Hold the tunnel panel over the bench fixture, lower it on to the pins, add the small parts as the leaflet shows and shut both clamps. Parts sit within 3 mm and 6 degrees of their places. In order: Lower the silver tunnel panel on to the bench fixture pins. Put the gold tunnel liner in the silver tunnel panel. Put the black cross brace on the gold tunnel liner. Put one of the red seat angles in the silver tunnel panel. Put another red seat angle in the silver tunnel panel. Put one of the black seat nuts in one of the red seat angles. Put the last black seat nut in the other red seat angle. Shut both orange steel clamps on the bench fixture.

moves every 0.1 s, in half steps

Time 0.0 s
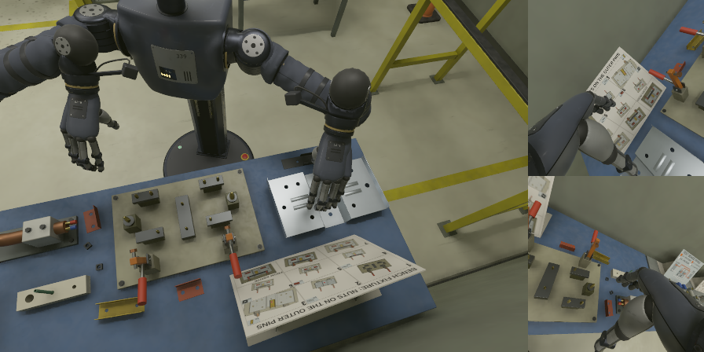C564 R422654341500600500488500401096t515488623i521606624m504606625r487607622l472604602e351638367 L544648320500600500512500599096t515512623i521394624m504394625r487393622l472396602e579661383

hold
B505500500
B518500500
B530500500
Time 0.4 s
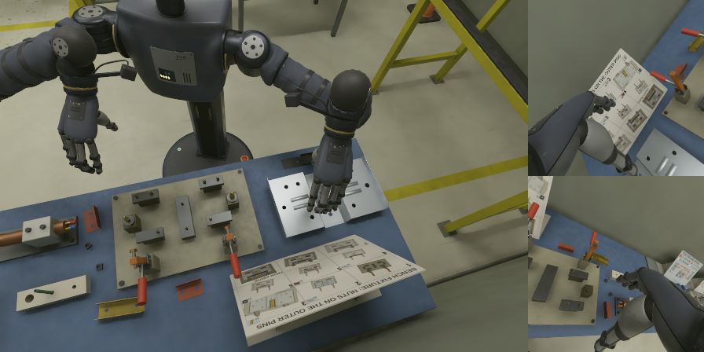C564 R421653337500600499488499401096t515488623i521606624m504606625r487607622l472604602e350638364 L544647316500600499512501599096t515512623i521394624m504394625r487393622l472396602e579661379

B533500500
B525500500
hold
hold
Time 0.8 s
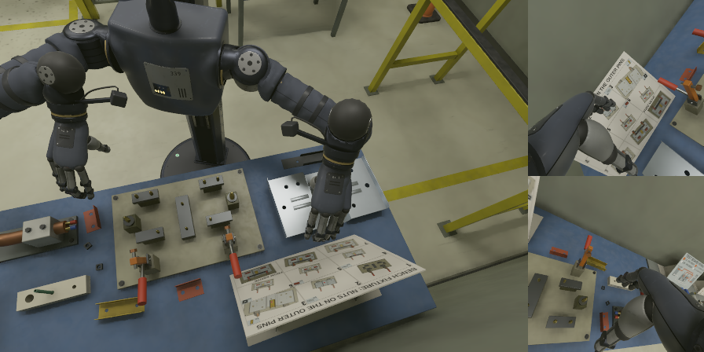C564 R420655325500600501488501401096t515488623i521606624m504606625r487607622l472604602e349638353 L542649304500600501512499599096t515512623i521394624m504394625r487393622l472396602e577661369

hold
hold
hold
hold
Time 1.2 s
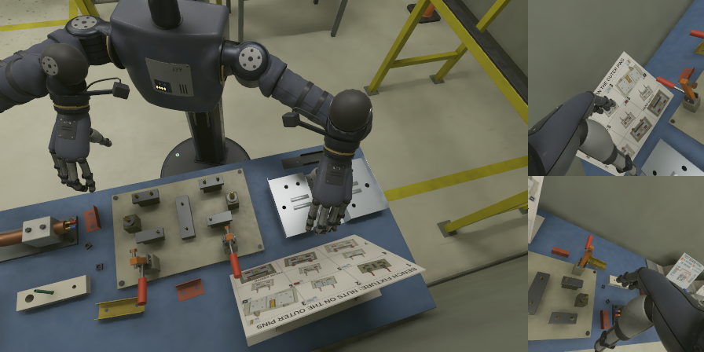C564 R420654327500600500488500401096t515488623i521606624m504606625r487607622l472604602e349638354 L543648306500600500512500599096t515512623i521394624m504394625r487393622l472396602e577661369

hold
hold
hold
hold
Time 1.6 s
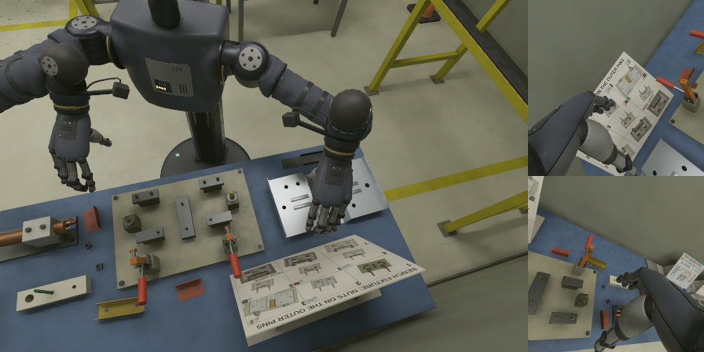C564 R420654328500600500488500401096t515488623i521606624m504606625r487607622l472604602e349638354 L543648307500600500512500599096t515512623i521394624m504394625r487393622l472396602e577661369

B500500502
B500500512
B500500526
L505498504 B500500531
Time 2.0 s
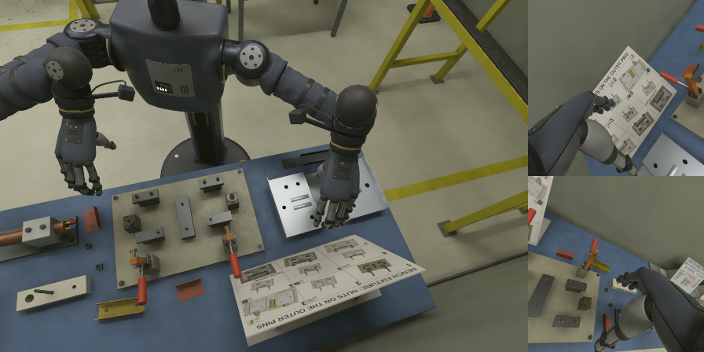C564 R425654326500600500493500400096t515488623i521606624m504606625r487607622l472604602e352638350 L549648311500600500507500600096t515512623i521394624m504394625r487393622l472396602e580661374

B500500522
L499502498
hold
hold
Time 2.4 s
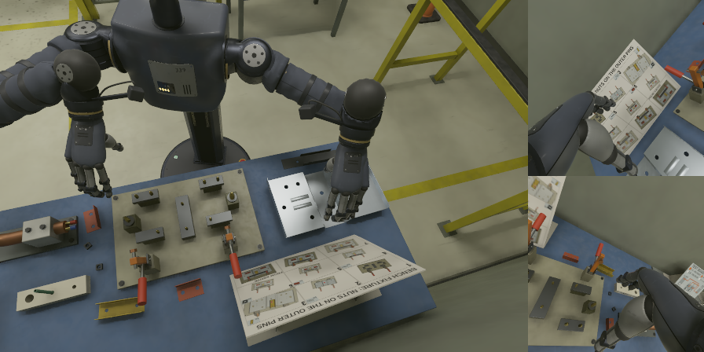C564 R428654325500600500496500400096t515488623i521606624m504606625r487607622l472604602e356638346 L552648314500600500504500600096t515512623i521394624m504394625r487393622l472396602e582662379

L498498501
hold
hold
hold
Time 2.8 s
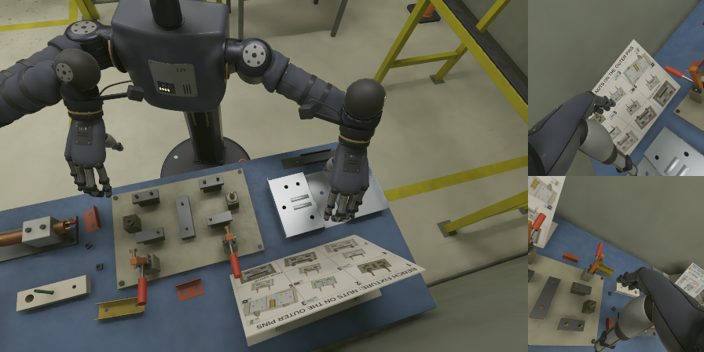C564 R428654325500600500496500400096t515488623i521606624m504606625r487607622l472604602e356638346 L552648314500600500504500600096t515512623i521394624m504394625r487393622l472396602e582661379

hold
hold
hold
hold
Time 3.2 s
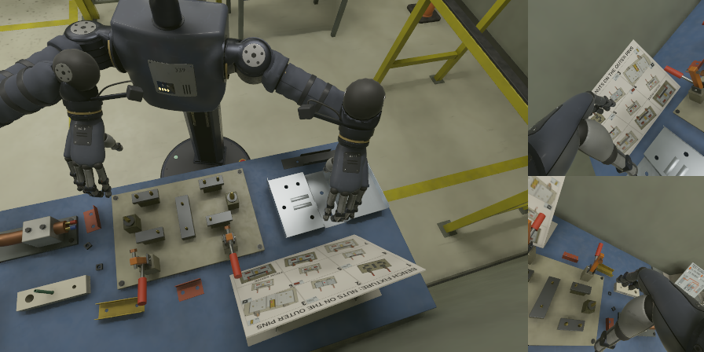C564 R428654325500600500496500400096t515488623i521606624m504606625r487607622l472604602e356638346 L552648314500600500504500600096t515512623i521394624m504394625r487393622l472396602e582661379

Li501500500r500508501l500501501
Li502500500m501500500r500538496l502520507
Lm502500500r502563471l505552499
Li502500500r502555450l507563471
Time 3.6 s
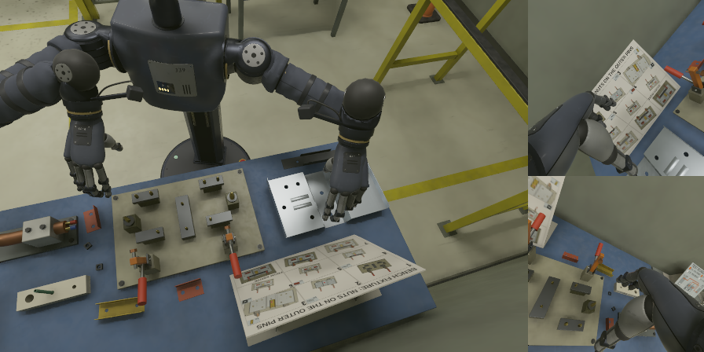C564 R428654325500600500496500400096t515488623i521606624m504606625r487607622l472604602e356638346 L552648314500600500504500600096t515512623i523394624m505394625r488446607l475433608e582661379

Lr502528451l505543452
Lr501505472
Ll501500484
Lr500500497l501500498
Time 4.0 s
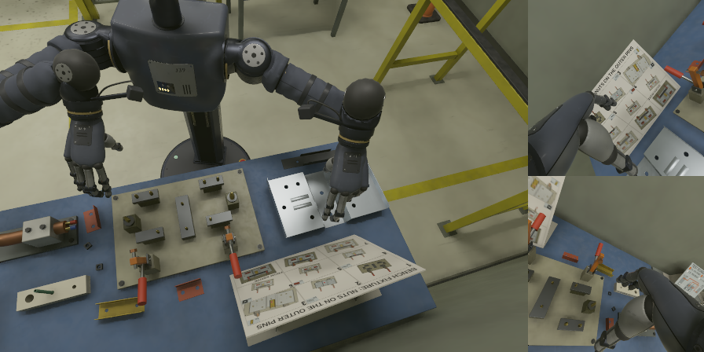C564 R428654325500600500496500400096t515488623i521606624m504606625r487607622l472604602e356638346 L552648314500600500504500600096t515512623i524395624m506394625r490460567l479462563e582661379

Lr500500498l501500498
Ri501500500r500492501l500499501 Ll500499497
Ri502500500m501500500r500462496l502480507
Rm502500500r502437471l505448498
Ri502500500m502500500r502445450l507437471
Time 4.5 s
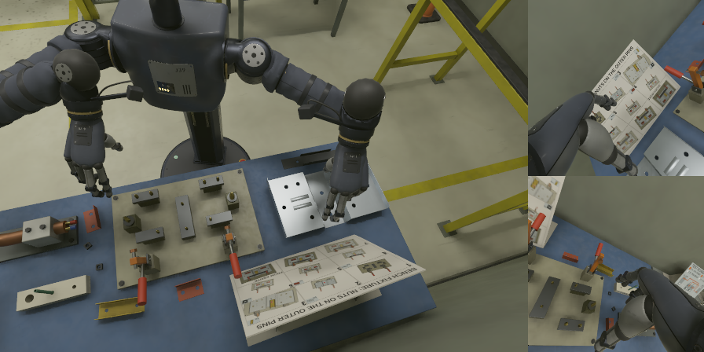C564 R428654325500600500496500400096t515488623i523605624m505606625r488554607l475567607e356638346 L552648314500600500504500600096t515512623i524395624m506394625r490460566l479461560e582661379

Rr502472451l505457452
Rr501495472l502486460
Rl500500482
Rr500501497
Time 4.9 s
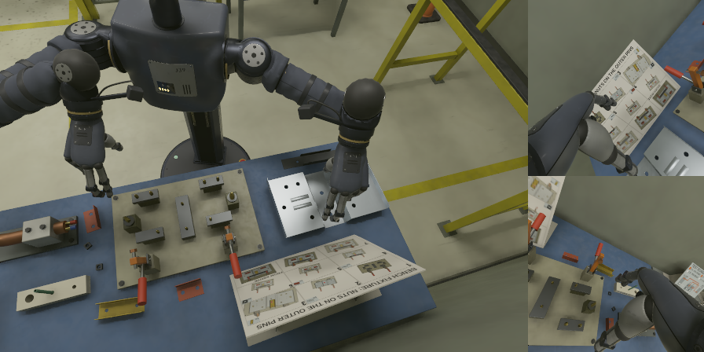C564 R428654325500600500496500400096t515488623i524605624m506606625r490540568l478539561e356638346 L552648314500600500504500600096t515512623i524395624m506394625r490460566l479461560e582661379

R504498502500498500500t500508501i500489501m500492500r500500498l501500498 L503498501t500492501i500511501m500508500
R509492504500496500500t500512501i500485501m500488500e503484501 L509498504500504500500t500488501i500515501m500512500e508492514
R522488510500492500500t500512501i500487500m500488500e507466503 L522502510499508498500t500488501i500513500m500512500e520482541
R540486520499486503500t500512500i500489500m500488500e515452502 L538514517499512498500t500488500i500511500m500512500e531468577
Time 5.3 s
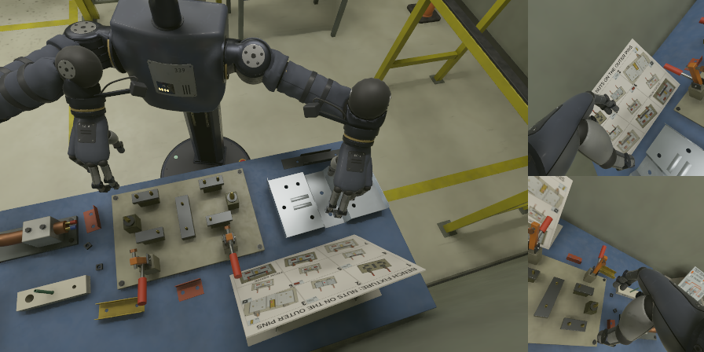C564 R432652327500600500501500400077t515500624i524590625m506594625r490540566l479539560e356635346 L555649315501600500509500600078t515500624i524410625m506406625r490460566l479461560e584660383

R557488524499480503500t500513500i500488500m500488500e523442503 L551526523501518497500t500487500i500512500m500512500e540444616
R567492525499476503500t500513500i500487500m500488500e528440504 L558532526500524496500t500487500i500513500m500512500e531410643
R568494524499472503500t500512500i500488500m500488500e534444503 L558534526498526497500t500488500i500512500m500512500e511400634
R570498523499468503500t500510500i500495500m500489500e544464495 L559538527498530497500t500490500i500505500m500511500e498418609
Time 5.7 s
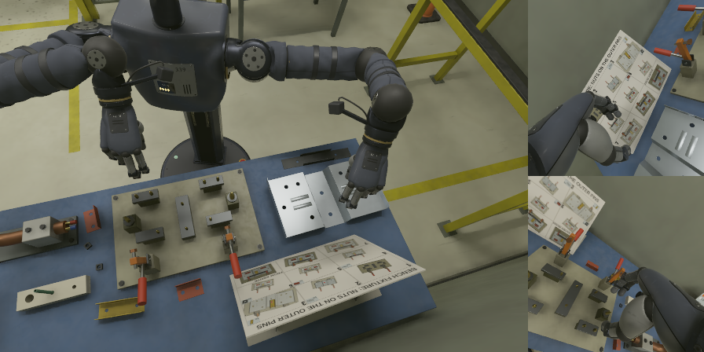C564 R446650332497600499520500402048t515515624i524575625m506579625r490540566l479539560e363622347 L568656321504600500527499596048t515485624i524425625m506421625r490460566l479461560e590643410

R575500520501466502500t500503500i500496500m500495500e552484485 L563542527496532498500t500497500i500504500m500505500e491448582
R580504517499466503500t500502500m500496500 L566546528495534496500t500498500m500504500
R579506515499464503500 L564546529497534495500
R575508515498464501500t501512498i499494499m500493498r500500498l500500498 L562544528497534495500t501488498i499506499m500507498r500500498l500500498
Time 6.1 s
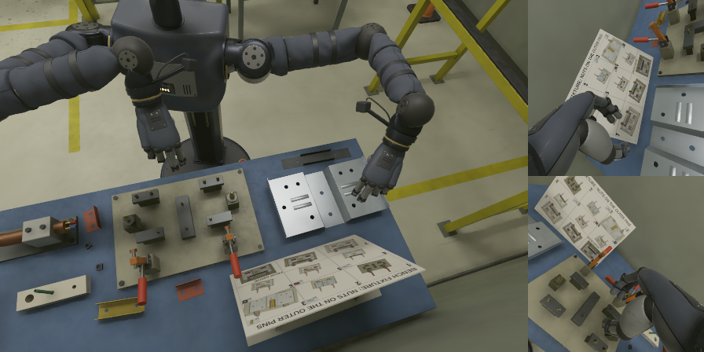C564 R464651336494600498546501411040t515518624i524573625m506574625r490540566l479539560e376620343 L582666327507600496551500586040t515482624i524427625m506426625r490460566l479461560e588636424

R571508513498464501500t500502500i500499500m500499500r501500500l500501500 L556544527497536495500t500498500i500501500m500501500r501500500l500500499
R569510510497464502500i500501500r500500501l500500501 L554544528497536495500i500499500r500500501
R568514508497464502500t499496501r500500501l500500501 L555544530497536495500t499504501r500500501l500500501
R570516507497464502500 L555546530497536495500
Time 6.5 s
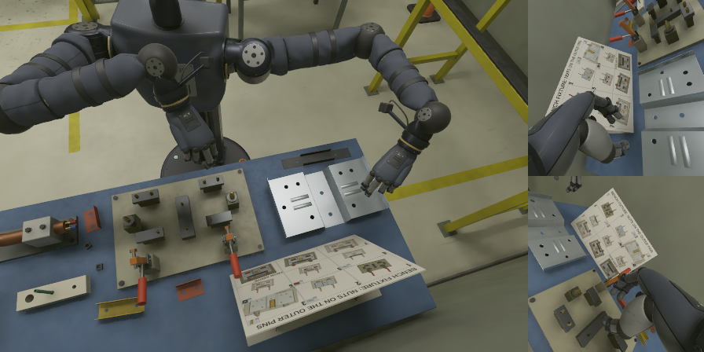C564 R479654338493600494569500428037t515520624i524573625m506573625r490540566l479539560e387622340 L595676333508599491572500569038t515480624i524427625m506427625r490460566l478461559e588637427

R569518505498466501500 L557548529495536496500
R566520504498466501500 L558550530495534496500
R562522502497464502500e542514496 L559554532495534496500
R562526502496464500500e536500502 L561558535495534496500
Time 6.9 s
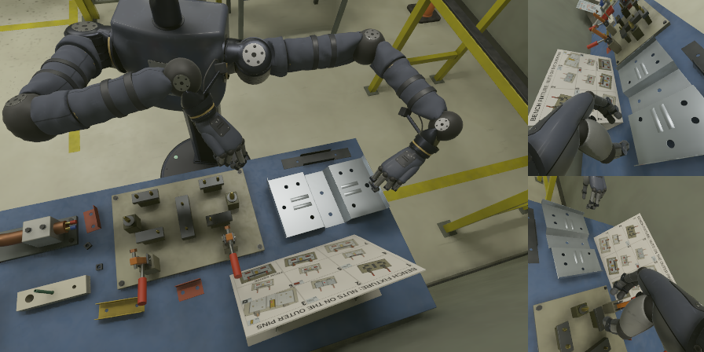C564 R494659339493599490586501449038t515520625i524573625m506573625r490540566l478539560e398626339 L608688340507598484588501547038t515480625i524427625m506427625r490460566l478461560e589640424

R564528501496464500500e532486506 L561560535495534496500
R563532499496464500500e533482508 L550556528496528498500
R561536496497464499500e536484509 L537548519498520497500
R558540495497466499500e537492508 L521534511
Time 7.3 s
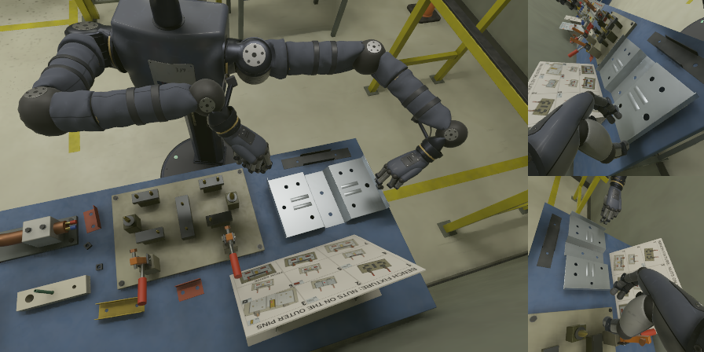C564 R509667339495599486597501475038t515520625i524573625m506573625r490540566l478539560e406623340 L618700346506598480595500530038t515480625i524427625m506427625r490460566l478461560e590644418

R555544495497466499500e542512503 L505522504499504498500
R552550494496464498500e540536497 L499512503
R551558492496464498500
R546568491496464500500
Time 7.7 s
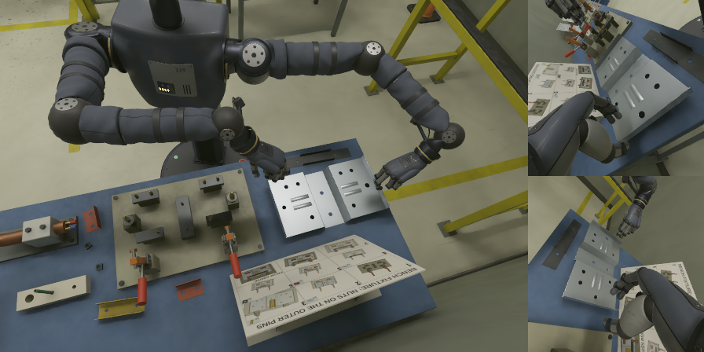C564 R521679337500598483600500502038t515520625i524573625m506573625r490540566l478539560e416630340 L618702346506598480596500529038t515480625i524427625m506427625r490460566l478461560e590644418

R541576491496464500500
R531584493496466498500
R520588495496468498500
R511570498496478498500
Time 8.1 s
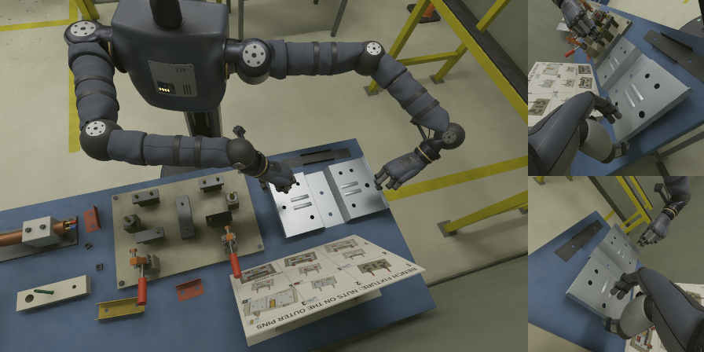C564 R527695336505598481597500525038t515520625i524573625m506573625r490540566l478539560e423647340 L618702346506598480596500530038t515480625i524427625m506427625r490460566l478461560e590644418

R503548501497490499500
R499524498499496498500
hold
R497498499500500500500
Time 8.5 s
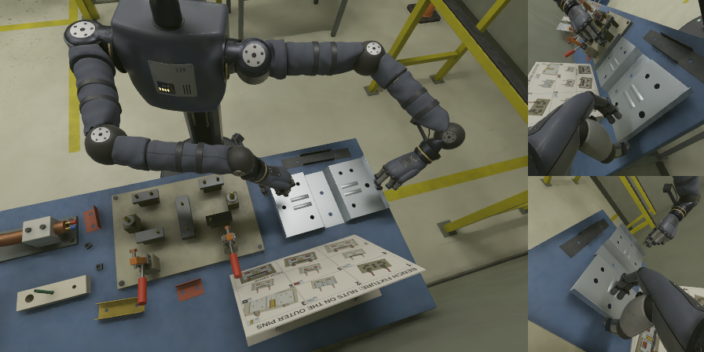C564 R528702336507598480595500530038t515520625i524573625m506573625r490540566l478539560e423652340 L618702346506598480596500530038t515480625i524427625m506427625r490460566l478461560e590644418

R498498501
R500500500t500505500i500497500m500497500 Lt500495500i500503500m500503500
R500506500t500506500i500495500m500495500 L500506500t500494500i500505500m500505500
R500514500t500506500m500495500 L500514500t500494500
R500524500t500505500i500495500m500495500 L500524500t500495500i500505500m500505500
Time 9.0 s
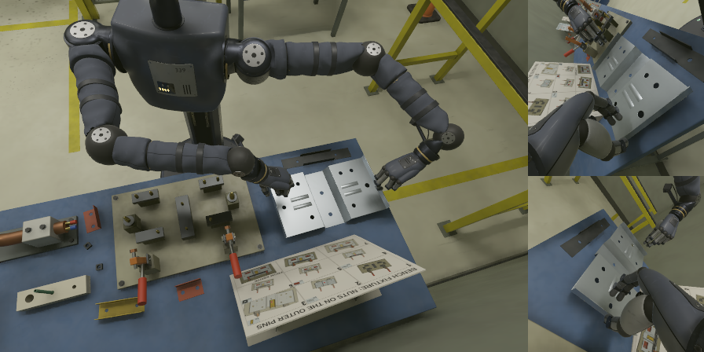C564 R528703336506598480595500530028t515525625i524569625m506569625r490540566l478539560e424652340 L618703346506598480596500529029t515475625i524431625m506431625r490460566l478461560e590644417

R499532503t500505500i500495500m500495500 L500532500t500495500i500505500m500505500
R499538503t500505500i500495500m500495500e504532502 L500536500t500495500i500505500m500505500
R500536500t500505500i500495500m500495500e500542504 L500536500t500495500i500505500m500505500
R500528500t500504500i500495500m500495500e502530503 L500528500t500496500i500505500m500505500
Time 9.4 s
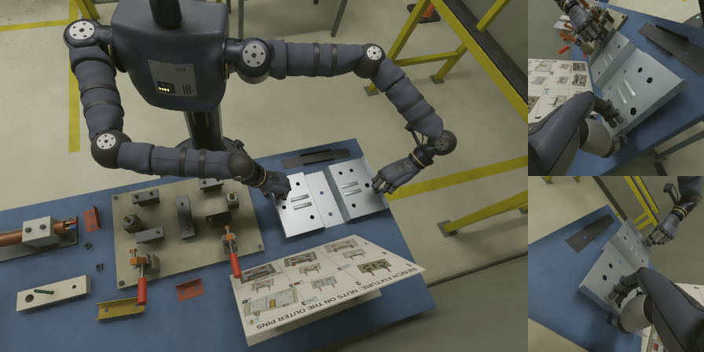C564 R528711336506598480595500530017t515531625i524563625m506563625r490540566l478539560e424659341 L618711346506598480596500530017t515469625i524437625m506437625r490460566l478461560e590645416

R500520500t500505500i500495500m500495500e504516502 L498518501t500495500i500505500m500505500
Rt500505500i500495500m500495500 L498508501t500495500i500505500m500505500
R498502501t500505500i500495500m500495500 L498502501t500495500i500505500m500505500
Rt500505500i500495500m500495500 Lt500495500i500505500m501505500
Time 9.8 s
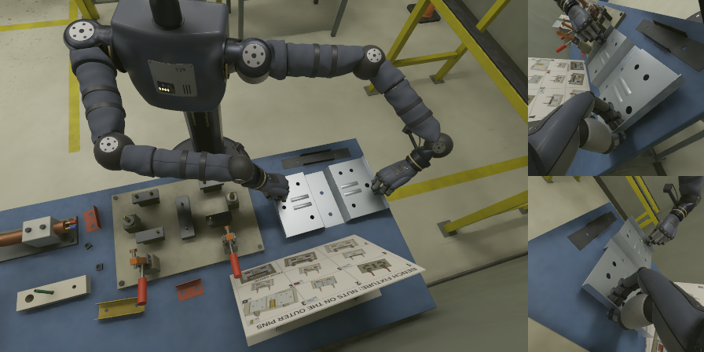C564 R528714336506598480595500530005t515537625i524557626m506557626r490540566l478539560e424661341 L618714346506598480596500530006t515463625i524443626m506443626r490460566l478461560e590646415

Rt500505500i500495500m500495500 L500500500t500495500i500505500m501505500
Rt500505500i500495500m500495500 Lt500495500i500505500m500505500
Rt501510496i499496498m500496497r500500499l500500499 Lt501490496i499505498m499505497r500500499l501500499
Rt503524489i497489495m499489493r500500497l501500497 Lt503476489i497511495m499511493r500500497l501500498
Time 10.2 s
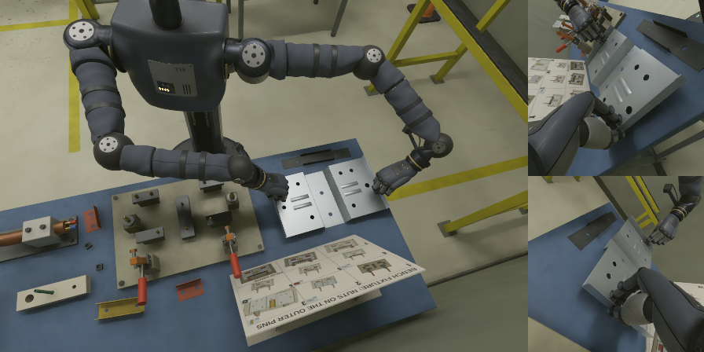C564 R528714336506598480595500530000t515540625i524553626m506553626r490540566l478539560e424661341 L618714346506598480596500529000t515460625i524447626m506447626r490460566l478461560e590646415

Rt505535480i495483491m499484489 Lt505465479i495516491m498516489l501500497
R500498500t505535479i496483491m499483489r500500497 Lt505465479i496517491m498517489r500500497
Rt505535480i494483492m499483490r500500497l501500497 Lt505465480i497519491m497518490r500500497l501500497
Ri493483491 Lr500500497
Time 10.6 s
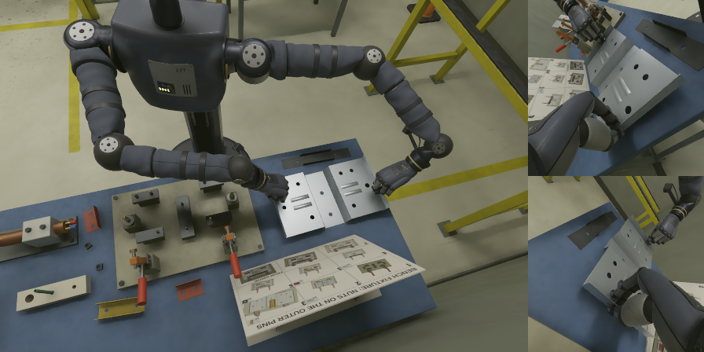C564 R528714336506598480595500530000t515542624i524552625m506552624r490540562l479539556e424661341 L619714346506598480596500529000t515458624i519448625m506448624r490460562l479461556e590646415

Rr500500497 Lt505465480r500500497l500500498
Rr500500497l500500498 Li497517492r500500497l500500498
hold
Lr500499498l500499498
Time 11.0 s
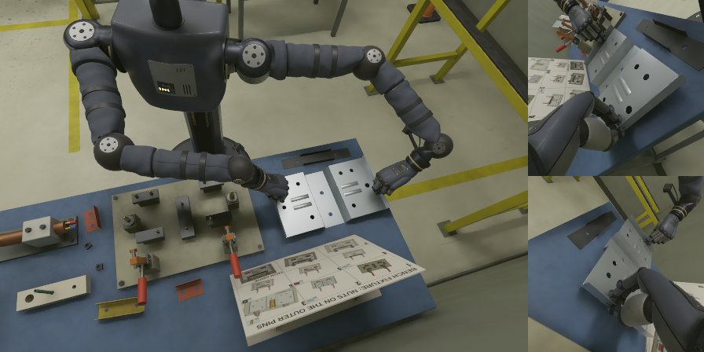C564 R528714336506598480595500530000t516542624i526552625m507552624r490540559l479539553e424661341 L618714346506598480596500529000t516458624i523448625m506448625r490460558l479460553e590646415

Rr500501498l500501498
hold
Lr500499498l500499499
Rr499501499l500501499
R498496504 L498496504
Lt504464480r499498499l500499499
Rr500502499l500501500 L498496501
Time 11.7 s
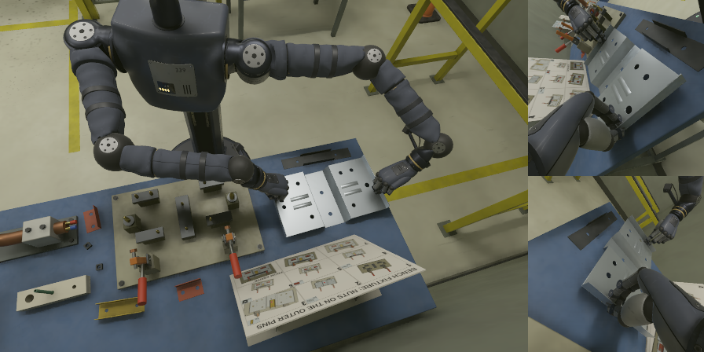C564 R528714336506598480595500530000t516542624i526552625m507552624r490541557l478541551e423661341 L618714346506598480596500529000t516458624i523448625m506448625r490458556l478458551e590646415

hold
R498496501
R498490501 L498492501
R498480501 L498480501
R498462501 L498462501
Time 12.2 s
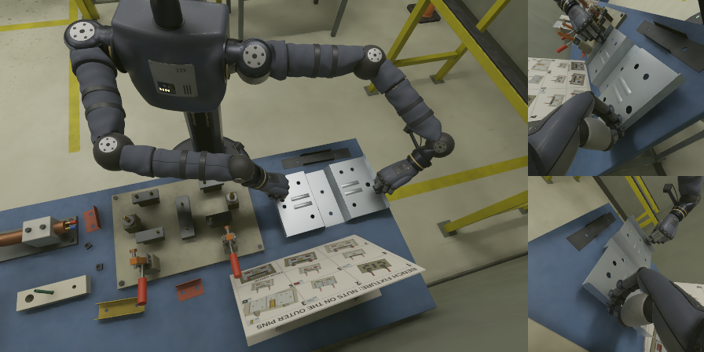C564 R528712336506598480595500530000t516542624i526552625m507552625r490543556l478542551e423661341 L619712346506598480596500529000t516458624i523448625m506448625r490457556l478458551e590645416

R497444502 L497444502
R494428506 L493426504t503465480m498518489
R489422509 L491418508
R480422517500502500500 L480422517
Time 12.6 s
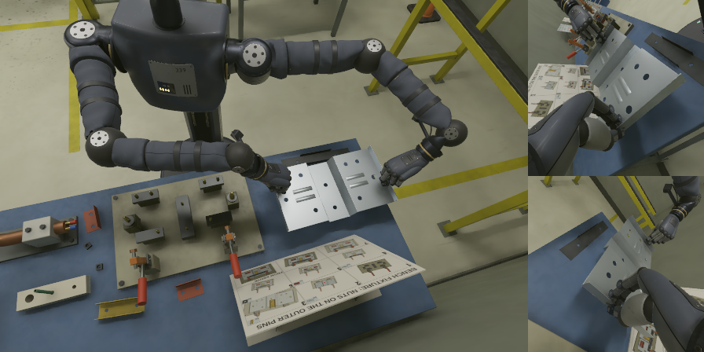C564 R527697337506598480596500530000t516542624i526552625m507552625r490543556l478542551e422654340 L617697347506598480596500529000t516458624i523448625m507448625r490457556l478458551e590643419

R463428532 L464428526500502500500
R449434543500502500500e452422490 L449432536
R437440543e441418491 L436438537500502500500
R425448534500502500500e430428496 L426446528
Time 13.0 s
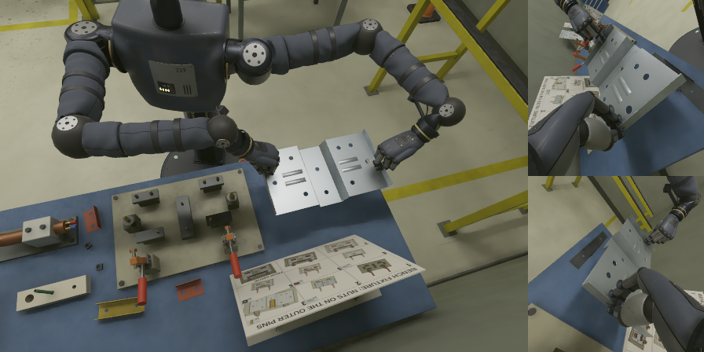C564 R515684345506598480596500528000t516542624i526552625m507552625r490543556l478542551e413640338 L606684354506598480596500528000t516458624i523448625m507448625r490457556l478458551e587637431

R415460519e419444498 L417458513
R409474501i493482491e415472498 L410472498
R407484486e410498498 L407484486
R407490477e409510501 L407490477
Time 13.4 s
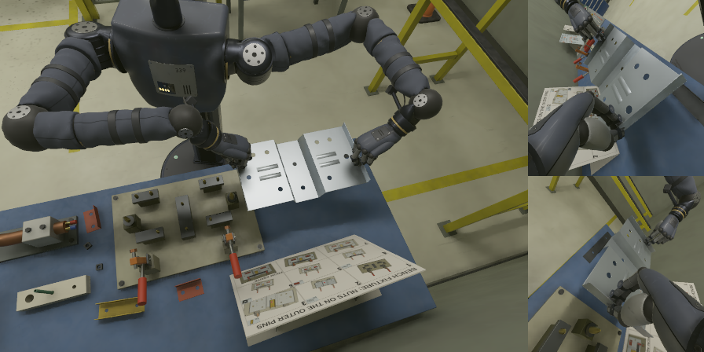C564 R496679344506598479596500528000t516542624i524552625m507552625r490543556l478542551e393633337 L586679352506598480596500528000t516458624i523448625m507448625r490457556l478458551e584634439

R407496474e413512506 L407494474
R407498474e410524510 L408496476
R409496473 L408496476
R408496472 L407494474
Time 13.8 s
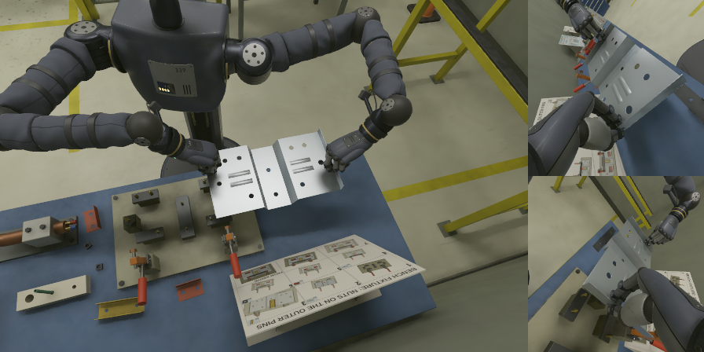C564 R475679338506598480596500528000t516542624i523552625m507552625r490543556l478542551e373638339 L566679346506598480596500528000t516459624i523448625m507448625r490457556l478458551e584633438

R408498472 L407494474
R409498473 L408496476
R409498473 L408496476
R409498473e426516540 L408496476
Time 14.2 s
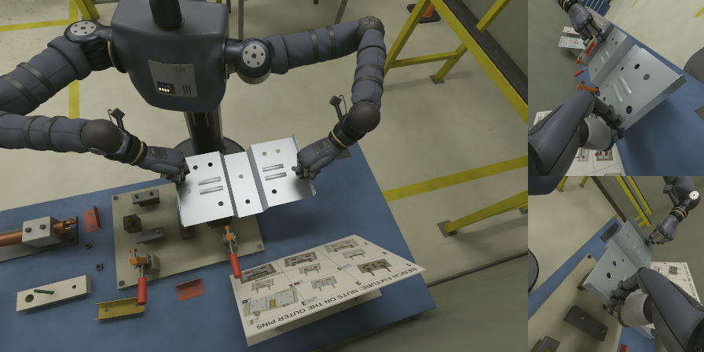C564 R455679332506598480596500528000t516542624i523552625m507552625r490543556l478542551e355643346 L546679340506598480596500528000t516459624i523448625m507448625r490457556l478458551e587635430

R408498472e433512543 L410496475
R408496472e438514545 L410494475
R409498473e445512545 L410494475
R409498473e450512544 L410496475
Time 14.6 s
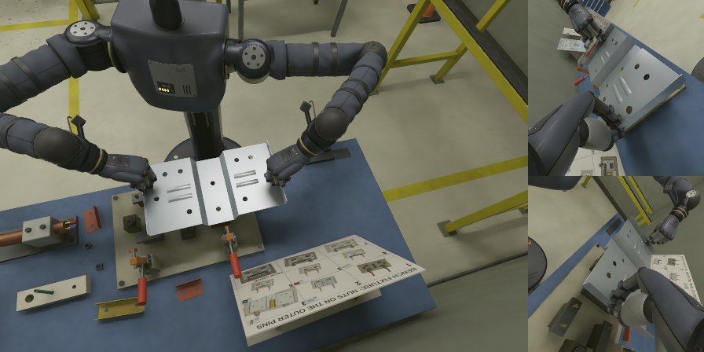C564 R435679326506598480596500528000t516542624i523552625m507552625r490543556l478542551e341646356 L526679334506598480596500528000t516458624i523448625m507448625r490457556l478458551e590642415

R408496472e453510545 L408496476t502465481i496516492e495566395
R412502474e458508547 L411500477e485578390
R420512476e466514540 L419510479e478566401
R437522482e474514530 L437522482t502464480i494513494
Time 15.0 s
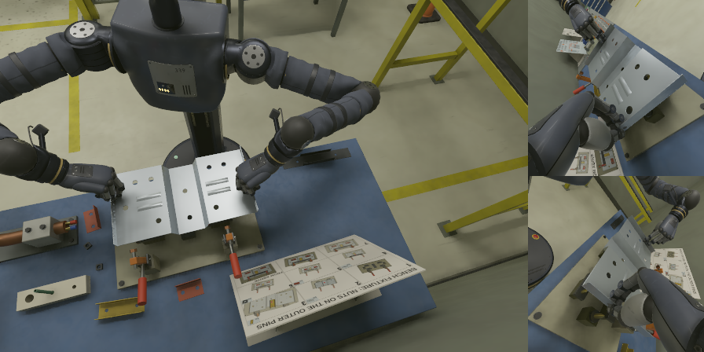C564 R417681320506598480596499528000t516542624i523552625m507552625r490543556l478542551e331649366 L507681328506598480596500528000t516459624i527449625m507449625r490457556l478458551e587657392

R460536492e485514521 L463536492500502500500
R483536499 L483538499
R496524500 L497526502i493514493
R501512502 L502512503
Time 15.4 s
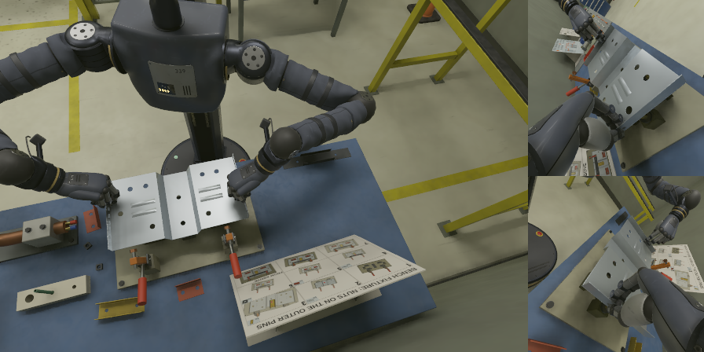C564 R413689319506598480596500528000t516542624i523552625m507552625r490543556l478542551e329652369 L504689327505598480596500527000t514459624i523448625m507448625r490457556l478458551e585661387

hold
R499498503 L499498503t504465480i497517491
hold
hold
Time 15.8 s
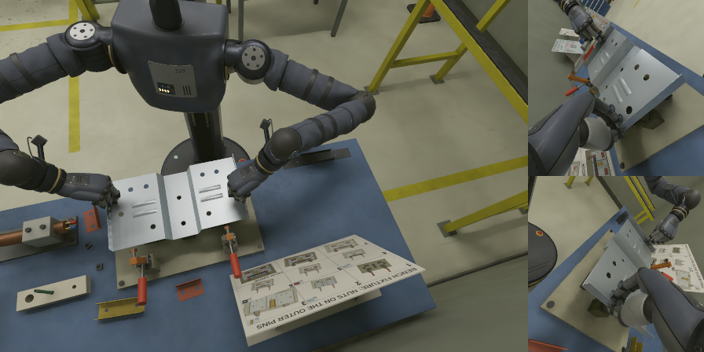C564 R413689319506598480596500528000t516542624i523552625m507552625r490543556l478542551e329653369 L504689327505598480596500527000t516459624i526449625m507449625r490457556l478458551e585661387

Lt503464480i495514493
hold
L501496502
hold
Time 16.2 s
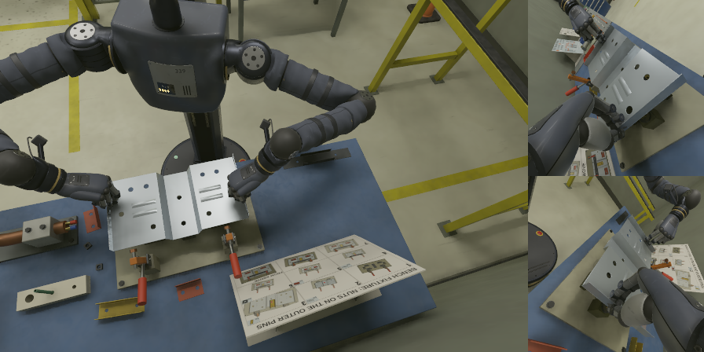C564 R413689319506598480596500528000t516542624i523552625m507552625r490543556l478542551e329653369 L504689327505598480596500527000t516459624i527449625m507449625r490457556l478458551e585661387

L502496503
hold
hold
R498498501t504535480i496483491 L501498502
R497502502498502501500 L500502500
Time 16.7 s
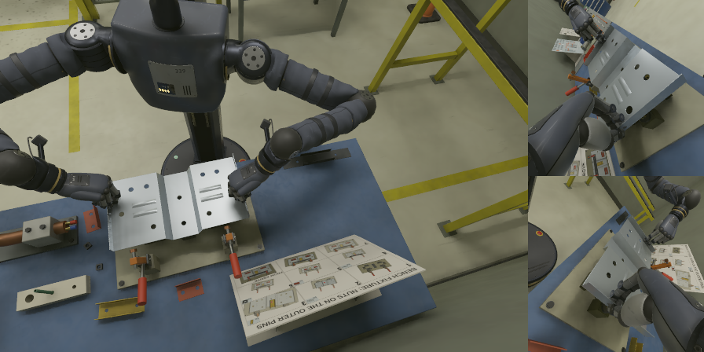C564 R413689319506598480596500528000t516542624i523552625m507552625r490543556l478542551e329653369 L504689327505598480596500527000t516459624i528449625m507449625r490457556l478458551e585661388

R497508502 L500508500499502498500
R498514504 L500514500
R499520503 L501520502497500499500t503464480i492515493
R498524501 L499524503
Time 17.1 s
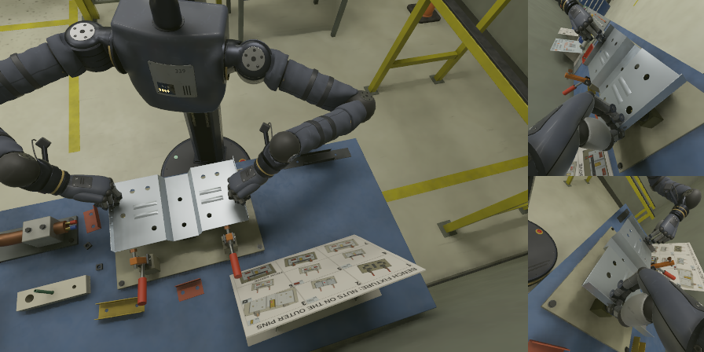C564 R413693319506598479596500527000t516542624i524552625m507552625r490543556l478542551e328654369 L504693326506598479596500527000t516459624i527449625m507449625r490457556l478458551e586662388

R499526503 L499526503
R498526504 L499526503t504464480i493516492
R499524503 L501522502
R499518503 L502518503
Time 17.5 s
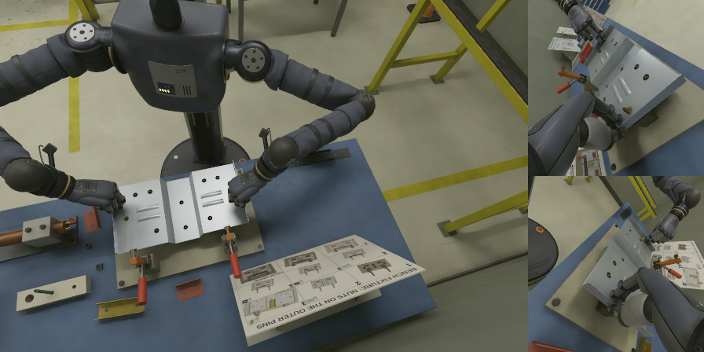C564 R413700319505598479596500527000t516542624i524552625m507552625r490543556l478542551e328657370 L504700327506598479596500527000t515459624i524448625m507448625r490457556l478458551e586663390

R498514501 L501514502
R497510502 L498508501
R499504503 L500504500
R499502503 L501502502
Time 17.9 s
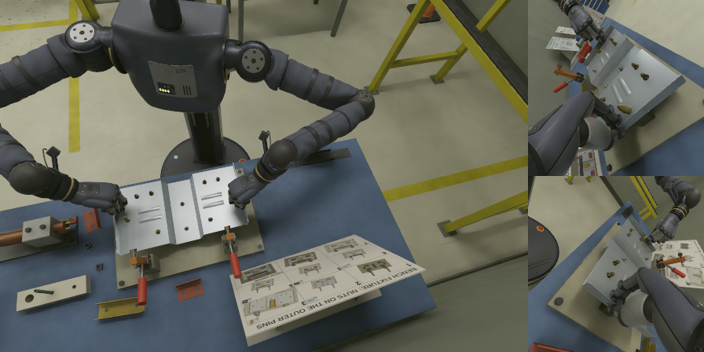C564 R413703319505598479596500527000t516542624i524552625m507552625r490543556l478542551e328658370 L504703327506598479596500527000t515459624i523448625m507448625r490457556l478458551e586663390

hold
hold
hold
R498498501t501519492i498492496m498491495 L500500500t502481492i498509496m499509495
Rt500501500i500500501m500499500 Lt500501500i500501500m500501500
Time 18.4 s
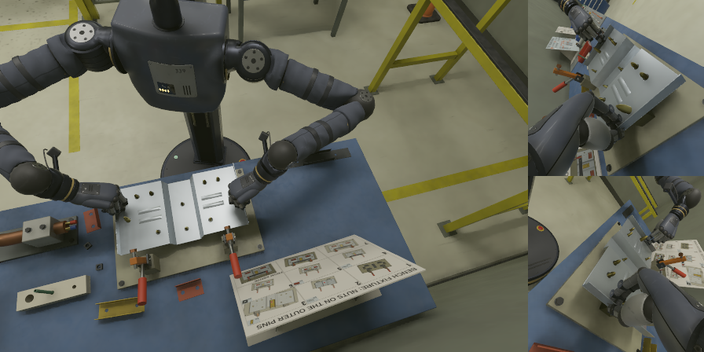C564 R413703319506598479596500527000t516542624i524553625m507553625r490543556l478542551e328659370 L504703327506598479596500527000t515459624i523448625m507448625r490457556l478458551e586663390

Rt500498500i500501500m500501500 Lt500501500i500498500m500499500
R498500501t500497500i500502500m501502500 Lt500502500i500497500m500497500
Rt500497499i500504499m500503499 Lt500503499i500496499m500496499
Rt500494500i500506499m500507499r500499502l500499501 Lt500507500i500492500m500492500r500501502l500501501
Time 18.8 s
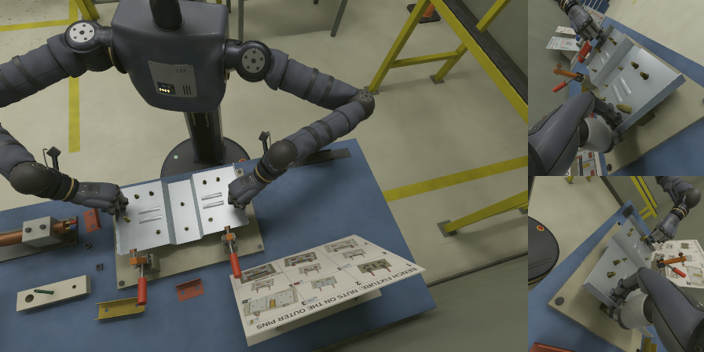C564 R413703319505598479596500527003t516538624i524556625m507556625r490543556l478542551e328659370 L504703327506598479596500527003t515462624i523444625m507444625r490457556l478458551e586663390

R498500501499500498500i500506500m499507500r500497503l500500503 Li500494500m499493500r501503503l501502505
Rt500495501m499505501r500498506l500499504 Lr500502506l500501503
Rm499501501r500499504l501497504 Lr500501504l501502506
Rl501498505 Lr500500503
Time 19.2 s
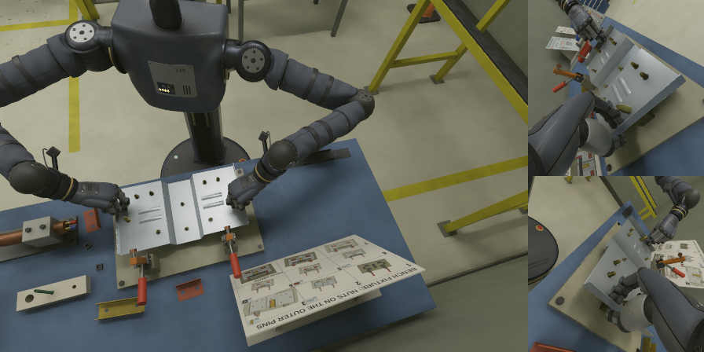C564 R412703319506598479596500527014t515533624i524561625m506562626r490540561l478540555e328659370 L504703327506598479596500527014t515468624i523439625m506438625r490460561l478460555e586663390

Rr500500502 Lr500500502
Rr500500502 Lr500500502l500500502
Rr500500502l500500502 Lr500500502l500500502
Rr500500502 Lr500500502
Rr500500502 Lr500500502
Rr500500502 Lr500500502
hold
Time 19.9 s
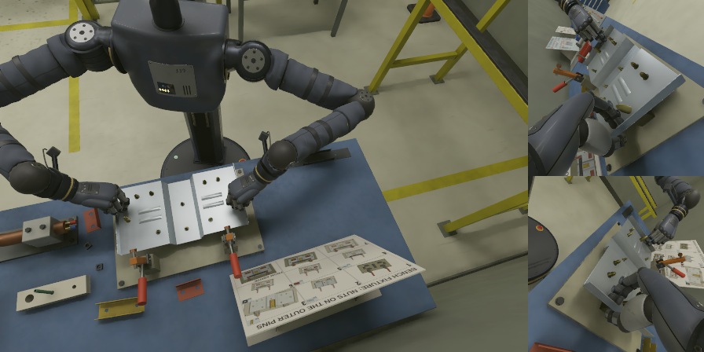C564 R413703319506598479596500527014t515532625i524561625m506561626r490540565l478539560e328659370 L504703327506598479596500527015t515468624i523439625m506438625r490460565l478461560e586663390

R502500499
hold
L499500498
hold
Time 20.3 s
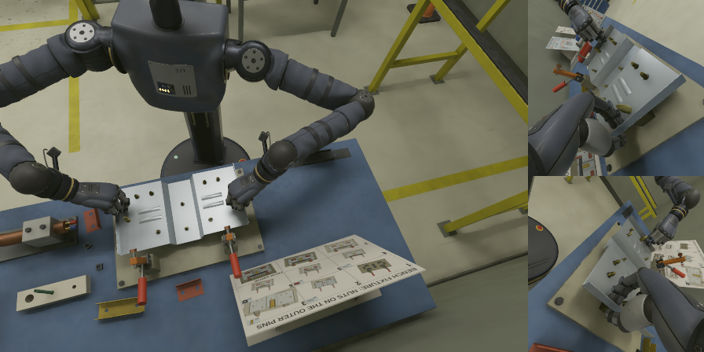C564 R413703319506598479596500527014t515532625i524561625m506561626r490540566l478539560e328659370 L504703326506598479596500527015t515468624i523439625m506438625r490460566l478461560e586664390

hold
R500490500t500496500i500504501m500504500 L500492500
R500478500t500488500i500512501m500512500 L501482502
R500460500501506502500t500480500i500520500m500520500e499478498 L500470504e498486497
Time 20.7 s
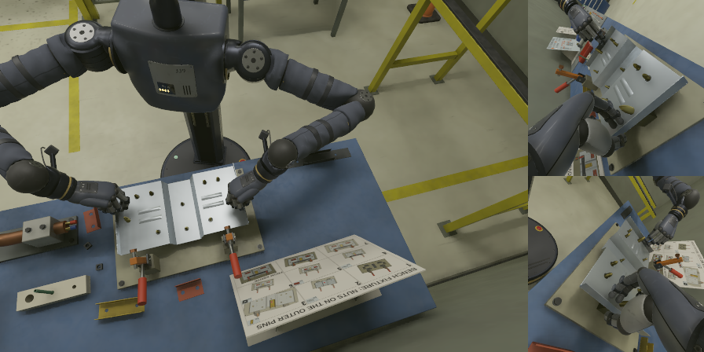C564 R413700318506598479596500526028t515526625i524569626m506569626r490540566l478539560e328658370 L504700327506598479596500527015t515468624i523439625m506438625r490460566l478461560e586663390

R502444499503512501500e499470498 L501460506503500501500
R501432490503522501500e499470498 L509452518505500501500
R501428478504530500500e504466491 L515446533507500500500
R503436463504534500500 L521434546508500502500
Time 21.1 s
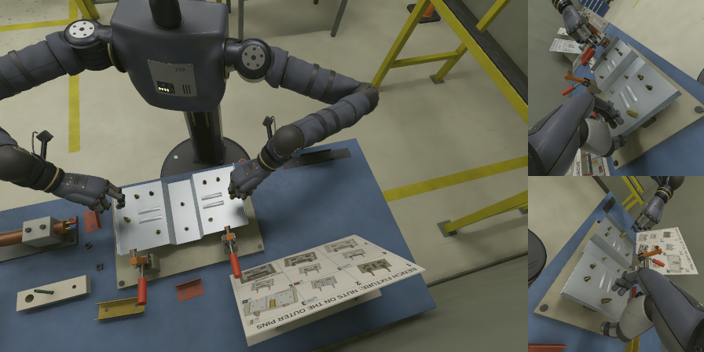C564 R413685315502598481600500508055t515512625i524582625m506582626r490540566l478539560e328651369 L506689332505598483596500527015t515468624i523439625m506438625r490460566l478461560e587658392

R503450451504534500500 L525426557512500504500
R503464444504534500500 L528424562516500504500
R501476441504536500500 L529426564516500504500
R502488438503536498500 L531428566515500505500
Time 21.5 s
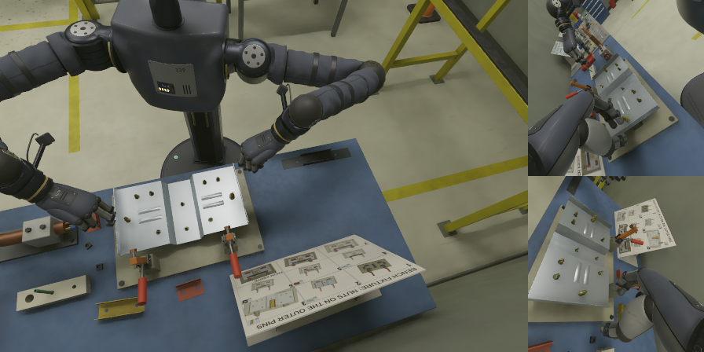C564 R414678302498599485598499481055t515512625i524582625m506582626r490540566l478539560e333646364 L512672346502600493596500527015t515468624i523439625m506438625r490460566l478461560e589649403

R503496440502534499500 L529430567514500503500
R502500442502534499500 L527442561511500503500
R502504442503534498500e521486480 L523458549508500502500
R502508442503534498500 L515476533
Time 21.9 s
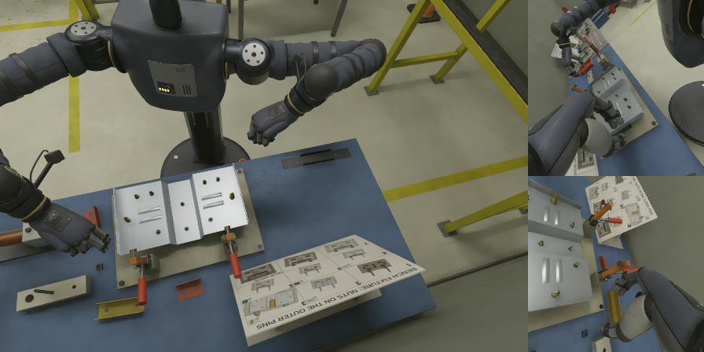C564 R414678289496599489590499456055t515512625i524582625m506582626r490540566l478539560e338644359 L517661359500600499596500527015t515468624i523439625m506438625r490460566l478461560e590642417

R501510441502534499500 L508492516
R502514442502534499500 L504500507
R503516444502534496500
R502520445502534496500 L500500500
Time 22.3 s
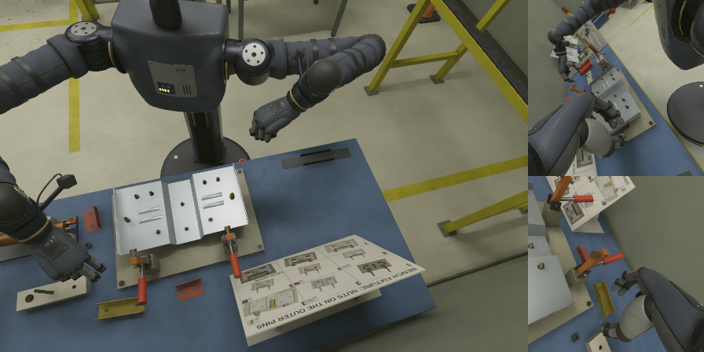C564 R415682277495600493575499434055t515512625i524582625m506582626r490540566l478539560e344643353 L518661361500600500596500527015t515468624i523439625m506438625r490460566l478461560e589641421

R500522446501536497500
R502526445501536497500
R503530447502534496500
R501536448502534496500e535506477
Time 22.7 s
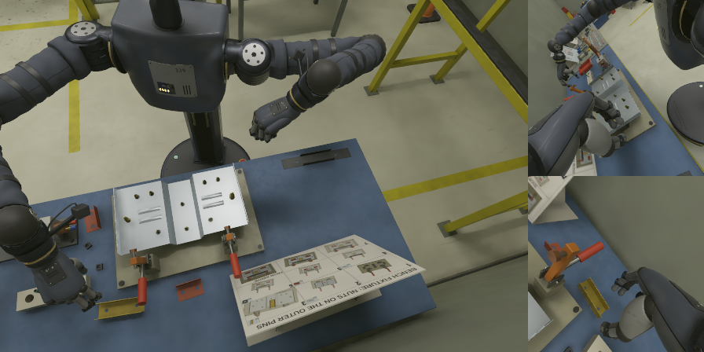C564 R415688265497600497554499416055t515512625i524582625m506582626r490540566l478539560e351645348 L518661360500600500596500527015t515468624i523439625m506438625r490460566l478461560e589641420

R500540451500534496500e535506477
R501548455500534496500e534512479
R501560460501534497500
R502568468499534498500
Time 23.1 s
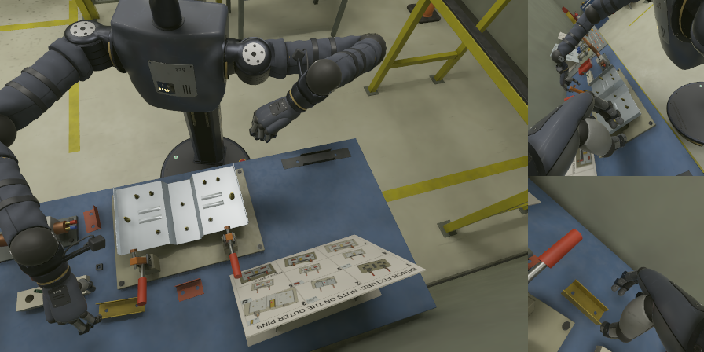C564 R416700255499600499530499405055t515512625i524582625m506582626r490540566l478539560e359648343 L518661360500600500596500527015t515468624i523439625m506438625r490460566l478461560e589640421

R501570478498530497500
R498558489498520497500
R499540498499510498500
R498520501500504500500
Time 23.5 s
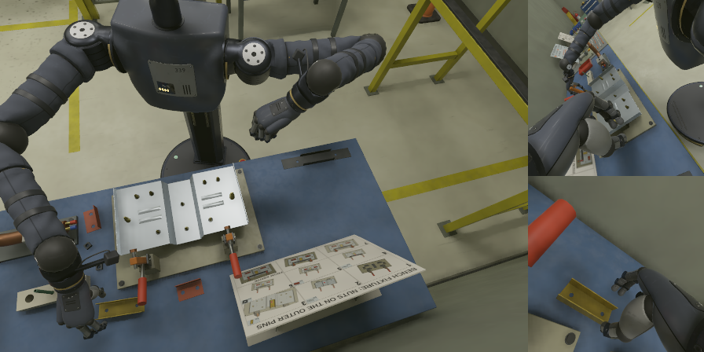C564 R416711253500600498517498401055t515512625i524582625m506582626r490540566l478539560e363654342 L518661360500600500596500527015t515468624i523439625m506438625r490460566l478461560e589640421

hold
hold
R500504500t500504500i500496500m500497500
R500510500t500510499i499496500m500495499r500500499l501500499
R500518500t500503500i500497500m500497500r500500501l501500500
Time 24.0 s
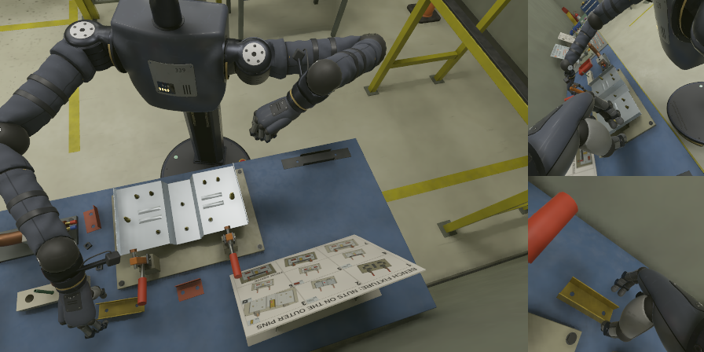C564 R416712253500600498517498401049t515515625i524579625m506579625r490540566l478539560e363655342 L518661360500600500596500527015t515468624i523439625m506438625r490460566l478461560e589640421

R500526500t500511499i499494500m500494499r500500499l500500499
R501528502t500497500i500499500m500501500r500500501l500500501
R501526502i500501500m500501500
R500520500
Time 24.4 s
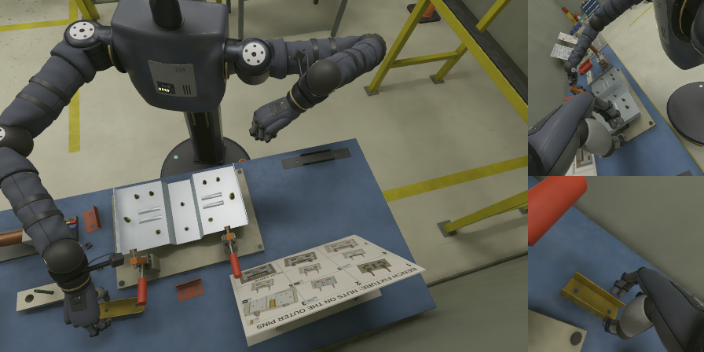C564 R416718253500600498517498401044t515518624i523577625m506578625r490540566l479539560e364658342 L518661360500600500596500527015t515468624i523439625m506438625r490460566l478461560e589640421

R500514500e505500497
Rl500500499 Le502504499
hold
hold
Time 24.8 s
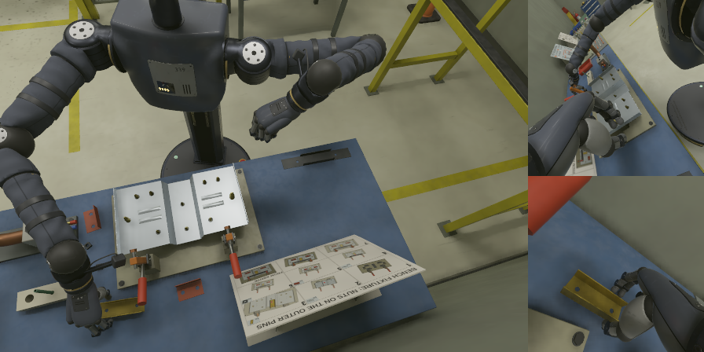C564 R416720253500600498517498401048t515515624i524578625m506578625r490540566l479539560e364658342 L518661360500600500596500527015t515468624i523439625m506438625r490460566l478461560e589641420

hold
Rt500504500i500496500m500496500
Rt500505500i500495500m500495500
Ri500495500m500495500
Rt500504500i500495500m500495500
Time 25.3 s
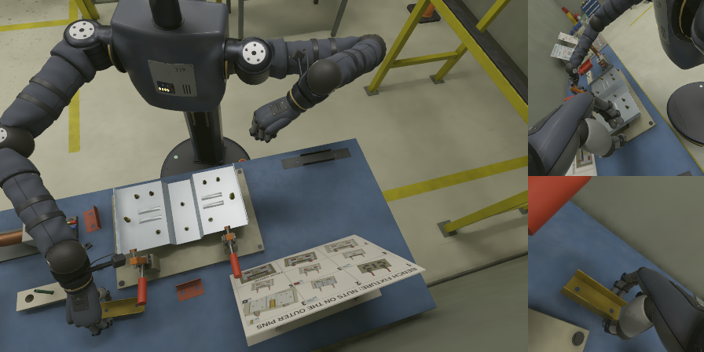C564 R416720253500600498517498401040t515519624i524574625m506574625r490540566l478539559e364658342 L518661360500600500596500527015t515468624i523439625m506438625r490460566l478461560e589641420

Rt500504500i500495500m500495500
Rt499500500i500499500m500499500
Rt500507499i500497499m500497499r500500499
Rt501515497i499494499m500494498r500500497l501500497
Rt501521495i499491498m500491497
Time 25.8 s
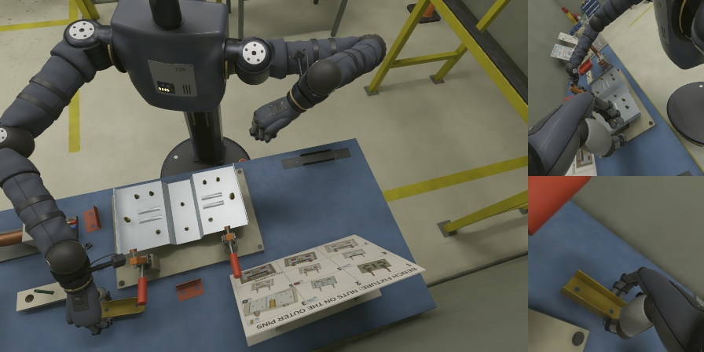C564 R416720253500600498517498401036t515521624i524572625m506572625r490540565l479539558e364658342 L518661360500600500596500527015t515468624i523439625m506438625r490460566l478461560e589641420

Rt501519495r500500497
Rt501520495i499489498m500489497r500500497l501500497
Rr500500497
Rr500500497
R500498500r500500497l500500498
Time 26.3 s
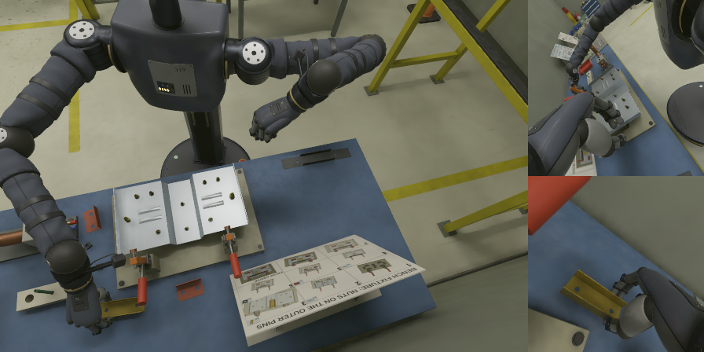C564 R416720253500600498517498401035t515522624i524571625m507571625r490540561l479539554e364658342 L518661360500600500596500527015t515468624i523439625m506438625r490460566l478461560e589641420

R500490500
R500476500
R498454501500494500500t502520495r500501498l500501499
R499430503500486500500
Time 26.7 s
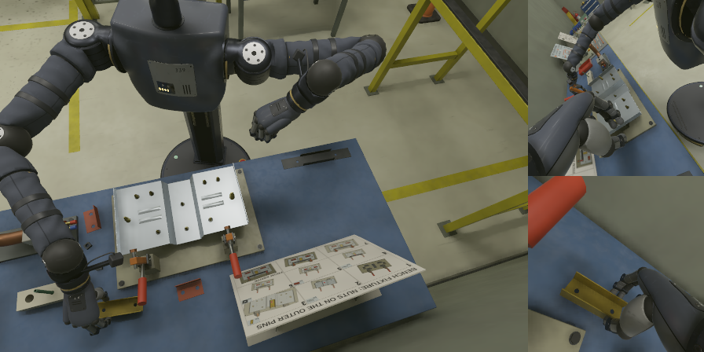C564 R416715253500600498519498402035t515522624i524571626m507571625r491540558l479539553e363655342 L518661360500600500596500527015t515468624i523439625m506438625r490460566l478461560e589641420

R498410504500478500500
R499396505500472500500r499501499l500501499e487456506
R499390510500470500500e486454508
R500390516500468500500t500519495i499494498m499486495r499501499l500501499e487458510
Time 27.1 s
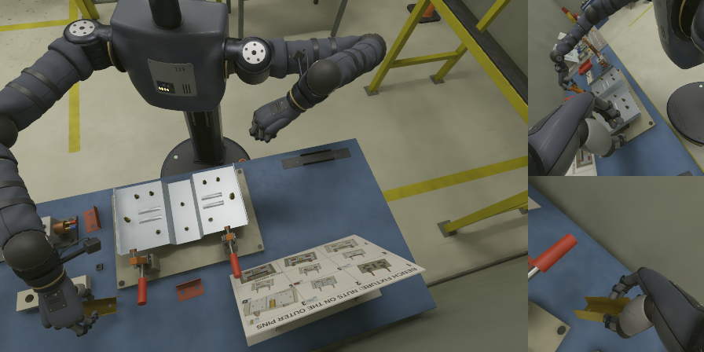C564 R416693254500600498538498407028t517525624i523562624m507574626r490541557l478541552e360646343 L518661360500600500596500527015t515468624i523439625m506438625r490460566l478461560e589641420

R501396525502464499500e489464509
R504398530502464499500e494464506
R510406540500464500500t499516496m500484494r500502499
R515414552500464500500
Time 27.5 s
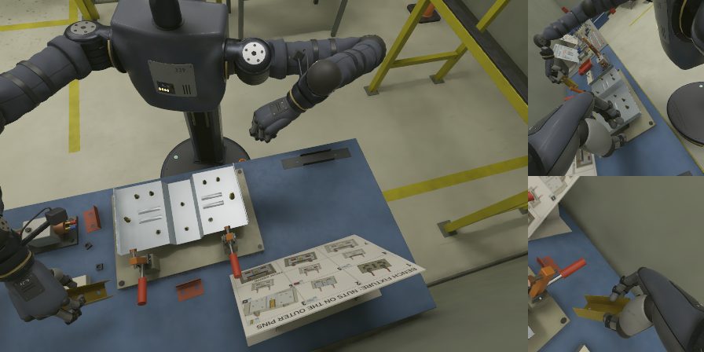C564 R417671261501600498561498421026t517525624i522560623m506574626r490542556l478541551e358639345 L518661360500600500596500527015t515468624i523439625m506438625r490460566l478461560e589641420

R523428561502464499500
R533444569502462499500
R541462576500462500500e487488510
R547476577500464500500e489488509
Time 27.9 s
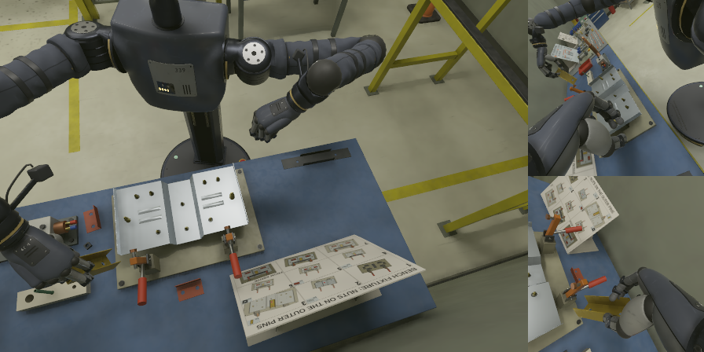C564 R423658276502600498581498442026t517525624i522560623m506573626r490543556l478541551e354635347 L518661360500600500596500527015t515468624i523439625m506438625r490460566l478461560e589641420

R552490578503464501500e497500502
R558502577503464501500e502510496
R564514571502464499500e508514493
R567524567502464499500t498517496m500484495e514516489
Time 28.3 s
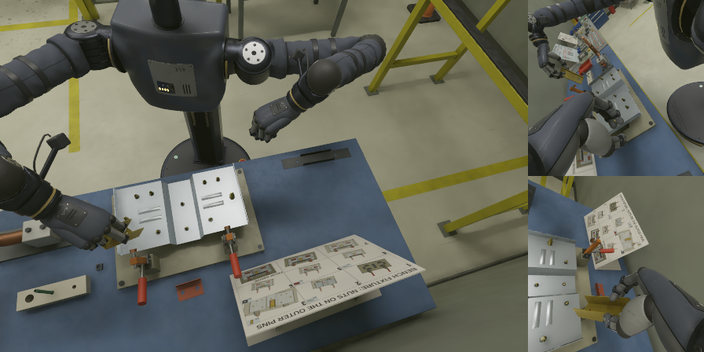C564 R436658293502600499594498467026t517525624i522560623m506573626r490543556l478541551e355636347 L518661360500600500596500527015t515468624i523439625m506438625r490460566l478461560e589641420

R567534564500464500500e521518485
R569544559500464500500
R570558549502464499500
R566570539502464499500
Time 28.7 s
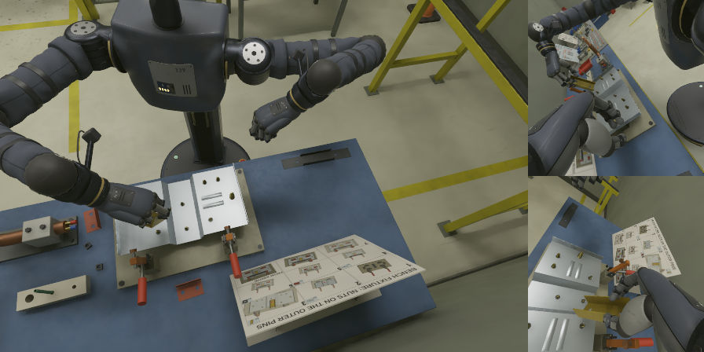C564 R451668306502600499600498494027t517525624i522560623m507573626r490543556l478541551e361642343 L518661361500600500596500527015t515468624i523439625m506438625r490460566l478461560e589641420

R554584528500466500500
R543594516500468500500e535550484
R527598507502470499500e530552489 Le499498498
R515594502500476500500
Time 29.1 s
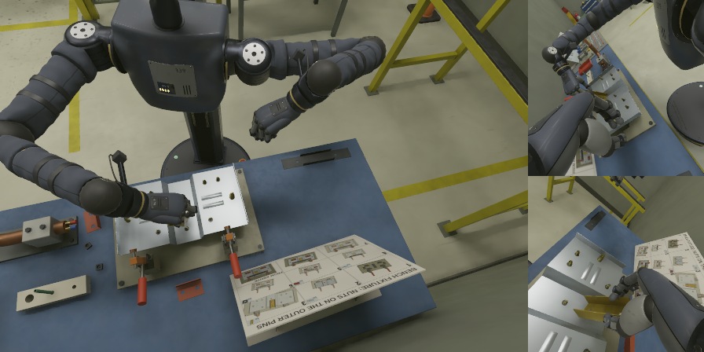C564 R461688310502600500598498520027t517525624i522560623m507573626r490543556l478541551e369653339 L518661360500600500596500527015t515468624i523439625m506438625r490460566l478461560e589642420

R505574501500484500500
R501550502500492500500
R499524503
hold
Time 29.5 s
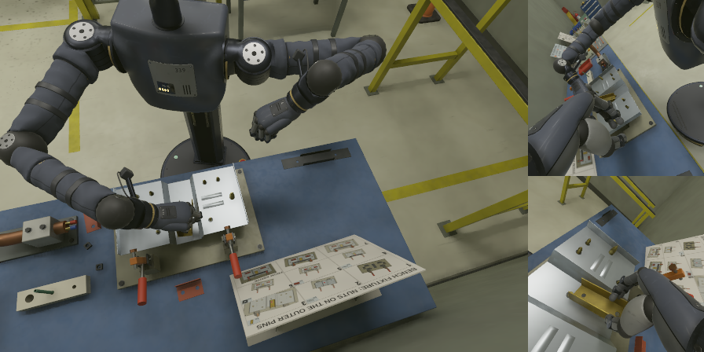C564 R462700310502600500596498527027t513525624i522560623m507574626r490543556l478541551e371660339 L518661360500600500596500527015t515468624i523439625m506438625r490460566l478461560e589641420

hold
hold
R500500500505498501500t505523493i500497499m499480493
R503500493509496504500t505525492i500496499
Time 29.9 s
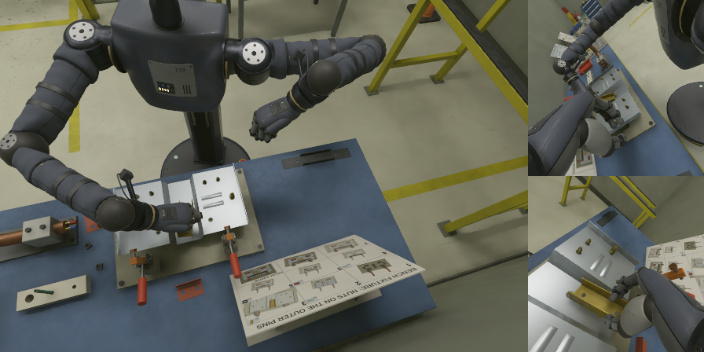C564 R462700309502600502596498528026t514525624i522558622m506573626r490543556l478541551e372660339 L518661360500600500596500527015t515468624i523439625m506438625r490460566l478461560e589641420

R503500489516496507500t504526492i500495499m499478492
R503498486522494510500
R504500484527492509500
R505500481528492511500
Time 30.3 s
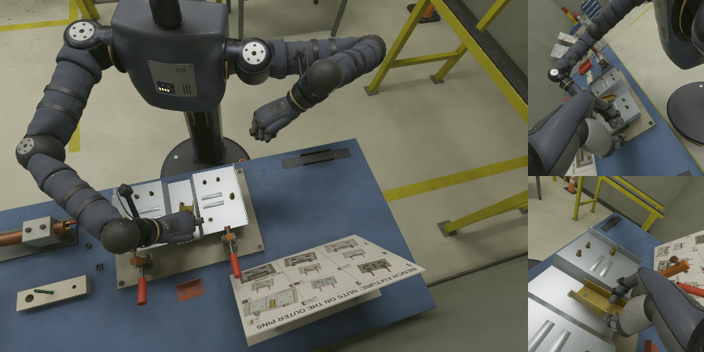C564 R463700307494598520594499533023t517526624i522554621m506574626r490543556l478541551e382660337 L518661360500600500596500527015t515468624i523439625m506438625r490460566l478461560e589641420

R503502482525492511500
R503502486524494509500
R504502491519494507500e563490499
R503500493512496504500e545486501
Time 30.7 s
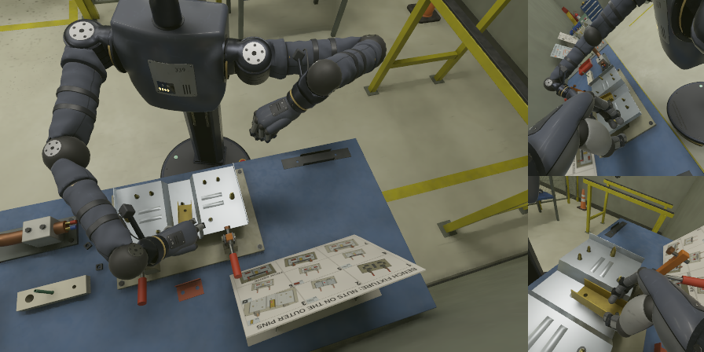C564 R464701304487593535593499538023t517526624i522554621m506574626r490543556l478541551e398659336 L518661360500600500596500527015t515468624i523439625m506438625r490460566l478461560e589641420

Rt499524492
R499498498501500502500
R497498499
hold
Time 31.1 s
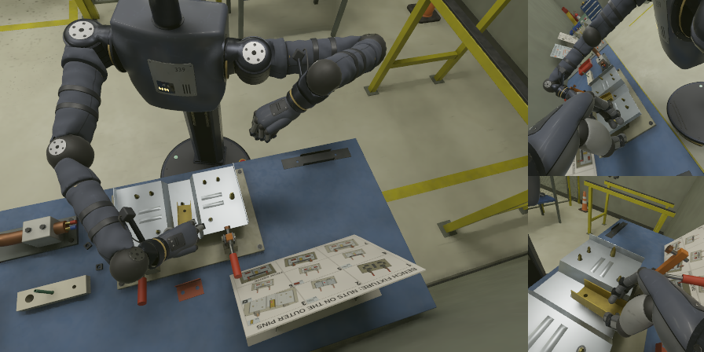C564 R463701304486592536593499538023t517526624i522554621m506574626r490543556l478541551e401658336 L518661360500600500596500527015t515468624i523439625m506438625r490460566l478461560e589640420

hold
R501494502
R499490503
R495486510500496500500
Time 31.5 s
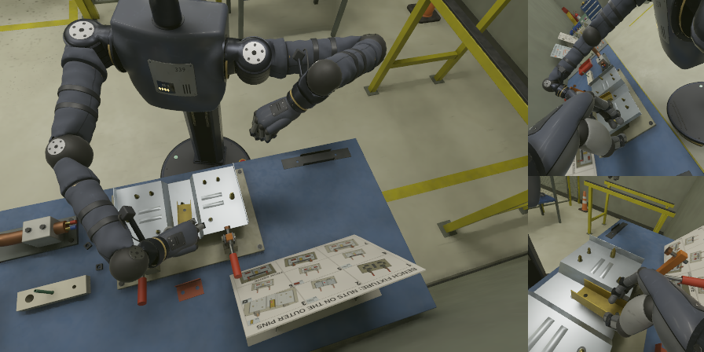C564 R463699305486592536592499538023t517526624i522554621m506574626r490543556l478541551e400657336 L518661360500600500596500527015t515468624i523439625m506438625r490460566l478461560e589640420

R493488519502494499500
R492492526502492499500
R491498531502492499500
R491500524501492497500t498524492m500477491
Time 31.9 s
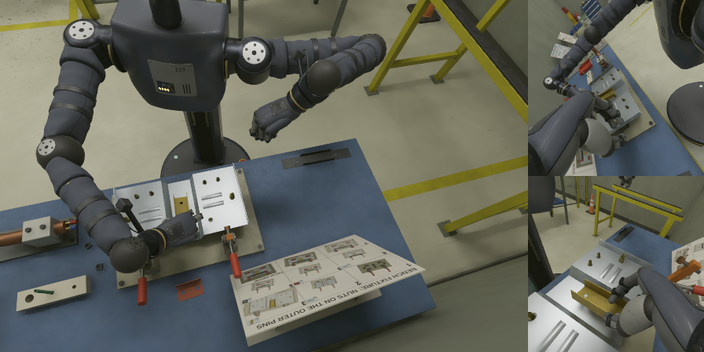C564 R461698310484592536590498544023t517526624i522554621m506574626r490543556l478541551e395658336 L518661360500600500596500527015t515468624i523439625m506438625r490460566l478461560e589640420

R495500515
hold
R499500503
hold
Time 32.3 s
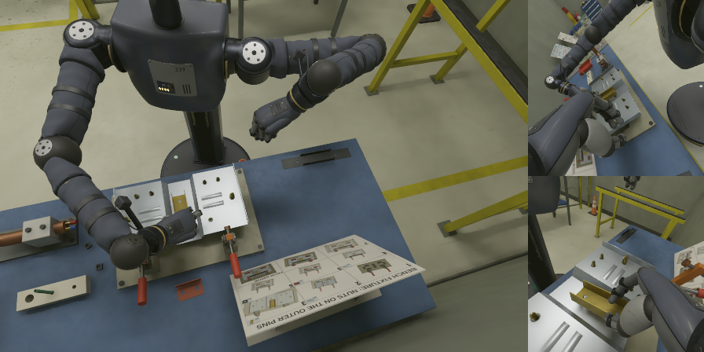C564 R461698312485592536589498545023t516526624i522554621m507574626r490543556l478541551e393659336 L518661360500600500596500527015t515468624i523439625m506438625r490460566l478461560e589640420

hold
R500500500
R500504500502502499500e496494500
R500510500502506499500e489502502
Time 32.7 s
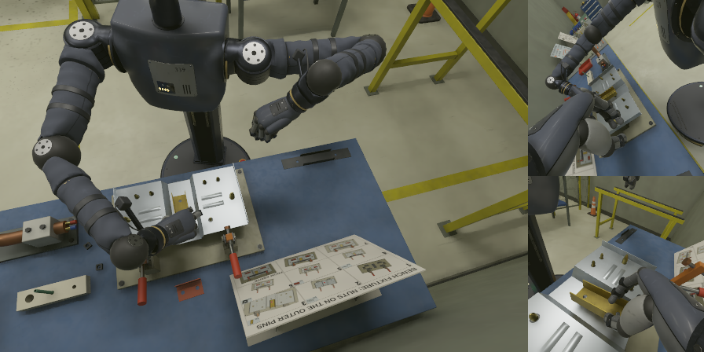C564 R461699312485592536590497544023t516526624i522554621m507574626r490543556l478541551e393659336 L518661360500600500596500527015t515468624i523439625m506438625r490460566l478461560e589641420

R497512499499506498500e488508500
R497516499
R500520500
R503518501497500499500
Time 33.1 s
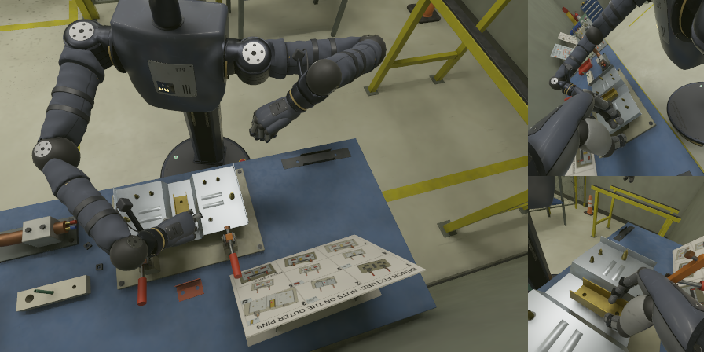C564 R461703311487592536591496542023t515526624i522554621m507574626r490543556l478541551e391661336 L518661360500600500596500527015t515468624i523439625m506438625r490460566l478461560e589641420

R500516500495500499500
R498514501495500499500
R498512501495500499500
R497508499495500499500
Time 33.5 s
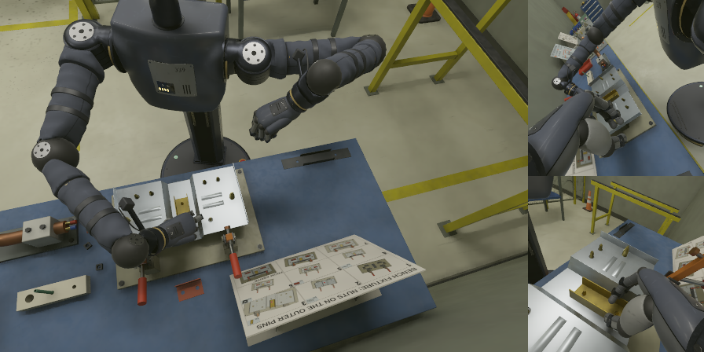C564 R461706311488594532591497542023t515526624i522554621m507574626r490543556l478541551e390662336 L518661360500600500596500527015t515468624i523439625m506438625r490460566l478461560e589641420

R500506500495500499500
Rt501524492
hold
hold
Rt496492500m501508500
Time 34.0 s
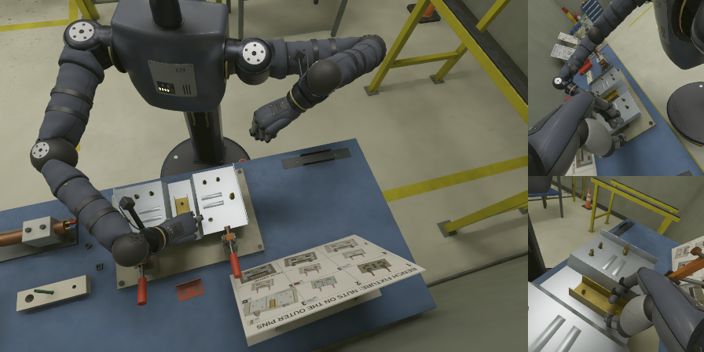C564 R461707311489595530591497542023t515526624i522554621m507574626r490543556l478541551e389663336 L518661360500600500596500527015t515468624i523439625m506438625r490460566l478461560e589641420

Rt496488499
Rt496485499m501508500
R498500501t498490499m500505500
Rt500501500m499503500
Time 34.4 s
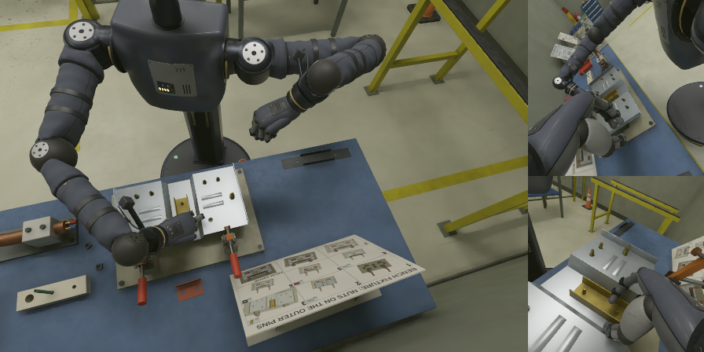C564 R461707311489595530591497542041t511512623i522554621m508582626r490543556l478541551e389663336 L518661360500600500596500527015t515468624i523439625m506438625r490460566l478461560e589641420

Rt501507500m498500500
Rt501508500m497497500
Rt500505500m497495500
Rt500503501m498493501
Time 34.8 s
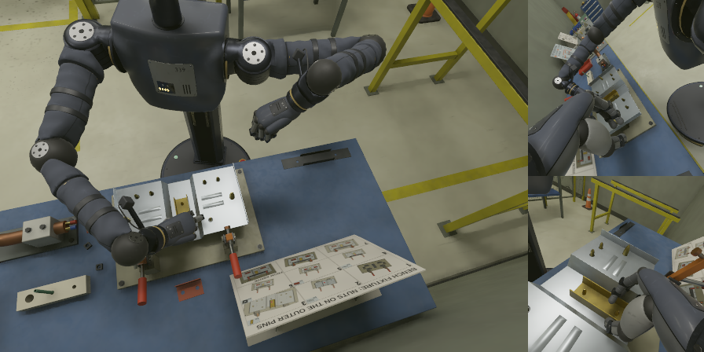C564 R461707311489595530591497542031t512520623i522554621m505578626r490543556l478541551e388663336 L518661360500600500596500527015t515468624i523439625m506438625r490460566l478461560e589641420

Rm500494501
Rm501499500
Rm502504499
R500498500m503505498 Lt500504500i500495500m500496500
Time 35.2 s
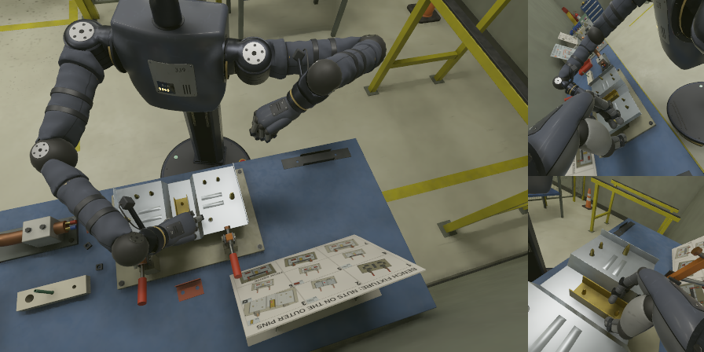C564 R461707311489595530591498542030t512521624i522554621m506577626r490543556l478541551e389663336 L518661360500600500596500527015t515468624i523439625m506438625r490460566l478461560e589641420

R500490500m501506499 L505498501500502500500t500513500i500487500m500487500
R500480500m499502500 L513500506500508500500t500520500i500479501m500480500
R498470501m497501500 L528510511498516501500t500517500
R492462502t500499500 L540524516497524499500
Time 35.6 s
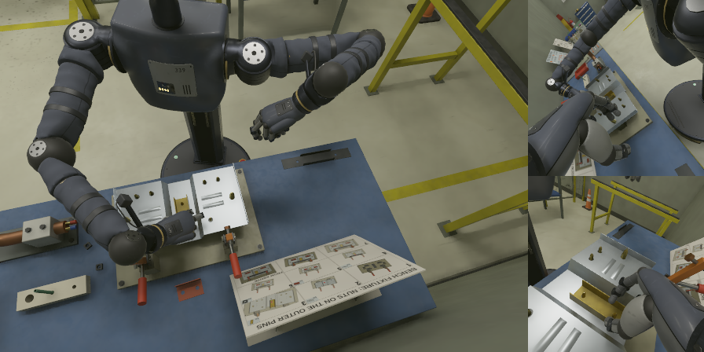C564 R461702311489595530591497542031t512521624i522554621m505581626r490543556l478541551e388661336 L522662362500600499598501519053t515487625i523419626m506419625r490460566l478461560e589640424

R473460505497502499500 L546532519495530499500m500497500
R451462508493504497500e436476506 L546536519496534500500
R428460513491504496500 L544536518496534500500
R412456516489506497500 L540534516495536499500
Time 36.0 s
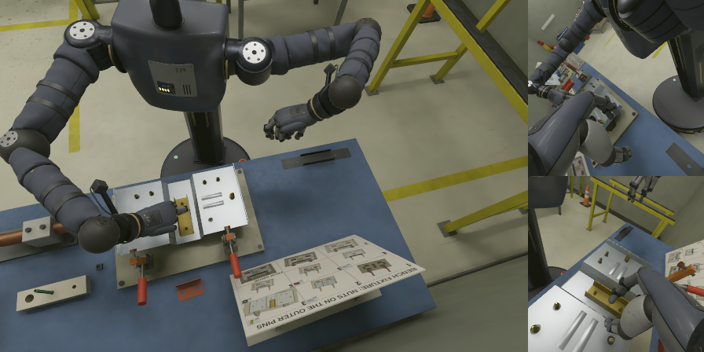C564 R448693313491597525592498540032t512520624i522554621m505581625r490543556l478541551e375656338 L533670366498600495600501493057t515489625i523418626m506417625r490460566l478461560e587638433

R404456519488508496500 L538534517495536499500
R399458519487506494500 L539534514496536500500
R398462520486506497500e399484554 L539532514498536501500
R398464520486508497500e407482559 L536532513497534499500
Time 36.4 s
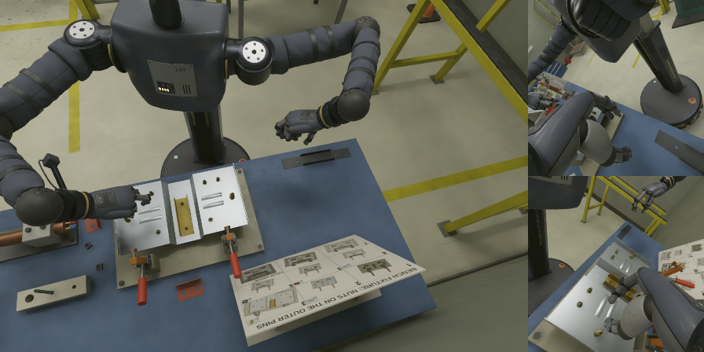C564 R426684317496599514594499534032t512520624i522554621m505581625r490543556l478541551e352653347 L541678369496600493594501466057t515489625i523418626m506417625r490460566l478461560e586638435

R398466520486508497500e415484564 L536534513496534500500
R399468522486506497500e419488568 L536534513497536502500
R399470522486506497500e427490572 L536532513497536502500
R398474520489506497500 L533532513497534502500
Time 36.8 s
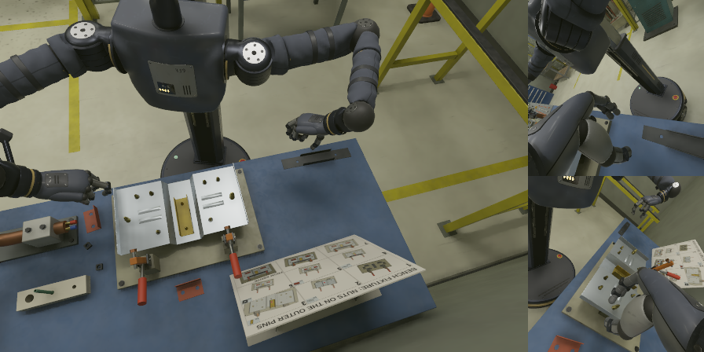C564 R403677321500600503596500529032t512520624i522554621m505581625r490543556l478541551e333650363 L549685372492599491581502442057t515489625i523418626m506417625r490460566l478461560e586640435

R408482518493504500500 L533534513497534502500
R422490514496502500500 L535536511497536502500
R449498508 L538536512497536502500
R474506504 L538538512498534504500
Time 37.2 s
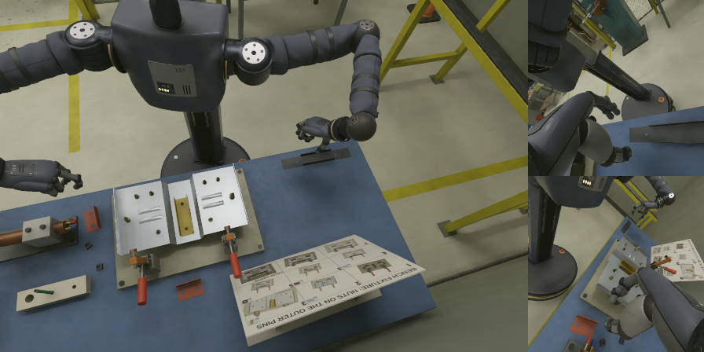C564 R389675323500600499596500528032t512520624i522554621m505581625r490543556l478541551e325651374 L557693375487599491563501422057t515489625i523418626m506417625r490460566l478461560e587640434

L538540512499534503500
L538542512499536503500
R500500500 L539544514498536504500
L539546514498534504500
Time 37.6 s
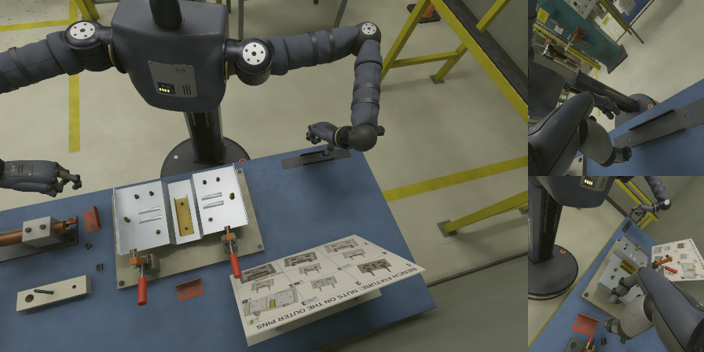C564 R388676323500600500596500528032t512520624i522554621m505581625r490543556l478541551e324651375 L565703378481598494539502408057t515489625i523418626m506417625r490460566l478461560e587640432

L535546511498530501500
L530546510498526501500
L518536506498516501500
L505522501
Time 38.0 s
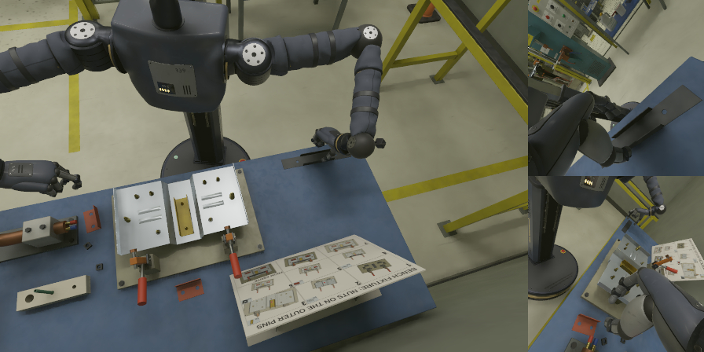C564 R388676323500600500596500528032t512520624i522554621m505581625r490543556l478541551e324651375 L570712380479598496524501403057t515489625i523418626m506417625r490460566l478461560e588641430

L500510500
hold
hold
L500506500t500495500i500503500m500504500
L500512500t500494500i500502500m500503500
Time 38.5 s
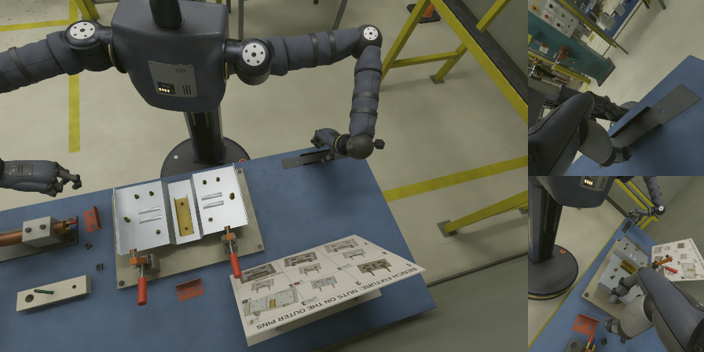C564 R388676323500600500596500528032t512520624i522554621m505581625r490543556l478541551e324651375 L570714380479598496524501403056t515489625i523418626m506418625r490460566l478461560e588641429

L500518500t501481498i500508499m500509498r500500498l501500498
L500524500t500498500i500501500m500502500r499500500l501500500
L500528500t500503500i500501500r500500501
L500526500r500500501l500500501
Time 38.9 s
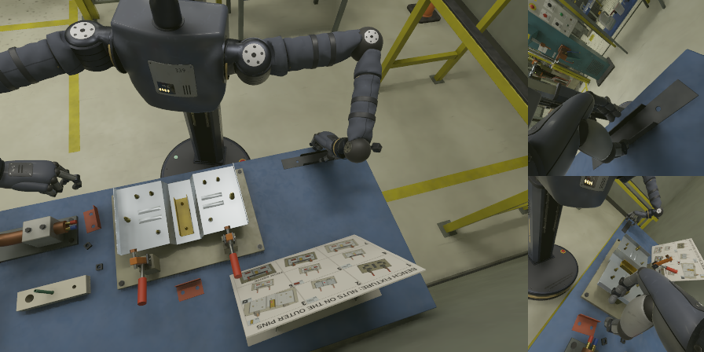C564 R388676323500600500596500528032t512520624i522554621m505581625r490543556l478541551e324651375 L570719380479598496524501403044t515481624i523422626m506423625r490460566l479461559e588641427

L500518500
L500512500
hold
hold
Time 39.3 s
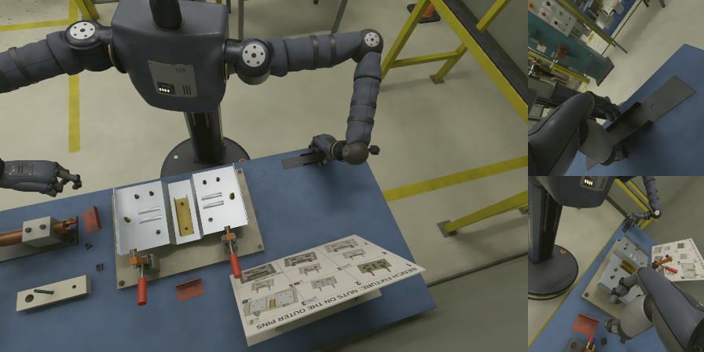C564 R388676323500600500596500528032t512520624i522554621m505581625r490543556l478541551e324651375 L570722380479598496524501403048t515485624i523422626m506422625r490460566l479461560e589642426

L500500500
hold
Lt500495500i500505500m500504500
Lt500494500i500506500m500505500
Lt500494500m500505500
Lt500495500i500506500m500505500
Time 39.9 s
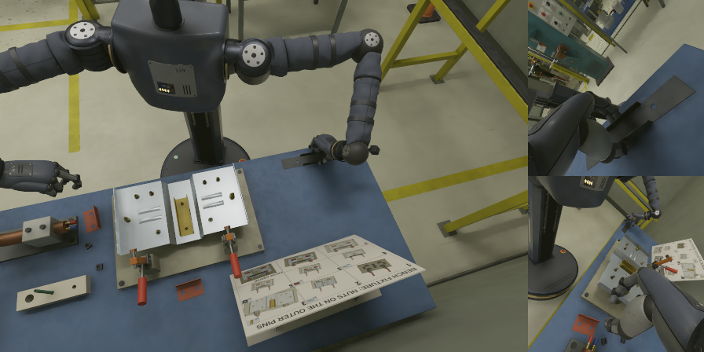C564 R388676323500600500596500528032t512520624i522554621m505581625r490543556l478541551e324651375 L570722380479598496524501403038t515480625i523428626m506427626r490460566l479461560e589642426

Lt500501500i500504500m500505500
Lt500496499i500503499m500502499
Lt501488497i500506498m500505498r500500498l500500498
Lt501479495i499508498m500507497r500500497l501500497
Lt501479495i499509498m499508497
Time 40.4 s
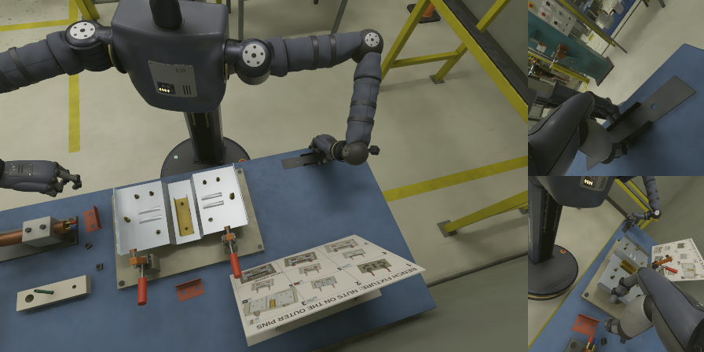C564 R388676323500600500596500528032t512520624i522554621m505581625r490543556l478541551e324651375 L570722380479598496524501403035t515479624i524429625m507429625r490460564l479461558e588642426

Li499511498m499509497r500500497l501499497
Lr500500497
Ll500500498
Lt502480495r500500497l500500498
L498498501
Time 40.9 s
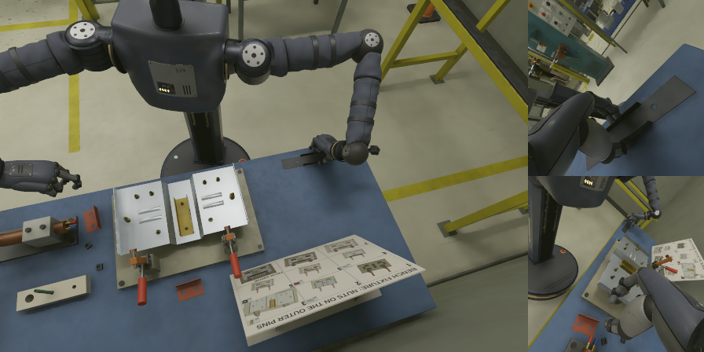C564 R388676323500600500596500528032t512520624i522554621m505581625r490543556l478541551e324651375 L570722380479598496524501403035t515479624i524429626m506429625r490460560l479460554e588642426

L498490501r500499497l500499498
L499478498
L495464496
L489450490r500499498l500499498
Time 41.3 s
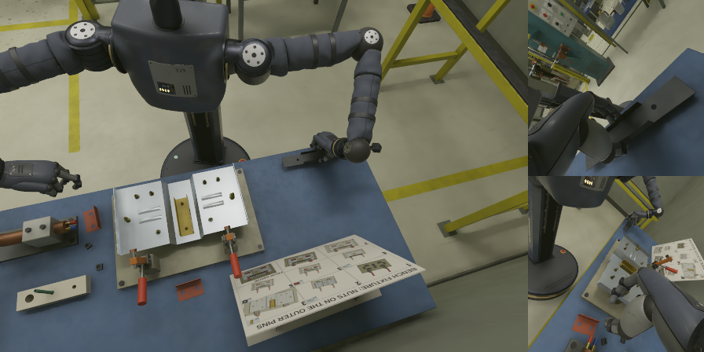C564 R388676323500600500596500528032t512520624i522554621m505581625r490543556l478541551e324651375 L570716379479598496524501403035t515479624i524429626m506429625r490459558l479460553e588641427

L476440475
L457438460
L443442448r499499499
L437446442
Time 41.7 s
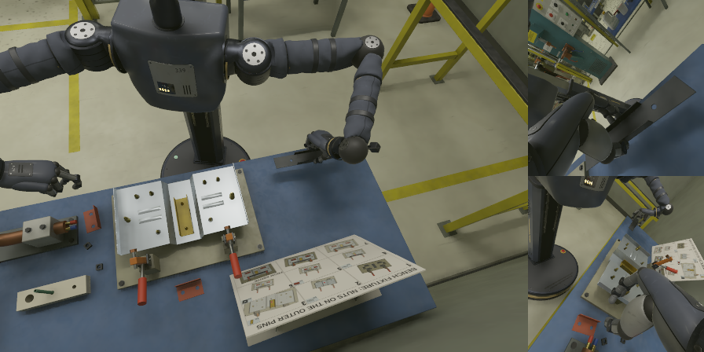C564 R388676323500600500596500528032t512520624i522554621m505581625r490543556l478541551e324651375 L560703370480598496524501403035t515479624i524429626m506429625r490458556l478459551e589643422

L431450441
L427454441501498502500
L425458442
L423462442
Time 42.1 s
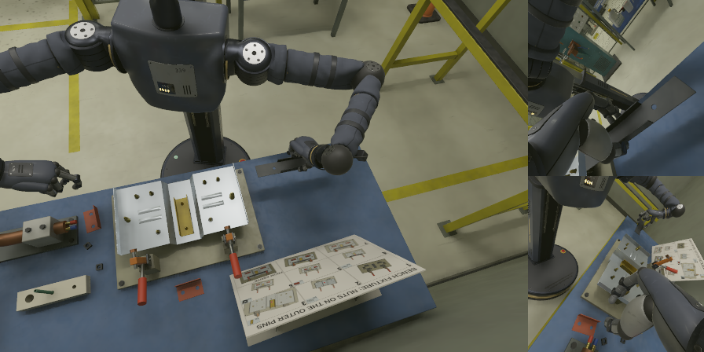C564 R388676323500600500596500528032t512520624i522554621m505581625r490543556l478541551e324651375 L543693357480598497525502403035t515479624i524429626m506429625r490458556l478459551e590650405

L421464443e484516404
L421466443
L419468444
L417472445500498500500
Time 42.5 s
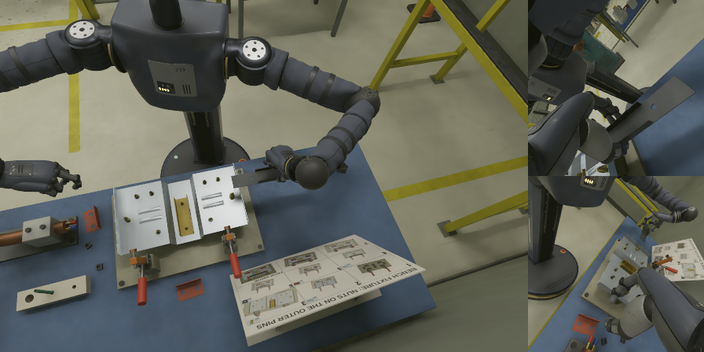C564 R388676323500600500596500528032t512520624i522554621m505581625r490543556l478541551e324651375 L526686344480598497525502403035t515479624i524429626m506429625r490458556l478459551e584654383

L417472445
L416474446
L414476447e447496420
L412478448
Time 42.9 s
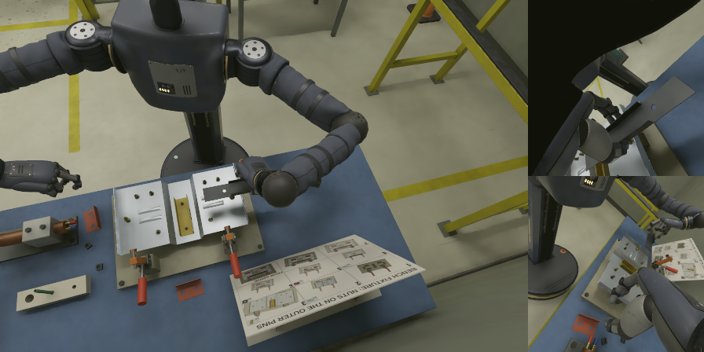C564 R388676323500600500596500528032t512520624i522554621m505581625r490543556l478541551e324651375 L507681331480598497526502403035t515479624i524429626m506429625r490458556l478459551e573655363

L412480451498498501500
L412484451
L412490451
L410494452e421492443
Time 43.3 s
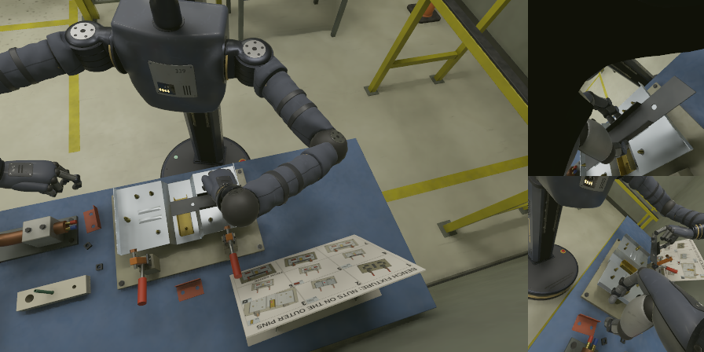C564 R388676323500600500596500528032t512520624i522554621m505581625r490543556l478541551e324651375 L487678320480598497526502404035t515479624i524429626m506429625r490458556l478459551e557654347

L409502454e421490450
L410510456e420494457
L420524464e428502466
L436536471
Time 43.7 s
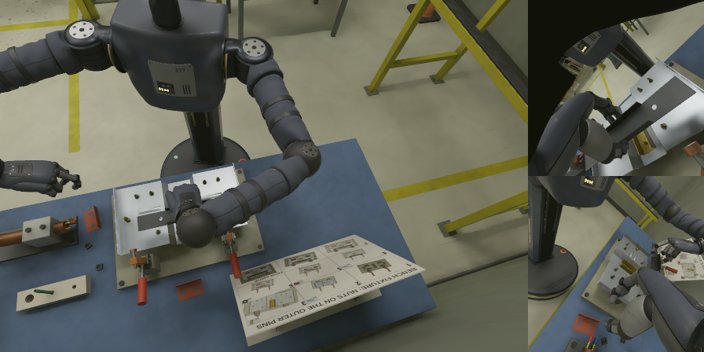C564 R388676323500600500596500528032t512520624i522554621m505581625r490543556l478541551e324651375 L468681311480598497526502404035t515479624i524429626m506429625r490458556l478459551e539653337

L456546482
L476550491498498501500
L491542496
L497532499
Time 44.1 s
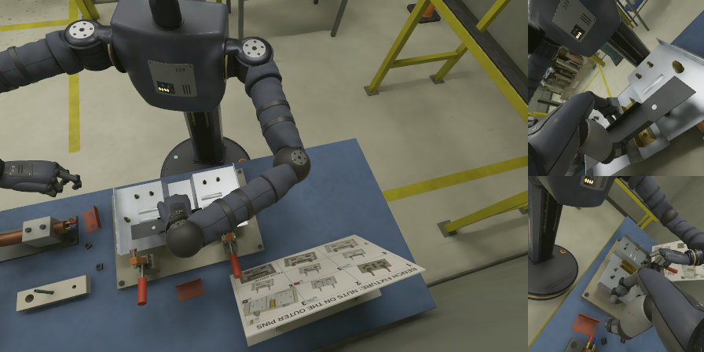C564 R388676323500600500596500528032t512520624i522554621m505581625r490543556l478541551e324651375 L463691308480598496527502404035t515479624i524429626m506429625r490458556l478459551e533657335

L501518502
hold
hold
hold
L500502500
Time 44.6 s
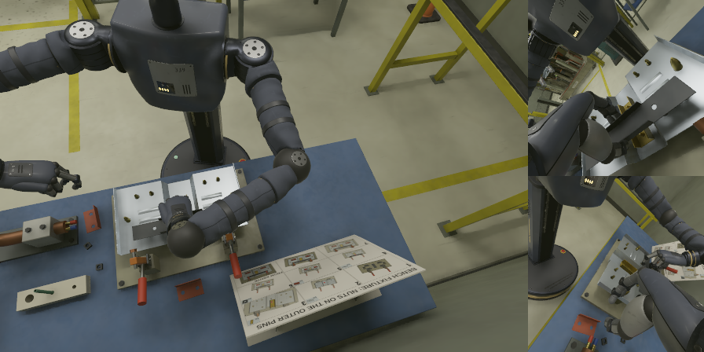C564 R388676323500600500596500528032t512520624i522554621m505581625r490543556l478541551e324650375 L463693308480598496527502404035t515479624i524429626m506429625r490458556l478459551e534659335

L500506500
L500512500502500499500
L502518499504500500500
L502520499
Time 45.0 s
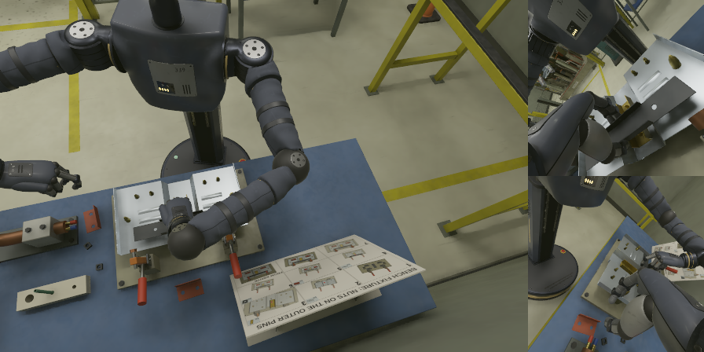C564 R388676323500600500596500528032t512520624i522554621m505581625r490543556l478541551e324650375 L463696308480598498527503404035t515479624i524429626m506429625r490458556l478459551e533660335

L500520500
L498518501e500502500
L498516501
L501512502
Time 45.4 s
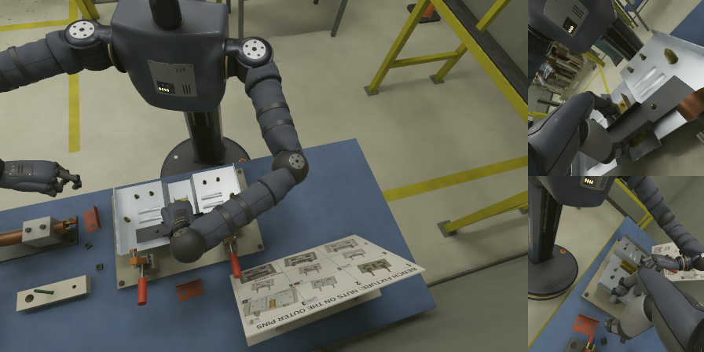C564 R388676323500600500596500528032t512520624i522554621m505581625r490543556l478541551e324650375 L463701308480598498527504404035t515479624i524429626m506429625r490458556l478459551e533662335

L501512502
L500508500
L500504500
hold
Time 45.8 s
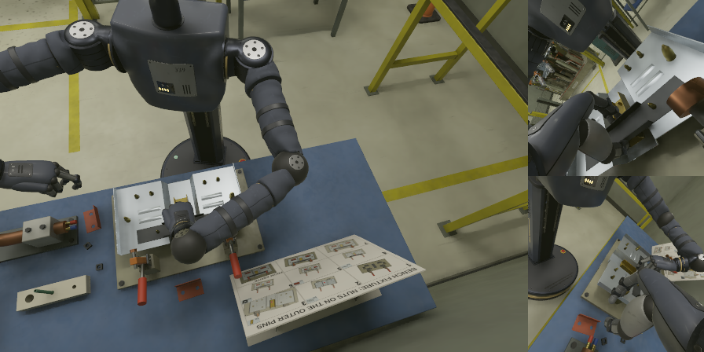C564 R388676323500600500596500528032t512520624i522554621m505581625r490543556l478541551e324650375 L463703308480598498527504404035t515479624i524429626m506429625r490458556l478459551e533663336

hold
L500500500t501490498i499506499m500504499
Lt500499500i500501500m500501500
Lt500502500i500499500m500499500
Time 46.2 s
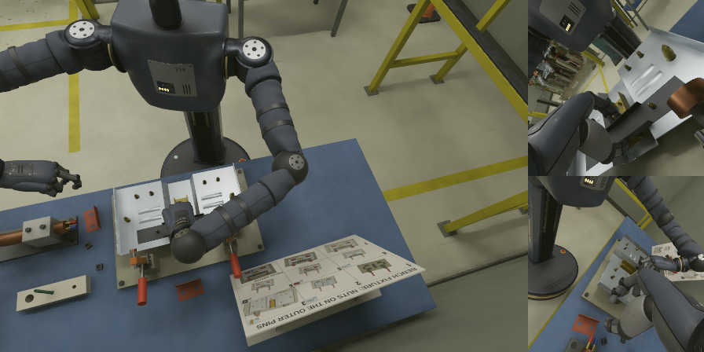C564 R388676323500600500596500528032t512520624i522554621m505581625r490543556l478541551e324650375 L463703308480598498527504404037t515480624i524428626m506428625r490458556l478459551e533663336

Lt500503500i500497500m500497500
Lt500503500i500496500m500496500
Lt500505500i500494500m500495500r500501502l500501501
Lt500503500r500502506l501503503
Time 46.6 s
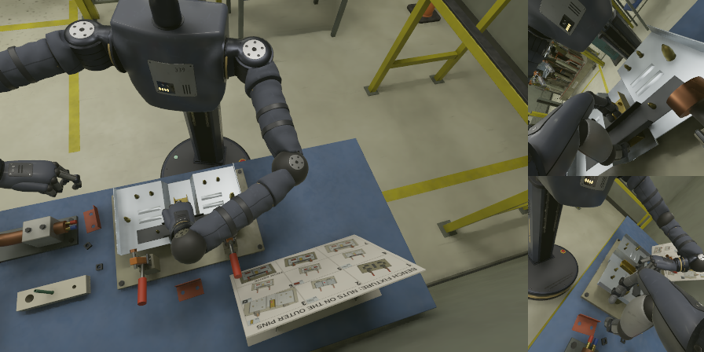C564 R388676323500600500596500528032t512520624i522554621m505581625r490543556l478541551e324650375 L463703308480598498527504404046t515484624i524423626m506423625r490458557l478459552e533663336

Lr500501505l501502505
hold
Lr500500502l500500502
Lr500500502l500500504
hold
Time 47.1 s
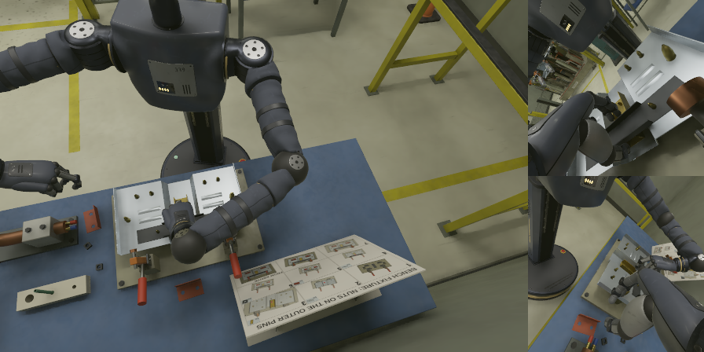C564 R388676323500600500596500528032t512520624i522554621m505581625r490543556l478541551e324650375 L463703308480598498527504404048t515485624i524421626m506422625r490459562l478461556e533663336

Li500501500r500500502
Lr500500502
Lr500500502
R502506496t503507500i502511504m502492500r500497510l501498509 L500496500r500500502
R506518491499498498500m502488500 L500486500
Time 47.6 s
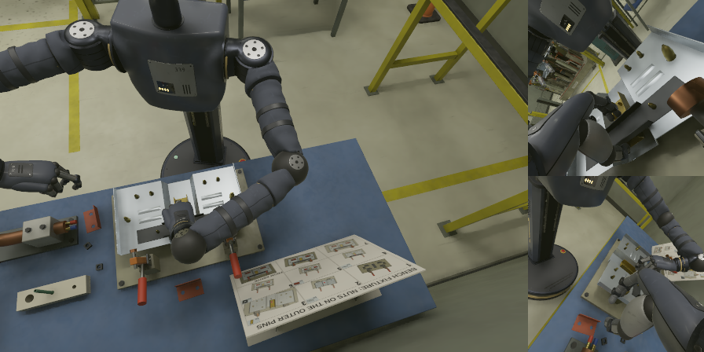C564 R388676323500600500596500528032t512521624i522556622m505579625r490542557l479541552e324651375 L463702308480598498527504404048t515485624i524422626m506422625r490459565l478461559e533663336

R511538484494496494500m501488500 L502476503
R517562474490492492500t501503499i500502500m500500499l500500502 L503470512
R517580471487488489500t501512497i499495498m500498498r500500499l500500499 L509466527499498498500
R516592472484488486500t500502500i500499500m500498500r500500501l500499500 L521462546501490497500
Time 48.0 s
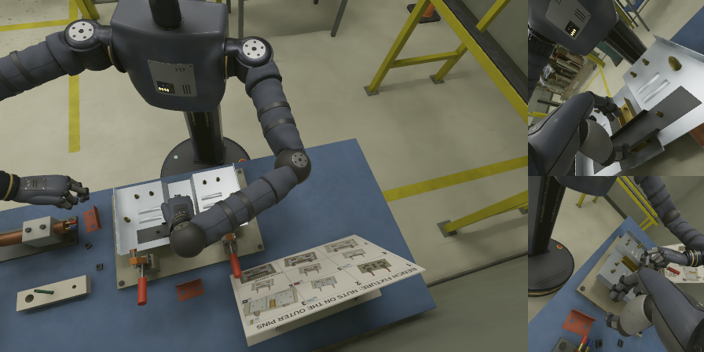C564 R392689318506600493594496534023t515529623i524563625m506571624r490540565l479539559e326657373 L464696311480598497528503404048t515485624i524422626m506422625r490459566l478461559e536661336

R510594482484488486500t501510498i499496499m500491499r500500499l500500499e499536510 L530460561501480497500e567486525
R504594495486488488500t502516495i499493498m500489497r500500497l501500497e496532516 L537460569501472497500e579482534
R499582505490492492500t500496501i500503501m500499501r500500501l500501500e494528520 L541460568502466496500e583484543
R494564513m500502502l500500501 L543462563502464496500e578484548
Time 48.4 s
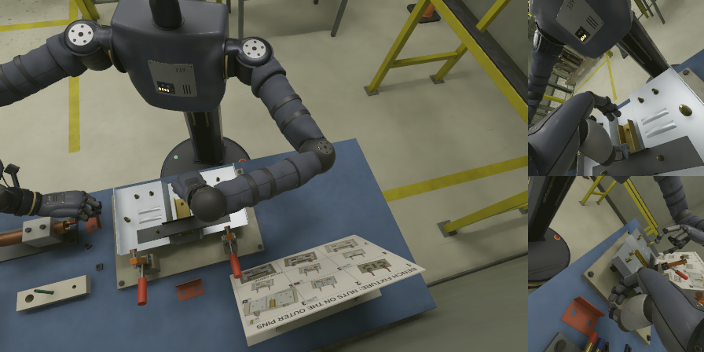C564 R393710315516598485591491542003t516542621i523558623m506561623r490540564l479539557e325664376 L472687325484599494547502412048t515485624i524422626m506422625r490459566l478461559e552657344

R494540513r500500502 L542466558503464498500e574486553
R496522512r500500501 L544470553505464497500e568484555
R497510511 L543472548505464497500
L544472546504466495500
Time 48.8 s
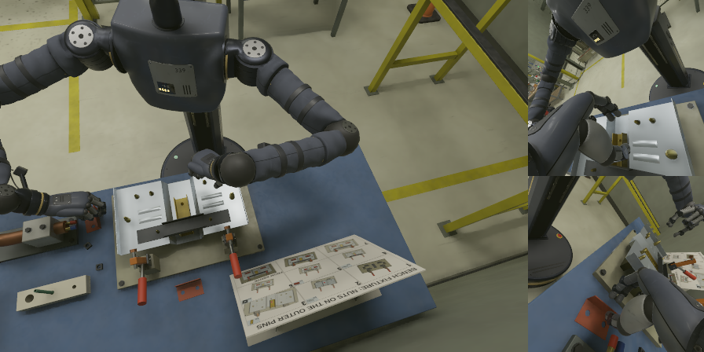C564 R392716318516598485590491542021t515529624i523565626m506565625r490540566l478539559e324666379 L481680337488599492569502428048t515485624i524422626m506422625r490459566l478461559e567654356

L545472543502466496500
L545474540503464498500
R500498500 L547474539505464497500
L548474536505466497500
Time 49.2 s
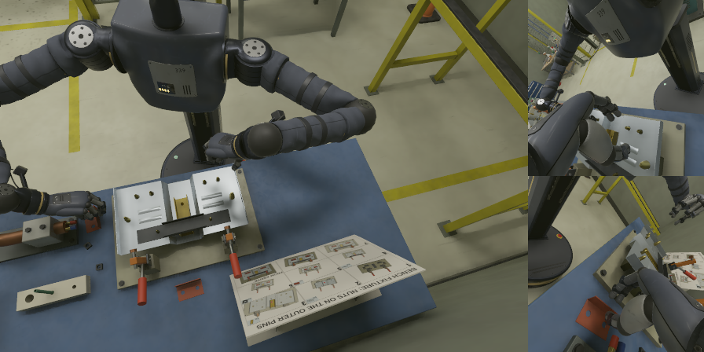C564 R392716318516597485590491542021t515529624i523565626m506565625r490540566l478539559e324666379 L490675346493599492585502447048t515485624i524422626m506422625r490459566l478461559e579650372

L550476535505466497500
L551476534503464498500
L553476533503464498500
L555476532505466497500
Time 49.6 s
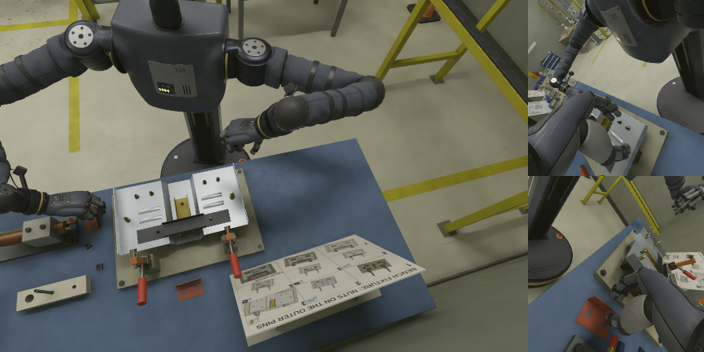C564 R392716318516598485590491542021t515529624i523565626m506565625r490540566l478539559e324666379 L503669355497600493597501475048t515485624i524422626m506422625r490459566l478461559e587648391

L558476530506466499500
L562476528506464499500
L568476527506464499500
L573476524504466500500
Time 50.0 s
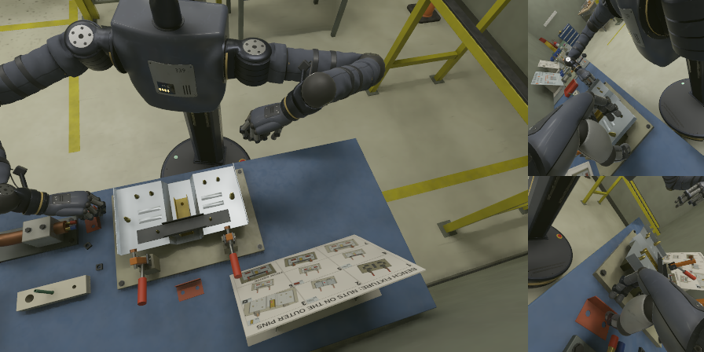C564 R392716318516598485590491542021t515529624i523565626m506565625r490540566l478539559e324666379 L517664361499600497600501503048t515485624i524422626m506422625r490459566l478461559e590648413

L575478520503468498500
L575484515503470498500
L559492509504478500500
L535502504504488500500
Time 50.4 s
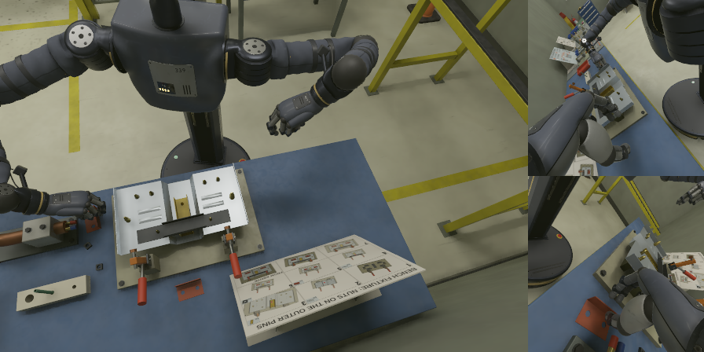C564 R392716318516597485590491542021t515529624i523565626m506565625r490540566l478539559e324666379 L533660365499600499597501525048t515485624i524422626m506422625r490459566l478461559e588649430

L516506500502494499500e500506512
L506504499
hold
hold
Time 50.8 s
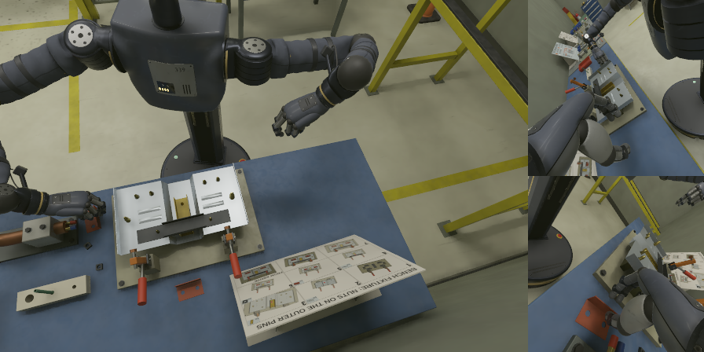C564 R392716318516598485591491542021t515529624i523565626m506565625r490540566l478539559e324666379 L535661365500600500596500527048t515485624i524422626m506422625r490459566l478461559e588649432

hold
R500504500t500503500i500498500m500498500
R500510500t501512497i499494498m500494498r500501498l501500499
R500516500t500504499i500498499m500498499r500500499l501500500
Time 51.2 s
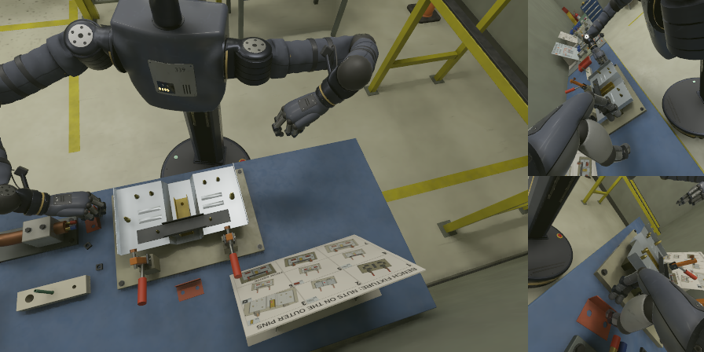C564 R392717318516598485591491542011t516535623i523561625m506562625r490540565l479539559e324666379 L535661365500600500596500527048t515485624i524422626m506422625r490459566l478461559e588649432

R500520500t501512496i499494498m500494497r500500498l500500499
R500518500t500499500i500501500m500499500r500500501l500500501
R500512500t501509497i500496499m500495498r500500499l500500499
Rt502515494i499492498m499492497r500500497l501500497
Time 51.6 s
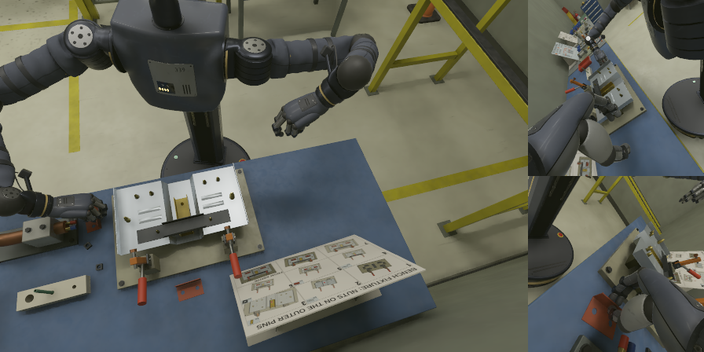C564 R392721318516598485590491542003t516541621i523559624m506558623r490540565l479539559e324668379 L535661365500600500596500527048t515485624i524422626m506422625r490459566l478461559e588649432

Rt502519492i499490497m499491496r500500497l501500497
Rt501511496i499494498m499494498r500500497l501501497
Rt500503499i500497499m500498500r500500497l501501498
Rt499500501i500498500m500499501l500500498
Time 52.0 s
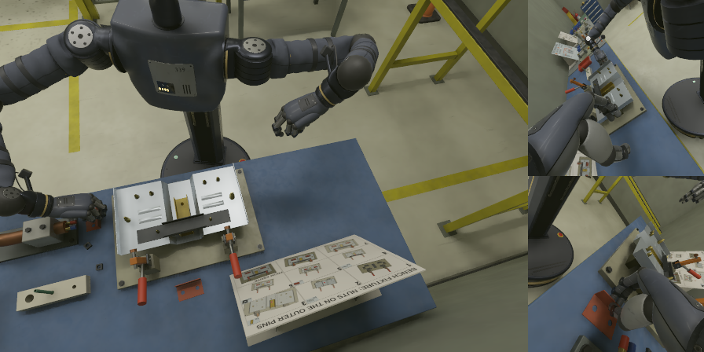C564 R392720318516598485590491542000t516544621i523557624m506556623r490540561l479540555e324668379 L535661365500600500596500527048t515485624i524422626m506422625r490459566l478461559e588649432

Rt500502500i500497500m500498500r500500497l500500498
Rt500504499m500497499r500501497l500500498
Rt500506498i499496499m500496499l500501498
Rr500501498l500501498
hold
Ri500496499r499501499l500501499
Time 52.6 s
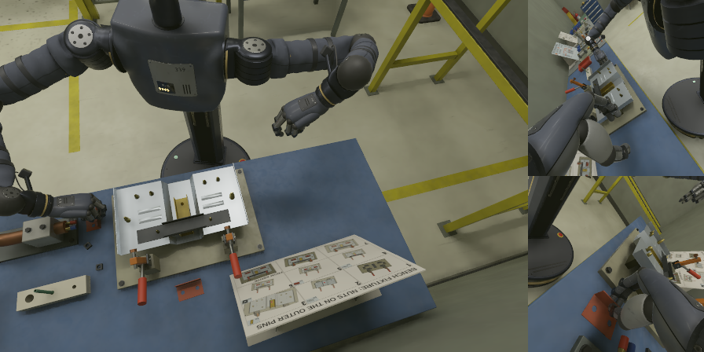C564 R392720318516598485590491542000t516543622i523557624m506555624r490541557l479541552e324668379 L535661365500600500596500527048t515485624i524422626m506422625r490459566l478461559e588649432

Rt500506498
Rr500501499
Rt500507497i499495498m500496498r500502499
Rt500508497
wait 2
R499492498t500512495i499493497m500494497
R501480497t500513495i499492497m500493497
R504472491
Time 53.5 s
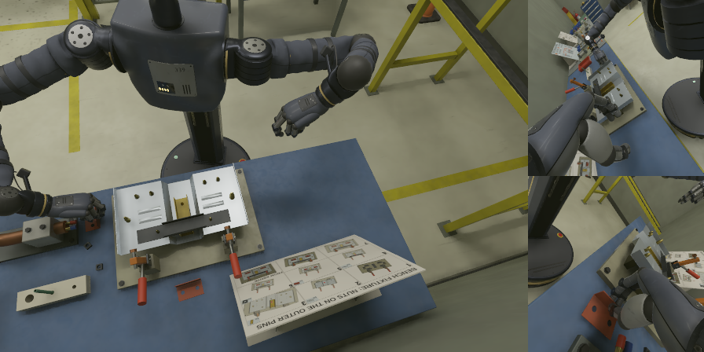C564 R392718318516598485591491542000t516543622i523556624m506555624r490543556l478541551e324667379 L535661365500600500596500527048t515485624i524422626m506422625r490459566l478461559e588649432

R509470480
R518470461t501513494
R524470448t501514494
R524468448
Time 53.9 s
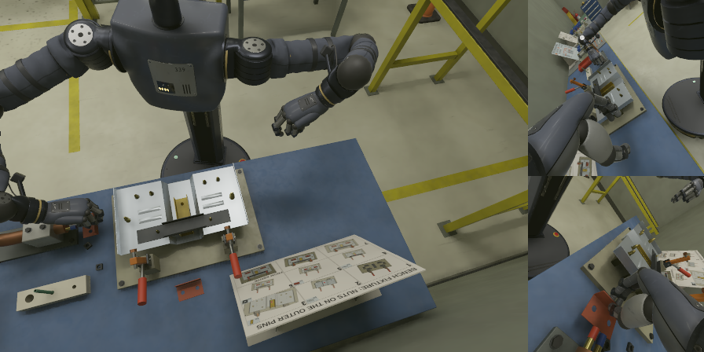C564 R396712310516597485590491542000t516544622i523556624m507555624r490543556l478541551e329667371 L535661365500600500596500527048t515485624i524422626m506422625r490459566l478461559e588649432

R521466457
R512454474498506501500e511480479
R507440489497512499500e497470495
R507424496499522498500
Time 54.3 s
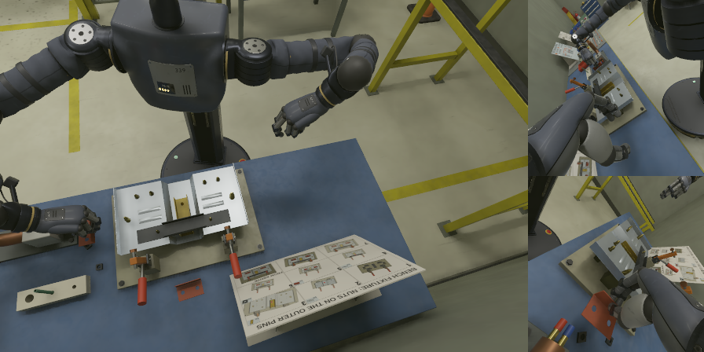C564 R399702303516597484592492538000t516544622i523556624m507555624r490543556l478541551e332663366 L535661365500600500596500527048t515485624i524422626m506422625r490459566l478461559e588649431

R509414499500532500500
R513412502500536500500
R515416502500536500500
R516424507500536500500
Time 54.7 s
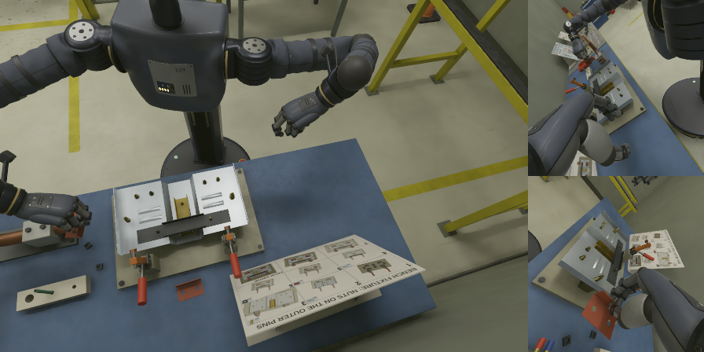C564 R401685303511597481598492516000t516544622i523556624m507555624r490543556l478541551e329655368 L535661365500600500596500527048t515485624i524422626m506422625r490459566l478461559e588649431

R518428510499536498500e488460512
R521430515499536498500
R525434518500536500500
R531440521500536500500
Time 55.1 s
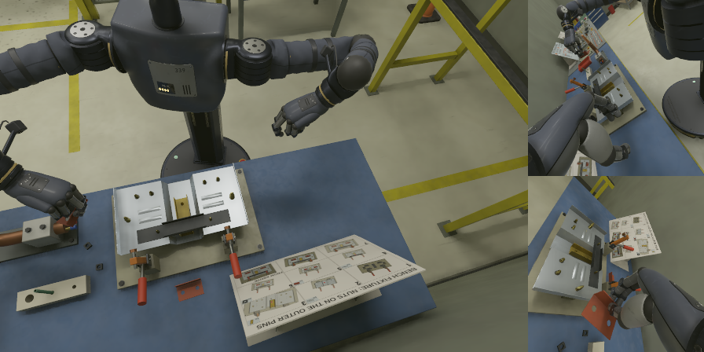C564 R406667306505597478598491485000t516544622i523556624m507555624r490543556l478541551e327647371 L535661365500600500596500527048t515485624i524422626m506422625r490459566l478461559e588650431

R533446524500536500500 L500500500
R539454530500536500500
R545464536500536500500
R549480538500536500500
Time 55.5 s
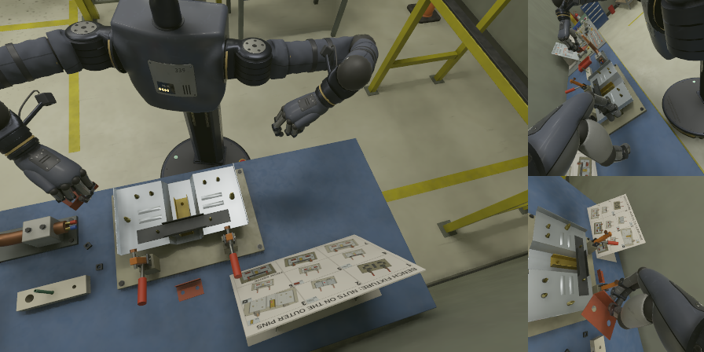C564 R414657313498597477591492458000t516544622i523556624m507555624r490543556l478541551e329640370 L535661365500600500596500527048t515485624i524422626m506422625r490459566l478461559e588650431

R552496539502536499500
R551518537502536499500
R547536535500536500500
R539550530500536500500e528486469
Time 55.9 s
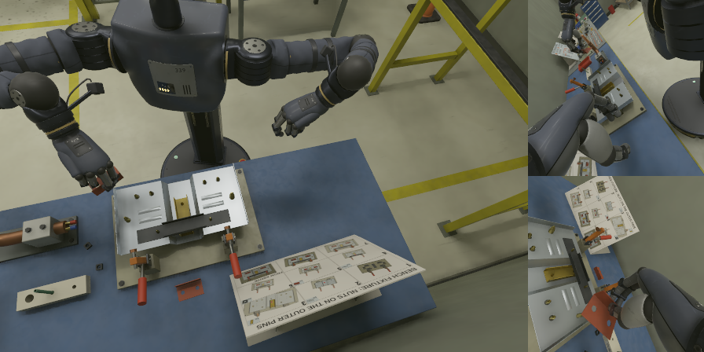C564 R425661321492597478576492435000t516544622i523556624m507555624r490543556l478541551e334634364 L535661365500600500596500527048t515485624i524422626m506422625r490459566l478461559e588650431

R531562524500536500500m499492496e531490467
R523574519500536500500
R518580515500536500500
R512586509500536500500
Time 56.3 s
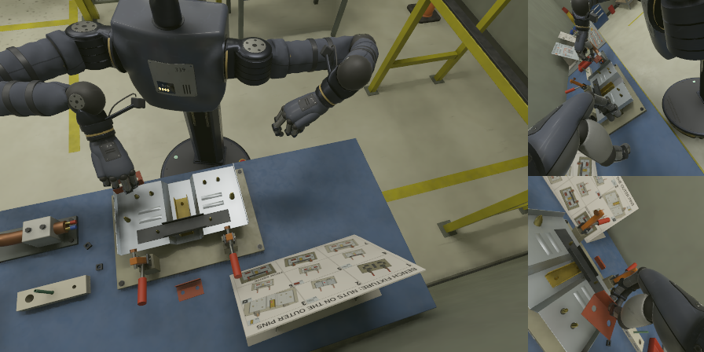C564 R430676326486597481555492417000t516544622i523556624m506554624r490543556l478541551e342635356 L535661365500600500596500527048t515485624i524422626m506422625r490459566l478461559e588649431

R508586505500532500500
R504568502500522500500
R501544502500512500500
R501522502
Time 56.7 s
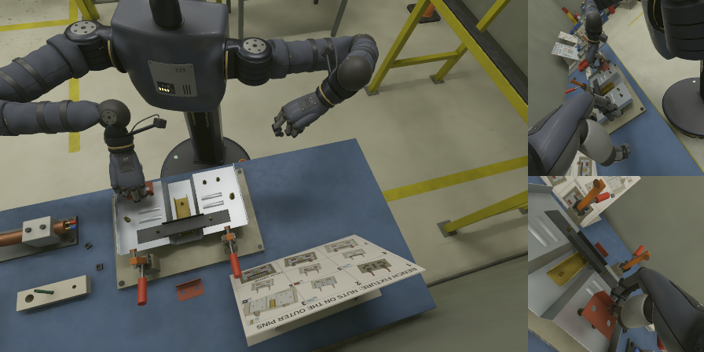C564 R431692326483597484539492409000t516544622i523556624m506554624r490543556l478541551e348643350 L535661365500600500596500527048t515485624i524422626m506422625r490459566l478461559e588649431

hold
hold
hold
R500502500
R497506499e497498502
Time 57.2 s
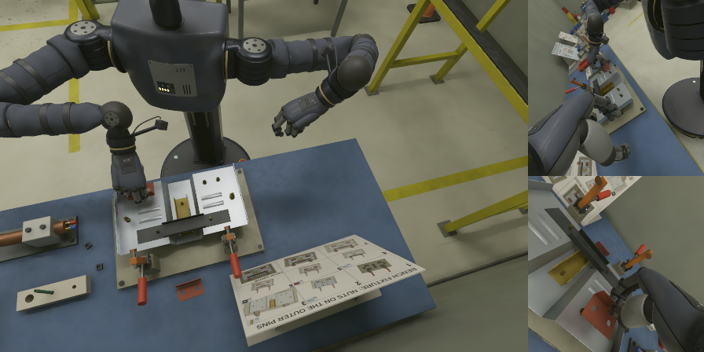C564 R431693326483597484539492408000t516544622i523556624m506554624r490543556l478541551e349643350 L535661365500600500596500527048t515485624i524422626m506422625r490459566l478461559e588649432

R497514499502498499500e498500504
R499518498
R500520500
R500520500
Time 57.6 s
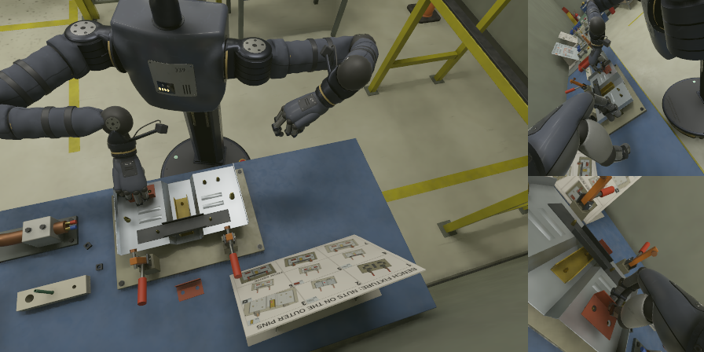C564 R431697326484597484540492409000t516544622i523556624m506554624r490543556l478541551e348645350 L535661365500600500596500527048t515485624i524422626m506422625r490459566l478461559e588649432

R500516500
R500516500501500502500
R500514500
R500510500500500500500
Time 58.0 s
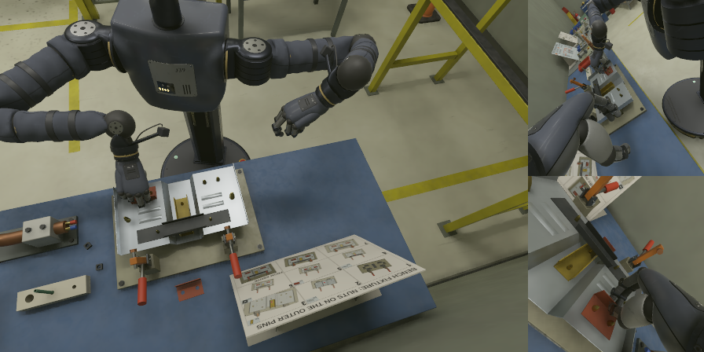C564 R431700326483597485540493409000t516544622i523556624m506554624r490543556l478541551e349647349 L535661365500600500596500527048t515485624i524422626m506422625r490459566l478461559e588649432

R500508500
hold
R498502501
hold
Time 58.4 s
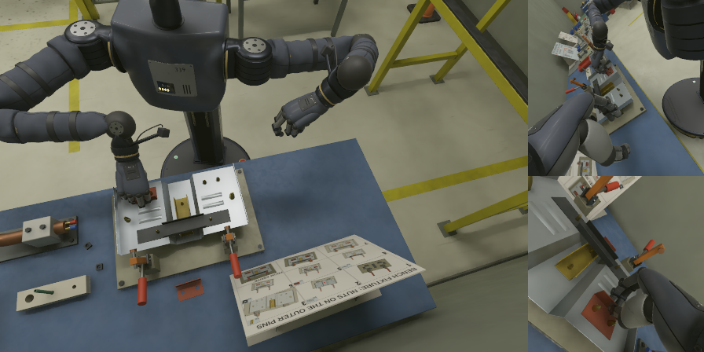C564 R431701326483597485540492409000t516544622i523556624m506554624r490543556l478541551e348648350 L535661365500600500596500527048t515485624i524422626m506422625r490459566l478461559e588649432

hold
Rt500510496i499494498m500494497
Rt500504499i500498499m500498499
Rt500499500i500501500m500501500
Rt500498500i500502500m500502500
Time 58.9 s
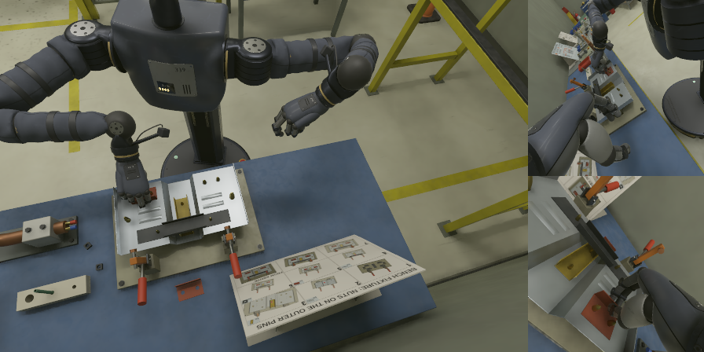C564 R431701326483597485540492409000t517543622i523557624m506555624r490543556l478541551e348648350 L535661365500600500596500527048t515485624i524422626m506422625r490459566l478461559e588649432

Rt500497500i500503500m500503500
Rt500496500i500504500m500504500
Rt499492501i500505500m500506500r500498503l500500503
Rt499492502i500503501m500505501l500499503
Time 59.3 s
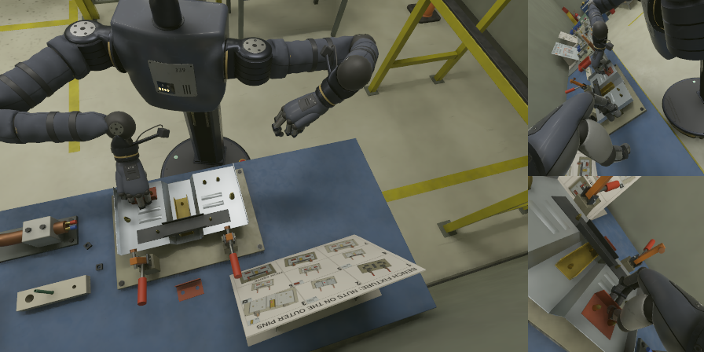C564 R431701326483597485540493409008t516538622i523561624m506560624r490543556l478541552e348648350 L535661365500600500596500527048t515485624i524422626m506422625r490459566l478461559e588649432

Rt499493502i500502501m500504501r500498507l501498506
Rr500500504
Rt500497500r500500503l500500503
Rt500498500r500500502l500500502
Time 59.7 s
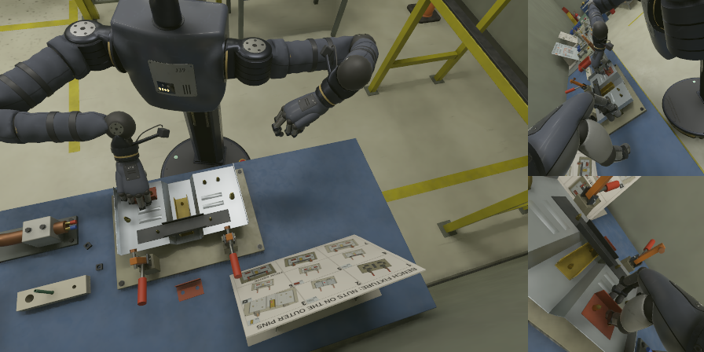C564 R431701326483597485540493409017t515531624i523563625m506563625r490541562l479540557e348648350 L535661365500600500596500527048t515485624i524422626m506422625r490459566l478461559e588649431

Rr500500502l500500502
Rr500500502
Rr500500502
Rt500498500i500502500m500502500
R500492500r500499501
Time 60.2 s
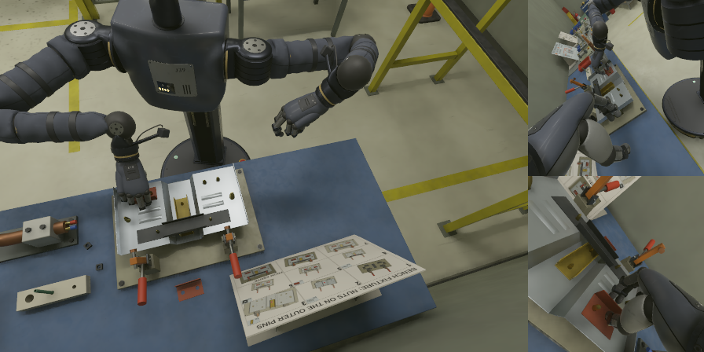C564 R431701326483597485540493409020t515529624i523564625m507564625r490541565l478540559e348648350 L535661365500600500596500527048t515485624i524422626m506422625r490459566l478461559e588649431

R502482499
R503472498
R509466492
R525470476500502500500
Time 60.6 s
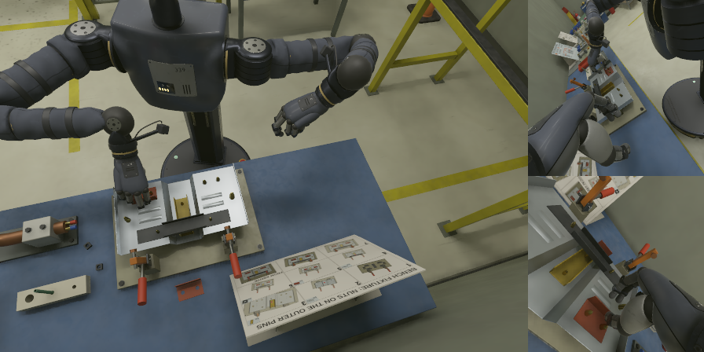C564 R433695325483597485540492409022t515528624i523565625m507565625r490540566l478540559e349645349 L535661365500600500596500527048t515485624i524422626m506422625r490459566l478461559e588649431

R540478457
R553482437500502500500e552486471
R563486422500504500500e562490467
R563492415499504498500e566498469
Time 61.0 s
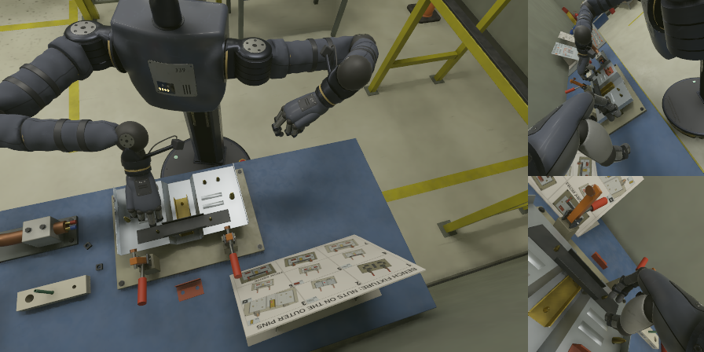C564 R443691312483597485538493408022t515528624i523565625m507565625r490540566l478540559e361642343 L535661365500600500596500527048t515485624i524422626m506422625r490459566l478461559e588649431

R561498412499504498500e568500473
R557504409497504499500e567508476
R554510408497504499500e569510479
R553520410
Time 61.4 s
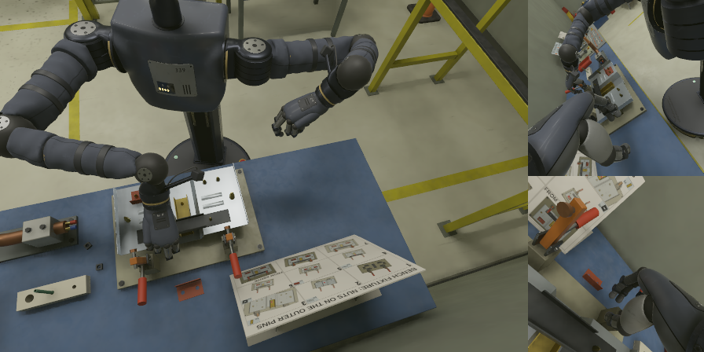C564 R458693290482597486535493406022t515528624i523565625m507565625r490540566l478540559e377643338 L535661365500600500596500527048t515485624i524422626m506422625r490459566l478461559e588649431

R547528411497504499500
R538538421
R528548434
R516558453
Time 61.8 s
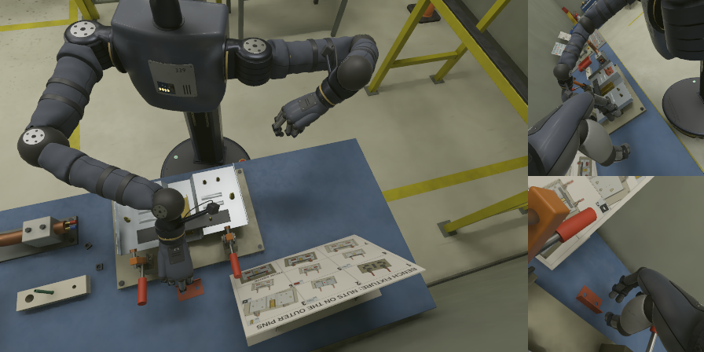C564 R466702274482597486533493406022t515528624i523565625m507565625r490540566l478540559e391649335 L535661365500600500596500527048t515485624i524422626m506422625r490459566l478461559e588650431

R508562471e525530499
R504552488
R501536497
R498520501499500498500
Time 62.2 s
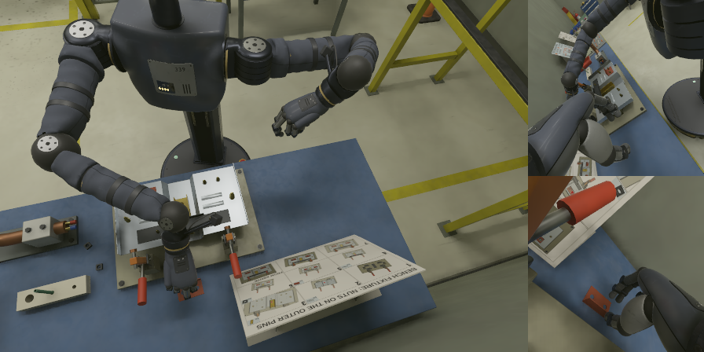C564 R467712271483597485533492406022t515528624i523565625m507565625r490540566l478540559e394655335 L535661365500600500596500527048t515485624i524422626m506422625r490459566l478461559e588649432

hold
hold
R500500500
Rt500504500i500496500m500497500
R500504500i500498500m500499500
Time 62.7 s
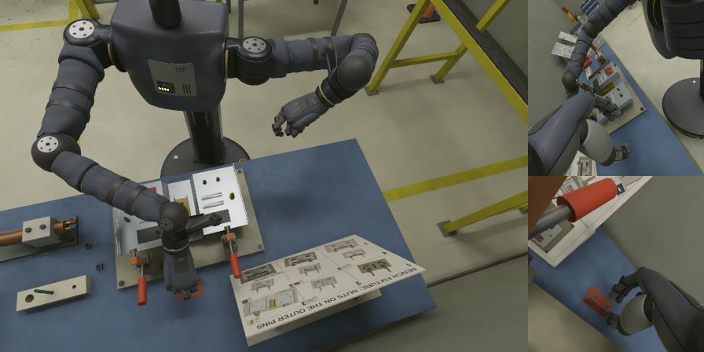C564 R467712271483597485533491406019t515530624i523564626m507564625r490540566l478540559e394655335 L535661365500600500596500527048t515485624i524422626m506422625r490459566l478461559e588649432

R500512500t501510498i500495499m500496499r500500498l501500499
R500520500t500501500i500498500m500499500r500500501l500499500
R500524500t501507498i500495499m500496499r500500499l500500499
R500526500t499497501i500500501m500499501r500500501l500500501
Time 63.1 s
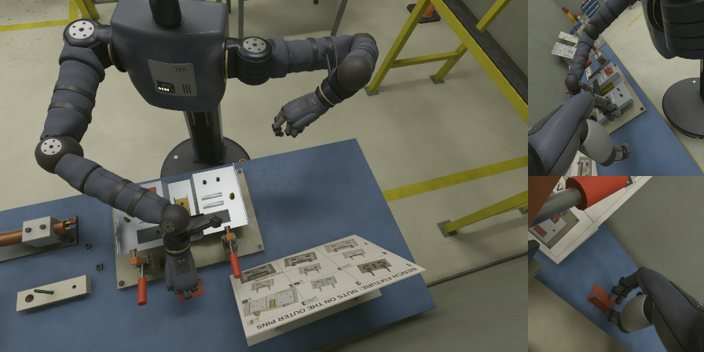C564 R467716271483597485533491406010t516536623i523559625m507561624r490540565l478539559e395658336 L535661365500600500596500527048t515485624i524422626m506422625r490459566l478461559e588649432

R498526501t500504499i500498499m500498499l501500500
R498520501t499496501i500502500m500501501l501500501
R500514500
Rm500501501
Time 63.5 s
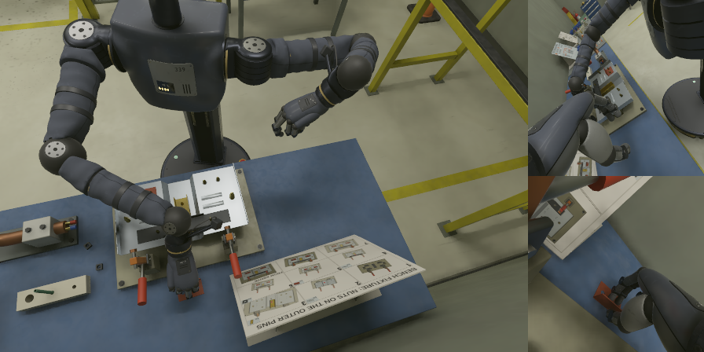C564 R467721271483597485533492406013t515533624i523561625m507561625r490540566l479539559e395660336 L535661365500600500596500527048t515485624i524422626m506422625r490459566l478461559e588649432

hold
hold
Rt500504500i500496500m500495500
hold
Rm500495500
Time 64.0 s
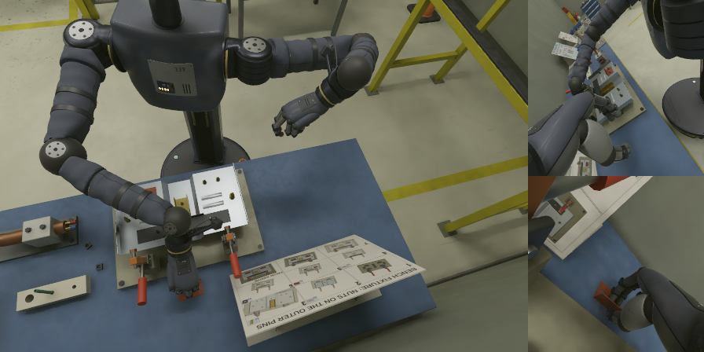C564 R467721271483597485533491406007t515536624i523558625m507557625r490540566l479539559e395661336 L535661365500600500596500527048t515485624i524422626m506422625r490459566l478461559e588649432

Rt500503500i500496500m500495500
Rt500503500i500496500m500495500
Rt500503500i500496500m500495500
Rt500503500i500495500
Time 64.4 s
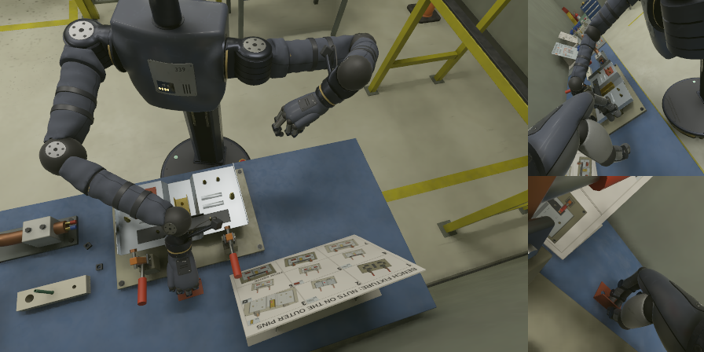C564 R467720271483597485533491406000t515538624i524554625m507553626r490540566l479539559e395661336 L535661365500600500596500527048t515485624i524422626m506422625r490459566l478461559e588649432

R498500501t501500500i500499500m500499499
Rt501506498i499498499m499497498r500500499l500500499
Rt501511496i499497498m499495497r500500497l500500497
Rt501514495i499495498m499493497
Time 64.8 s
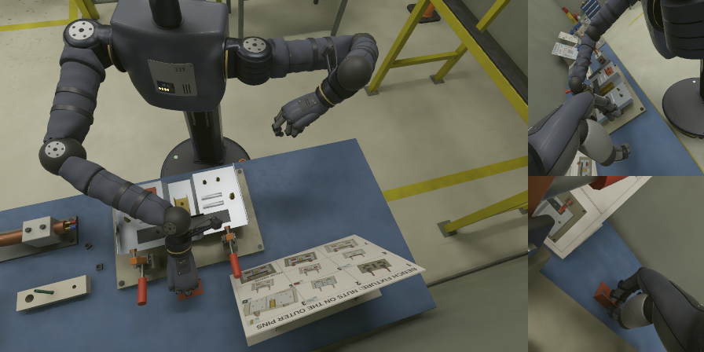C564 R467721271483597485533492406000t515539624i523553625m506552625r490540564l479539558e395661336 L535661365500600500596500527048t515485624i524422626m506422625r490459566l478461559e588649432

Ri499495498r500500497
Ri499494498r500500497l501501498
Rl501501498
Rr500500497l501501498
Rr500500497l500500498
hold
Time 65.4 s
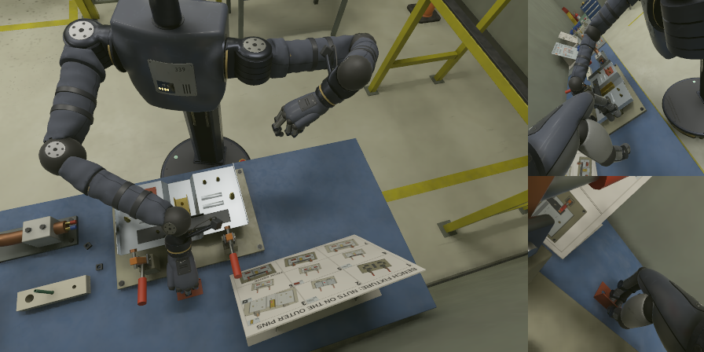C564 R467721271483597485533492406000t515540624i524553625m506552625r490540560l479540554e395661336 L535661365500600500596500527048t515485624i524422626m506422625r490459566l478461559e588649432

R500494500r500501497l500500498
R500484500
R498470501500492500500
R498460504500480500500r499501499l500501499e471470499
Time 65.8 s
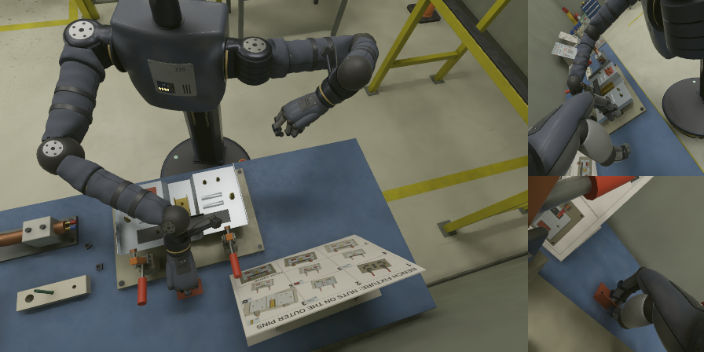C564 R467717271483597485535492407000t515540624i524552625m506552625r491541557l479540552e394659336 L535661365500600500596500527048t515485624i524422626m506422625r490459566l478461559e588649432

R496454509500470500500
R493456516500464500500
R494460520500464500500r500502499l500501499
R494464520500464500500
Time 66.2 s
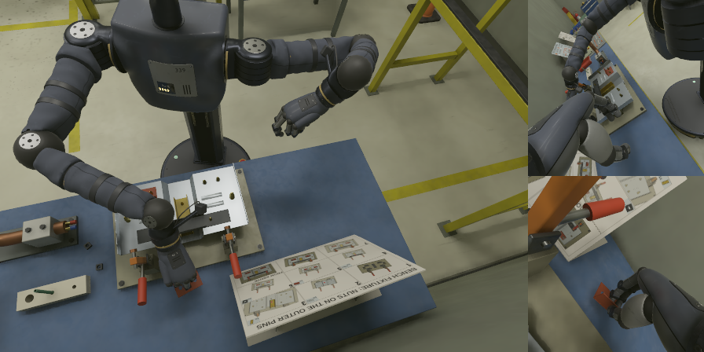C564 R466708274487597481558491419000t515540624i524552625m506552625r490542556l478542551e385653336 L535661365500600500596500527048t515485624i524422626m506422625r490459566l478461559e588650431

R495468522500464500500
R495472526502464499500
R495474526502462499500
R495476526500462500500e467486508 Le499500498
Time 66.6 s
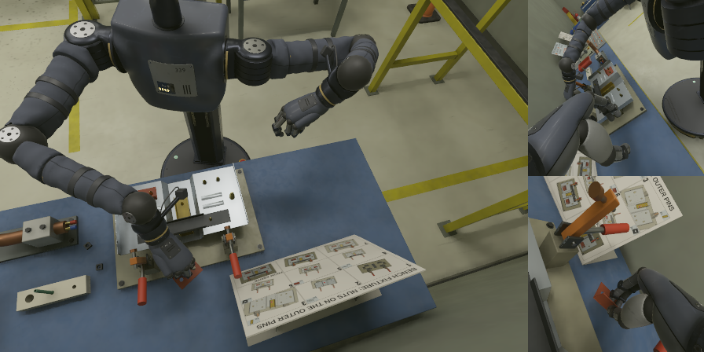C564 R465701279493597478578491438000t515540624i524552625m506552625r490543556l478542551e376650337 L535661365500600500596500527048t515485624i524422626m506422625r490459566l478461559e588650431

R496478528500464500500e470488509
R496480528502464499500e475494508 Le498496504
R496482528502464499500
R496484528500464500500
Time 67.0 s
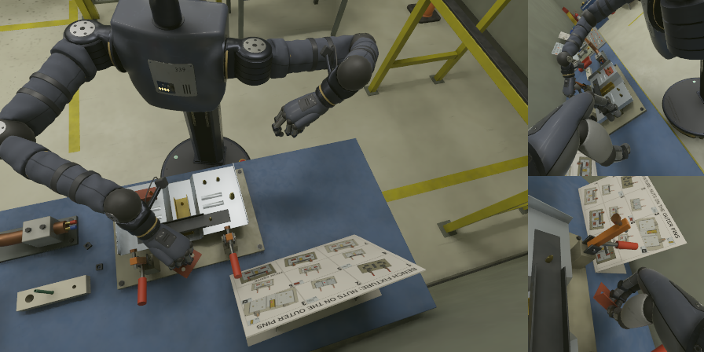C564 R465697285499597477591491459000t515540624i524552625m506552625r490543556l478542551e370649339 L535661365500600500596500527048t515485624i524422626m506422625r490459566l478461559e588649432

R499486529500464500500
R499486529500464500500
R500486528500462500500
R500486528501462502500
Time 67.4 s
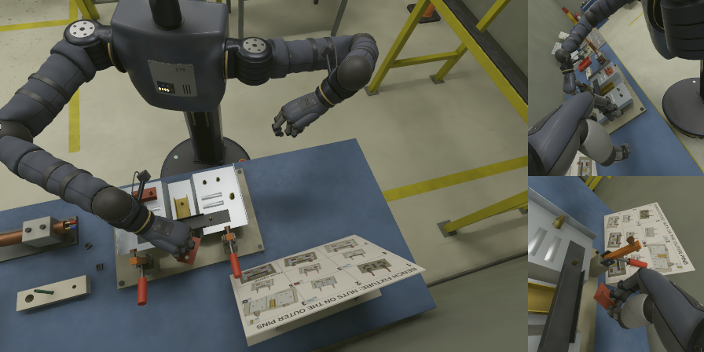C564 R465694292506597478599491490000t515540624i524552625m506552625r490543556l478542551e368651340 L535661365500600500596500527048t515485624i524422626m506422625r490459566l478461559e588649432

R499488526501464502500
R500490528502464499500
R502490529502464499500
R502490529500464500500t500512495i498494497
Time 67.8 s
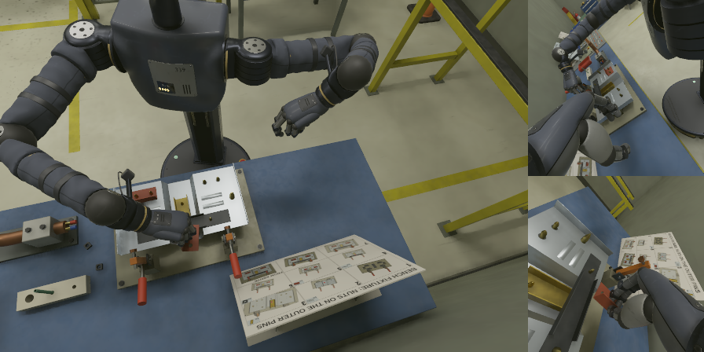C564 R465691298512597481598491518000t515540624i524552625m506552625r490543556l478542551e368654340 L535661365500600500596500527048t515485624i524422626m506422625r490459566l478461559e588649432

R503490528500464500500e511500495
R504490526500464500500
R504490526500464500500
R503492528501462502500
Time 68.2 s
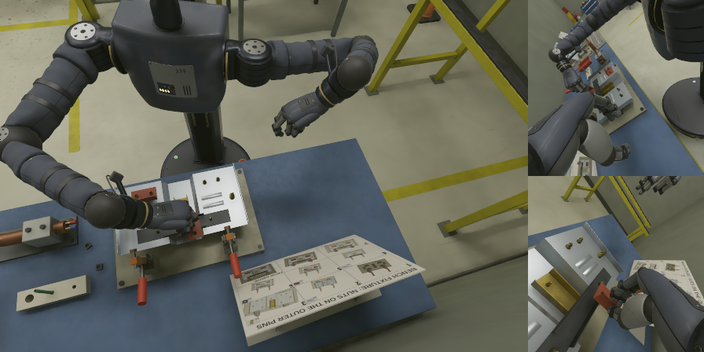C564 R466689305517597485589491545000t515540623i523552625m506552625r490543556l478542551e371655339 L535661365500600500596500527048t515485624i524422626m506422625r490459566l478461559e588650431

R504494530501462502500
R506492529500464500500
R508494528500464500500
R507494526500464500500
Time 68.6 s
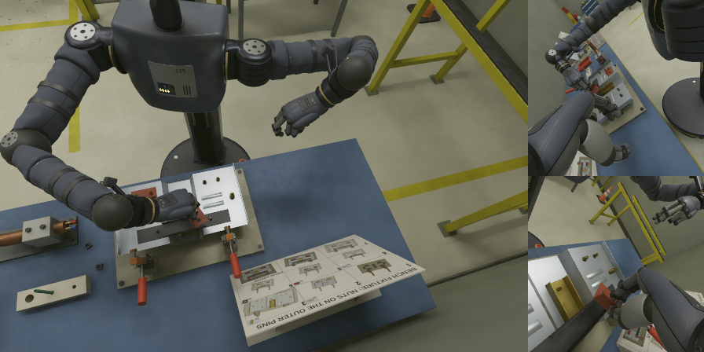C564 R467688311521597490573492568000t515540623i523552625m506552625r490543556l478542551e377656337 L535661365500600500596500527048t515485624i524422626m506422625r490459566l478461559e588650431

R506494529501464502500e529492494
R507494531501464502500e527488495
R509494530500464500500
R510496529500464500500
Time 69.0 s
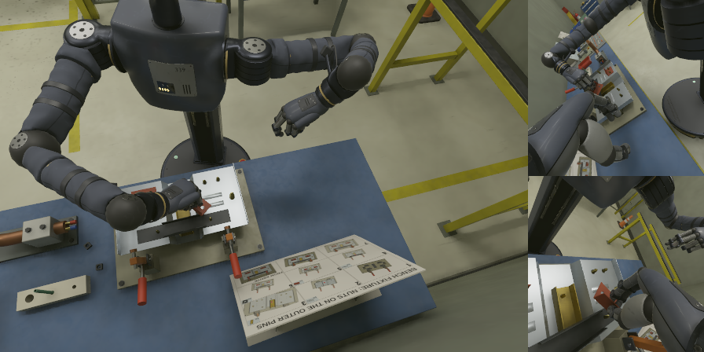C564 R469687318522597496551492586000t515540623i523552625m506552625r490543556l478542551e383655336 L535661365500600500596500527048t515485624i524422626m506422625r490459566l478461559e588649432

R510496529500464500500
R511498530501464502500
R513498532501464502500
R515496533500464500500
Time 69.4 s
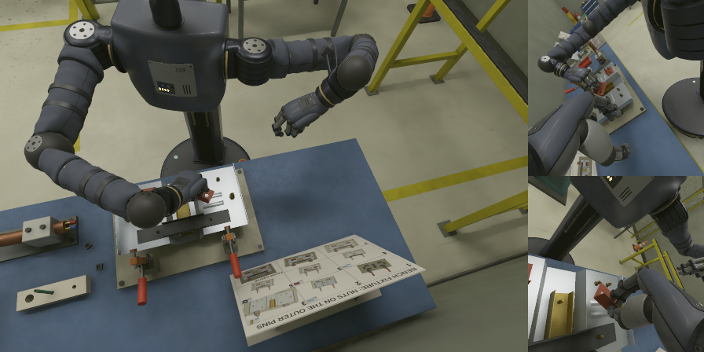C564 R471686325522597503525492596000t515540623i523552625m506552625r490543556l478542551e392655335 L535661365500600500596500527048t515485624i524422626m506422625r490459566l478461559e588649432

R515498533500464500500
R518500534500464500500e538490500
R519504535500464500500e541474498
R521506534500464500500e539462499
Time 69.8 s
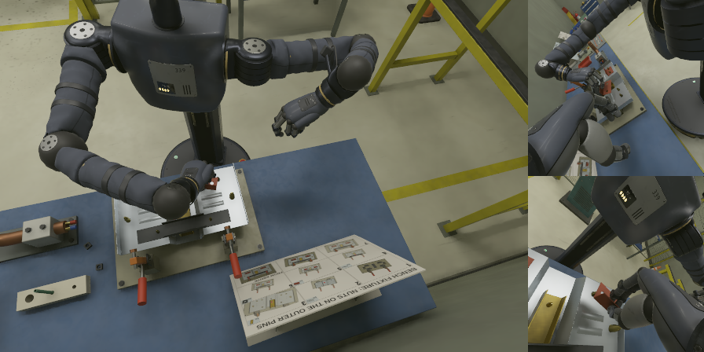C564 R475686333521597509497492600000t515540623i523552625m506552625r490543556l478542551e400653335 L535661365500600500596500527048t515485624i524422626m506422625r490459566l478461559e588649432

R521510531500464500500e544462504
R520518530501466502500e544474506
R515524521501476502500e534490505
R508524509500488500500
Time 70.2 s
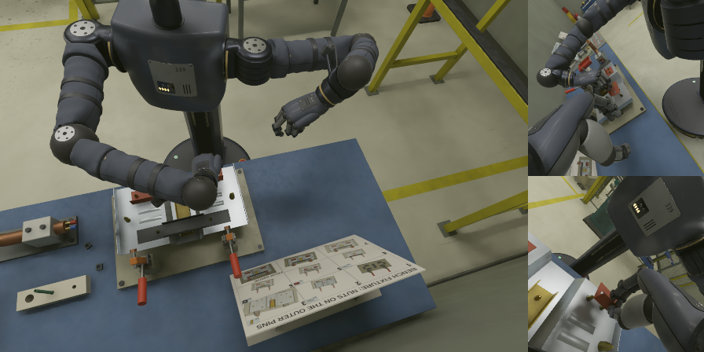C564 R480690339517598514473491596000t515540623i523552625m506552625r490543556l478542551e409647336 L535661365500600500596500527048t515485624i524422626m506422625r490459566l478461559e588649432

R501518502t500511496m500493496
R497508499500498500500
hold
hold
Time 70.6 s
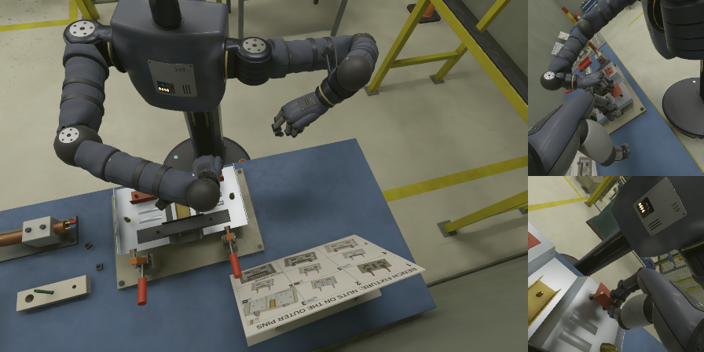C564 R480693339517597514471491595000t515540623i523552625m507552625r490543556l478542551e410648336 L535661365500600500596500527048t515485624i524422626m506422625r490459566l478461559e588649432

hold
R500502500504498500500
R499506498509496499500
R499514498512494500500
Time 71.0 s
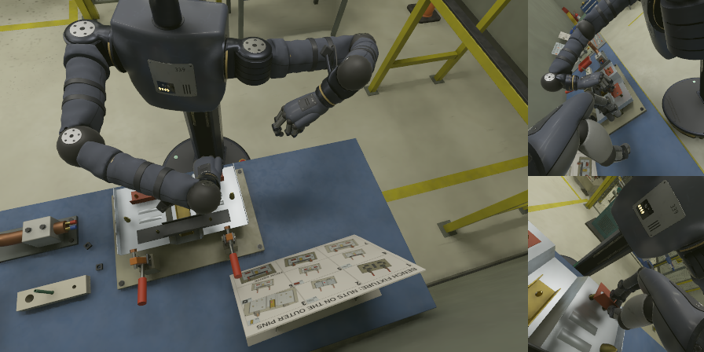C564 R480693339517597518469488594000t515540623i523552625m507552625r490543556l478542551e411650337 L535661365500600500596500527048t515485624i524422626m506422625r490459566l478461559e588649432

R499518498514494501500
R499520498
R498520501
R498518501500500500500
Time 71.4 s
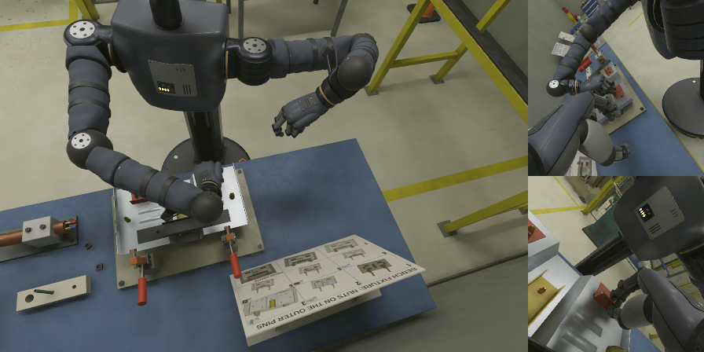C564 R480697339516596525467482593000t515540623i523552625m507552625r490543556l478542551e413654337 L535661365500600500596500527048t515485624i524422626m506422625r490459566l478461559e588649432

R497518499
R500516500
R500512500
R500506500
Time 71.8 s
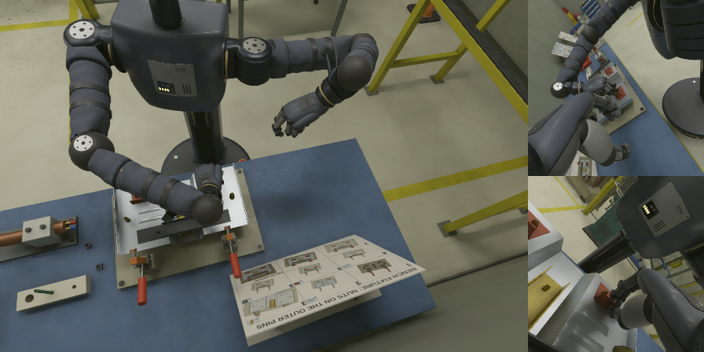C564 R479701339516596525467482592000t515540623i523552624m507552625r490543556l478542551e413656337 L535661365500600500596500527048t515485624i524422626m506422625r490459566l478461559e588649432

R500504500
hold
hold
Rt500509497i499497499m499495497
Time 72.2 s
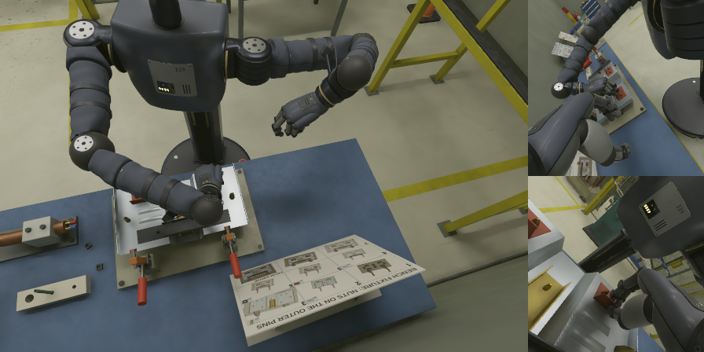C564 R479702339516596525467482593000t515540623i523552625m507552625r490543556l478542551e414656337 L535661365500600500596500527048t515485624i524422626m506422625r490459566l478461559e588649432

Rt500503499i500499499m500498499
Rt500499500i500501500m500501500
Rt500498500i500502500m500502500
Rt500497500i500503500m500503500
Rt500496500i500504500m500504500
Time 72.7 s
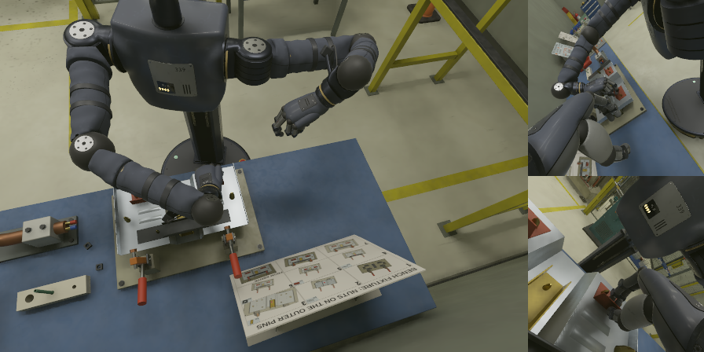C564 R479702339516596525467482593003t515537624i523555624m507555625r490543556l478542551e414656337 L535661365500600500596500527048t515485624i524422626m506422625r490459566l478461559e588649432

Rm500503500
Rt500499500i500503500m500505500r500499502l500499501
Rt500499501i500502501m499504500r500498506l501498505
Ri500502501r500498504l500498504
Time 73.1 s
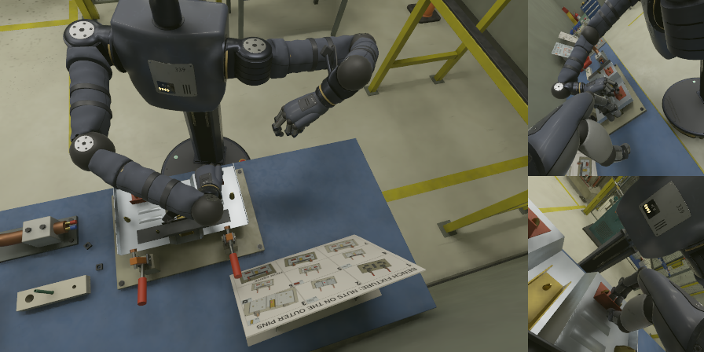C564 R479702339516596525467482593010t515534624i523559625m507560625r490541559l478541554e414656338 L535661365500600500596500527048t515485624i524422626m506422625r490459566l478461559e588649432

Rr500497504l501498506
Ri500501500r500498504
Rl501499504
R498498501
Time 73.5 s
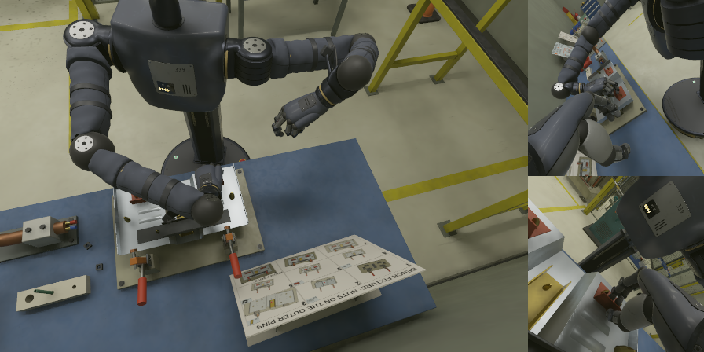C564 R479702339516596525467482593011t515534625i523560625m506560625r490539564l479539559e414656338 L535661365500600500596500527048t515485624i524422626m506422625r490459566l478461559e588649432

R498490501r500501502e499488498
R500478500e497480499
R500466500
R500456500
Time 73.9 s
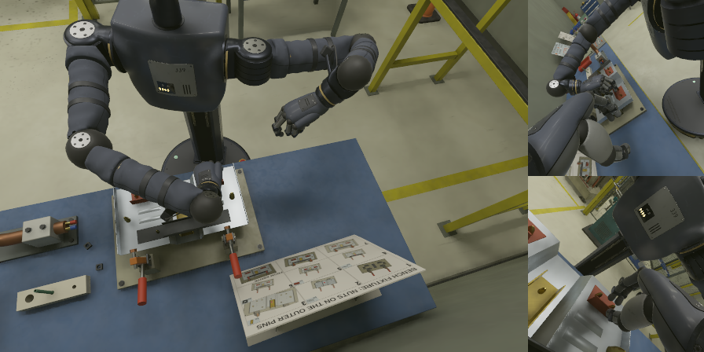C564 R479696339516596525467482593012t515534625i523560625m506560625r490540565l479539559e413653337 L535661365500600500596500527048t515485624i524422626m506422625r490459566l478461559e588649432

R500462500
R500474500
R498486501
hold
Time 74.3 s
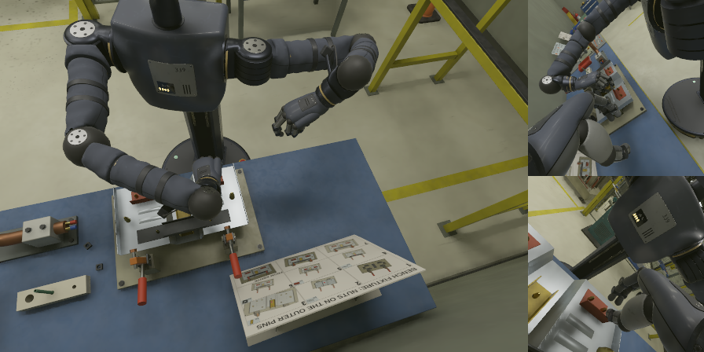C564 R479691339516596524467482593012t515534625i523560625m506560625r490540565l479539559e413650337 L535661365500600500596500527048t515485624i524422626m506422625r490459566l478461559e588649432

R500500500
hold
Rt500499500
Rt500495501i500507502m500497498
Rt500481502i499522503m499486485
Rt500466501i496535501m499481466
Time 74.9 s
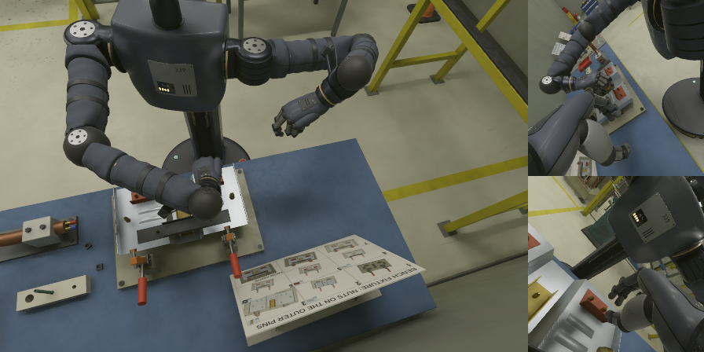C564 R479691339516596525467482593019t515528626i523568628m506556621r490540565l479539559e413650337 L535661365500600500596500527048t515485624i524422626m506422625r490459566l478461559e588649432

Rt500462498i492537496m500487456
Rt500471496i493525495m501497466
hold
Rm500501494
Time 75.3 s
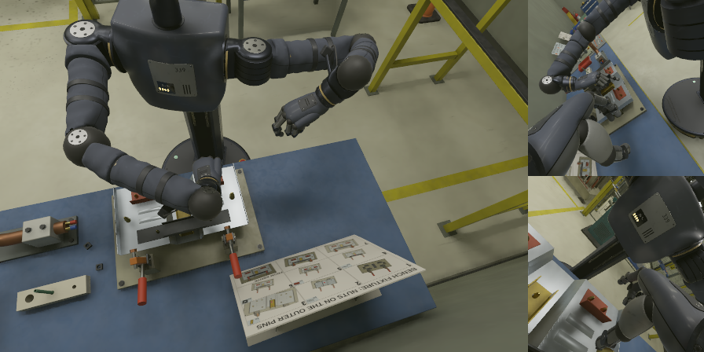C564 R479691339516596525467482593069t515490623i516605624m506543576r490540565l479539559e413650337 L535661365500600500596500527048t515485624i524422626m506422625r490459566l478461559e588649432

hold
Rm500500499
hold
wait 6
R495494499500502500500t500514502i499486502
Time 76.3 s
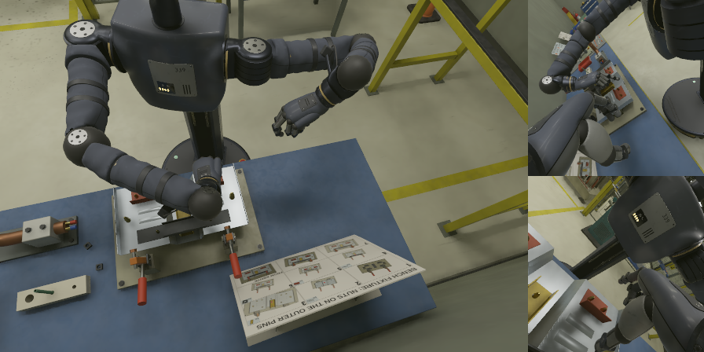C564 R479691339516596525467482593071t515488623i516605624m506543574r490540565l479539559e413650337 L535661365500600500596500527048t515485624i524422626m506422625r490459566l478461559e588649432

R487486494500506500500t500516500i499483499
R471480487500510500500t501516497i500484497
R457476479498516501500t500511491i500488487e446484493
R439474469497524502500t501512484i501488484e428476492
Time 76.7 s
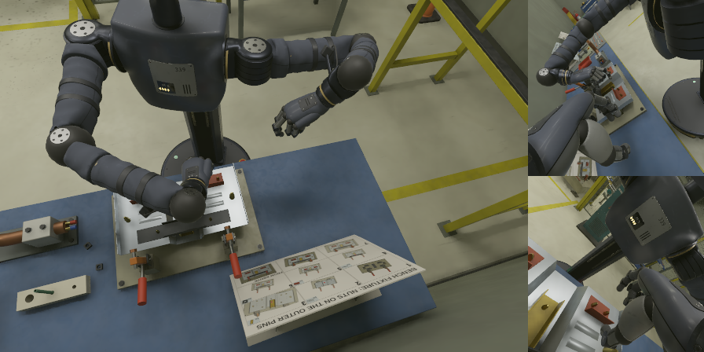C564 R472686335518596522477483596039t515508619i515583617m506543574r490540566l479539559e406648336 L535661365500600500596500527048t515485624i524422626m506422625r490459566l478461559e588649432

R425472461496530505500i501490487e412480497
R422474456496532505500t501511490i501490494e412486502
R425478457496532505500t501511496i501491499e421484506 Le501502497
R430484458496534505500t501510499i500495500e428488509
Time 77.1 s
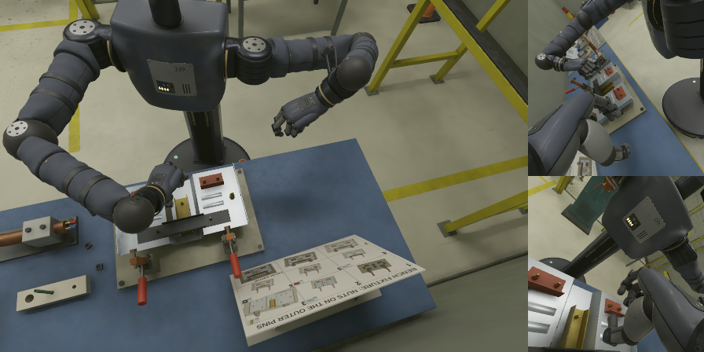C564 R455681326519597513502486599020t517522606i517570608m506543574r490540566l479539559e387644336 L535661365500600500596500527048t515485624i524422626m506422625r490459566l478461559e588649432

R434486456496534505500t500503500i500496500e433488513
R436488457499534505500i500498500e443486514
R437492458499534505500
R439494457497534507500t500502500
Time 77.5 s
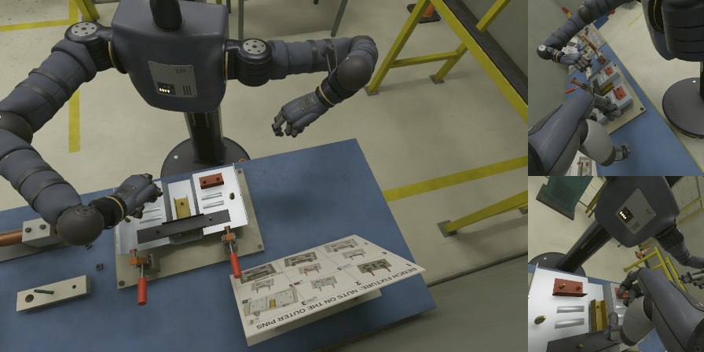C564 R441679315518598507528488595017t516523607i517568608m506543574r490540566l479539559e373642338 L535661365500600500596500527048t515485624i524422626m506422625r490459566l478461559e588650431

R441498456497534507500t500500499i500498499
R441502456499534505500t501503499i501495499m500500498r500500499l500501499
R442504455499532505500t500501500i500499500m500501500r500500501l500501500
R444508454500532507500t501504499i501497499m500500499r500500499l500500499e472494512
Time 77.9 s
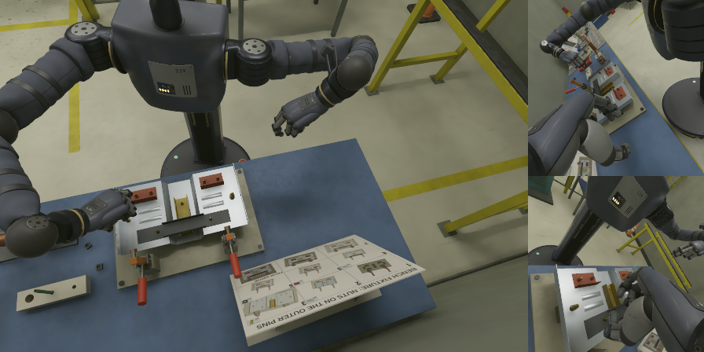C564 R428679305514599502552491585013t517526606i518565607m506544573r490540566l479540559e365642341 L535661365500600500596500527048t515485624i524422626m506422625r490459566l478461559e588650431

R444512454500534507500t500501500i499502500m500500501r500500501l500500501e474494511
R446518453499534505500e475502513
R447526455500534507500i499502501
R449532454500534507500
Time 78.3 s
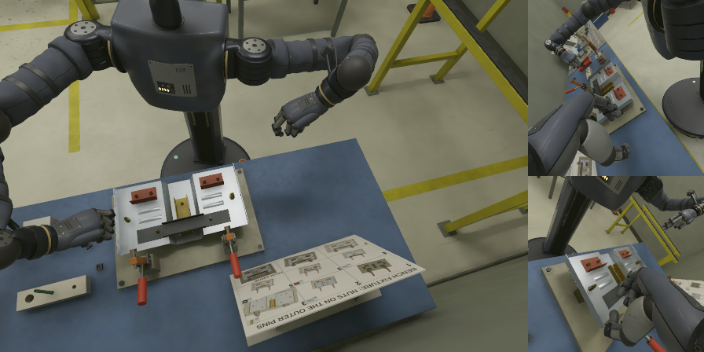C564 R416684295509600499573494568013t517527606i517567608m506543574r490540566l479539560e360642343 L535661365500600500596500527048t515485624i524422626m506422625r490459566l478461559e588649432

R451538455501534506500
R455548457501534506500
R461558458501534506500
R466572462501532506500e498526501
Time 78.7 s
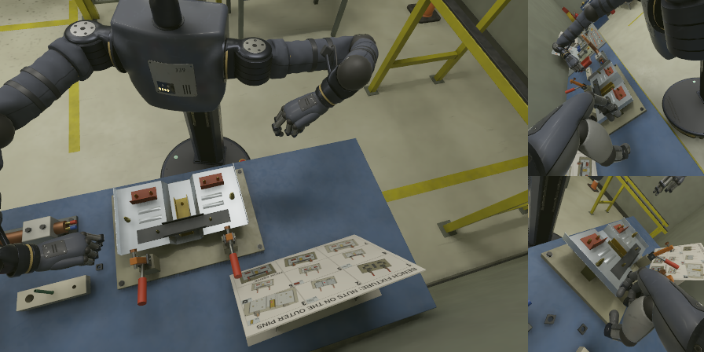C564 R406696285504600499589497546013t517527606i517567608m506543574r490540566l479539560e358647344 L535661365500600500596500527048t515485624i524422626m506422625r490459566l478461559e588649431

R471582468501532506500e498526501
R480586479501532506500
R488584488500528504500
R494566494501518502500
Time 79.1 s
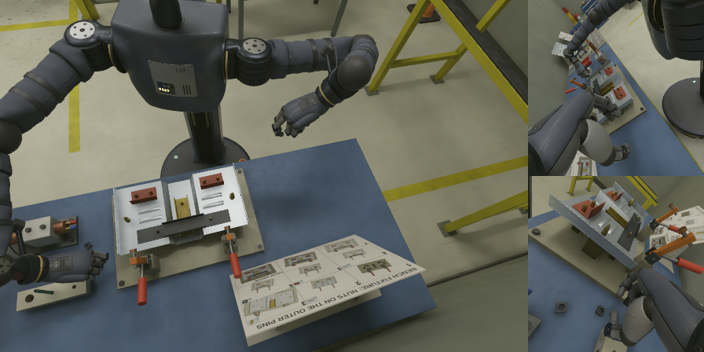C564 R402715281500600500597500526013t517527606i517567608m506543574r490540566l479539560e357655344 L535661365500600500596500527048t515485624i524422626m506422625r490459566l478461559e588650431

R498542497500508500500
R502520499
hold
hold
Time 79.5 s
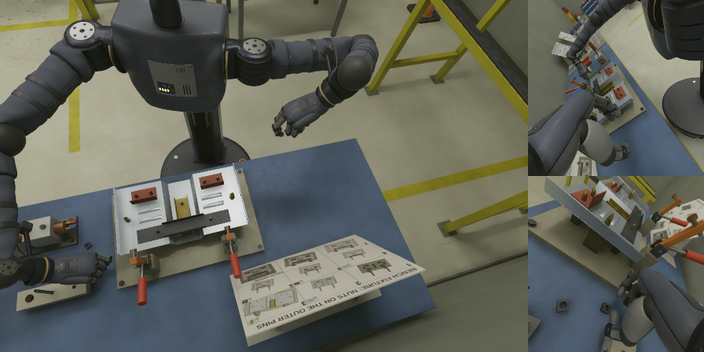C564 R402719280500600500597500524013t517527606i517567608m506543574r490540566l479539560e357658345 L535661365500600500596500527048t515485624i524422626m506422625r490459566l478461559e588650431

hold
R500504500
R500512500
R500522500
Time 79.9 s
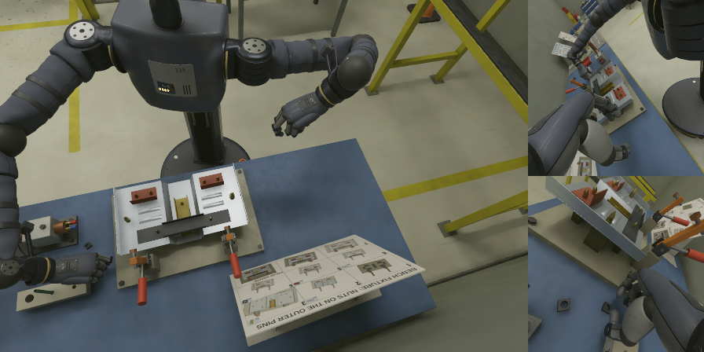C564 R402721280500600500597500524013t517527606i517567608m506543574r490540566l479539560e358659345 L535661365500600500596500527048t515485624i524422626m506422625r490459566l478461559e588650431

R500526500500502500500
R500528500
R500528500
R500522500
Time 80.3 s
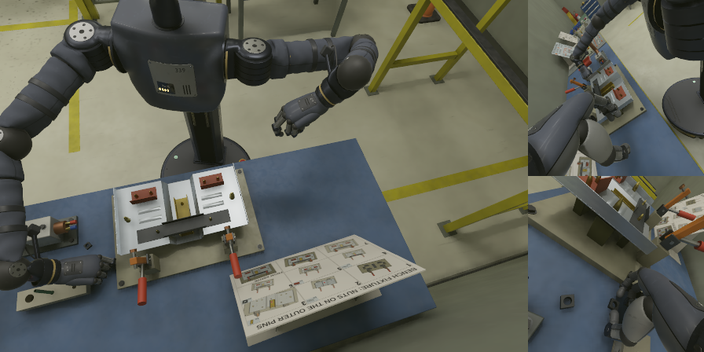C564 R402727280500600500597500523013t517527606i517567608m506543574r490540566l479539560e359662344 L535661365500600500596500527048t515485624i524422626m506422625r490459566l478461559e588650431

R500514500
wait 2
R500502500i500501500
hold
Rt501504500i501496500
R500498500
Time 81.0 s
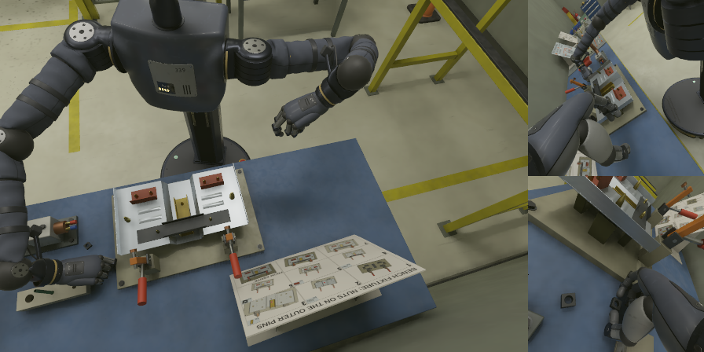C564 R402728280500600500597500523012t517527606i518566607m506543574r490540566l479539560e359663344 L535661365500600500596500527048t515485624i524422626m506422625r490459566l478461559e588650431

Ri500496501
R500496500t500503500i500496500
Ri500495500e501490497
Ri501495500
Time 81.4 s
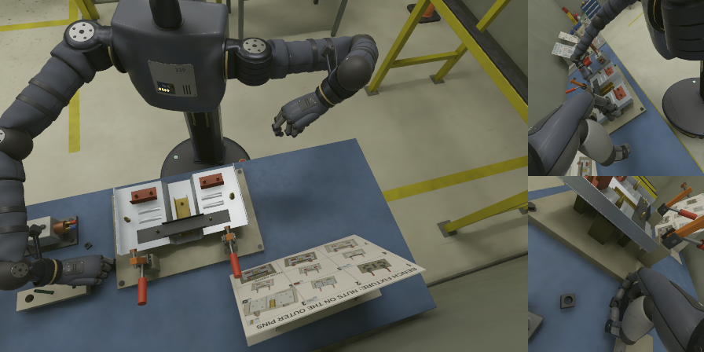C564 R402727280500600500597500523006t518531606i518562608m506543574r490540566l479539560e359662344 L535661365500600500596500527048t515485624i524422626m506422625r490459566l478461559e588649431

Rt500499500i500499500
Rt500502499i500498498m500500499r500500499l500500499
Rt501504498i501496497m500500497r500500497l501500497
hold
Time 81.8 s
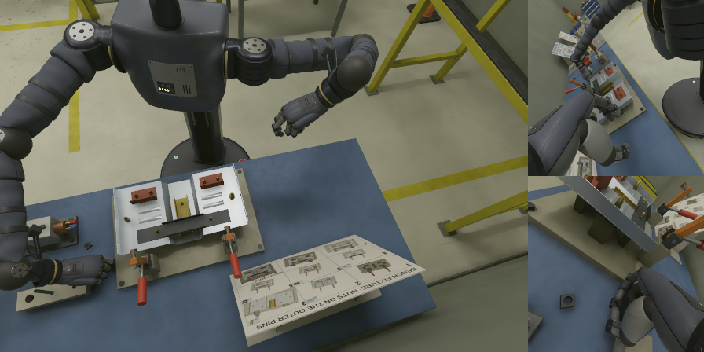C564 R402727280500600500597500523005t518532606i518560608m506543573r490540565l479539559e359662344 L535661365500600500596500527048t515485624i524422626m506422625r490459566l478461559e588649432

Rt500505498i501494498m500500497r500500497
Rt500505498m500500497r500500497l500500498
Rm500500497l500500498
Ri501494497m500500497r500500497l500500498
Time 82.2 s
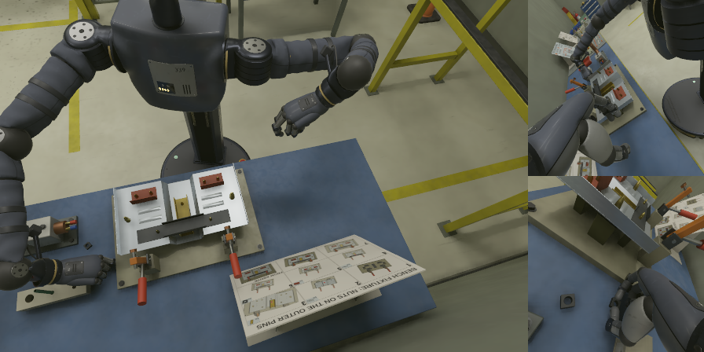C564 R402727280500600500597500523004t518532606i518560608m506543569r490540561l479540556e359662344 L535661365500600500596500527048t515485624i524422626m506422625r490459566l478461559e588649432

R498494501m500500497r500500497l500501498
R498484501
R501464502m500500497r500501497l500501498
R502446503
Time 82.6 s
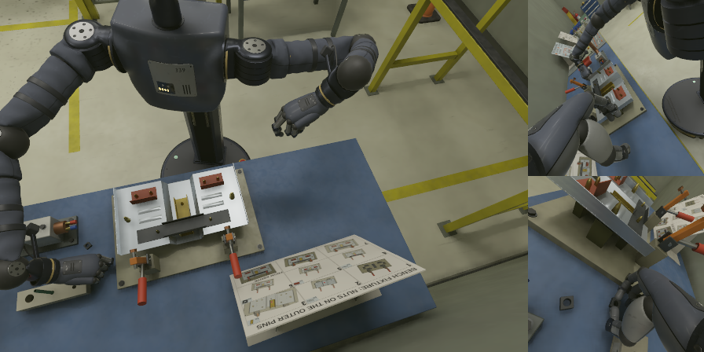C564 R402723280500600500597500523004t518532606i518560608m506543566r491540558l479541553e358660345 L535661365500600500596500527048t515485624i524422626m506422625r490459566l478461559e588649432

R501428513500498500500
R503416524m500501498r499501499l500501498e467454515
R508416540500496500500e459450520
R514422554
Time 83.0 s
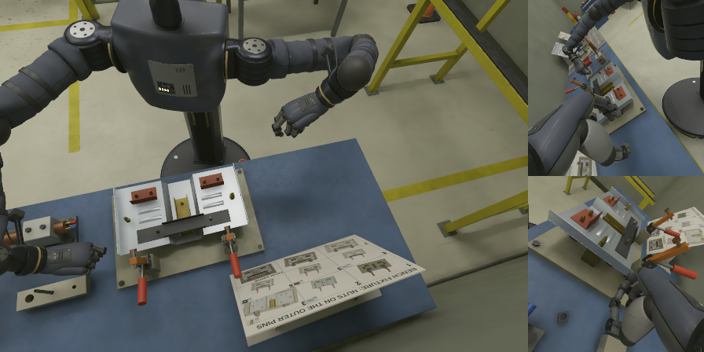C564 R403706286500600499597500525005t518532606i518560608m506544563r490541557l478542551e351650348 L535661365500600500596500527048t515485624i524422626m506422625r490459566l478461559e588649431

R522436566502496499500m500501500r500502499
R528448577502496499500
R534462582e461478533
R540476586500498500500e466480532
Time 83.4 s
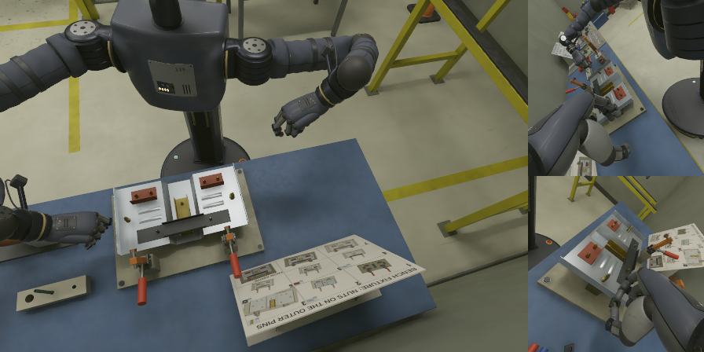C564 R409694302500600499596500527005t518532606i518560608m506545563r490543556l478542551e341644356 L535661365500600500596500527048t515485624i524422626m506422625r490459566l478461559e588649432

R546490587e475488524
R549500585e480492521
R549510578
R546518568
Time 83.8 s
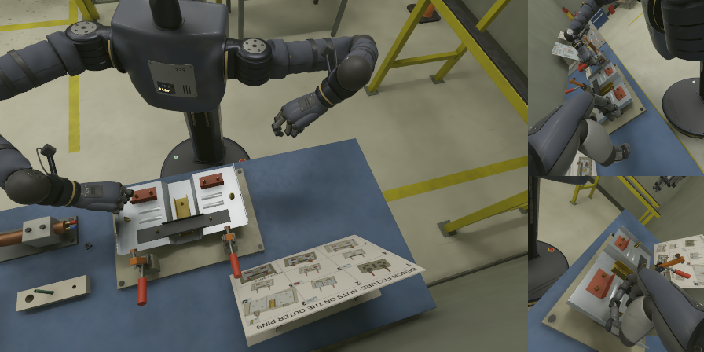C564 R420694321500600499596501528005t518532606i518560608m506545563r490543556l478542551e336642360 L535661365500600500596500527048t515485624i524422626m506422625r490459566l478461559e588650431

R536522548502500499500
R524524528
R512522512
R502518503
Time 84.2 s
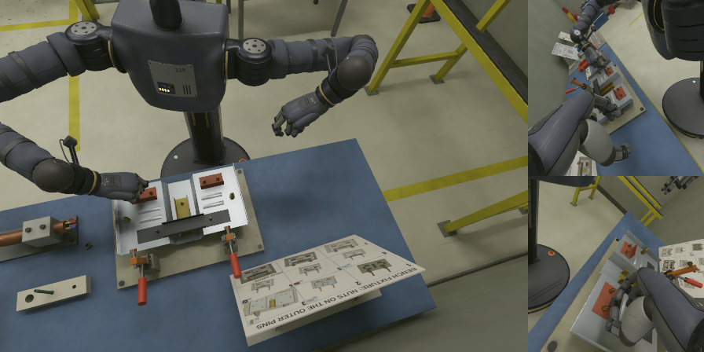C564 R425699328500600500596500527005t518532606i518560608m506545563r490543556l478542551e336644360 L535661365500600500596500527048t515485624i524422626m506422625r490459566l478461559e588650431

R500510500
hold
R500500500
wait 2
R500502500
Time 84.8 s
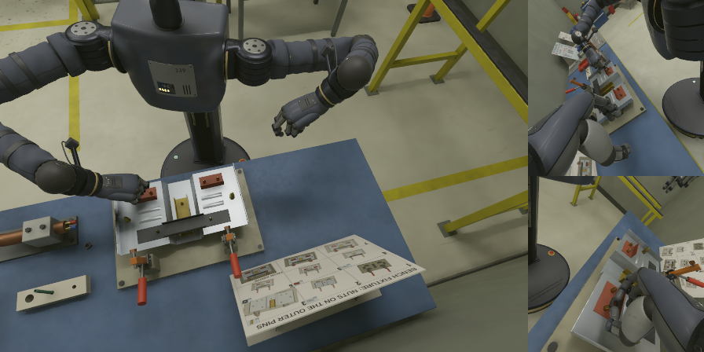C564 R425700328500600500596500528005t518532606i518560608m506545563r490543556l478542551e336645360 L535661365500600500596500527048t515485624i524422626m506422625r490459566l478461559e588650431

R500504500500498500500
R500508500
R500512500500498500500
R500516500500498500500
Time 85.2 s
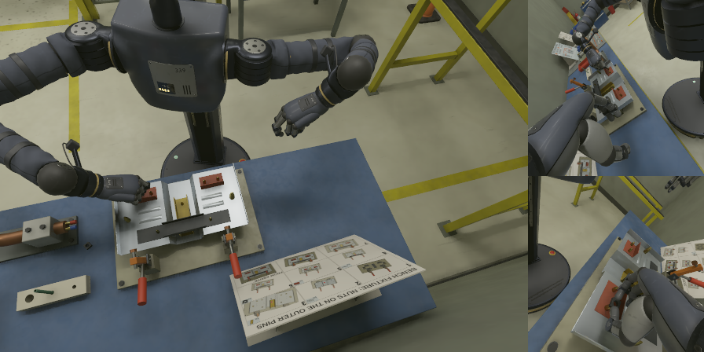C564 R425702329500600500596500529005t518532606i518560608m506545563r490543556l478542551e337646360 L535661365500600500596500527048t515485624i524422626m506422625r490459566l478461559e588650431

R500516500e500498500
R499512498e502498499 Le503496501
R500510500
R498510501
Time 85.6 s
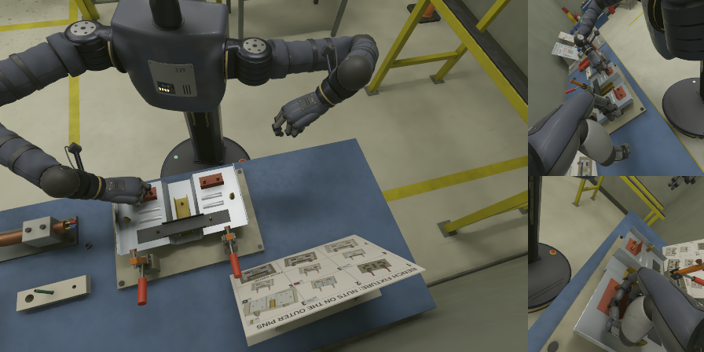C564 R425705328500600500596500529005t518532606i518560608m506545563r490543556l478542551e337646359 L535661365500600500596500527048t515485624i524422626m506422625r490459566l478461559e588649431

R498508501
hold
hold
hold
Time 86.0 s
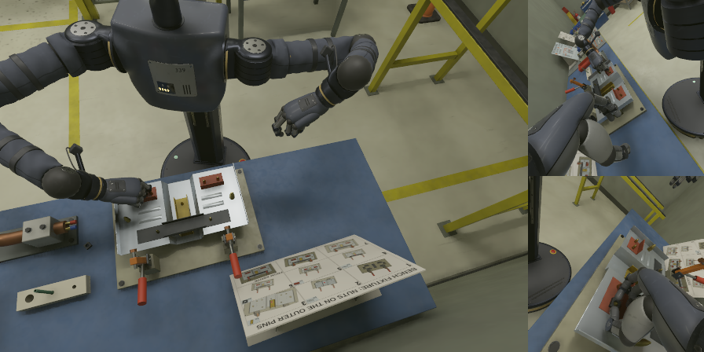C564 R425706328500600500596500529005t518532606i518560608m506545563r490543556l478542551e337647359 L535661365500600500596500527048t515485624i524422626m506422625r490459566l478461559e588649432

Rt500502499i501497498
Rt501500500i500499500
Rt500498500i500502500
Rt500496501i499503500
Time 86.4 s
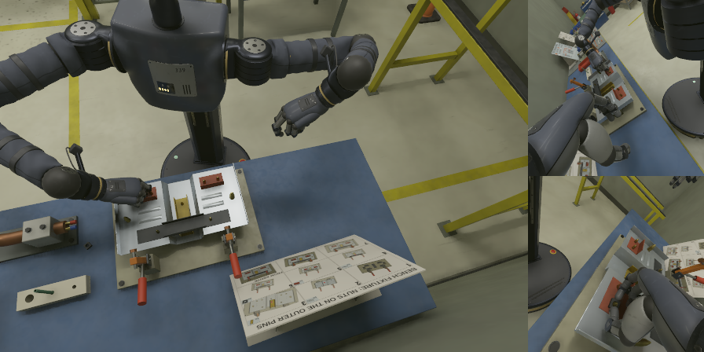C564 R425706328500600500596500529007t518531606i518561608m506545563r490543556l478542551e337647359 L535661365500600500596500527048t515485624i524422626m506422625r490459566l478461559e588649431

hold
Rt500499500i500503500m500499504r500499504l500499503
Rm500500506
Rt499501499m500500506r500499503
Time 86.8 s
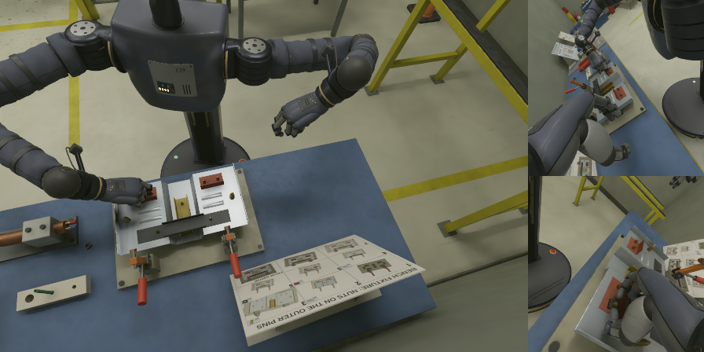C564 R425706328500600500596500529010t518529607i518564608m506545567r490542559l478541553e337647359 L535661365500600500596500527048t515485624i524422626m506422625r490459566l478461559e588649431

Ri500501500m500499505r500500502l501498503
Rr500500502l501498503
hold
Ri499501500r500500502
Rl500501501
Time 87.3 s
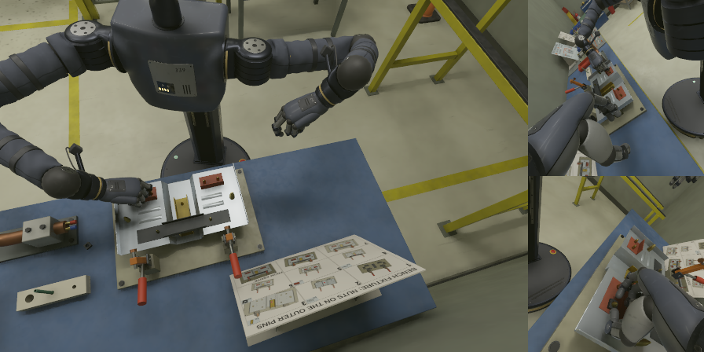C564 R425706328500600500596500529009t517530606i518564608m506543571r490542562l479539556e337647359 L535661365500600500596500527048t515485624i524422626m506422625r490459566l478461559e588649431

R500500500497500499500r500499501
R500500500492502498500r500499501
R501500502484504496500m500500501r500499501l500500501
R500500504475504494500r500499501
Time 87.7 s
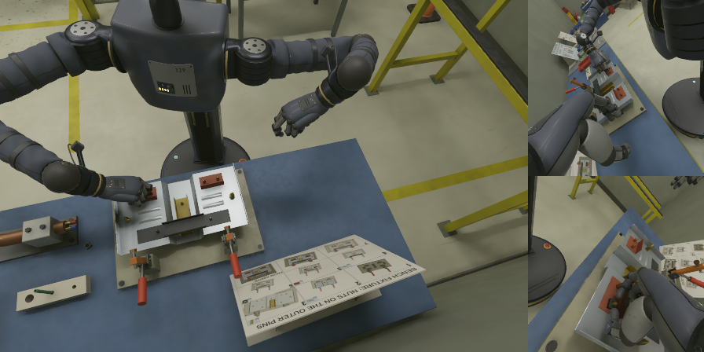C564 R425706328503600491596500527009t517530606i518564608m506543572r490541563l478540558e335647361 L535661365500600500596500527048t515485624i524422626m506422625r490459566l478461559e588649431

R500502504473506493500
R500504504470506493500r500500501
R501506502475504494500
R501508502489502497500
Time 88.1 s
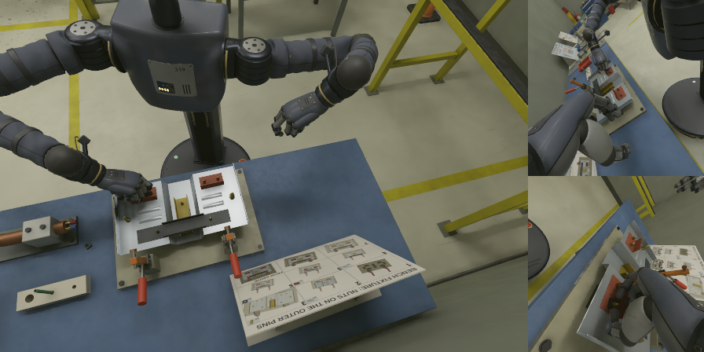C564 R425706328507596472597500524009t517530606i518563607m506543572r490540564l478539558e330647367 L535661365500600500596500527048t515485624i524422626m506422625r490459566l478461559e588649431

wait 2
R503506501
hold
Ri499503501
Rt500505500i500496501m500500502r500500502l501500502
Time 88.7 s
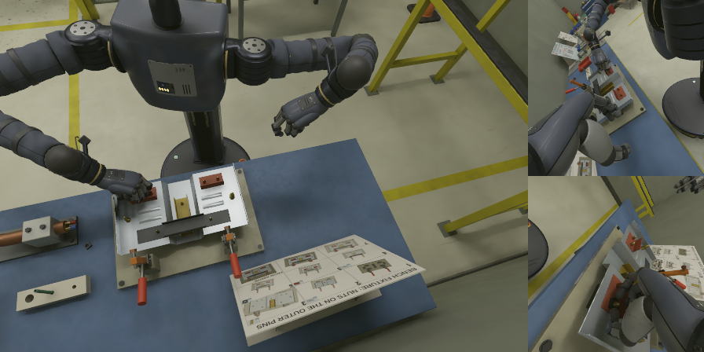C564 R425706328508596471597499524008t517530606i518563607m506543572r490540564l478539558e329648368 L535661365500600500596500527048t515485624i524422626m506422625r490459566l478461559e588649431

hold
Ri500496500
Rt500499499i500499499
Rt501502498i501497498m500500499r500500499l500500499
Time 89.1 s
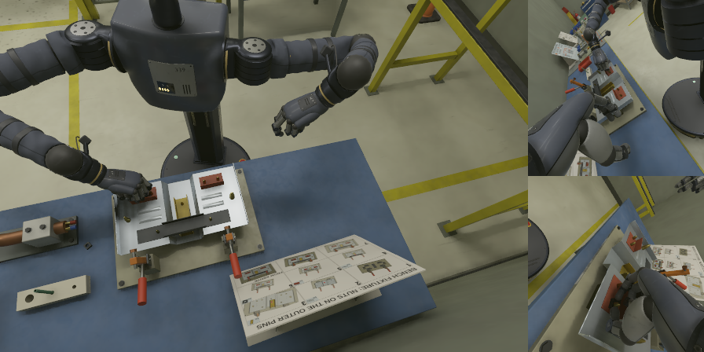C564 R425706328507596472597500524005t517532606i518560608m506543574r490540566l479539560e329648368 L535661365500600500596500527048t515485624i524422626m506422625r490459566l478461559e588649432

Rt501504498i501495497m500500497r500500497l500500497
Rt501505498
Rm500500497r500500497
Rm500500497r500500497l501500498
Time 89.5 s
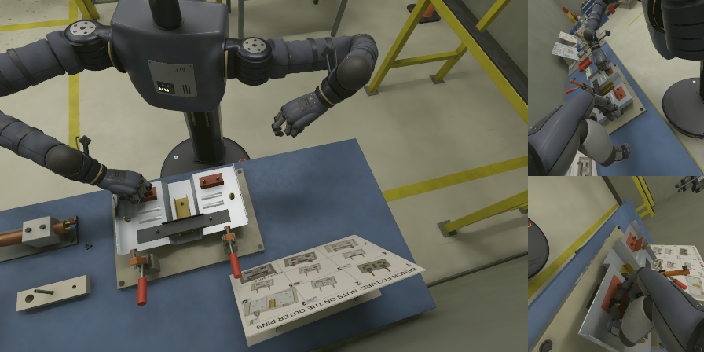C564 R425706328507596471597500524004t518532606i518560608m506543570r490540563l479539557e329647368 L535661365500600500596500527048t515485624i524422626m506422625r490459566l478461559e588649432

Rm500500497l501501498
Rm500500497r500500497l501501498
R500500500m500500497r500500497l500500498
hold
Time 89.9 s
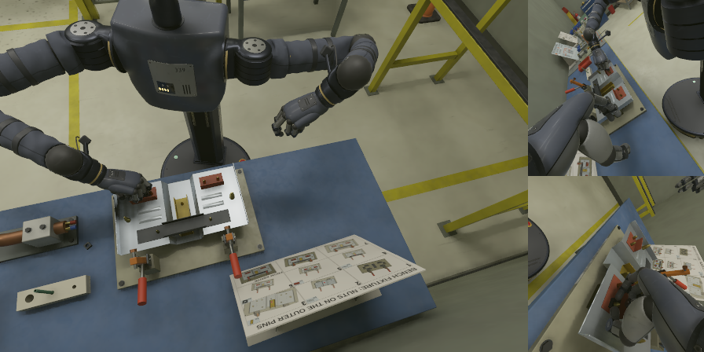C564 R425706328507596472597500524004t518532606i518560608m506543566r491540559l479540554e329647368 L535661365500600500596500527048t515485624i524422626m506422625r490459566l478461559e588649431

Rm500500497r500501497l500500498
hold
Rt500502499i501497499m500500499r500500499
Rt500501500i500499500m500500501r500499501l500500501
Rt500499500i500501500m500500502
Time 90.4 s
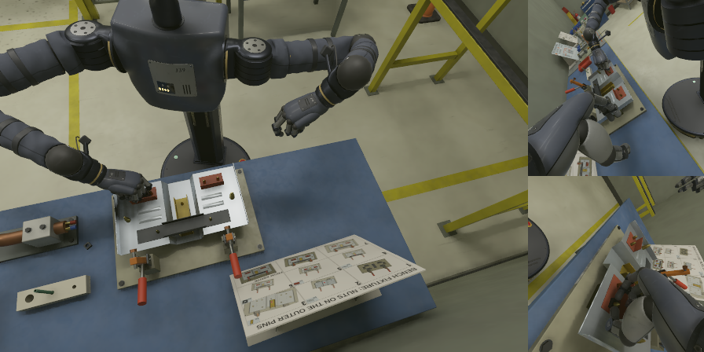C564 R425706328507596472597500524004t518532606i518560608m506543565r491540558l479540553e329647368 L535661365500600500596500527048t515485624i524422626m506422625r490459566l478461559e588649431

Rt500497500i499503500
Rt500497500
hold
Ri500503500
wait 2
Ri499503501
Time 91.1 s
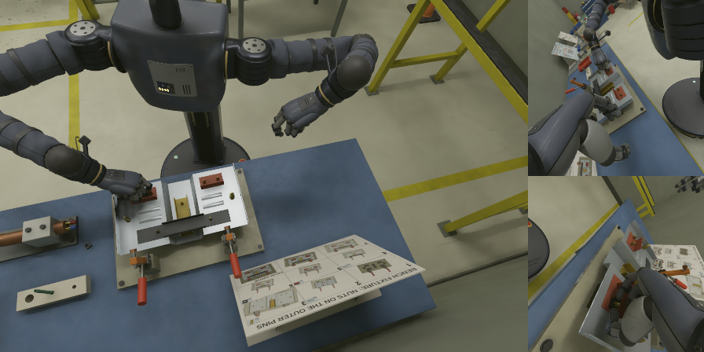C564 R425706328507596472597500524008t518529606i518562607m506543566r491540559l479540554e329647368 L535661365500600500596500527048t515485624i524422626m506422625r490459566l478461559e588649431

Ri499504501
hold
Ri499504502
Li500499500
Lt500505501i499493501m499508496
Lt500514502i496484501m499525482
Lt500522500i495477499m499533462
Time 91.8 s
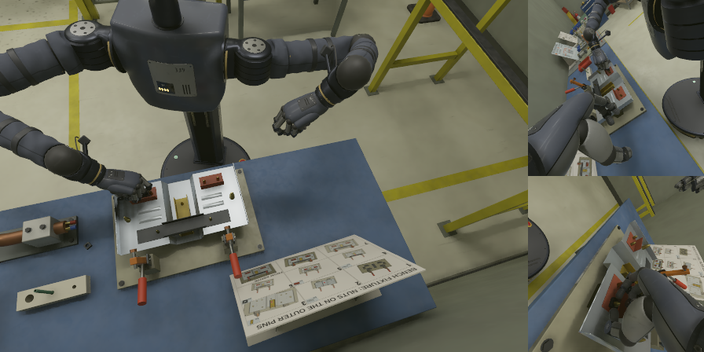C564 R425706328507596472597500524009t518529606i518563608m506543566r491540559l479540554e329647368 L535661365500600500596500527054t515494626i522411627m505439614r490459566l478461559e588649431

Lt500522498i494480497m501525457
Li495488497m501510469
Ri499504501 Lm501502488
Lm500500495
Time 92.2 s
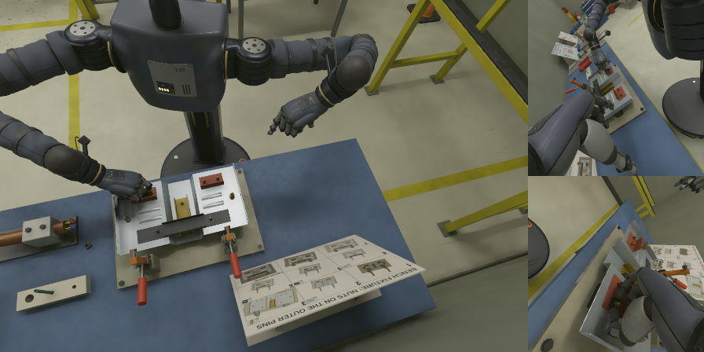C564 R425706328507596472597500524009t518529606i518563608m506543566r491540559l479540554e329648368 L535661365500600500596500527071t515512623i516395624m506457577r490459566l478461559e588649431

hold
R504498500 L499500498t500494501i499506501
R504492500 L489496493t500489501i499511501
R503482501 L475494485500498500500t500486501i500513501
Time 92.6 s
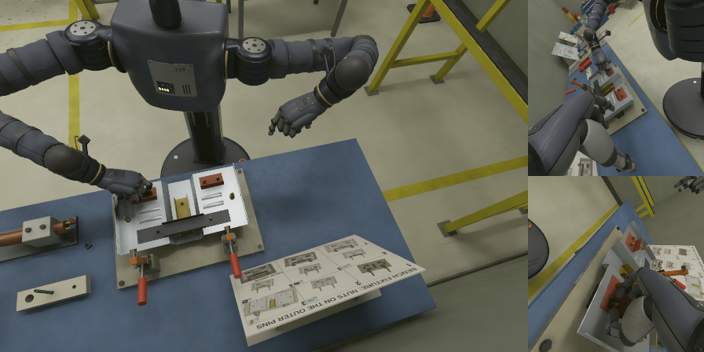C564 R425705328507596472597500524010t518529606i517565608m506543566r491540559l479540554e329647368 L533660364500600500596500528059t515504624i515403625m506456575r490459566l478461559e588649430

R499472503i500503501 L459496476500496500500t500488497i500514493
R488462507501500502500i500501500m500500502r500500502l500500501 L442500465500494500500t500489492i500514487
R469456519505500501500i501498499m500500505l500500503 L422506456500492500500t501487483i501513483
R450456530508500502500i500497499m500500506r499501504 L409510450500492500500i501510489
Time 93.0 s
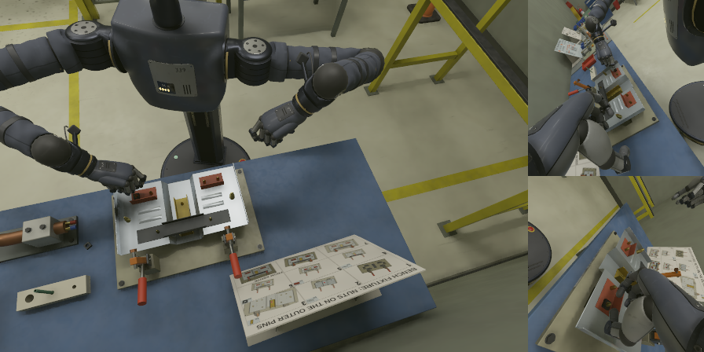C564 R421696331506596474597500524010t518529606i518566608m506543569r491540560l478540555e327645371 L519661356500600500595500532033t517487613i516422610m506456575r490459566l478461559e590648415

R436452541513498502500m500500505r499500504l500500503 L404510450500492500500t501489490i502510495
R427450549516496504500m500500503r500500504 L404512450498490501500t500489496i501509499
R423450551518498506500m500500502r500500502l500500502e466490572 L405516452498488501500i501505500
R423454554518498506500r500500502e473492570 L405518452498488501500t500500499i500501499m500500499e459492387
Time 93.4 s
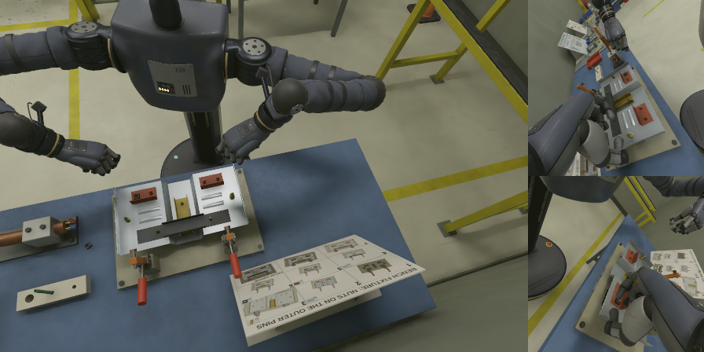C564 R404686342504599485597500525009t518529606i518564608m506543573r490540565l478540558e319643386 L497664344500600501592500539017t517476607i517431608m506457575r490459566l478461559e586647388

R421458555518496506500e475500571 L405516452498488501500t500499499i500503499m500500498r500500499l501500499
R419460556516498504500l501499501 L405518452498488501500t500501500i500501500m501500500r500501500l501500500
R419462556516498504500 L405520452498488501500t500497500m500500501
R424470553515498505500 L406522454498488501500t500498500i500503500m500500501
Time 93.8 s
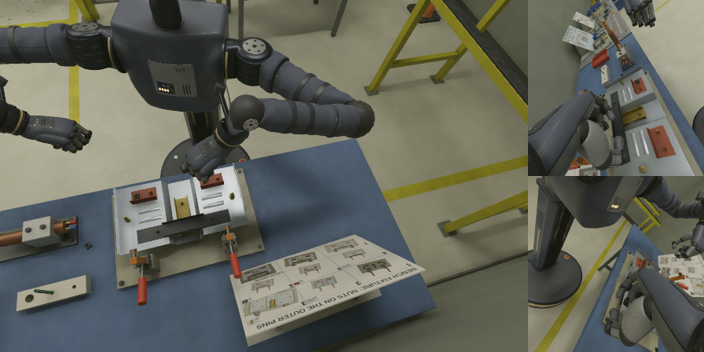C564 R387677355501600496596500527009t518529606i518564608m507543574r490540566l479539559e314645403 L476668334500600501588500547017t517476606i517432608m506457574r490460566l479461559e574646364

R435480547511498503500 L406524454498488501500t500499500i500500501
R451490535 L406526454498488501500t501499500i500499500
R470500520504500502500 L408526456499486498500i500499500
R486506508 L408528456499486498500e414494440
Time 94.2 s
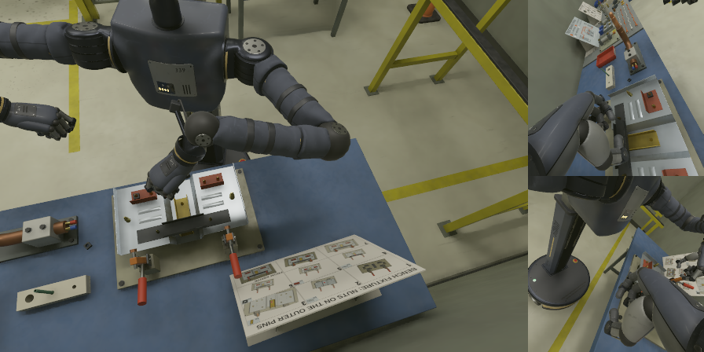C564 R377675362500600500596500527009t518529606i518564608m507543574r490540566l479539559e313648413 L455674324500600501583499555015t517474606i517432608m506457574r490460566l479461559e556646346

L408530456498488501500e413494450
L408532456498488501500e412502455
L409534457498486501500
L409536457498486501500
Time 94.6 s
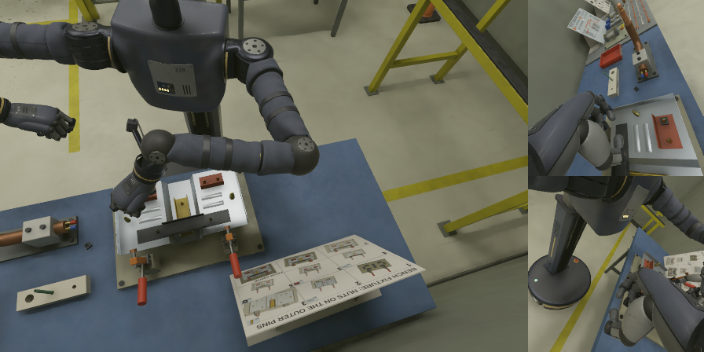C564 R377676362500600500596500528009t518529606i518564608m507543574r490540566l479539559e313648414 L435681314500600501578500563015t518474606i517432608m506457574r490460566l479461559e536646336

L410538459497488499500
L411542461497488499500
L411544461498488501500
L413548461498488501500
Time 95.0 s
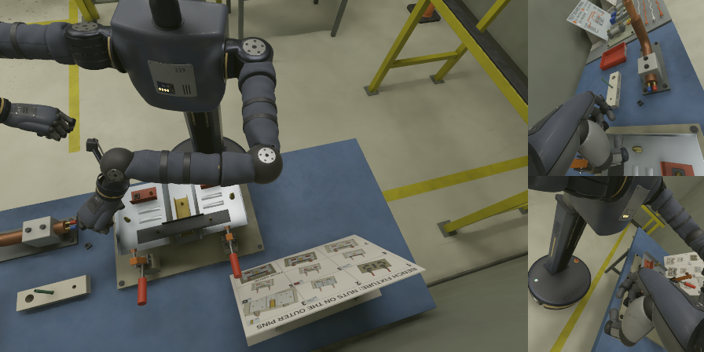C564 R377676362500600500596500528009t518529606i518564608m507543574r490540566l479539559e312648414 L414690306500600501572499569015t518474606i517432608m506457574r490460566l479461559e515650331

L416554462498488501500e408520499
L420560464498490501500e412520505
L425566468497490499500
L434574472497490499500
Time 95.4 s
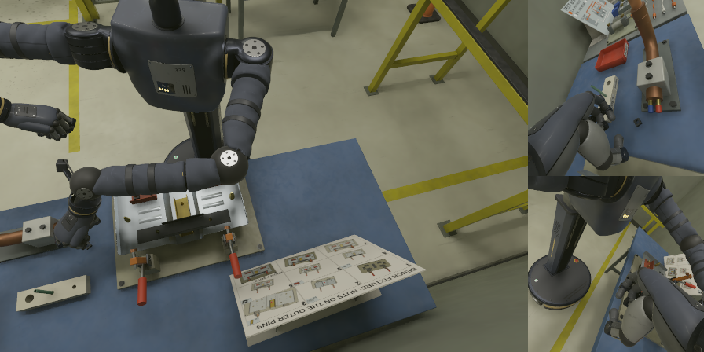C564 R377676362500600500596500528009t518529606i518564608m507543574r490540566l479539559e313648414 L396704299500600501567499574015t518474606i517432608m506457574r490460566l479461559e495655332

L450576476498492501500
L469572484498494501500
L488556491
L500536496
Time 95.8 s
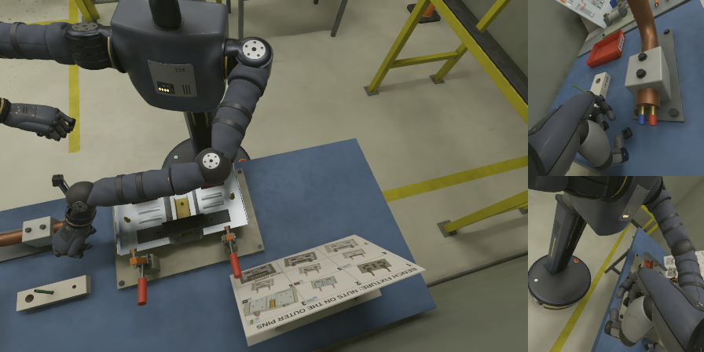C564 R377676362500600500596500528009t518529606i518564608m507543574r490540566l479539559e312648414 L390717296500600500564500577015t518474606i517432608m506457574r490460566l479461559e484663335

L503516498
hold
L502500499500498500500
hold
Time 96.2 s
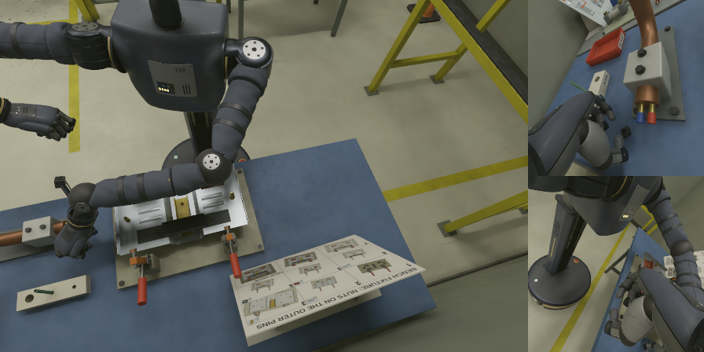C564 R377676362500600500596500528009t518529606i518564608m507543574r490540566l479539559e312648414 L390718296500600500564500577015t518474606i517432608m506457574r490460566l479461559e484665335

hold
L502506499
L502514499
L502522499
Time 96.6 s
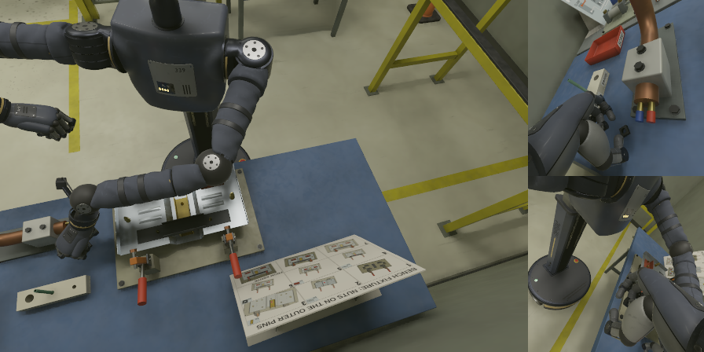C564 R377676362500600500596500527009t518529606i518564608m507543574r490540566l479539559e313648414 L390721295500600500564500577015t518474606i517432608m506457574r490460566l479461559e484665335

L500528500
L500530500e498510504
L501528502e497506502
L503520501
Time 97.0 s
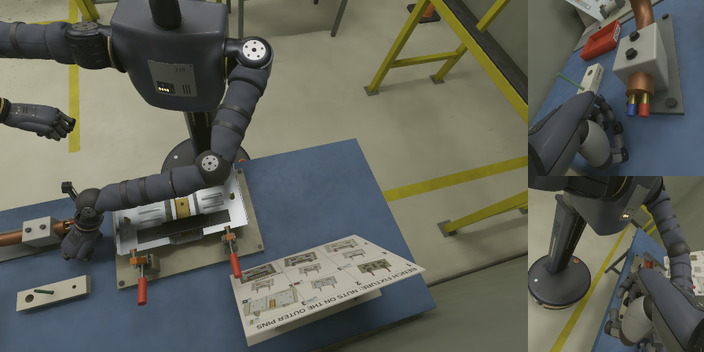C564 R377676362500600500596500527009t518529606i518564608m507543574r490540566l479539559e312647414 L390727296500600500564500577015t518474606i517432608m506457574r490460566l479461559e484668336

L500514500
hold
Li500499501
hold
Lt499500500
Lt500496500i500503501
L500502500t500495500i500504501
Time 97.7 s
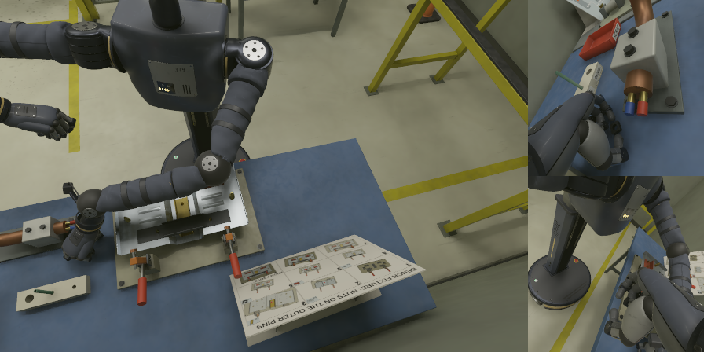C564 R377676362500600500596500528009t518529606i518564608m507543574r490540566l479539559e312648414 L390728295500600500564500577014t517474606i518433607m506457574r490460566l479461559e483669336

L501500502
Lt500497500i500505500
R500500500 L502500499i501505500
L502500499t500498500i501505500
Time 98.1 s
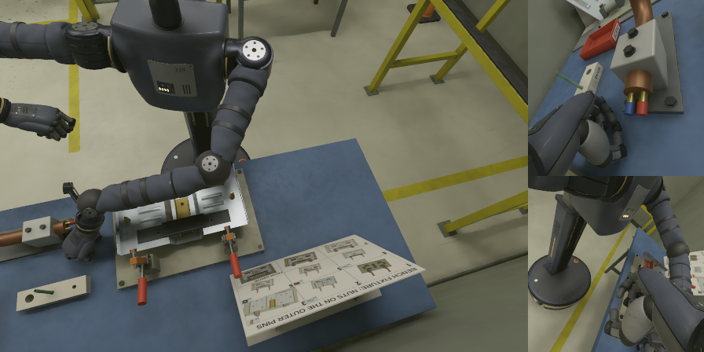C564 R377676362500600500596500528009t518529606i518564608m507543574r490540566l479539559e312648414 L390728295500600500564500577007t517469606i518439607m506457574r490460566l479461559e484669336

Lt500501500i500500501
Lt500499499i500501499m500500499r500499499
Lt500497498i500503498m500500497r500500497l500500498
Lt501496498i501504498
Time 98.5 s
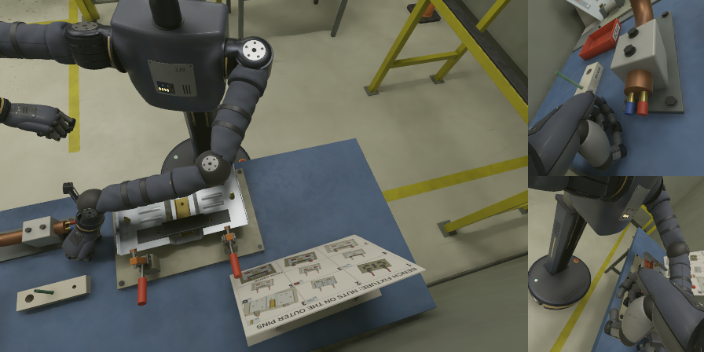C564 R377676362500600500596500528009t518529606i518564608m507543574r490540566l479539559e312648414 L390728295500600500564500577006t517469606i518440607m506457573r490460565l479461559e484669336

Lt501495498i501506498m500500497r500500497l501500497
Lm500500497r500500497l501499497
Lm500500497r500500497
L500498500m500500497r500500497l500500498
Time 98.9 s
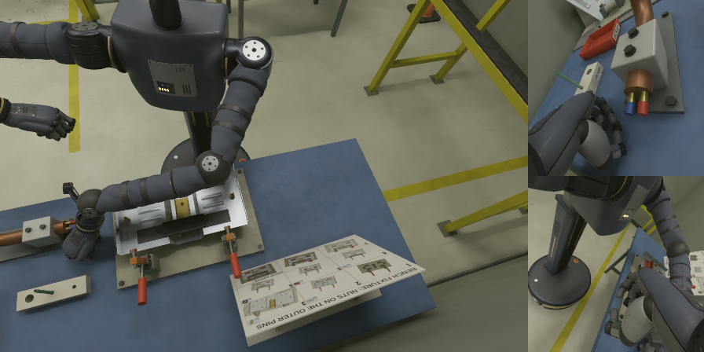C564 R377676362500600500596500527009t518529606i518564608m507543574r490540566l479539559e312648414 L390728295500600500564500577005t518468606i518440608m506457569r490460561l479460555e484669336

L500492500m500500497r500500497l500500498
L500480500
L503460501m500500497r500499498l500499498
L507442503
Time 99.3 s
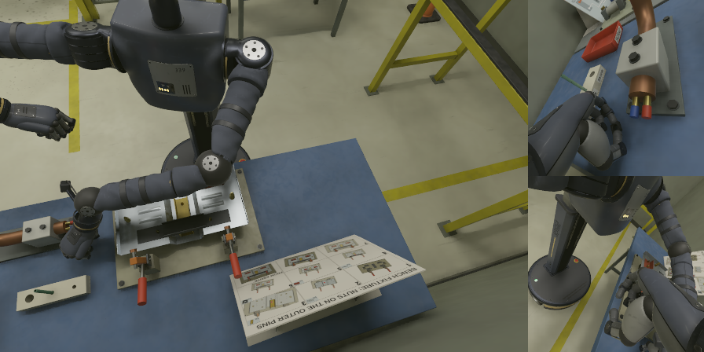C564 R377676362500600500596500527009t518529606i518564608m507543574r490540566l479539559e312648414 L391723295500600500564500577005t518468606i518440608m506456566r490460559l479460553e484666335

L516426511500504500500
L529416517500506500500m500499498r500499499l500499499
L545418524500508500500e557456482
L558426530502512499500e572456484
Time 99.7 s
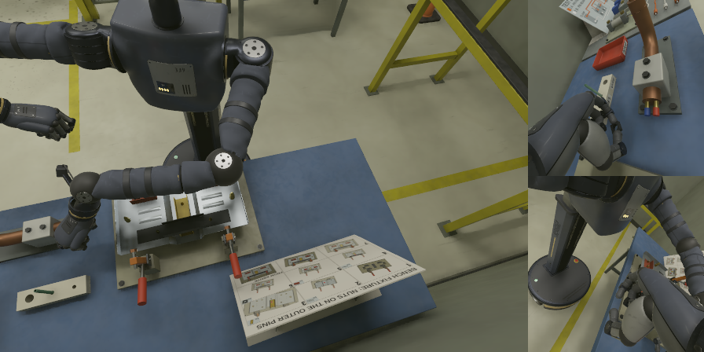C564 R377676362500600500596500528009t518529606i518564608m507543574r490540566l479539559e312648414 L397706299500600499567501574005t518468606i518440608m506456563r490459557l478459552e493658332

L571438536502514499500m500499499r499499499l500499499e582466488
L579448541502516499500e592476493
L584460545502518499500e591482499
L588468545502518499500i501506497r500499499
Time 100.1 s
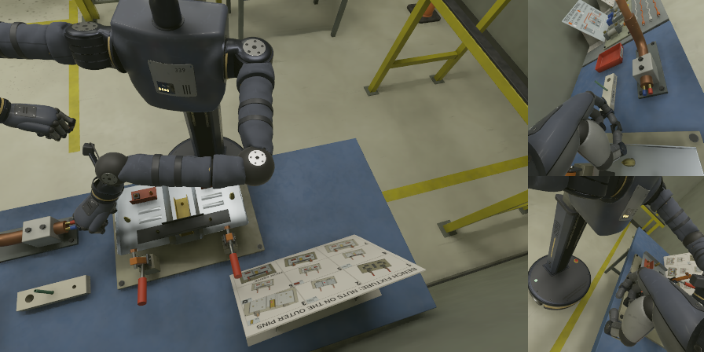C564 R377676362500600500596500527009t518529606i518564608m507543574r490540566l479539559e312648414 L413694308500600499575501566006t518468606i518440608m506455563r490458556l478458551e513652331

L589478547502518499500
L590486548502518499500
L593490549502518499500
L593494549502518499500
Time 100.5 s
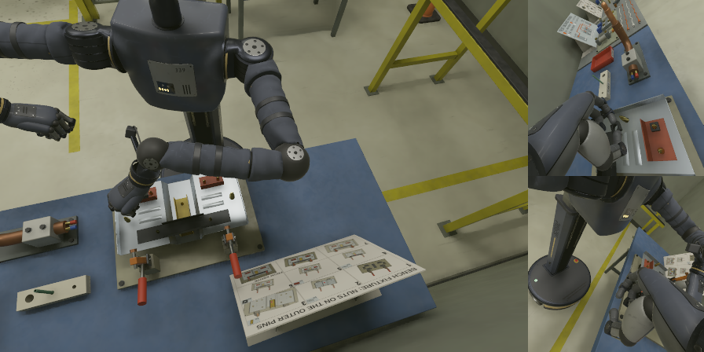C564 R377676362500600500596500527009t518529606i518564608m507543574r490540566l479539559e312648414 L433690319500600499583501555006t518468606i518440608m506455562r490457556l478458551e534652335

L592500547502518499500e599500540
L592504547502518499500
L592506547502518499500
L592510547502518499500
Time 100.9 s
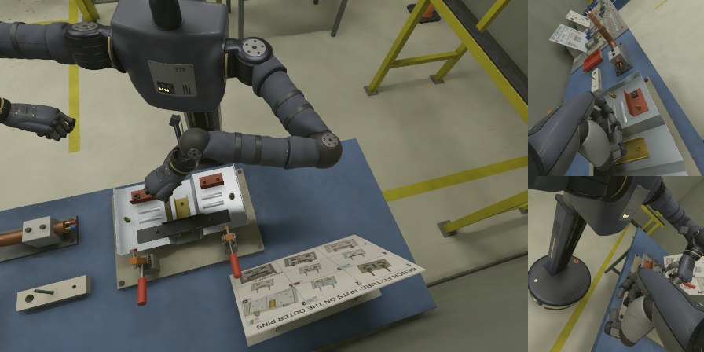C564 R377676362500600500596500527009t518529606i518564608m507543574r490540566l479539559e312648414 L453690329500600499590501544006t518468606i518440608m506455562r490457556l478458551e555653346

L592514547502518499500
L592518547502516499500
L590520544502514499500
L583524541502512499500
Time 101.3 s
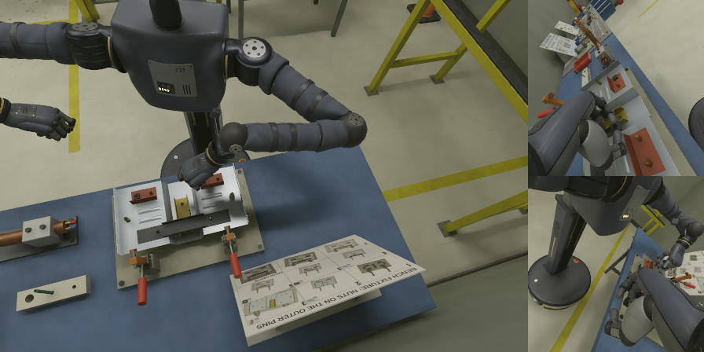C564 R377676362500600500596500527009t518529606i518564608m507543574r490540566l479539559e312648414 L471693339500600499594500534006t518468606i518440608m506455562r490457556l478458551e574655364

L564526532503510501500
L541524522503508501500
L521522511
L507520503
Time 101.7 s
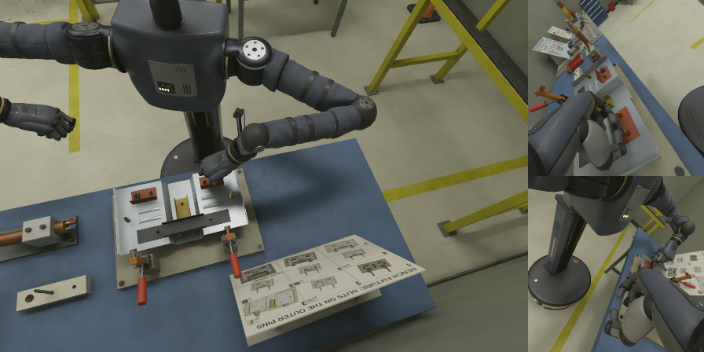C564 R377676362500600500596500527009t518529606i518564608m507543574r490540566l479539559e312648414 L484699345499600500596501527006t518468606i518440608m506455562r490457556l478458551e582656377

hold
hold
L500500500
Lt499496499
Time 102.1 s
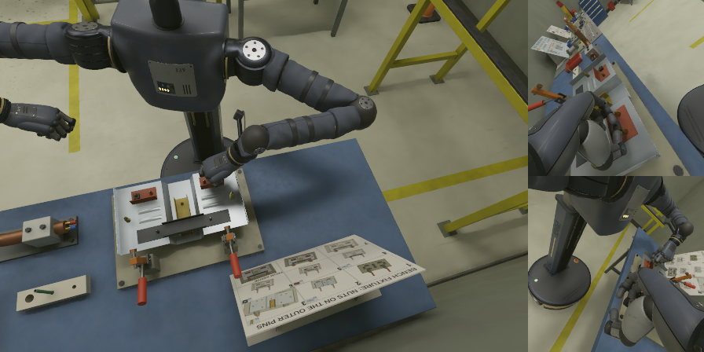C564 R377676362500600500596500527009t518529606i518564608m507543574r490540566l479539559e312648414 L484700345500600500596500527006t518468606i518440608m506455562r490457556l478458551e582656378

hold
L500502500
L500506500
L499510498
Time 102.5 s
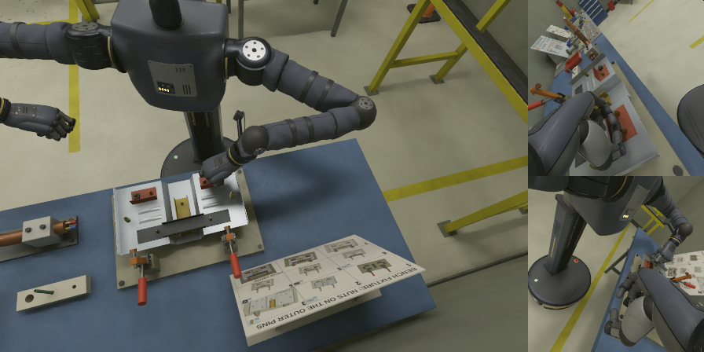C564 R377676362500600500596500528009t518529606i518564608m507543574r490540566l479539559e312648414 L484701345500600500596500527006t517468607i518440608m506455562r490457556l478458551e582656378

L499512498500498500500
L500512500
L498514501
L500514500
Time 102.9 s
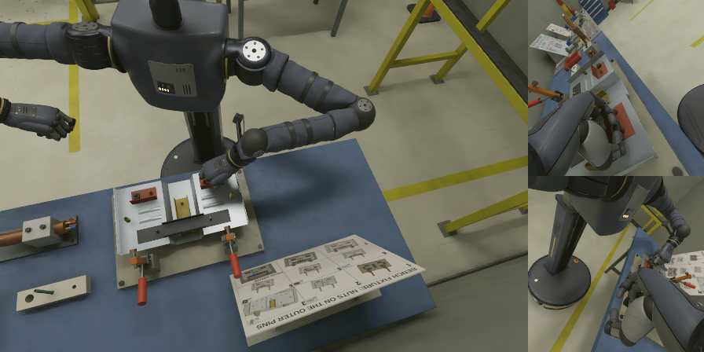C564 R377676362500600500596500528009t518529606i518564608m507543574r490540566l479539559e312648414 L483704345500600500596500528006t517468607i518440608m506455562r490457556l478458551e582657378

L500512500e500498500
L500510500e499492498
L500506500e500498500
hold
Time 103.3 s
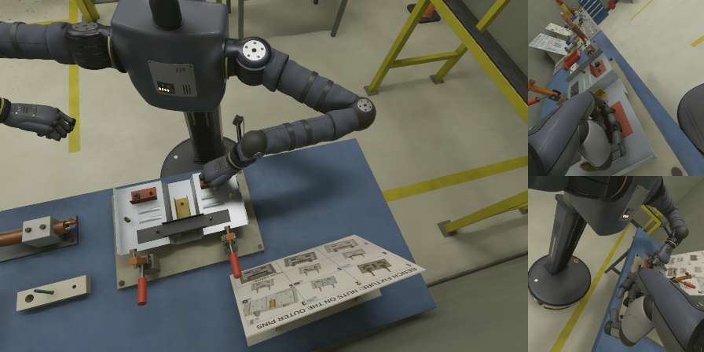C564 R377676362500600500596500527009t518529606i518564608m507543574r490540566l479539559e312648414 L483706345500600500596500528006t517468607i518440608m506455562r490457556l478458551e582657378

hold
hold
Lt500498499i500503498
Lt500500499i500501500
Lt500502500i500498500
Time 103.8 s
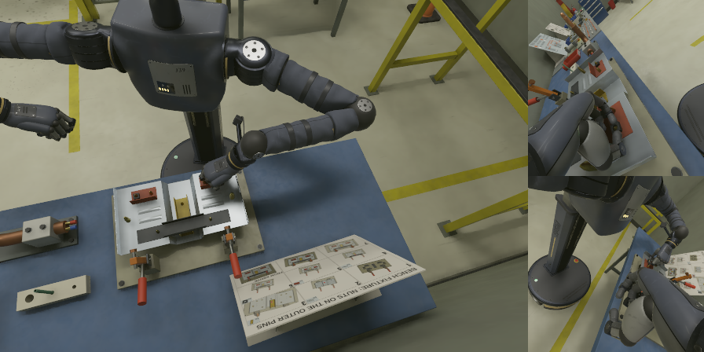C564 R377676362500600500596500527009t518529606i518564608m507543574r490540566l479539559e312648414 L483706345500600500596500528006t517468607i518440608m506455562r490457556l478458551e582657378

Lt500503500i500497500
hold
Lt500502500
Lt500500501
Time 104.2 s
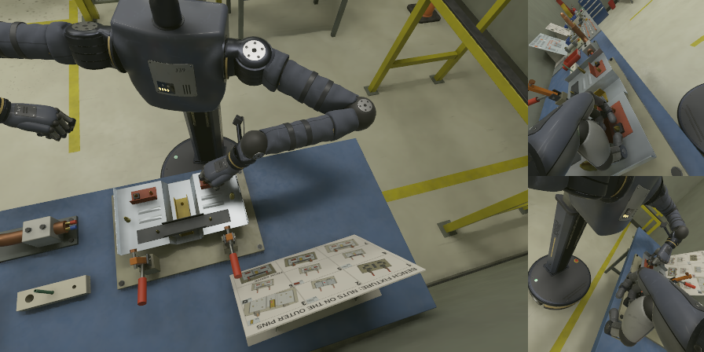C564 R377676362500600500596500528009t518529606i518564608m507543574r490540566l479539559e312648414 L483706345500600500596500528010t517471606i518437608m506455562r490457556l478458551e582657378

Lt500499500
Lt500499500i500499500
hold
Li499498500
L500496500
L500486500
L500474500m500501502r500501501l500501501
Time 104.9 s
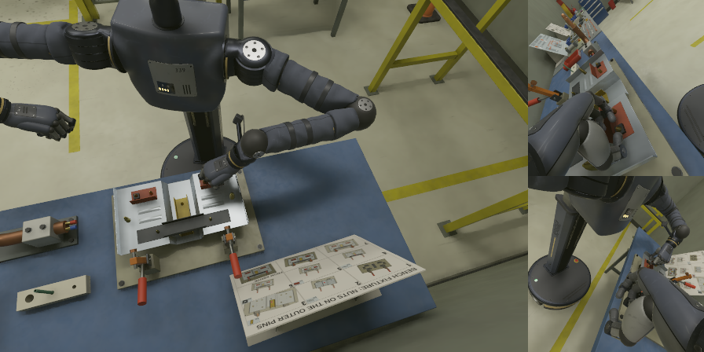C564 R377676362500600500596500528009t518529606i518564608m507543574r490540566l479539559e312648414 L484704345500600500596500528010t517470607i518435608m506455562r490457556l478458551e582657378

L500464500m500501505r500503503l501503503
L500462500m500501506r500502506l501503504
L500470500m500500506l501501505
L500482500m500500506r500500503l500500504
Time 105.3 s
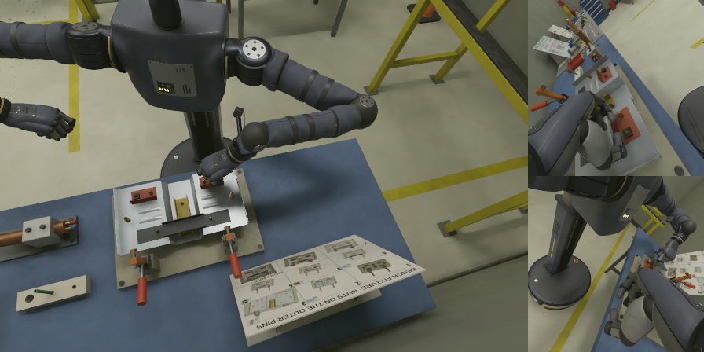C564 R377676362500600500596500527009t518529606i518564608m507543574r490540566l479539559e312648414 L484697345500600500596500528010t517470607i518435608m506456569r490460561l479461556e582654377

Lm500500505r500500502l500500502
Lm500501504r500500502l500500502
Li500501500m500500502r500500502
Lm500500501r500500502l500500502
Lt500501501i500499502m500500501
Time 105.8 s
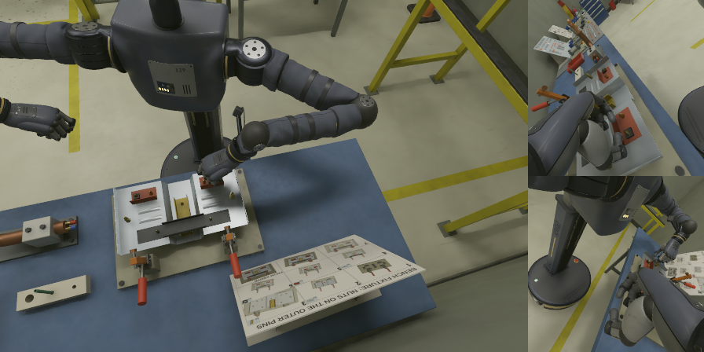C564 R377676362500600500596500528009t518529606i518564608m507543574r490540566l479539559e312648414 L484696345500600500596500528009t517470607i518436608m506456574r490460564l478461559e582654377

Lt501507509i499491511m499499510
Lt501519516i501476517m498491531r500500501l501500500
Lt499533516i504465514m497456548l501500500
Lt500530509i504470505m500442540r500500501l501500501
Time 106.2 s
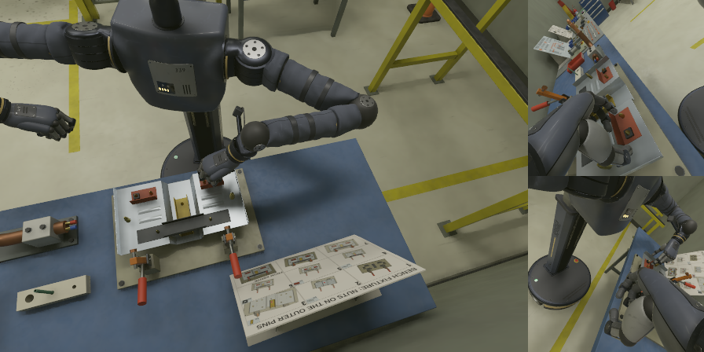C564 R377676362500600500596500528009t518529606i518564608m507543574r490540566l479539559e312648414 L484696345500600500596500528061t518495625i519404626m503435617r490460565l479461559e582654377

Lt498523501i506484499m502448519
Lt498512498i504494499m503474502
Lm501490499
hold
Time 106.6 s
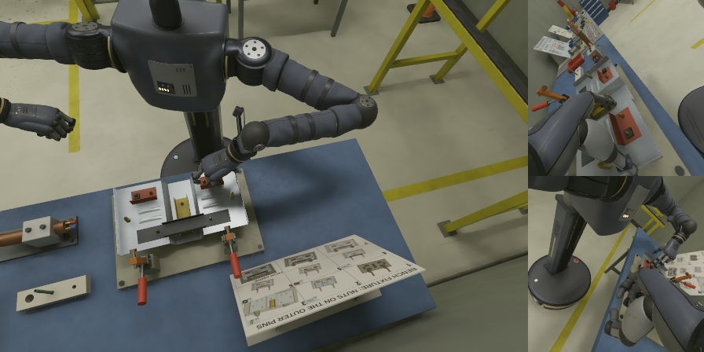C564 R377676362500600500596500528009t518529606i518564608m507543574r490540566l479539559e312648414 L484696345500600500596500528096t516512623i524395624m506395625r490460566l479461560e582654377

Rt500500501i500501502m500501501 Lm500498500
Rt500494509i499509511m499501510
Rt500481517i501524517m498515535
Rt499467516i504535513m499537547
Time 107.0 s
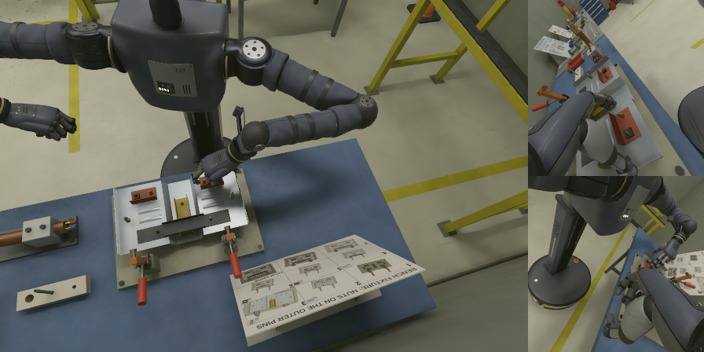C564 R377676362500600500596500528032t518518619i517581623m505548597r490540566l479539559e312648414 L484696345500600500596500528096t515513623i524394624m506394625r490460566l479461560e582654377

Rt498468508i504529505m501558539
Rt498476501i505514501m501545518
Ri504506499m501527502
Rt499495499i503503499m500512499
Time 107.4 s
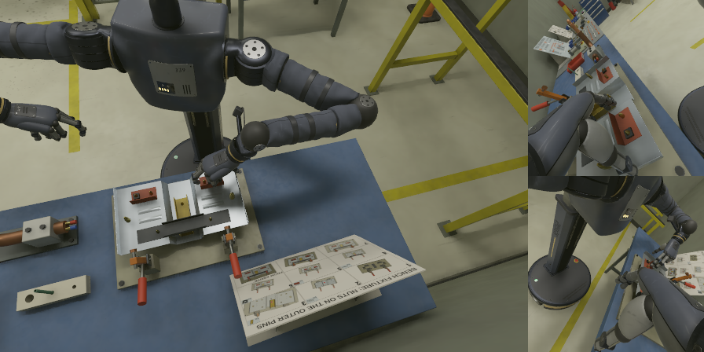C564 R377676362500600500596500528096t516489623i523604625m506601625r490540566l479539559e312648414 L484696345500600500596500528096t515513623i524394624m506394625r490460566l479461560e582654377

Ri501503499
hold
hold
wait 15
R505494497t500511501i500489501m500493500 L501492497t500488501i500511501m500507500
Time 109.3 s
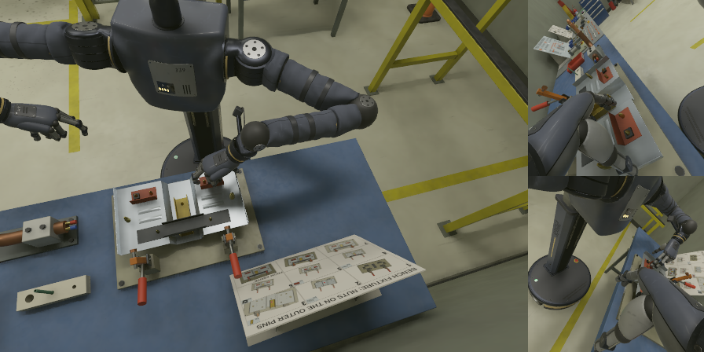C564 R377676362500600500596500528096t515488623i524606624m506606625r490540566l479539559e312648414 L484696345500600500596500528096t515513623i524394624m506394625r490460566l479461560e582654377

R515490493t500517501i500484501m500487500 L501482490t500483501i500517501m500512500
R531490481i500485501m500487500 L502472473t500485501i500515501m500512500
R545490470t500513500i500488500m500487500 L504462453t500487500i500513500m500512500
R562490455t500514500i500487500m500488500 L508450432t500486500i500513500m500512500
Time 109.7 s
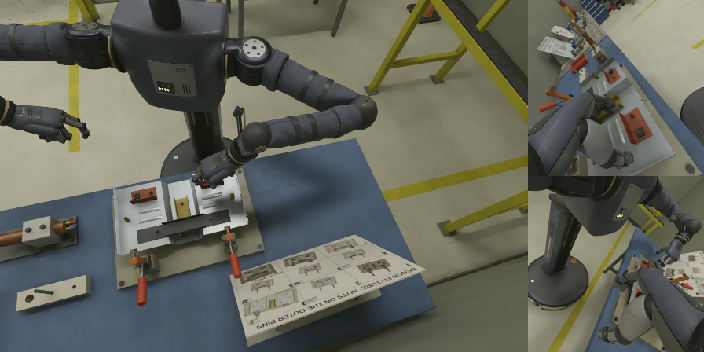C564 R384674358500600500596500528070t515505624i523589625m506592625r490540566l479539559e313645406 L484690339500600500596500528071t515495624i524412625m506407625r490460566l479461560e580653374

R575492443t500508500i500488500m500488500 L513446417499500498500t500488500i500512500m500512500
R580494435t500506500i500495500m500489500e531466401 L515446409498500497500t500495500i500505500m500512500
R578496432t500503500i500496500m500495500e537464407 L516448406499500491500t500497500i500503500m500505500e467476450
R574498429i500498500m500496500 L516452406498498485500m500505500e457468444
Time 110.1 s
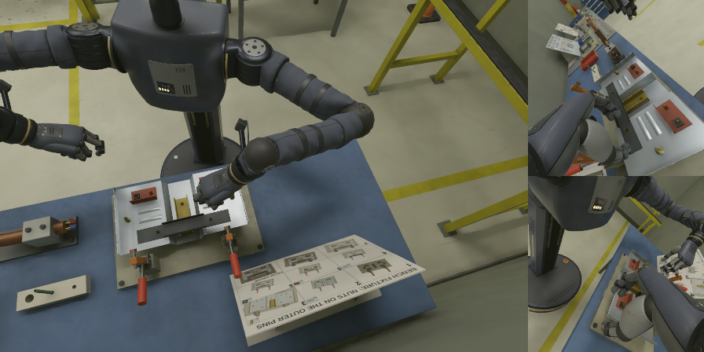C564 R399672346499600501596500528049t515514624i523578625m506579625r490540566l479539559e320638384 L487680322502600500596498528049t515485624i524423625m506420625r490460566l479461560e575649365

R572500426i500497500m500499500 L516456406496498479500t500498500i500503500m500501500l500500499
R570500422497500499500t500506499i500496499m500496499r500501498l500500498 L519462404497498472500i500501500m500502500l500501500
R566500420494502501500t500501500i500499500m500499500r500501500l500500501 L522468402497498469500t500497500i500502500m500502500l500500499
R563502419486502508500t500505500i500498500m500497500r500500499l500500499 L524476401496498470500t500499500i500499500m500501500l500500501
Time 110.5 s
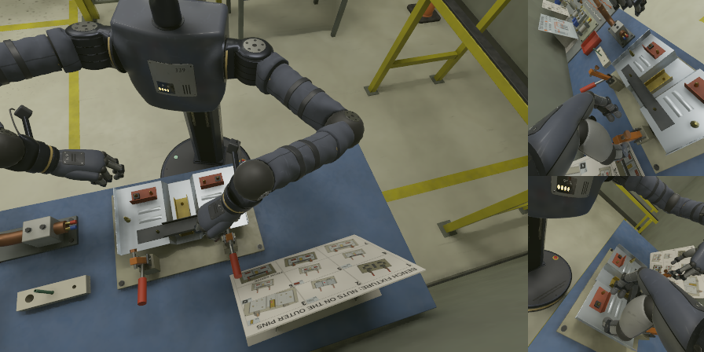C564 R416672327499600499596502527041t515519624i523574625m506576625r490541565l479539558e333634365 L493669298522598499593479530044t515483624i524425625m506423625r490460566l479461560e562642352

R563504419479504512500t500498501i500502501m501501501r500500501l500500501e569470440 L526486405496498470500e438466456
R561504416474506516500i500502500e571464448 L526504416498498473500t500501500e443474464
R556504415472504519500r500500501e576464452 L525520429496498479500
R553504414471504522500 L519540446496498481500l500500499
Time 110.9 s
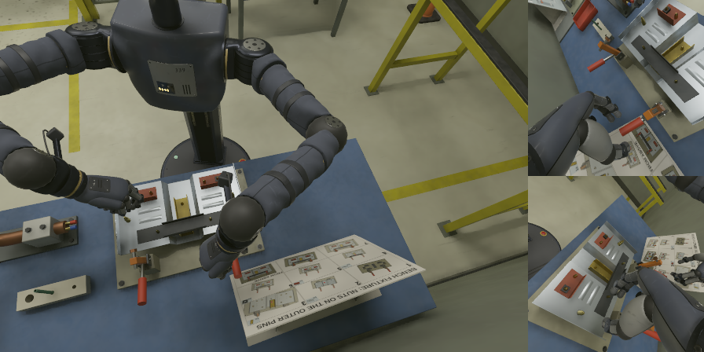C564 R430673308486598483596518523043t515518625i524576625m507576625r490540566l479539559e350627352 L499669279540592499587462531044t515482624i524424625m506424625r490460566l479461560e549637343

R551506411471506522500 L514556461497500483500
R547508408473506521500 L508570479497500488500
R542510407473504521500 L503576493499500491500
R538510404476504519500e590492471 L502562499
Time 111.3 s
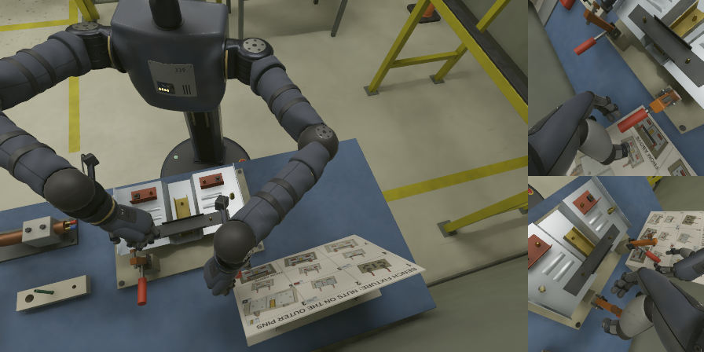C564 R440675288470589465592537514044t515518625i524576625m507577625r490540566l479539559e369624344 L502684274549587499583454532044t515483624i524424625m506424625r490460566l478461559e546642340

R532510403482504516500e592502475 L500540500
R527512402487502510500e590522476 L498520501
R520516406e590536478
R511518426e575536485
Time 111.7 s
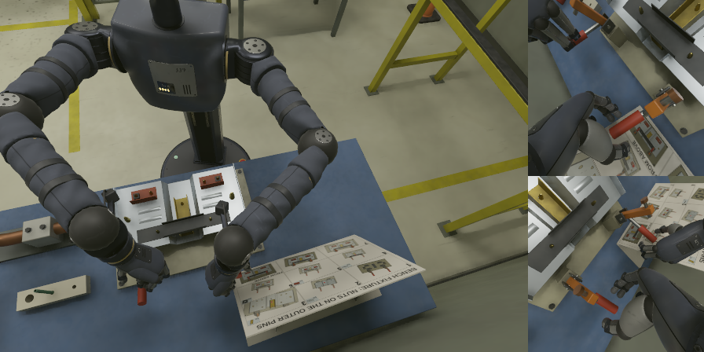C564 R447678266463583459589544509044t515518625i524576625m507577625r490540566l479539559e391628338 L502689274549587498583454532044t515483624i524424625m506424625r490460566l478461559e547645341

R504520449e555534490
R500528472e527524495
R498536489
R498536497
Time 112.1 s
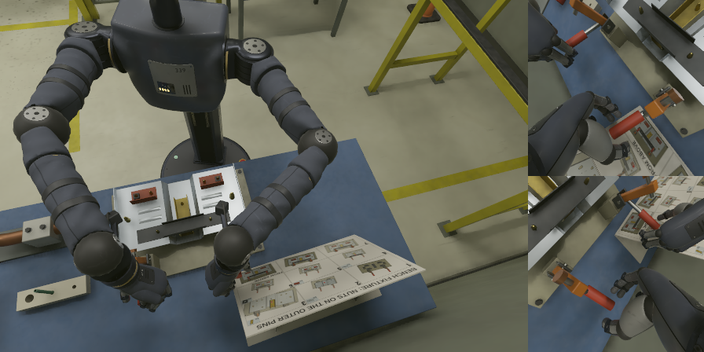C564 R448684259463583458589545509044t515518625i524576625m507577625r490540566l479539559e399634337 L502689274549587498583454532044t515483624i524424625m506424625r490460566l478461559e547645341

R497532499 L500500500
R498518501
hold
R500500500
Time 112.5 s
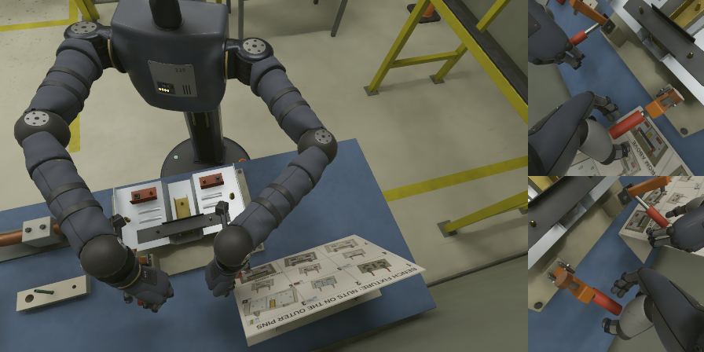C564 R448688259463583458589545509044t515518625i524576625m507577625r490540566l479539559e398636336 L502689274549587498583454532044t515483624i524424625m506424625r490460566l478461559e547645341

hold
R497502499 L503500501
R487506494 L512508500
R478512487 L523514500
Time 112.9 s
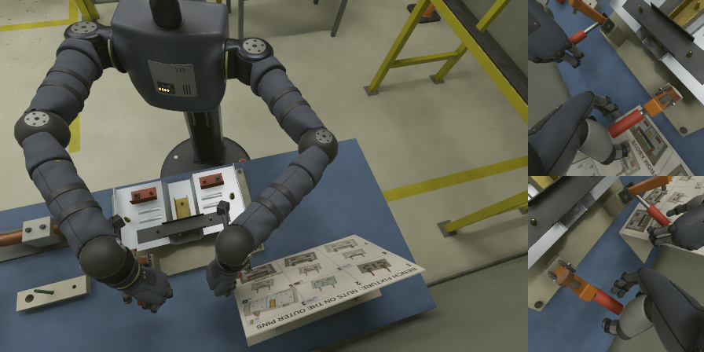C564 R447689258463583458589545509044t515518625i524576625m507577625r490540566l479539559e397637336 L503690274549587498583454532044t515483624i524424625m506424625r490460566l478461559e548645341

R472508489 L530508503
R473500493 L530498507
R481492500 L518492510e515490510
R489486505 L506486510
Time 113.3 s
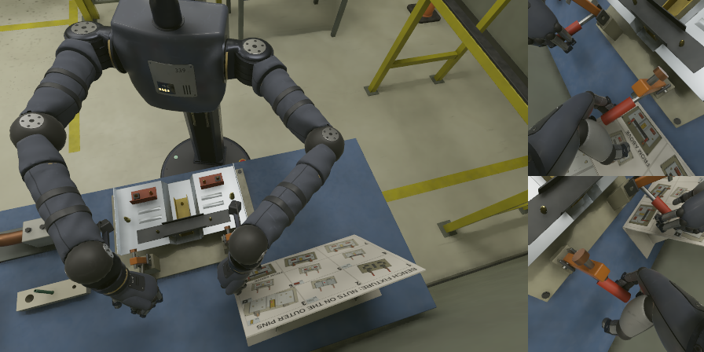C564 R441690257463583458589544509044t515518625i524576625m507577625r490540566l479539559e394638336 L508691275549587498583454532044t515483624i524424625m506424625r490460566l478461559e552645343

R495478508e490480503 L499476510
R497468511502500499500 L496468512
R496456521i500497500 L494458520
R493448530503500501500i500496500 L493450530i499504500
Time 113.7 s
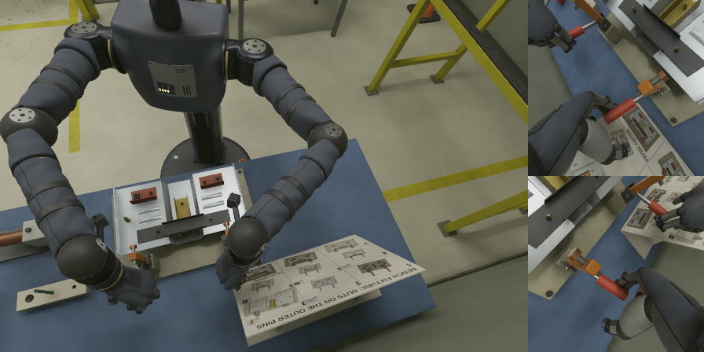C564 R441684259463583459589544509045t515518625i524580625m507577625r490540566l479539559e391633337 L508685277549587498583454532046t515483624i524420625m506424625r490460566l478461559e553642344

R488446538i500495500 L491448538i500505500
R486452543504500500500i500494500 L489452544i500506500
R484460552505500501500i499493500 L486460550i500507500
R485468556505500501500e455468518 L487468555i500507499
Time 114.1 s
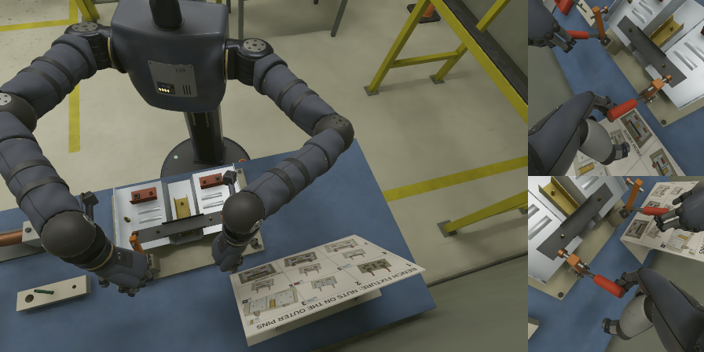C564 R438674268462584461589545510045t515517625i524579626m507577625r490540566l479539559e383626340 L505675286549587498583454532045t515483624i524421626m506424625r490460566l478461559e556638347

R483476557i499493499e455470518 L486478558i500507499
R483484557504500500500e457478517 L486484558
R484494552505500501500 L487492552
R486502546 L488500545
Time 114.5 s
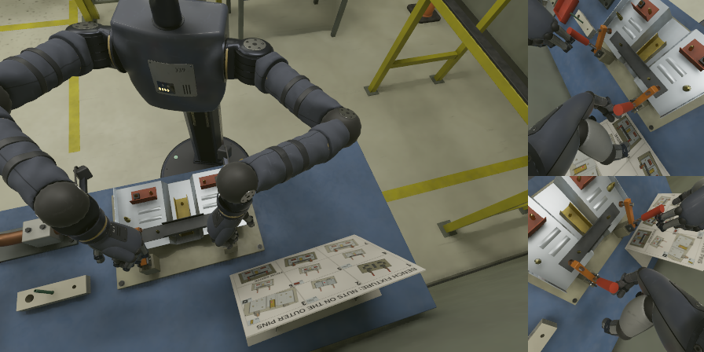C564 R435670279462584462589545511043t515517625i523574625m507577625r490540566l479539559e374621343 L502671297549587498583454532043t515483624i524426625m506424625r490460566l478461559e560637350

R489506540503500501500i501499500 L488506538i500501500
R490506534503500501500 L490506534
R492508529504500500500i501501500 L492506529i500499500
R495508522i500502500 L493508523i500498500
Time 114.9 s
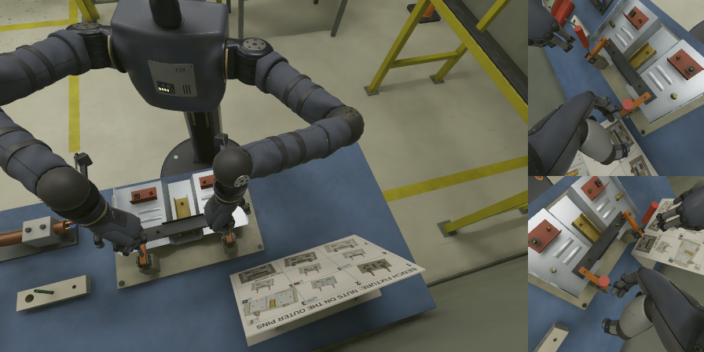C564 R432672288461585464588545512042t515517625i524573625m507577625r490540566l479539559e368621346 L500672306549587498583454532042t515483624i524427625m506424625r490460566l478461559e562638352

R497506514i500503501 L495508515i500497500
R498504508 L498504508
R499502505i500502500 L499502503
Li500499500
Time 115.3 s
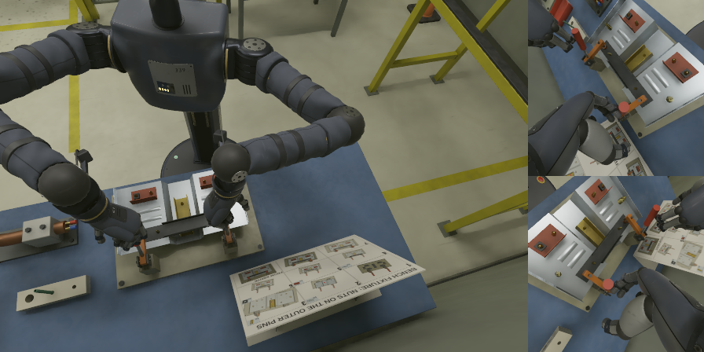C564 R432673290461585465588545512044t515517625i524576626m507577625r490540566l479539559e366621346 L499673308549587498583454532044t515483624i523425625m506424625r490460566l478461559e562638352

Li500499501
hold
R500498500t500496500i500504500m500503500 L500498500t500504500i500494501m500496500
R500490500t500489500i500513500m500510500 L500490500t500511500i501486500m500489500
R502480499i500514500 L500480500499500503500i501485499
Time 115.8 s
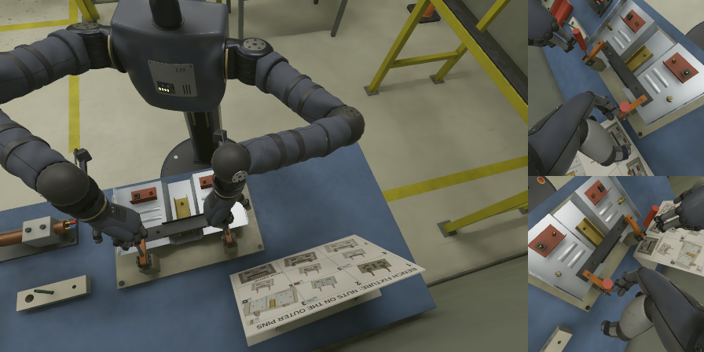C564 R432671290461585465588545512057t515511625i524584625m507582626r490540566l479539559e366620346 L499672308549587498583454532058t515489624i524415626m506417625r490460566l478461559e562638352

R501466497501498497500i500508500e505486504 L502466499498500504500t500507500i500491499
R498452497501498495500i500501500e502482508 L503452498498500504500i500500499m500498500
R489442497502498492500i500498500e495484510 L509442504498502508500i500503500e507476512
R477438500503498489500i500498500e482488513 L519438512497502511500
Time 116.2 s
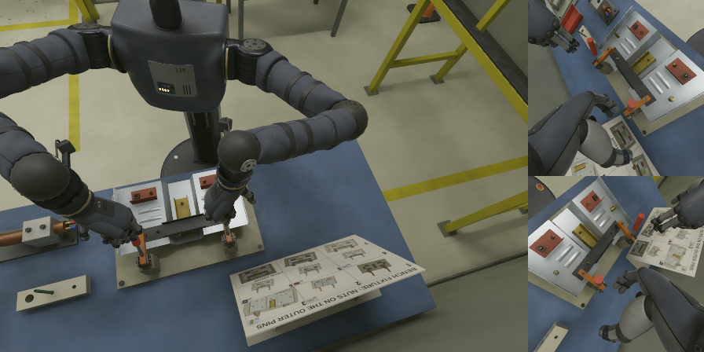C564 R430660289466588465590540515066t515506625i523588625m507586625r490540566l479539559e366617348 L501661308544590496585459532066t515493624i524412625m506413625r490460566l478461559e563634354

R456442505505496485500e463494520 L535440528495502515500
R439448511506494482500 L547448539495504519500
R436454513505494481500 L549456543495504519500
R439462511504496484500 L545462540496502516500
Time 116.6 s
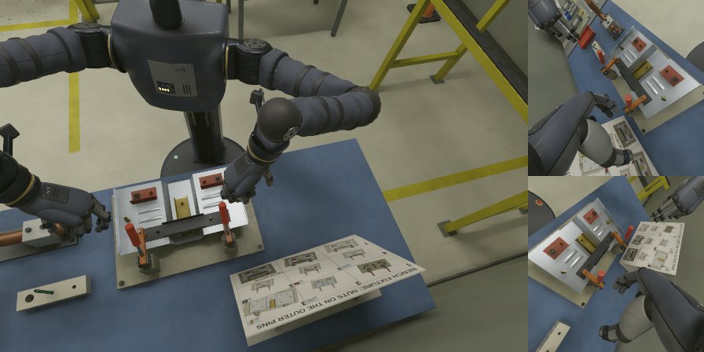C564 R418649291480593468594527520065t515506625i523587625m507586625r490540566l479539559e355618353 L510650316531595491591473531066t515493624i524413625m506413625r490460566l478461559e572634364

R453474507504498488500 L535472530498502513500
R470484504505498492500 L523484519498502508500
R487494501 L512492509
L504498502
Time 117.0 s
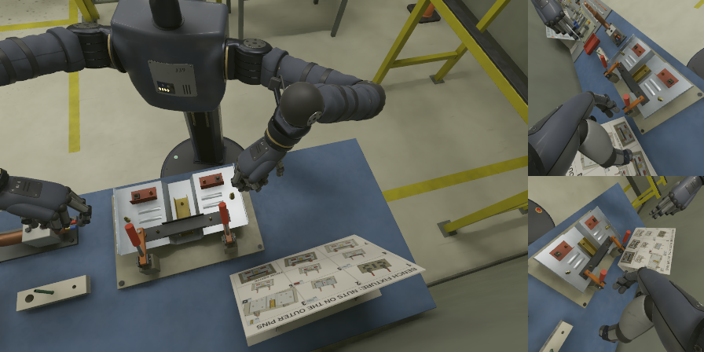C564 R413646292485594470595522521065t515506625i523587625m507586625r490540566l479539559e350619355 L514647320526596489593478531066t515493624i524413625m506413625r490460566l478461559e577636371

R500500500500500500500
hold
hold
hold
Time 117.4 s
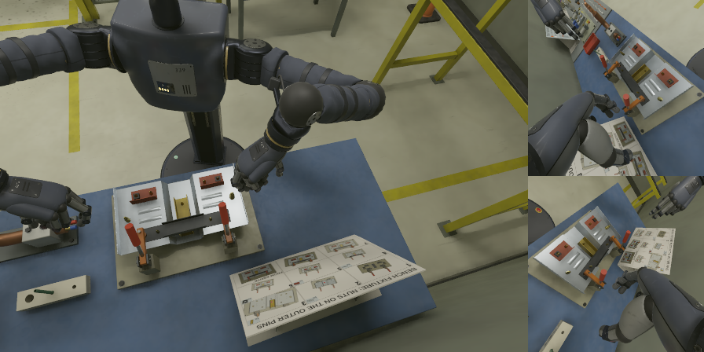C564 R413646292485594470595522521065t515506625i523587625m507586625r490540566l479539559e350619355 L514647320526596490593478531066t515493624i524413625m506413625r490460566l478461559e577636371

hold
hold
hold
hold
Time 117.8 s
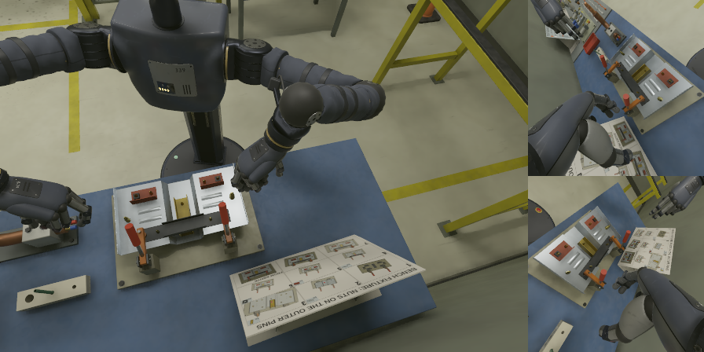C564 R413646292485594470595522521065t515506625i523587625m507586625r490540566l479539559e350619355 L514647320526596490593478531066t515493624i524413625m506413625r490460566l478461559e577636371

hold
hold
hold
hold
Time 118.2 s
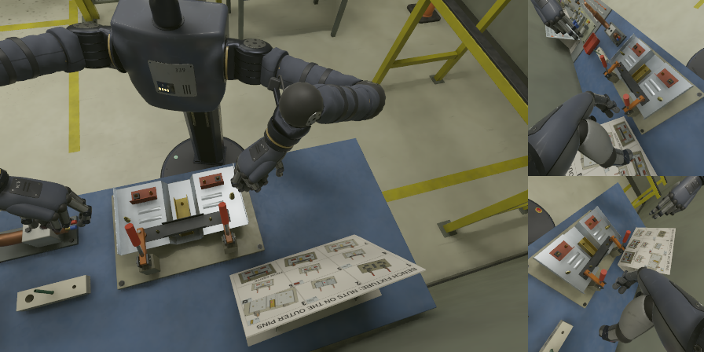C564 R413646292485594470595522521065t515506625i523587625m507586625r490540566l479539559e350619355 L514647320526596490593478531066t515493624i524413625m506413625r490460566l478461559e577636371

done
